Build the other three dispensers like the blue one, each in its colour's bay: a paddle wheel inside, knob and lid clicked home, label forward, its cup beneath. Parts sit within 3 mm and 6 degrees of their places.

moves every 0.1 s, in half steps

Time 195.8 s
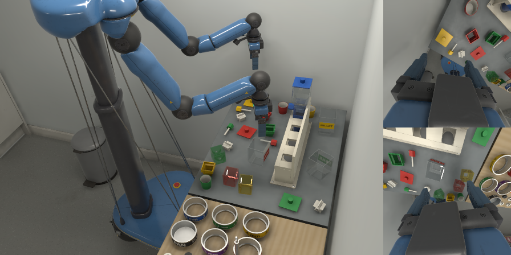C540 R540772554500600500500500400094e464738556 L548772677500600500500500400094e472734670

hold
L490502497
L477506493501502498500
L454514488499504496500
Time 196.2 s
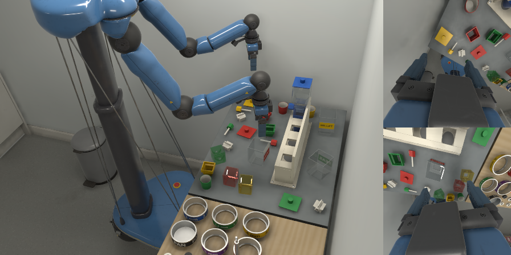C540 R540772554500600500500500400094e464738556 L545773676501600500499500400094e469735669

R498498499 L426522481500504494500
L405528477500506492500
L393530473499508491500
L387530471498508493500
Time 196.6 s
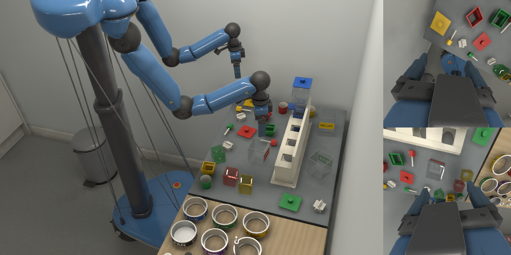C540 R540772554500600500500500400094e464738556 L524780670507600499494500400094e447744666

L386530471500508494500
L387528471500508492500
L387526473499508491500
L391522474498506493500
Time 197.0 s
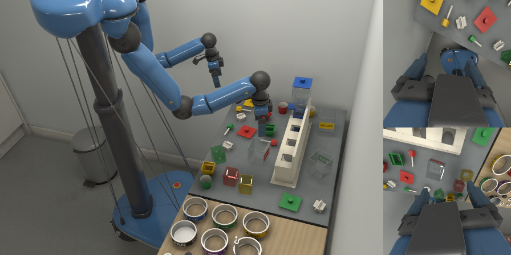C540 R540772554500600500500500400094e464738556 L499786664514599499488500401094e417747665

L401520475497506495500
L422516480497506495500
L447510488
L475506494
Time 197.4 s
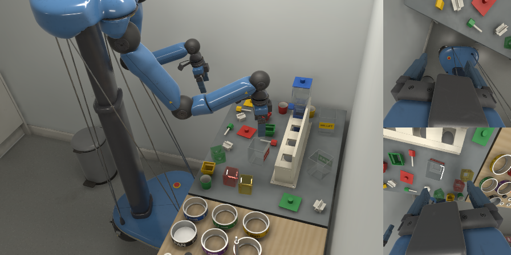C540 R539772554500600500500500400094e464738556 L484788660517599497485500401094e396743667

L492504498500500500500
hold
hold
hold
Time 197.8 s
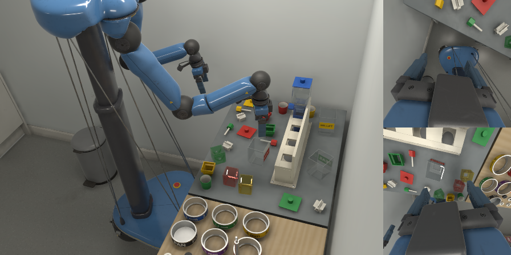C540 R540772554500600500500500400094e464738556 L483789660517599497485500401094e394743667

B502501499
B507503498
B514506497
B520508495
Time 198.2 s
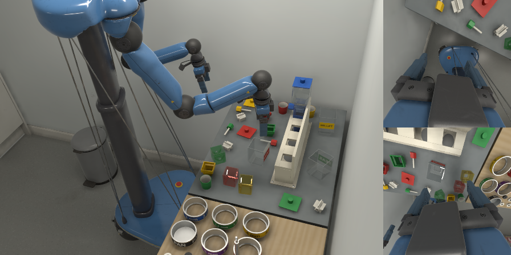C540 R542772555500600500499500400094e466738557 L487788661517598497484500401094e398743668

B526510493
B531512492
B533514491
B534514491
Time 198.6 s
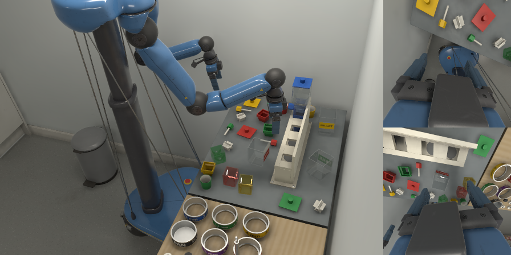C540 R556772557500600500496500400094e478738561 L503789664517599497482500402094e412743673

B535514491
B534513491
B531513491
B528511492
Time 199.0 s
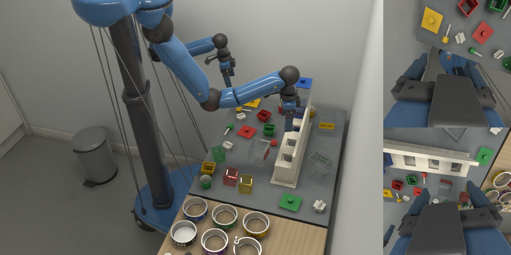C540 R569772559500600500494500400094e492738564 L519789667517599496479500402094e429743679

B523509494
B517507496
B510504497
B504502499
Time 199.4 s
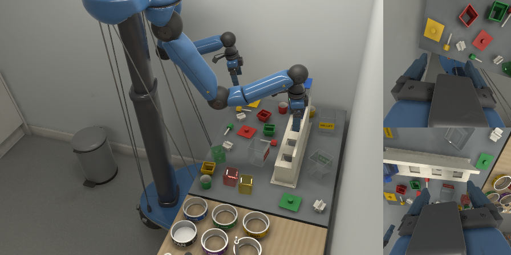C540 R575773559500600500492500400094e499738566 L527789668516599496478500403094e438743682

hold
hold
hold
hold
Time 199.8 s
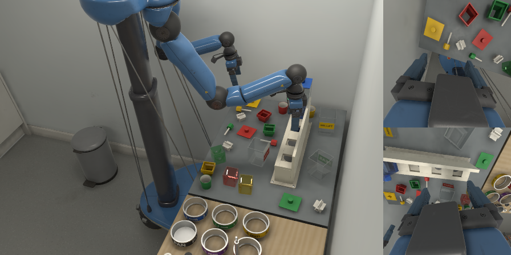C540 R574772559500600500493500400094e499738566 L526789668517598496478500402094e438743682

hold
hold
hold
hold
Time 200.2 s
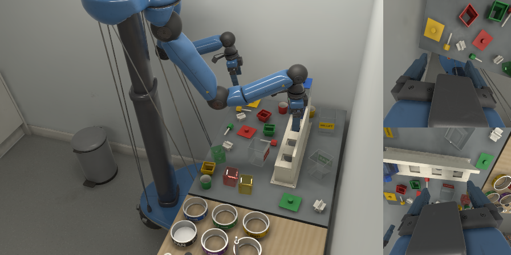C540 R575772559500600500493500400094e499738567 L526789669517599496478500402094e438743682

R487506507 L507508492500504500480
R474516515501502498500 L520522483500510500500
R453530529499506497500 L539540470501520498500
R435542541499508496500 L553554458499528497500
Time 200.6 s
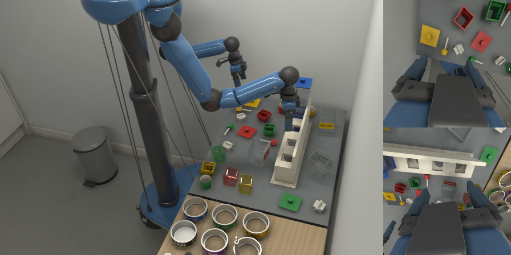C540 R567777564501600499490500401094e492741568 L533795663517598495467500406086e443744682

R420552548499510496500 L564564449499532497500
R413556552499510496500 L570572444499534497500
R410558554500510494500 L571574440499536497500
R411558552500510494500 L568574442497536497500
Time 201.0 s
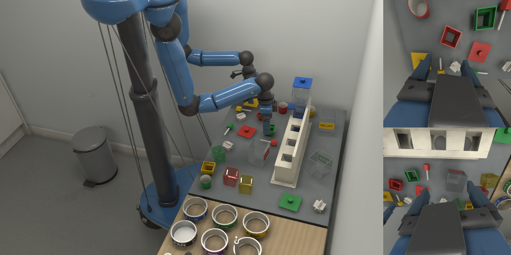C540 R548790575506600499482500402094e469747571 L548812651516598489443500418074e460747680

R416554547499510496500 L559568451497530497500
R426548542501508496500 L545560464499522497500
R448534532501506498500 L527544479500514500500
R469520520 L511528491500506500500
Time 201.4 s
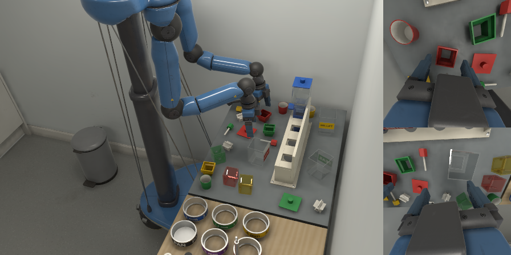C540 R534799583508600498476500403094e451747569 L557823645515598486432500427074e473747676

R484510510 L503512497499502497500
hold
L500500500500500500500
L500500500
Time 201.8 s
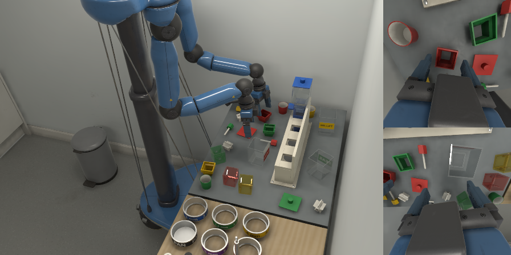C540 R532800584508600498476500403094e450747568 L557825644515598486431500427074e474747676

L500500500
L502506501
L502516501
L502524501
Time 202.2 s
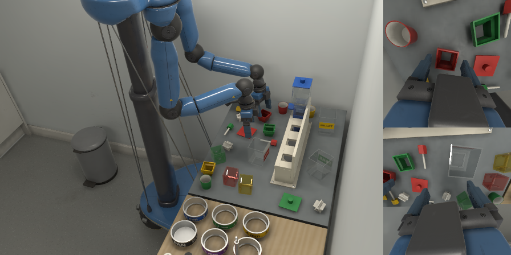C540 R532800584508600498476500403094e450747568 L557827644515598486431500427074e475747675

L502528501
L499522502
L497514501
hold
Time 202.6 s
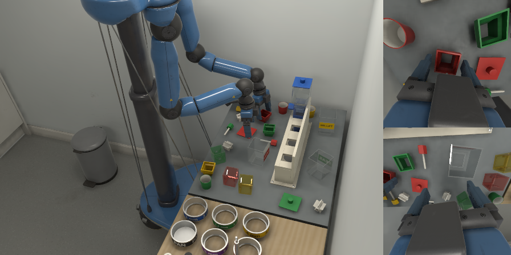C540 R532800584508600498476500403094e450747568 L557831645515598486432500427074e476747675

hold
L500500500499500502478
L500500500
hold
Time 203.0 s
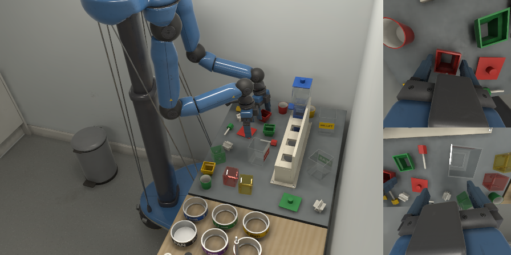C540 R532800584508600498476500403094e450747568 L557831645514598486432499427061e477747675

hold
hold
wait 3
L500490500
L501478496
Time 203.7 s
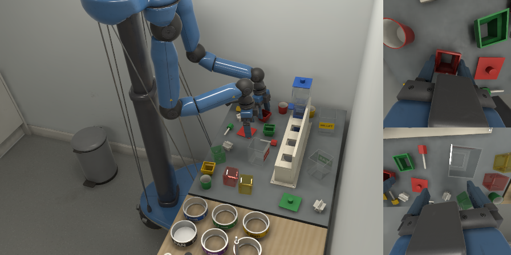C540 R532800584508600498476500403094e450747568 L557831645514598486432499427055e477747675

L503464484500498500500
L506450468500494500500
L510444447500490500500
L517442426500486500500
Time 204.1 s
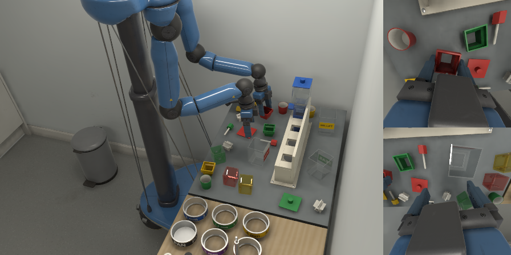C540 R532800584508600498476500403094e450747568 L559821638515598487435500424055e477747674

L523442413500484500500
L523442407500484500500
L521444406500484500500
L523446407500482500500
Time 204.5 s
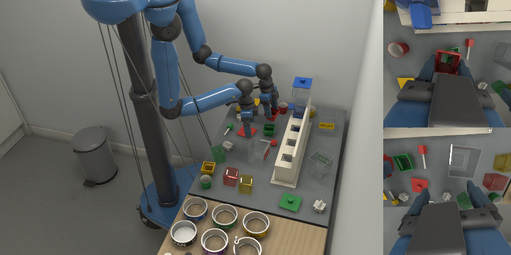C540 R532800584508600498476500403094e450747568 L564808618517598489445500417055e486745666

L532452411497482501500
L544460419497482501500
L559476432500484500500
L570492444500486500500
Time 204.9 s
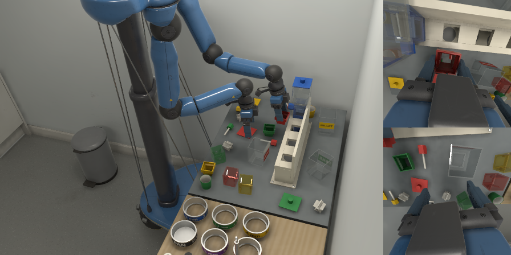C540 R532800584508600498476500403094e450747568 L574800600518598491457500410055e500738653

L567506460498488499500
L554514475499492497500
L533514489
L516510497
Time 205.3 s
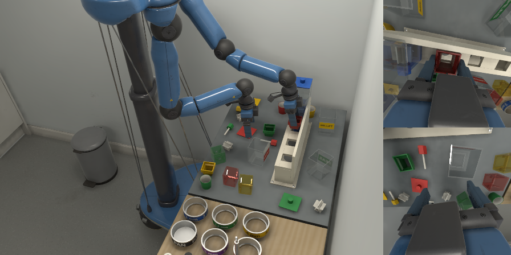C540 R533800584508600498476500403094e450747568 L586802593519598492463500407055e512729645

hold
L500500500
hold
hold
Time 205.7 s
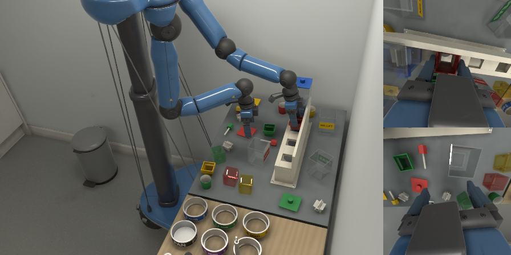C540 R532800584508600498476500403094e450747568 L586803593519598492463500407055e512728644

L500502500
L502504501499500502500
L502506501
L500508500
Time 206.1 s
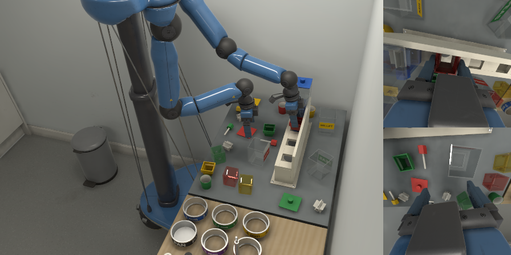C540 R532800584508600498476500403094e450747568 L587804593518598492463499407055e513727644

L499510502502498501500
L500508500
L500508500500500500500
L500510500
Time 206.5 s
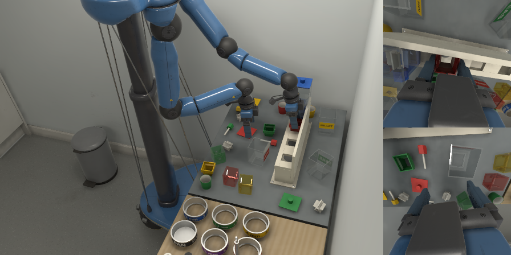C540 R532800584508600498476500403094e450747568 L587806593518598492463500407055e514726643

L500510500
L500508500
L498508499
L498510499
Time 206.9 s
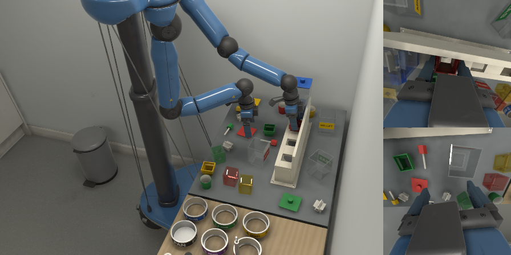C540 R532800584508600498476500403094e450747568 L587809593518598492463500407056e515725643

L500510500
L500510500
L500508500
L500508500
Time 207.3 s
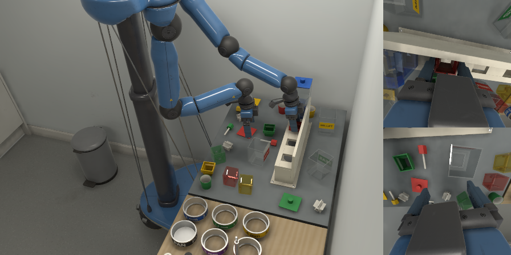C540 R532800584508600498476500403094e450747568 L587811594518598492463500407055e516724642

L500508500
L498508499
L498506499
hold
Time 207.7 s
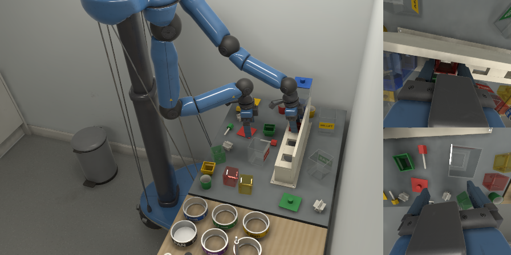C540 R532800584508600498476500403094e450747568 L587812594518598492463499407056e516724642

hold
hold
L500500500
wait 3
R500500500501500498480 L500500500500500500512
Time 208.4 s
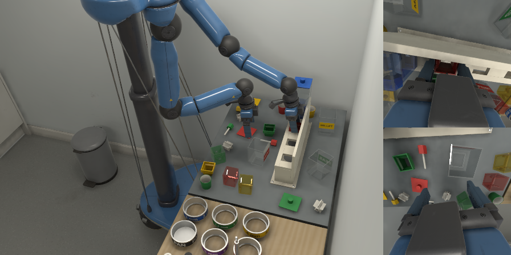C540 R532800584508600498476500403094e450747568 L587812594518598492463499407055e517724642

hold
hold
hold
hold
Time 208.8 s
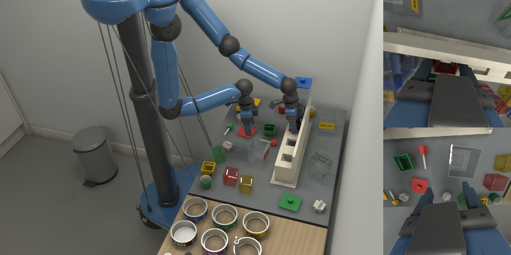C540 R532800584509600498476500403074e449747568 L587812593518598492463500407067e517724642

hold
L500496500
L498490499
L493478502
L481458507
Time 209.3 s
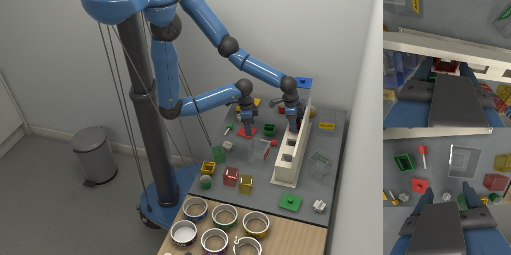C540 R532800584509600498476500403074e449747568 L586810594518598492463499407067e515726643

L467440511499500497500
L453430517497500495500
L445426523497498495500
L442422530497498495500
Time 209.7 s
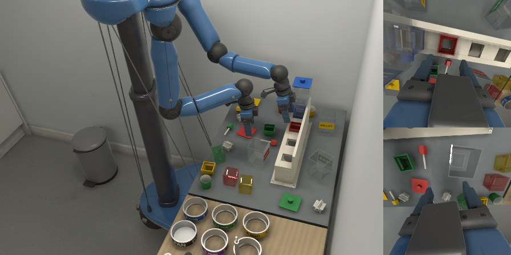C540 R532800584509600498476500403074e449747568 L577795597521597491464499407067e501736651

L444420539498498493500
R507502511499500502500 L458424556497496489500
R518506524 L475430574496496486500
R533514544501502504500 L491436589495494484500
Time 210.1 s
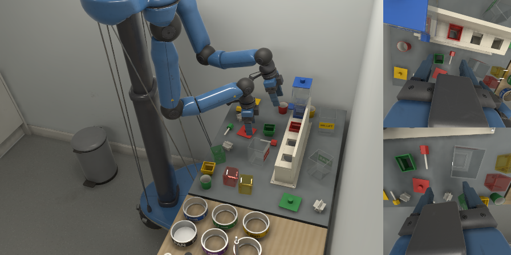C540 R534800586508600498477500403074e452747569 L567778609530595489465499406067e488743662

R547522563502502507500 L501438599493494481500
R558534575503502505500 L503440604492494479500
R564546576503502505500 L505440604494494477500
R567556573503500505500 L506438602494494477500
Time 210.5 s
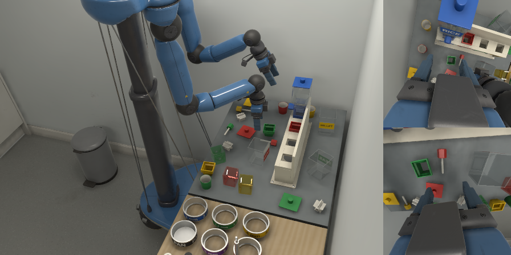C540 R546808602503600499475500403074e469747574 L567764631545588485470499405067e477747673

R565562566503500503500 L504438602494492479500
R554562555501500503500 L504438602494492479500
R544556541 L504440602496494478500
R528542525502500501500 L502444595496494480500
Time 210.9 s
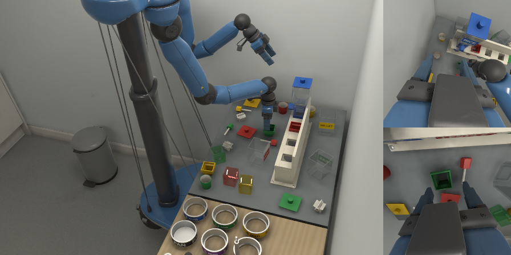C540 R558822614500600499475500403074e487742583 L568751653559579484474499403067e467748678

R513526512 L503448585495494482500
R503512503 L502460561498496487500
R500504500 L501476538499496491500
L500488519
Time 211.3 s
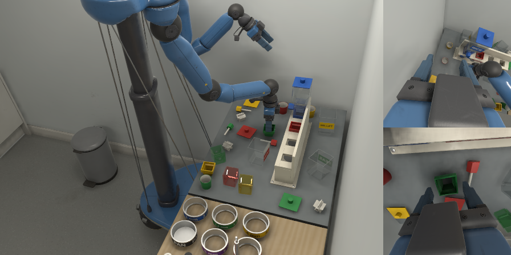C540 R560825616500600500475500403074e491740585 L568742667567572484477499403067e464747678

hold
hold
hold
R500508500500502500500
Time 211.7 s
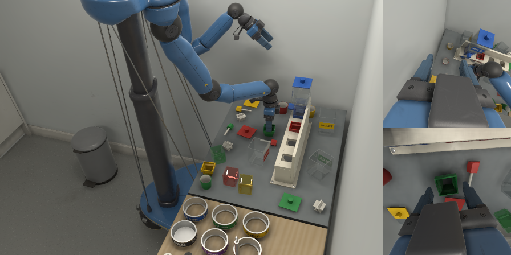C540 R560825616500600500475500403074e491741585 L568741668568572484478499403067e464747678

R498518499
R498524499
R500528500
R500522500
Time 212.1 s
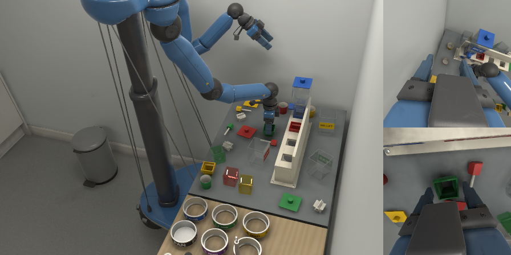C540 R560831616500600500474500403074e493739586 L568741668568572484478499403067e464747678

R500514500
hold
hold
R500500500500500500478
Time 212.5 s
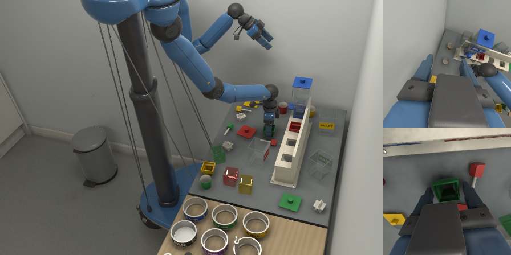C540 R560832616500600500474500403074e494739586 L568741668568572484478499403067e464747678

R498500499
hold
hold
hold
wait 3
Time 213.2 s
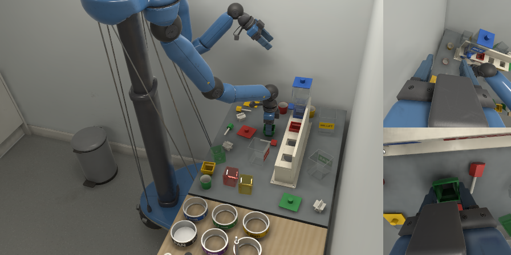C540 R560832616500600500474500403055e494739586 L568741668568572484478499403067e464747678

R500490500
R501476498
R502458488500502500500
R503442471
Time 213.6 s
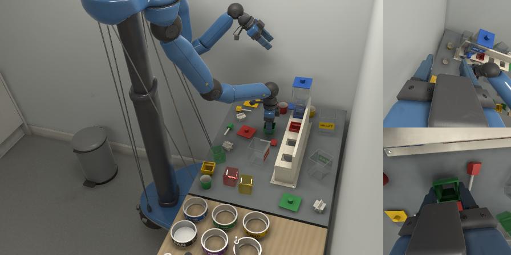C540 R560827615500600500474500404055e491740585 L568741668568572484478499403067e464747678

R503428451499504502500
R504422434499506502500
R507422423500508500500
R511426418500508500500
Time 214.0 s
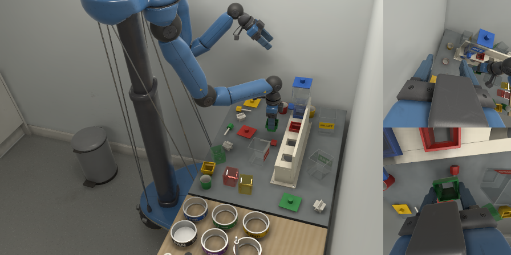C540 R561811602500600501469501405056e485743578 L568741668568572484478499403067e464747678

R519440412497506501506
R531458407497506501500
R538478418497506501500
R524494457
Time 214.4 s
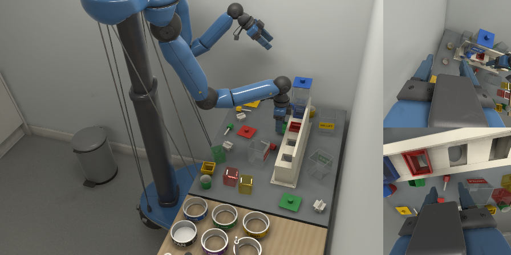C540 R568801583500600500465500406052e488743574 L568741668568572484478499403067e464747678

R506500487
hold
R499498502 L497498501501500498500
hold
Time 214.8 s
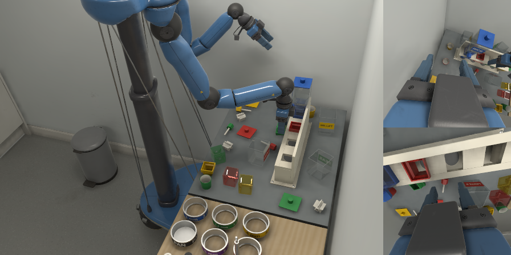C540 R568801581500600500465500406052e489742573 L568741668568571484478500403067e464747678

hold
hold
R498506512498498493509
R497514530495498484500
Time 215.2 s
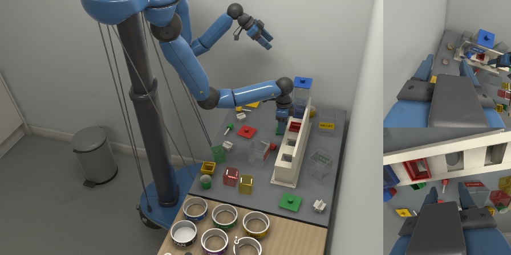C540 R568802583502600499465500406052e488743574 L568741668568571484478500403067e464747678

R494528555488496471500
R491538577481494459500
R489544595480492450500
R489546603480492443500
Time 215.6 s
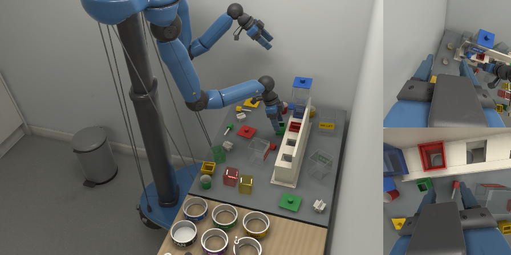C540 R567809598530595488469498405061e475746577 L568741668568571484478500403067e464747678

R488546601482492444500
R490540593484490449500
R492530573489492461500
R494518553494494473500
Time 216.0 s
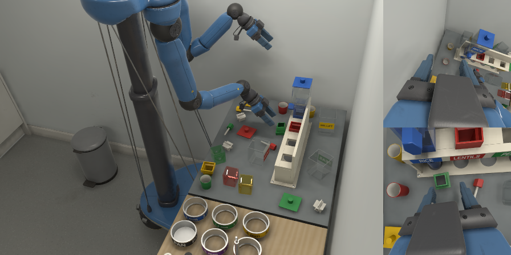C540 R564818618563575481474497404061e470746580 L568741668568571484478500403067e464747678

R496510526498498487500
hold
R500500500
hold
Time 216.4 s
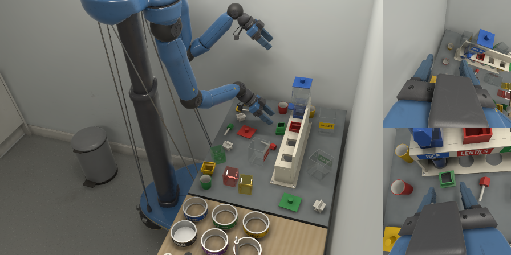C540 R564819621567571480474498403061e471746582 L568741668568571484478500403067e464747678

R502500501
R509504499501498498500
R514512496
R521522494
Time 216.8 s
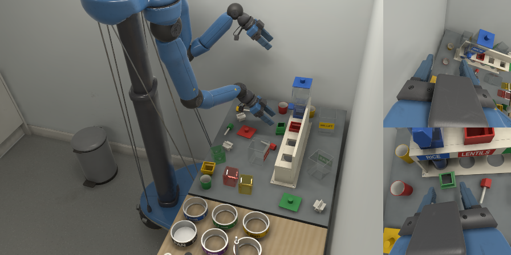C540 R565820621568571481475498403061e472746582 L568741668568571484478500403067e464747678

R528528492
R532530491
R530530491
R528528492
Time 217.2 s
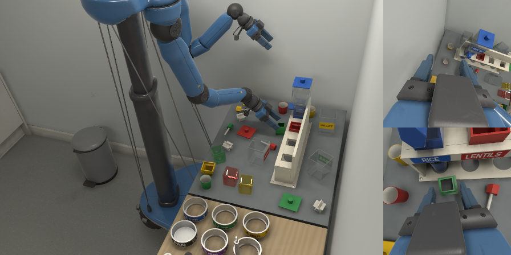C540 R572827619568571481475498403061e479744587 L568741668568571484478500403067e464747678

R523524493
R516516497
R509508497
hold
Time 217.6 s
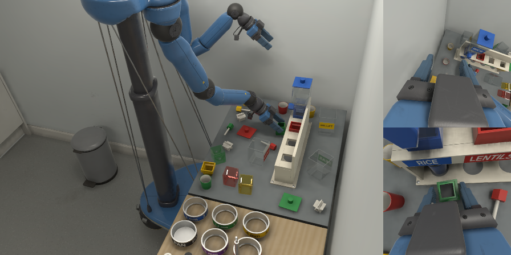C540 R576831618568571481475498403061e485741590 L568741668568571484478500403067e464747678

R500500500
R499500502500500500496
hold
hold
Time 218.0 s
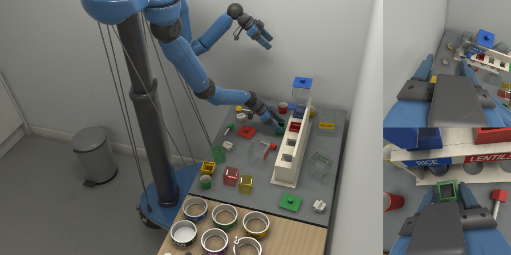C540 R576831618568571481475498403061e485741590 L568741668568571484478500403067e464747678

hold
R498500499500500500496
hold
R500498500500500500496
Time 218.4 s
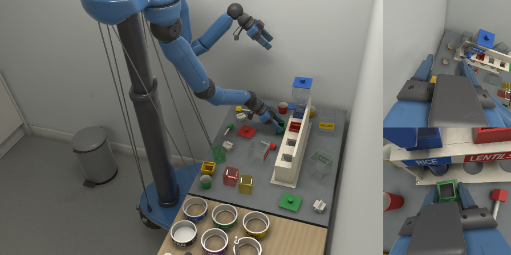C540 R576831618568571481475498403049e485741590 L568741668568571484478500403067e464747678

hold
R500500500500500500496
hold
R500500500500500500496
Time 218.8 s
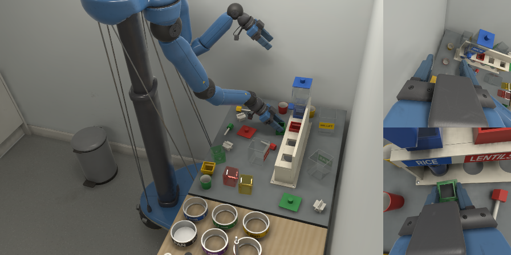C540 R576831618568571481475498403044e485741590 L568741668568571484478500403067e464747678

hold
R500498500501500498496
hold
hold
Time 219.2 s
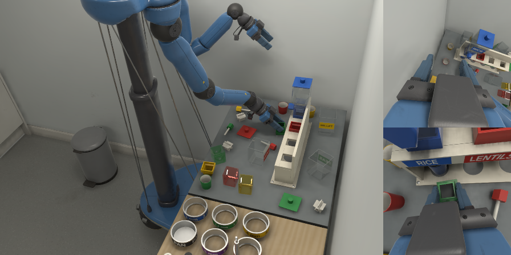C540 R576831618569570481475499403043e485741590 L568741668568571484478500403067e464747678

R498492499
R496484501499502502500
R491476501501506504500
R485470502503510511500
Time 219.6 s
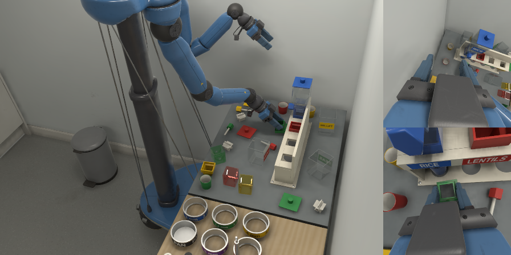C540 R574827618566572480472498404043e483742589 L568741668568571484478500403067e464747678

R480476502508522521500
R478488504513532533500
R477498507519540541500
R476504511526546546500
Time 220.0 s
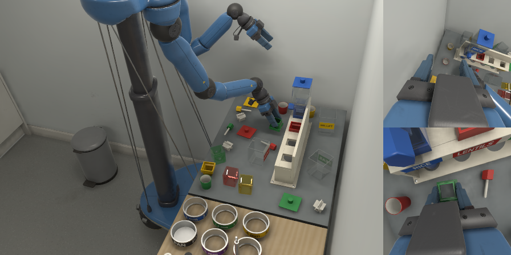C540 R569825619539589476449499414043e486741590 L568741668568571484478500403067e464747678

R475506513531548543500
R475504513536548540500
R475502513539548537500
R476502516542548534500
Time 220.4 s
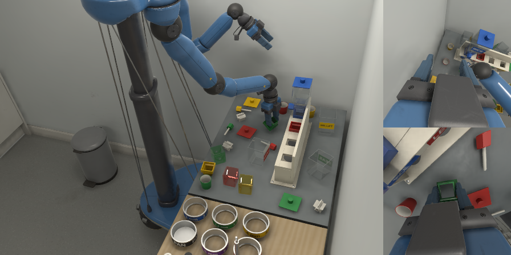C540 R564826622504600494422499438043e496737591 L568741668568571484478500403067e464747678

R480500519545548531500
R483498522549548526500
R485498522550548522500
R485496521552548516500
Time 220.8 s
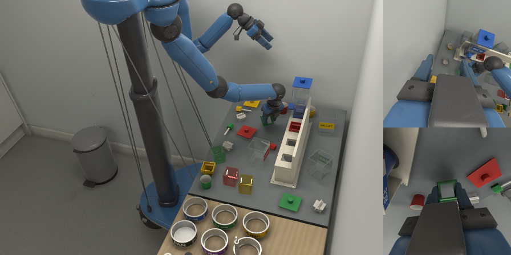C540 R560826627489594532405499470043e498737585 L568741668568571484478500403067e464747678

R488494519551548510500
R490494520553548506500
R492494520554546502500
R496494520551544497500
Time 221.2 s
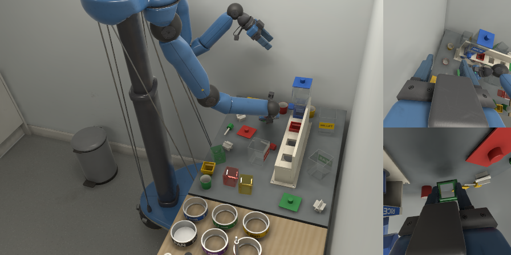C540 R558825631504573568400500506043e489742577 L568741668568571484478500403067e464747678

R498504514539538495500
R498514508529528494500
R499524504518516497500
R500530500507506498500
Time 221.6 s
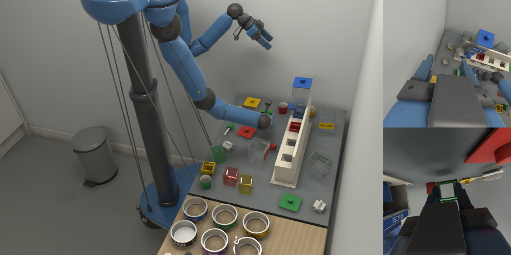C540 R558829633519559578403499524043e485744575 L568741668568571484478500403067e464747678

R502524501
R500516500
hold
hold
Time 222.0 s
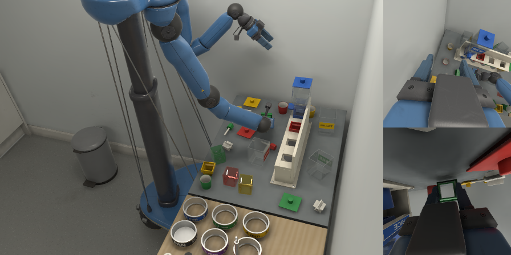C540 R558832633519559578403500524043e489742576 L568741668568571484478500403067e464747678

hold
hold
R500502500
R499504502
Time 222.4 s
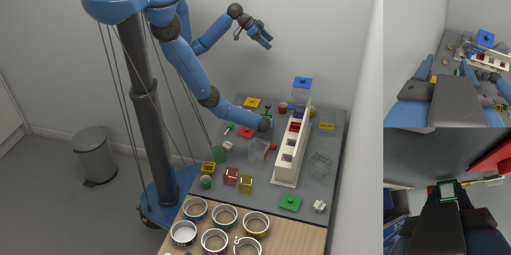C540 R558832633519559578403500524043e490742576 L568741668568571484478500403067e464747678

R499504502
R500506500
R500508500
R500508500
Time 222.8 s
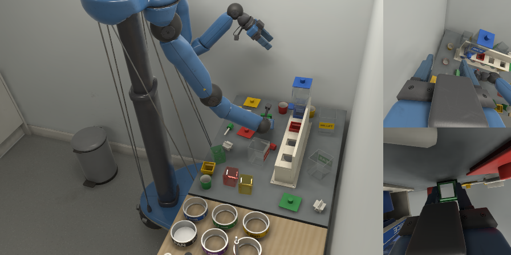C540 R558833633519559579403500524043e492741577 L568741668568571484478500403067e464747678

R499506502
hold
R498502499
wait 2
R498502499500500500518
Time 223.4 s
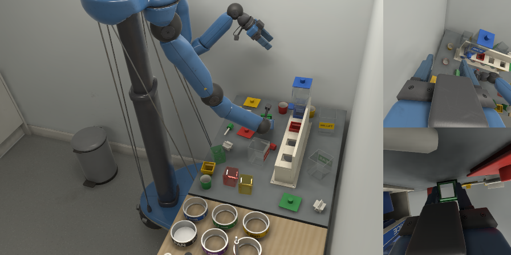C540 R558834633519559579403500524043e493741577 L568741668568571484478500403067e464747678

hold
R498502499499500502500
hold
hold
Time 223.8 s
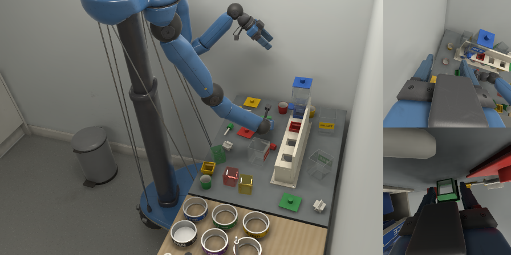C540 R557834633519559579403500524061e493741577 L568741668568571484478500403067e464747678

hold
R499496496
R498490487
R493480475
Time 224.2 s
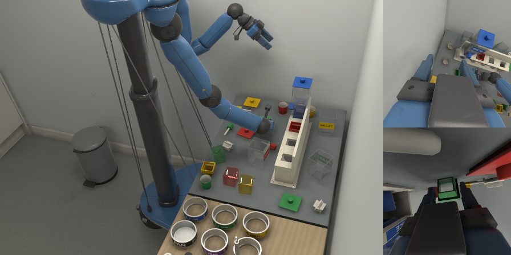C540 R557833631519559579403500524061e491741576 L568741668568571484478500403067e464747678

R488472463
R488466459
R489464461
R492466472
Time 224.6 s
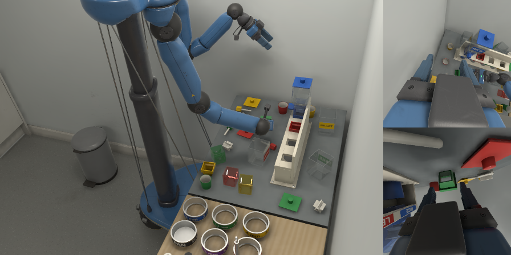C540 R555825622519559579403500524061e479745572 L568741668568571484478500403067e464747678

R496470486
R499478496
hold
hold
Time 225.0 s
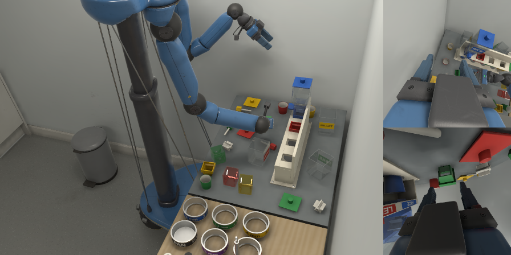C540 R555822621519559579403500524061e475746571 L568741668568571484478500403067e464747678

hold
R488496492494500500513 L499512496502494507507
R472494481486500504500 L497530491502484513500
R450492466474500509500 L494554486502472526500
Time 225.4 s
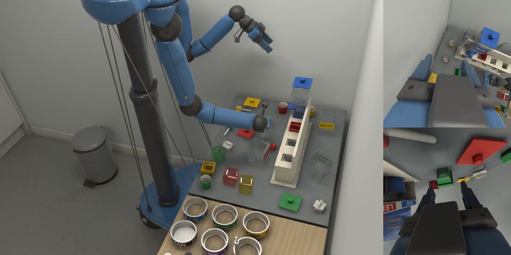C540 R551821618518565574403499524072e470747571 L567746667564577491486499401074e464747678

R430488449462502509500 L492578479503462537500
R416484438455502511500 L490592472501454544500
R408480432450502514500 L487598467497448549500
R405480427447502515500 L488598465492448552500
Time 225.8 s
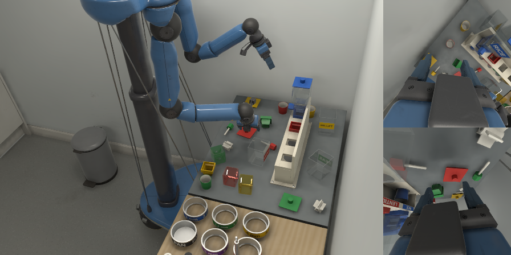C540 R532817604512588546403500525074e450747570 L565767660534594507522500403074e475747676

R405480427447500515500 L486594464486448550500
R404482424447500517500 L483588466481446547500
R405484420444502518500 L482582465476446545500
R405486416442502518500 L480578462470448543500
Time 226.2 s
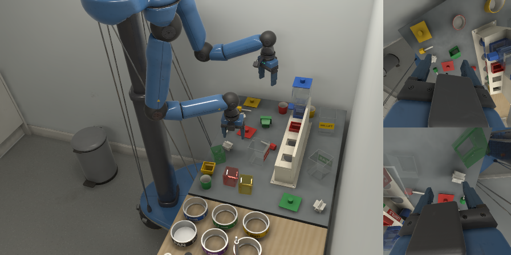C540 R512813586502600506404500527074e435744565 L562786652497600498560500420074e487745673

R407488415442500518500 L483574461467448538500
R414490421445500516500 L485572460464446535500
R425490431452500514500 L487572460459446531500
R445492447465500512500 L490572459456446526500
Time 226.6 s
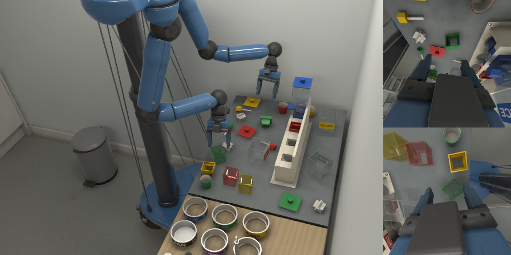C540 R494810569492594468404501527074e427741557 L559803643479591464587500450074e492744674

R466494468476500509500 L493570460456448522500
R483498486 L496564465462456515500
L499558475470466508500
L500544485480480502500
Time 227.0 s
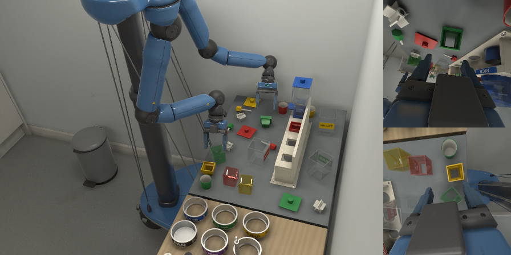C540 R491809566489592461404500527074e427740555 L558817636485575436598501478074e492744677

L500526494492490500500
L501512498498496499500
hold
hold
R500500500
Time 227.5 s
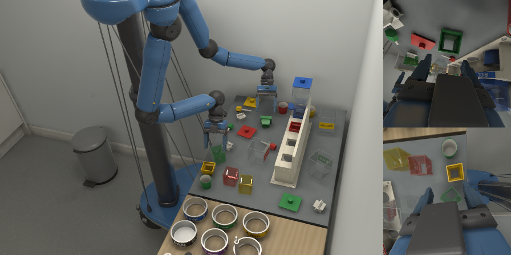C540 R491810566489592461404500527074e427740555 L558819636487574434598500481074e493744677

L500502500
L500510500
L502518501
L502532501499500497500
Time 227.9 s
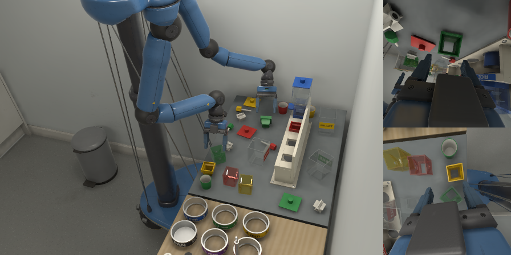C540 R491810566489592461404500527074e427740555 L558821636487574434598501481074e494743677

L501542503
L501544503
L502540501
L502528501
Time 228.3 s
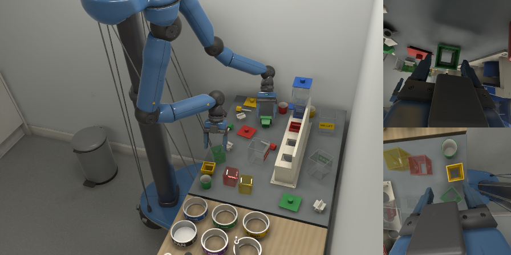C540 R491810566489592461404500527074e427740555 L558831636487574434598499481074e501741677

L500516500
L500508500
L500502500
hold
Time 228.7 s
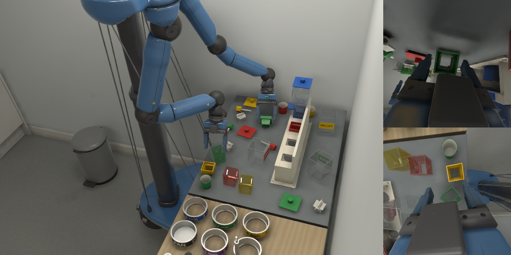C540 R491810566489592461404500527074e427740555 L559833636487574434598499481074e504740677

L498500499502500501478
hold
hold
hold
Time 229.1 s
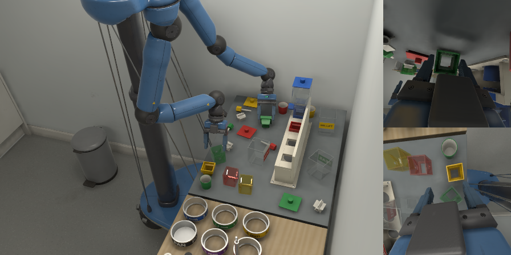C540 R491810566489592461404500527074e427740555 L558833636487574434598500481056e503740677

hold
hold
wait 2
L499490496503504499500
L500478487505510497500
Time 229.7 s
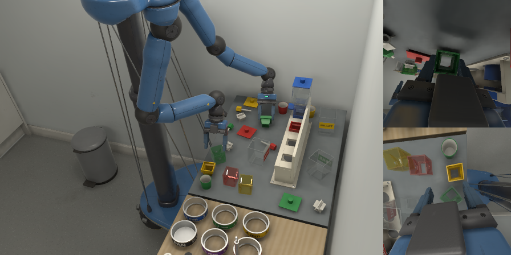C540 R491810566489592461404500527074e427740555 L558832635486575436598499478056e502740676

L497462468514522496500
L495448448523536493500
L495440427532548485500
L498434413536558480500
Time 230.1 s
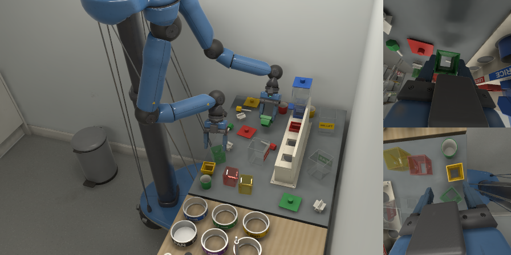C540 R491810566489592461404500527074e427740555 L558820623477588458586499450056e499741670

L501432410535562475500
L503432409534562471500
L505430409530560465500
L508430408524560463500
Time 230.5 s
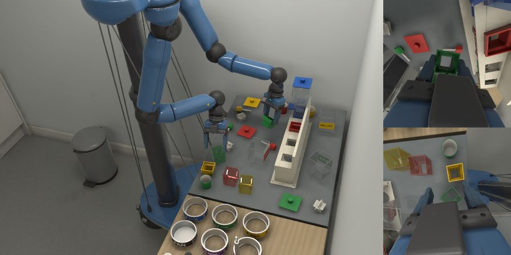C540 R491810566489592461404500527074e427740555 L559805602488599491553499415056e501738655

L513440412519562460500
L519454418515562459500
L529474427509562457500
L540490433503560455500
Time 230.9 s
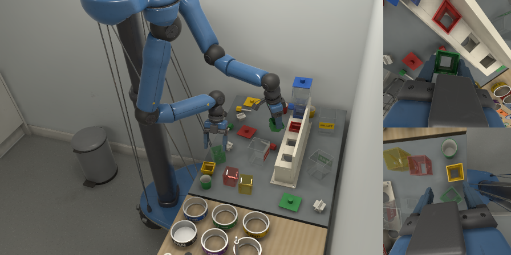C540 R491810566489592461404500527074e427740555 L565796585519598501508499400056e500734643

L544504440499560456500
L546510445494558458500
L544516453492546466500
L538520464491534474500
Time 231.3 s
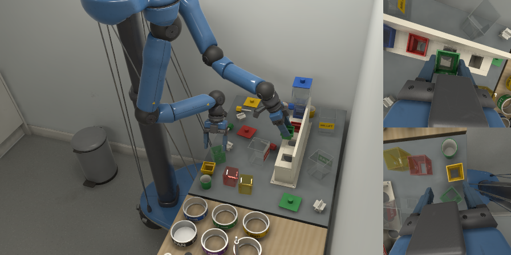C540 R491810566489592461404500527074e427740555 L574799573544589486469500405056e498734642

L528520477494520486500
L520516489495508494500
L511510497
L502504501
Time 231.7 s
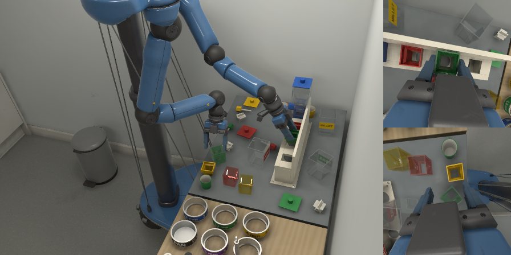C540 R491810566489592461404500527074e427740555 L578802570547586480463499407056e499733641

hold
hold
hold
L500504500502500501500
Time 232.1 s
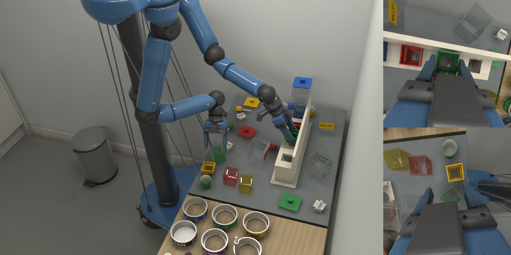C540 R491810566489592461404500527074e427740555 L578802570546586481463499407056e499733641

L503508499
L503508499503500499500
L500508500
L498508499
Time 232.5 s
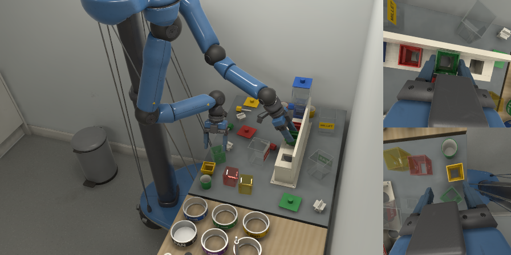C540 R491810566489592461404500527074e427740555 L578804570547587482463501407056e500732639

L500510500
L500508500
L499508502
L499510502
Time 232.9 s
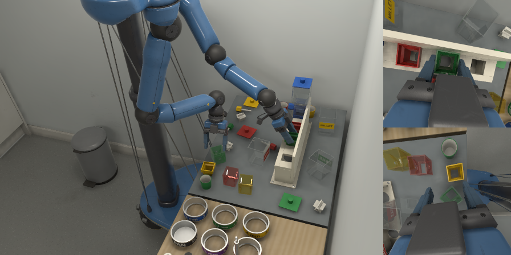C540 R491810566489592461404500527074e427740555 L578806570547587482463501407056e500732639

L500510500
L500510500
L500510500
L500508500
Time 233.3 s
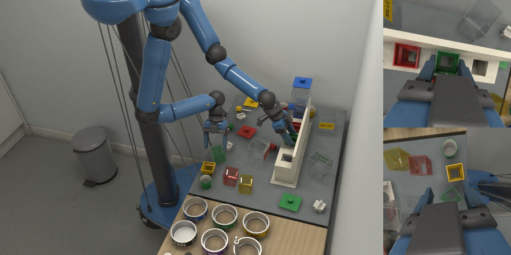C540 R491810566489592461404500527074e427740555 L578808570547587482463501407056e501731638

L499510502
L500510500
L500508500
L500508500
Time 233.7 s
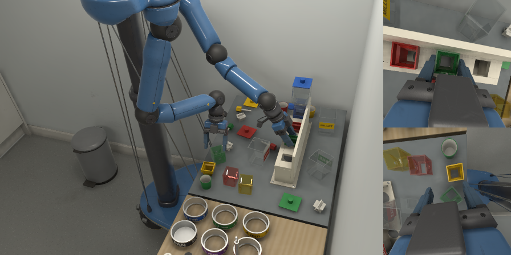C540 R491810566489592461404500527074e427740555 L578811570547586482463501407056e502730637

L500508500
hold
hold
hold
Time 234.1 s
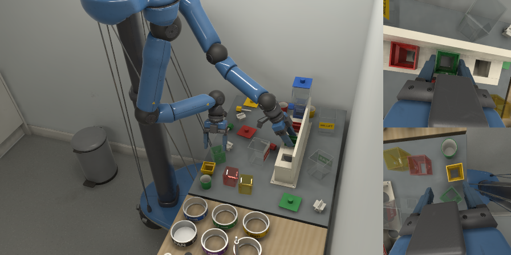C540 R491810566489592461404500527074e427740555 L578811570547587482463500407056e502730637

L500500500
hold
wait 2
L500500500500500500512
hold
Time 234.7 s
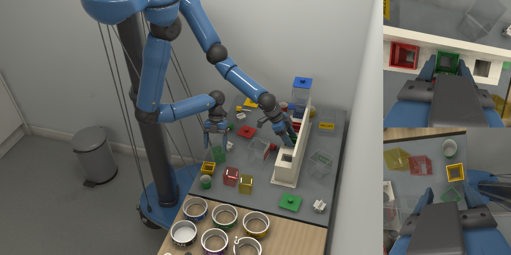C540 R491810566489592461404500527074e427740555 L578811570547587482463501407056e502730637

hold
hold
R498500499
R493506496 L500494500
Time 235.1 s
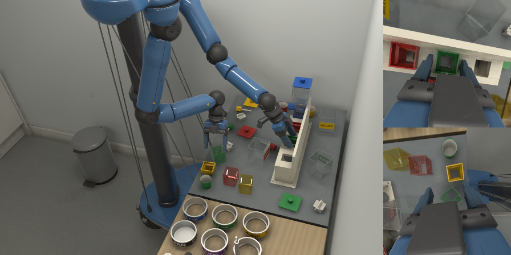C540 R491810566489592461404500527074e427740555 L578811570547587482463501407068e502730637

R486512490 L497486503
R475526478 L489472515
R463540470 L480458530500498500500
R461546469 L469458553501494503500
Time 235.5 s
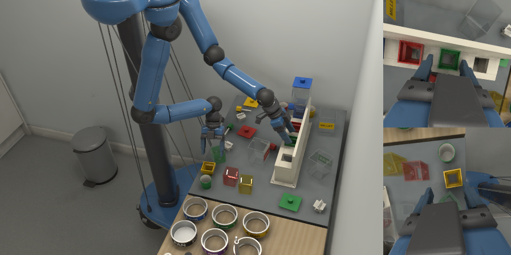C540 R486816562489592462404500527074e422738555 L576805573547587482463501407068e497735643

R468546475498500499500 L456470574501488504500
R480536483 L447492588502482507500
R492522493 L445512596505476512500
R499512497 L443524602504470514500
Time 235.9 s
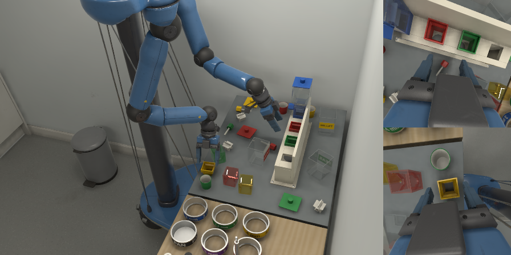C540 R481824558489591461404500527074e419737556 L564802592543590489475500403068e486743657

L441528601504468514500
R500500500 L439530601502468513500
L439530601502468513500
L439530601502468515500
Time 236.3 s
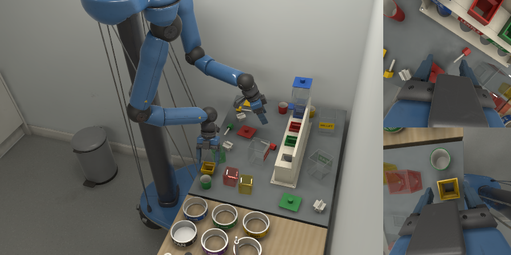C540 R481824557489591461404500527074e419737556 L551809614535594500499500400068e474747670

L438528598500468515500
L438530598500468515500
L441530597498468514500
L442526591498470514500
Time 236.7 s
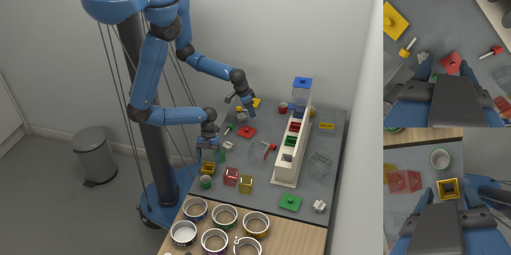C540 R481824558489591461404500527074e419737556 L537815635524597506524500403068e462747682

L447524582498472512500
L461518559498480508500
L475512538499488504500
L488504519499494502500
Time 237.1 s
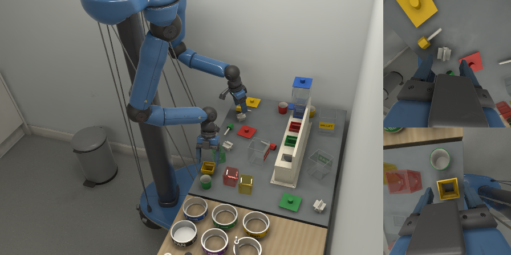C540 R481824558489591461404500527074e419737556 L528819649516598507539500408068e452746687

hold
hold
L503500499502500501500
hold
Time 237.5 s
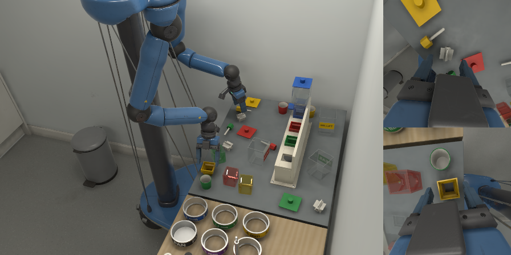C540 R481824558489591461404500527074e419737556 L528819649516598507540500408068e452746687

R500502500 L500500500
R497510501
R497518503
R499526502
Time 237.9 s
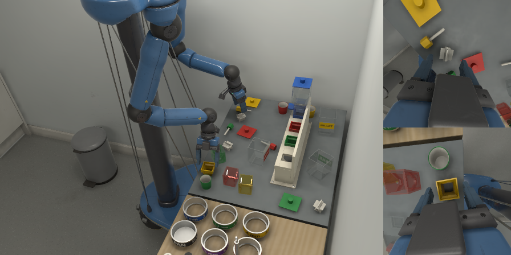C540 R481826558489591461404500527074e420738556 L528819650516598507540501408068e452746687

R500526500
R500518500
R499510502
hold
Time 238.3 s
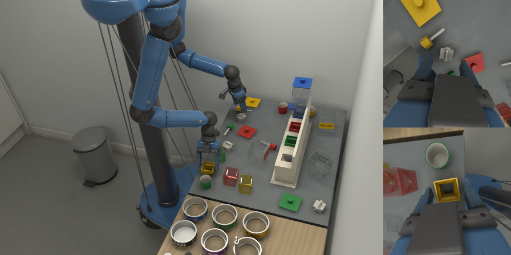C540 R481831558489591461404500527074e422738556 L528819650516598507540501408068e452746687

R500500500
R500500500502500501478
hold
hold
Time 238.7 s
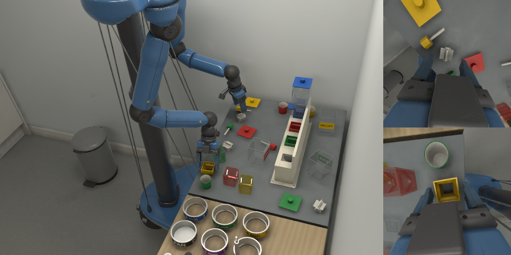C540 R481831558489592461404500527073e422738557 L528819649516598507540501408068e452746687

hold
hold
hold
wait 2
R501488498
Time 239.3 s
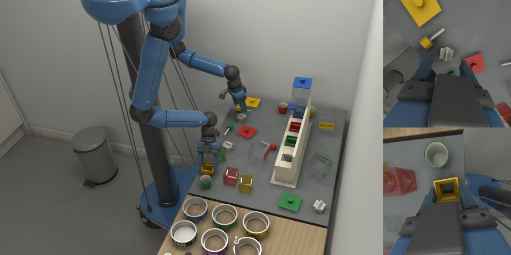C540 R481831558489592461404500527055e422738557 L528819649516598507540501408068e452746687

R504474499500498500500
R518456497500492500500
R533438494497486501500
R555422492497480501500
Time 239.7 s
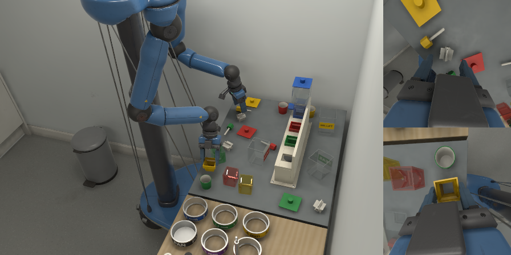C540 R485822557491591461402500522055e420738558 L528819649516598507540501408068e452746687

R575414488500472500500
R586412485500468500500
R593414485498464499500
R597426484498460499500
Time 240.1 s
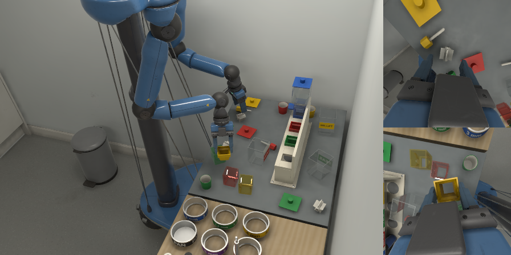C540 R503802555501592460400500498055e424741564 L528819650516598507540501408068e452746687

R603442484500454500500
R614466485500444500500
R622490485498434499500
R628506485498428499500
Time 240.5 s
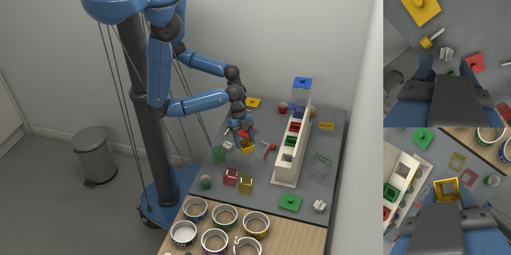C540 R528794552517591463410499457055e438745569 L528819650516598507540501408068e452746687

R628514485500426500500
R626516487500426500500
R621518489501430498500
R602522490501444498500
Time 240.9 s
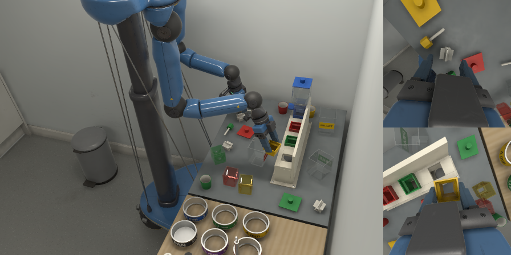C540 R556798549533592477445499416055e457747571 L528819650516598507540501408068e452746687

R579522489500460500500
R549520492500476500500
R524516497
R509508499
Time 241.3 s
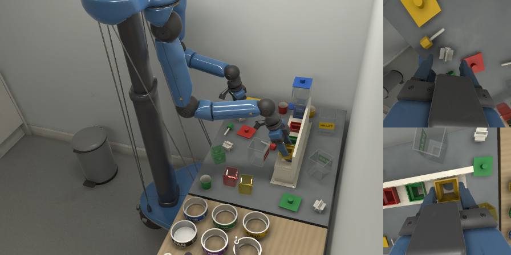C540 R568802547537591484463499407055e467747569 L528819649516598507540501408068e452746687

R502502501
hold
hold
hold
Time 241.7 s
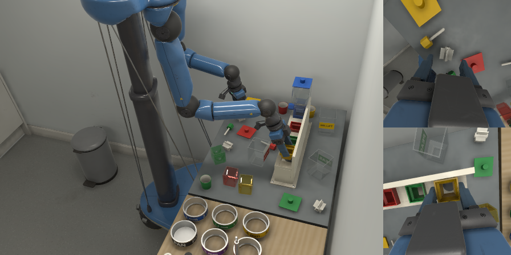C540 R569802547537591484463499407055e468747569 L528819650516598507540501408068e452746687

R498504499502498501500
R496506499
R498508499
R499510502
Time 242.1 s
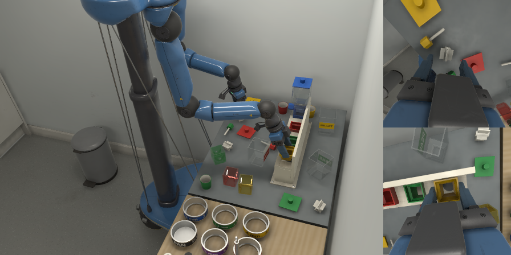C540 R568804547537592485464500407055e468747569 L528819649516598507540501408068e452746687

R499510502
R498510499
R500510500
R500510500
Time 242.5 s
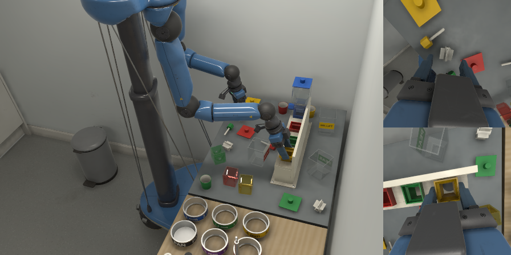C540 R568806547537592485464500407055e468747569 L528819649516598507540501408068e452746687

R500510500
R500510500
R500510500
R497512501
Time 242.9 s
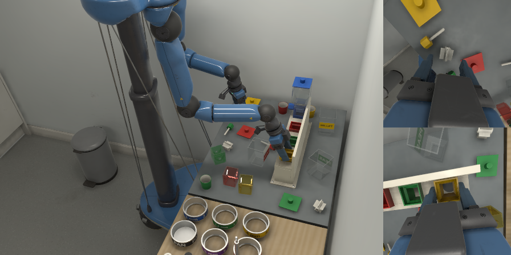C540 R568809547538592485464500407055e468747569 L528819649516598507540501408068e452746687

R497512501
R497510501
R497510501
R497508501
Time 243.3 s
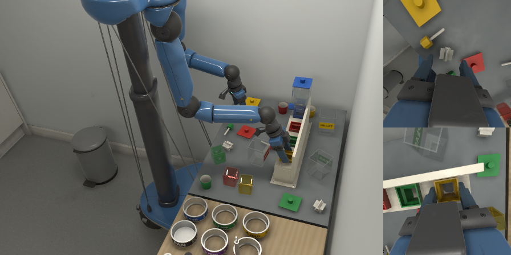C540 R568811547538591485463500407055e468747569 L528819649516598507540501408068e452746687

R497504501
hold
hold
R497502501500500500512
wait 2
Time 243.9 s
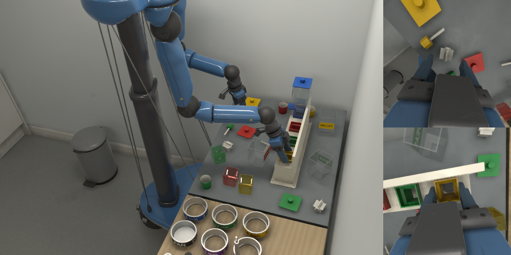C540 R568811547538591485463500407055e468747569 L528819649516598507540501408068e452746687

hold
hold
R500500500
R500496500
R498488499501500503500
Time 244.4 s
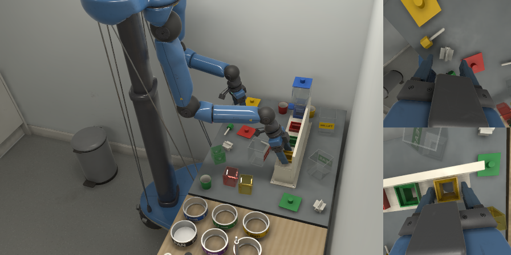C540 R568812547538592485463500407067e468747569 L528819649516598507540501408068e452746687

R486474498502500507507
R470462497506500514500
R442462497511502524500
R414470494515502534500
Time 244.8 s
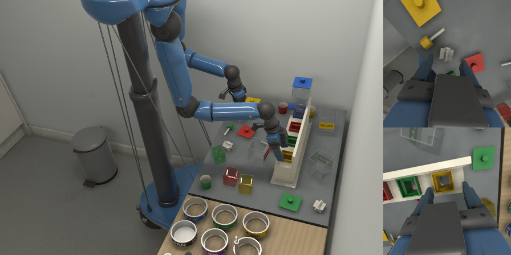C540 R561805547527596490463500407074e467747569 L528819650516598507540501408068e452746687

R394484492515500538500
R386500490515500538500
R380514490514502536500
R380520490515502534500
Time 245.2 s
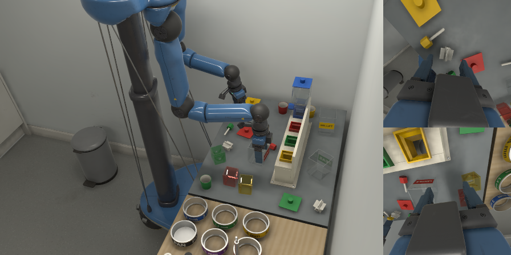C540 R537804544500600500462500407074e461747570 L528819649516598507540501408068e452746687

R382524490513500531500
R386530490509500526500
R400538490505502516500
R422544495503502509500
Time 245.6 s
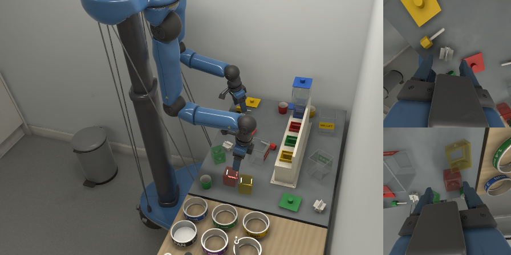C540 R512811542482598508462500408074e452747574 L528819649516598507540501408068e452746687

R449540497501500504500
R473530498
R490518499
hold
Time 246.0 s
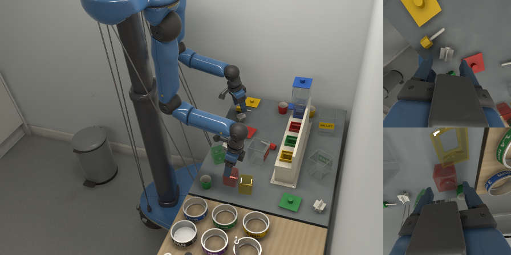C540 R505817541480598508462500408074e449747576 L528819650516598507540501408068e452746687

hold
R500500500
hold
R500506500
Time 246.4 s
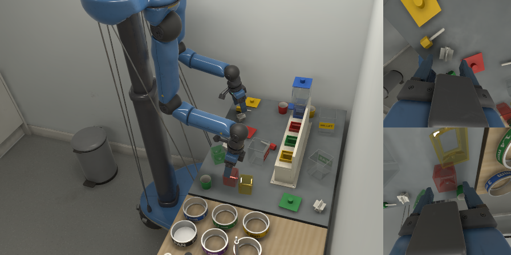C540 R505818541480598508462500408074e449747576 L528819650516598507540501408068e452746687

R502516501
R502526501501498498500
R502536501
R500536500
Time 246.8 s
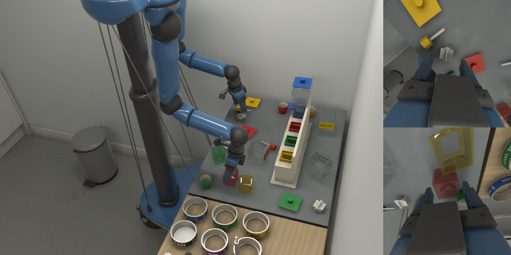C540 R505824541481598508463501407074e450747576 L528819649516598507540501408068e452746687

R500524500
R500512500
hold
R500500500
R500500500500500500478
hold
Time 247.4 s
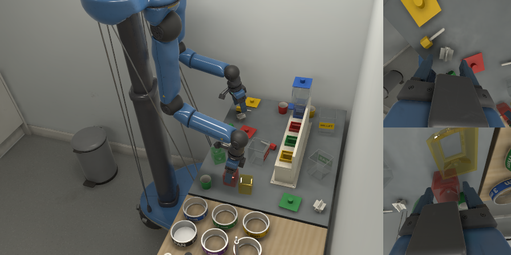C540 R505827541481598508463501407074e450747575 L528819650516598507540501408068e452746687

hold
hold
hold
hold
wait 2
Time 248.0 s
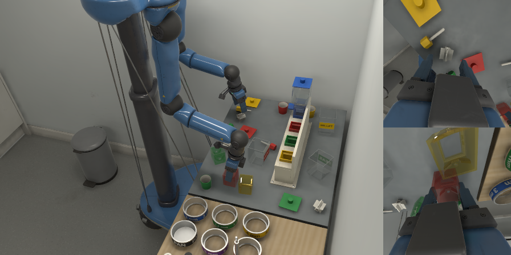C540 R505827541481598508463500407056e450747575 L528819650516598507540501408068e452746687

R500488500
R502476501
R504454508498500499500
R510432516497500497500
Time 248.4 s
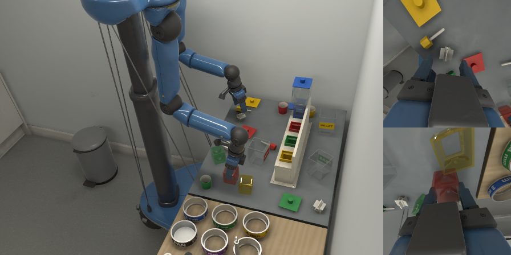C540 R506821542481598508463500407056e449747576 L528819649516598507540501408068e452746687

R519414527498500493500
R529406536498500493500
R540412546498500493500
R555424553497500491500
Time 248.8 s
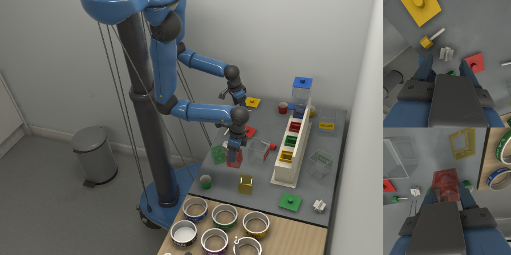C540 R512802549487599505463500407056e445746576 L527819650516598507540501408068e452746687

R572444558497500491500
R585462564499500491500
R594472569499500491500
R598476570499500491500
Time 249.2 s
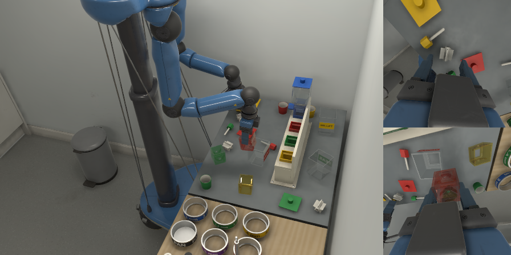C540 R529792563493600502463500407056e455747571 L528819649516598507540501408068e452746687

R598476570499500491500
R598478570499500491500
R598482568
R600488562500500500500
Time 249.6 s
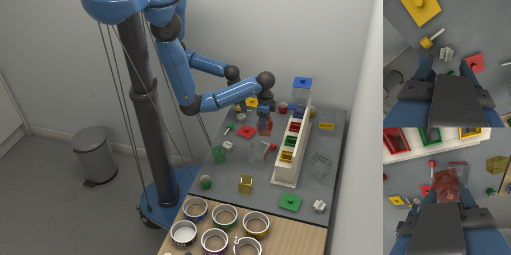C540 R550788579498600501463500407056e473746572 L528819649516598507540501408068e452746687

R604498557504500508500
R603508553508500515500
R598514543507500517500
R589518536508500515500
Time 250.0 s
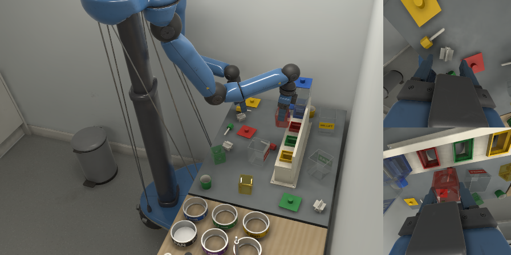C540 R572789590488599504463499407056e500738576 L528819650516598507540501408068e452746687

R574518525507500513500
R557520513506500508500
R537518503503500503500
R520512498
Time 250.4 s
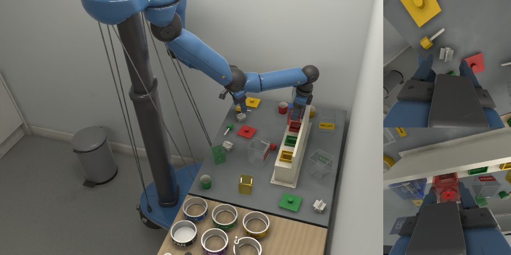C540 R585794594481598508463500407056e517726579 L528819650516598507540501408068e452746687

R508506496500500500500
hold
hold
hold
R500502500
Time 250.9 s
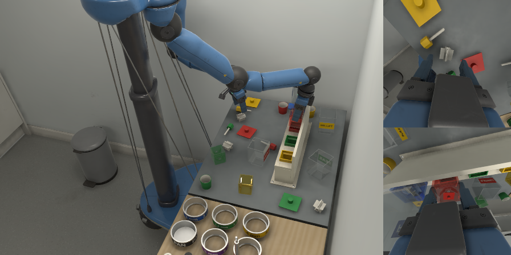C540 R586795594481598508463500407056e519725579 L528819650516598507540501408068e452746687

R503504499
R503506499
R501508498
R500510500
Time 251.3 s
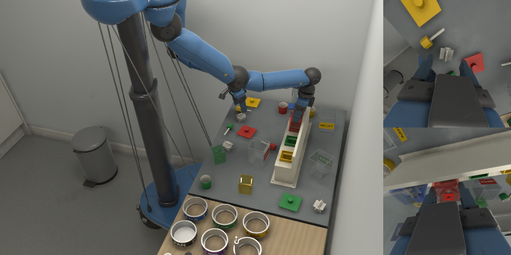C540 R586796594481598508463500407056e520724579 L528819649516598507540501408068e452746687

R500510500
R500508500
R500508500
hold
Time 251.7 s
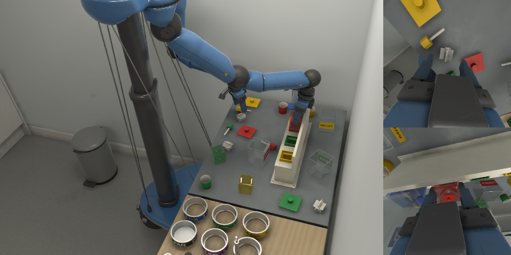C540 R586799594481598508463500407056e520723579 L528819650516598507540501408068e452746687

R500500500
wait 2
R500500500500500500511 L500500500500500500460
L500500500500500500460
L500500500500500500460
hold
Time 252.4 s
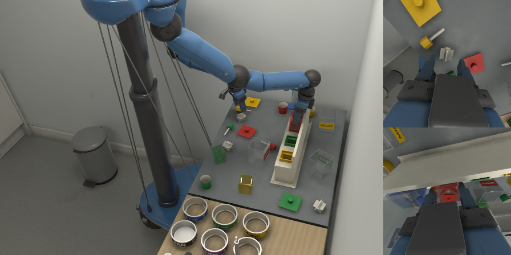C540 R586799594481598508463500407061e520723579 L528820650516598507540501408049e452746687

L500498500500500500464
hold
hold
hold
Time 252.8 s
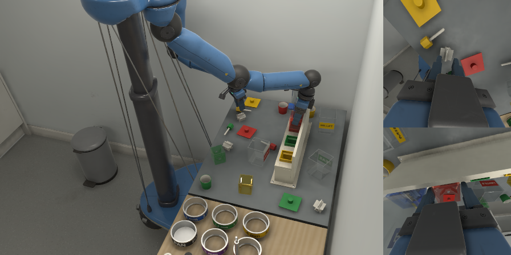C540 R586799594481598508463500407067e520723579 L528819650516598507540501408024e452746687

hold
hold
R500496500 L500502500
R500488500 L500508500
R498476499501496498500 L499516502498500499500
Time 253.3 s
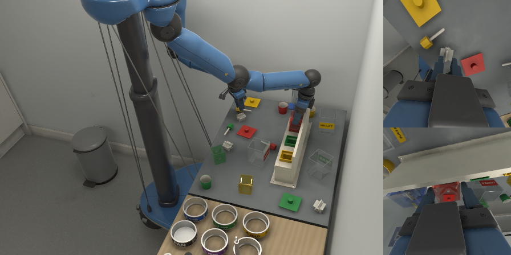C540 R586798594481598508463500407067e520723579 L528820650516599507540501408020e452746687

R494460500501488498500 L501522503
R482454498499474496500 L499524502
R468458496499456491500 L500518500
R448474492497442489500 L500510500
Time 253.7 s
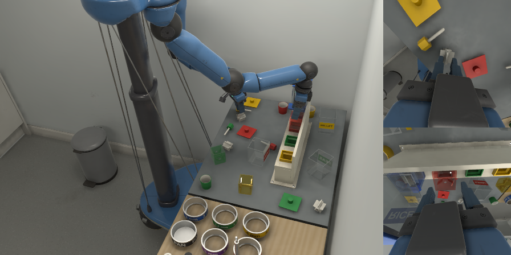C540 R583789593484599504482501402067e513729579 L528825650516599507540500408020e453746687

R426494490498434487500 L500504500
R407514488500428485500
R395526488502426486500
R389532486504426487500
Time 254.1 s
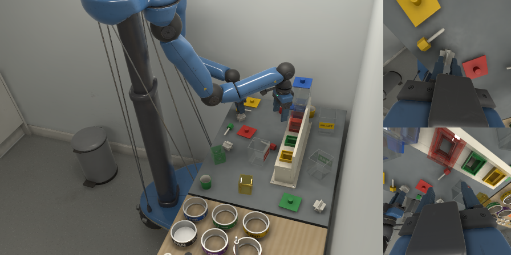C540 R564790591495600499534500406067e489742576 L528826650516599507540500408020e453746686

R387534488506424487500
R392534490507428490500
R400530492509434492500
R416524493509444492500
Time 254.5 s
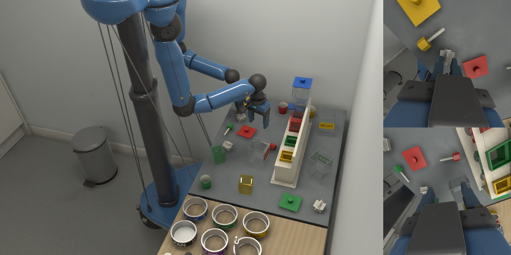C540 R540797588503600504578500438067e460748571 L528826650516599507540500408020e453746686

R443518495508462496500
R467510498504478499500
R487504500
R498502499500498500500
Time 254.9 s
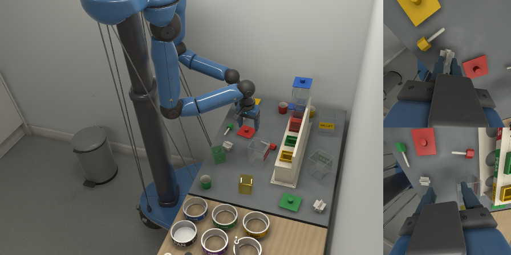C540 R531800587504600509589500454067e451747569 L528826650516599507540500408020e453746686

hold
hold
L500510500500502500500
L500520500
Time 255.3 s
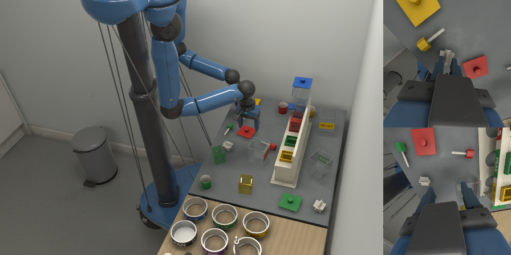C540 R532800587504600509589500454067e451747569 L528827650516599507539500408020e453746686

L500524500
L501524498
L500514500
L500504500
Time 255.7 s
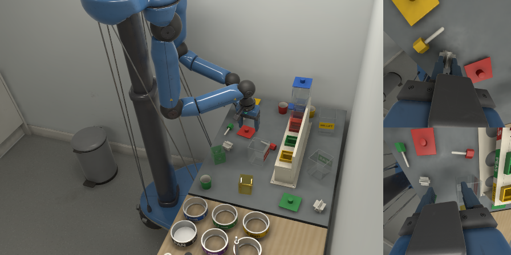C540 R532800587504600508589500454067e451747569 L528831650516599507539500408020e454746685

hold
L500498500500500500480
L500498500
hold
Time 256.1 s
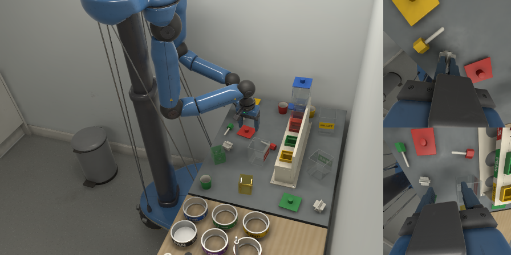C540 R532800587504600509589500454067e451747569 L528831650516599507539500408005e454746685

hold
hold
hold
L500490500
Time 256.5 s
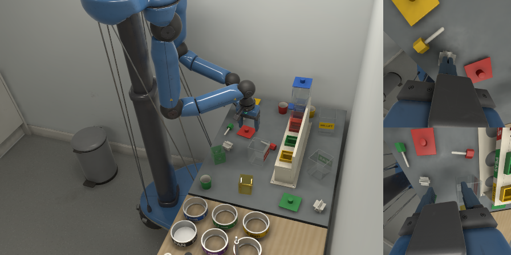C540 R532800587504600509589500454067e451747569 L528831650516599507539500408002e454746685

L503476497
L513458485500504500500
L527442473500510500500
L545432455500516500500
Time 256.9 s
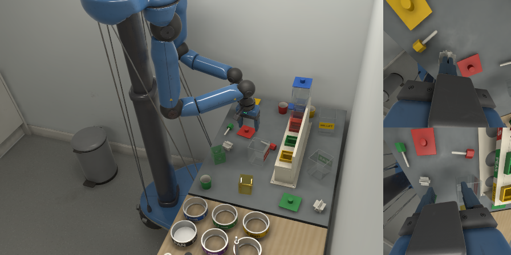C540 R531800587504600508589500454067e451747569 L532821646516598505534500406002e456747685

L558428441502520501500
L570426430502524501500
L573426426500524500500
L573428426499524502500
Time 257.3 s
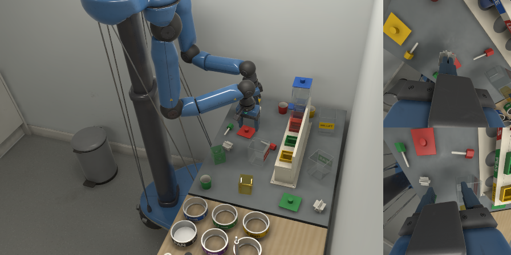C540 R532800587504600508589500454067e451747569 L548804631517599503517500401002e470747676

L573428426499526502500
L573426426500526500500
L573426426498524499500
L573430426498524499500
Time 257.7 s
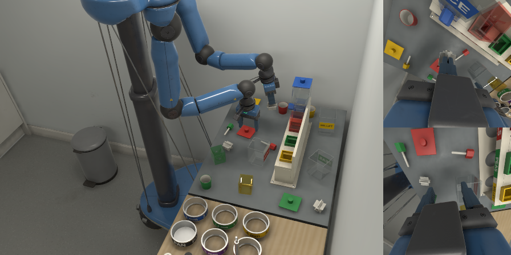C540 R532800587504600508589500454067e451747569 L564788614517599499498500400002e488744663

L573438426500528500500
L576456425500532500500
L575478427498536499500
L565502439499534497500
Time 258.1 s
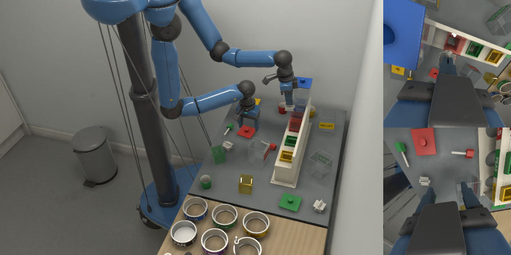C540 R532800587504600508589500454067e451747569 L581781598516599495473500404002e506734649

L550520455499526497500
L527524475499516497500
L511520491500506500500
L501512498500502500500
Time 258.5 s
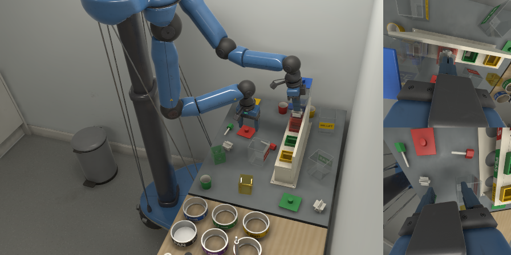C540 R532800587504600508589500454067e451747569 L587785593515599494463500407002e513727644

hold
hold
hold
L499502502
L502504501
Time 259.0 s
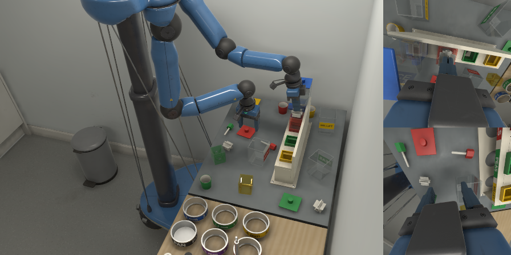C540 R532800587504600509589500454067e451747569 L587785594516599494463500407002e513728644

L502506501
L500508500
L499510502
L499510502
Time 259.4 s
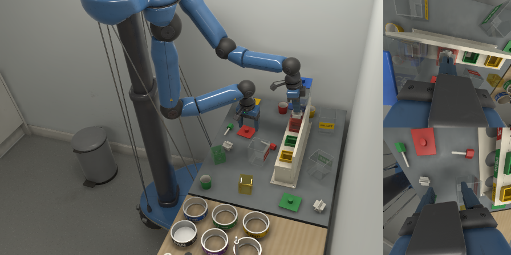C540 R532800587504600509589500454067e451747569 L587787594516599494463500407002e513728644

L500510500
L500510500
L500508500
L500508500
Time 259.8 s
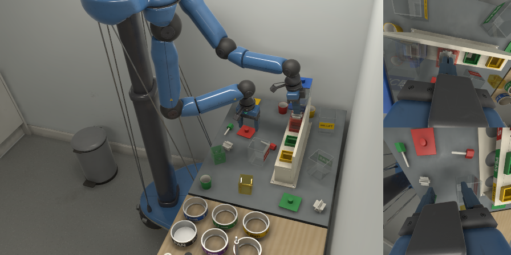C540 R532800587504600509589500454067e451747569 L587790594516599494463500407002e513727644

L498510499
L498510499
L500510500
L500510500
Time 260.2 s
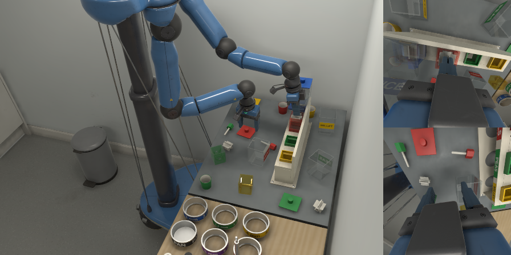C540 R532800587504600509589500454067e451747569 L587792594516599494463500407002e513727644

L500508500
L500508500
L500510500
L500510500
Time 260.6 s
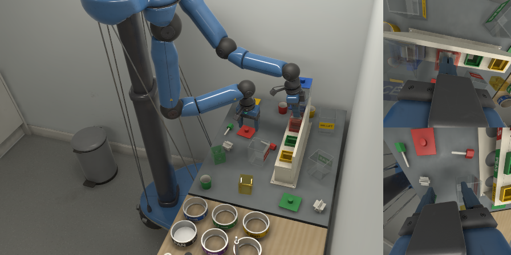C540 R532800587504600509589500454067e451747569 L587794594516599494463500407002e513727644

L500510500
L500508500
L500508500
L500510500
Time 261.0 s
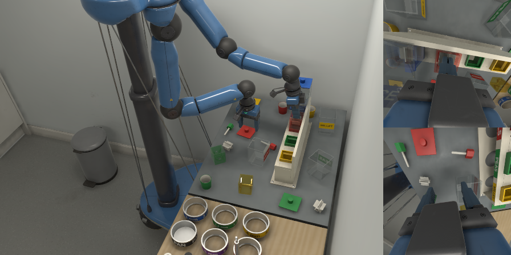C540 R532800587504600509589500454067e451747569 L587797594516599494463500407002e514727644

L500510500
L500508500
L498506499
L497504501
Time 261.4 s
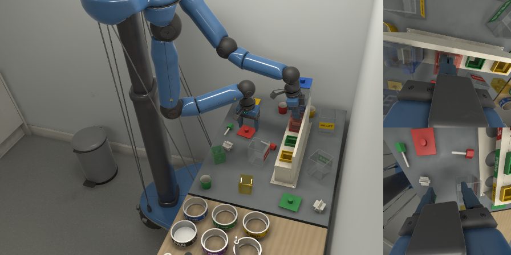C540 R532800587504600508589500454067e451747569 L587798594516599494463500407002e514726644

hold
hold
L500500500
hold
hold
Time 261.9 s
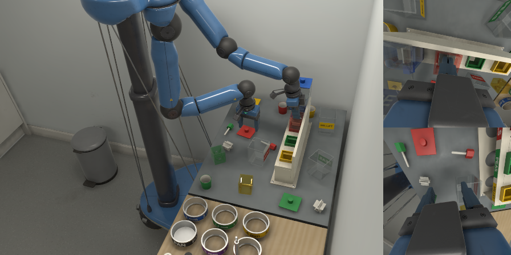C540 R532800587504600509589500454067e451747569 L587798594516599494463500407002e514726644

hold
R500500500500500500481 L500500500500500500512
hold
hold
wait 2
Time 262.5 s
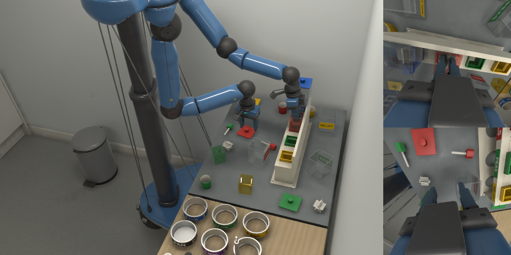C540 R532800587504600509589500454048e451747569 L587798594516599494463500407014e514726644

hold
L500496500
L497490501
L494478505
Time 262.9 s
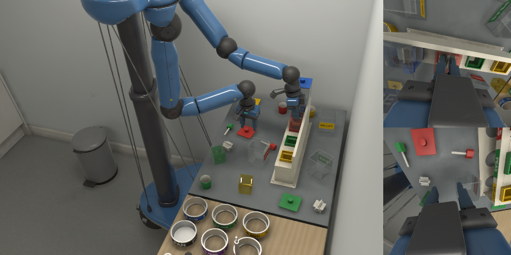C540 R532800587504600509589500454048e451747569 L587797594516599494463500407014e514727644

L488458511
R502502501500496500500 L478438518
R511508505498488499500 L463424532
R528520511498476499500 L452418546500498500500
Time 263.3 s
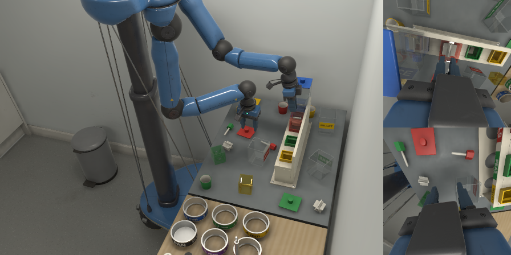C540 R533801587504600508591500458048e452747569 L582785598516598493463500407014e508732648

R547536519497458501500 L451422562499498496500
R562546523496444501500 L460430575497496491500
R573552523494434500500 L472438590493494483500
R572554518494430500500 L482444599493494477500
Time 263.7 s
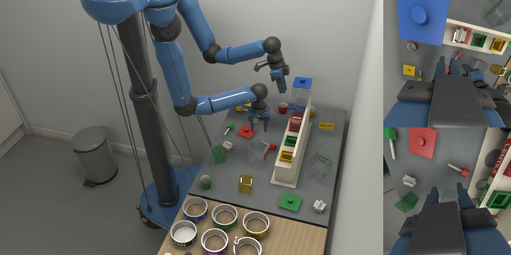C540 R546811592500600506600500497048e467747572 L573768613524596491465500406014e496741659

R563550507496428499500 L488448607491492474500
R550544495496428499500 L490450608490492472500
R539538483495430496500 L490450608491492470500
R530536478495434496500 L489448610491492470500
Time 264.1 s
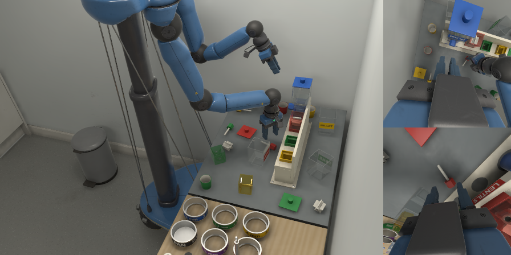C540 R557821591498600502587501550048e482744575 L570757637545588486471499404014e480746672

R521536479497444497500 L489448610493492469500
R517532484499460497500 L490450606494492471500
R509526490499478497500 L493452598493492475500
R503516497499490497500 L497458583496494480500
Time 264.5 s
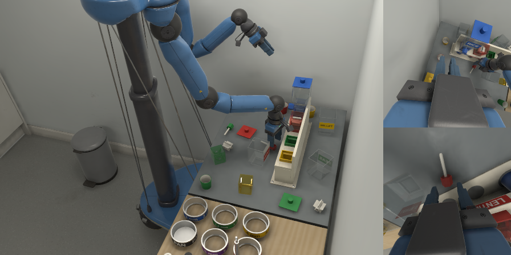C540 R561829588499600500567501574048e487743575 L567746660563576484476499403014e465747678

R500508500 L499472556498496487500
L501484532
L500492513501498498500
hold
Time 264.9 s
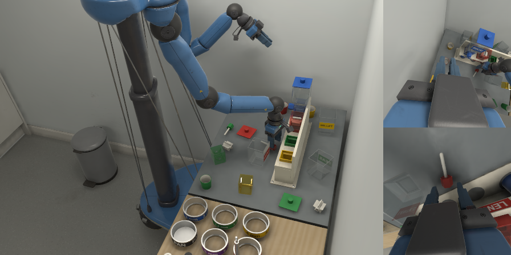C540 R561830588500600499566500575048e488743575 L567742668568571484478500403014e463747678

hold
R500510500
R500522500502502501500 L500500500
R500534500
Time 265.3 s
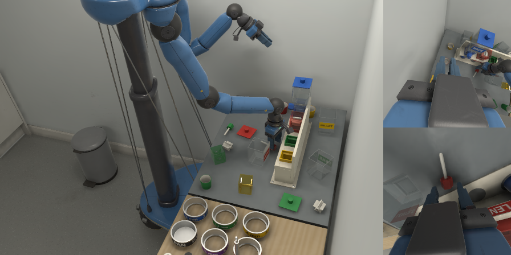C540 R561832588500600500566500575048e489742576 L567742668568571485478500402014e463747678

R502538501
R499530502
R500518500
R500508500
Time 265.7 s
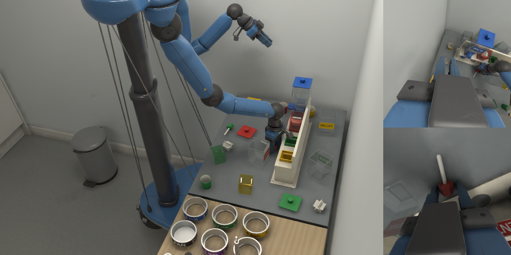C540 R562839588500600500567500575048e493741576 L567742668568571485478500402014e463747678

hold
hold
R500500500500500500460
R500500500500500500460
R500500500500500500460
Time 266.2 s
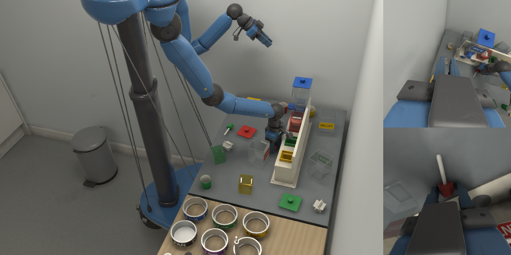C540 R562839588500600500567500575048e493741576 L567742668568571485478500402014e463747678

hold
hold
hold
hold
hold
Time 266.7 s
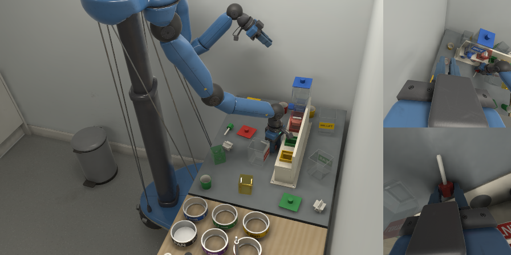C540 R561839588500600500567500575031e493741576 L567742668568571485478500402014e463747678

R500498500500500500466
hold
hold
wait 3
R500490500
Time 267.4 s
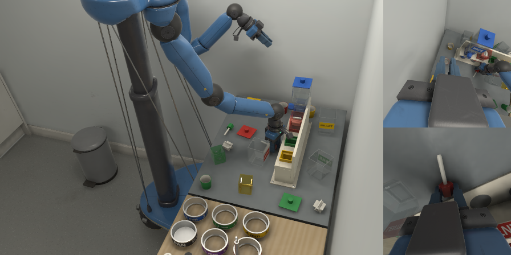C540 R561839588500600500567500575030e493741576 L567742668568571485478500402014e463747678

R500478500500502500500
R497466503500514500500
R496460505500528500500
R497462510500544500500
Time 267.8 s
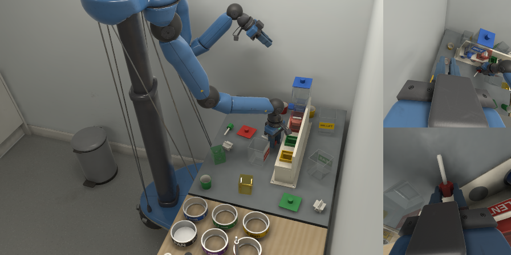C540 R561831589500600500577500564030e489742576 L567742668568571485478500402014e463747678

R496466513500560500500
R495470515500570500500
R495474517502574501500
R497474518502574501500
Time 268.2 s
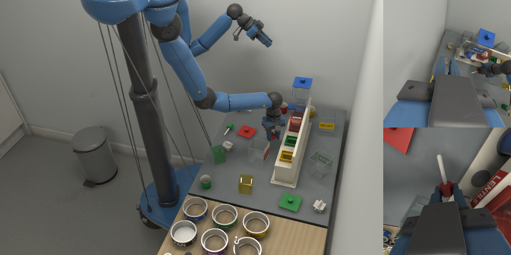C540 R560825593500600501599499515030e485743576 L567742668568571485478500402014e463747678

R495474515500576500500
R495474515499576502500
R495476517502576501500
R497474518500576500500
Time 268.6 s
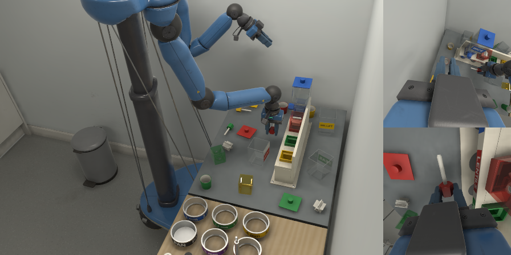C540 R559819596501600501591500458030e483744576 L567742668568571485478500402014e463747678

R495474515500576500500
R497474516500576500500
R495476517502576501500
R495474517502576501500
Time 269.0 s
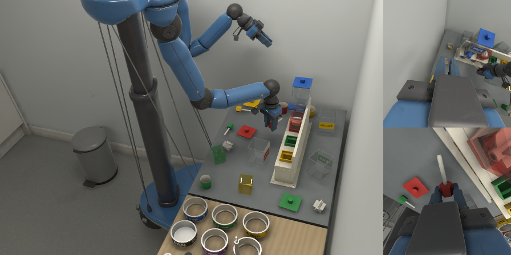C540 R558814600501600500553500415030e482744577 L567742668568571485478500402014e463747678

R493474515500576500500
R495474515500576500500
R497474516500574500500
R498476514502572501500
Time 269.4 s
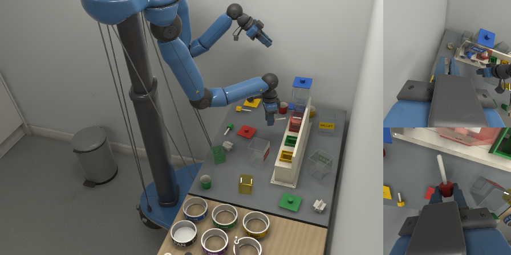C540 R557808603501600500499500400030e481744578 L567742668568571485478500402014e463747678

R500478513502568501500
R508484507500552500500
R517490499500534500500
R518496495500518500500
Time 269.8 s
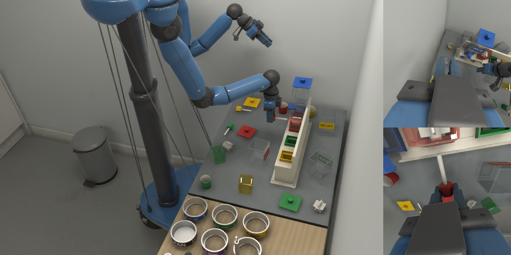C540 R559805604501600500465500406030e483744579 L567742668568571485478500402014e463747678

R514498496500508500500
R508500496
hold
R500498500
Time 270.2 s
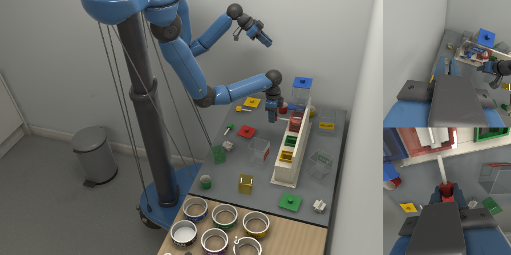C540 R561805604501600500463500407030e485743579 L567742668568571485478500402014e463747678

hold
hold
hold
R503500499
R505500497500498500500
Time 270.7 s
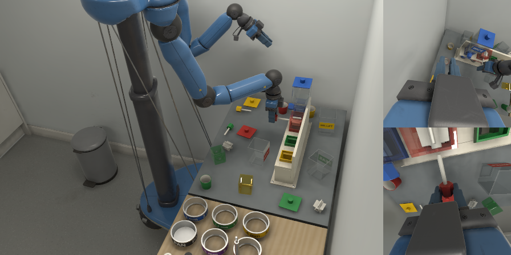C540 R561805603501600500463500407030e485743579 L567742668568571485478500402014e463747678

R507500498
R509500499
R509500497
R510500495
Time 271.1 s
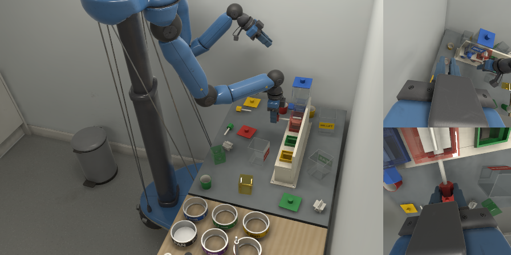C540 R563805603501600500464500407030e486743579 L567742668568571485478500402014e463747678

R510500495
R509500497
R509498497
R509498497
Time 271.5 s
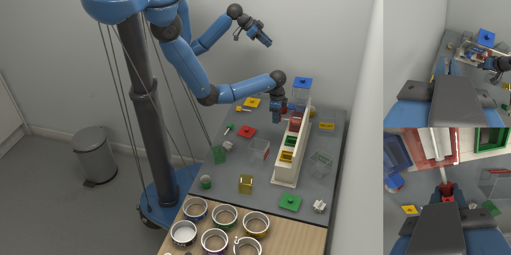C540 R566805602501600500464500407030e488742579 L567742668568571485478500402014e463747678

R509500497
R510500495
R510500495
R509500497
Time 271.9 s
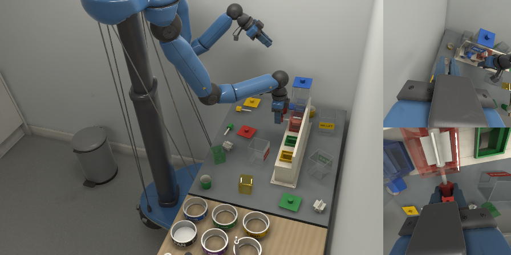C540 R568805601501600500464500407030e490741579 L567742668568571485478500402014e463747678

R509498497
R510498495
R509500497
R509500497
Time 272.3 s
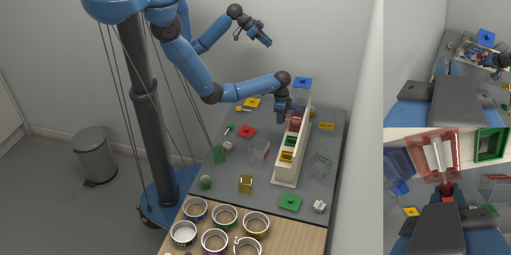C540 R570805600501600500464500407030e492741579 L567742668568571485478500402014e463747678

R509498497
R509498497
R510500495
R510500495
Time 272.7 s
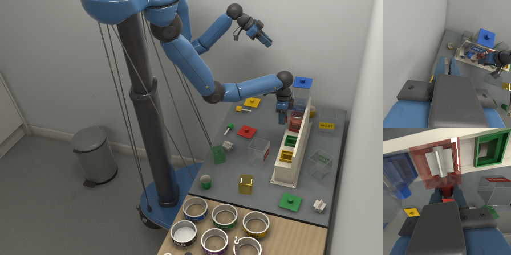C540 R572805599501600500464500407030e494740580 L567742668568571485478500402014e463747678

R509498497
R508498496
R508500494
R510500495
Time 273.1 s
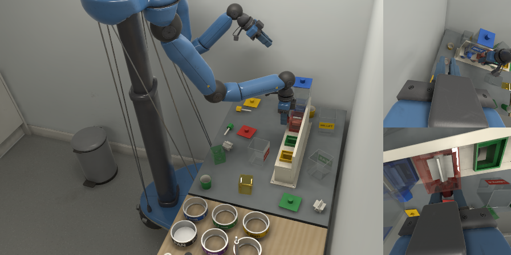C540 R574805598501600500464500407030e496739580 L567742668568571485478500402014e463747678

R511498497
R509500497
R514500496499500497500
R517500493
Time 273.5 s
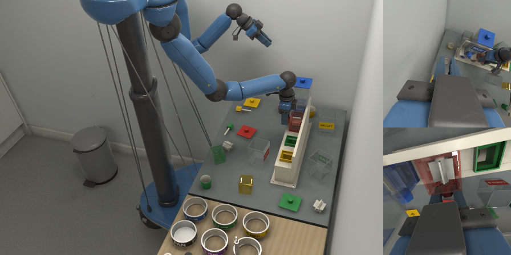C540 R575805598500600500463500407030e498738580 L566741668568571485478500402014e463747678

R521500492
R526500491
R529500488
R533500487
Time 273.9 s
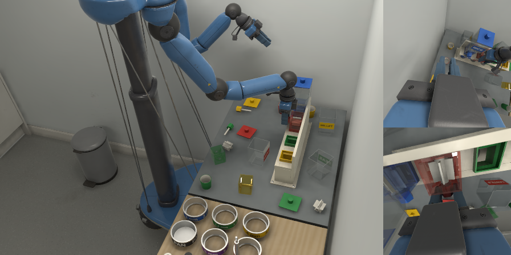C540 R575805598499600500464500407030e499737580 L566741669569571485478500402014e463747678

R538500485
R540500485
R508506496500500500500
hold
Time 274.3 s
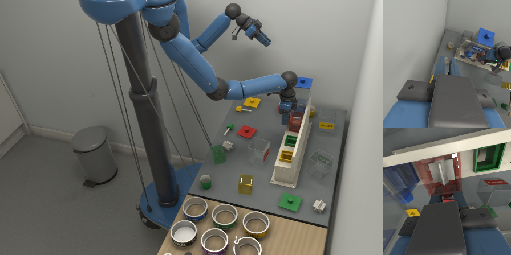C540 R575805598498600500463499407030e500737580 L566741668568571485478500402014e463747678

hold
hold
hold
hold
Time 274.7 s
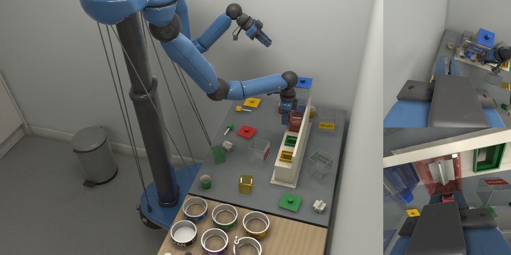C540 R575805598498600500463499407030e500737580 L566741668568571485478500402014e463747678

R505506497
R498506499
R493506502
R488504505
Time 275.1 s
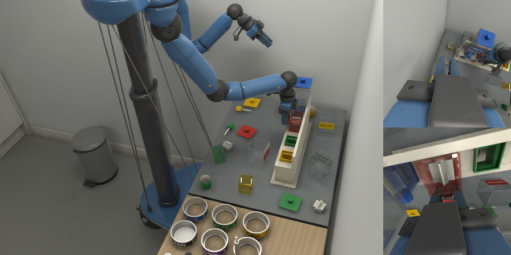C540 R575805598499600500464499407030e498738580 L567742668568571485478500402014e463747678

R488504505
hold
hold
hold
R500500500500500500500
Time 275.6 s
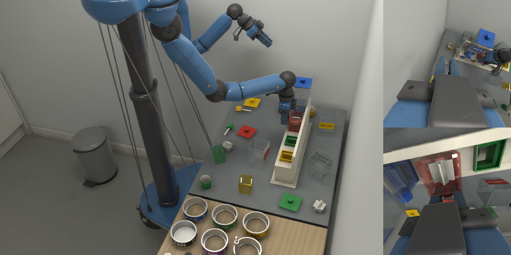C540 R574805598500600499463499407030e497739580 L567742668568571485478500402014e463747678

hold
hold
hold
R497500501500500500512
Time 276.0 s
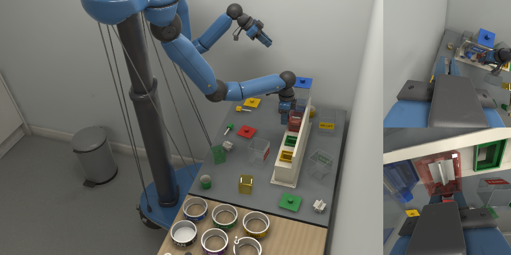C540 R574805598500600499463499407030e497738580 L567742668568571485478500402014e463747678

hold
hold
hold
hold
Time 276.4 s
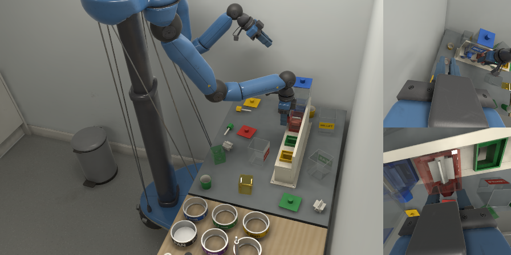C540 R574805599500600499463499407042e497739580 L567742668568571485478500402014e463747678

R500498500
hold
hold
R498498499
R489496503
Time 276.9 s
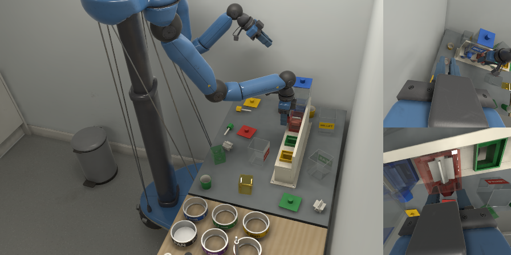C540 R574805598500600499463499407042e497739580 L567742668568571485478500402014e463747678

R473492506500500500532
R453486509500504500500
R432486502500512500500
R413494490500522500500
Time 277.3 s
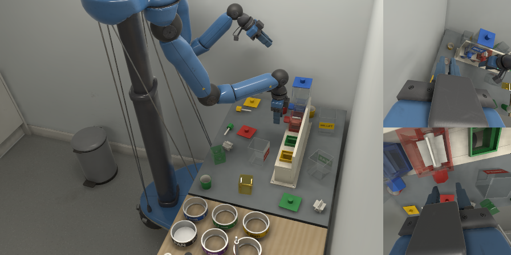C540 R564802599500600499460499409046e487743578 L567742668568571485478500402014e463747678

R396500478500530500500
R385504466500534500500
R382506461500538500500
R382510461500540500500
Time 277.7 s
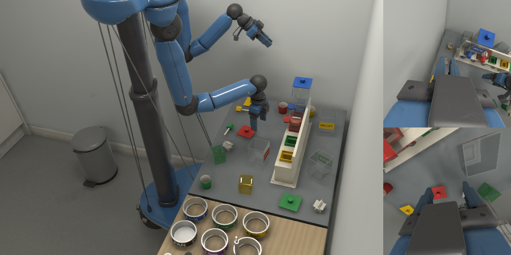C540 R540803592500600499438500422074e463747571 L567742668568571485478500402014e463747678

R384514462502542501500
R384522462502542501500
R386528463500542500500
R388534463499542502500
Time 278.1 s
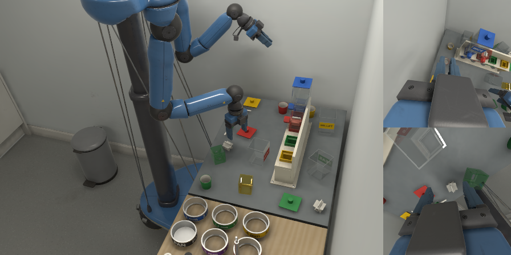C540 R514807584500600500416501446074e436745565 L567742668568571485478500402014e463747678

R398538464499540502500
R415540469500534500500
R438536479500526500500
R464528489500514500500
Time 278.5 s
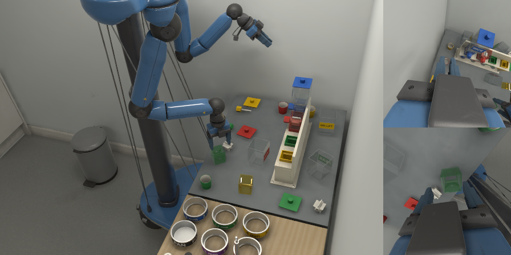C540 R495816577500600500405500470074e419738564 L567741668568571485478500402014e463747678

R485520495500506500500
hold
hold
hold
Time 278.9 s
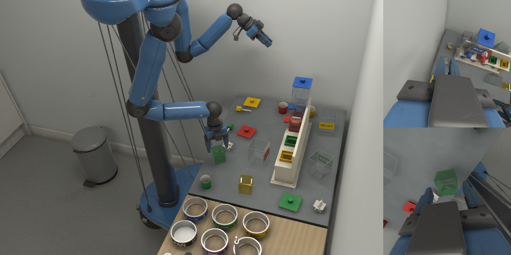C540 R494818576500600500404500472074e418737564 L567742668568571485478500402014e463747678

hold
R499510502
R499522504
R501532503498500499500
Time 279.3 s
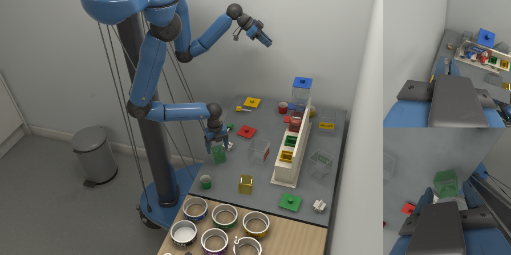C540 R493822577500600500404500472074e418738563 L567742668568571485478500402014e463747678

R501536503
R499528502
R500518500
hold
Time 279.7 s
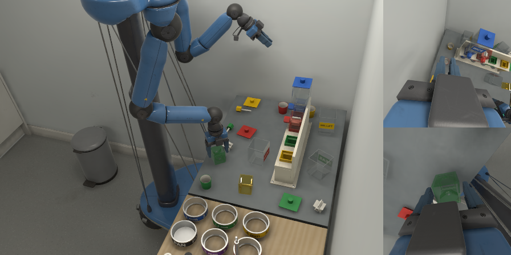C540 R494827577500600500404500472074e421739563 L567742668568571485478500402014e463747678

hold
R498500499500500500478
R498500499
hold
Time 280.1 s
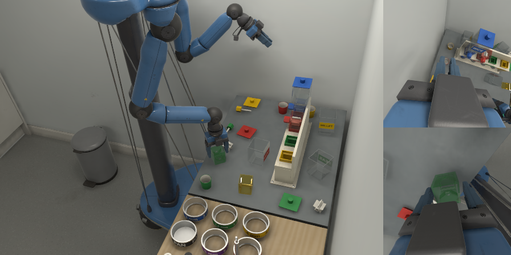C540 R493827577500600500404500472074e420739563 L567742668568571485478500402014e463747678

hold
hold
hold
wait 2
R502488501
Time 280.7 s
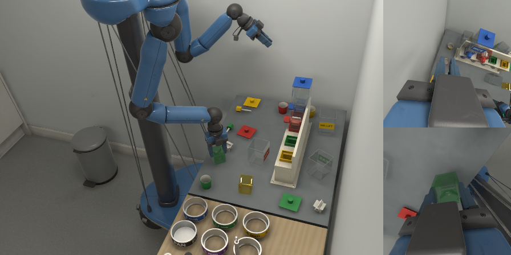C540 R493827577500600500404500472055e420739563 L567742668568571485478500402014e463747678

R504474499500498500500
R516456501500492500500
R534438500500484500500
R558424501500474500500
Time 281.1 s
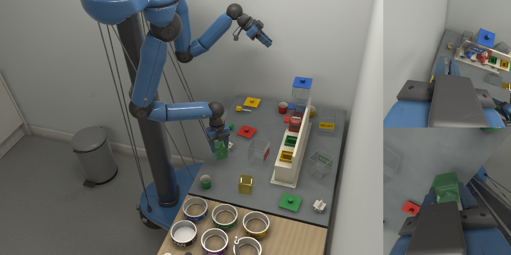C540 R497818577501600500406500466055e421739564 L567742668568571485478500402014e463747678

R577418503500466500500
R589416503499460502500
R594418502499458502500
R599428499500460500500
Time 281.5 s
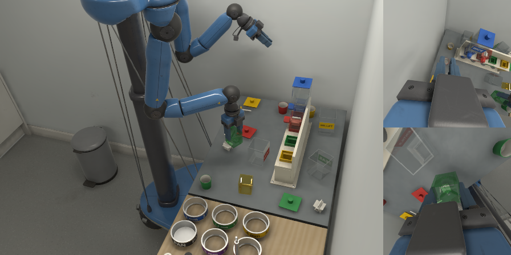C540 R516800578500600500420500440055e437745568 L567742668568571485478500402014e463747678

R602440496500462500500
R609462492500464500500
R617480488500466500500
R620494483500470500500
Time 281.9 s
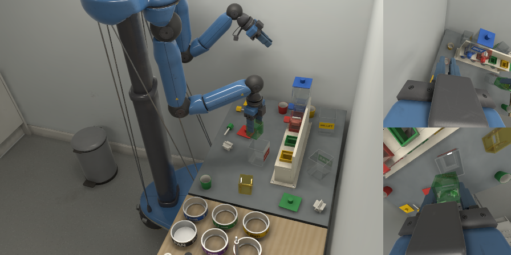C540 R540791576500600500439500420055e462747571 L567742668568571485478500402014e463747678

R623500482501470498500
R620504483501472498500
R612508484499476497500
R591512484499482497500
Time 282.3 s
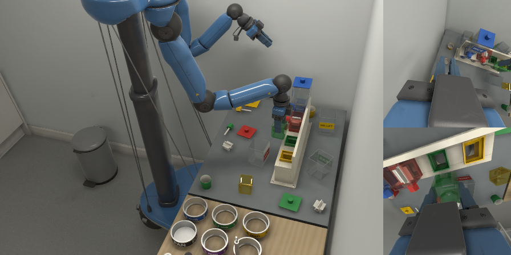C540 R567792573500600500458500409055e488743571 L567742668568571485478500402014e463747678

R567516485501488498500
R540514492501494498500
R518512495
R505506497
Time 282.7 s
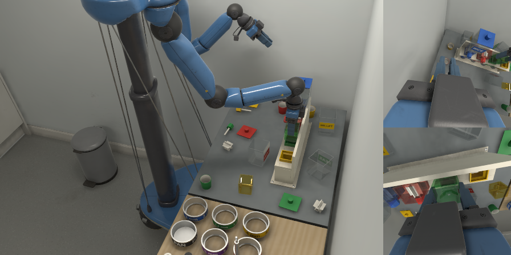C540 R577795571500600500463500407055e497739570 L567742668568571485478500402014e463747678

hold
hold
hold
R500500500
R500504500
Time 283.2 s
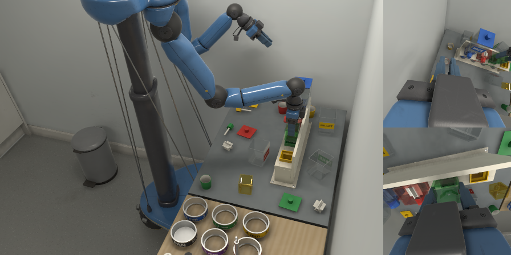C540 R577795571500600500463501407055e497739570 L567742668568571485478500402014e463747678

R501506498498500499500
R499508497
R498510499
R500510500
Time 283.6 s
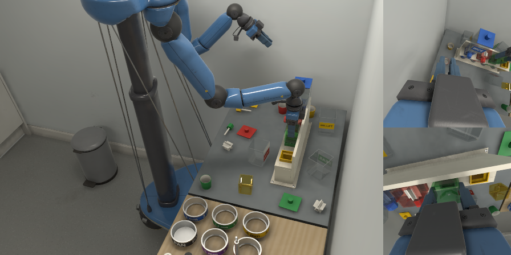C540 R577797570501600500463500407055e497739570 L567742668568571485478500402014e463747678

R500510500
R500510500
R500508500
R500504500
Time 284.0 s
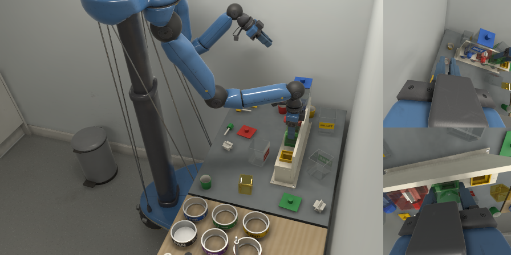C540 R577799570501600500463500407055e497739570 L567742668568571485478500402014e463747678

hold
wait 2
R498502499500500500512
hold
hold
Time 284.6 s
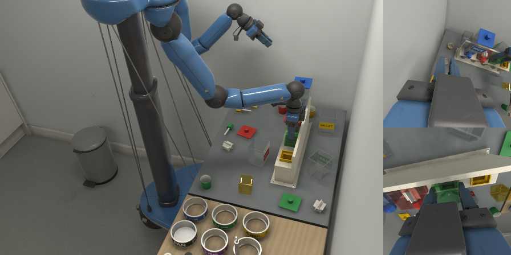C540 R577799570501600500463500407056e497739570 L567742668568571485478500402014e463747678

hold
hold
hold
R500494500
R500486500
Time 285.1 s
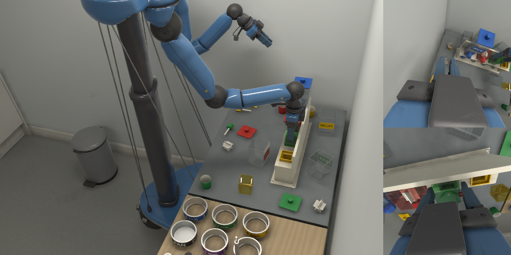C540 R577799570501600500463500407067e497739570 L567742668568571485478500402014e463747678

R492470500500498500507
R480450496
R460446488500496500500
R436456476501494503500
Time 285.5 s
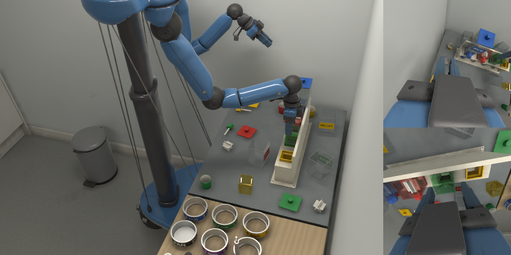C540 R573790569501600500465500406068e493741570 L567742668568571485478500402014e463747678

R422482461501492503500
R414514446500492500500
R411538435500494500500
R413552429499496502500
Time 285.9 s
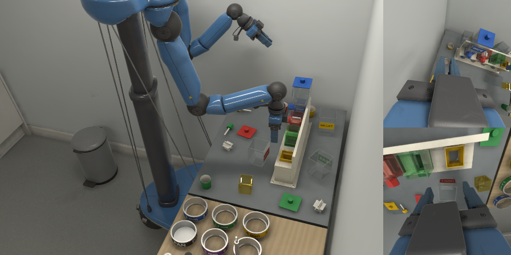C540 R555791557501600501470501405074e476746568 L567742668568571485478500402014e463747678

R416558428499496502500
R416558428499496502500
R416558428498496499500
R416558428498496499500
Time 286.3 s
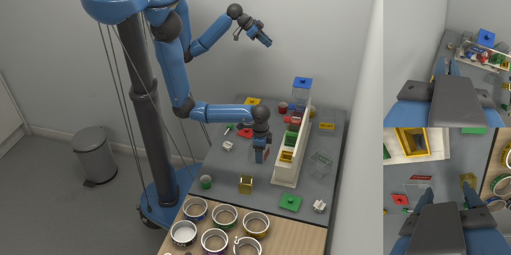C540 R536804541500600501473501404074e462747569 L567742668568571485478500402014e463747678

R422558434499496502500
R435556446499496502500
R456548461
R477534478
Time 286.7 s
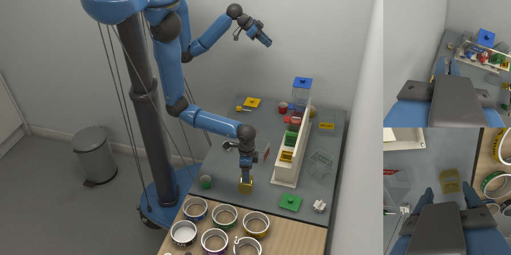C540 R522816529500600501475501403074e456747572 L567742668568571485478500402014e463747678

R492520491
R497508497
R498500499498500499500
hold
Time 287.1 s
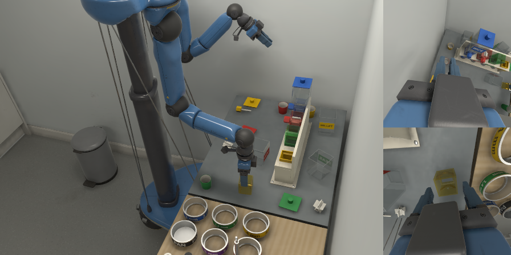C540 R521819528500600500475500403074e456747572 L567742668568571485478500402014e463747678

hold
R502510501
R501522503
R501530503
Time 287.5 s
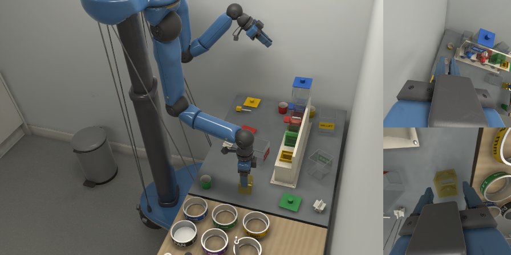C540 R521821528500600500475500403074e456747572 L567742668568571485478500402014e463747678

R500534500
R500528500
R500518500
hold
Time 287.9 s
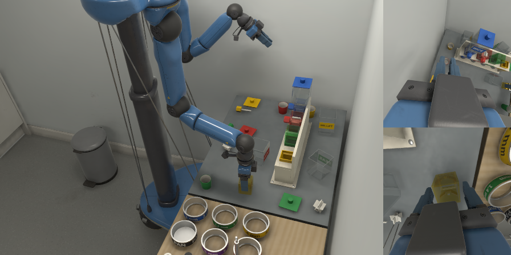C540 R521827528500600500475500403074e457748571 L567742668568571485478500402014e463747678

hold
R500500500500500500478
hold
hold
hold
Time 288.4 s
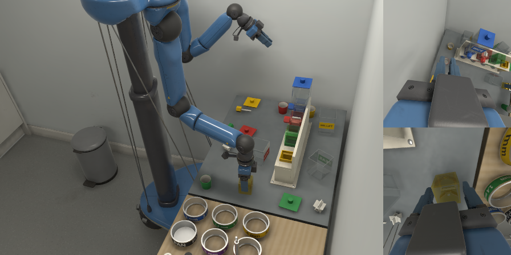C540 R521827528500600500475500403070e458748571 L567742668568571485478500402014e463747678

hold
hold
hold
hold
R499488502
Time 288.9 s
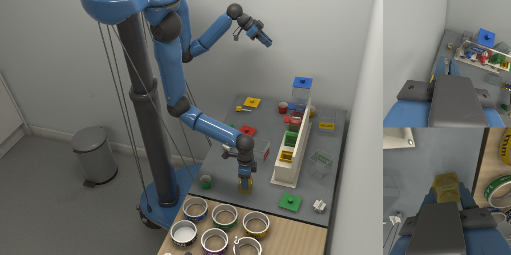C540 R521827528500600500475500403055e458748571 L567742668568571485478500402014e463747678

R501476503
R510456507500502500500
R524438516
R542426526500502500500
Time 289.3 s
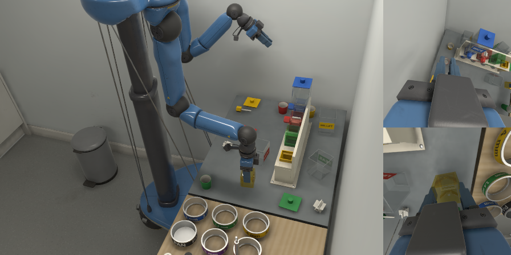C540 R525816531500600500474500403055e457747572 L567742668568571485478500402014e463747678

R558418535500504500500
R567418540500506500500
R573420542502506501500
R581432542502506501500
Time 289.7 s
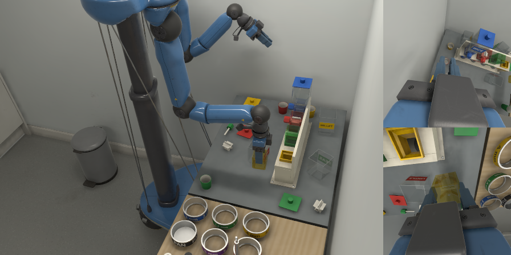C540 R540798540500600500470500405055e464747568 L567742668568571485478500402014e463747678

R591446539502508501500
R597468532501508498500
R596484528501508498500
R581498517500506500500
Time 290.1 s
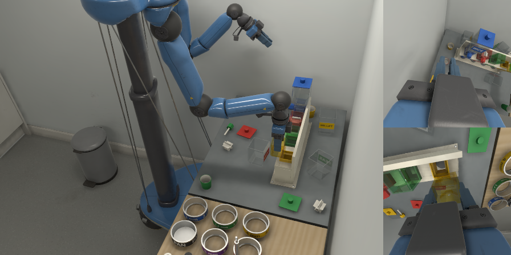C540 R561792547500600500464500407055e481745565 L567742668568571485478500402014e463747678

R563508507500504500500
R535512501501504498500
R516508497
R505504497
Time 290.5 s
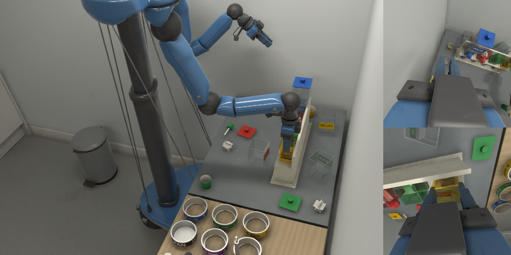C540 R568795547500600500462500407055e490742564 L567742668568571485478500402014e463747678

hold
hold
hold
hold
R500502500
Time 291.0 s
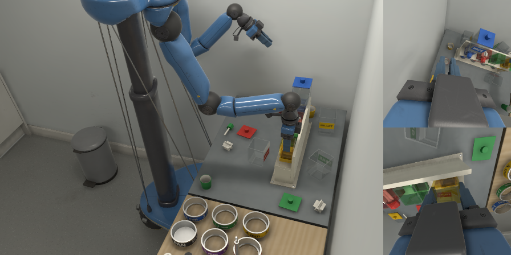C540 R568795547500600500463500407055e490742564 L567742668568571485478500402014e463747678

R500506500500498500500
R500508500
R498508499
R498508499
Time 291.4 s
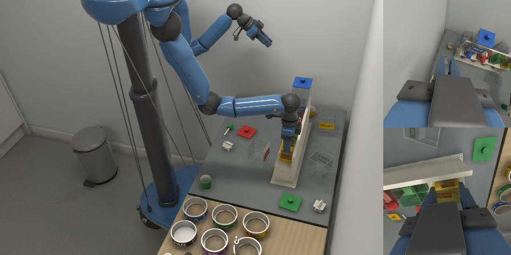C540 R568796547500600500463500407055e490742564 L567742668568571485478500402014e463747678

R500508500
R500508500
R500508500
R500508500
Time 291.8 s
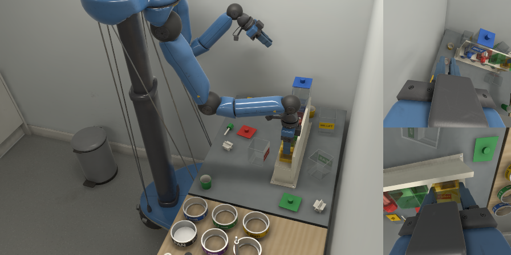C540 R568799547500600500463500407055e490742564 L567742668568571485478500402014e463747678

R500506500
hold
hold
R500502500500500500512
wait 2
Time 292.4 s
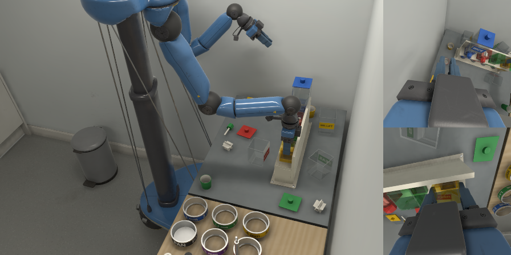C540 R568799547500600500463500407055e490742564 L567742668568571485478500402014e463747678

hold
hold
hold
R500494500
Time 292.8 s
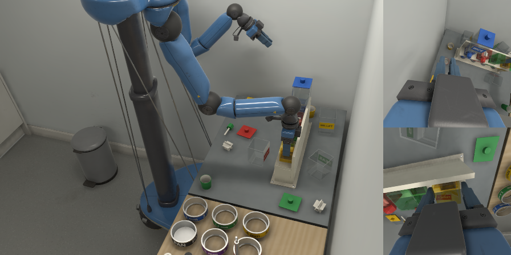C540 R568799547500600500463500407067e490742564 L567742668568571485478500402014e463747678

R500486500
R502472494500496500460
R506456487501488498460
R515444473500476494460
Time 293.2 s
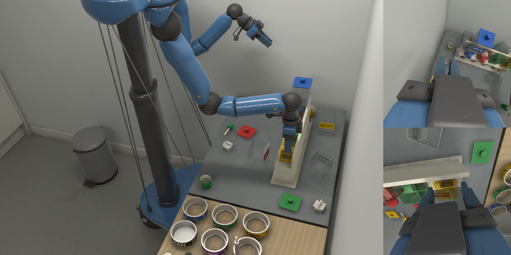C540 R569792545501600500470501405067e491741563 L567742668568571485478500402014e463747678

R525442453497462491500
R533450435497448489460
R539466420500440485470
R542482412501436484500
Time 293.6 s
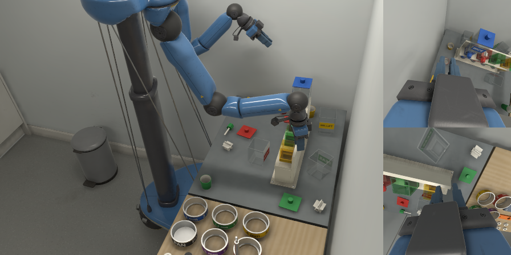C540 R577783530511599502510501400027e496739557 L567742668568571485478500402014e463747678

R543492409501434484500
R544496407503434484500
R544496407507434485500
R539496414509438486500
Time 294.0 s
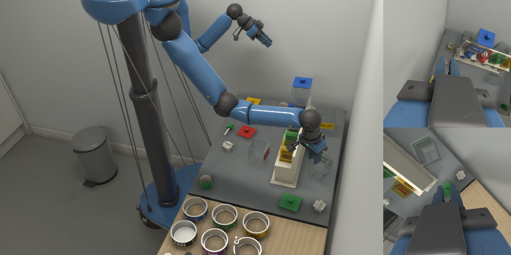C540 R587782510518597515557502418020e506730544 L567742668568571485478500402014e463747678

R534496423508444488500
R528496437505454491500
R517496457504468493500
R510498476503480497500
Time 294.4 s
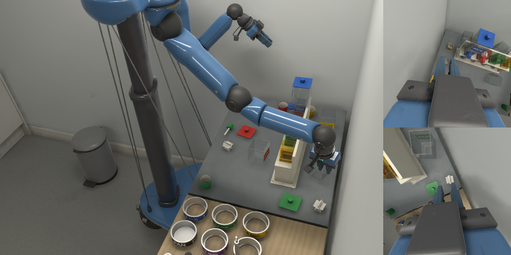C540 R593781498518595525579501439020e517714530 L567742668568571485478500402014e463747678

hold
R501498498
hold
hold
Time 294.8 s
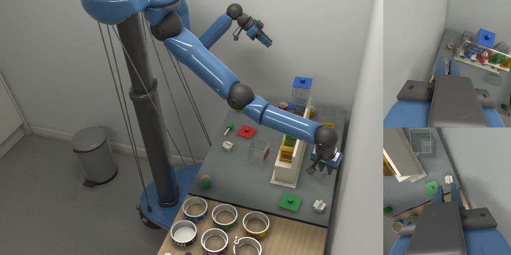C540 R593781497518595526580501440020e519710528 L567742668568571485478500402014e463747678

R500502500 L500502500
R500508500e497514501 L500508500e500508500
R500518500e497526501 L500520500e500522500
R499532502e497536501 L500530500e502532501
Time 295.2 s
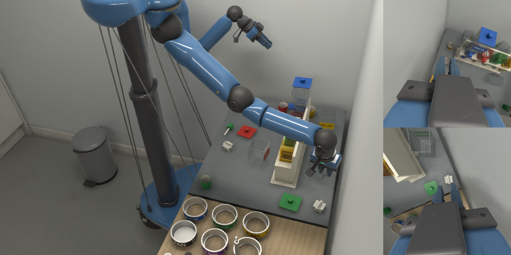C540 R593784497518595525580501440020e518713528 L567745668568571485478500402014e463750678

R500540500e500540500 L500540500e498538499
R500550500e500540500 L500548500e494542500
R500550500e503540499 L500550500e494542500
R500546500e500540500 L498548499e496542501
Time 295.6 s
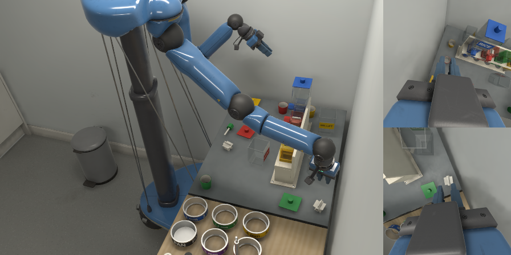C540 R593795497518595525580501440020e519722528 L567756668568571485478500402014e462759678

R500542500e500542500 L498542499e498542499
R500540500e499544502 L500540500e500542500
R500540500e499544502 L499538502e502542501
R500540500e499544502 L499540502e502542501
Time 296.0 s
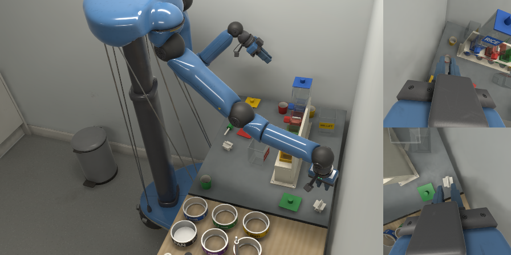C540 R593805497518595525580501440020e519731528 L567765668568571485478500402014e462768678

R500540500e499544502 L500540500e502542501
R500544500e500542500 L500544500e500542500
R500544500e500542500 L500544500e498542499
R500540500e499544502 L500540500e500542500
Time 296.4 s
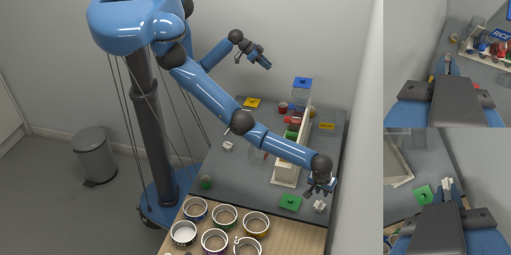C540 R593814497518595525580501440020e519740528 L567775668568571485478500402014e462778678

R500540500e497544501 L500540500e500542500
R500540500e499544502 L500540500e500542500
R500540500e500544500 L500540500e500542500
R500534500e497546501 L500534500e504542499
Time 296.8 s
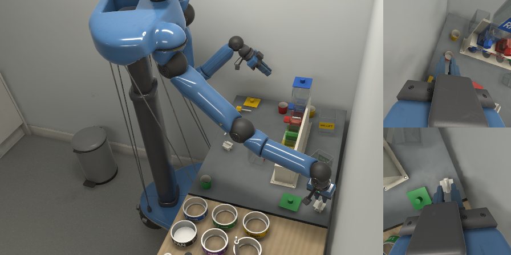C540 R593823497518595525580501440020e519750528 L567784668568571485478500402014e462787678

R500526500e497544503 L500526500e508538500
R500514500e497526501 L498514499e506522500
Re500506500 Le500506500
L499500502
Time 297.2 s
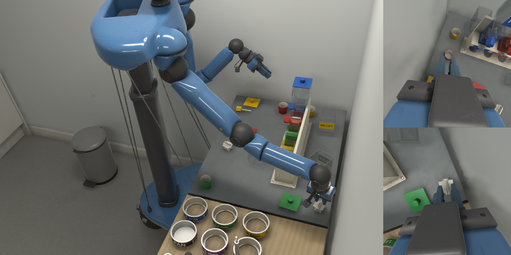C540 R593826497518595525580501440020e518756528 L567786668568571485478500402014e463793678

hold
hold
hold
R499510502498500499500
R497520503
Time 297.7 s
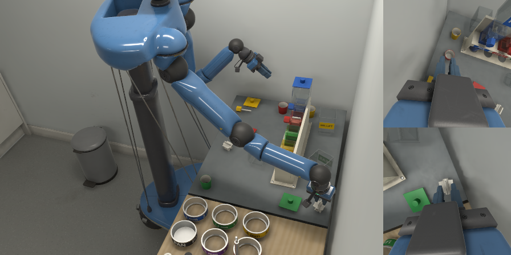C540 R593827497518595525580500440020e518756528 L567786668568571485478500402014e463792678

R496524505
R499522504
R499514502
hold
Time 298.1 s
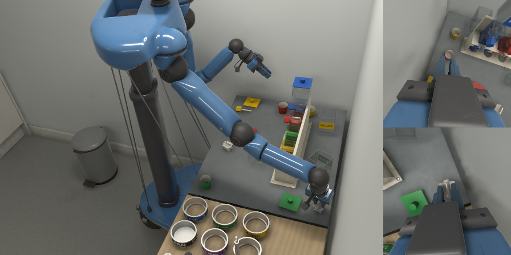C540 R593831498518595525580500440020e519756528 L567786668568571485478500402014e463792678

hold
R500500500499500497480
R500500500
R498500499500500500500
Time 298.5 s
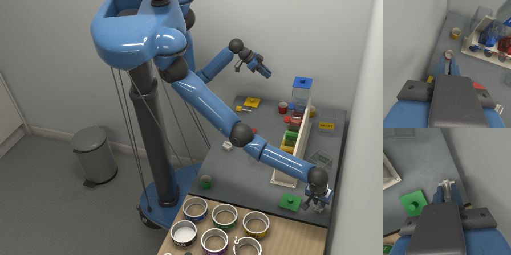C540 R593831498519595524580499440020e518757529 L567786668568571485478500402014e463792678

hold
R500500500
hold
hold
hold
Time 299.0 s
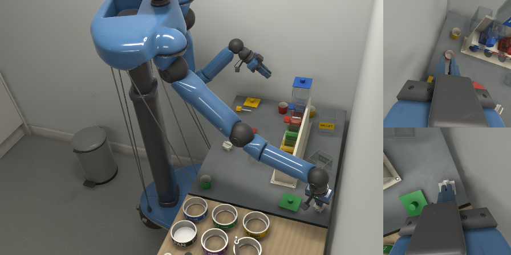C540 R593831498519595524580499440002e518756528 L567786668568571485478500402014e463792678

R500496500e500494500 L500496500
R500484500e500482500 L500484500e500482500
R500466500e500466500 L500466500e500468500
R499452502e499460502 L498454499e502458501
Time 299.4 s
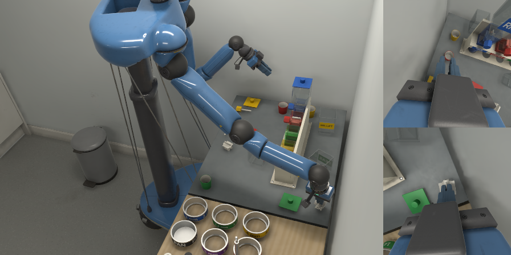C540 R593826498519595524580499440002e518753528 L567781668568571485478500402014e463789678

R497446501e497462501 L498446499e506458500
R497452501e497462501 L500452500e506458500
R500458500e500458500 L500458500e502458501
R500460500e501456498 L500460500e500460500
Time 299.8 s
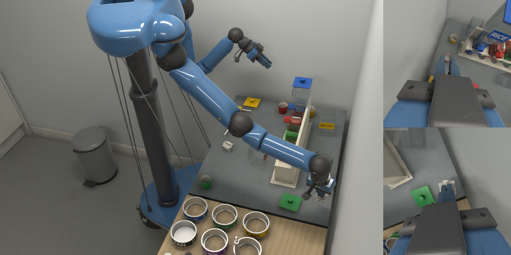C540 R593815498519595524580499440002e518744529 L567771668568571485478500402014e464779678

R500464500e503456499 L500464500e496460501
R500474500e503456497 L499474502e489462501
hold
hold
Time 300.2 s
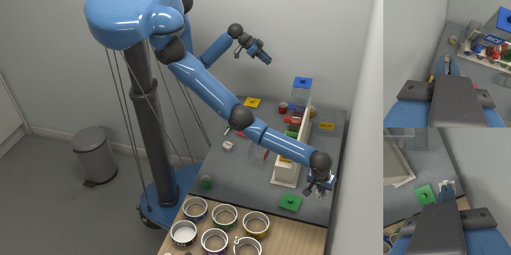C540 R593811498519595524580499440002e518735528 L567766668568571485478500402014e463772678

hold
R500498500
hold
R497496503500502500500
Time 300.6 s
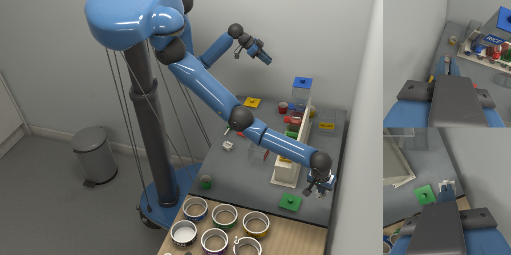C540 R593811498519595524580499440002e518736528 L567766668568571485478500402014e463772678

R495486511500508500500
R490474520500516500500
R484460533500526500500
R479452542500532500500
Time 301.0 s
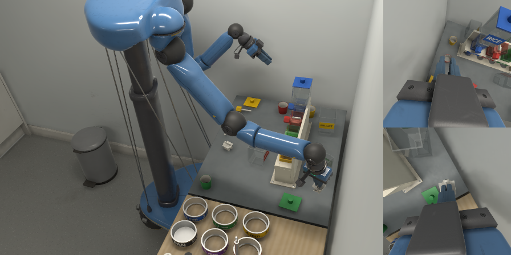C540 R590805503522595521570499429002e512746534 L567766668568571485478500402014e463772678

R474444549502538501500
R470432556502544501500
R468426561500548500500
R465422567502554501500
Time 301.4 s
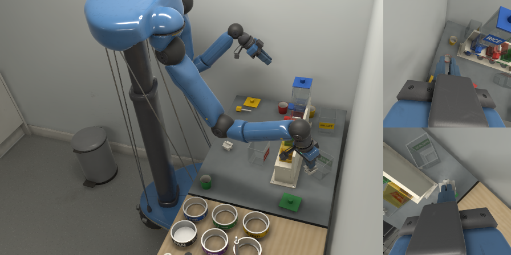C540 R583790516529595512542499409002e501758545 L567766668568571485478500402014e463772678

R462426574501558503500
R460444582501560503500
R460466588502564501500
R459492590500566500500
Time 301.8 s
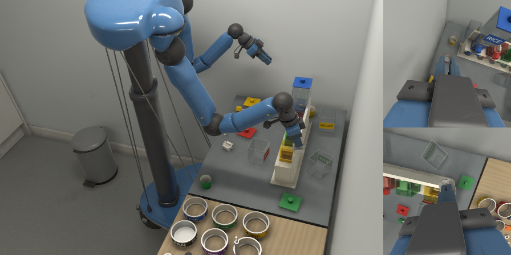C540 R574779534531595498495499400002e493764557 L567766668568571485478500402014e463772678

R463510587500562500500
R470520568502548501500
R479524546502532501500
R491522522500516500500
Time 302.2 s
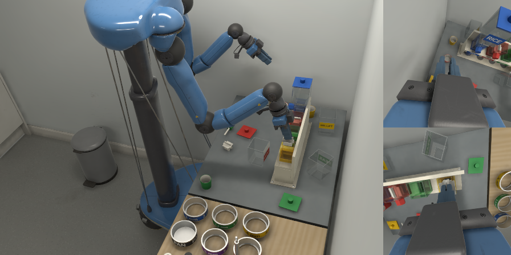C540 R568783547528595488464499407002e484769565 L567766668568571485478500402014e463772678

R498516506
hold
R500502500
hold
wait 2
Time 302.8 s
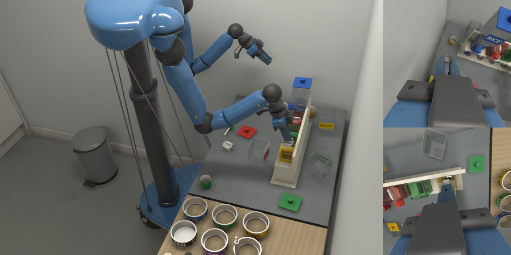C540 R568785547528595488463499407002e483769566 L567766668568571485478500402014e463772678

R500502500
R502506501
R500510500
R499510502
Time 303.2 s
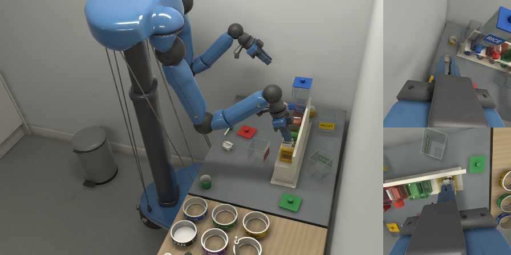C540 R568787547528595488463499407002e482769566 L567766668568571485478500402014e463772678

R499510502
R500510500
R500510500
R500508500
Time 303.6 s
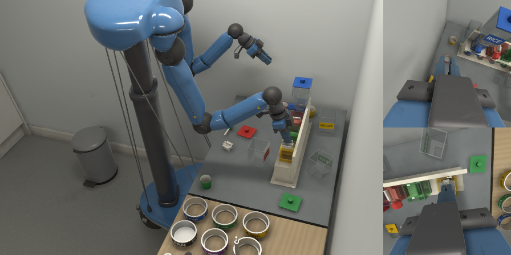C540 R568789547528595488463499407002e481769566 L567766668568571485478500402014e463772678

R500508500
R498510499
R498510499
R500510500
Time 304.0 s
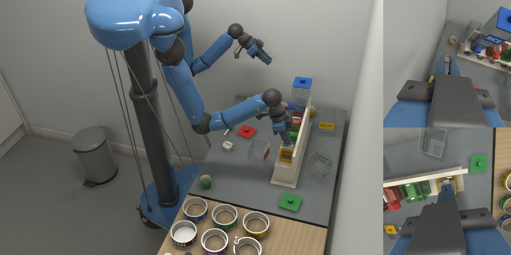C540 R568791547528595488463499407002e480770567 L567766668568571485478500402014e463772678

R500510500
R500510500
R500508500
R500508500
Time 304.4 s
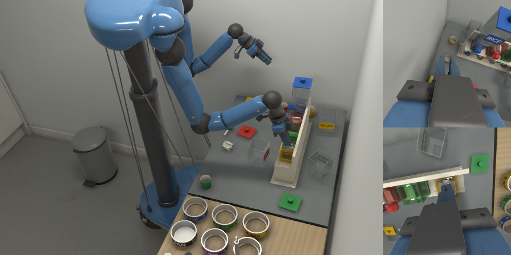C540 R568793547528595488463499407002e479770567 L567766668568571485478500402014e463772678

R500510500
R500510500
R499510502
R497510501
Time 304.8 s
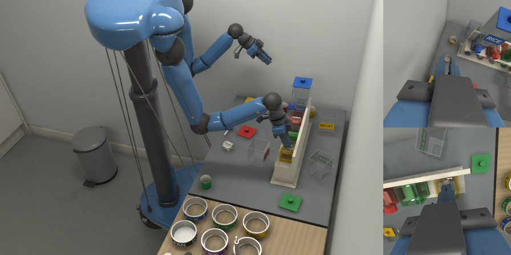C540 R568796547528595488463499407002e479770567 L567766668568571485478500402014e463772678

R498510499
R500510500
R500508500
R500506500
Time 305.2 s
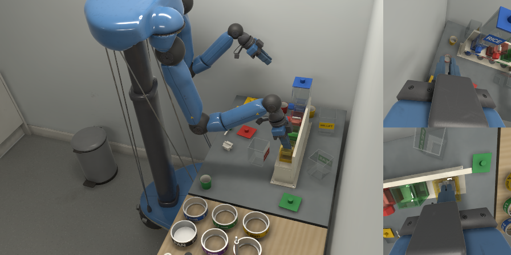C540 R568798547528595488463499407002e478770567 L567766668568571485478500402014e463772678

hold
hold
R500500500502500501512
hold
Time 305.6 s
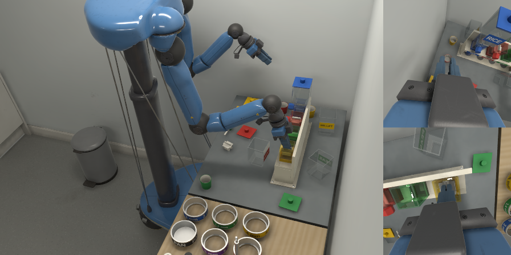C540 R568798547528595489463500407002e478770567 L567766668568571485478500402014e463772678

hold
hold
hold
hold
R500496500
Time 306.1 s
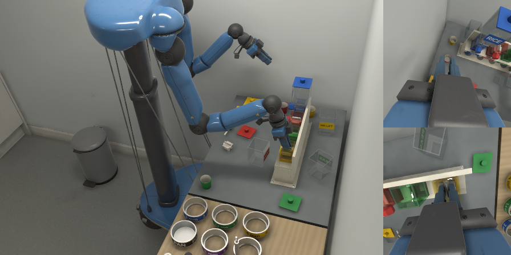C540 R568798547528595489463500407014e478770567 L567766668568571485478500402014e463772678

R500488500
R498476499
R494458500
R480446502500496500500
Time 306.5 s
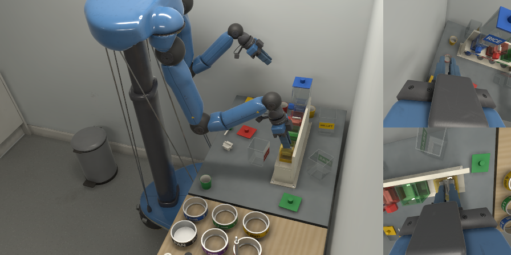C540 R567793547528595489463500407014e479770567 L567766668568571485478500402014e463772678

R458454508500492500500
R435476515500488500500
R414506521499484502500
R400532525501482503500
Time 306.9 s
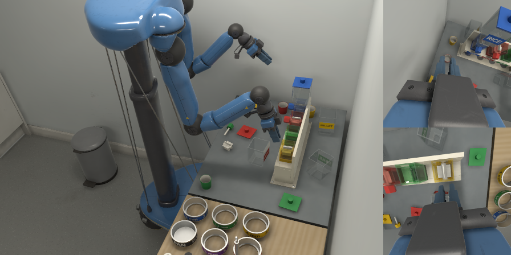C540 R554788550529595491472500404014e469772568 L567766668568571485478500402014e463772678

R394544530501480503500
R396546531501480503500
R405544529501480503500
R419540525502484501500
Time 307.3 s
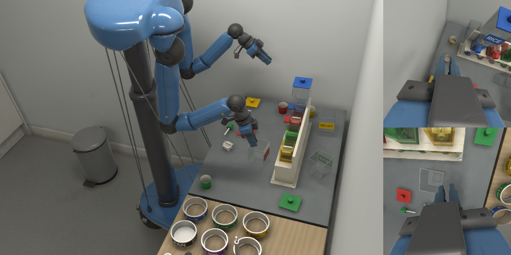C540 R531797556528596496487500401014e442771574 L567766668568571485478500402014e463772678

R442528518502488501500
R467516511
R486508504499498502500
hold
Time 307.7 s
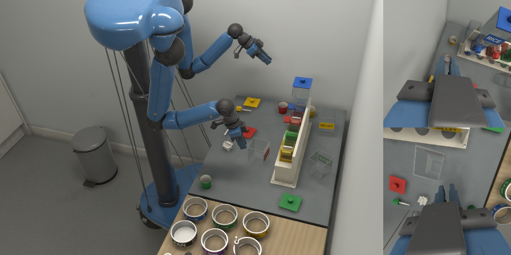C540 R522802559528596499493501400014e431768577 L567766668568571485478500402014e463772678

hold
hold
B500500498
B496501487
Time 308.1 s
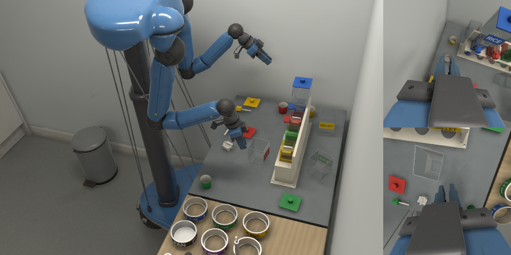C540 R522802559528596498492501400014e431768577 L567766668568571485478500403014e463772678

B489502471
B482503455
B478504443
L492496500 B476505438
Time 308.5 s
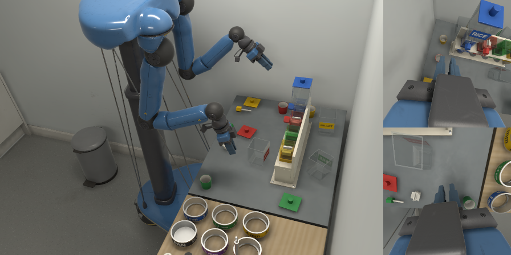C540 R507802551527596495480501402014e419768580 L565767654566572476466500406014e463772677

B476505439
B479504446
B485503458
B491502474
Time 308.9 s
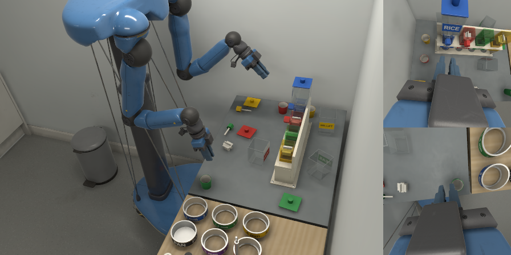C540 R484802545527596490464501407014e402768588 L558766636561571466451500413014e462772676

B497501490
hold
hold
hold
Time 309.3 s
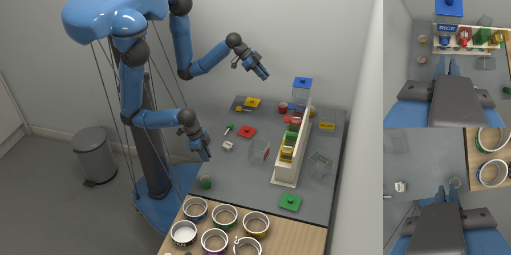C540 R483802544526596490462501407014e401768589 L558767634560571465449500414014e462772676

hold
hold
R505504512500502500506
R514510528501506503500
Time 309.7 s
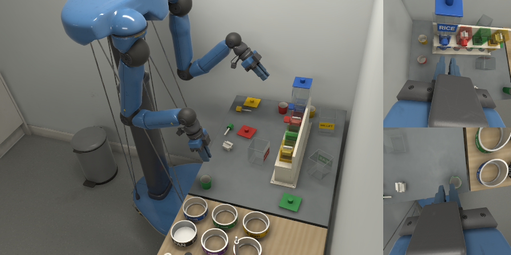C540 R483802545526596490462501408014e400768588 L558766634560571464449500414014e462772676

R526520552501510503500
R534528573501514503500
R540532588503518505500
R546536596505520506500
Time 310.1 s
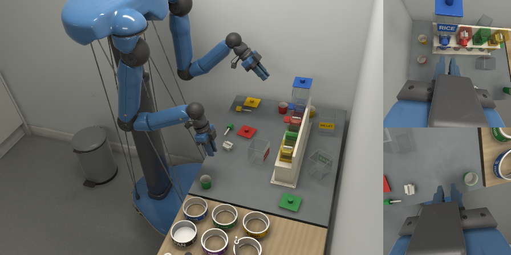C540 R489808560522597488452500412020e400769578 L558766634560571465449500414014e462772676

R546538600505520506500
R546538600505520506500
R548536601505520504500
R547538598505518504500
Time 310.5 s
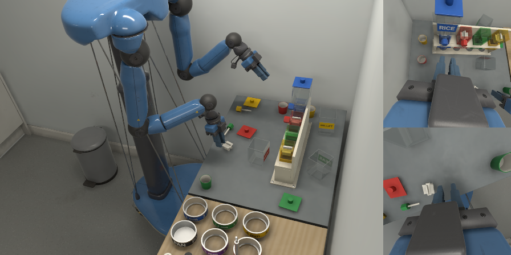C540 R499816582516598487439500421020e413771572 L558766634560571465449500414014e462772676

R537538583505516504500
R529536563503514503500
R518530537
R509522518502502501500
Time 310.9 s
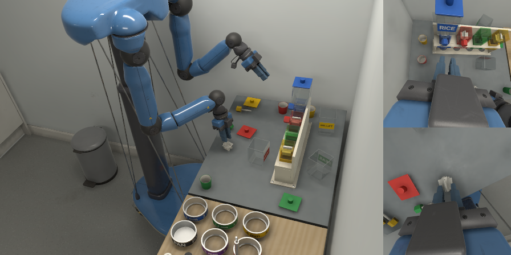C540 R506824596513598487432499427020e424772574 L558766634560571464449500414014e462772676

hold
R500502500503500499500
hold
hold
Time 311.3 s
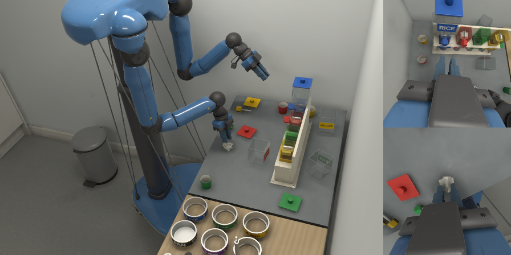C540 R506826597513598488432500427020e424772574 L558766634560571464449500414014e462772676

hold
hold
R502498501
hold
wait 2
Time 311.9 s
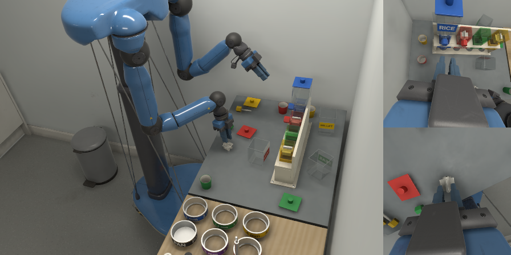C540 R506826597513598488432500427020e424772574 L558766634560571464449500414014e462772676

R501508498
R501516498500502500500
R501522498
R501524498
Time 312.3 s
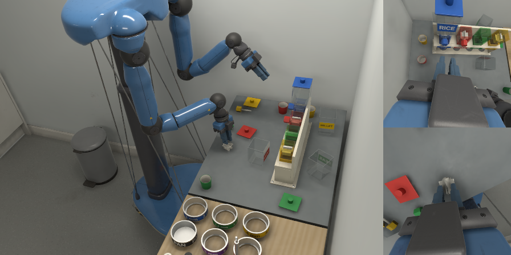C540 R506829596513598488431500428020e424772574 L558766634560571464449500414014e462772676

R500518500
R498512499
R500506500
hold
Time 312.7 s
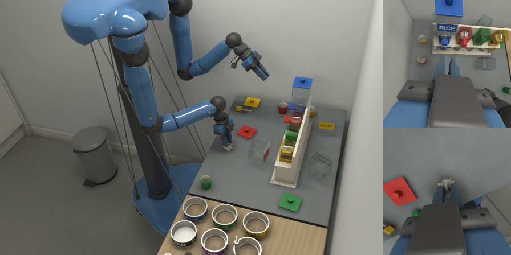C540 R506832596513598488431500428020e424772574 L558766634560571464449500414014e462772676

hold
R500498500499500502480
hold
R500500500500500500500
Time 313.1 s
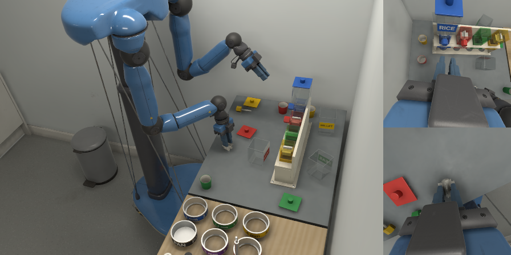C540 R506832596512599488431499428020e425772574 L558766634560571464449500414014e462772676

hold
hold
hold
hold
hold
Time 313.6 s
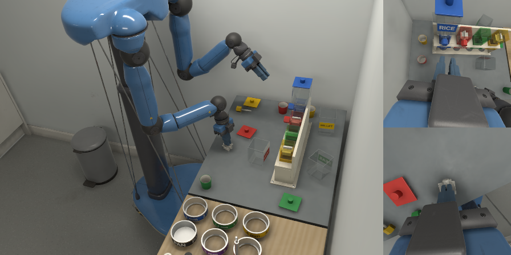C540 R506832596512599488431500428002e425772574 L558766634560571464449500414014e462772676

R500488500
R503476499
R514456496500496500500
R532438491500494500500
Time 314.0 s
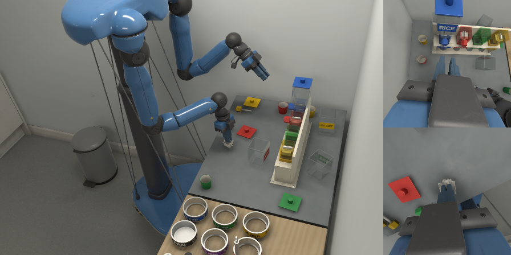C540 R509824596513599488432500426002e426772575 L558766634560571464449500414014e462772676

R553426483498490499500
R570420478499486497500
R582416473499484497500
R588416473496484499500
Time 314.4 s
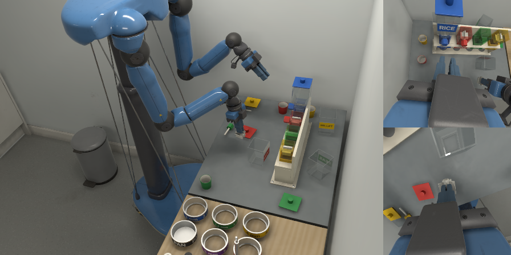C540 R525807591515598489441500420002e439771578 L558766634560571464449500414014e462772676

R588416473496484499500
R588416473499484497500
R589422469499484497500
R590430467499484497500
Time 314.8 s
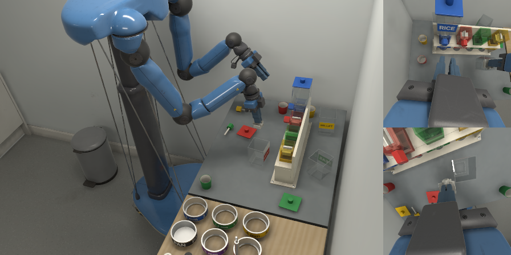C540 R545789584518598490451500413002e460765580 L558766634560571464449500414014e462772676

R595446463500486500500
R601462458500488500500
R602480454501488503500
R596494452501490503500
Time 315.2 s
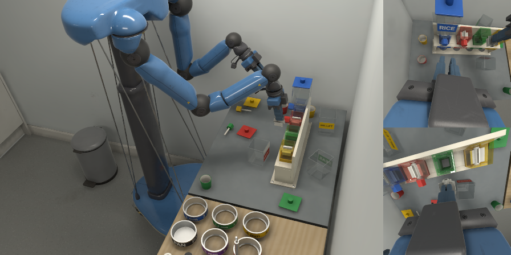C540 R567782575516598492460499408002e480754577 L558766634560571465449500414014e462772676

R579506462502492501500
R554516473502494501500
R529518486
R509514497
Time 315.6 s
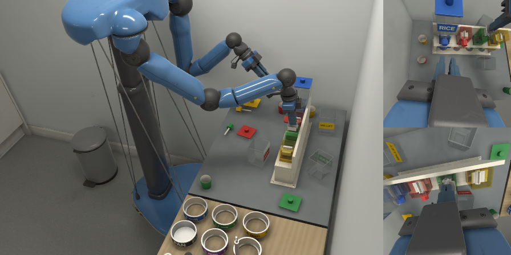C540 R578785570516599494463500407002e490745574 L558766634560571465449500414014e462772676

R499508502
R499504502
hold
hold
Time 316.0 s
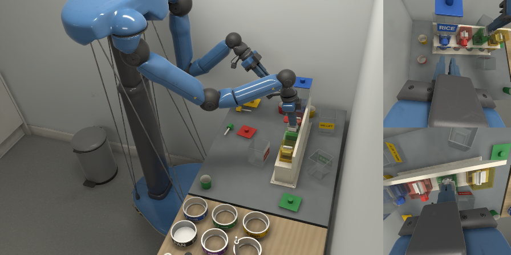C540 R578786570516599494463500407002e490745574 L558766634560571464449500414014e462772676

hold
R498504499
R499506497
R499508497
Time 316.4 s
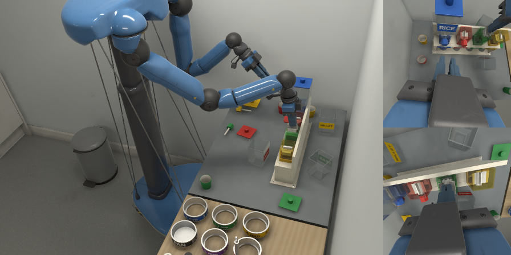C540 R578787570516599494463500407002e490745574 L558766634560571464449500414014e462772676

R500508500
R500510500
R500510500
R498510499
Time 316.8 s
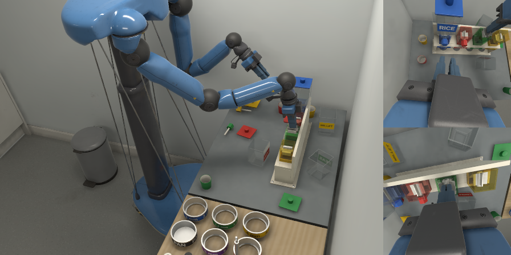C540 R578789570516599494463500407002e490746574 L558766634560571464449500414014e462772676

R498510499
R500510500
R500508500
R499508502
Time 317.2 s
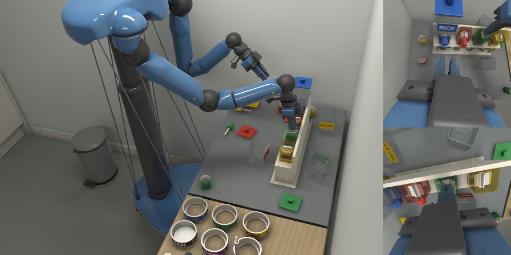C540 R577791570516599494463500407002e489746574 L558766634560571464449500414014e462772676

R499510502
R500510500
R500508500
R500508500
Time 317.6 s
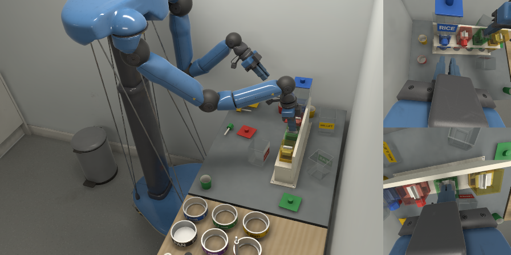C540 R577794570516599494463500407002e489746574 L558766634560571464449500414014e462772676

R500510500
R500510500
R500510500
R500510500
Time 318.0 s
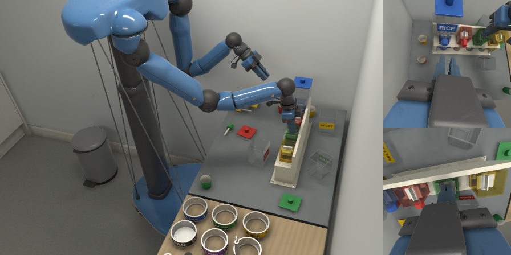C540 R578796570516599494463500407002e489746574 L558766634560571464449500414014e462772676

R498510499
R498510499
R500510500
R500508500
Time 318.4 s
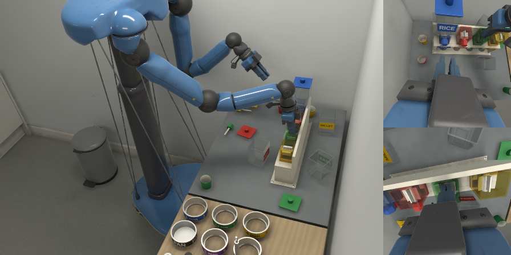C540 R577798570516599494463500407002e488747574 L558766634560571464449500414014e462772676

R500506500
hold
hold
R500502500498500499512 L500500500500500500534
hold
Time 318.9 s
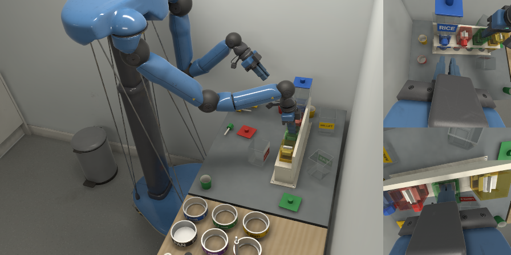C540 R578799570516598493463500407002e488747574 L558766634560571464449500414014e462772676

hold
hold
hold
hold
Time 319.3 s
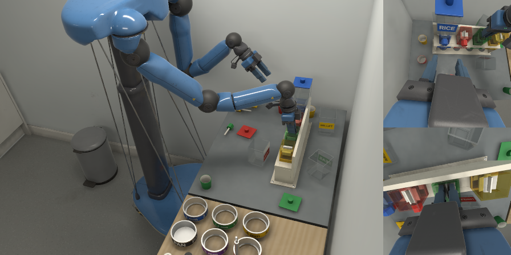C540 R578799570516598493463499407014e488747574 L558767634560571464449500414048e462772676

hold
hold
R498494499 L494506498502504501500
R498486499 L486516498503512503500
R496472499 L471534497506528508500
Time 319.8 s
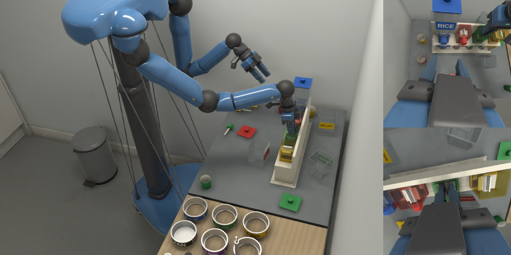C540 R577798570516598493463499407014e488747574 L557768634558573463445501416048e461772676

R490452497 L453556496510544514500
R471444491 L437574495514556515500
R448450484 L428586495519564514500
R426468477 L423590497521568513500
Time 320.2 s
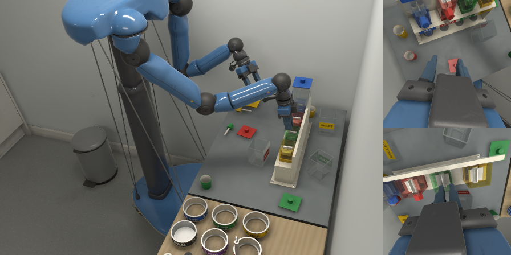C540 R571787568517598493463500407014e484751573 L544784633532582453417501445048e456772677

R406490471499498497500 L425590500524570512500
R396508470 L427588500525570508500
R390518470499500497500 L426588502526570504500
R388520469 L427590505527570502500
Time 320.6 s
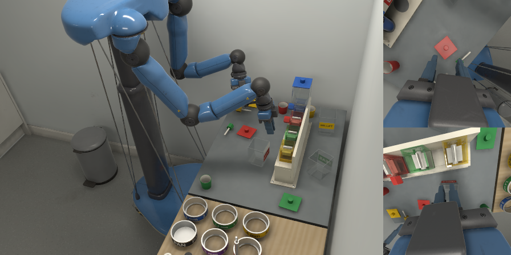C540 R550787561519598492464500407014e466763571 L528804632503592460400501495048e452771678

R387520471499500497500 L431588506526570498500
R390520470497500497500 L442582505523562494500
R388522469 L453576504516550495500
R388522469499500497500 L468560503512534495500
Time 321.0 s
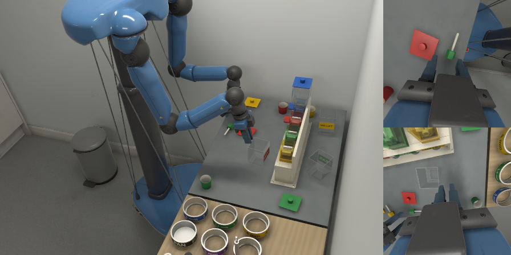C540 R525791554521597491464500407014e443771571 L515823633490597478409500541048e450770683

R390522470499500497500 L482540503508520496500
R390520470499500497500 L493520502
R390520470499500497500
R394520471497502497500 L500500500500500500500
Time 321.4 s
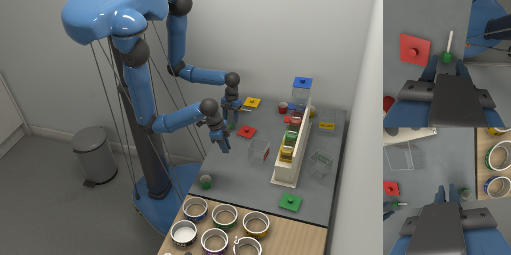C540 R501796547524597491464500407014e418772577 L512828634490598482413500549048e449770684

R403518474497502497500
R422512480 L500500500
R450508486498500499500
R473506494
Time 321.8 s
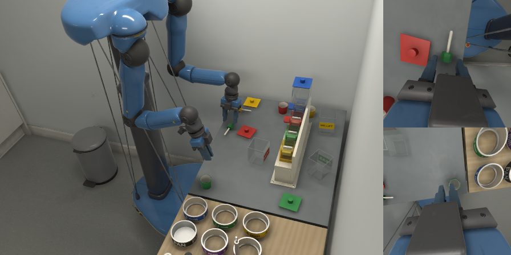C540 R484799542526596489463500407014e404769587 L512828634490598482413500549048e449770684

hold
hold
hold
hold
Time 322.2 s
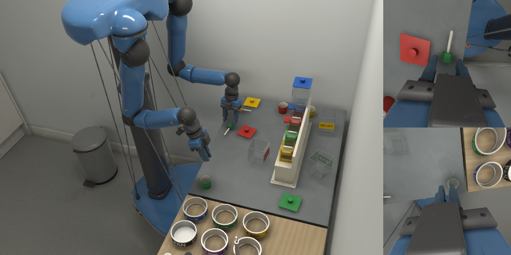C540 R483799542526596489463499407014e403768588 L512828634490598482413500549048e449770684

L499510502
L499522502
L500534500
L500540500
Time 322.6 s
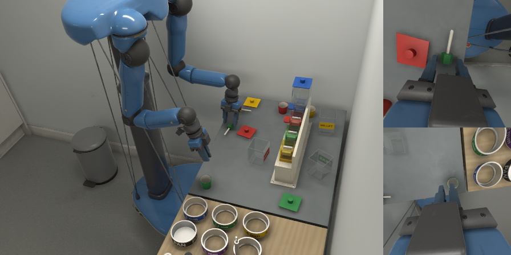C540 R483799542526596489463499407014e403768588 L512833634490598482413500549048e449770684

L502532501
L502520501
L500508500
hold
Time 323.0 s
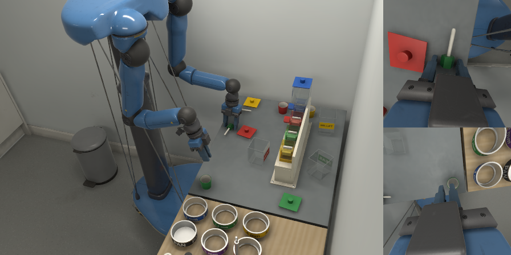C540 R483799542526596489463499407014e403768588 L512838634490598482413500549048e450770684

hold
L500500500500502500460
L500500500500502500460
L500500500500500500460
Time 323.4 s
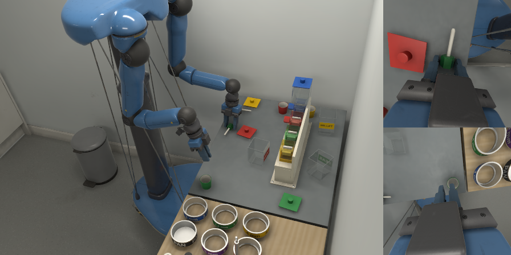C540 R483799542526596489463499407014e403768588 L512838634489598482413500550034e450770684

L500498500500498500460
hold
hold
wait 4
L500490500
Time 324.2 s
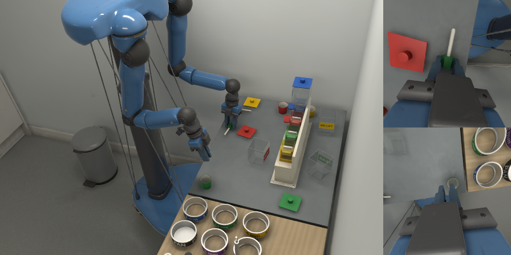C540 R483799542526596489463499407014e403768588 L512838634490598482413500549030e450770684

L501478496498498499500
L509462484500486500500
L522448469500472500500
L537444447500454500500
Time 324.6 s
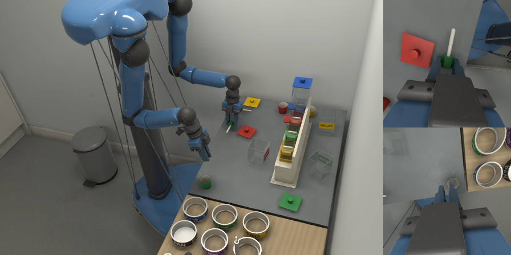C540 R483799542526596489463499407014e403768588 L515830630492598481408500539030e451771683

L549446429500438500500
L556446421500430500500
L557448417497426501500
L558450415497422501500
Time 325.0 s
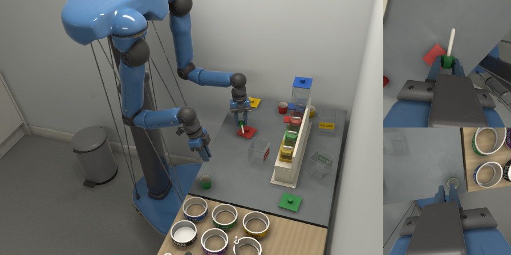C540 R483799542526596489463499407014e403768588 L527818614502598479401500489030e464772676

L557452417500422500500
L555456419500422500500
L552460420498422499500
L549464423498424499500
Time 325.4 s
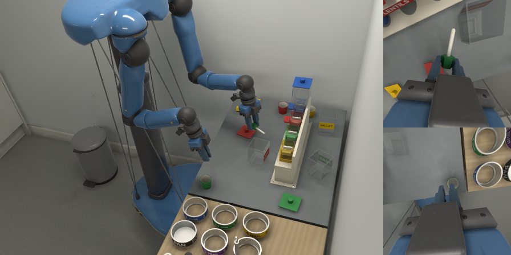C540 R483799542526596489463499407014e403768588 L539809596514598484424500435030e478771661

L548470427500430500500
L544478438500444500500
L540486452498460499500
L532492470498476499500
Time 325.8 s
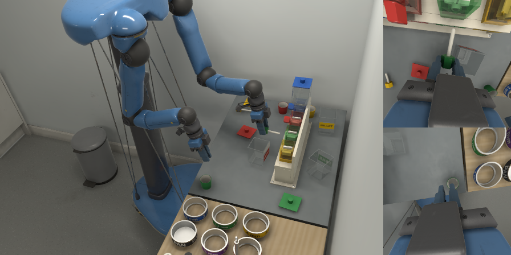C540 R483799542526596489463499407014e403768588 L550804582519598492459500409030e489765647

L521496486
L511500497500498500500
hold
hold
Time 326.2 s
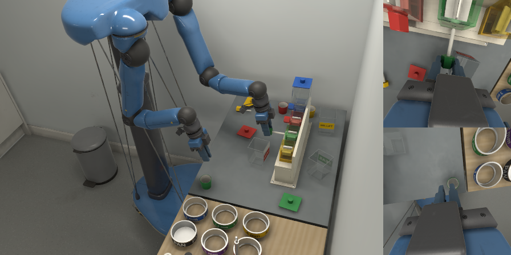C540 R483799542526596489463499407014e403768588 L553803580519598492463500407030e491763644

hold
L501500498
L504500499
L507500498
L509500497
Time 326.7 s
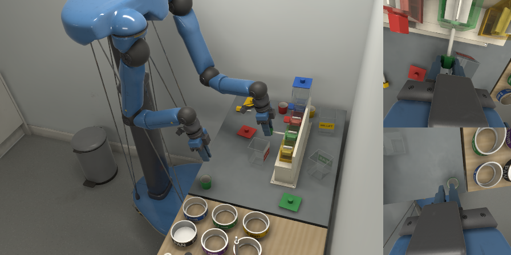C540 R483799542526596489463499407014e403768588 L554804580519598492463500407030e492763644

L509500497
L509498497
L509498497
L510498495
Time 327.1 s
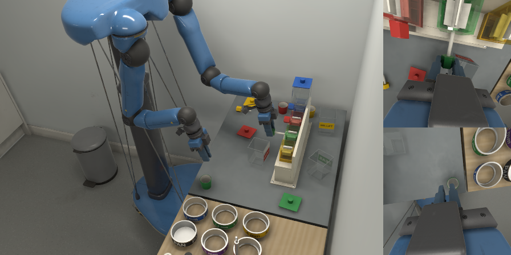C540 R483799542526596489463499407014e403768588 L556804579519598492463500407030e493762643

L510500495
L509500497
L509498497
L510498495
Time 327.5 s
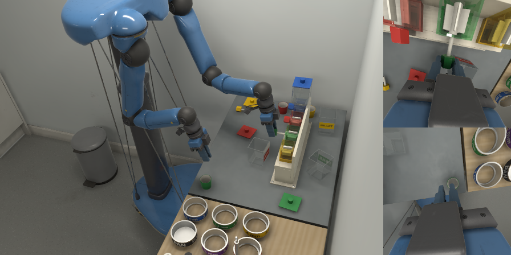C540 R483799542526596489463499407014e403768588 L558804578519598492463500407030e495761642

L510500495
L509500497
L509498497
L509498497
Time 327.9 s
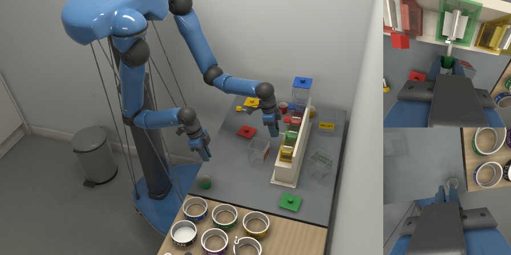C540 R483799542526596489463499407014e403768588 L560804577519598492463500407030e496760640

L509498497
L510498495
L510500495
L509500497
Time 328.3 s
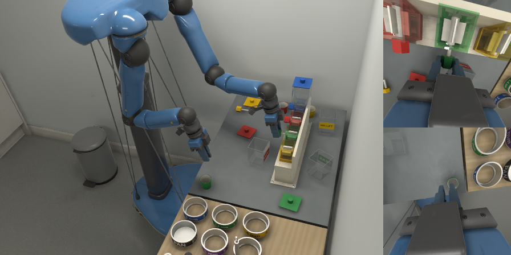C540 R483799542526596489463499407014e403768588 L562804576519598492463500407030e498759639

L509498497
L509498497
L509500497
L510500495
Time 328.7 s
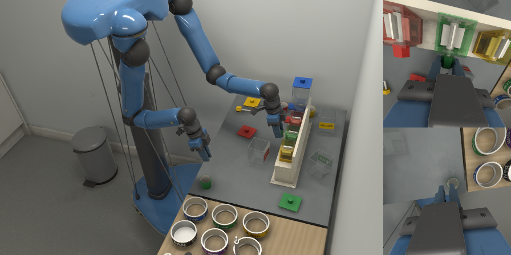C540 R483799542526596489463499407014e403768588 L565804575519598492463500407030e499758638

L510498495
L509498497
L509498497
L509498497
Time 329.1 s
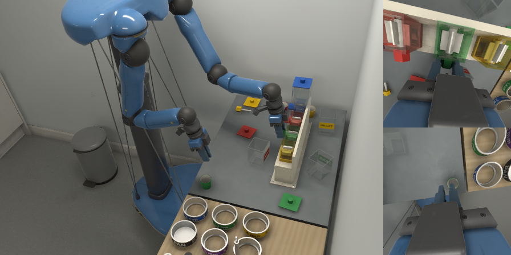C540 R483799542526596489463499407014e403768588 L567804574519598492463500407030e501756637

L510500495
L514500494
L519500493
L522500490
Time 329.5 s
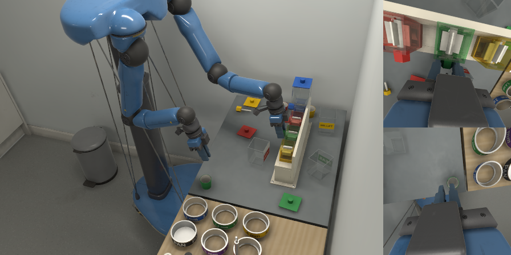C540 R482799542526596489463499407014e403768588 L567804574518598493463500407030e502755636

L526500489
L531500487
L536498486
L539498483
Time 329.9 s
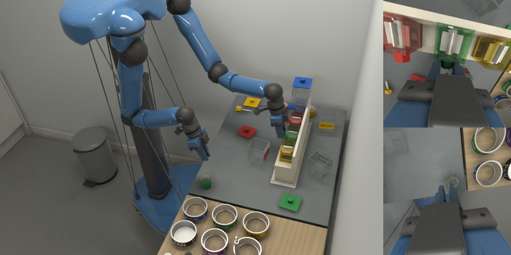C540 R481799543527596489463499407014e403768588 L567804574517598494462500407030e503754635

L508506496500500500500
hold
hold
hold
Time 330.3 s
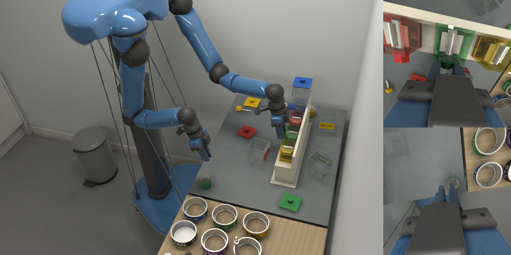C540 R483799542526596489463499407014e403768588 L567804574515599495462501407030e503754635

hold
hold
R520500502500490500540 L499500502
R539496508500478500540 L487500507
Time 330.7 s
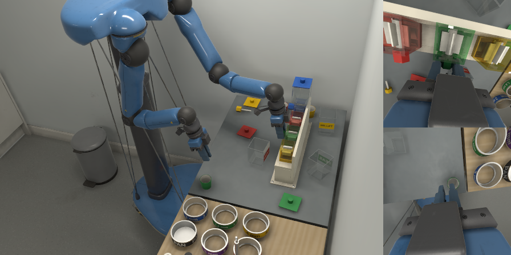C540 R484799542527596490466499406014e404769587 L567804574516598494462500407030e503755635

R564490516500462500540 L474500511
R589486523500446500540 L466498515
R608484529500434500538 L461498517
R616482532503428499500 L459500517
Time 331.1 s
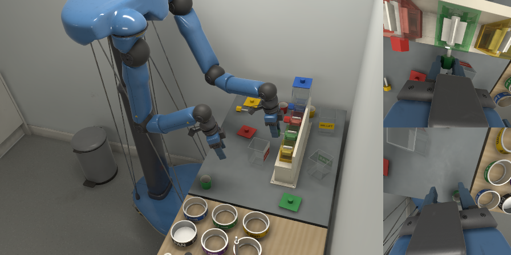C540 R502797547528596500504499400061e419772577 L560804577517598494462500407030e497759639

R620482531503426499500 L456500520
R622482532500424500500 L454502526
R620480533500424500500 L452506540499498502500
R618480532501426498500 L449512555
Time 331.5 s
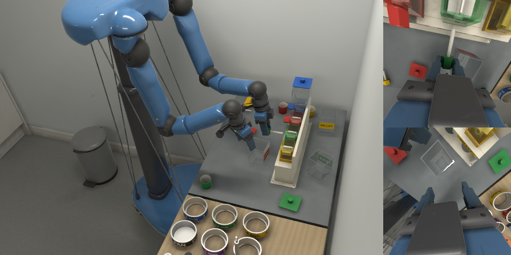C540 R529793555523596516558500419070e446770568 L550804583516598494463500407030e490765646

R616480530501426498500 L454520567500500500500
R616482530503426499500 L462524570
R614482529503428499500 L473520554
R609482526501430498500 L484514533
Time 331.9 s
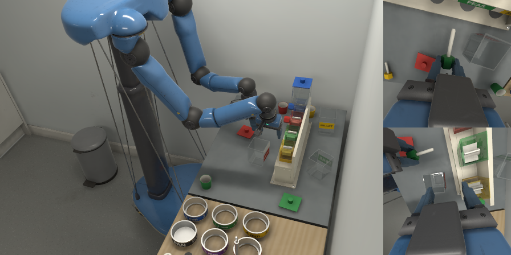C540 R555789562510596528593501463070e475757563 L541809597517598493463500407030e480770659

R596486521498434499500 L493508515
R581490517498440499500
R567490514496440499500
R548492513491434495500
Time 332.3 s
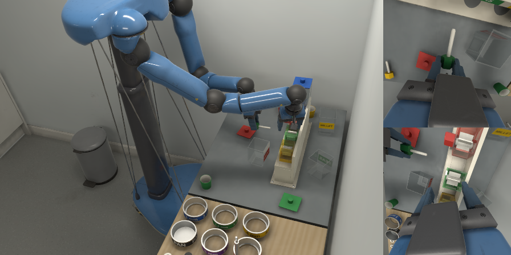C540 R573786567496596528599501512070e497736563 L540810599516598494463500407030e478770660

R529498509485430493500
R511502505482428490500
R503502505481426488500
R498504506483426486500
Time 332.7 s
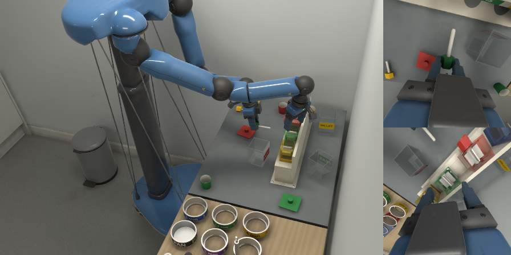C540 R577786569491599512578500562070e503728568 L540810599516598494463500407030e478770660

R499504504486430485500
R501512504490440486500
R501516504493454489500
R501518504496472492500
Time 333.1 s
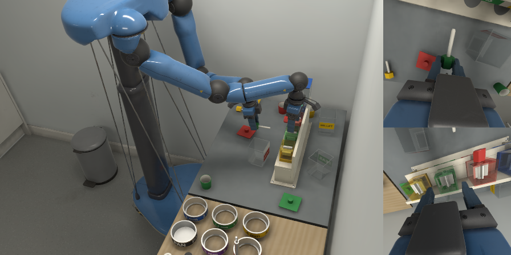C540 R577788570498600501542500591070e499735572 L540810599516598494463500407030e478770660

R499516502497488495500
R500508500499496497500
hold
hold
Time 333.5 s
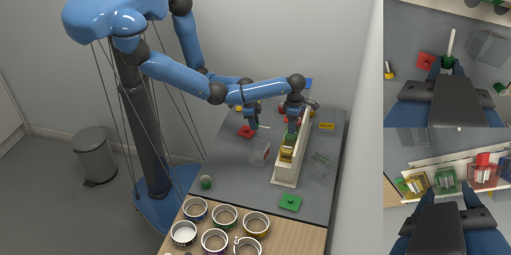C540 R577790570500600500537500593070e498737573 L540810599516598494463500407030e478770660

hold
hold
L499498502
R497498501 L497498501
L497500501
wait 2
R500510500
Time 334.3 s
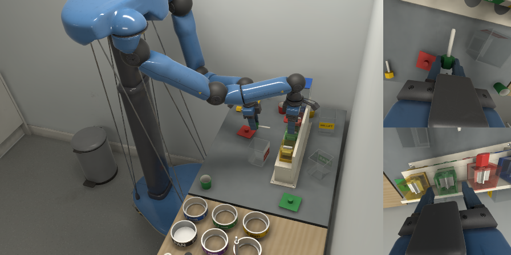C540 R577790571500600500537500593070e497737573 L540810599516598494463500407030e478770661

R500522500
R499532497
R499534497
R500528500
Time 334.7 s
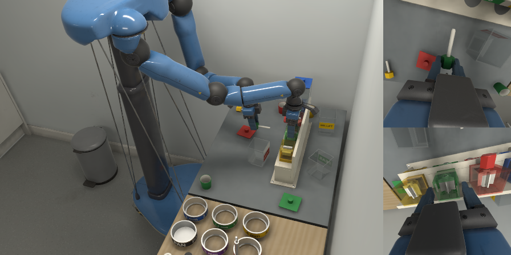C540 R577797570500600500537500593070e497737572 L540810599516598494463500407030e478770661

R500516500
R500506500
hold
hold
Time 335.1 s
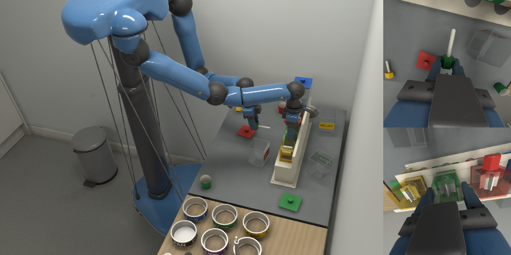C540 R577799570500600500537500593070e497737572 L540810599516598494463500407030e478770661

R500500500500500500482
hold
hold
hold
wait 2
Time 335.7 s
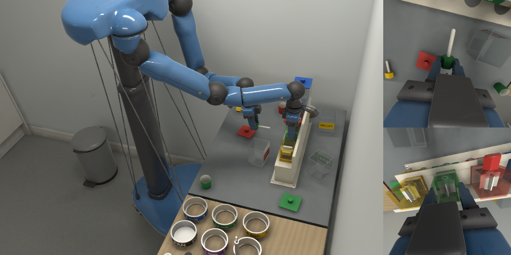C540 R577799570500600500537500593056e497737572 L540810599516598494463500407030e478770661

hold
hold
R500494500
R500488500
R497482501
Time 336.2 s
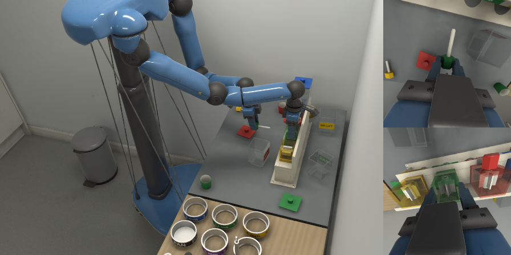C540 R577798570500600500537500593055e497737572 L540810599516598494463500407030e478770661

R495476503
R488472505500502500500
R479472508500506500500
R474480511500520500500
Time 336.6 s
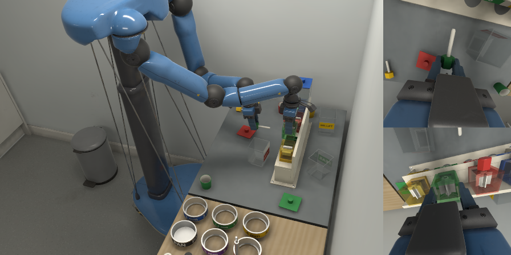C540 R574792571500600500541500591055e495740573 L540810599516598494463500407030e478770661

R476488511500536500500
R485494508502554501500
R492498504501566503500
R497500501499574502500
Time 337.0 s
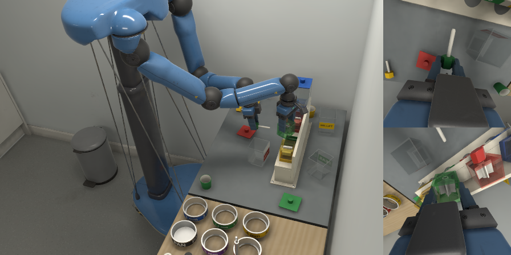C540 R571791573499600500576500565055e492743574 L540810599516598494463500407030e478770661

R500498500500576500500
R500498500500576500500
R498498499500578500500
R500498500500578500500
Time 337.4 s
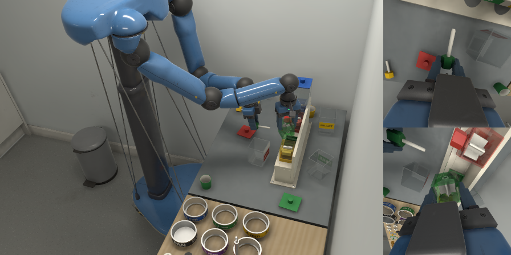C540 R571791573500600500599500512055e492743574 L540810599516598494463500407030e478770661

R500500500500576500500
R500500500500576500500
R499500502500576500500
R499498502500578500500
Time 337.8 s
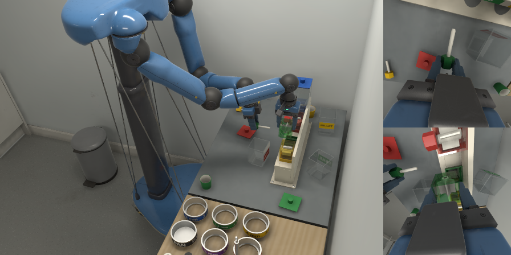C540 R571791573500600500589500455055e492744574 L540810599516598494463500407030e478770661

R498498499500578500500
R498498499500576500500
R500500500500576500500
R499500502502578501500
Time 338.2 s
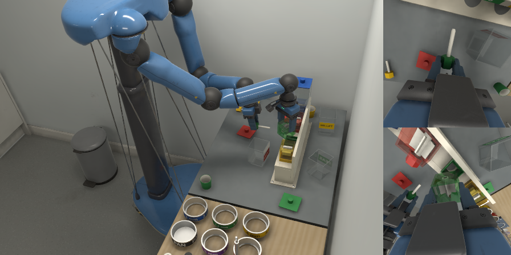C540 R571791573500600500549500413055e491744574 L540810599516598494463500407030e478770661

R499498502502578501500
R500498500500578500500
R500498500500576500500
R503502499500570500500
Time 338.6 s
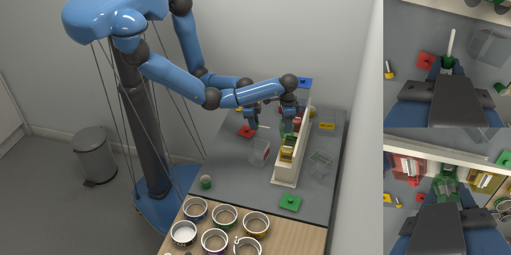C540 R571791573500600501492501400055e491744574 L540810599516598494463500407030e478770661

R508506496500560500500
R517510493500544500500
R522512490500528500500
R521512492500512500500
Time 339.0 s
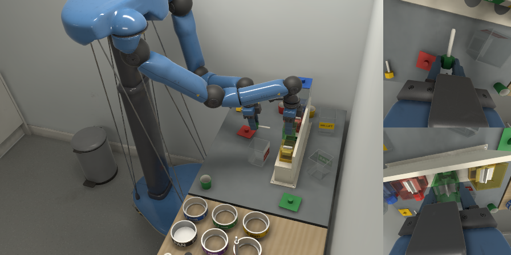C540 R575794571500600500463500407055e494741573 L540810599516598494463500407030e478770661

R514510494
R508504496
hold
hold
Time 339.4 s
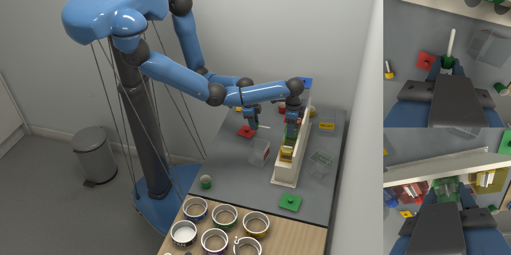C540 R576795571500600500463500407055e496738573 L540810599516598494463500407030e478770661

hold
R500502500500502500500
R503506499
R503508499
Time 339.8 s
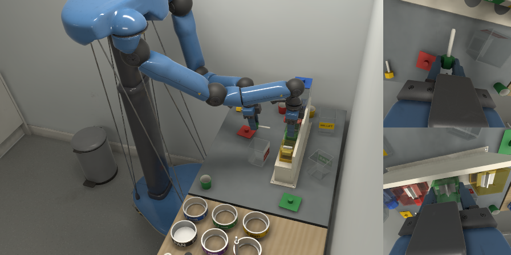C540 R577796570500600500463500407055e496738573 L540810599516598494463500407030e478770661

R500508500
R500508500
R500510500
R500508500
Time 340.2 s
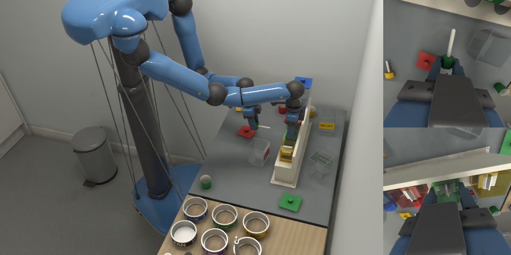C540 R577798570500600500463500407055e497738572 L540810599516598494463500407030e478770661

R500508500
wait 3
R500500500500500500512
hold
hold
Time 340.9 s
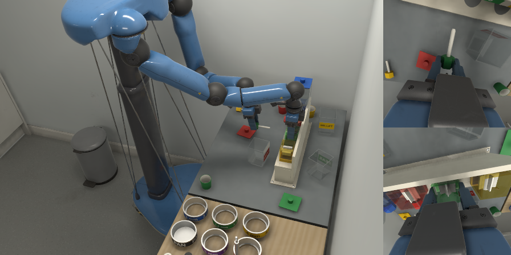C540 R577799570500600500463500407055e497737572 L540810599516598494463500407030e478770661

hold
hold
hold
R497494501
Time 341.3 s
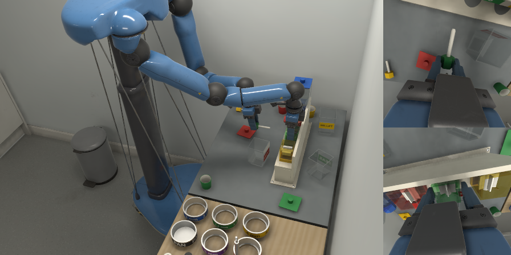C540 R577799570500600500463500407067e497737572 L540810599516598494463500407030e478770661

R497486501
R497470497499500497500
R492452493496500492500
R474446488494500486500
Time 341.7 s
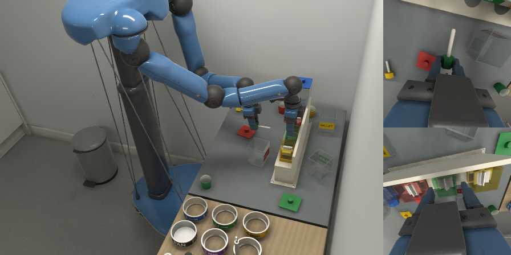C540 R576791569505600498463500407067e494740573 L540810599516598494463500407030e478770661

R453448481493500481500
R432464475493500483500
R413486471493500487500
R398504470494500492500
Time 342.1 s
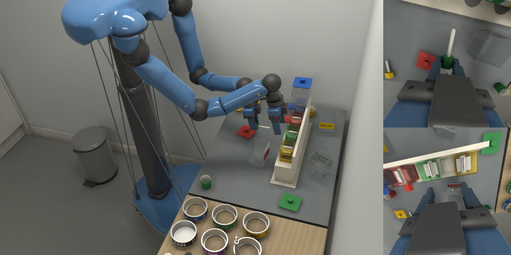C540 R559785564517598494463501407067e478755572 L540810599516598494463500407030e478770661

R390516470497500495500
R387522471499500497500 L504496495
R387524471499500497500 L508492481
R387522471497500497500 L518484462
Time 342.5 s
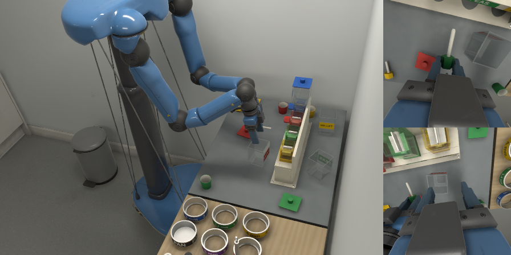C540 R535789557521598493463501407067e456767571 L541809596516598494463500407030e479770659

R387522471 L531476441501500503500
R387524471499500497500 L538474430
R388524469499500497500 L543478436499500502500
R387522471497500497500 L538484453
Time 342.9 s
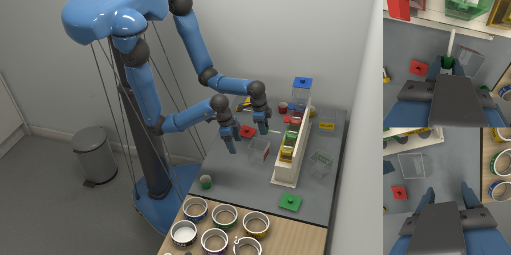C540 R511794550523597491463501407067e431772573 L550804582515599494463500407030e490765646

R389520474 L527492475
R393520475499500497500 L515496492
R402518478499502497500
R420514481
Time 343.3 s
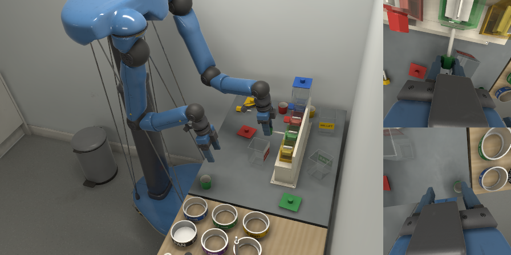C540 R488798544525596491463501407067e408770582 L553803580515599494463500407030e493762643

R446510485498500499500
R471506491
R489502496
hold
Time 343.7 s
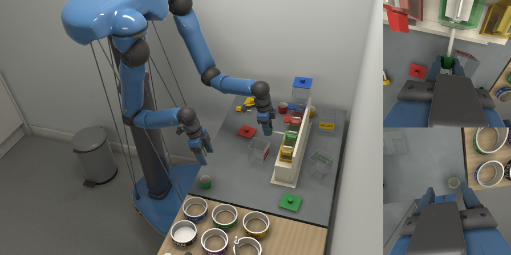C540 R482799543526596490463500407067e403768588 L553803580515599494463500407030e493762643

R500500500 L500500500
hold
L501500498
L503500497
L507500498
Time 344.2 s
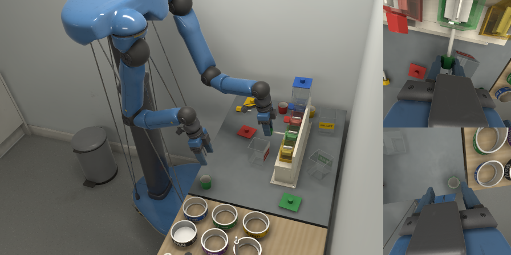C540 R482799543526596490463500407067e403768588 L553804580515599494463500407030e493762643

L509500497
L509500497
L508500496
L508498496
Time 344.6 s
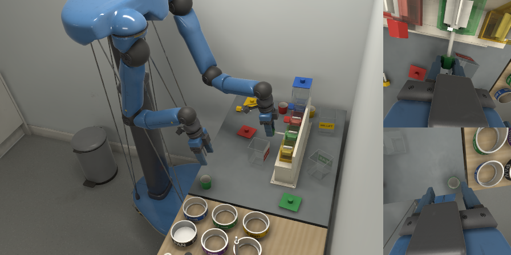C540 R482799543526596490463500407067e403768588 L555804579515599494463500407030e495761642

L510498495
L510500495
L509500497
L509498497
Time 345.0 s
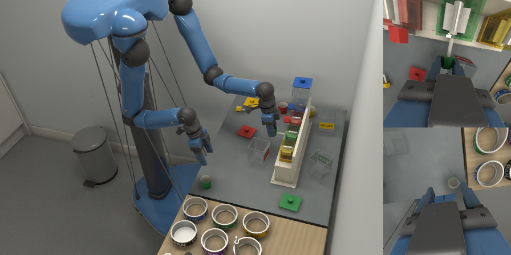C540 R482799543526596490463500407067e403768588 L558804578515599494463500407030e496760640

L509498497
L509500497
L507500498
L505498497
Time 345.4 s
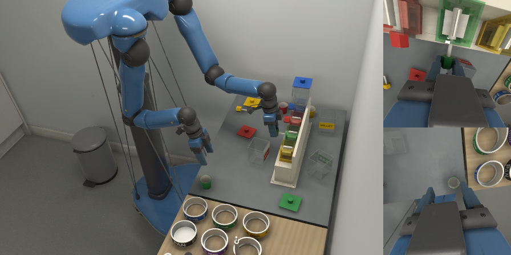C540 R482799543526596490463500407067e403768588 L559804577515599494463500407030e498759639

hold
L500500500
hold
hold
hold
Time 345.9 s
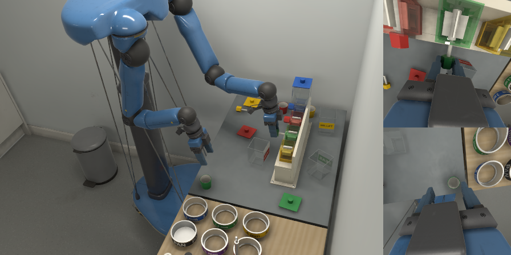C540 R482799543526596490463500407067e403768588 L560804577515599494463500407030e498759639

L502500501502500501500
L504500499
L508498496
L509498497
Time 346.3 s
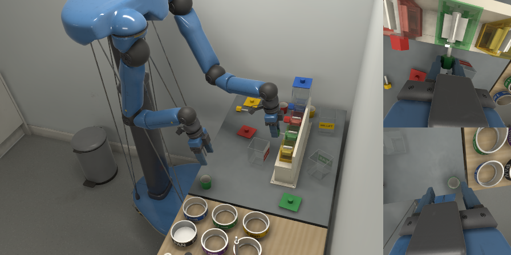C540 R482799543526596490463500407067e403768588 L561804577515599495463500407030e499758638

L509498497
L509500497
L509500497
L509498497
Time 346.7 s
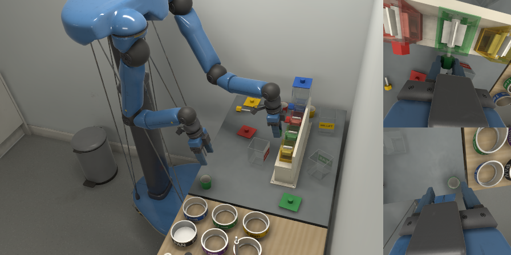C540 R482799543526596490463500407067e403768588 L563804576515599495463500407030e500757637

L510498495
L510500495
L509500497
L508500496
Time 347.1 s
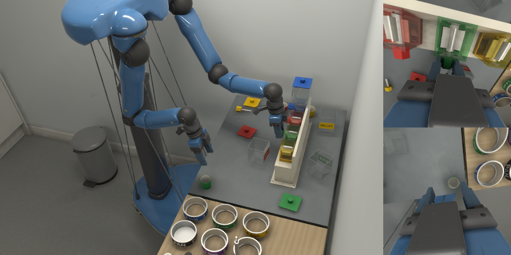C540 R482799543526596490463500407067e403768588 L565804575514599495463500407030e502756636

L509498497
L509498497
L509498497
L509498497
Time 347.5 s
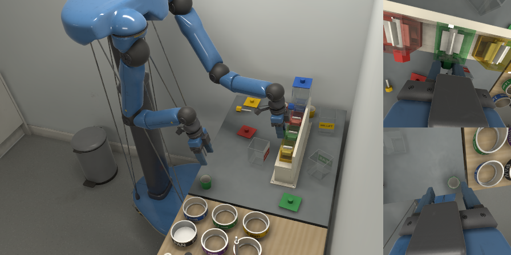C540 R482799543526596490463500407067e403768588 L567804575514599495463500407030e503754635

L514498494
L517498493
L521498492
R505502497500500500500 L526500489
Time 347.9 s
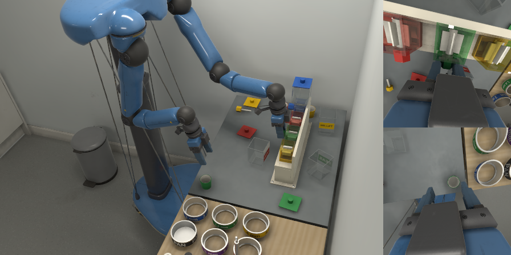C540 R482799543526596490463500407067e403768588 L567804575513599496463501407030e504753634

L529500488
L533500487
L536498486
L508506496500500500500
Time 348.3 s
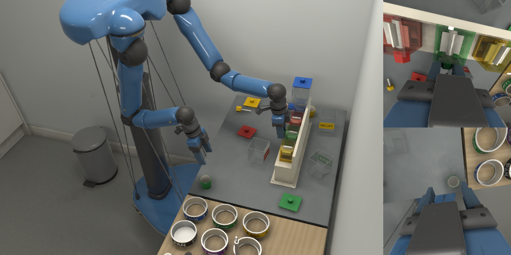C540 R481799543526596490463500407067e403768588 L567804574512599496463501407030e506752633

L508506496500500500500
hold
hold
hold
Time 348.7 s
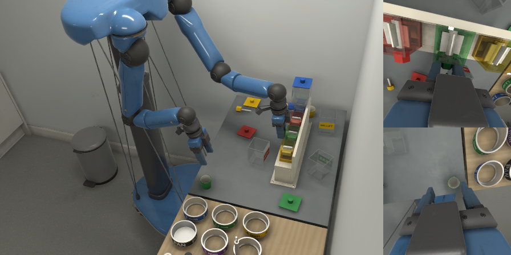C540 R482799543526596490463500407067e403768588 L567804574511599497463501407030e505752633

hold
L509506497
L504506499
L497506501
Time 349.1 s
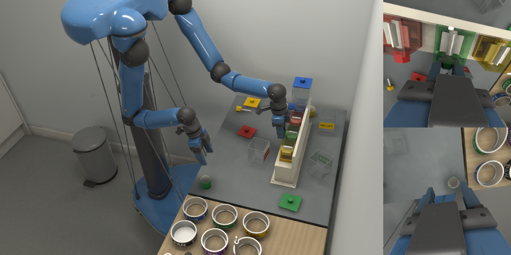C540 R482799543526596490463500407067e403768588 L567804574512599496463501407030e505753634

L492506506
L487506507
L487506507
hold
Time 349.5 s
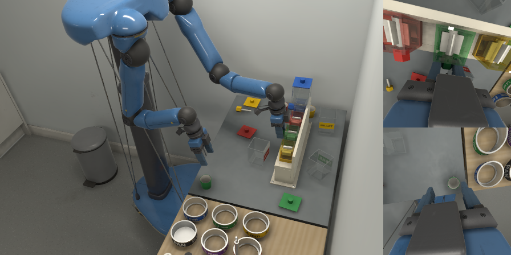C540 R483799543526596490463500407067e403768588 L566804575514599495463501407030e503754635

hold
L500498500500500500500
hold
hold
hold
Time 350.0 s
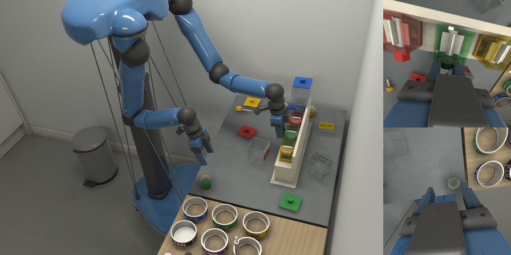C540 R482799543526596490463500407067e403768588 L566804575514599495463501407030e503754635

L497500501500500500512
hold
hold
hold
hold
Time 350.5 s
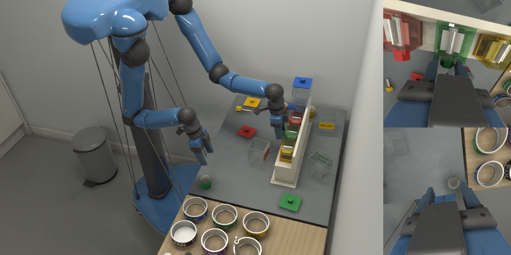C540 R482799543526596490463500407067e403768588 L566804575514599495463501407042e503755635

hold
hold
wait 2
L492496504
L482492509498500499506
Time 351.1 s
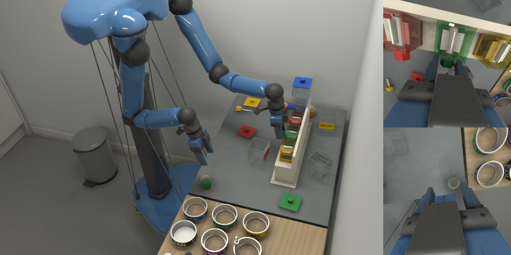C540 R483799543526596490463500407067e403768588 L565804575514599495463501407042e503755636

L471492520
L461492532
L457498552
L456508574502500501500
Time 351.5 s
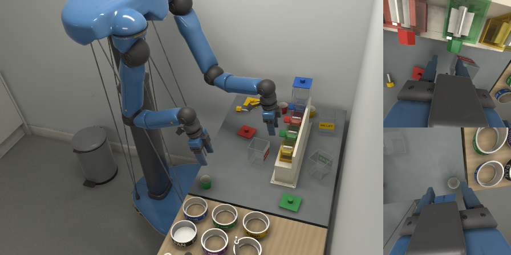C540 R482799543526596490463500407067e403768588 L557802582514599494463500407048e496761643

L458520594
L462526603501500503500
L463528606
L462530608
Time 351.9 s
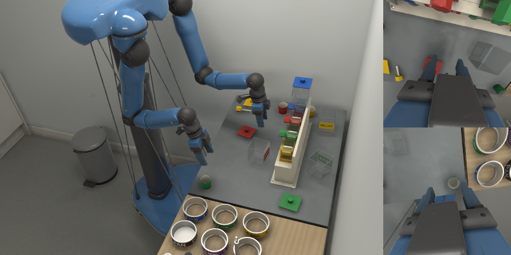C540 R483799543526596490463500407067e403768588 L548807604513599495462500407048e483769659

L462530608501500503500
L462530608
L463530606
L463530606
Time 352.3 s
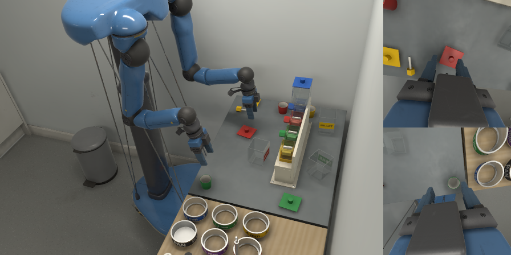C540 R483799543526596490463500407067e403768588 L539814628512599495462500407048e467772674

L462530608501498503500
L462530608
L465530606
L464530604502500501500
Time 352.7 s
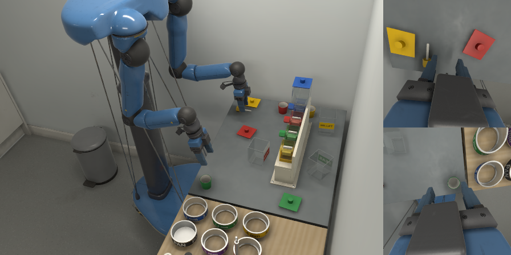C540 R482799543526596490463500407067e403768588 L531821652511599495463499407048e449771680

L468532589
L476534570502500501500
L486530546
L495522522
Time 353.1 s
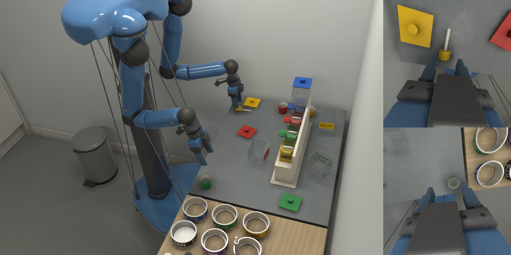C540 R482799543526596490463500407067e403768588 L525827667510599495463499407048e439768677

L500512508502500501500
hold
hold
L500500500
hold
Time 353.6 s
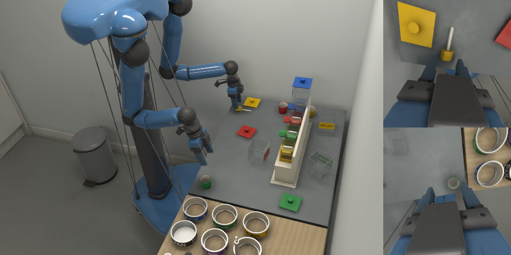C540 R482799543526596490463500407067e403768588 L525829668510599496463500407048e439768676

L503500499
hold
L503500499
hold
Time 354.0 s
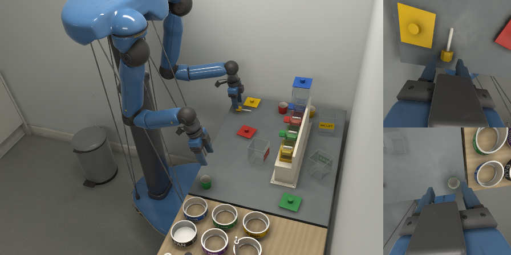C540 R483799543526596490463500407067e403768588 L525829668510599496463500407048e439768676

L500500500
hold
L500504500
L499512502
L501524503499502502500
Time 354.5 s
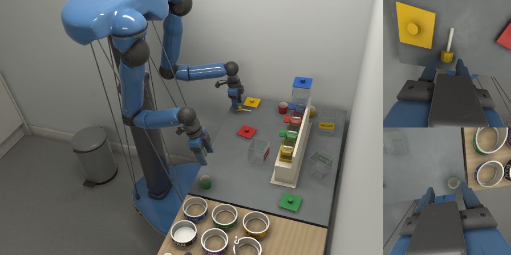C540 R482799543526596490463500407067e403768588 L525831668510599496463500407048e439768676

L502536501
L500536500
L500526500
L500514500
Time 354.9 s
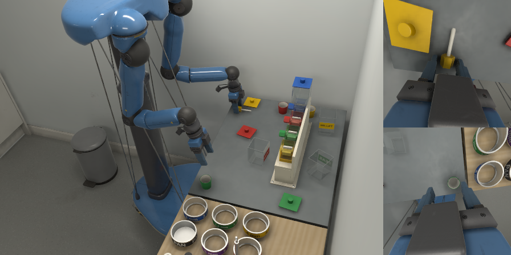C540 R483799543526596490463500407067e403768588 L525838668509599496462499407048e441769676

L500506500
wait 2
L500500500500500500460
L498500499500500500460
L498498499500500500460
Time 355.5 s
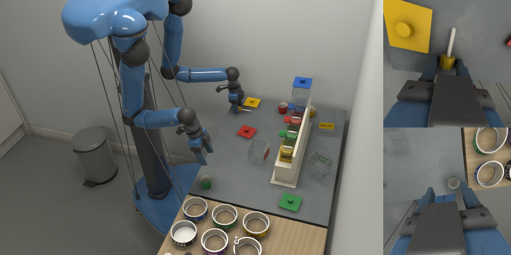C540 R483799543526596490463500407067e403768588 L525839668509599496462499407048e441769676

L500498500
hold
L500500500500500500467
hold
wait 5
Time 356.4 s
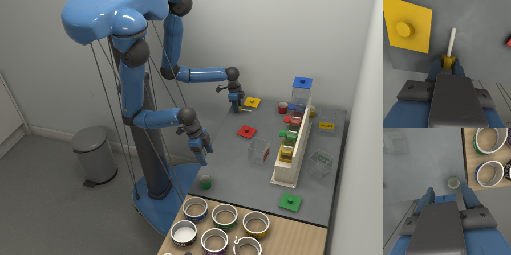C540 R482799543526596490463500407067e403768588 L525838668509599496462499407030e441769676

L500490500
L501478496
L502464480
L504454459
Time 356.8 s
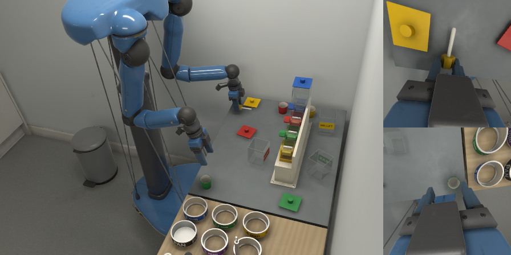C540 R482799543526596490463500407067e403768588 L525833665509599496462500407030e441769677

L508452433
L511454409500500500500
L512456395
L512456388
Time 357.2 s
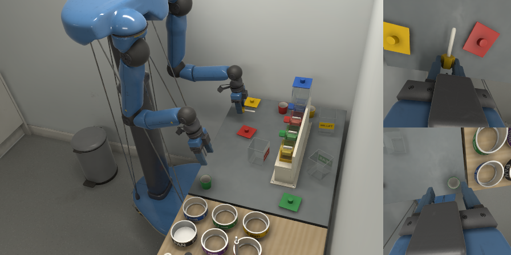C540 R482799543526596490463500407067e403768588 L528822645510599497462501407030e449770682

L512458387
L513458385
L513458385
L513458385
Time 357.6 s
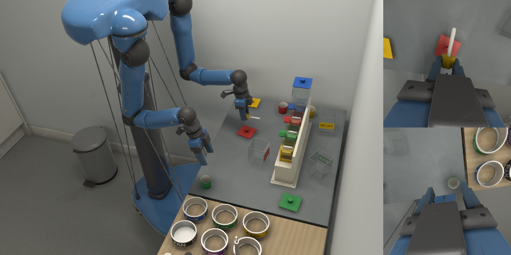C540 R483799543526596490463500407067e403768588 L531813620510599496462500407030e465772675

L513458385
L513458385
L514460387
L514466387
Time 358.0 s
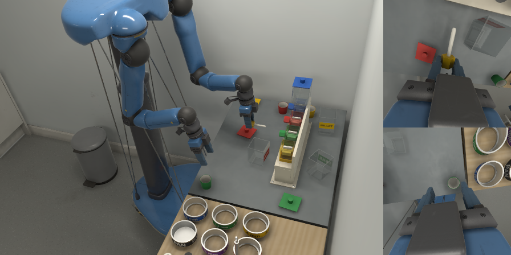C540 R483799543526596490463500407067e403768588 L535804594509599496462500407030e479770658

L513478385500498500500
L513490383
L515500385
L516508394
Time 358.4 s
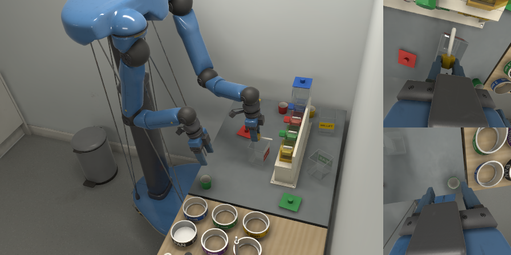C540 R482799543526596490463500407067e403768588 L538803569509600497463501407030e489762639

L520508414
L525506439
L523504465
L517502486
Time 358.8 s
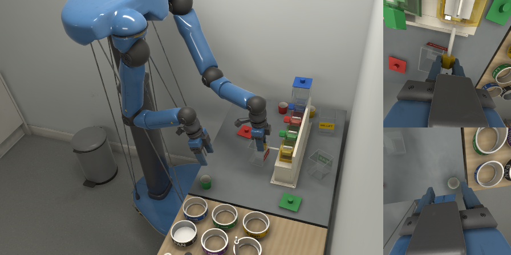C540 R483799543526596490463500407067e403768588 L543804557509600497463501407030e495753627

L509502499
hold
hold
hold
L501498498
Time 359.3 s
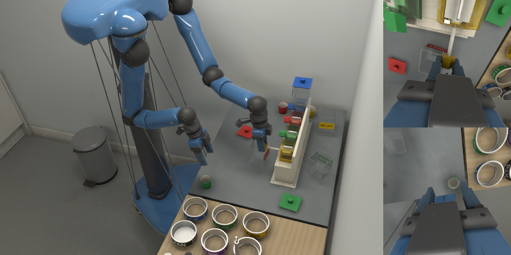C540 R482799543526596490463500407067e403768588 L543805557509599497463500407030e496753627

L503498499
L505496497
L509496497
L509498497
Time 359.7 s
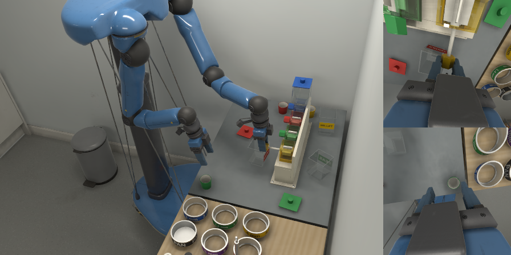C540 R482799543526596490463500407067e403768588 L545804556509599497463500407030e496752626

L509500497
L510500495
L510500495
L509500497
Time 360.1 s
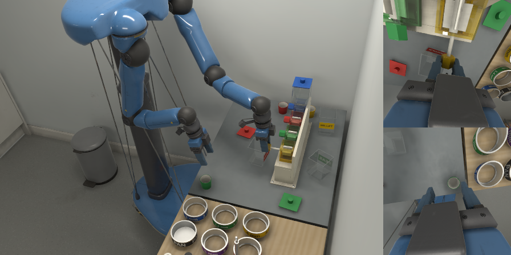C540 R482799543526596490463500407067e403768588 L547804555509599497463500407030e498750625

L511498497
L512498495
L510500495
L509500497
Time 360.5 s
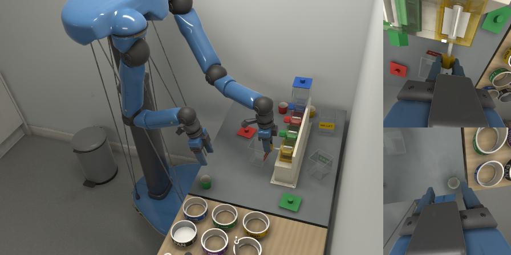C540 R483799543526596490463500407067e403768588 L549804555509599497463500407030e500749623

L509500497
L509498497
L509498497
L510500495
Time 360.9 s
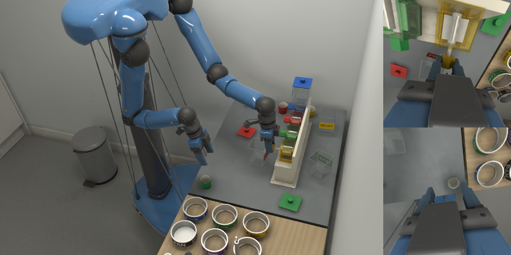C540 R482799543526596490463500407067e403768588 L551804554509599497463500407029e501747622

L510500495
L509498497
L509498497
L509500497
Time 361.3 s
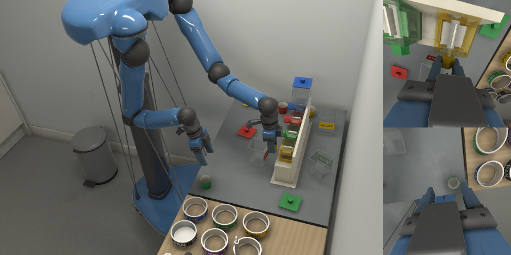C540 R483799543526596490463500407067e403768588 L554804553509599497463500407029e503745621

L509500497
L510498495
L512498495
L511500497
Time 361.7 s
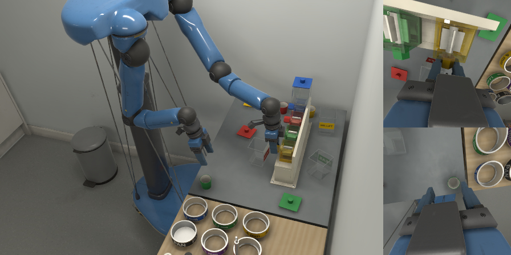C540 R482799543526596490463500407067e403768588 L556804552509600497463500407029e505743619

L509500497
L509498497
L513498493
L517500493
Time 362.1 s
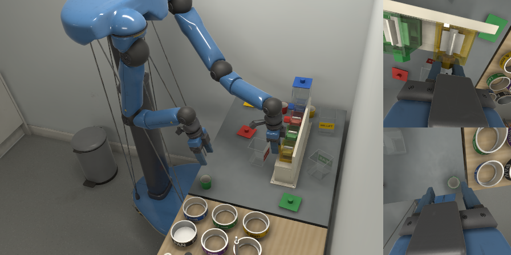C540 R482799543526596490463500407067e403768588 L557804552508600497463501407029e506740618

L520500489
L524500489
L529500488
L534500485
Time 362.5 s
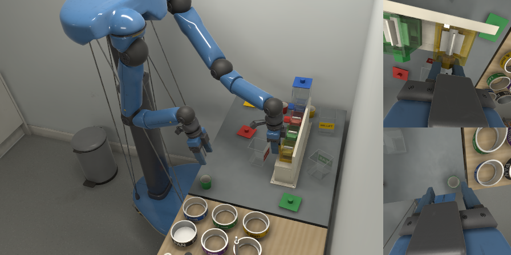C540 R481799543526596490463500407067e403768588 L557804552507600498463501407029e507738617

L536500484
L508506496500500500500
hold
hold
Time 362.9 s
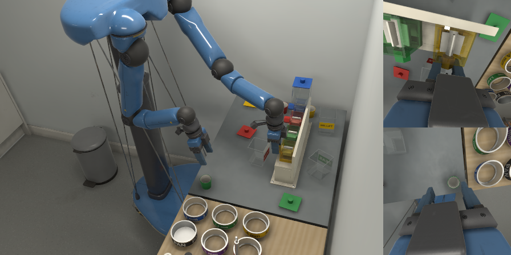C540 R482799543526596490463500407067e403768588 L557804552506600500463502407029e507738616

hold
hold
hold
hold
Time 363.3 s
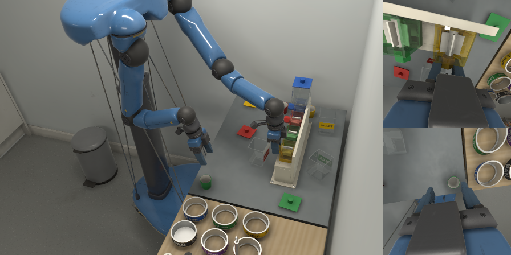C540 R482799543526596490463500407067e403768588 L557804552506600500463502407029e508737616

L503506499
L497506501
L491506503
L487506507499500502500
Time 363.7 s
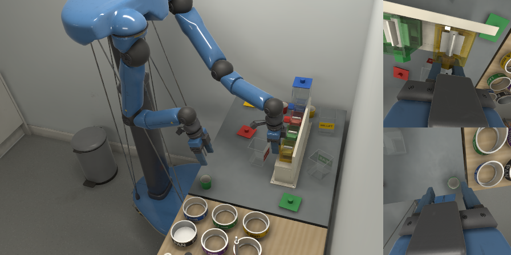C540 R483799543526596490463500407067e403768588 L557804552508600499463502407029e506740618

L487506507
hold
hold
hold
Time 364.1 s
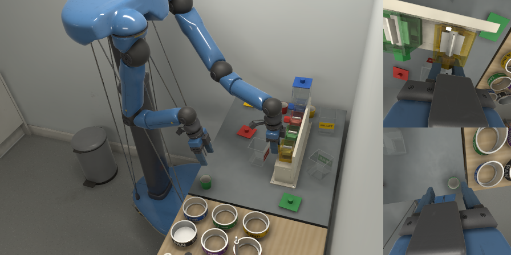C540 R483799543526596490463500407067e403768588 L556804552508600498462502407029e505741618

L500498500500500500500
hold
hold
hold
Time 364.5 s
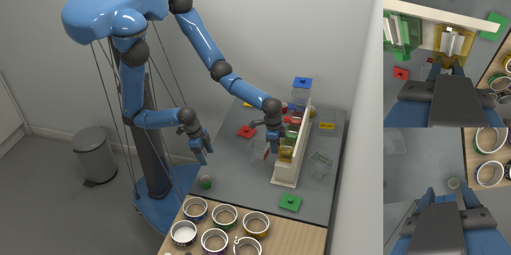C540 R482799543526596490463500407067e403768588 L556804552508600498462502407029e505741618

L498500499500500500513
hold
hold
hold
L499500502
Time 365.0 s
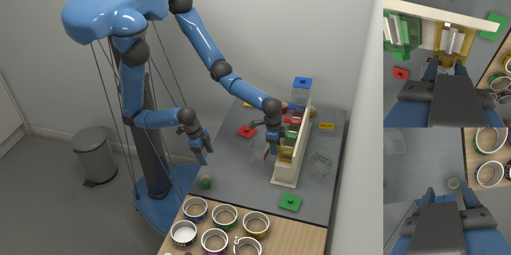C540 R482799543526596490463500407067e403768588 L556804552508600498462502407042e505741618

hold
hold
hold
L497498501
L488494505498500499500
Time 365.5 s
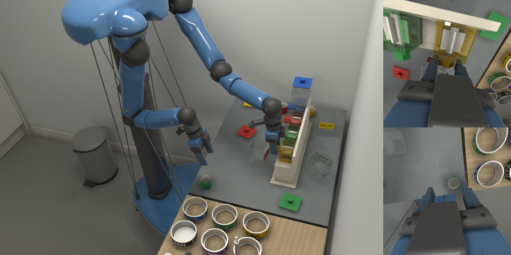C540 R483799543526596490463500407067e403768588 L556804552508600498463501407042e505741618

L477488512
L471482527497498497500
L471476546496496492500
L480474571496494486500
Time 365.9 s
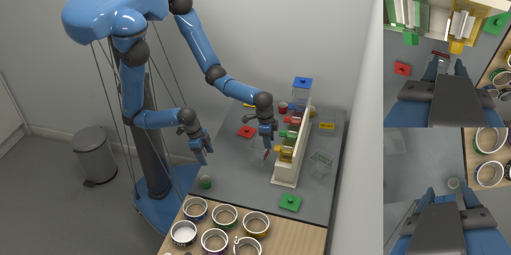C540 R483799543526596490463500407067e403768588 L550799560513599496464500407042e499751626

L494470592493492481500
L505470606491490476500
L513470615490488472500
L516470618492488472500
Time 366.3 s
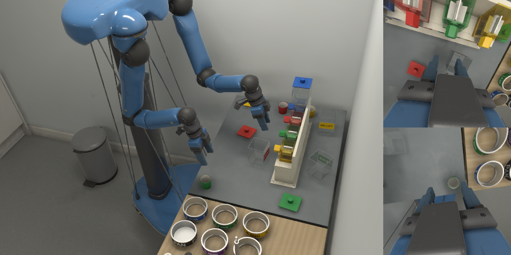C540 R483799543526596490463500407067e403768588 L551793583532594490472500404042e488765645

L516468618492488472500
L514468617492490470500
L514468617495490469500
L515466620494488471500
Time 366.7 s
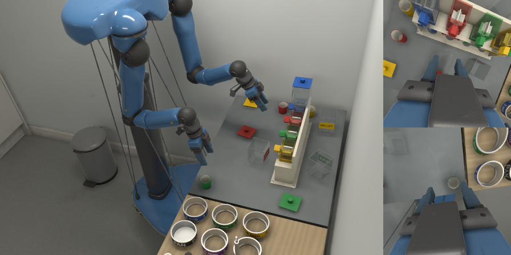C540 R482799543526596490463500407067e403768588 L553786609552585488479499402042e475771665

L515466620494488471500
L515466620495488469500
L513466615495488469500
L511468606496490472500
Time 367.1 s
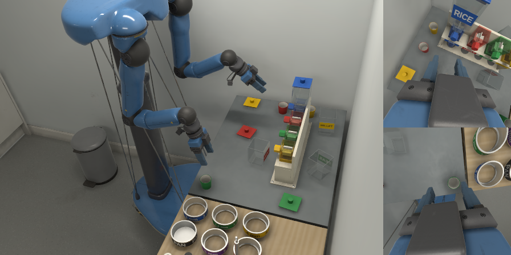C540 R483799543526596490463500407067e403768588 L555778635570571490487499401042e458772680

L510474589498492479500
L508482563498492485500
L506490535499494489500
L504496514
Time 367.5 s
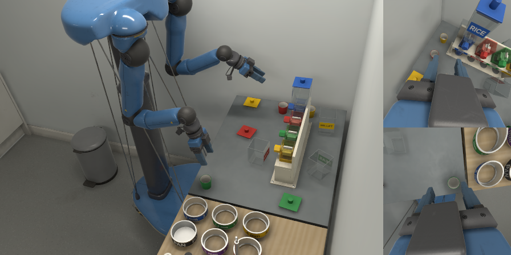C540 R482799543526596490463500407067e403768588 L557775647577563492491499400042e446770684

L501500504
hold
hold
B500500498
B500500490
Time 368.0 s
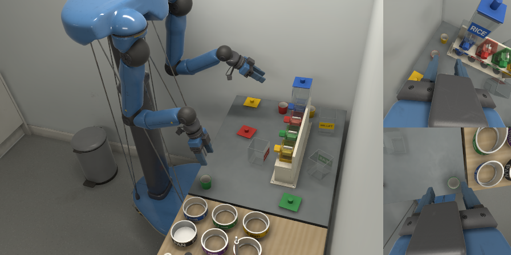C540 R482799543526596490463500407067e403768588 L557775647577563493491499400042e446770684

B500500477
B500500463
B500500451
B499500442
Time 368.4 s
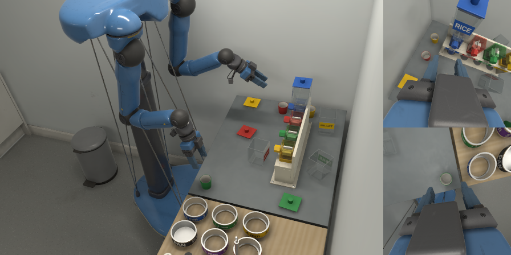C540 R473799537524596487453500412067e398768591 L557775633576563484481499402042e451770682

B499500435
B499500429
B499500427
B499500428
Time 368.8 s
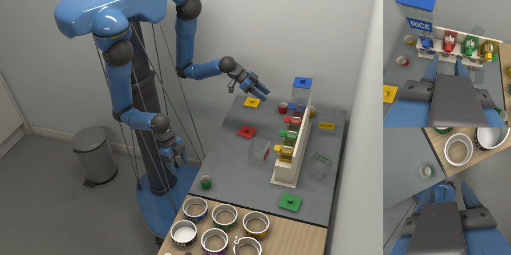C540 R451799530521596482435500424067e390768598 L554775605571563469461499408042e461770676

B499500431
B499500437
B500500445
B500500455
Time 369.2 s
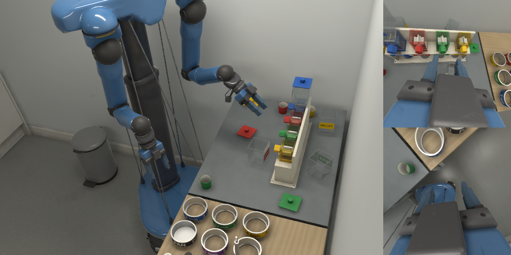C540 R430799527518596478422500438067e384768606 L546775581564563456443499418042e469770669

B500500467
B499499481
hold
hold
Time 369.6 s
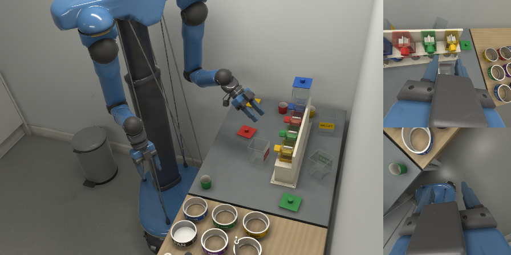C540 R423799527516596477418500443067e382768609 L542775573561563451438499422042e471770666

hold
hold
hold
hold
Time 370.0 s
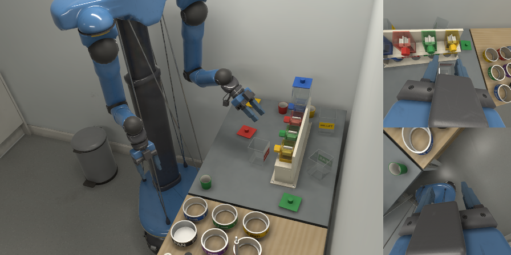C540 R423799527516596477418500443067e382768609 L542775574561563451438499421042e471770666

hold
L509500492503508503540
L522504484506520506540
L541508471512536510540
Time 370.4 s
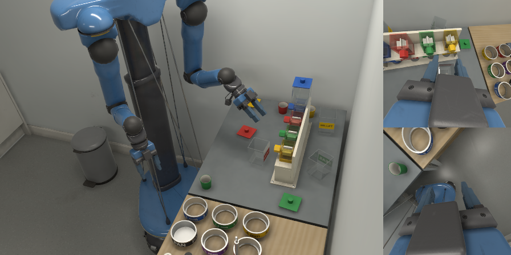C540 R423799527516596477418500443067e382768609 L545775572556565449433499426042e471770662

L557508457517550514540
L570508450521560515540
L575508448525568514539
L578508451527572508500
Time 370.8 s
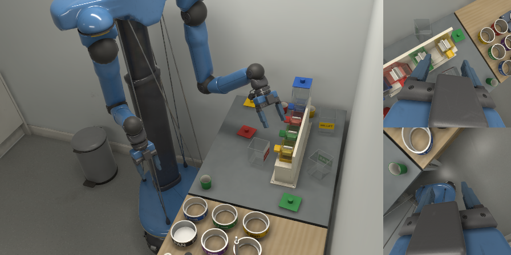C540 R423799527516596477418500443067e382768609 L559777562523578442407499462084e492771638

L577506453528572504500
L576504457529568503500
L576504457528566498500
L576506459527564494500
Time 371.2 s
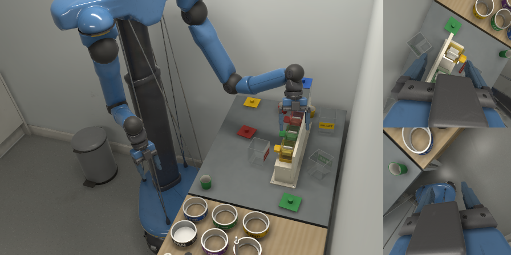C540 R423799527516596477418500443067e382768609 L577779552493590456401499515094e521759619

L574506462524562491500
L569506465521558488500
L564506468519552487500
L559506470517546486500
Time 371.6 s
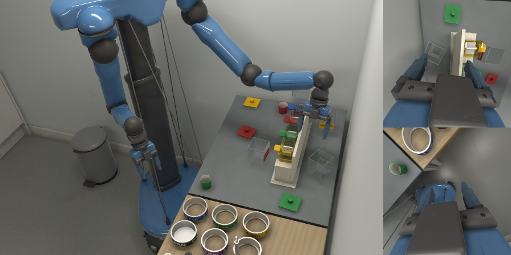C540 R423799527516596477418500443067e382768609 L592780544484596477417499556094e539739604

L554504475512540487500
L543504478510532488500
L525502487505518491500
L509502497502506494500
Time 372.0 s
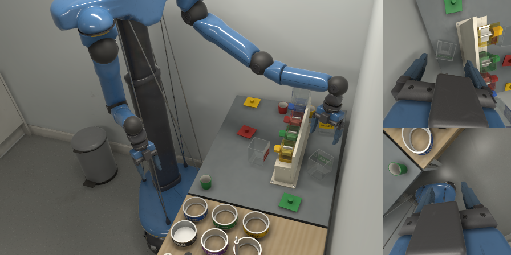C540 R423799527516596477418500443067e382768609 L602780540486598488433499574094e547721596

L502502501
hold
L500502500
R500508500e500508500 L500508500e500510500
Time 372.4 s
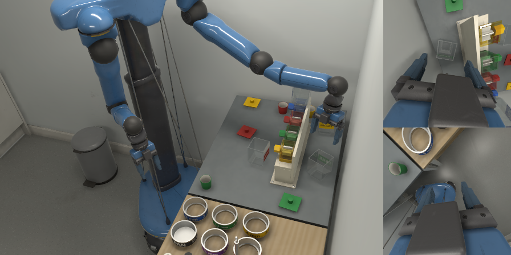C540 R423799527516596477418500443067e382768609 L602781540487599489433500574094e546721596

R500520500e500522500 L500522500e500522500
R500534500e500534500 L500536500e500536500
R500546500e499540502 L500546500e500540500
R500552500e499540504 L500552500e500540500
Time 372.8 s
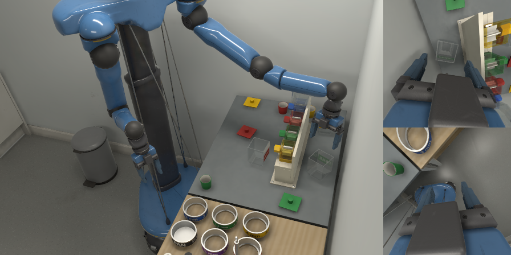C540 R423807527516596477418500443067e382775609 L602788540487599489433500574094e546728596

R500546500e499540502 L500544500e500540500
R499540502e500540500 L500538500e500540500
R499538502e500540500 L500540500e500540500
R500538500e500540500 L500538500e500540500
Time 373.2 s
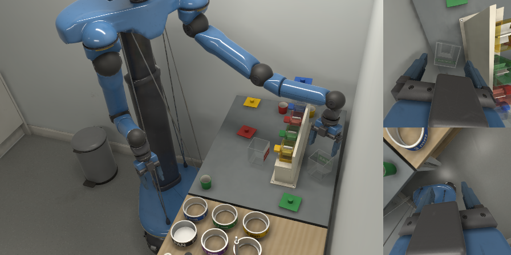C540 R423817527516596477418500443067e381784610 L602798540487599489433500574094e546737596

R500538500e500540500 L500538500e500540500
R500536500e501540498 L500536500e500542500
R500524500e502542494 L500526500e500542500
R500510500
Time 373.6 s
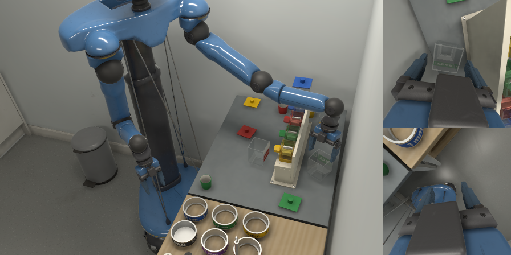C540 R423824527516596477418500443067e382793609 L602806540487599489433500574094e546746596

hold
hold
hold
hold
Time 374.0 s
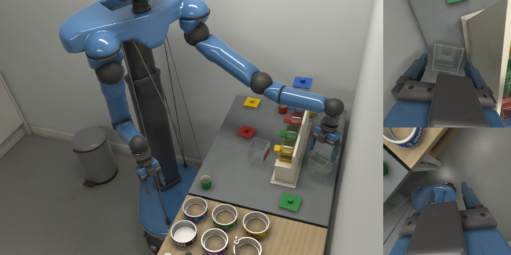C540 R423824527516596477418500443067e382794609 L602806540487599489433500574094e546746596

L499512502
L499522504
L499534504
L499540502
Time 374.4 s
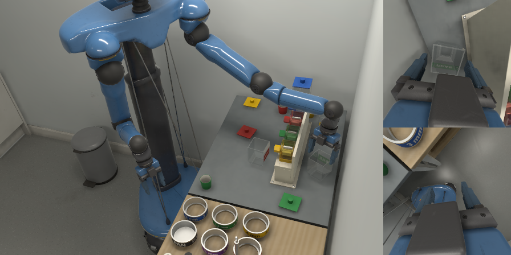C540 R423825527516596477418500443067e382794609 L602810541487599489433500574094e546746596

L497532501
L500518500
hold
L500500500
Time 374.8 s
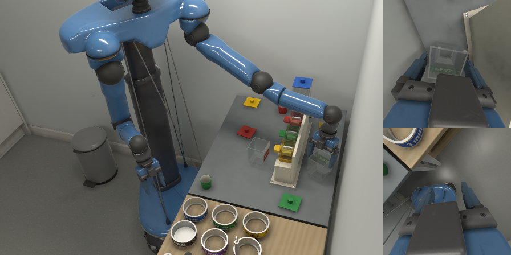C540 R423825527516596477418500443067e382794609 L602815541487599489433500574094e547745596

hold
L500500500500500500479
hold
hold
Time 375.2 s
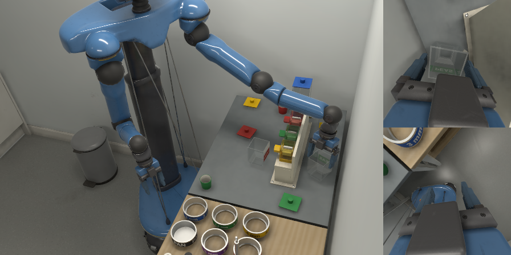C540 R423825527516596477418500443067e382794609 L602815541487599489433500574094e547745596

hold
hold
hold
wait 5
L497500501
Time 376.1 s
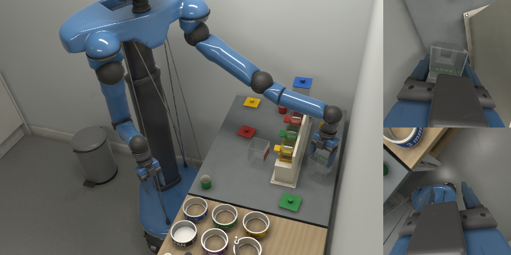C540 R423825527516596477418500443067e382794609 L602815541487599489433500574076e547745596

hold
hold
hold
R498496499 L500496500
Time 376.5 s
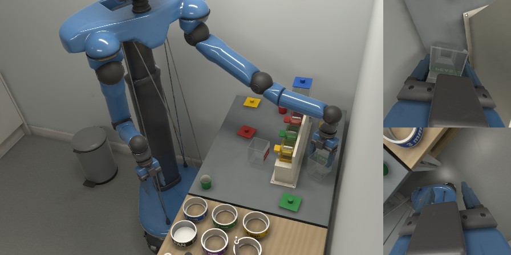C540 R423824527516596477418500443067e382794609 L601815541487599489433500574076e547746596

R498490499e500490500 L500488500e500492500
R500478500e500478500 L500478500e500478500
R499468502e500466500 L499468502e500466500
R499460502e500460500 L499456502e499464502
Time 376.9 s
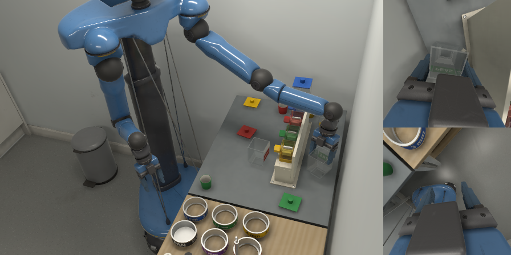C540 R423819527516596477418500443067e382789609 L601810541487599489433500574076e547742596

R500452500e501460498 L500448500e499464502
R500450500e501462496 L500448500e499464502
R500456500e501462498 L500456500e499464502
R500462500e500460500 L500464500e500462500
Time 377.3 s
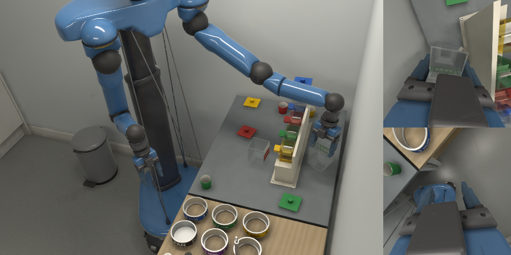C540 R423808527516596477418500443067e382781609 L602799541487599489433500574076e546734596

R500462500e500460500 L499462502e500462500
R500460500e500460500 L500458500e500462500
R500460500e500460500 L500460500e500462500
R497464501e499460502 L498462499e500462500
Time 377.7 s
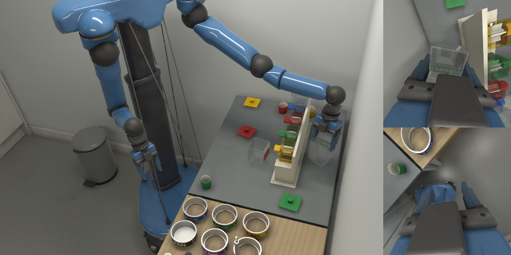C540 R423800527516596477418500443067e382772608 L602791541487599489433500574076e546725596

R497462501e499460502 L498460499e500462500
R500462500e500460500 L500462500e500462500
R500460500e500460500 L499460502e500460500
R500460500e500460500 L499458502e500460500
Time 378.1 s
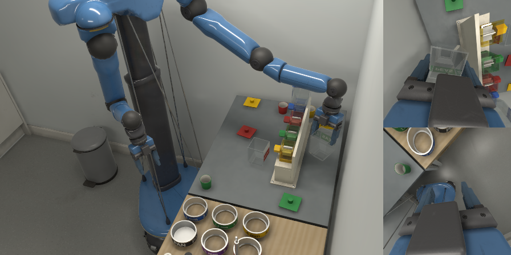C540 R423791527516596477418500443067e382763609 L601782541487599489433500574076e546716596

R500460500e500460500 L500460500e500460500
R500460500e500460500 L500460500e500460500
R500460500e500460500 L500458500e500460500
R500460500e500460500 L500458500e500462500
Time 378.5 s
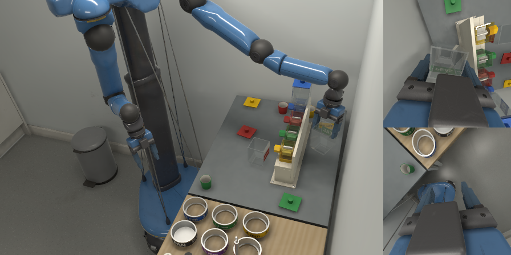C540 R423782527516596477418500443067e382754608 L601773541487599489433500574076e546707596

R499462502e499460502 L500460500e500462500
R499464502e499460502 L499464502e500460500
R498470499e499458504 L499470502e502458501
R498480499e499466504 L500478500e503464499
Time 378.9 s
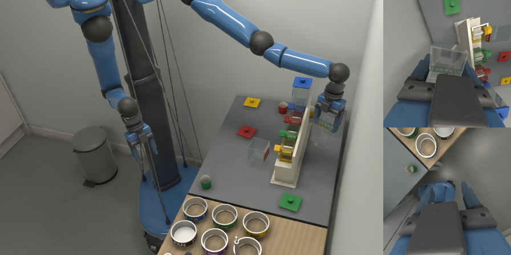C540 R423775527516596477418500443067e382746609 L601766541487599489433500574076e546698596

R499490502e499484502 L500488500e500482500
hold
hold
hold
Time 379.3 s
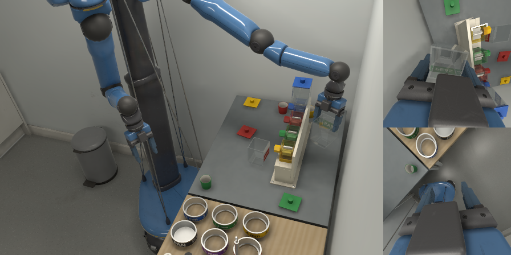C540 R423775527516596477418500443067e382744609 L602766541487599489433500574076e547696596

hold
L495496503500492500500
L491494508500480500500
L483494516500464500500
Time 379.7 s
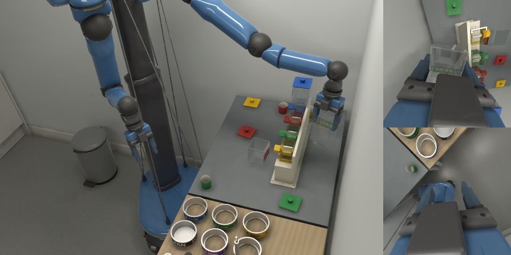C540 R423775527516596477418500443067e382744609 L600765542488599487425500567076e545701598

L478490523500450500500
L473490527500438500500
L472488529500432500500
L470488530500430500500
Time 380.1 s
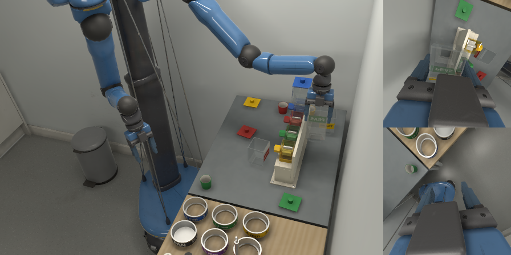C540 R423775527516596477418500443067e382744609 L594763548496599484403500524076e535717605

L472488531499430502500
L472490529499430502500
L472490531500430500500
L471490533500430500500
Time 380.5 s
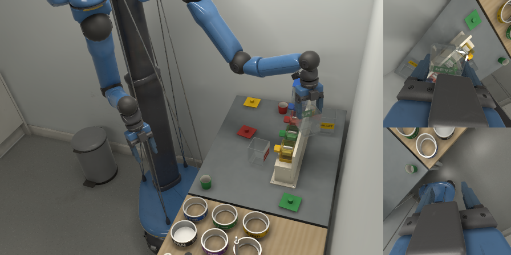C540 R423775527516596477418500443067e382744609 L588761555505598483404500471076e526727611

L471490533500430500500
L470496537500428500500
L468502542500430500500
L469510547499432502500
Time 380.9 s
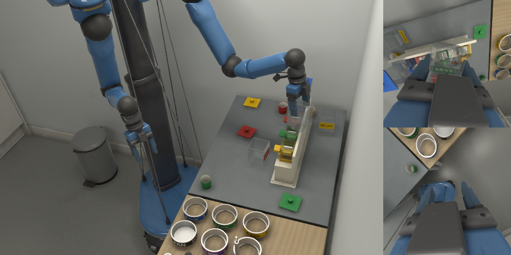C540 R423775527516596477418500443067e382744609 L581761563513598488433500426076e518734616

L471514546499436502500
L481520536500450500500
L488522524500466500500
L496520511502482501500
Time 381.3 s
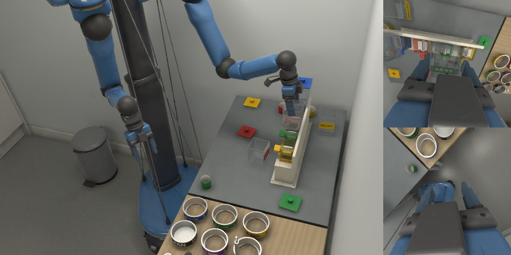C540 R423774527516596477418500443067e382744609 L577765570516598493462500408076e511739621

L503514503
hold
L501500498
hold
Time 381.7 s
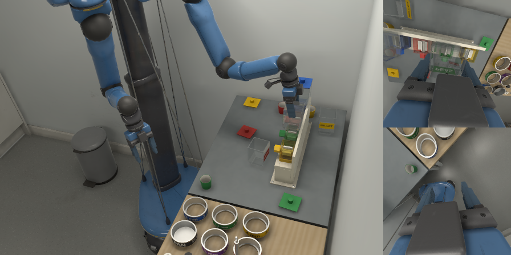C540 R423774527516596477418500443067e382744609 L577767570516598494462500407076e511739622

hold
hold
L500502500498498499500
L502504501
L501506503
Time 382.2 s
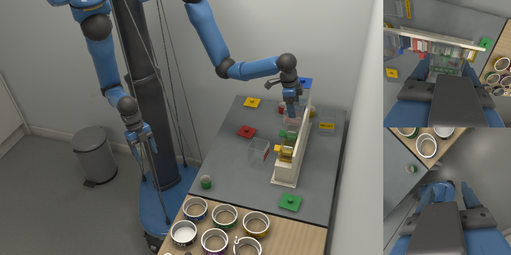C540 R423774527516596477418500443067e382744609 L578767570517598493463500407076e511739622

L499508502
L500508500
L500508500
L500508500
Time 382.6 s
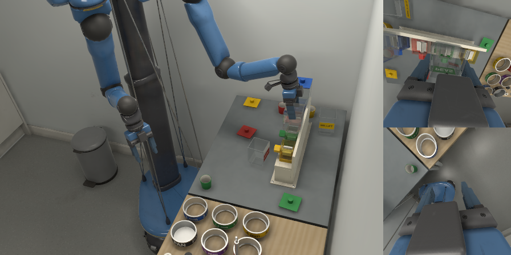C540 R423774527516596477418500443067e382744609 L578769570517598493463500407076e511739622

L498508499
L500508500
L500506500
L499502502
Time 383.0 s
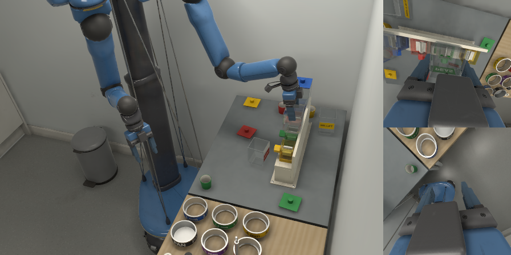C540 R423774527516596477418500443067e382744609 L578771570517598493463500407076e510740623

hold
hold
hold
L500502500500500500509
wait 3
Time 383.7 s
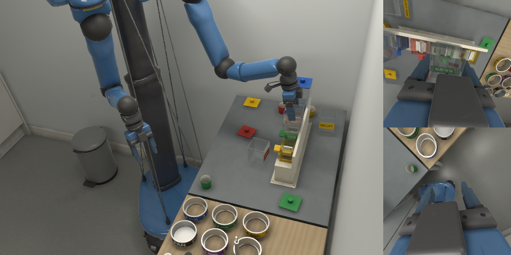C540 R423774527516596477418500443067e382744609 L578771570516598493463499407081e510740623

hold
hold
L500492500
L500484500
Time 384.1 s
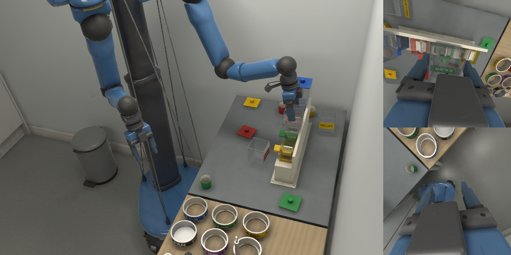C540 R423774527516596477418500443067e382744609 L578770570516598493463499407085e510740623

L493470502499502497500
L479458508497504495500
L459456517495508490500
L435464528494514486500
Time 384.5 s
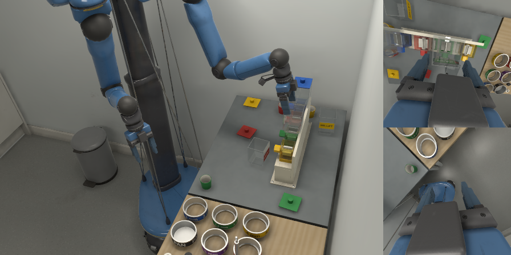C540 R423775527516596477418500443067e382744609 L571762573522597489459499409085e507741625

L417488539495516488500
L409518549497514495500
L406544554500514500500
L409560558503514505500
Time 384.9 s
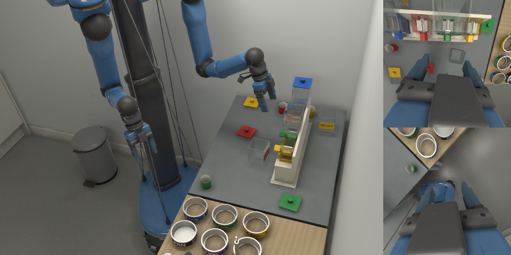C540 R423774527516596477418500443067e382744609 L551767583524596485449500414085e489747640

L409568558506512508500
L409568558507512511500
L411566556506512508500
L418560554506512508500
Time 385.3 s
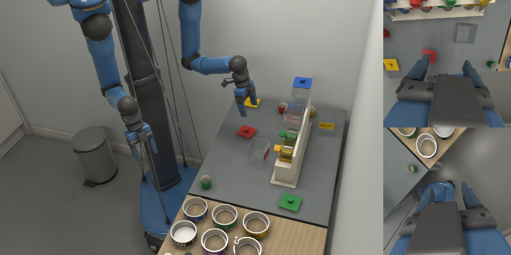C540 R423774527516596477418500443067e382744609 L531782596517598488441500419085e471746658

L433548546504508508500
L453534529503506505500
L474520515
L492508506
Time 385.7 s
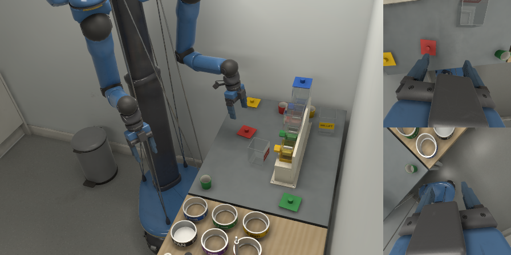C540 R423774528516596477418500443067e382744609 L522789601513598489438499422085e463743668

R501500498
hold
hold
B499503500
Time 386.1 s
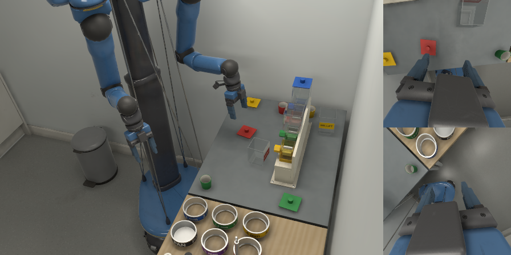C540 R423774527516596477418500443067e382744609 L522789601513599489438499422085e463743668

B498512500
L499500502 B497524500
B495534499
B494539499
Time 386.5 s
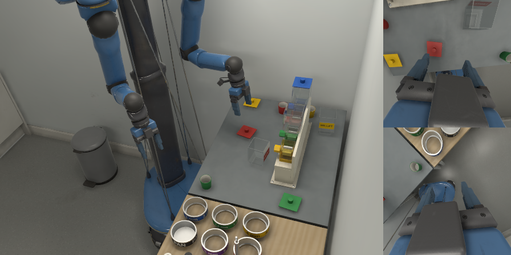C540 R431775534516596478418501443067e388744616 L529788608513598489438500422085e470743675

B494538500
B495532500
B497522500
B499509500
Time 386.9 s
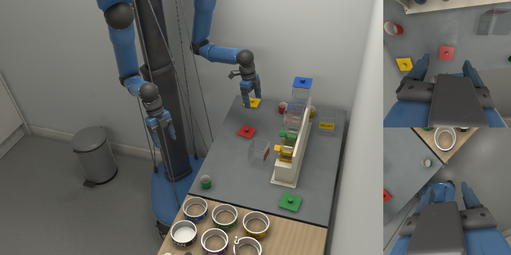C540 R442774545515596477418499443067e399744626 L541789619513599488438499422085e481743685

hold
hold
hold
hold
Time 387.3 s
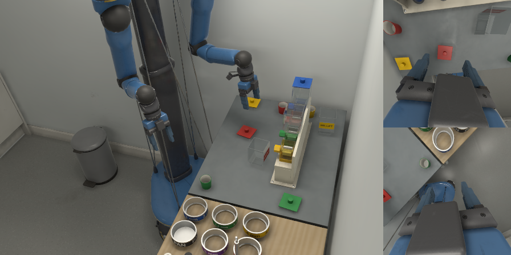C540 R440775543516596478418501443067e399744625 L538788617513598489438500422085e481743684

hold
hold
hold
hold
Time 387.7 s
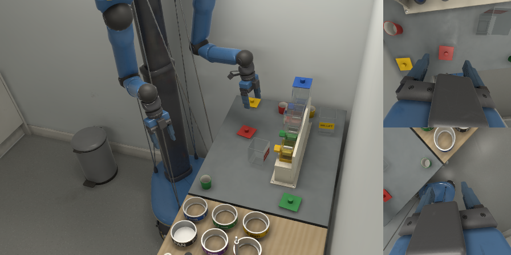C540 R441774544516596477418500443067e399744626 L540789618513599489438499422085e481743685

hold
L508486500499500497509
L524470505497500495500
L542448507494500492500
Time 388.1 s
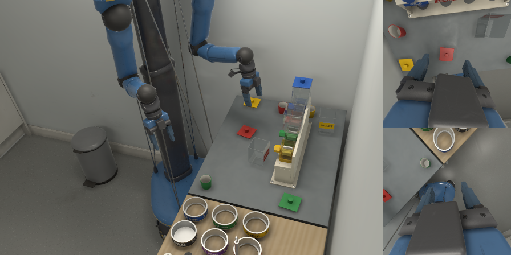C540 R440774544516596477418500443067e399744626 L543784618516598487438500422085e480743684

L558428510490500491500
L573418508489494488500
L584420505492486487500
L599434499495474490500
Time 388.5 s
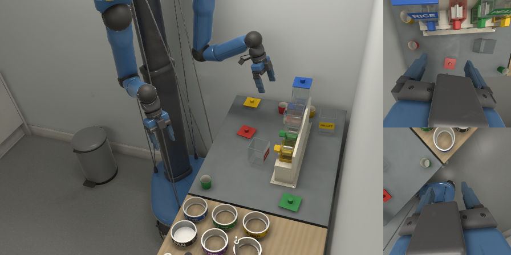C540 R440774544516596477418500443067e399744626 L560767620525595482444499417094e484746674

L611454495499460496500
L619472493501448498500
L626482491502442501500
L625484489501440503500
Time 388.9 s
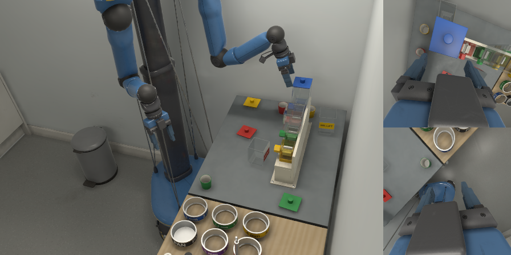C540 R441774544516596477418500443067e399744626 L587761619531595493480499402094e506747659

L625482489500438500500
L623482490500438500500
L619486489500438500500
L609500488499438502500
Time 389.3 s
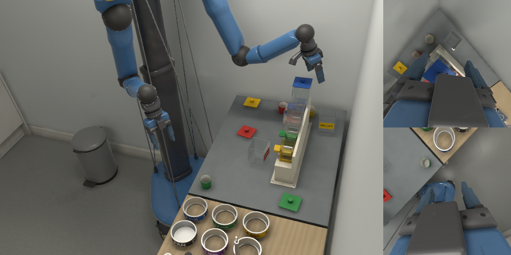C540 R441774544516596477418500443067e399744626 L613758617529595508528500404094e531740646

L591522489499438504500
L564556490499438504500
L538588491496438505500
L519610491494438506500
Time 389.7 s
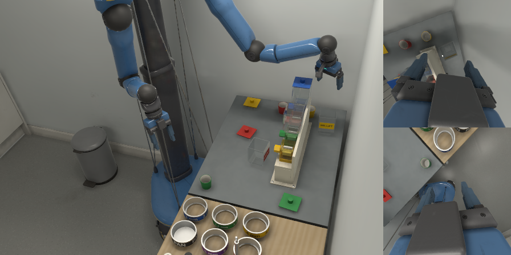C540 R441774544516596477418500443067e399744626 L627772615518597518569501428094e545732640

L507622490492436506500
L504620489492440504500
L503610490493446502500
L500584492493460502500
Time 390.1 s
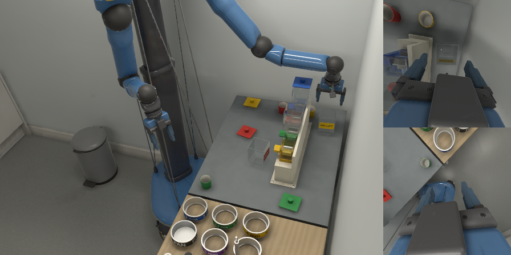C540 R441774544516596477418500443067e399744626 L628796613507598519593501463094e552726637

L498556493494474500500
L497528497496488499500
hold
hold
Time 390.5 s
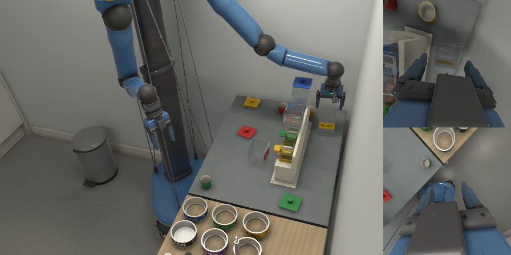C540 R441774544516596477418500443067e399744626 L628801612505598517596500471094e555723636

hold
R500500500 L500502500
R500508500e500510500 L500510500e503508499
R500522500e500522500 L500520500e503520499
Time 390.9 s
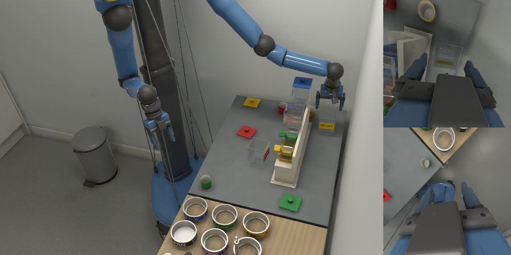C540 R441776544516596477418500443067e399744626 L628803612505598517596500471094e555724636

R500526500e500528500 L500526500e502528501
R500520500e500522500 L500520500e500522500
Le500510500
hold
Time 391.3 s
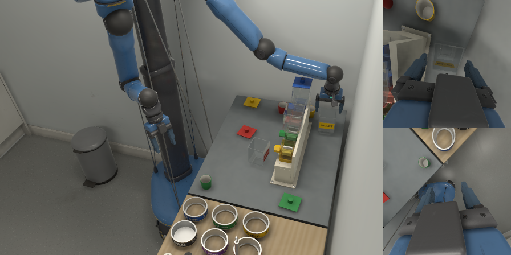C540 R441779544516596477418500443067e399749626 L628806612505598517596500471094e555729636

hold
hold
hold
L502510501
L502520501499498502500
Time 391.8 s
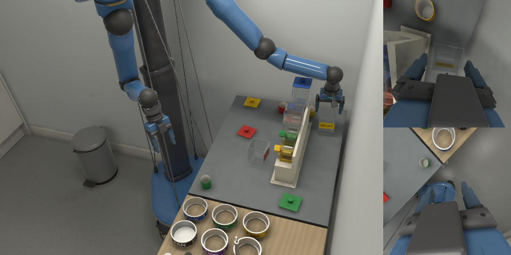C540 R441779544516596477418500443067e399749626 L628808613505598517596500471094e555728636

L504532501
L501538503
L499530502
L500518500
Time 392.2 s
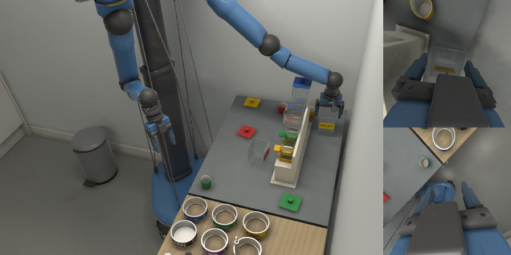C540 R441779544516596477418500443067e399749626 L628814613504598517596501472094e560723634

L500508500
hold
hold
L500498500498500499479
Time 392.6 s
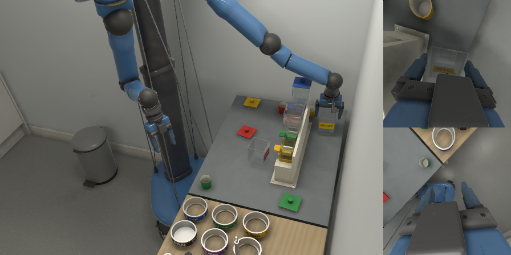C540 R441779544516596477418500443067e399749626 L628815613504599517596500472094e561722634

hold
hold
hold
hold
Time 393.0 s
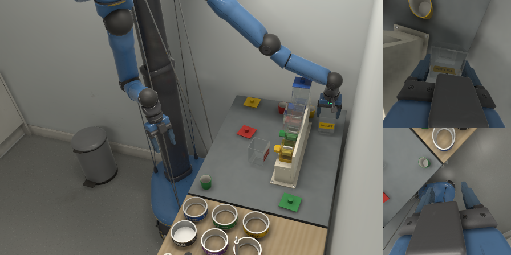C540 R441779544516596477418500443067e399749626 L628815613505599516596500472076e560723634

hold
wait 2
L500490500
L501476504
L501456517500502500500
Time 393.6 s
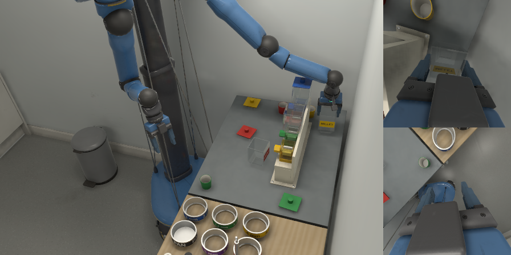C540 R441780544516596477418500443067e399749626 L629811614505599516596500471076e559725635

L502436534500504500500
L501424559500506500500
L498420579500508500500
L492424587502510501500
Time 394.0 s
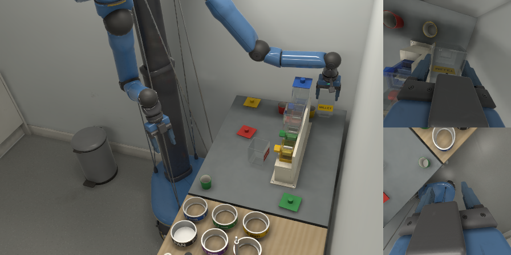C540 R441779544516596477418500443067e399749626 L628795627506599515594500466076e550734644

L480430586502516501500
L453440578505524497500
L429452568509530497500
L408462561509536497500
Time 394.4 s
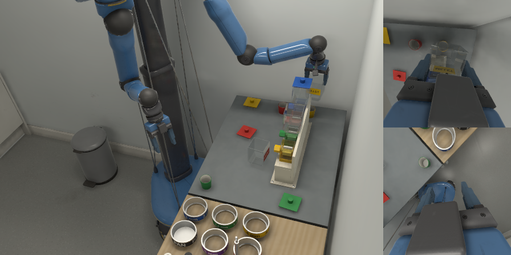C540 R441779544516596477418500443067e399749626 L616783643511598518586500449076e537743652

L395466555510540495500
L390468552511540493500
L393470548511540493500
L400474532509540492500
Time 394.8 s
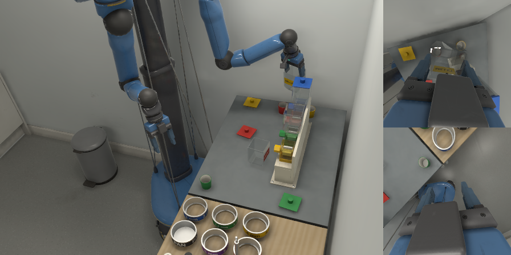C540 R441779544516596477418500443067e399749626 L592776654522596519566500425076e512752660

L408478507508538494500
L420484467506536494500
L434490429504532493500
L442494403504532495500
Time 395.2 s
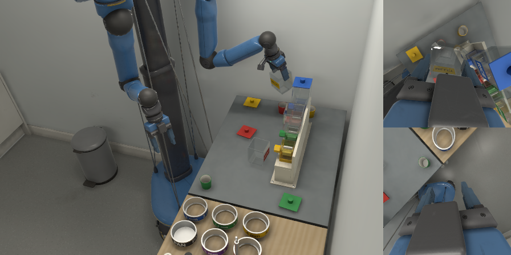C540 R440779544516596477418500443067e399749626 L576772644532593516544500410076e493752666

L447498387504532495500
L449500382501530496500
L449498382501530496500
L447496381502530494500
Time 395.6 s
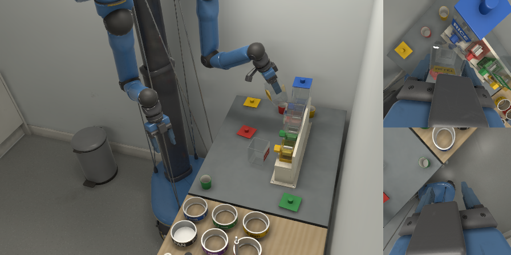C540 R441779544516596477418500443067e399749626 L565772618539591510523501403076e494752668

L447498381500532494500
L448496377497532495500
L446496378499530496500
L446498378500530494500
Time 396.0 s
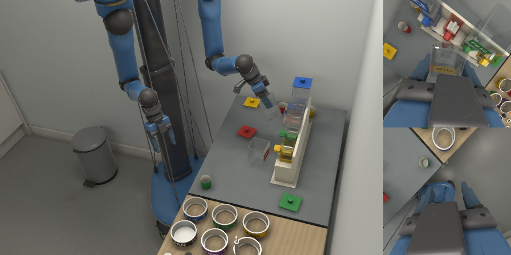C540 R441779544516596477418500443067e399749626 L553771592545589501500501400076e500752661

L446498376498532493500
L446496376497532495500
L447496381497532495500
L460494387498530499500
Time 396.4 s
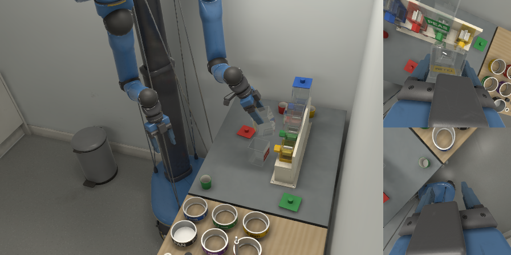C540 R441780544516596477418500443067e399749626 L542770566547587489476501403076e502751647

L480490397501526504500
L517486419504518514500
L553482443507512523500
L585478462510508528500
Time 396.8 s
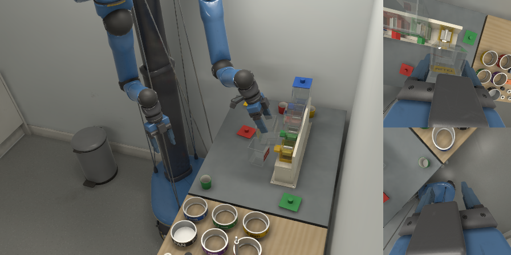C540 R440780544516596477418500443067e399749626 L549767551534593488464501407076e507746630

L598480474511504531500
L589488484510502528500
L566498489507502519500
L540504493503500509500
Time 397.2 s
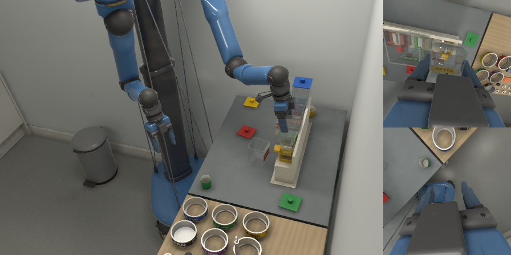C540 R441780544516596477418500443067e399749626 L567766547516598494463501407076e522737618

L518508495
L505504497500500500500
hold
hold
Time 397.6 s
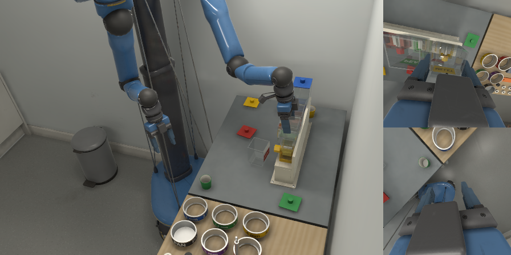C540 R440780544516596477418500443067e399749626 L568767547515599494463501407076e524736617

hold
L500500500
L500504500
L500506500498500499500
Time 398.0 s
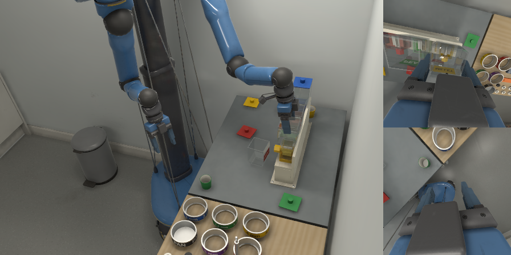C540 R441780544516596477418500443067e399749626 L568768547516599494463500407076e524736617

L499508502
L499508502
L500510500
L500510500
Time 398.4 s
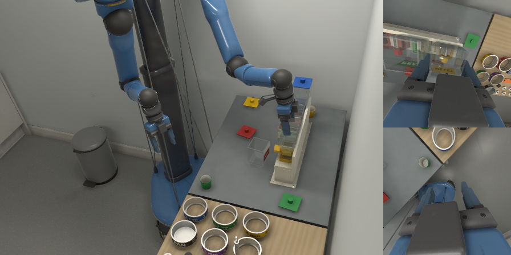C540 R441779544516596477418500443067e399749626 L568770547516599494463500407076e523737618

L500508500
L500506500
L500504500
hold
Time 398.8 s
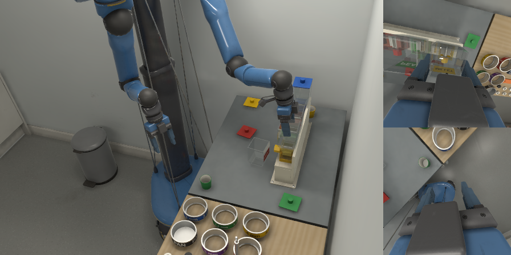C540 R440779544516596477418500443067e399748626 L568771547516599494463500407076e523737618

hold
hold
L500500500
hold
hold
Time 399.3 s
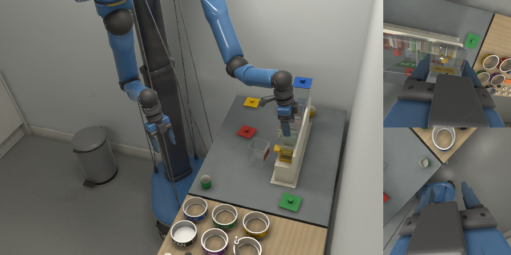C540 R441780544516596477418500443067e399749626 L568771547516599494463500407076e523737618

hold
L500500500500500500509
hold
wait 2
L500496500
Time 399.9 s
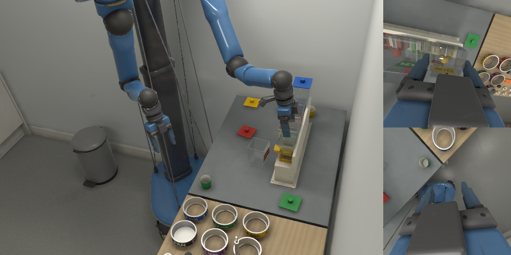C540 R441780544516596477418500443067e399749626 L568771547516599494463500407085e523737618

L502490501
L497476503499500497500
L486456506496500492500
L469450511495504488500
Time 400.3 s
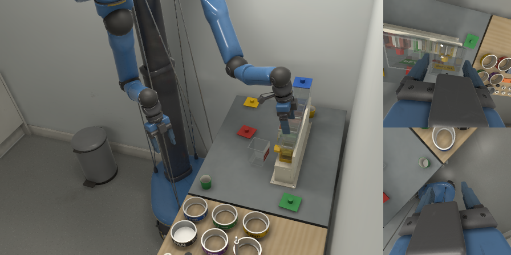C540 R441780544516596477418500443067e399749626 L567765547518598492463500407085e522737618

L451462524494514486500
L436488537494528486500
L430524551496544492500
L427554561500556500500
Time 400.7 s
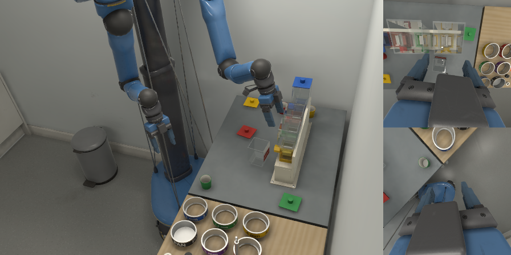C540 R440780544516596477418500443067e399749626 L554763555525596483444500417085e513745630

L427572565503560503500
L432580565505558506500
L437588562505548504500
L444594558505534504500
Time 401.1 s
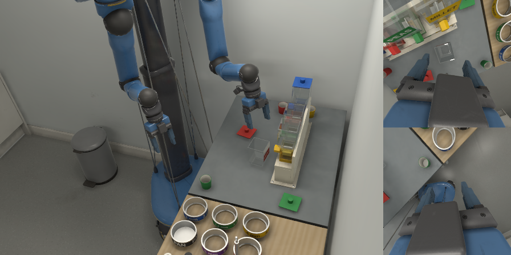C540 R441779544516596477418500443067e399749626 L539780569514597478415500447085e504752652

L450600554505520504500
L455602551504512501500
L457606550504508501500
L460604548503508503500
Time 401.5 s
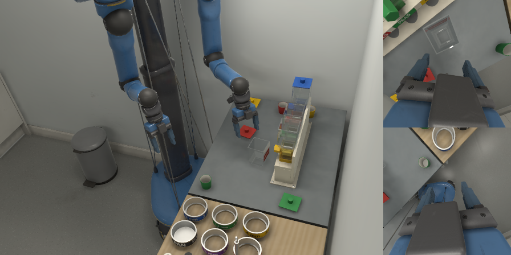C540 R441779544516596477418500443067e399749626 L528803580510597480409501458085e498752668

L463594545501506503500
L469578539502504501500
L477554526502504501500
L488530513
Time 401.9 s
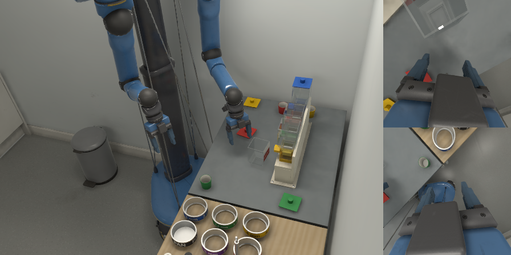C540 R441779544516596477418500443067e399749626 L521821588508598481408500462085e496751676

L494512505
hold
hold
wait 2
B500499502
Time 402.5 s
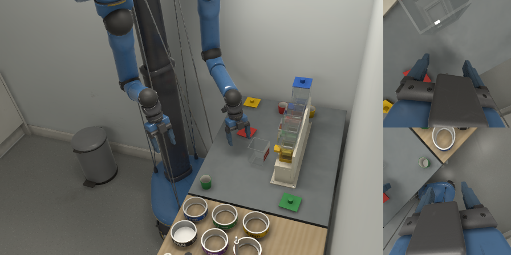C540 R441779544516596477418500443067e399749626 L520822589508598481407500462085e496751676

B500497510
B499494523
L500500500 B498490537
B498486548
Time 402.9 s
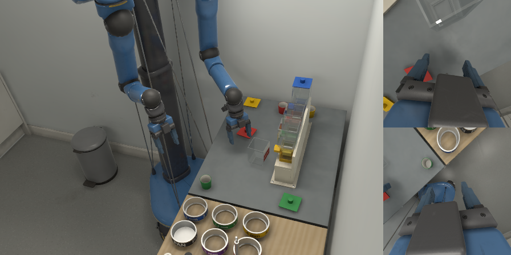C540 R446779543517596478422500438067e399749622 L522822593509598482410500456085e492751678

B499483558
B499481565
B498480570
B498479573
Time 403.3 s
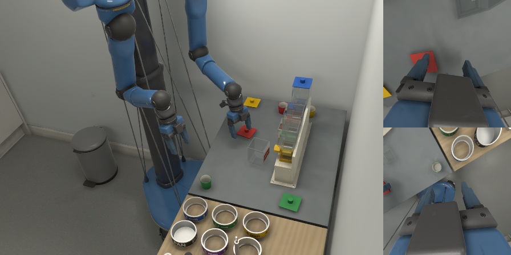C540 R459779541521596482435500424067e398749609 L524822605512598484420500439085e478751683

B498479573
B499481569
B499483563
B499484556
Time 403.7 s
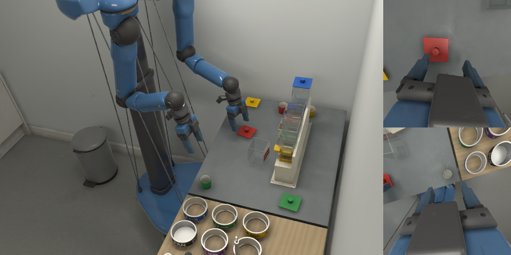C540 R474779542525596487453500412067e400749596 L524822618516598487435500424085e463751685

B498487546
B499491534
B499495520
hold
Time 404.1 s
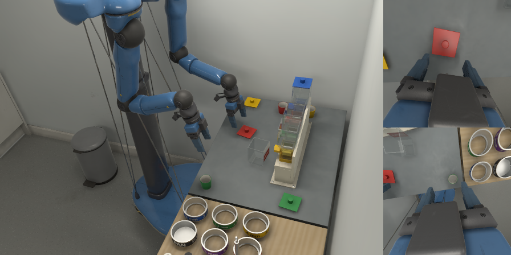C540 R482780543526596490463500407067e402749589 L523822625517598489444500417085e455751685

hold
hold
hold
hold
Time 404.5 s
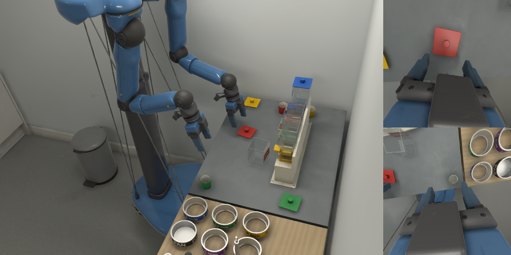C540 R482779544526596490463500407067e402749589 L523822626517598488444500417085e454751685

R500500500500498500527
R511504505501492503500
R526510512503482505500
R548518521503468509500
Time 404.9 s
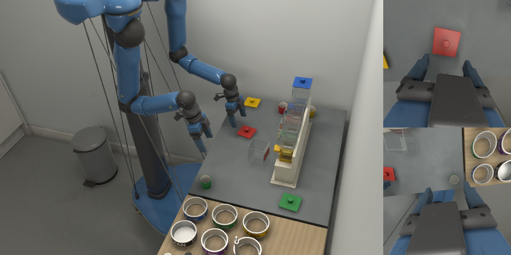C540 R484781545525597492470500405084e404749587 L523822625517598488444500417085e454751685

R568526530503454516500
R581532536502442520500
R589534538500436519500
R591534539498436518500
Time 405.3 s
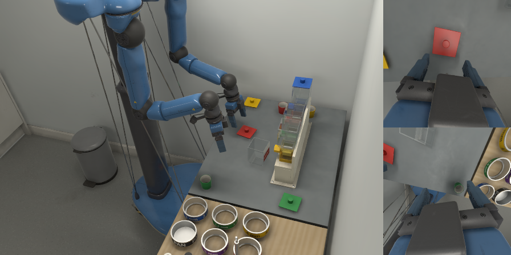C540 R501788553512599501511500401094e422752576 L523822625517598489444500417085e454751685

R589534538496436520500
R589534536492436519500
R592534535490436518500
R590534534489436515500
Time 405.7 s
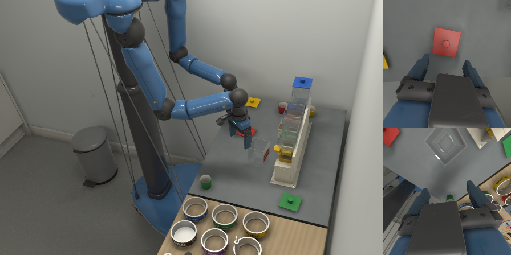C540 R521796561497600498557500418094e445750573 L523822625517598489444500417085e454751685

R587534531488438513500
R574536525488448511500
R557536518491460508500
R532530510495478503500
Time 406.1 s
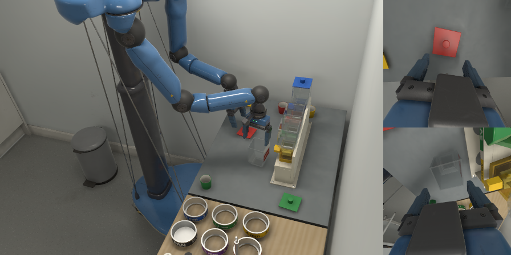C540 R538804567490599487585501447094e464744575 L523822626517598489444500417085e454751685

R513520504498490499500
R503510499
R500502500
hold
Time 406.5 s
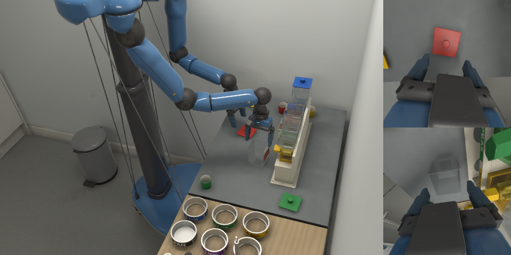C540 R540806568491599485587501451094e465743576 L523822625517598489444500417085e454751685

hold
hold
hold
R501500498
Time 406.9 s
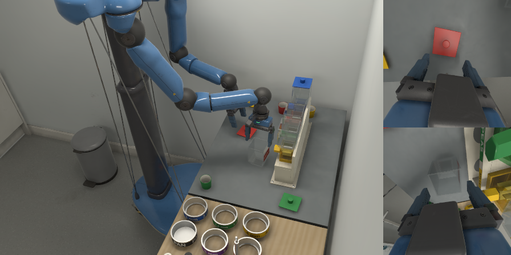C540 R540806568491599485587501451094e465743576 L523822626517598488444500417085e454751685

R503500499
hold
hold
hold
R497510501498500499500
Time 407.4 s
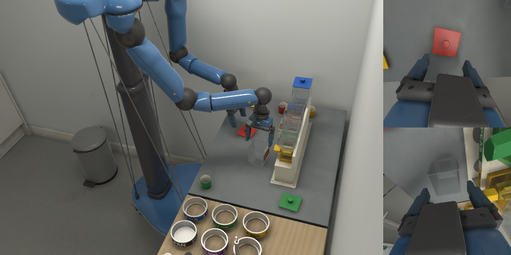C540 R540806568491599485587501451094e466743576 L523822625517598488444500417085e454751685

R497520501
R497532501
R499536502
R500530500
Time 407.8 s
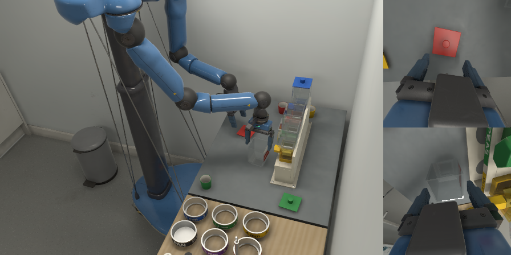C540 R540813568491598485587500451094e466742576 L523822625517598488444500417085e454751685

R500518500
R500508500
hold
hold
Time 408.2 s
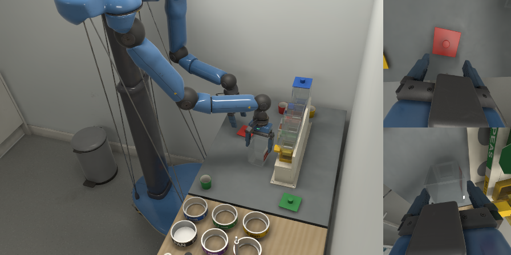C540 R540815568491598485587500451094e467742576 L523822625517598488444500417085e454751685

R500500500500500500478
hold
hold
hold
hold
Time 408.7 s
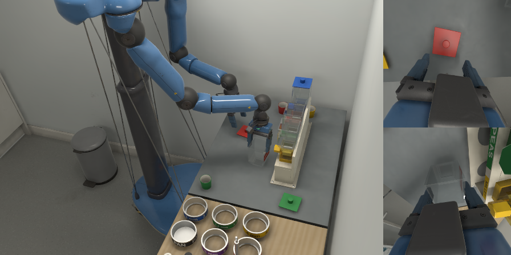C540 R540816568491598485587500451076e467742576 L523822625517598488444500417085e454751685

hold
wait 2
R499488502
R499476504500502500500
R503460511501512498500
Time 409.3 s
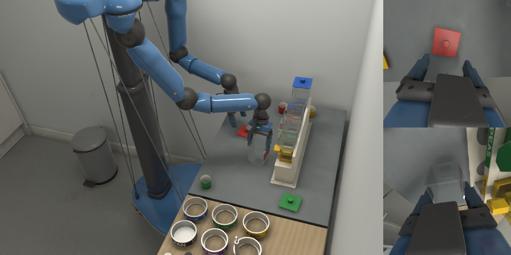C540 R540813568491598485587500450076e466742576 L523822625517598488444500417085e454751685

R506446523503526497500
R511436539506544495500
R516434551506558495500
R520436558506566494500
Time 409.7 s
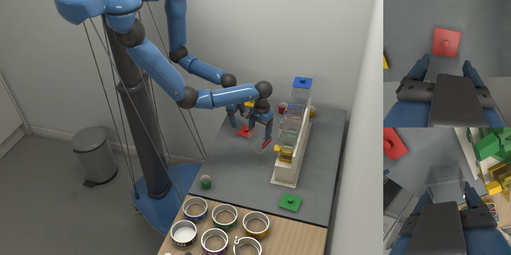C540 R542800576491599491567499426076e468742578 L523822625517598489444500417085e454751685

R522438563507570492500
R522436563505574489500
R521436561504574489500
R521436561502574488500
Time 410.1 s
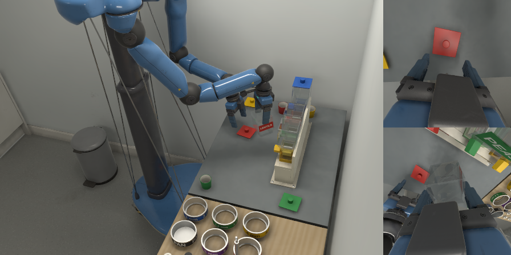C540 R547786590496600498518499402076e471740581 L523822625517598489444500417085e454751685

R521438559501574490500
R525440554501572490500
R528444546499572491500
R533456529499574497500
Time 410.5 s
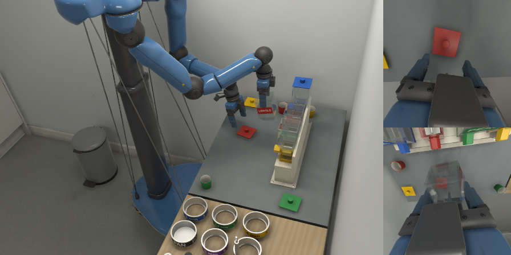C540 R552773602503600498463499407076e475736587 L523822625517598488444500417085e454751685

R540468512501574503500
R548478494507574504500
R552484482509572505500
R555486479509572505500
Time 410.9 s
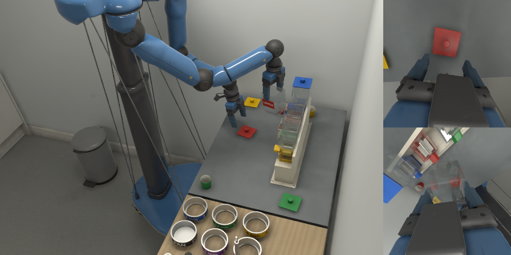C540 R562768602499600501419500441076e486727587 L523822626517598488444500417085e454751685

R556486482511574504500
R556486482512574502500
R556486482512572502500
R556488482511570499500
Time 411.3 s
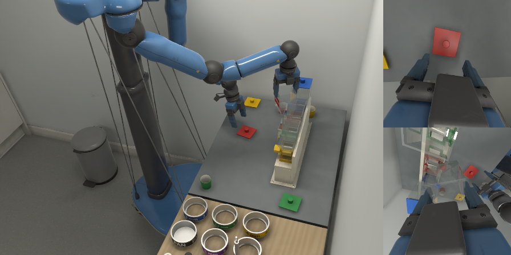C540 R575765598499599511400500494076e496717583 L523822625517598488444500417085e454751685

R553492483509566499500
R545500485509552499500
R536506486507536498500
R522510490503520497500
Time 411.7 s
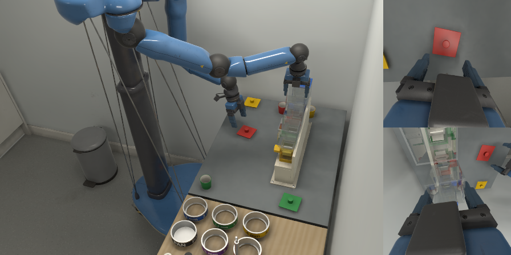C540 R585765595505599516406499533076e502708580 L523822625517598489444500417085e454751685

R512510495501508498500
hold
R500500500
hold
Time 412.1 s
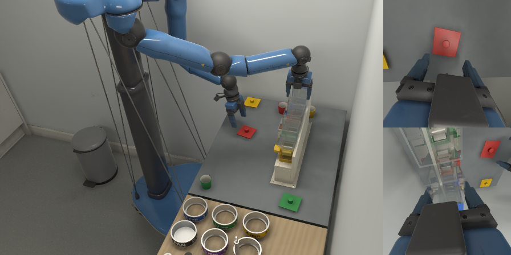C540 R587767594506598516407500537076e503707580 L523822626517598488444500417085e454751685

hold
hold
R498502499
R498506499
R500508500
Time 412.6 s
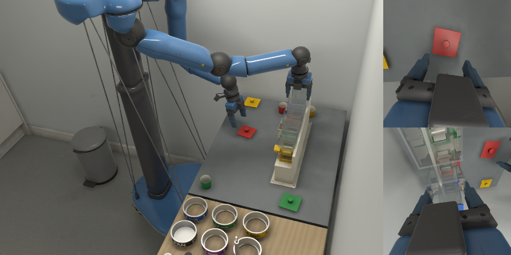C540 R586768594506598516407500537076e503707580 L523822625517598488444500417085e454751685

R500506500
R500506500
R500508500
R500508500
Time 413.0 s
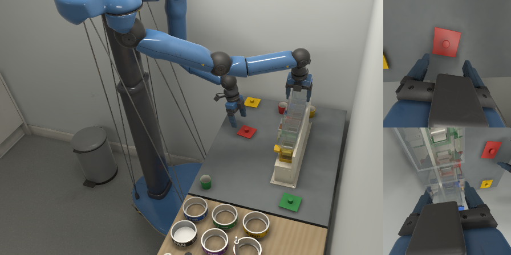C540 R587770594506598516407500537076e503707580 L523822625517598488444500417085e454751685

R500508500
R500506500
R500504500
R498502499
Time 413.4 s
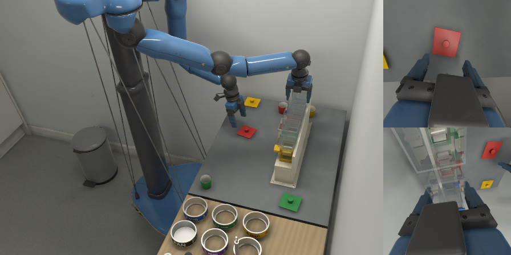C540 R587771594506598516407500537076e504706580 L523822625517598488444500417085e454751685

hold
hold
R500502500500500500510 L500500500500500500460
R500502500500500500509 L500500500500500500460
L500500500500500500460
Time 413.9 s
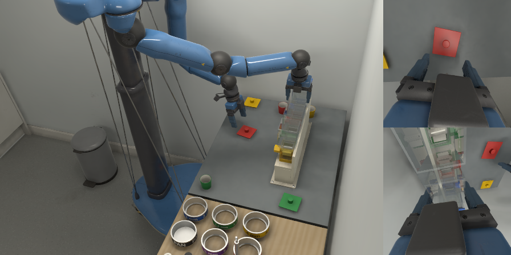C540 R587771594506598516407500537078e504706580 L523822626517598488444500417079e454751685

L500498500500500500461
hold
R499500502
hold
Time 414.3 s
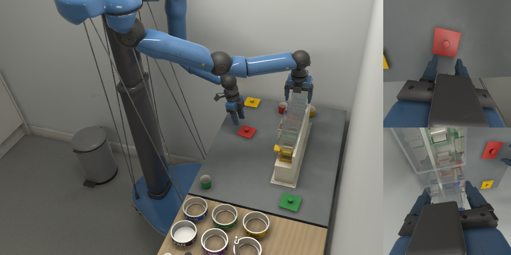C540 R587772594506598516407500537085e503707580 L523822625517598488444500417045e454751685

hold
R500498500 L503502499
R500490500 L513504493
R499478497 L523508488
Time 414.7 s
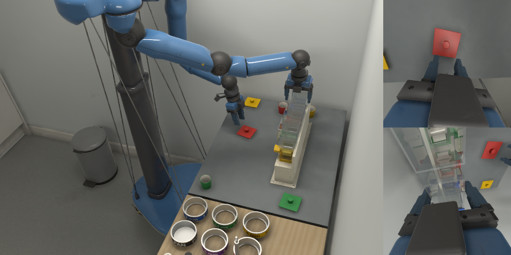C540 R587771594506598516407500537085e503707580 L525823625517598488444500417040e455752684

R494464486 L532516485
R491454470498496499500 L537522482
R482454444497490501500 L529522488
R475462419495486503500 L514518494
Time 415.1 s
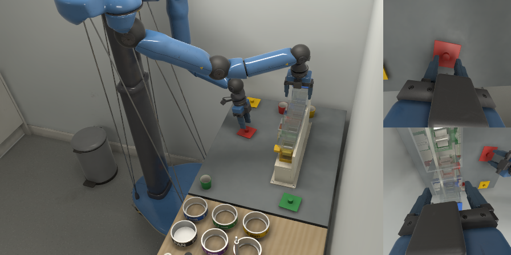C540 R585762588506599515406500533085e501710577 L532827622517598488444500417040e461752678

R471478399493482502500 L505510497
R468490387492478504500
R465500382491478503500
R468504381489478503500
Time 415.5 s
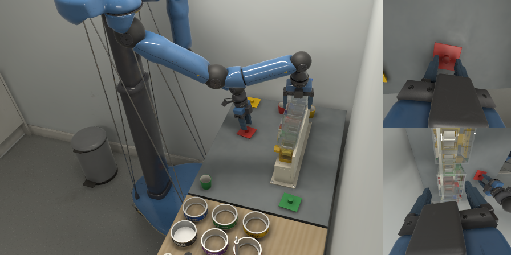C540 R578759563502599510402500518085e498714567 L532828622517598488444500417040e462752678

R470504380489478503500
R472506382489476501500
R470514386489474501500
R471524392487470500500
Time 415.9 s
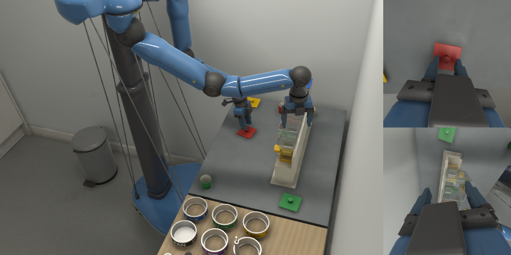C540 R572761537500600503400500500085e496715556 L532828622517598488444500417040e462752678

R476546409484460499500
R481570425480450498500
R485590439477442493500
R488604450476436490500
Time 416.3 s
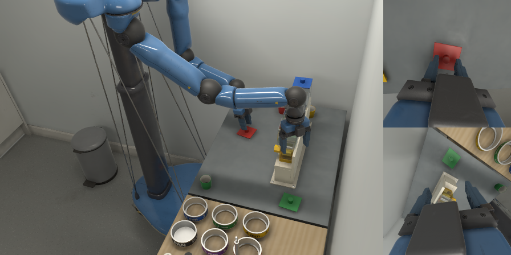C540 R568776519504599490407500464085e490720552 L532828622517598488444500417040e462752678

R491610455477434487500
R492610458479434485500
R493604462482438484500
R494590467484444483500
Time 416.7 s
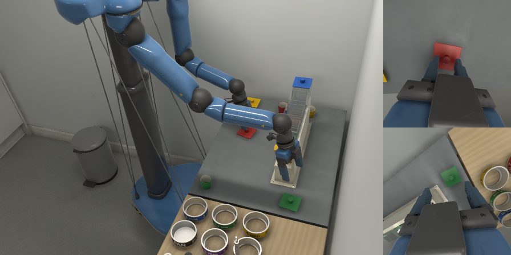C540 R566800509522596481435500424085e481729551 L532828622517598488444500417040e462752678

R497564476490460486500
R500540487495476490500
R501516496497488495500
hold
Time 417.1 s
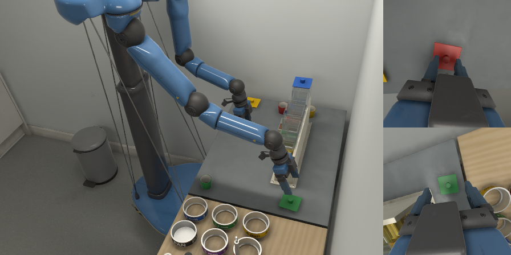C540 R565810506533593482453500412085e478731549 L532828622517598488444500417040e462752678

hold
hold
R500500500 L498508499
L498518499
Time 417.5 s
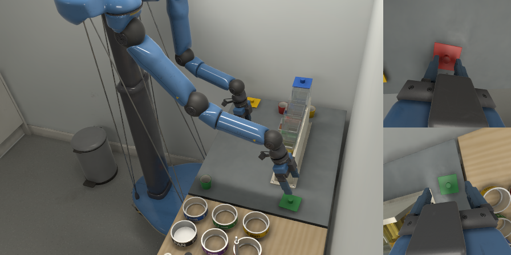C540 R565810506533593482453500412085e478731550 L532829622517598488444500417040e462752678

L499526502
L500530500
L500524500
L499514502
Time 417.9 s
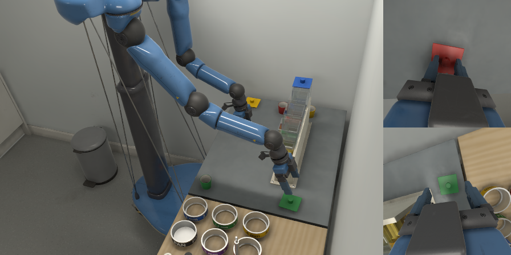C540 R565810506533593482453500412085e478731550 L532835622517598489444500417040e464752676

L499506502
hold
hold
L500500500500500500460
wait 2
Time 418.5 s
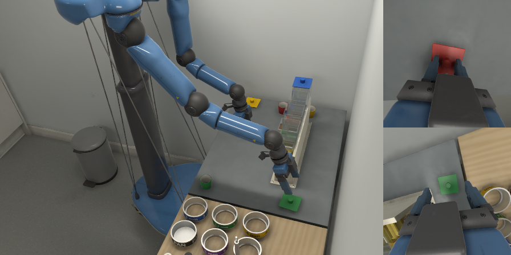C540 R565810506533593482453500412085e478731550 L532836622517598488444500417040e464752676

hold
hold
hold
hold
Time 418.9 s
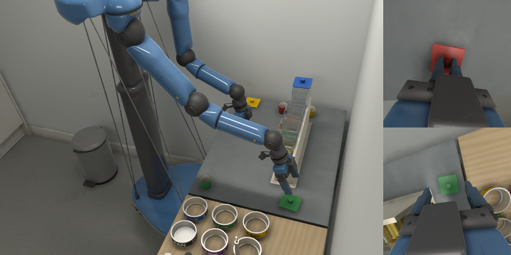C540 R565810506533593482453500412085e478731550 L532836622517598488444500417020e464752676

hold
L500488500
L501474498
L508452496
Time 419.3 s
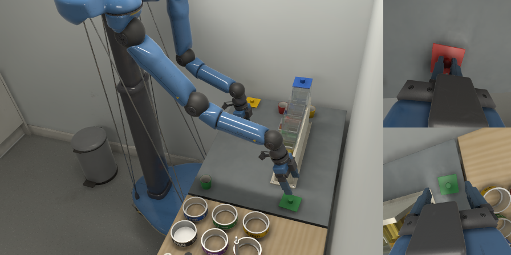C540 R566810506533593482453500412085e478731550 L532832622517598488444500417020e463752677

L515430492499498497500
L528410484499494497500
L540398479499492497500
L548390475499492497500
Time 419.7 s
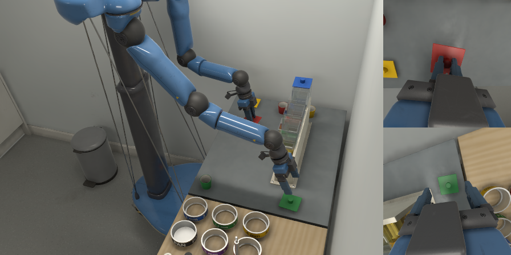C540 R565809506533593482453500412085e478731550 L539811618519597488447500415020e465752675

L548390473497490497500
L548390473497490495500
L548390475499492496500
L548390475499492497500
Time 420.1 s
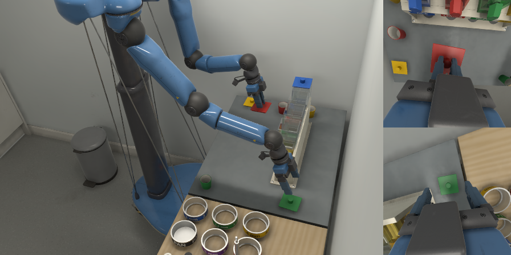C540 R565810506533593482453500412085e478731550 L550787612523597488454500411020e474752668

L550390474499492497500
L550392474499490496500
L553398472499490497500
L561416465500494500500
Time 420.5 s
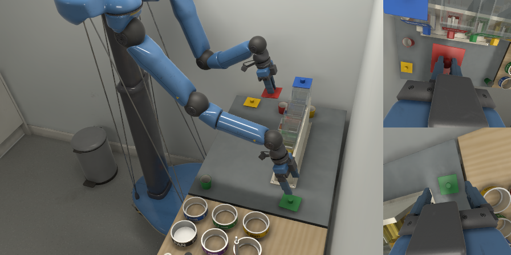C540 R565810506533593482453500412085e478731550 L562764606526596488460500408020e489747657

L573436460501496503500
L584462453503496505500
L589484450504496508500
L576500459502498507500
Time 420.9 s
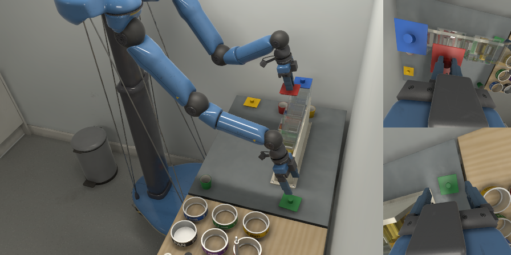C540 R566810506533593482453500412085e478731550 L581757596521597492462501407020e508736644

L556510469501498504500
L531516482
L511514493500500500500
hold
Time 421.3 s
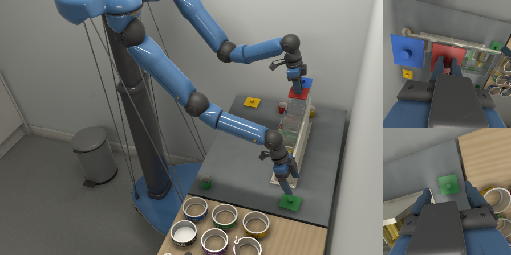C540 R566810506533593482453500412085e478731550 L587760593519598493463500407020e514730641

L500502500
hold
L500500500
hold
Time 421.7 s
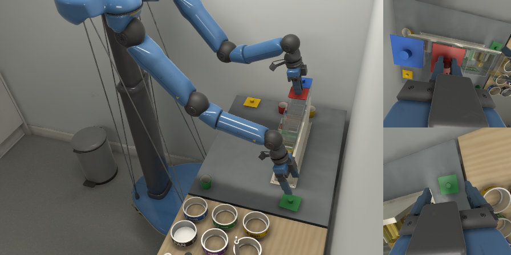C540 R566810506533593482453500412085e478731550 L587760593520598492463500407020e514730641

L499502502
L501504503499500502500
L501506503
L501508503
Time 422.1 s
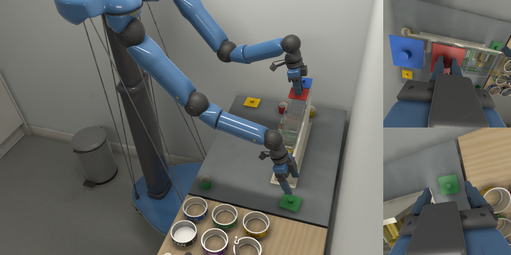C540 R565809506533593482453500412085e478731550 L587761593519598492463500407020e514730641

L499510502
L500510500
L498510499
L497510501
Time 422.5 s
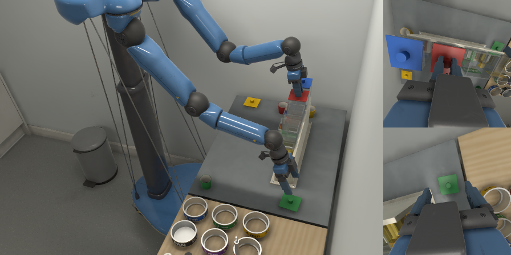C540 R566810506533593482453500412085e478731550 L587763593519598492463500407020e514730641

L500508500
L500514500
L500518500
L500522500
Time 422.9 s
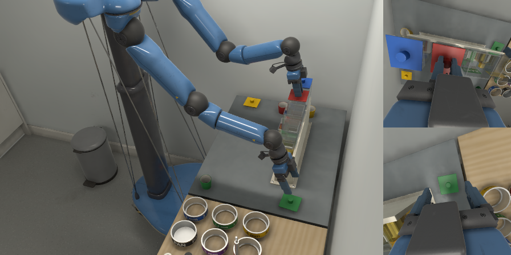C540 R565809506533593482453500412085e478731550 L587763593520598492463500407020e514730641

L500526500
L499530502
L500532500
L500536500
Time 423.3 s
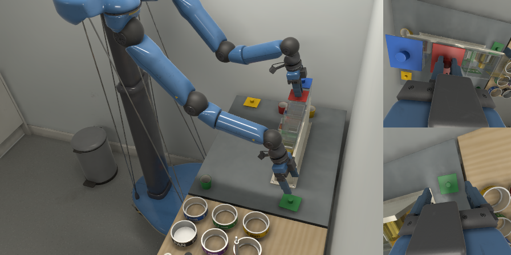C540 R565809506533593482453500412085e478730550 L587764594520598492463500407020e513731642

hold
L507504498500500500500
hold
hold
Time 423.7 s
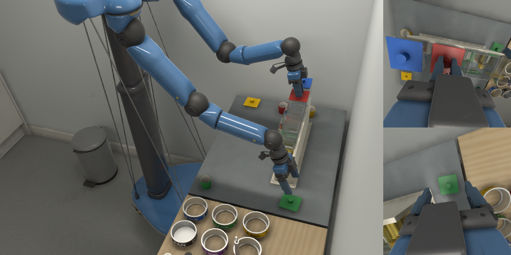C540 R566810506533593482453500412085e478731550 L588764593520598492463500407020e513731642

hold
L498506499500500500500
L500506500
L500504500
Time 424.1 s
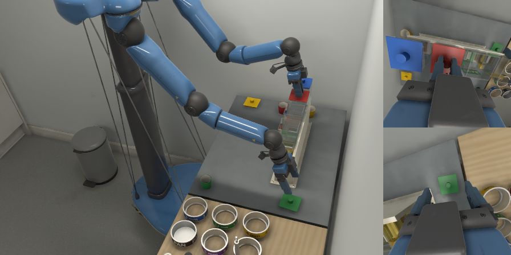C540 R565809506533593482453500412085e478731550 L588764593520598492463500407020e513731641

L500502500
L497498501
L497494501
L497490501
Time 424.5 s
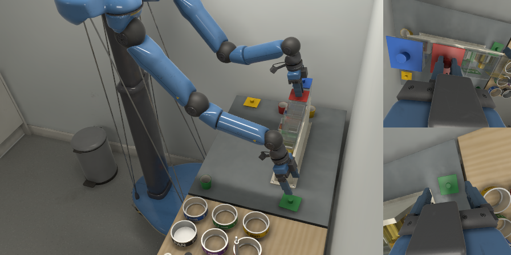C540 R566810506533593482453500412085e478731550 L588763593520598492463500407020e513731642

L497490501
hold
hold
hold
L500500500500500500514
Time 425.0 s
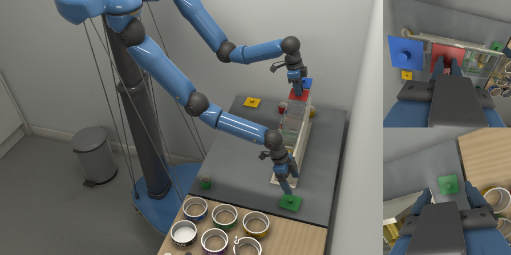C540 R566810506533593482453500412085e478731550 L587762593520598492463500407020e514731641

hold
L498498499
hold
hold
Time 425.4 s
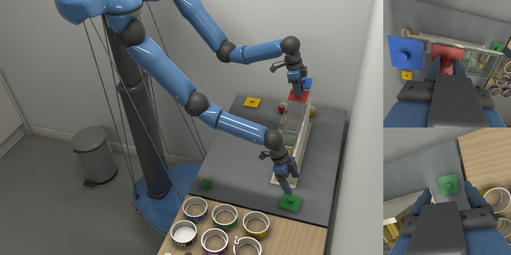C540 R565809506533593482453500412085e478731550 L587762593520598492463500407034e514730641

hold
L499498502
L497492501
L492486506500500500506
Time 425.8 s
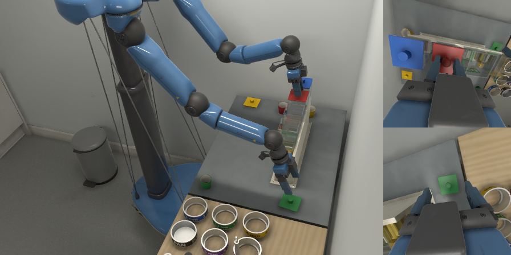C540 R566810506533593482453500412085e478731550 L587761593520598492463500407034e514730641

L476482516
L458484529
L441502549
L436522566
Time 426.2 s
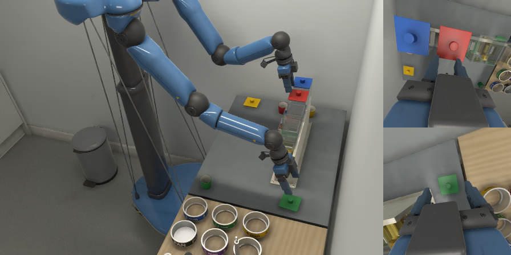C540 R566810506533593482453500412085e478731550 L577760601520598492463500407040e507736646

L444544579
L454562586500502500500
L464572589
L470574591
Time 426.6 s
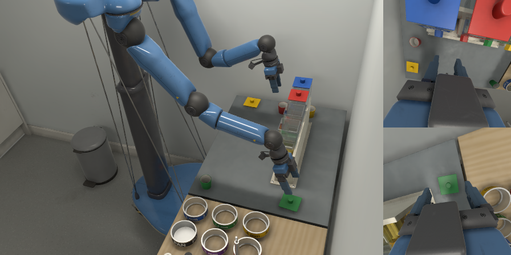C540 R565809506533593482453500412085e478731550 L567774620520598491462500407040e492747660

L470574589502502501500
L470574589
L470574591500502500500
L470574591
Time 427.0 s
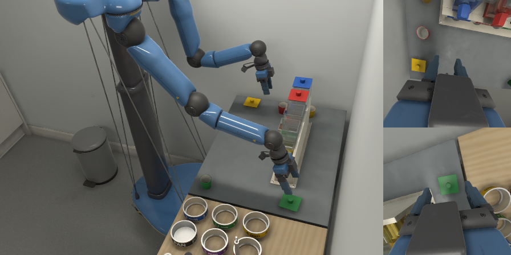C540 R565810506533593482453500412085e478731550 L560791640520598491461499408040e477751671

L470574591502502501500
L470574591
L470574591
L472574592500502500500
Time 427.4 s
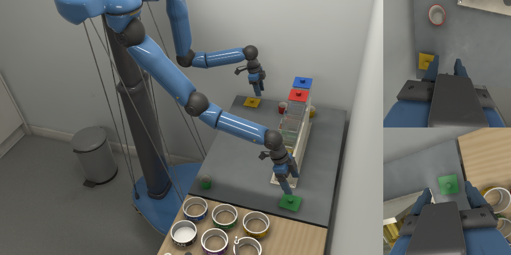C540 R565810506533593482453500412085e478731550 L553807661519598491460500409040e464752676

L472572590
L471572585
L475568574
L482560557502502501500
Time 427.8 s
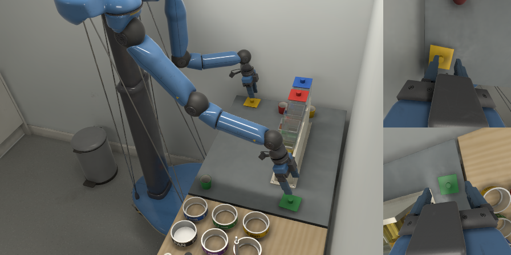C540 R565809506533593482453500412085e478731550 L547823678519598490459499409040e458752675

L489546534
L495528515
L498512506
hold
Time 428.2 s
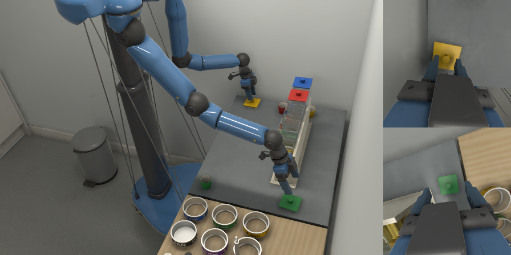C540 R566810506533593482453500412085e478731550 L546828681519598491458500409040e458752674

hold
L500508500
L502518501501498498500
L502526501
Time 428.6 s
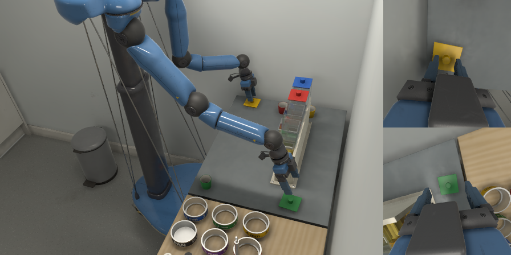C540 R565809506533593482453500412085e478731550 L546831682519598491459500409040e459752674

L501530503
L501524503
L500514500
L498506499
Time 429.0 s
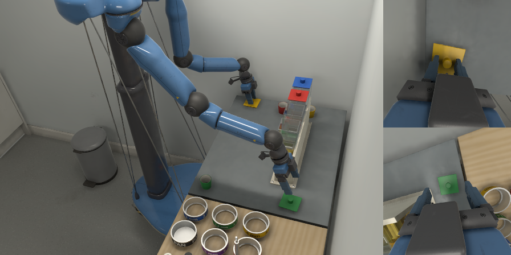C540 R566810506533593482453500412085e478731550 L546836682519598491459500409040e460752675

L498502499
L498500499502500501460
hold
hold
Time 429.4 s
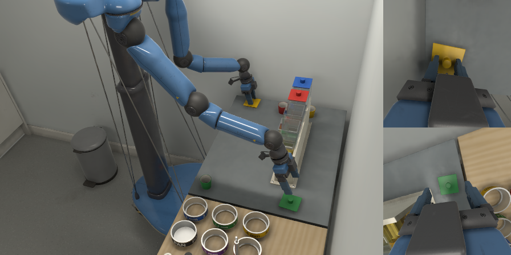C540 R565810506533593482453500412085e478731550 L546836682519598492459501409036e460752675

hold
hold
hold
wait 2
L500490500
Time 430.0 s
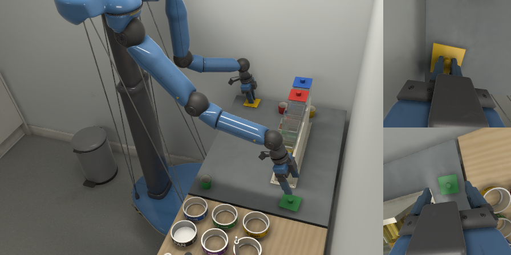C540 R565810506533593482453500412085e478731550 L546836682519598492459501409020e460752675

L501476496
L502458482
L502444465
L506434441498498499500
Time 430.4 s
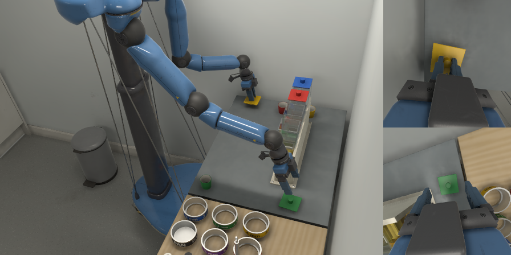C540 R566810506533593482453500412085e478731550 L547827678519598493459501409020e458752675

L507430418
L508430406
L510432400
L509432398
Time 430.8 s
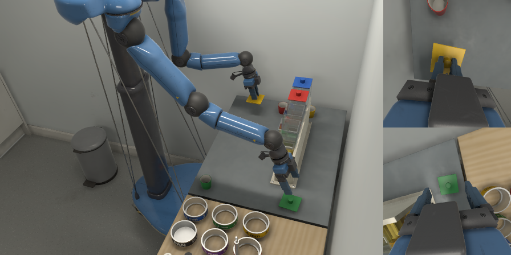C540 R565809506533593482453500412085e478731550 L549812658520598493460501408020e458752676

L509430398
L509430398
L509430398
L509430396
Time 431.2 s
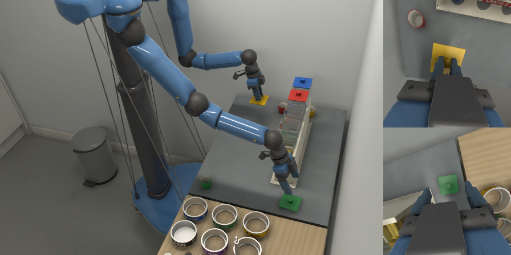C540 R565809506533593482453500412085e478731550 L551797636520598492460501408020e468752674

L511430399499498502500
L511430399
L509432398
L509432398498500499500
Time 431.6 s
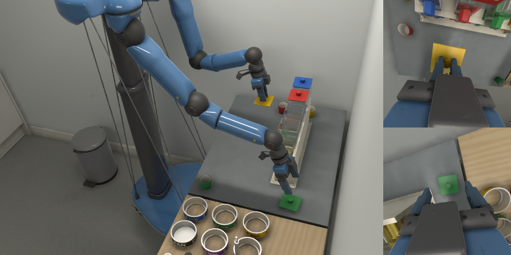C540 R566810506533593482453500412085e478731550 L553782613519598493461501408020e481750663

L508430400
L508430400
L508430400
L511434399500498500500
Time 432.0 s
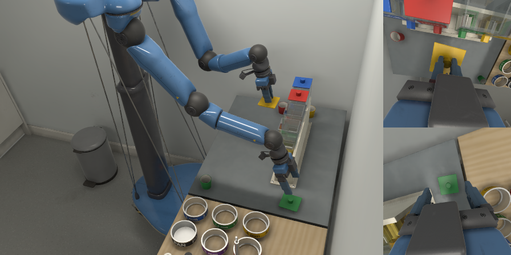C540 R565810506533593482453500412085e478731550 L555766591520598492461500408020e493743647

L515444398
L522458394
L529472392
L536484392498498499500
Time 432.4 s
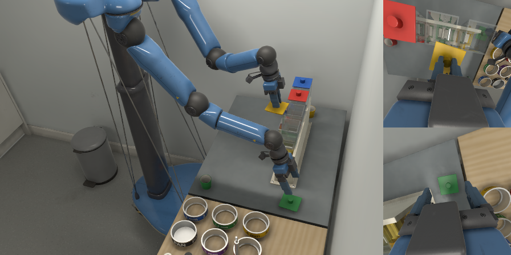C540 R565810506533593482453500412085e478731550 L561757568519598493462501408020e503730629

L538496397
L534508418
L525514441498500499500
L516516469
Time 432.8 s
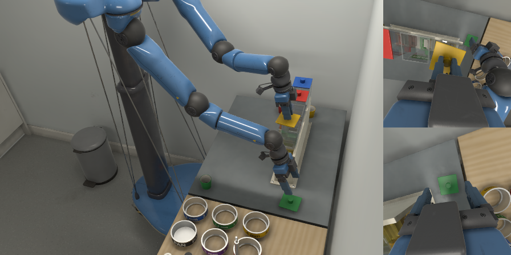C540 R566810506533593482453500412085e478731550 L568758549519598493463501407020e509714616

L509514490
hold
L501502503
hold
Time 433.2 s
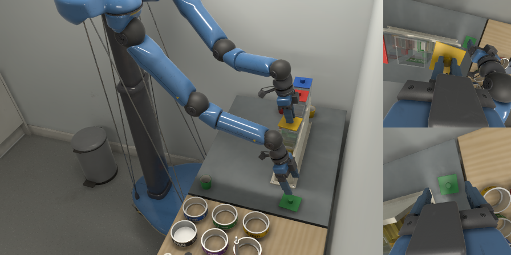C540 R565810506533593482453500412085e478731550 L569760547520598492463500407020e510713615

hold
L500500500
L498502499502500501500
L494502498503500503500
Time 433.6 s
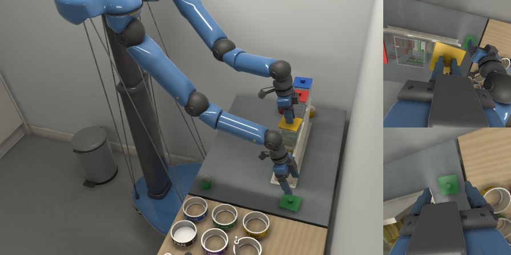C540 R566810506533593482453500412085e478731550 L569760547519598493463501407020e510713615

L494504498
L494508500501500503500
L496510501
L497514501
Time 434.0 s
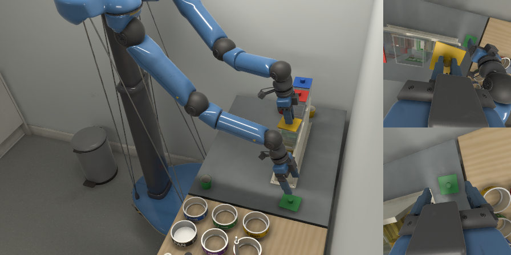C540 R565809506533593482453500412085e478731550 L568760547518598494463501407020e510711614

L497518501
L497522501
L497528501
L497532501
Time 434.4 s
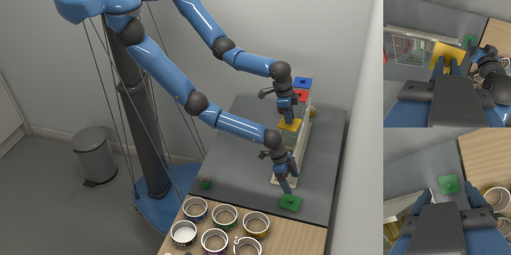C540 R565809506533593482453500412085e478731550 L568760547519598493463501407020e510711614

L497536501
L497540501
L497544501
L506504495502500501500
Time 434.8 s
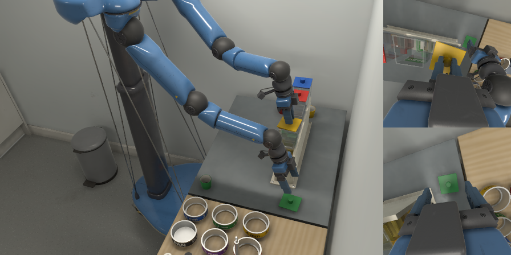C540 R565809506533593482453499412085e478730550 L568760547519598493463501407020e510711614

hold
hold
hold
L497504503498500499500
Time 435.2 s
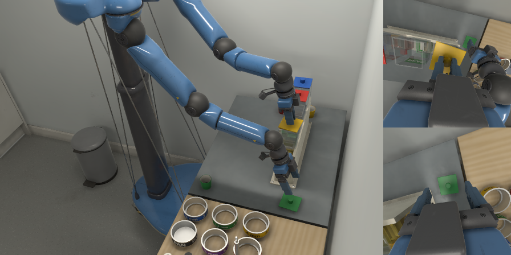C540 R565810506533593482453500412085e478731549 L569760546519598494463501407020e511711614

hold
hold
hold
L498492499501500503500
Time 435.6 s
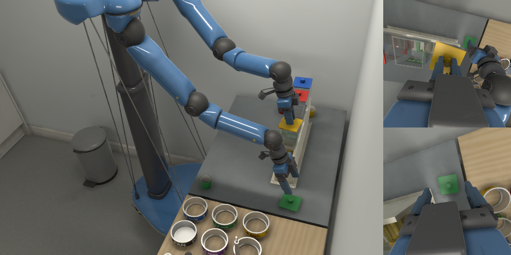C540 R565809506533593482453500412085e478731550 L569760546519598494463501407020e510711614

L496482501
L497472503501500503500
L494472505501502503500
L497482503
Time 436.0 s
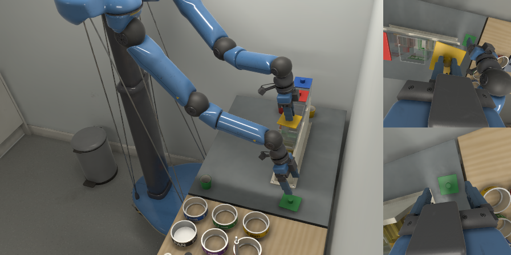C540 R566809506533593482453500412085e478731550 L568755547517598494462501407020e511710614

L497494501
hold
hold
hold
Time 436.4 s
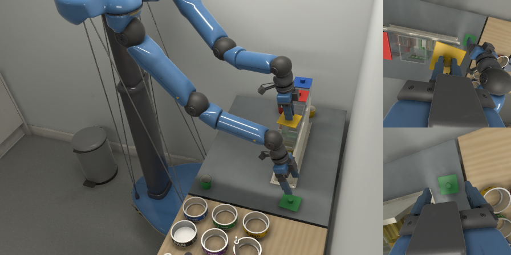C540 R566810506533593482453500412085e478731550 L568755547517598494462501407020e511710614

L500502500498498499500
L499506502
L499508502500498500500
L498508499
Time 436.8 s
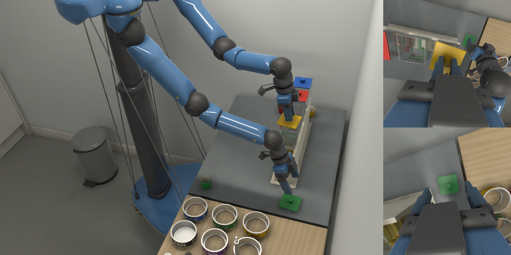C540 R565809506533593482453500412085e478731550 L568757547517598494464501407020e511711614

L498510499
L499512502
L499510502
L500508500
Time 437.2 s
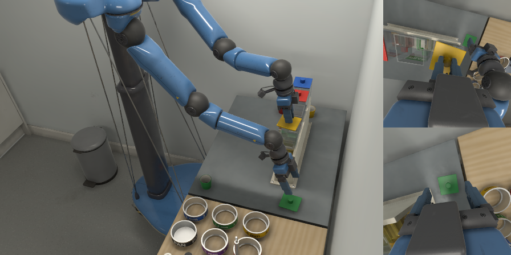C540 R566810506533593482453500412085e478731550 L568759547517598494464501407020e510711614

L500510500
L500510500
L497510501
L497512501
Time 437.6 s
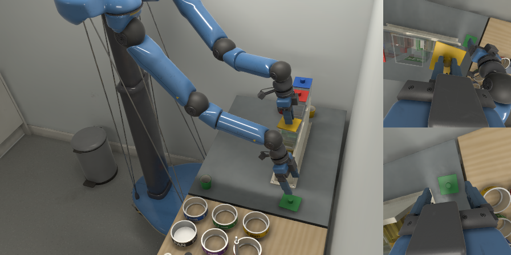C540 R565809506533593482453500412085e478731550 L568761547518598494464501407020e510712614

L497516501
L500520500
L500524500
L500530500
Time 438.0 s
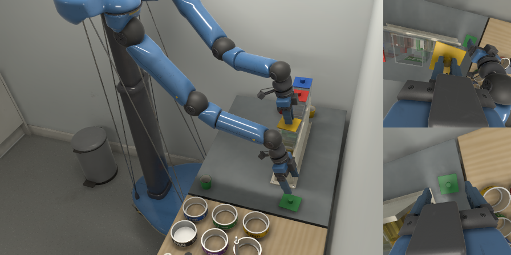C540 R565809506533593482453500412085e478731550 L568761547518598493464501407020e510711614

L500534500
L505504497500500500500
hold
hold
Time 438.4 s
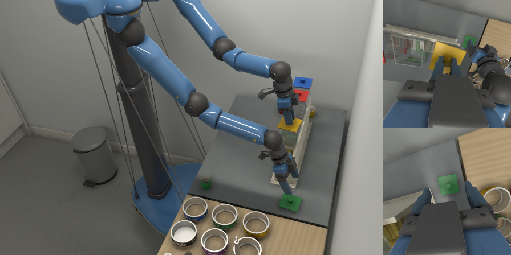C540 R566810506533593482453500412085e478731550 L569760546518598493464501407020e510712614

hold
L497504501
hold
hold
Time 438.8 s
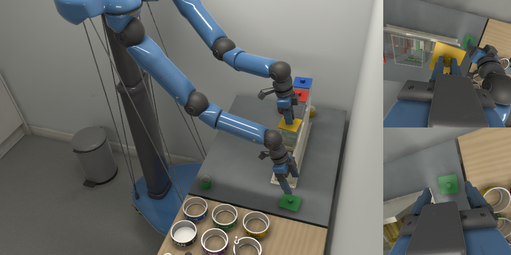C540 R565809506533593482453500412085e478731550 L568761546519598493464500407020e510711614

L500494500
L498484499501500503500
L497474501
L497466503
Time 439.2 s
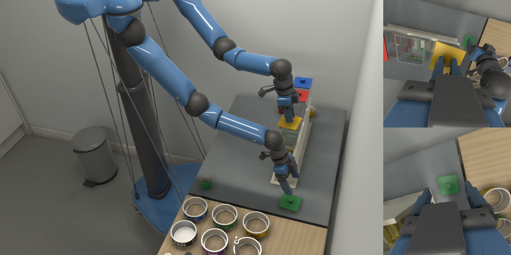C540 R566810506533593482453500412085e478731550 L568757546518598494464500407020e510711614

L497470503502500501500
L497478501
L498488499
L500496500
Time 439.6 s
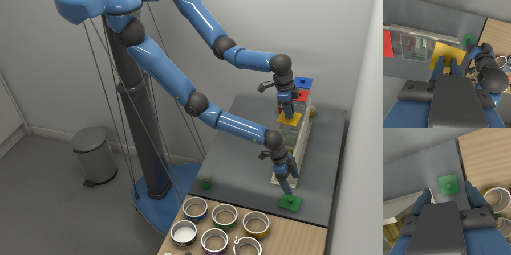C540 R565809506533593482453500412085e478731550 L568753547517598494464501407020e511710613

hold
hold
hold
L499502502498502499500
L499506502
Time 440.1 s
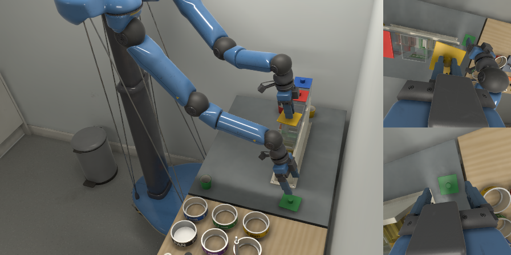C540 R565810506533593482453500412085e478731550 L568753547518598494463501407020e511710614

L499510502
L499510502
L500510500
L500508500
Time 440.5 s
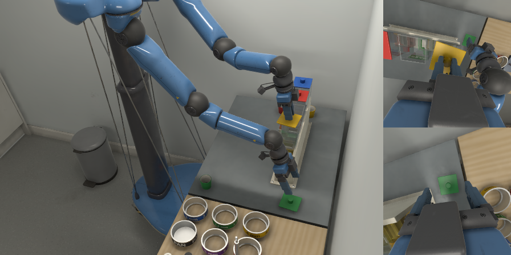C540 R566810506533593482453500412085e478731550 L568756547517598494463501407020e511711614

L498508499
L497510501
L499510502
L500510500
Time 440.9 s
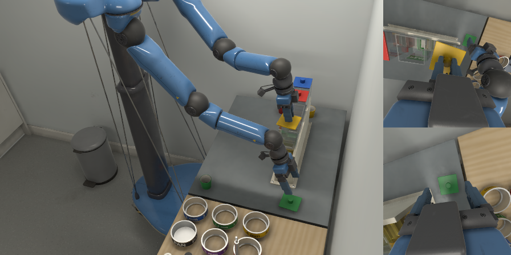C540 R565810506533593482453500412085e478731550 L568758547518598494463501407020e510712614

L500510500
L500510500
L499510502
L497510501
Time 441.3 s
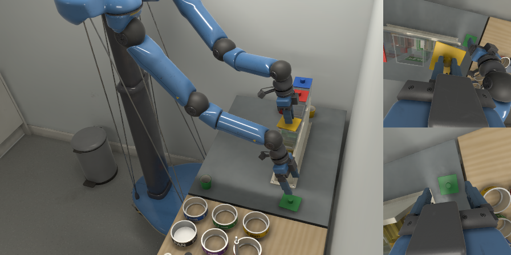C540 R566810506533593482453500412085e478731550 L568760547518598494463501407020e510712615

L498508499
L498512499
L500516500
L500520500
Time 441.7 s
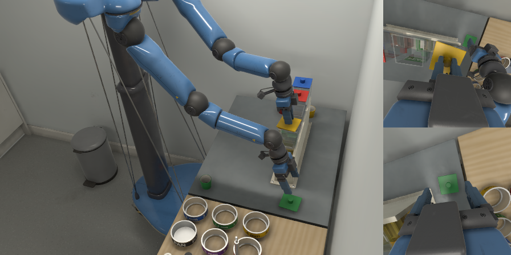C540 R565809506533593482453500412085e478731550 L568761547518598493463500407020e510712615

L500524500
L500530500
L500534500
L500538500
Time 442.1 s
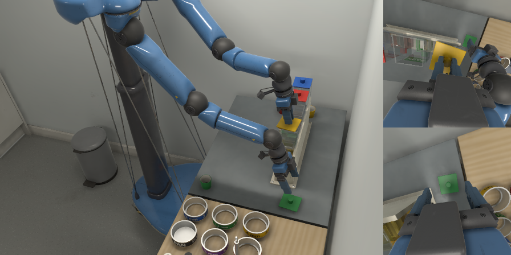C540 R565809506533593482453500412085e478730550 L568761547519598493463500407020e510712614

L505504497500500500500
L503504499501500503500
L503504497
hold
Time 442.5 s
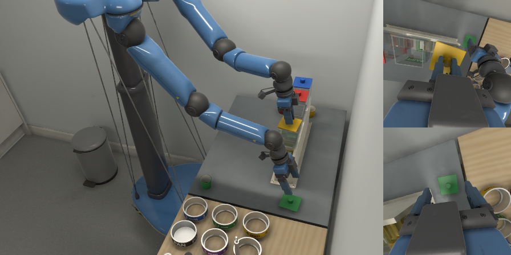C540 R566810506533593482453500412085e478731550 L569760546518598493463500407020e510712614

hold
hold
hold
hold
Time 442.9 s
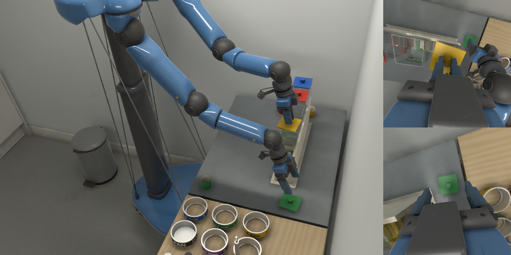C540 R565809506533593482453500412085e478731550 L568761547519598493463500407020e510712615

L497496501501502503500
L497486501
L500476500502500501500
L499468502
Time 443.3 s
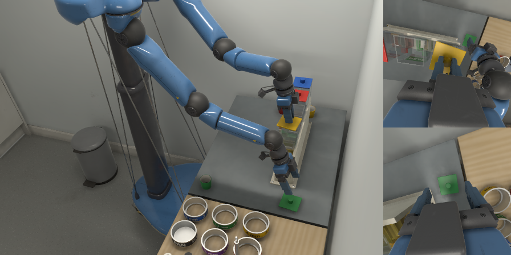C540 R566810506533593482453500412085e478731550 L568758547517598494462501407020e510711614

L497466501
L500468500502500501500
L500474500
L500482500
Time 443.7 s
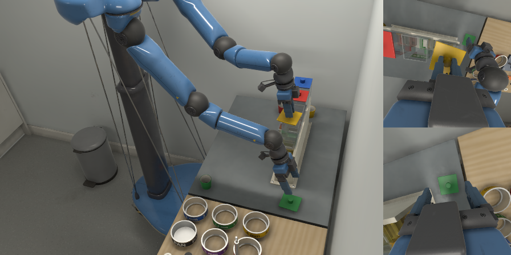C540 R565809506533593482453500412085e478731550 L568751547517598495463501407020e511709613

L500492500
hold
hold
hold
L497504501498498499500
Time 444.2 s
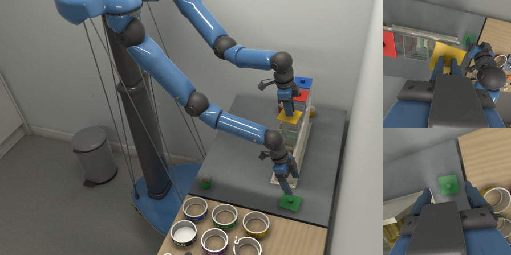C540 R565810506533593482453500412085e478731550 L568750547517598495463502407020e511709613

L497508501
L498510499
L500508500
L500508500498500499500
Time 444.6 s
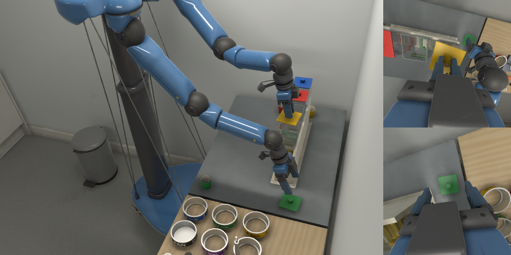C540 R566810506533593482453500412085e478731550 L568752547517598494463501407020e511710613

L500510500
L499510502
L499510502
L498510499
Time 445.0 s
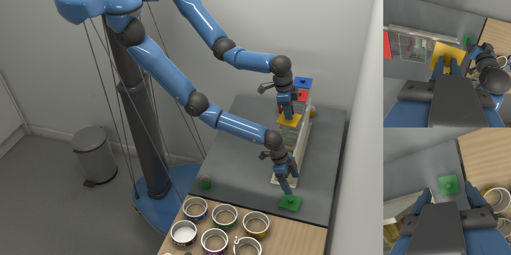C540 R565810506533593482453500412085e478731550 L568755547518598493463500407020e510711614

L498510499
L500510500
L499510502
L499510502
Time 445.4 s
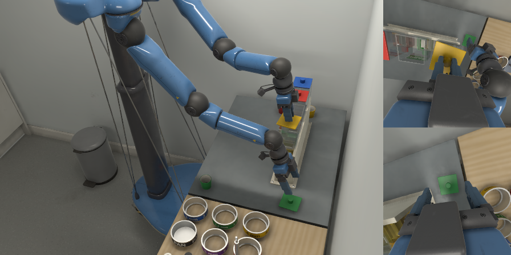C540 R565810506533593482453500412085e478731550 L568757547517598493463500407020e510712614

L500508500
L500508500
L498510499
L497512501
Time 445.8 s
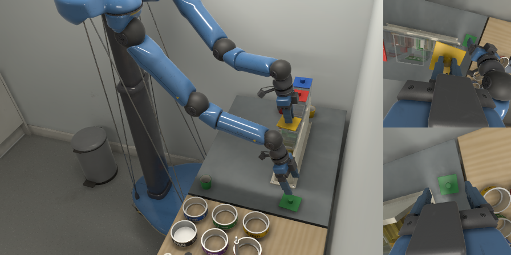C540 R566810506533593482453500412085e478731550 L568760547518598493463500407020e510712615

L499510502
L500508500
L499512502
L500516500
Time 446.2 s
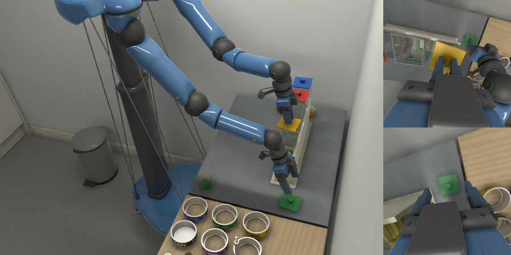C540 R565809506533593482453500412085e478731550 L568761547518598493463500407020e510712615

L500520500
L500526500
L500530500
L500536500
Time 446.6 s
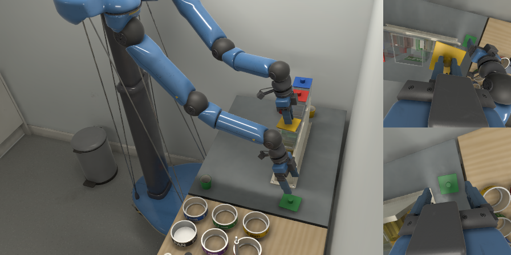C540 R565809506533593482453500412085e478730550 L568761547519598493463500407020e510712615

L500540500
L503504499
hold
hold
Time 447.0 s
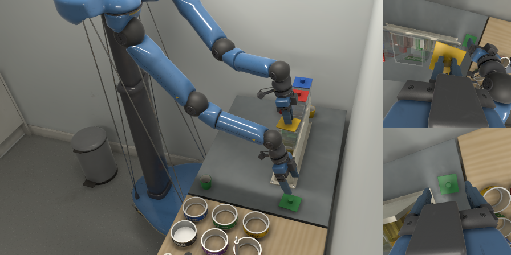C540 R565810506533593482453500412085e478731550 L568761547518598493463500407020e510712614

L500504500500500500500
hold
hold
hold
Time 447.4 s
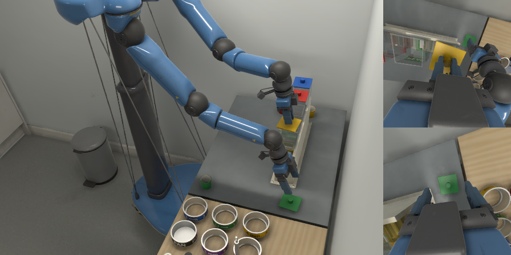C540 R565809506533593482453500412085e478731550 L568761547518598493463500407020e510712615

hold
L499496502502500501500
L499486504
L499474502502500501500
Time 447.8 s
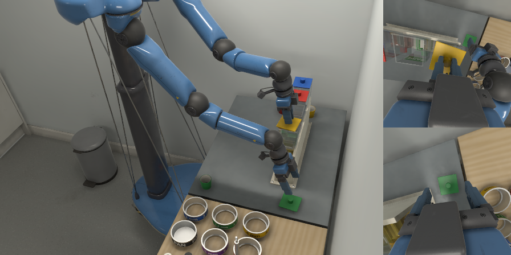C540 R566810506533593482453500412085e478731550 L568760547518598494463500407020e510712615

L500468500
L500466500
L499468502
L500474500
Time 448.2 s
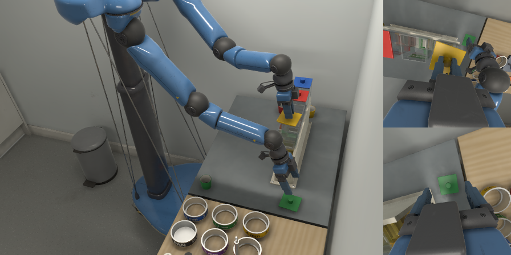C540 R565809506533593482453500412085e478731550 L568753547517598494463501407020e511710614

L502482501502500501500
hold
hold
hold
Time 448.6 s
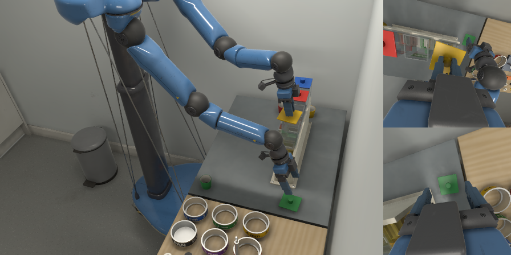C540 R566810506533593482453500412085e478731550 L568750547517598495463502407020e511709613

hold
L498500499498498499500
L497504497
L497506497498498499500
L498508499
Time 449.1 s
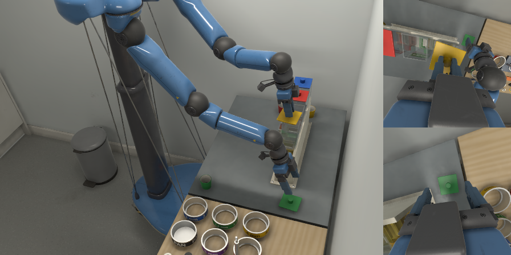C540 R566810506533593482453500412085e478731550 L568751547518598494465501406020e511710613

L499510502
L500510500
L500510500
L500508500
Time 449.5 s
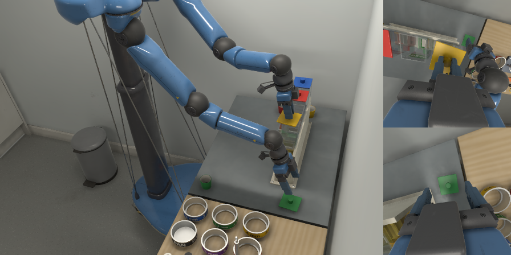C540 R566810506533593482453500412085e478731550 L568754547518598494465500406020e511710614

L499510502
L500510500
L500510500
L498508499
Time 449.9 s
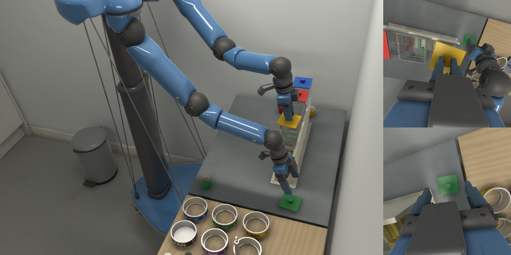C540 R565810506533593482453500412085e478731550 L568756547518598494465500406020e510711614

L497510501
L499510502
L500510500
L500510500
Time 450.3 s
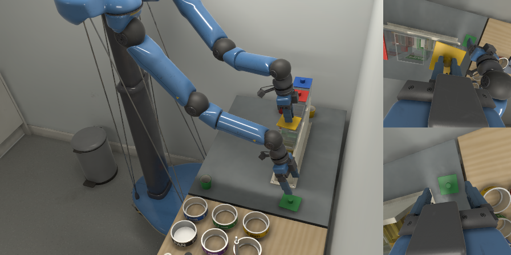C540 R565810506533593482453500412085e478731550 L568759547518598494465501406020e510711614

L500510500
L499510502
L497510501
L498508499
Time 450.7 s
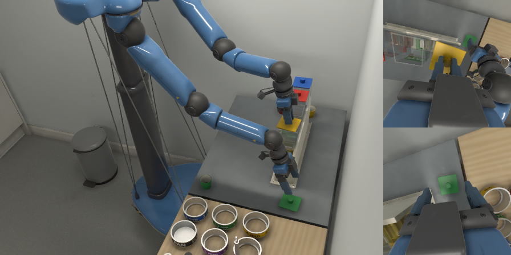C540 R565810506533593482453500412085e478731550 L568761547518598493465500406020e510712614

L499512502
L499516502
L500522500
L500526500
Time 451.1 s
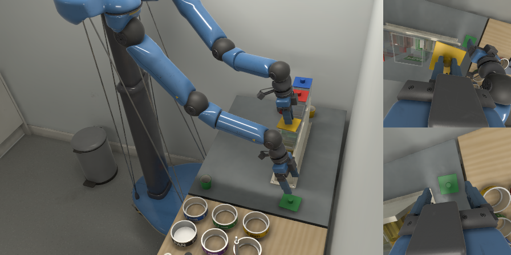C540 R565809506533593482453500412085e478731550 L568761547519598493465500406020e510712614

L500530500
L500536500
L500540500
L506504495500500500500
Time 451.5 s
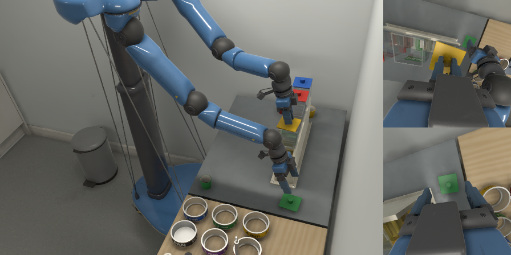C540 R565809506533593482453499412085e478730550 L568761547519598493465500406020e510711614

hold
hold
hold
L497504503500500500500
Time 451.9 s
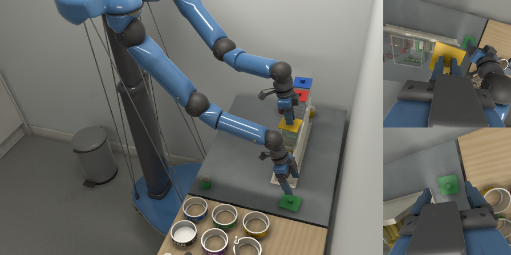C540 R566810506533593482453500412085e478731549 L569761546519598493465500406020e510711614

hold
hold
hold
L500496500
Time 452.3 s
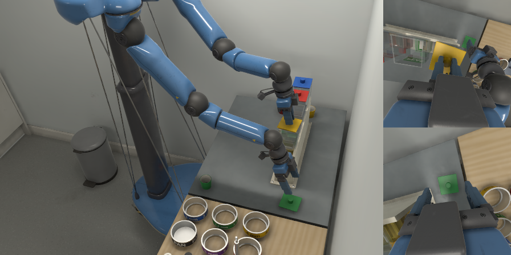C540 R565809506533593482453500412085e478731550 L568761546519598493465500406020e510712614

L497486501501500503500
L499474502
L499468502
L497468501502500501500
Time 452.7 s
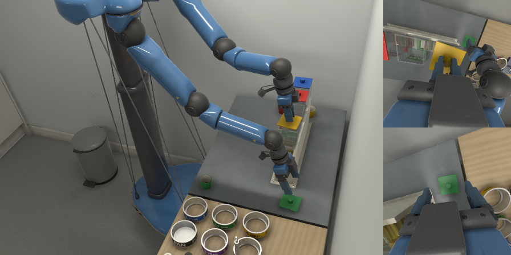C540 R566810506533593482453500412085e478731550 L568756546518598493465500406020e510711614

L497468501
L500474500
L499482502501500503500
L499490502
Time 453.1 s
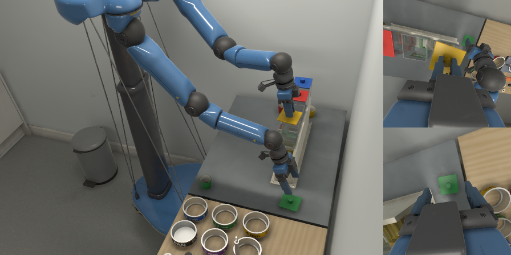C540 R565810506533593482453500412085e478731550 L568751547517598494465501406020e511709613

hold
hold
L500508500498496499500
L500516500499492497500
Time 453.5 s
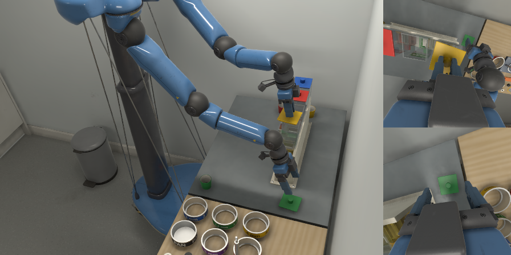C540 R565810506533593482453500412085e478731550 L568752547517598494467500406020e511709613

L499526502499486497500
L499532502499482497500
L499530502498486499500
L498520499498494499500
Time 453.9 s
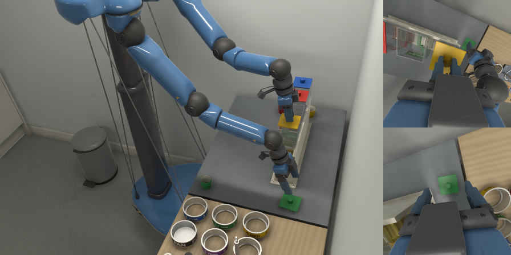C540 R566810506533593482453500412085e478731550 L568758547519598495477500403020e510711614

hold
hold
L500498500
hold
L500500500
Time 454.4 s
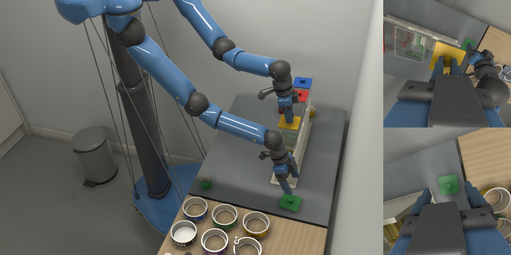C540 R565810506533593482453500412085e478731550 L568759547519598495477500403020e510711614

L500502500
L500506500500498500500
L500508500
L500510500
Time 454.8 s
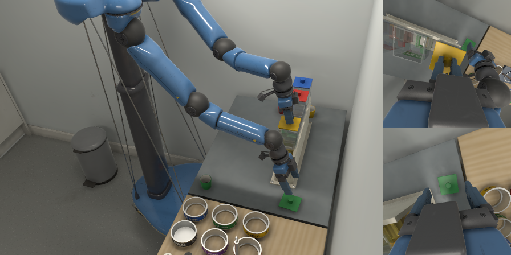C540 R566810506533593482453500412085e478731550 L568760547519598495478500403020e510711614

L499510502
L499510502
L500510500
L500510500
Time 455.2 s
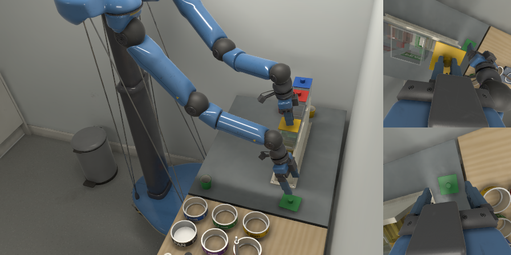C540 R565809506533593482453500412085e478731550 L569762547520598495478500402020e510711614

L497514501
L497518501
L500522500
L500526500
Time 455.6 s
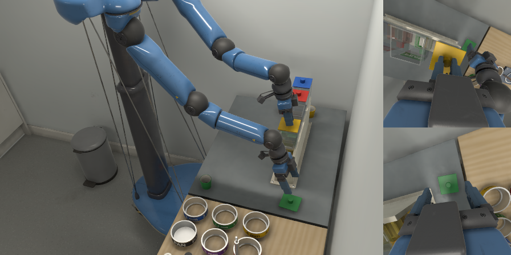C540 R565809506533593482453500412085e478731550 L568762547520598495478500402020e510711614

L500530500
L500534500
hold
hold
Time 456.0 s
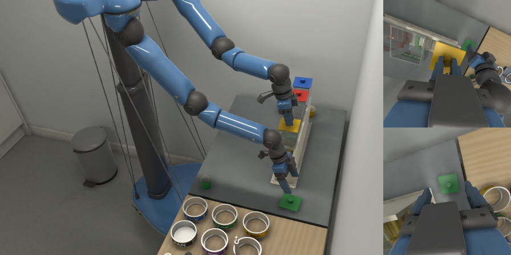C540 R565809506533593482453499412085e478731550 L568762547521598495478499402020e510711614

L501528503
L501522503
L501514503
L501506503
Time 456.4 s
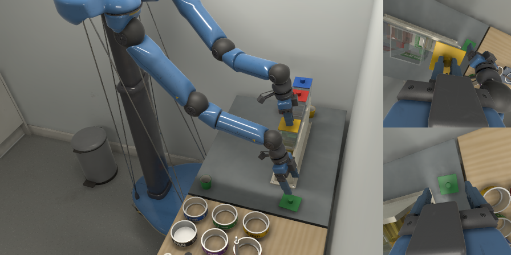C540 R565809506533593482453500412085e478731550 L568762547520598495478499403020e510712614

L501504503
hold
hold
L499502502
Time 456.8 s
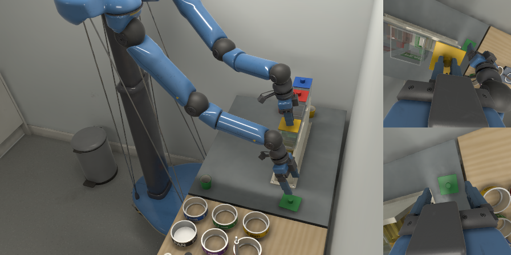C540 R565809506533593482453500412085e478731550 L569762547520598495478499403020e510711614

L501498503
L501494503
L500490500
hold
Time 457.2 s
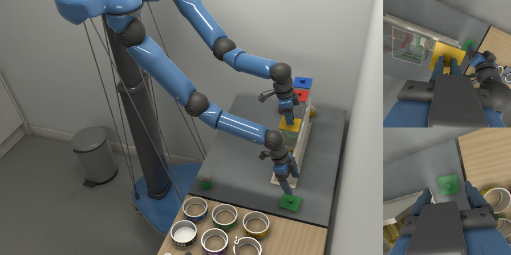C540 R566810506533593482453500412085e478731550 L569761547519598495478500403020e510711614

hold
hold
hold
hold
R500500500500500500460 L500500500500500500514
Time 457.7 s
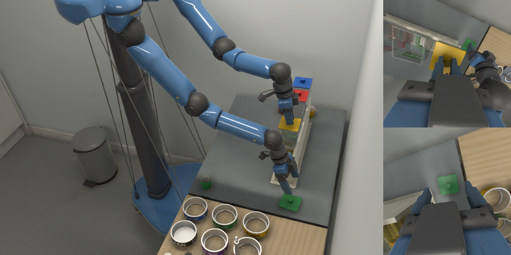C540 R565810506533593482453500412085e478731550 L569761547519598495478500403020e510711614

R500500500500500500460
R500500500500500500460 L499498502
R497498501500500500460
hold
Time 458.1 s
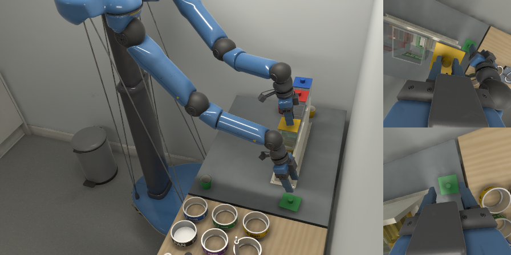C540 R565810506533593482453500412052e478731550 L569761547519598495478500403034e510711614

hold
R500500500
L500500500
L500498500
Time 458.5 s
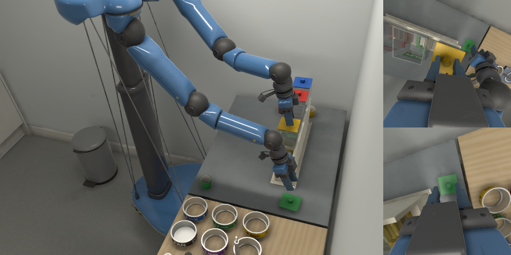C540 R565810506533593482453500412041e478731550 L569761547519598495478500403034e510711614

R500494500 L499492504
R500486500 L498484514
R499478502 L498480539499500497500
R501472503 L498478566499500496500
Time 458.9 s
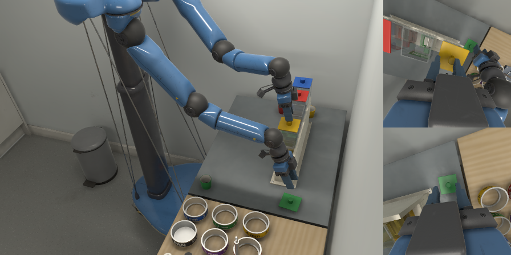C540 R565806506533593482453500412041e477731550 L568758553520598495478499403034e509715617

R501476503 L498480596499500496500
R502482501500498500500 L497482616498498493500
R500490500 L499488625499498491500
L499492625500498492500
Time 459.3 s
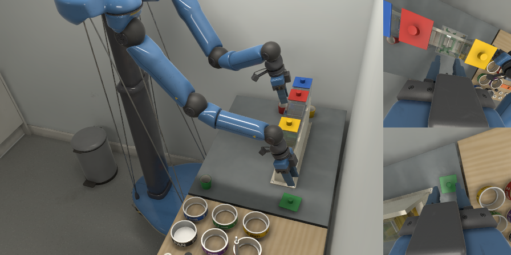C540 R566803506533593483454500411041e476732550 L568754578526596493478499402034e504731632

L504504623499498489500
L511520619497498484500
L521538613496496478500
L527552609496496472500
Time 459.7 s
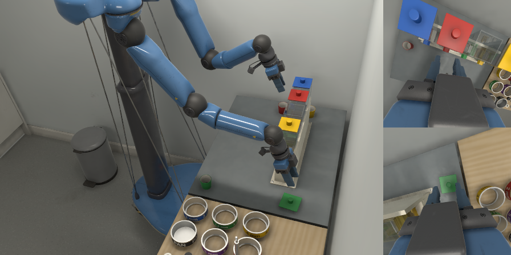C540 R566803506533593483454500411041e476732550 L571760603539591491480499402034e495743650

L529558608497496470500
L532558606494494471500
L532558606495494469500
L532560606495496469500
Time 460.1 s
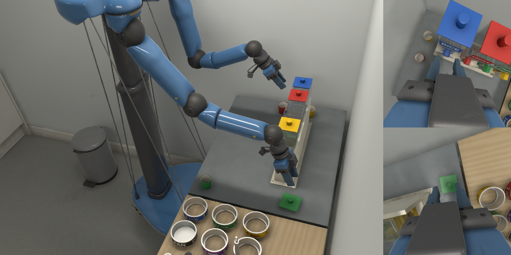C540 R566803506533593483454500411041e476732550 L577773627559580490483500401034e478751668

L533560604495496469500
L531558604495494469500
L528556599497494470500
L527550590496496474500
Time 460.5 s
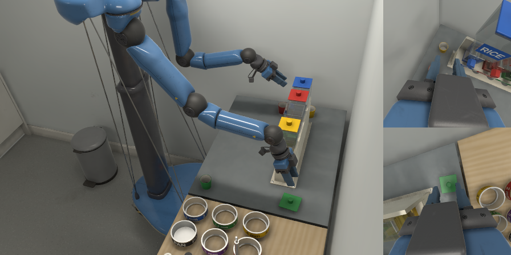C540 R566803506533593483454500411041e476732550 L583785649576565490487500401034e463752676

L520538569498498480500
L513526546498498485500
L506514523
L502504507501498498500
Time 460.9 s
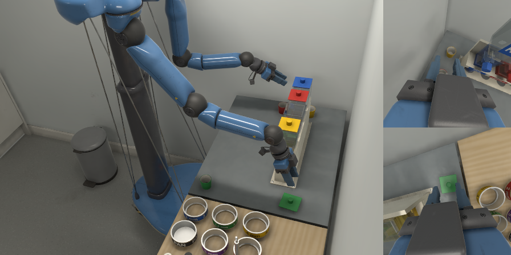C540 R566803506533593482454500411041e476732550 L585790658581557490488500401034e459752676

hold
hold
R500500500 L500500500
R500508500e500508500 L500508500e500508500
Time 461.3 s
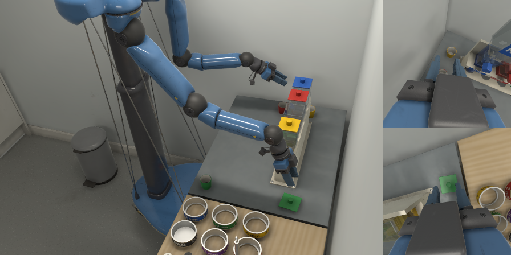C540 R566803506533593482454500411041e476732550 L586790658581557490488500401034e459752676

R500522500e500522500 L500522500e500522500
R500536500e500536500 L500536500e500536500
R500548500e500540500 L500546500e500542500
R500552500e503540499 L500552500e500542500
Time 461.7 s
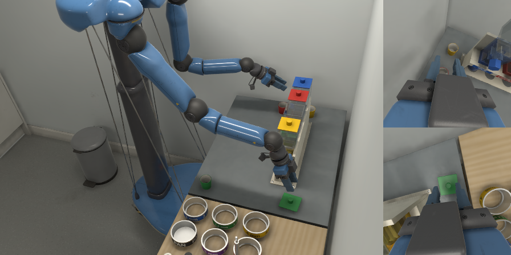C540 R566813506533593483454500411041e476739550 L586799658581558490488500401034e459759676

R500544500e500540500 L500546500e500540500
R500540500e500540500 L500540500e500540500
R499538502e500540500 L500538500e500540500
R500538500e500542500 L500538500e500540500
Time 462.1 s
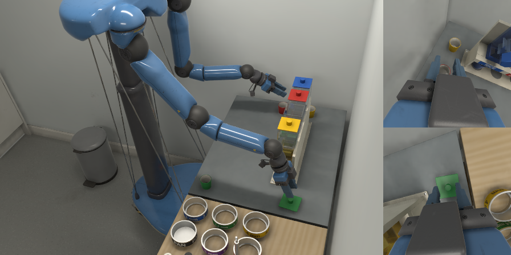C540 R566822506533593482454500411041e477747550 L586809658581558490488500401034e459768676

R500538500e498542499 L500538500e500542500
R500534500e497544501 L500534500e500542500
R500524500e496540501 L500522500e498536499
hold
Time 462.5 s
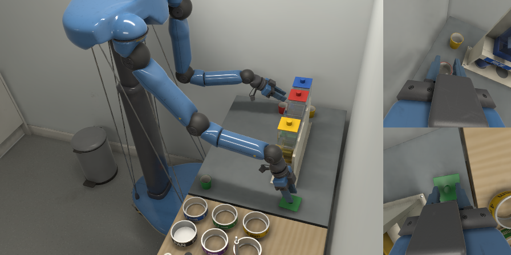C540 R566828506533593483454500411041e476757550 L586815658581558490488500401034e459777676

hold
hold
hold
L500502500
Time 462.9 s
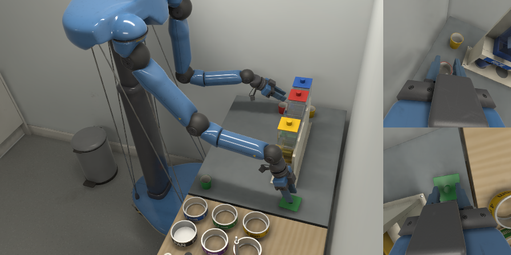C540 R566828506533593482454500411041e476757550 L586815658581557490488500401034e459777676

R500502500
R499510502
R499520502501502498500
R499528502
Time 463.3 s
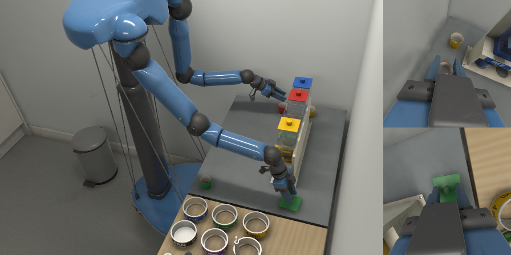C540 R566831506533593482453500412041e476757550 L586815658581558490488500401034e459777676

R500530500500500500500
R500522500
R500512500
R500504500
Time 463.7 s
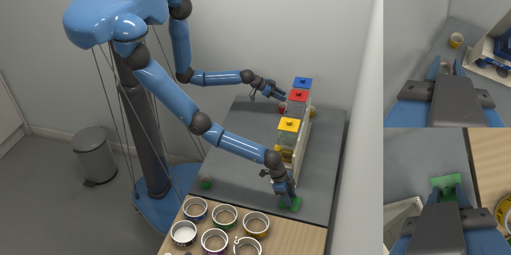C540 R566836506533593483453500412041e478755549 L586815658581558490488500401034e459777676

hold
R497500501500500500460
hold
R500500500
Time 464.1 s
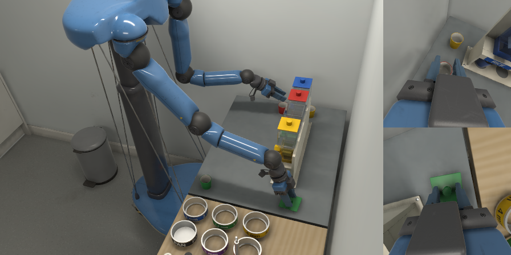C540 R566836506533593482453500412041e478755549 L586815658581558490488500401034e459777676

hold
hold
hold
hold
hold
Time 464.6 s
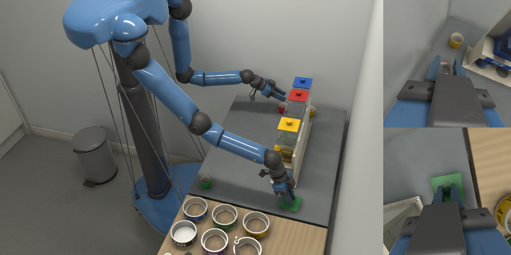C540 R566836506533593482453500412020e478755549 L586815658581558490488500401034e459777676

R500490500
R500474500
R501448503
R504424508
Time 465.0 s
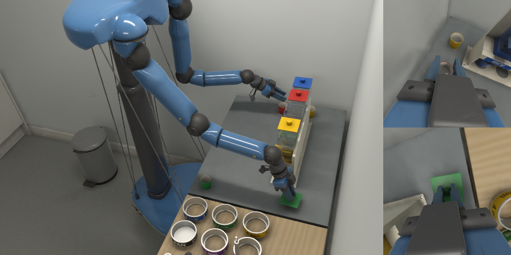C540 R566827506533593483453500412020e476757550 L586815658581558490488500401034e459777676

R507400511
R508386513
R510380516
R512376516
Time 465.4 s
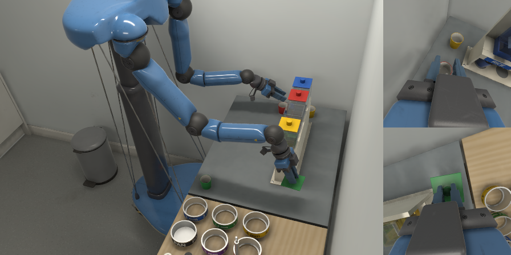C540 R568802510533593482453500412020e475758552 L586815658581558490488500401034e459777676

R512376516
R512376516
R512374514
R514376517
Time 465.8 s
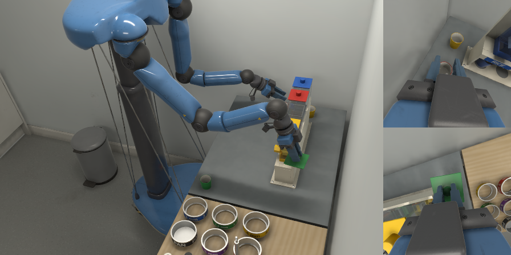C540 R570775513533593482453500412020e482753552 L586815658581558490488500401034e459777676

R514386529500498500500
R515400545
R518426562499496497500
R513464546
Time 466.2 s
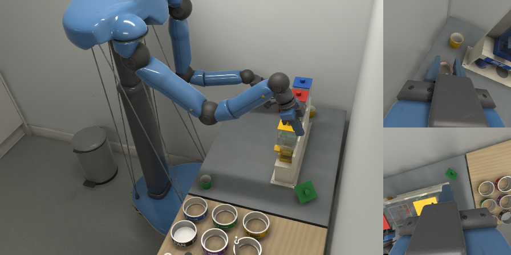C540 R574756524535592482455500411000e489746554 L586815658581558490488500401034e459777676

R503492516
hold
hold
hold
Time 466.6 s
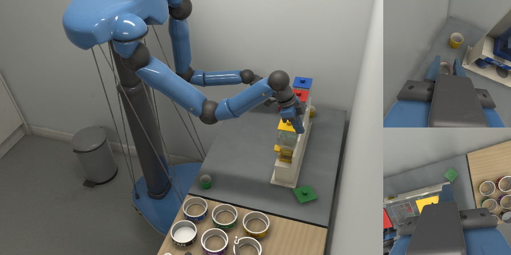C540 R574756524535592483455500411000e490746555 L586815658581558490488500401034e459777676

R499498502
R500502500500498500540 L499496502500502500500
R502516494500492500500 L500486500500504500500
R504538487500482500500 L500472500500510500500
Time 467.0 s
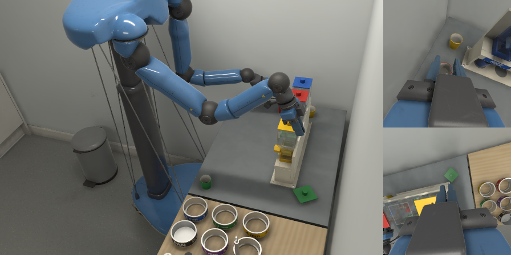C540 R574759524536592484459500409015e489747554 L586813658581558488486500401034e459777676

R509562478499468502500 L499452497500518500500
R514584475501460503500 L499436497500524500500
R515600478502456501500 L501432498500526500500
R518608483500454500500 L500438500500522500500
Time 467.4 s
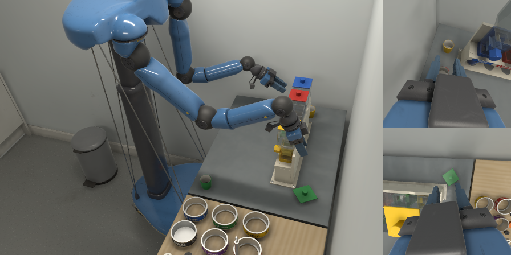C540 R577778518537593496489500401040e486749550 L586800657578558474468500405034e460777676

R519612487498456499500 L498456499500516500500
R520608489500460500500 L498476499500510500500
R518600491500464500500 L500490500
R515582492499470497500
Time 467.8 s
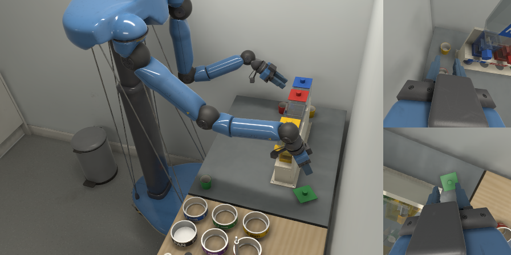C540 R581801516536593507518500402040e487746546 L585795657576558470463500407034e462777675

R510558495499480497500
R505532497500488500500
R502512501
hold
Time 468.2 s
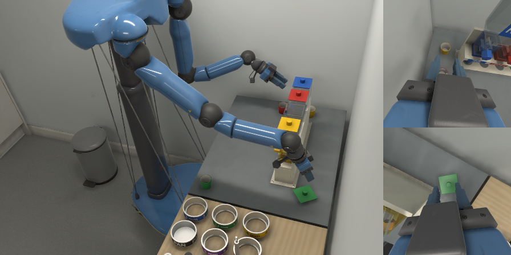C540 R583808516536593510526500403040e490741544 L585795657576558470463500407034e462777675

hold
R498500499
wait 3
R500500500
hold
hold
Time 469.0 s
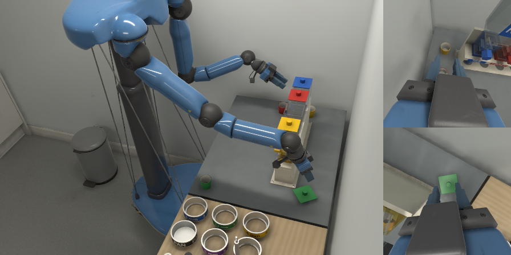C540 R582808516536593510526500403040e490741544 L585795657576558470463500407034e462777675

hold
R500506500e500508500 L500506500e500508500
R500520500e500522500 L500520500e500522500
R500536500e500536500 L500536500e500536500
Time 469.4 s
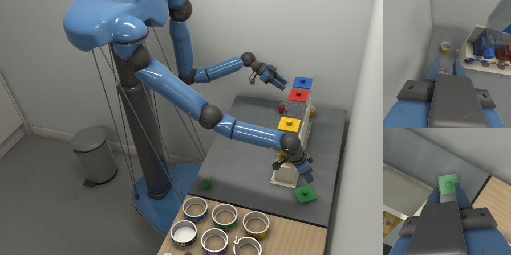C540 R582811516536593510526500403040e490743544 L585798657576558470463500407034e462780675

R500548500e500540500 L500546500e498542499
R500550500e503540499 L500550500e498542499
R501546498e501538498 L500548500e498540499
R501540498e500540500 L500540500e498540499
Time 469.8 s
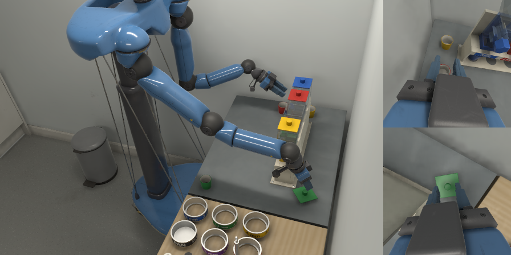C540 R582822515536593510526500403040e490752544 L585809657576558470463500407034e462789675

R500538500e500542500 L500538500e500540500
R499532502e497544501 L500532500e500540500
R500518500e497538501 L500520500e502534501
hold
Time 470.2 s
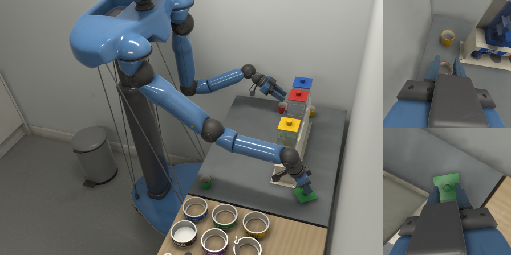C540 R583828515536593510526500403040e490761544 L585815657576558470463500407034e462797675

hold
R497500501
hold
hold
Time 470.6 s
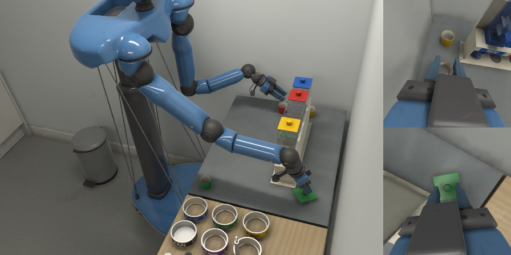C540 R582828516536593510526500403040e490762544 L585815657576558470463500407034e463798675

R501510503
R501518503
R501526503
R501530503
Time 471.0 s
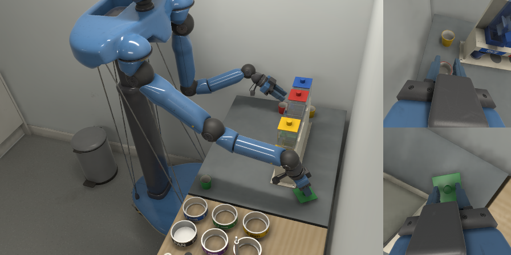C540 R583833516536593510526500403040e491760544 L585815657576558470463500407034e463798675

R500526500
R498516499
R500506500
R500502500
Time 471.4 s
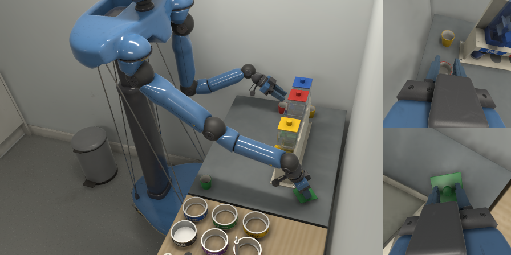C540 R583836516536593510526500403040e492758543 L585815657576558470463500407034e463798675

hold
R500500500500500500460
hold
hold
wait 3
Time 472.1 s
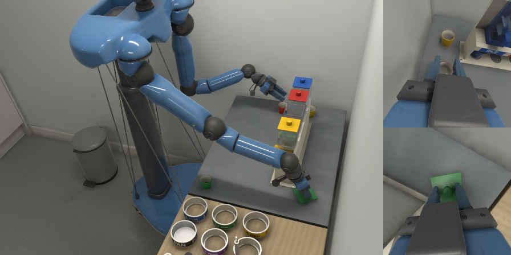C540 R583836516536593510526500403036e492758543 L585815657576558470463500407034e463798675

hold
hold
hold
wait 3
R500496500e499496502 L499496502
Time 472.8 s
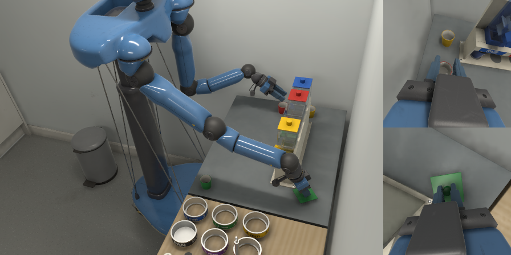C540 R583836516536593510526500403020e492758543 L585815657576558470463500407034e463798675

R500484500e499484502 L499482502e498482499
R500466500e499468502 L498466499e498468499
R498452499e497464501 L498454499e500460500
R497448501e495466503 L498450499e502458501
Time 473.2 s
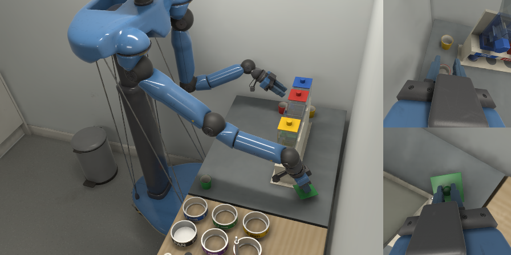C540 R583827516536593510526500403020e492753543 L585807657576558470463500407034e463792675

R500450500e497464503 L500452500e502458501
R500458500e499462502 L500458500e500460500
R500462500e500460500 L500462500e498460499
R500466500e500458500 L500464500e498460499
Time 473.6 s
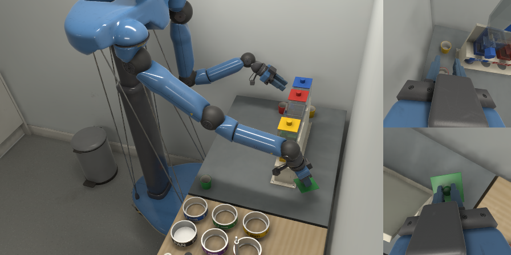C540 R583818516536593510526500403020e492744544 L585797657576558470463500407034e463783675

R500472500e505454497 L500472500e496460501
Re505468497 Le496474499
hold
R500500500
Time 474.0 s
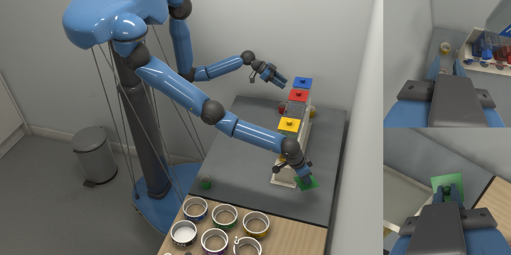C540 R583816516536593510526500403020e492738543 L585795657576558470463500407034e462777675

hold
hold
R499482502
R499462504500502500500
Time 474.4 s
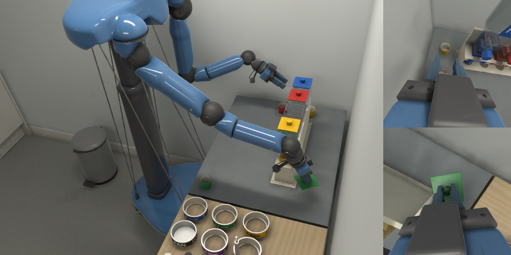C540 R583813516536593510526500403020e492739543 L585795657576558470463500407034e463777675

R496434505500506500500
R496410507500508500500
R497390510500510500500
R496380511500510500500
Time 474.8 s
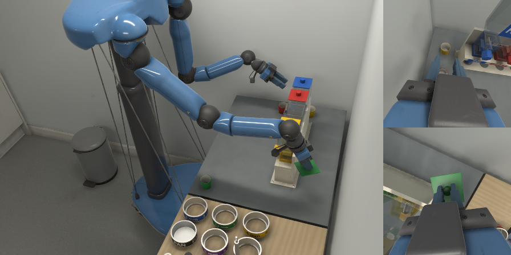C540 R582793518537593507519500402020e488745546 L585795657576558470463500407034e463777675

R496374511500510500500
R497374510500510500500
R498376512500510500500
R499382516502512501500
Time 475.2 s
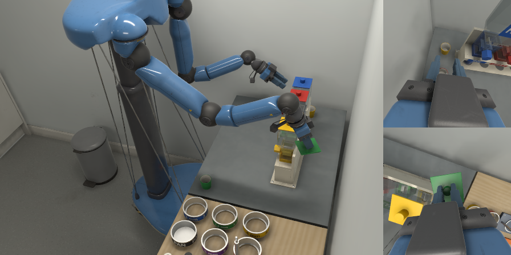C540 R581766520538593504511499401020e490743547 L585795657576558470463500407034e463777675

R498402533502518501500
R499426556500522500500
R501454584499528502500
R501478605499532502500
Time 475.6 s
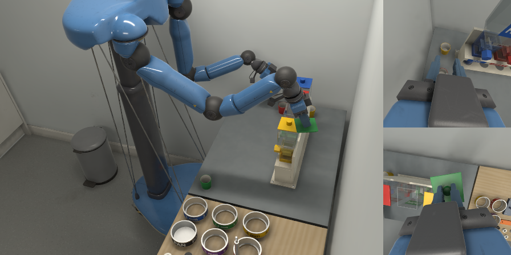C540 R581752535537593497492500400020e494740553 L585795657576558470463500407034e463777675

R502494616500536500500
R499502619502536501500
R492510613502530501500
R489518603500522500500
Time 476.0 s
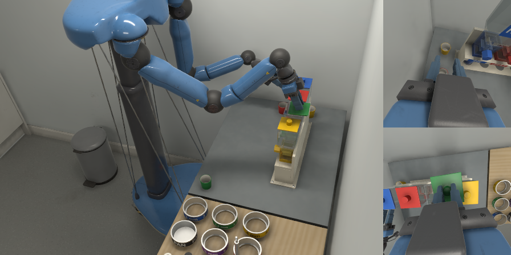C540 R580753560535593488468500405020e494745569 L585795657576558470463500407034e463777675

R486528579500514500500
R488532553
R494528525500502500500
R500518506
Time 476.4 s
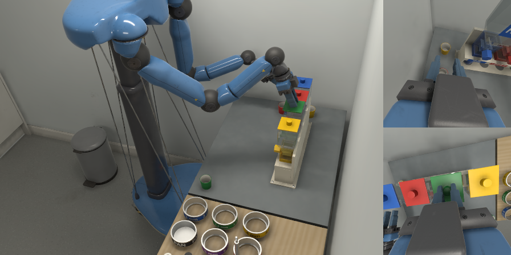C540 R577759570535593486463499407020e491749577 L585795657576558470463500407034e463777675

R502508501
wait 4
R500500500
hold
R500498500
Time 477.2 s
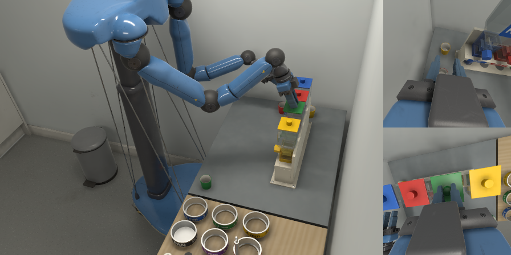C540 R578760570535593486463500407020e490749577 L585795657576558470463500407034e463777675

hold
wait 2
R500500500
R501504498502500501500
R501506498
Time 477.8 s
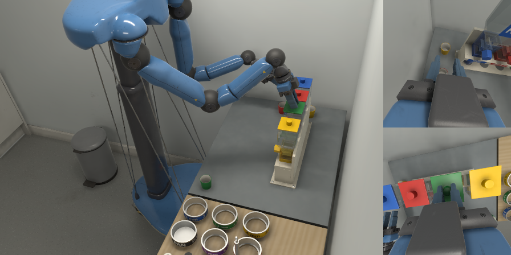C540 R578760570535593487463500407020e491749577 L585795657576558470463500407034e463777675

R500508500
R500508500
R500508500
R500508500
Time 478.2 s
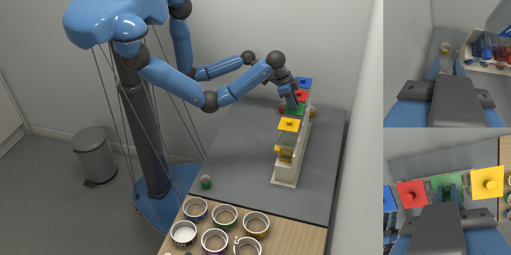C540 R578762570534593487463500407020e490750577 L585795657576558470463500407034e463777675

R500510500
R500510500
R498510499
R498514499
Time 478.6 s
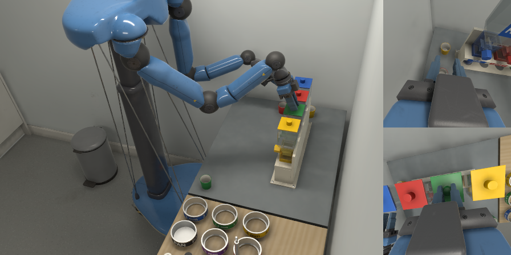C540 R578763570535593486463500407020e489750577 L585795657576558470463500407034e463777675

R500520500502500501500
R500524500
R500528500
R500530500
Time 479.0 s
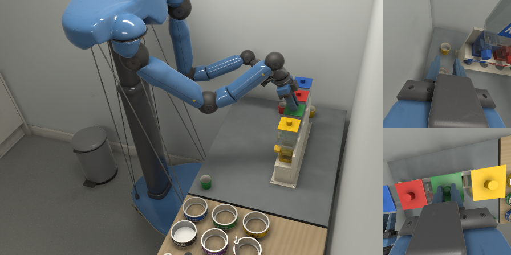C540 R578763570536592486463501407020e489751577 L585795657576557470463500407034e463777675

R500534500
hold
R504502499499500502500
R503504499501500503500
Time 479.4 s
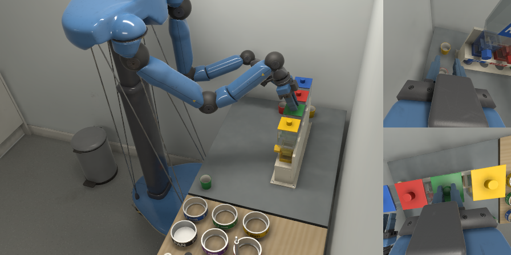C540 R578763570536592486463500407020e489751577 L585795657576558470463500407034e462777675

hold
hold
hold
hold
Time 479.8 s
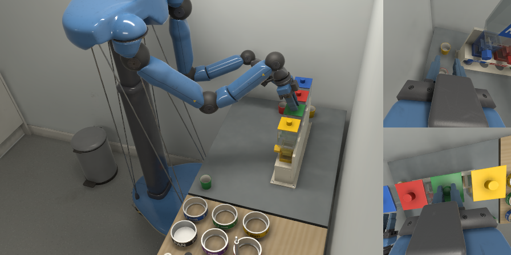C540 R578763570536592486463501407020e489751577 L585795657576558470463500407034e463777675

R498500499501500503500
R498496499
R498494499
R498490499
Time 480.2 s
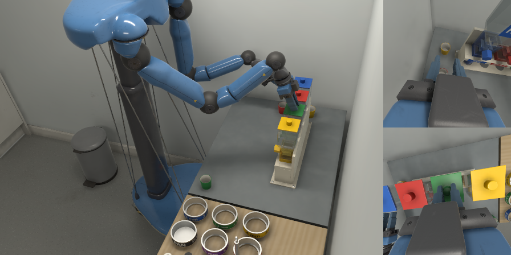C540 R578763570535593487463501407020e489750576 L586795657576558470463500407034e463777675

hold
hold
hold
hold
R500498500500500500514 L500500500500500500538
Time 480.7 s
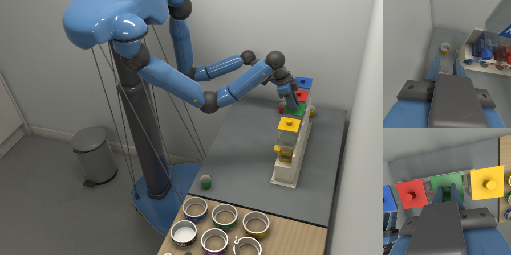C540 R578762570535593487463501407020e490750576 L585795657576558470463500407034e463777675

hold
hold
hold
hold
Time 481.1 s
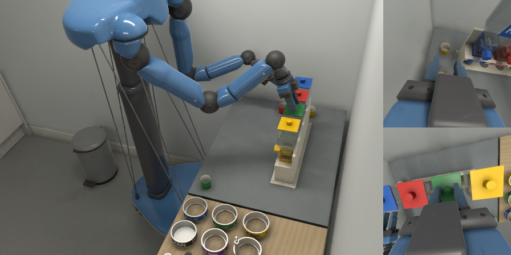C540 R578762570535593487463501407034e490750576 L585795657576558470463500407045e463777675

hold
hold
hold
hold
hold
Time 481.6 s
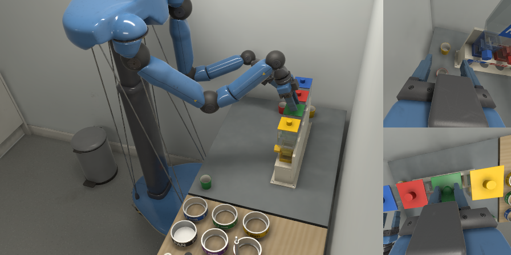C540 R578762570535593487463501407034e490750576 L585795657576558470463500407072e463777675

R498496499 L500508500
R496488499500502500500 L500522500
R483478495497508495500 L498544499
R463474491495516490500 L498572499
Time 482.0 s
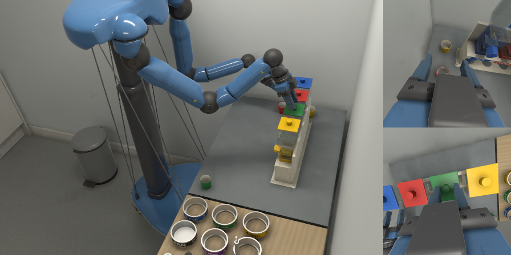C540 R575759569537592484459501409034e489750577 L586802657576558470463500407072e462777675

R438488485493524487500 L498586499
R415510476490532484500 L497586501
R403536470488534484500 L497570501
R399556467490532486500 L499546502
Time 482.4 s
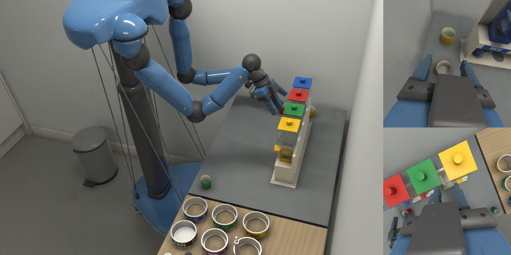C540 R557763563542585469440501420034e474763578 L585820657576558470463500407072e461777675

R399566467488530490500 L500524500
R399570467488530490500
R397570466488530490500
R395568467488530492500
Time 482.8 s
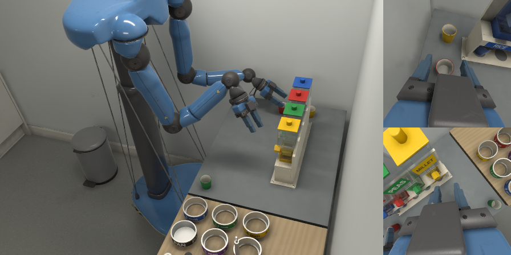C540 R534778555540579453423500436034e448774577 L585822657576558470463500407072e461777675

R397568468486530491500
R397568468486528491500
R397568468487528494500
R397568468487530494500
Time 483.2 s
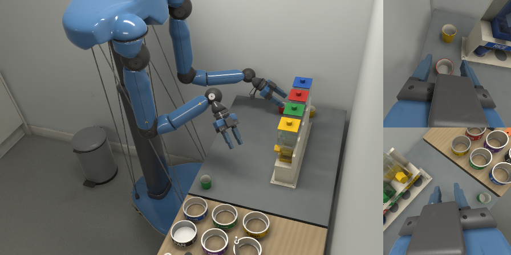C540 R511793548532571437411500455034e421777575 L585821657576558470463500407072e461777675

R395568467485530495500
R395568467485530495500
R399564469487528496500
R404560472486526498500
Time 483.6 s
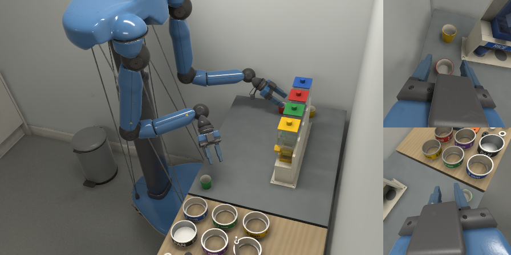C540 R489808540519562424403500475034e401774571 L585821657576558470463500407072e461777675

R421550478488522498500
R444536485492516498500
R467522492496510499500
R486508498
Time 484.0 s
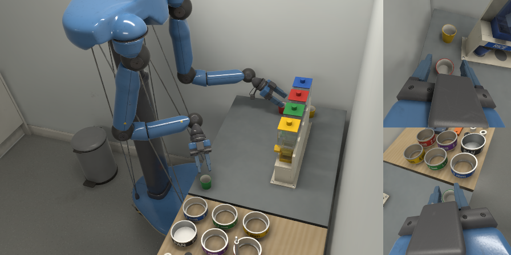C540 R478815537512557419401500485034e393772569 L585821657576558470463500407072e461777675

hold
hold
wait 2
L499510502
L499520502
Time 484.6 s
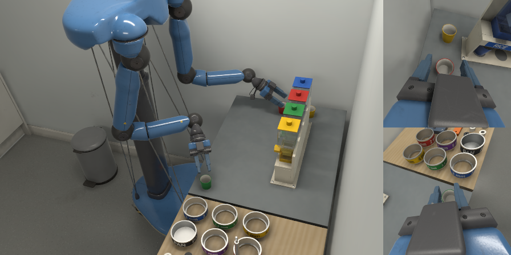C540 R478815537512557419401500485034e393772569 L585822657576558470463500407072e462777675

L500532500
L500540500
L500542500
L500536500
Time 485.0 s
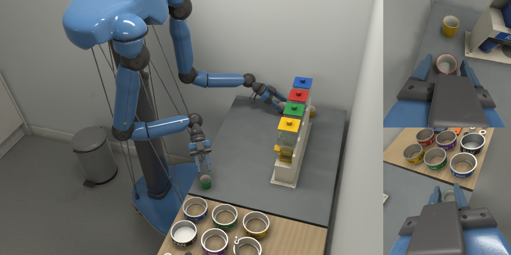C540 R478815537512557419401500485034e393772569 L585830657576558470463500407072e463777675

L500526500
L500516500
hold
L498502499
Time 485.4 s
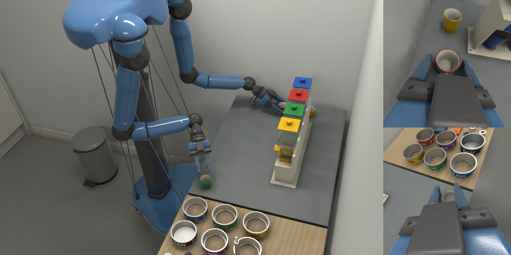C540 R478815537512557419401500485034e393772569 L585835657576558470463500407072e464777675

L498500499500500500497
hold
hold
hold
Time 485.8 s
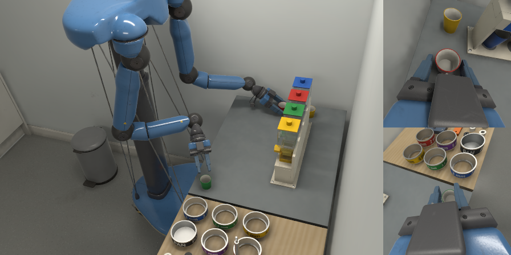C540 R478815537512557419401500485034e393772569 L585835657576558470463500407069e464777675

L499500502500500500497
hold
L500500500500500500497
hold
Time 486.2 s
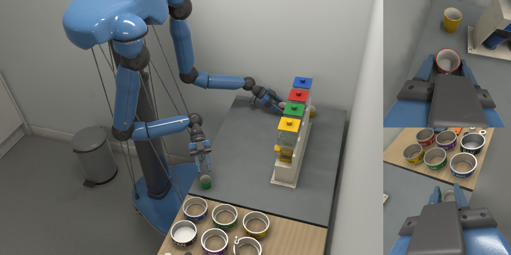C540 R478815537512557419401500485034e393772569 L585835657576558470463500407063e464777675

L500500500500500500497
hold
L500498500500500500497
hold
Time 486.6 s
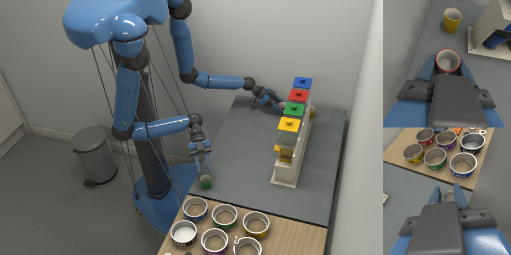C540 R478815537512557419401500485034e393772569 L585835657576558470463500407057e464777675

L500500500500500500497
hold
L500500500500500500497
hold
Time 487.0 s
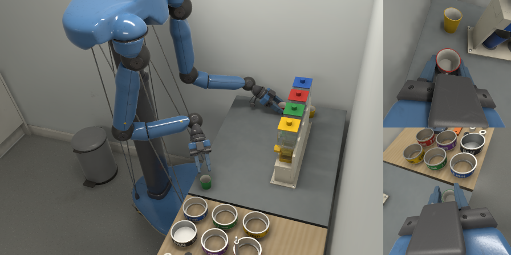C540 R478815537512557419401500485034e393772569 L585835657576558470463500407051e464777675

L500500500500500500497
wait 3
L500490500
L499480496
L493470481
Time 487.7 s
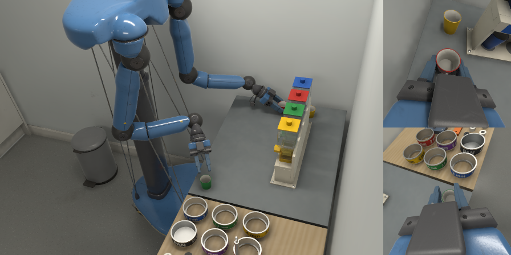C540 R478815537512557419401500485034e393772569 L585833657576558470463500407051e464777675

L483468461
L472478435
L465490412
L459498395
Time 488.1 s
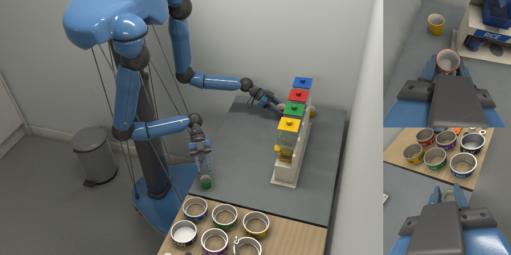C540 R478815537512557419401500485034e393772569 L580828643576558470463500407051e459777677

L459500391
L457504388
L457506388
L462504394
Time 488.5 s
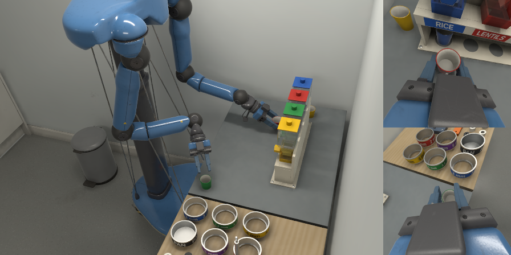C540 R478815537512557419401500485034e393772569 L571829619576558470463501407051e460777678

L471506405
L487508427
L503510449
L513508473
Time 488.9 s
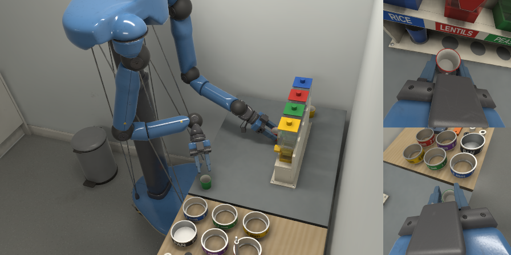C540 R478815537512557419401500485034e393772569 L568830602576557470463500407051e467777673

R500500500 L514506490
L507504498
hold
L500498500
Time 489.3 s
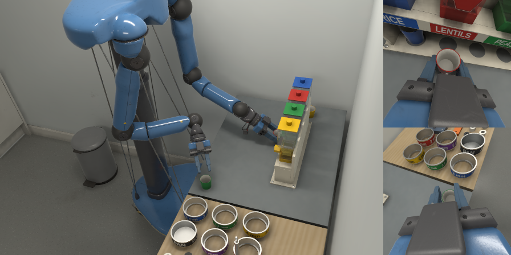C540 R478815537512557419401500485034e393772569 L570831600576558470463500407051e469777671

hold
L503500499
L509500497
L519500493
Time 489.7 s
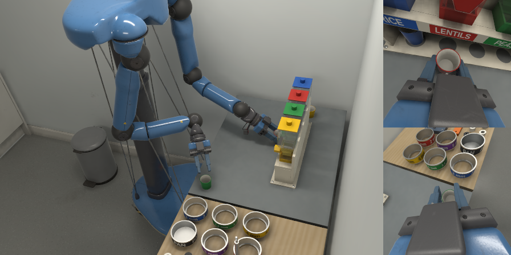C540 R478815537512557419401500485034e393772569 L571831600576557470463500407051e470777671

L531500489
L541500483
L543500482
L543500482
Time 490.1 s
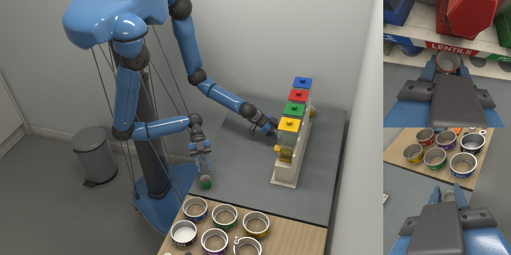C540 R478815537512557419401500485034e393772569 L579831597576557470463500407051e476776665

L541500483
L536500486
L526500489
L517504493
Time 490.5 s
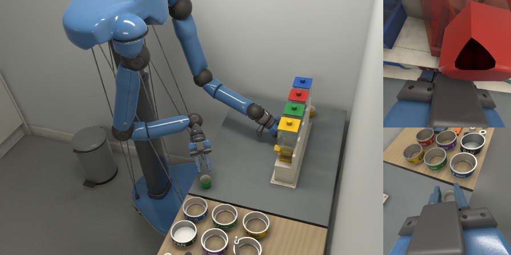C540 R478815537512557419401500485034e393772569 L587832594576558470463500407051e483774660

L508504496
L503504499
hold
hold
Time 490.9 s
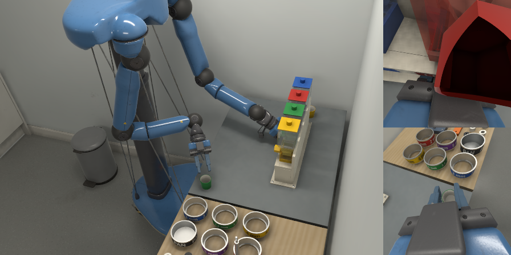C540 R478815537512557419401500485034e393772569 L588833593576557470463500407050e485774659

R500500500500500500538 L498500499500500500511
hold
hold
hold
hold
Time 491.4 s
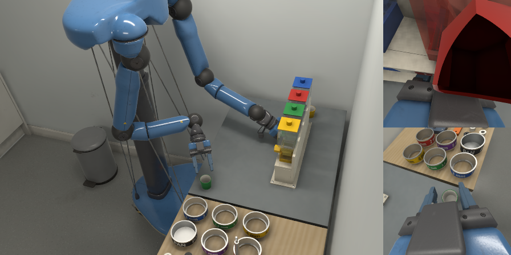C540 R478815537512557419401500485062e393772569 L588833593576558470463500407062e485774659

hold
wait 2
L499500502
R500506500 L492500504
R500514500 L483498507
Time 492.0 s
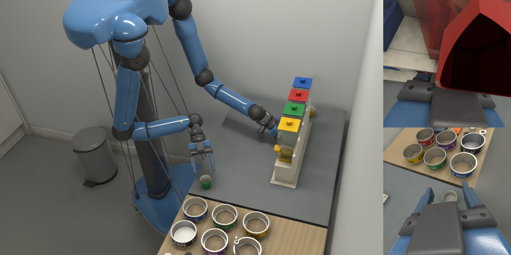C540 R478815537512557419401500485072e393772569 L587833594576558470463500407062e484774660

R502522501 L471498512
R502526501 L457498518
R500522500 L449496524
R500514500 L447496528
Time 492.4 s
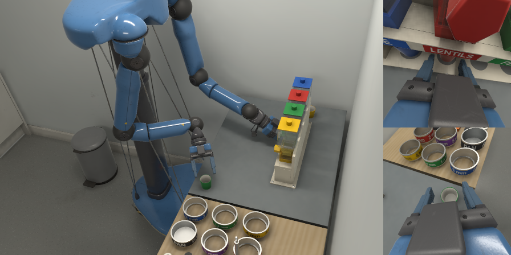C540 R478821537512557419401500485072e394772569 L578832597576558470463500407062e476776666

R500508500 L458488539
L477480554
L498468573
L516456589
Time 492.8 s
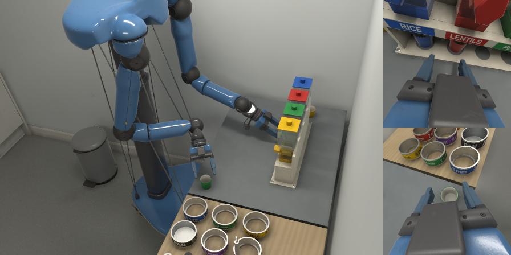C540 R478822537512557419401500485072e394772569 L573828609576558470463500407062e466777674

L529450597
L534448601
L539450598
L545452591
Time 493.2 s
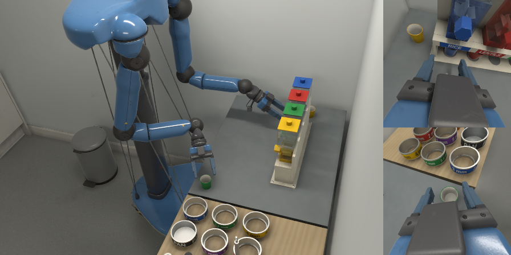C540 R478822537512557419401500485072e394772569 L579817631576558469463499407062e460777677

L562458578
L580464565
L590472549
L585478537
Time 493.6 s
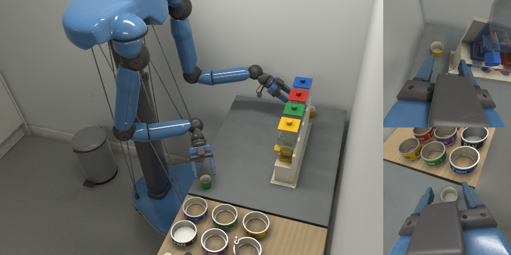C540 R478822537512557419401500485072e394772569 L595809646576557469463500407062e471777674

L563484526
L537490516
R497498501500502500500 L517494507
hold
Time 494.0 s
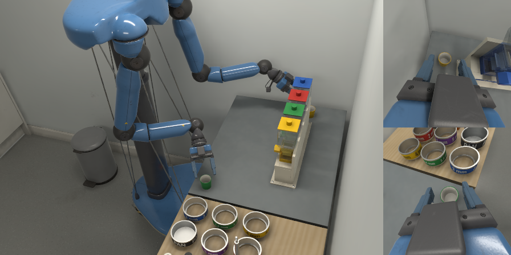C540 R478822537511557419401500486072e395772569 L605806650576558469463500407062e481776674

R500500500
hold
hold
hold
R500508500500498500500
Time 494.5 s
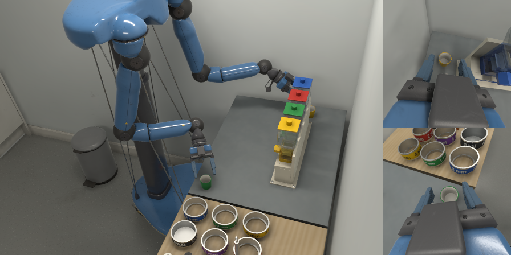C540 R478822537511557419401500486072e395772569 L605806650576558470463500407062e481776674

R498520499
R497532501
R499540502
R500542500
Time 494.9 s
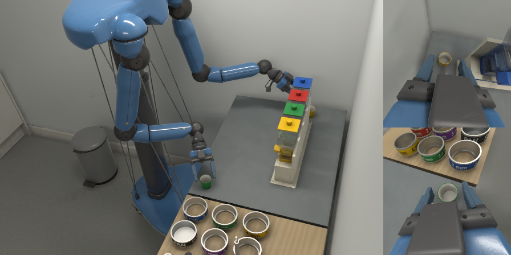C540 R478828537512557419401500485072e396773569 L605806650576558470463500407062e481776674

R500538500
R500528500
R500516500
R500506500
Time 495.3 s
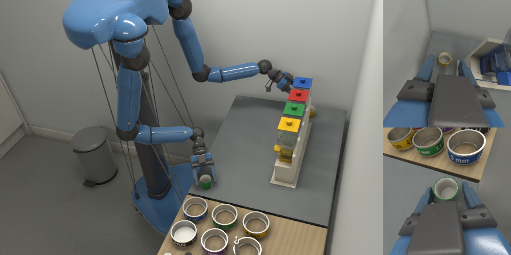C540 R478835537512557419401500485072e398773570 L605806650576558470463500407062e481776674

hold
R500500500500500500497
hold
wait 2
R499500502500500500497
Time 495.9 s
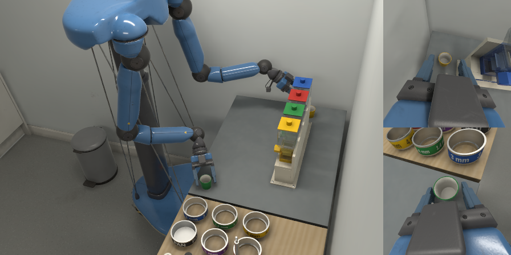C540 R478835537512557419401500485069e398773570 L605806650576558470463500407062e481776674

hold
R500500500500500500497
hold
R500498500500500500497
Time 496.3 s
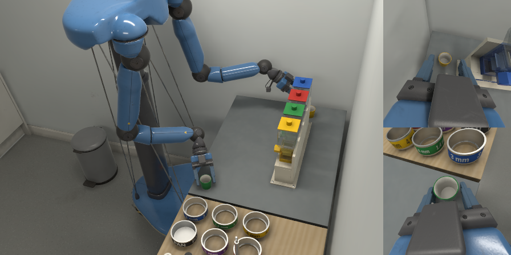C540 R478835537512557419401500485063e398773570 L605806650576558470463500407062e481776674

hold
R500500500500500500497
hold
R500500500500500500497
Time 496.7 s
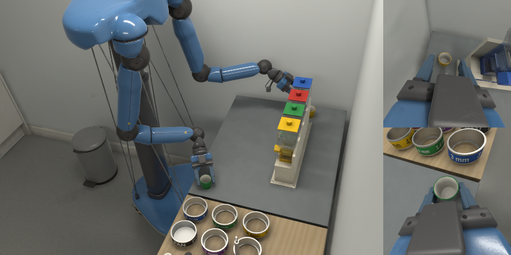C540 R478835537512557419401500485057e398773570 L605806650576558470463500407062e481776674

hold
R500498500500500500497
hold
R498500499500500500497
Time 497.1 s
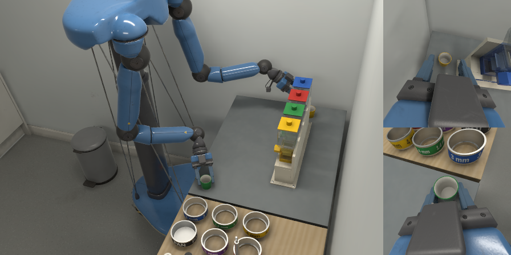C540 R478835537512557419401500485051e398773570 L605806650576558470463500407062e481776674

hold
R500500500500500500497
hold
hold
R500490500
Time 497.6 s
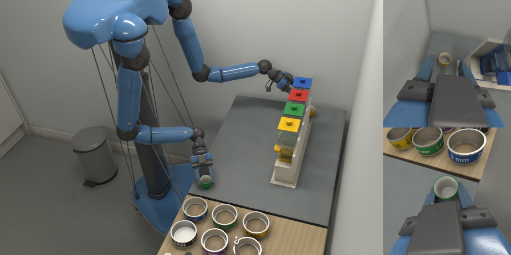C540 R478835537512557419401500485049e398773570 L605806650576558470463500407062e481776674

R504480501500498500500
R516472509500492500500
R536468518500486500500
R564476530500476500500
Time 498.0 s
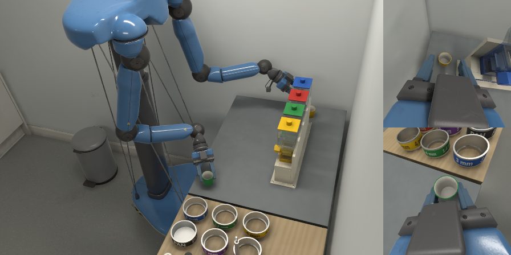C540 R482829539517558420402500480049e398773569 L605806650576557470463500407062e481776674

R589488542500468500500
R604496551500462500500
R611500555501458498500
R610502557501456498500
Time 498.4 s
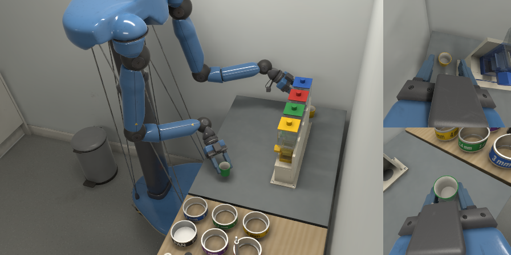C540 R504828550538557427411500454049e407776570 L605806650576558470463500407062e481776674

R610502557500456500500
R610502557500456500500
R609502559502456501500
R609502559502456501500
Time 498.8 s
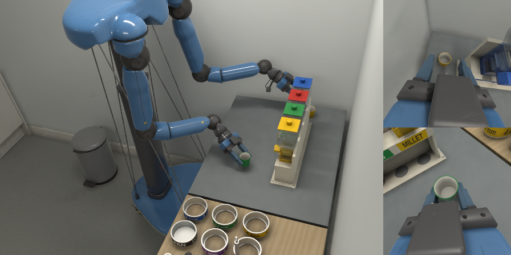C540 R528828564559557444431499427049e418777573 L605806650576558470463500407062e481776674

R609502559501458498500
R604504555501460498500
R595504546502464501500
R579506529502472501500
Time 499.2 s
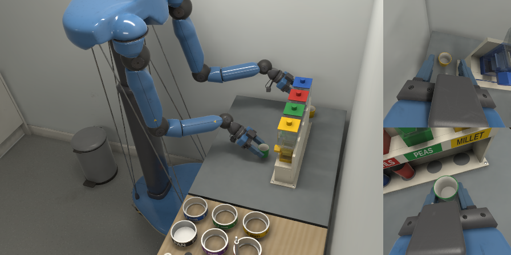C540 R551829576573557464456500410049e432777577 L605806650576558470463500407062e481776674

R561508513501482498500
R537508501
R518506497
R505504497
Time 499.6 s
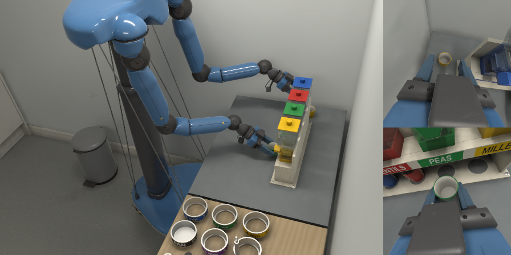C540 R560831578576557470463500407049e440776579 L605806650576558470463500407062e481776674

hold
hold
R510500495499500502500
R520502489
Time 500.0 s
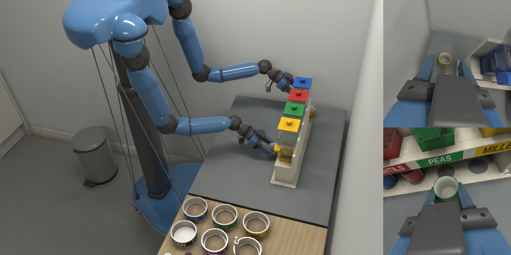C540 R561831577576557470463500407049e441776579 L605806650576558470463500407062e481776674

R531502487
R538504485
R543500482
R543500482
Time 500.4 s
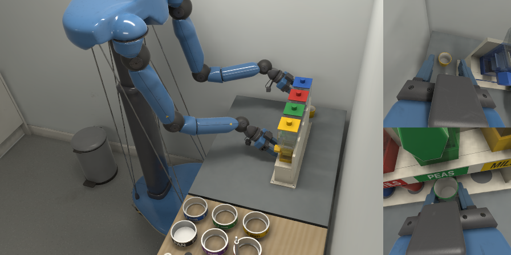C540 R569832574576557470463500407049e449774579 L605806650576558470463500407062e481776674

R539500483
R536500486
R526502489
R517504493
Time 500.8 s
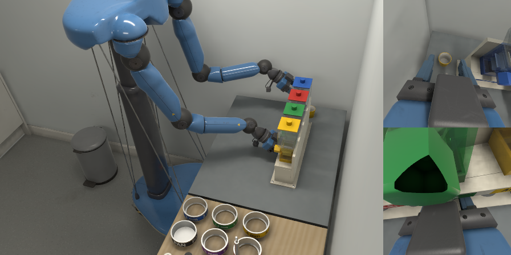C540 R577832571576557470463500407049e458771579 L605806650576558470463500407062e481776674

R508504496
R500504500
hold
hold
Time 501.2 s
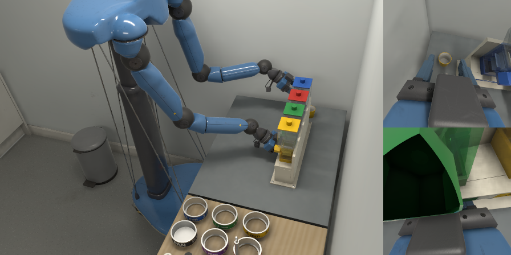C540 R578833570576557470463500407049e459770579 L605806650576558470463500407062e481776674

R500502500
hold
R500500500
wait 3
R500500500500500500512 L500498500500500500511
hold
L500500500
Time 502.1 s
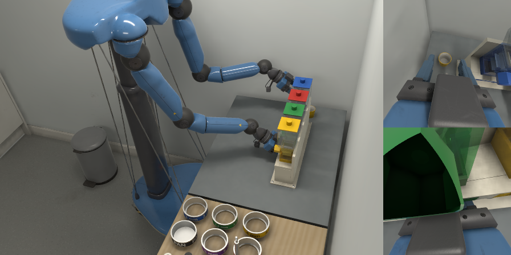C540 R578833570576557469463500407049e459770579 L605806650576558470463500407065e481776674

hold
hold
hold
hold
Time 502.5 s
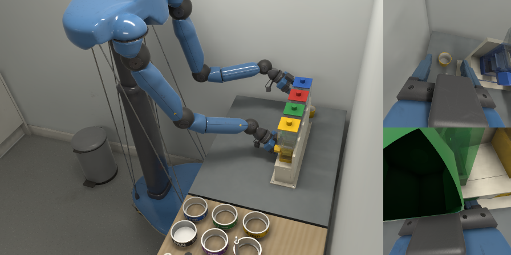C540 R578833570576557470463500407061e459770579 L605806650576558470463500407073e481776674

R493498502 L505504497
R486500506 L517514493
R471500512 L533528487
R459498517 L546540481
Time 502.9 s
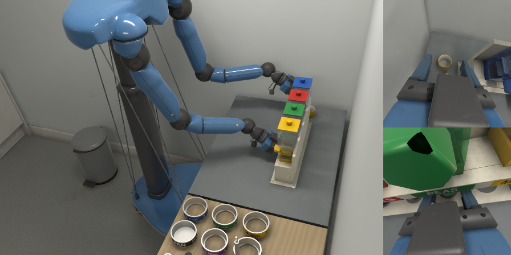C540 R573833572576557470463500407061e456772579 L610811648576558470463500407073e485775673

R448498519 L546546479
R442498520501500503500 L539548483
R434490511503500505500 L524538491
R427480500502500507500 L512524495
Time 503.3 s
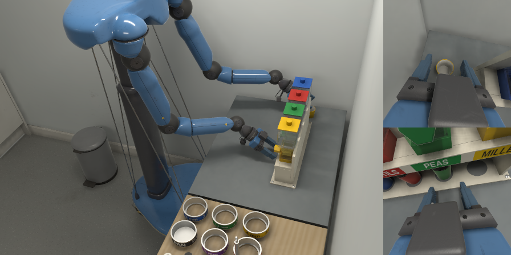C540 R560831575574560470463500407061e442776579 L618820645576558470463500407073e495772672

R415472482505500510500 L503512499
R406464465506500514500
R401458455507500519500
R400454450509500519500
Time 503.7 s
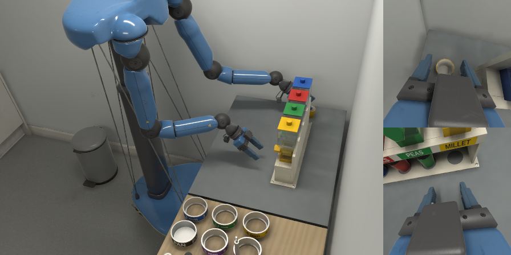C540 R539823567567570474463500407061e422777575 L618821645576557470463500407073e496772672

R401454448509500519500
R400454450508502521500
R398452450508502521500
R398452450508500521500
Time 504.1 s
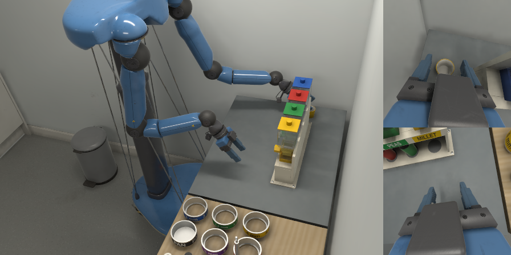C540 R516812556555581479464500407061e407776577 L618821645576558470463500407073e496772672

R398454450506500521500
R399454448506502521500
R404458451507502519500
R413462456507502517500
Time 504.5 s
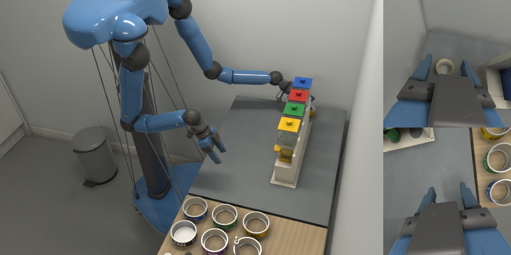C540 R495802545543589484464500407061e400774585 L618821645576558470463500407073e496772672

R435470467506502514500
R459482477503502511500
R479492485
hold
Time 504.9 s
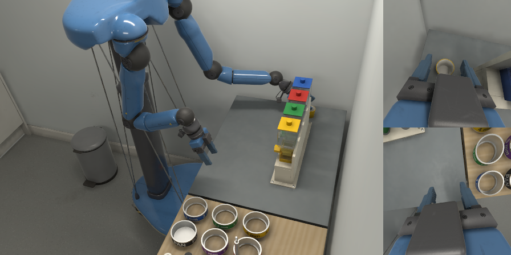C540 R487799541537592485463500407061e402773589 L618821645576558470463500407073e496772672

R499500497
R500500500500500500500
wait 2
L498506499
L498516499
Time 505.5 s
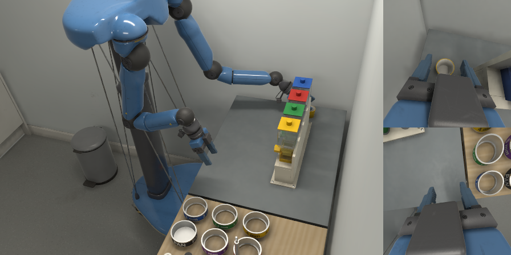C540 R487799541537592485463500407061e402773589 L618822645576558470463500407073e496772672

L497530501
L499538502501500498500
L497542501
L498540499
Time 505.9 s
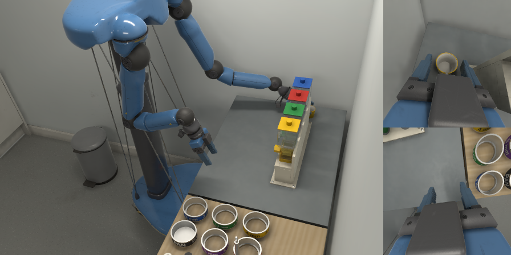C540 R487799541537592485463500407061e402773589 L618831645576557470463501407073e497771672

L500530500
L502518501
L500508500
hold
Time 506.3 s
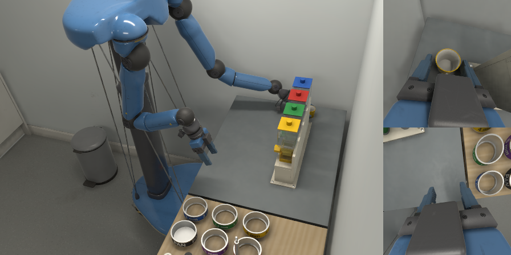C540 R487799541537592485463500407061e402773589 L618834645576557470463501407073e499771671

L498500499500500500497
hold
L500500500
hold
L500498500500500500497
L500498500500500500497
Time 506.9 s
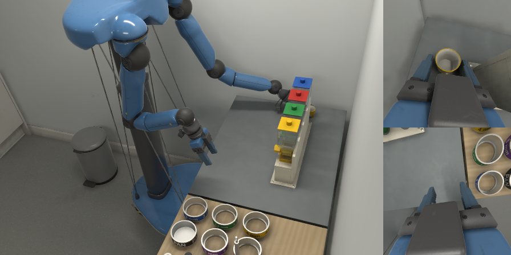C540 R487799541537592485463500407061e402773589 L618835645576557470463501407069e499771671

hold
L500500500500500500497
hold
L500500500500500500497
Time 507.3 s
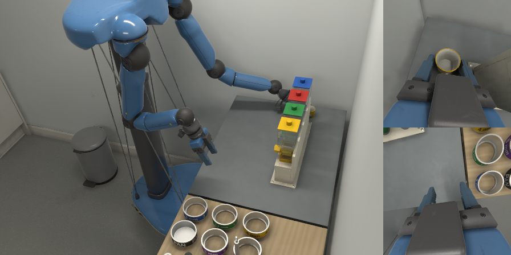C540 R487799541537592485463500407061e402773589 L618835645576557470463500407064e499771671

hold
L500498500500500500497
hold
L500500500500500500497
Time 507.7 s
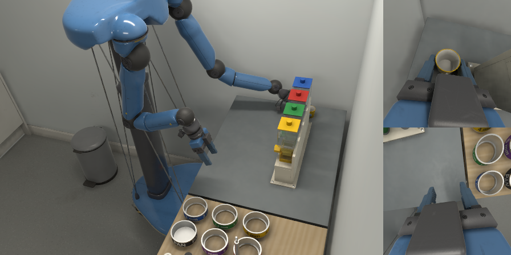C540 R487799541537592485463500407061e402773589 L618834645576557470463500407058e499771671

hold
L500500500500500500497
hold
L499498502500500500497
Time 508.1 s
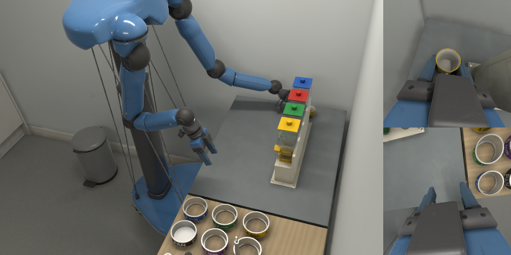C540 R487799541537592485463500407061e402773589 L618835645576557470463500407052e500770671

hold
L500500500500498500497
hold
L498500499500500500500
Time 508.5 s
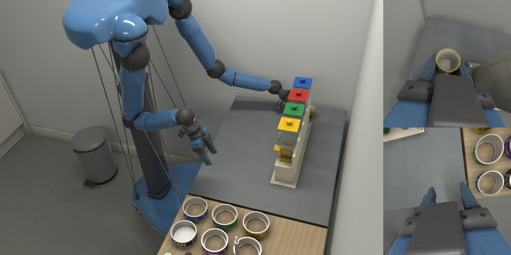C540 R487799541537592485463500407061e402773589 L618835645577557470464501407051e499771671

hold
L500498500
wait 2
L500500500
L500496500
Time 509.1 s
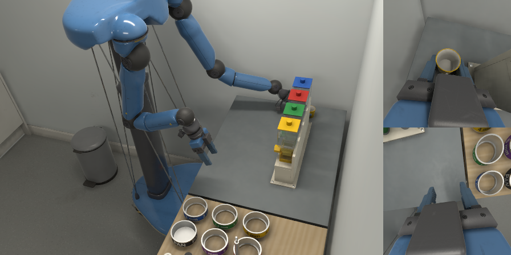C540 R487799541537592485463500407061e402773589 L618834645576557470463500407050e499771671

L498486499
L489476503
R498498499 L470470508
L449470516
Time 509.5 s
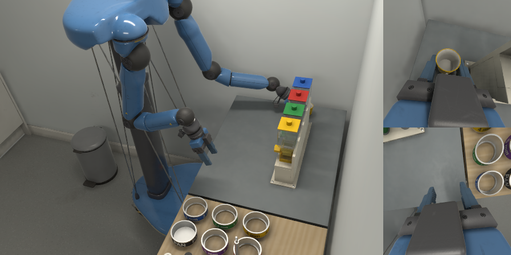C540 R487799541537592485463500407061e402773589 L613829646576557470463500407050e494773672

L420480523
L402490520
L400496498
R500500500 L409500470
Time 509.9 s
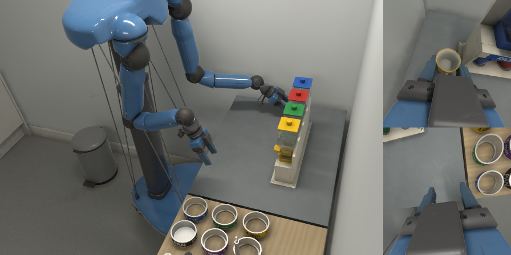C540 R487799541537592485463500407061e402773590 L592827647576557470464501407050e473777674

L422502434
L432502408
L436502394
L440502391498502499500
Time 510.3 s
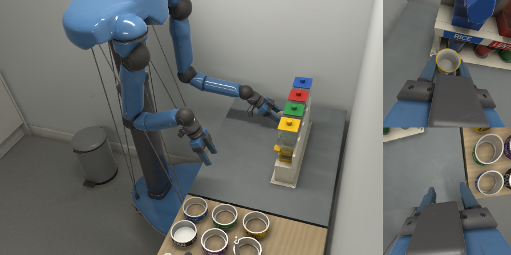C540 R487799541537592485463500407061e402773589 L578827627577557470463501407050e462777677

L440500389
L438502389
L438500389
L439500387
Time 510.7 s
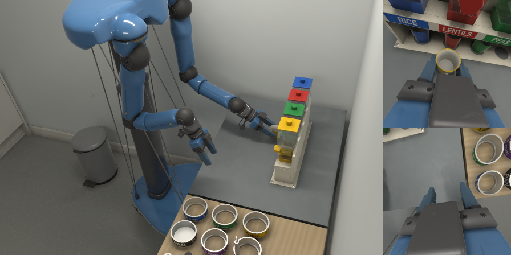C540 R487799541537592485463500407061e402773589 L564827602577557470463501407050e464777676

L440502389
L442502390
L445502389
L451504387
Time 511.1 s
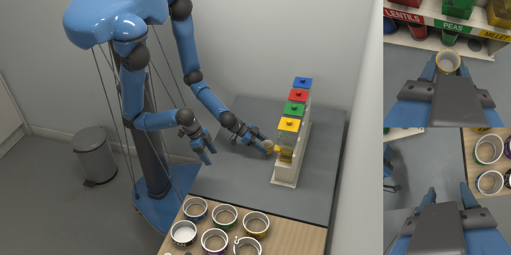C540 R487799541537592485463500407061e402773589 L552828577577556470463500407050e470777666

L461506389
L475506398
L494508419
L508510446
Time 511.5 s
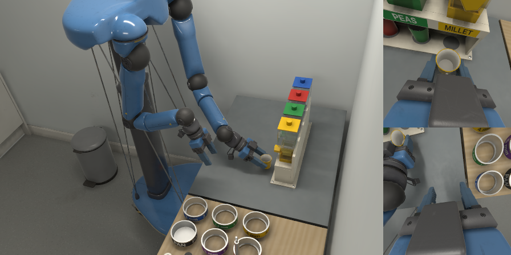C540 R487799541537592485463500407061e402773589 L549830557577557470463501407050e476772647

L513510473
L514506490
hold
hold
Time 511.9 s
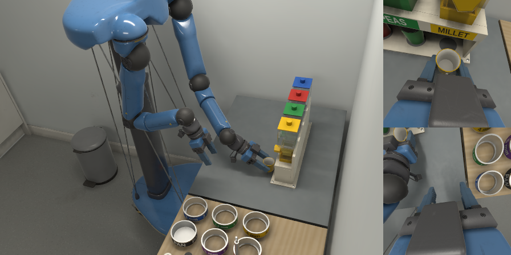C540 R487799541537592485463500407061e402773590 L551831554576557470463500407050e478770642

hold
hold
L510500495
L521502492502500501500
L533502487
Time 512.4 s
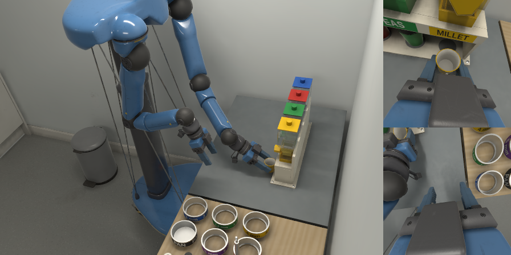C540 R487799541537592485463500407061e402773590 L553831553576557470463501407050e480769640

L541502483
L543500482
L543500482
L541500483
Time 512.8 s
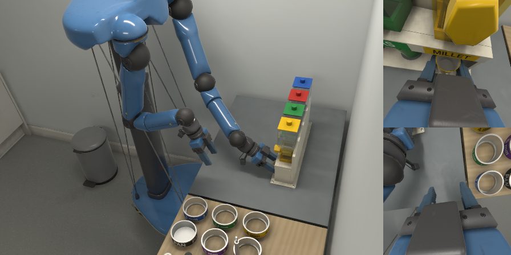C540 R487799541537592485463500407061e402773590 L563832549576557470463501407050e486764632

L536500484
L527504487
L517504493
L509504499
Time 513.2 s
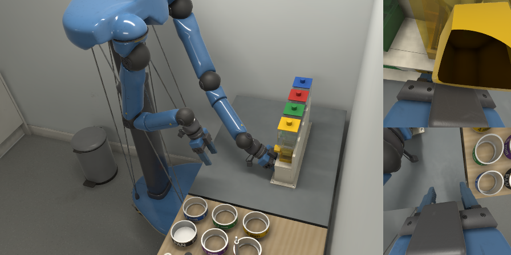C540 R487799541537592485463500407061e402773590 L569832547576557470463501407050e492757625

L503504499
hold
hold
L499502502
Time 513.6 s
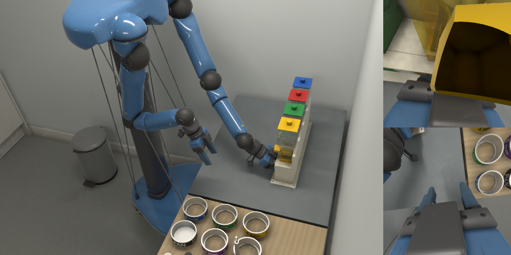C540 R487799541537592485463500407061e402773590 L569833547576557470463501407050e493756624

hold
hold
L499502502500500500511
hold
hold
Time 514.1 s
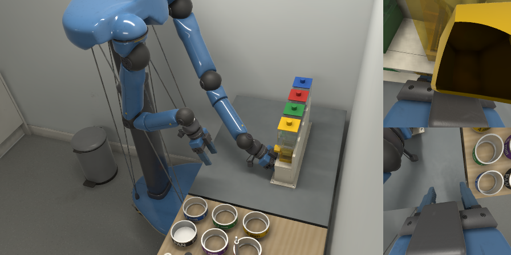C540 R487799541537592485463500407061e402773590 L569833547576557470463501407050e493756624

hold
hold
hold
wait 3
L493500502
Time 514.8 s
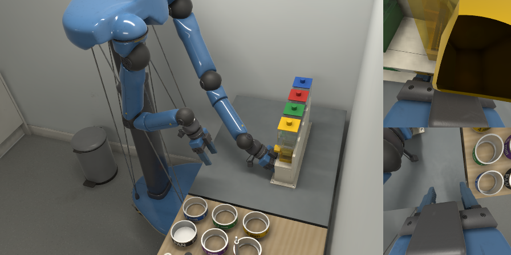C540 R487799541537592485463500407061e402773590 L569833547576557470463501407061e493756624

L483500507
L469498513
L456496520
L447496523
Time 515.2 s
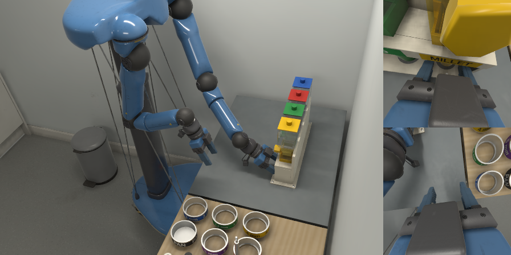C540 R487799541537592485463500407061e402773590 L563833549576557470463501407061e487763631

L442492526
L445476529
L452458533500500500500
L460440536
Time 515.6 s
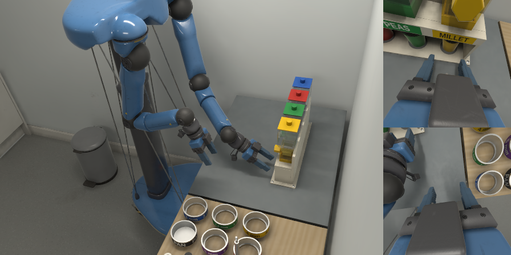C540 R487799541537592485463500407061e402773590 L551827556576558470463501407061e477771645

L468430536
L479442527
L489462515
L496482507
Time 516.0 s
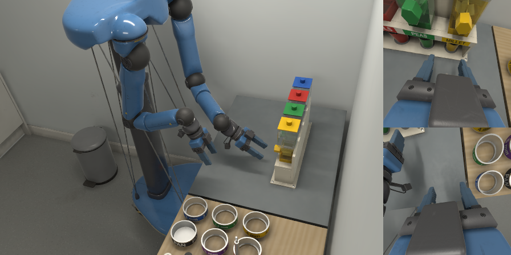C540 R487799541537592485463500407061e402773590 L545815562576558470463501407061e473775654

hold
hold
hold
L507512492500500500503
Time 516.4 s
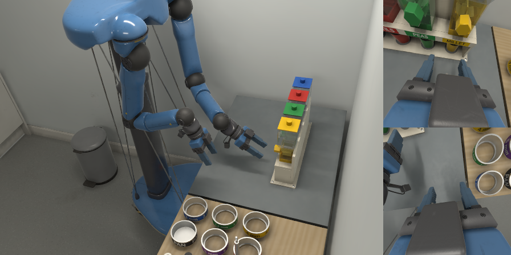C540 R487799541537592485463500407061e402773590 L545815562576557470463501407061e473775654

L515526484
L522542475
L527554468
L531556468
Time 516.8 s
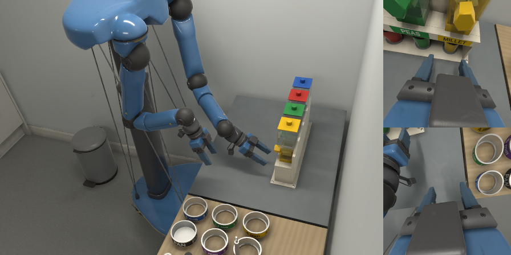C540 R487799541537592485463500407061e402773590 L550824557576557470463501407064e476772647

L532548470
L537532474
L544516478
L546508479
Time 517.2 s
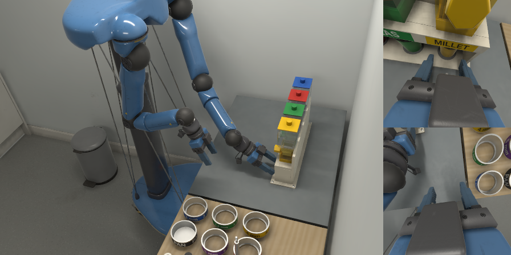C540 R487799541537592485463500407061e402773589 L558832551576557470463501407064e483766635

L546506481
L541504483
L533502487
L522500490
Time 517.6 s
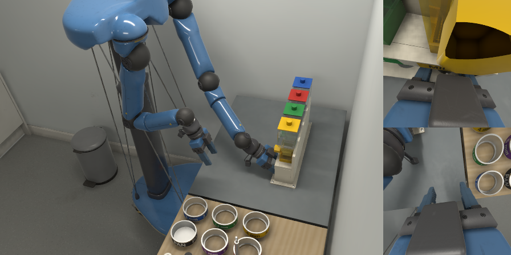C540 R487799541537592485463500407061e402773590 L568833547576557470463501407064e491759626

L514498494
hold
hold
hold
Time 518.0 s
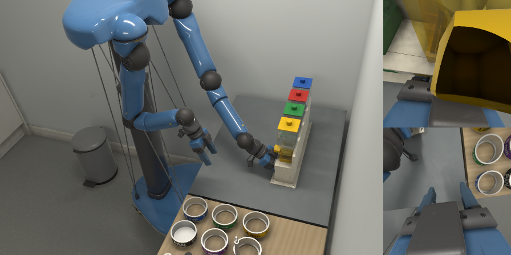C540 R487799541537592485463500407061e402773590 L570832547576558470463501407064e493756624

L500500500499500502497
hold
hold
L500500500501500498497
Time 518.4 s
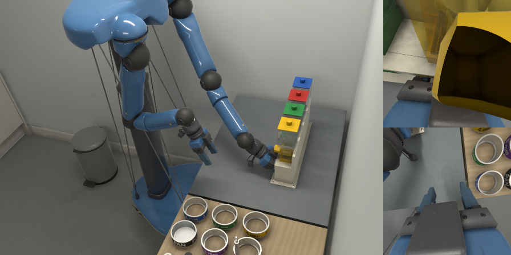C540 R487799541537592485463500407061e402773590 L570833546576558470463500407061e493756624

hold
L498498499500500500497
hold
L499500502500500500497
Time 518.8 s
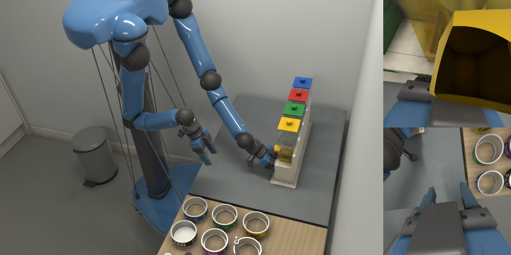C540 R487799541537592485463500407061e402773590 L569832546576558470463500407056e493756624

hold
L500500500498500499497
hold
L500500500500500500497
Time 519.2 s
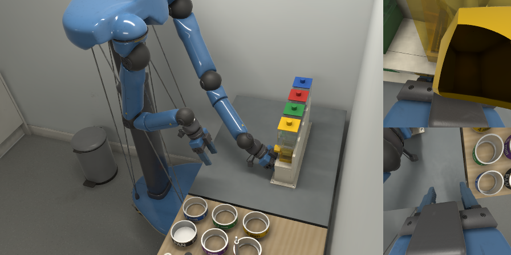C540 R487799541537592485463500407061e402773590 L569833546576557469463500407051e493756624

hold
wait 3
L500496500
L500494500
L499496502
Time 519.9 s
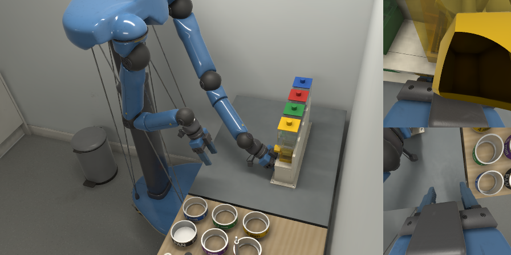C540 R487799541537592485463500407061e402773590 L569832546576557470463500407051e492757625

L499500504
L499502504
L499502502
L500502500
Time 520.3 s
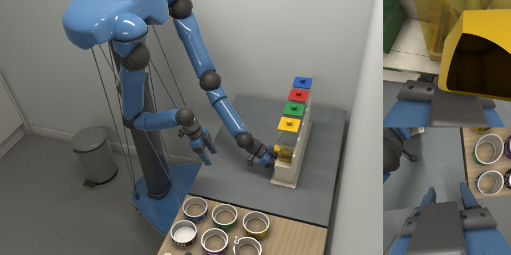C540 R487799541537592485463500407061e402773590 L569832547576557469463500407051e492758625

hold
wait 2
L500500500500500500510
hold
hold
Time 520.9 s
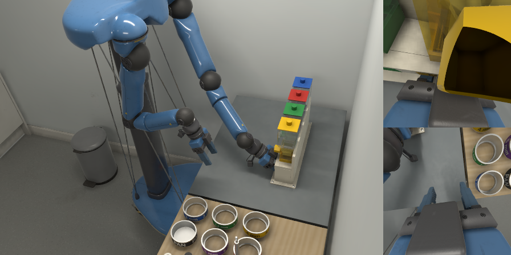C540 R487799541537592485463500407061e402773590 L569833547576557469463500407051e492757625

hold
hold
hold
L495498503
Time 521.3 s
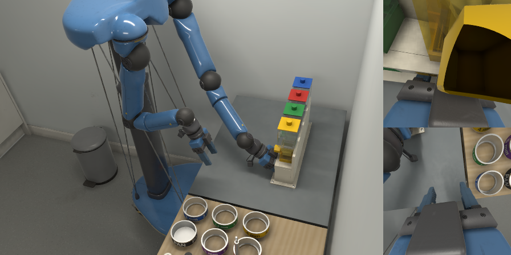C540 R487799541537592485463500407061e402773590 L569833547576557469463500407061e492757625

L488498505
L476500509
L462498515
L451498523
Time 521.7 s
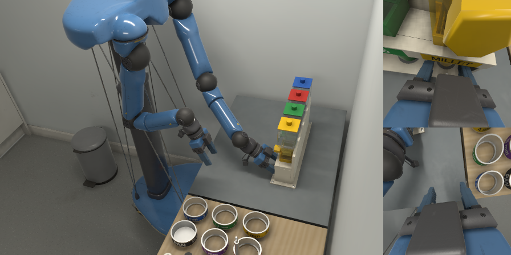C540 R487799541537592485463500407061e402773590 L563832550576558470463500407061e487762631

L444496525
L443484528
L446466531
L456448534
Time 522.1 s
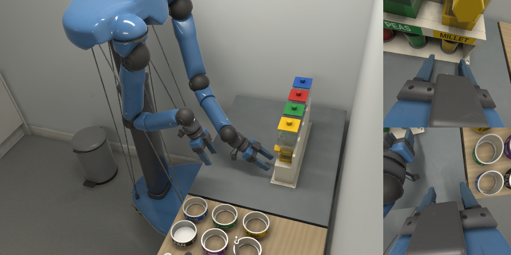C540 R487799541537592485463500407061e402773590 L550827556576558469463500407061e478771643

L463434537
L473436532
L483452522
L493472510
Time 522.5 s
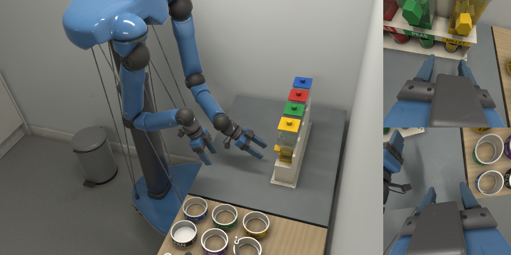C540 R487799541537592485463500407061e402773590 L545815562576558469462500407061e473775654

L499490504
hold
hold
L500498500
hold
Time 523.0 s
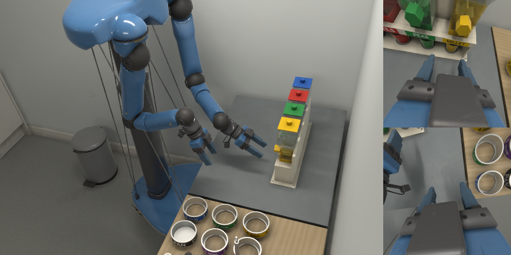C540 R487799541537592485463500407061e402773590 L545815562576557469463500407061e473775655

hold
hold
hold
hold
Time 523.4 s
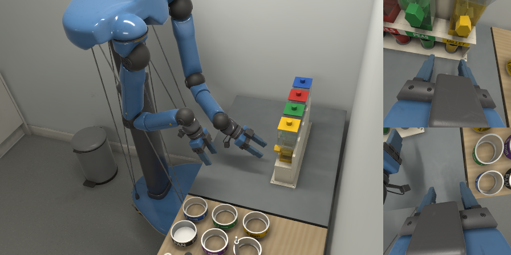C540 R487799541537592485463500407061e402773590 L545814562576557469463500407061e472775655

hold
hold
hold
hold
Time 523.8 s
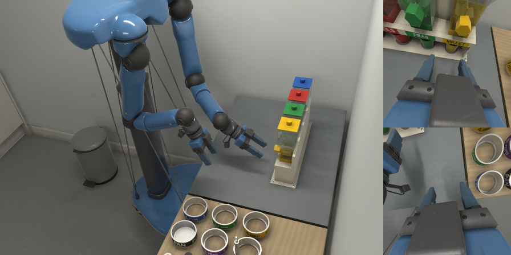C540 R487799541537592485463500407061e402773590 L545814562576557469463500407061e473775655

done
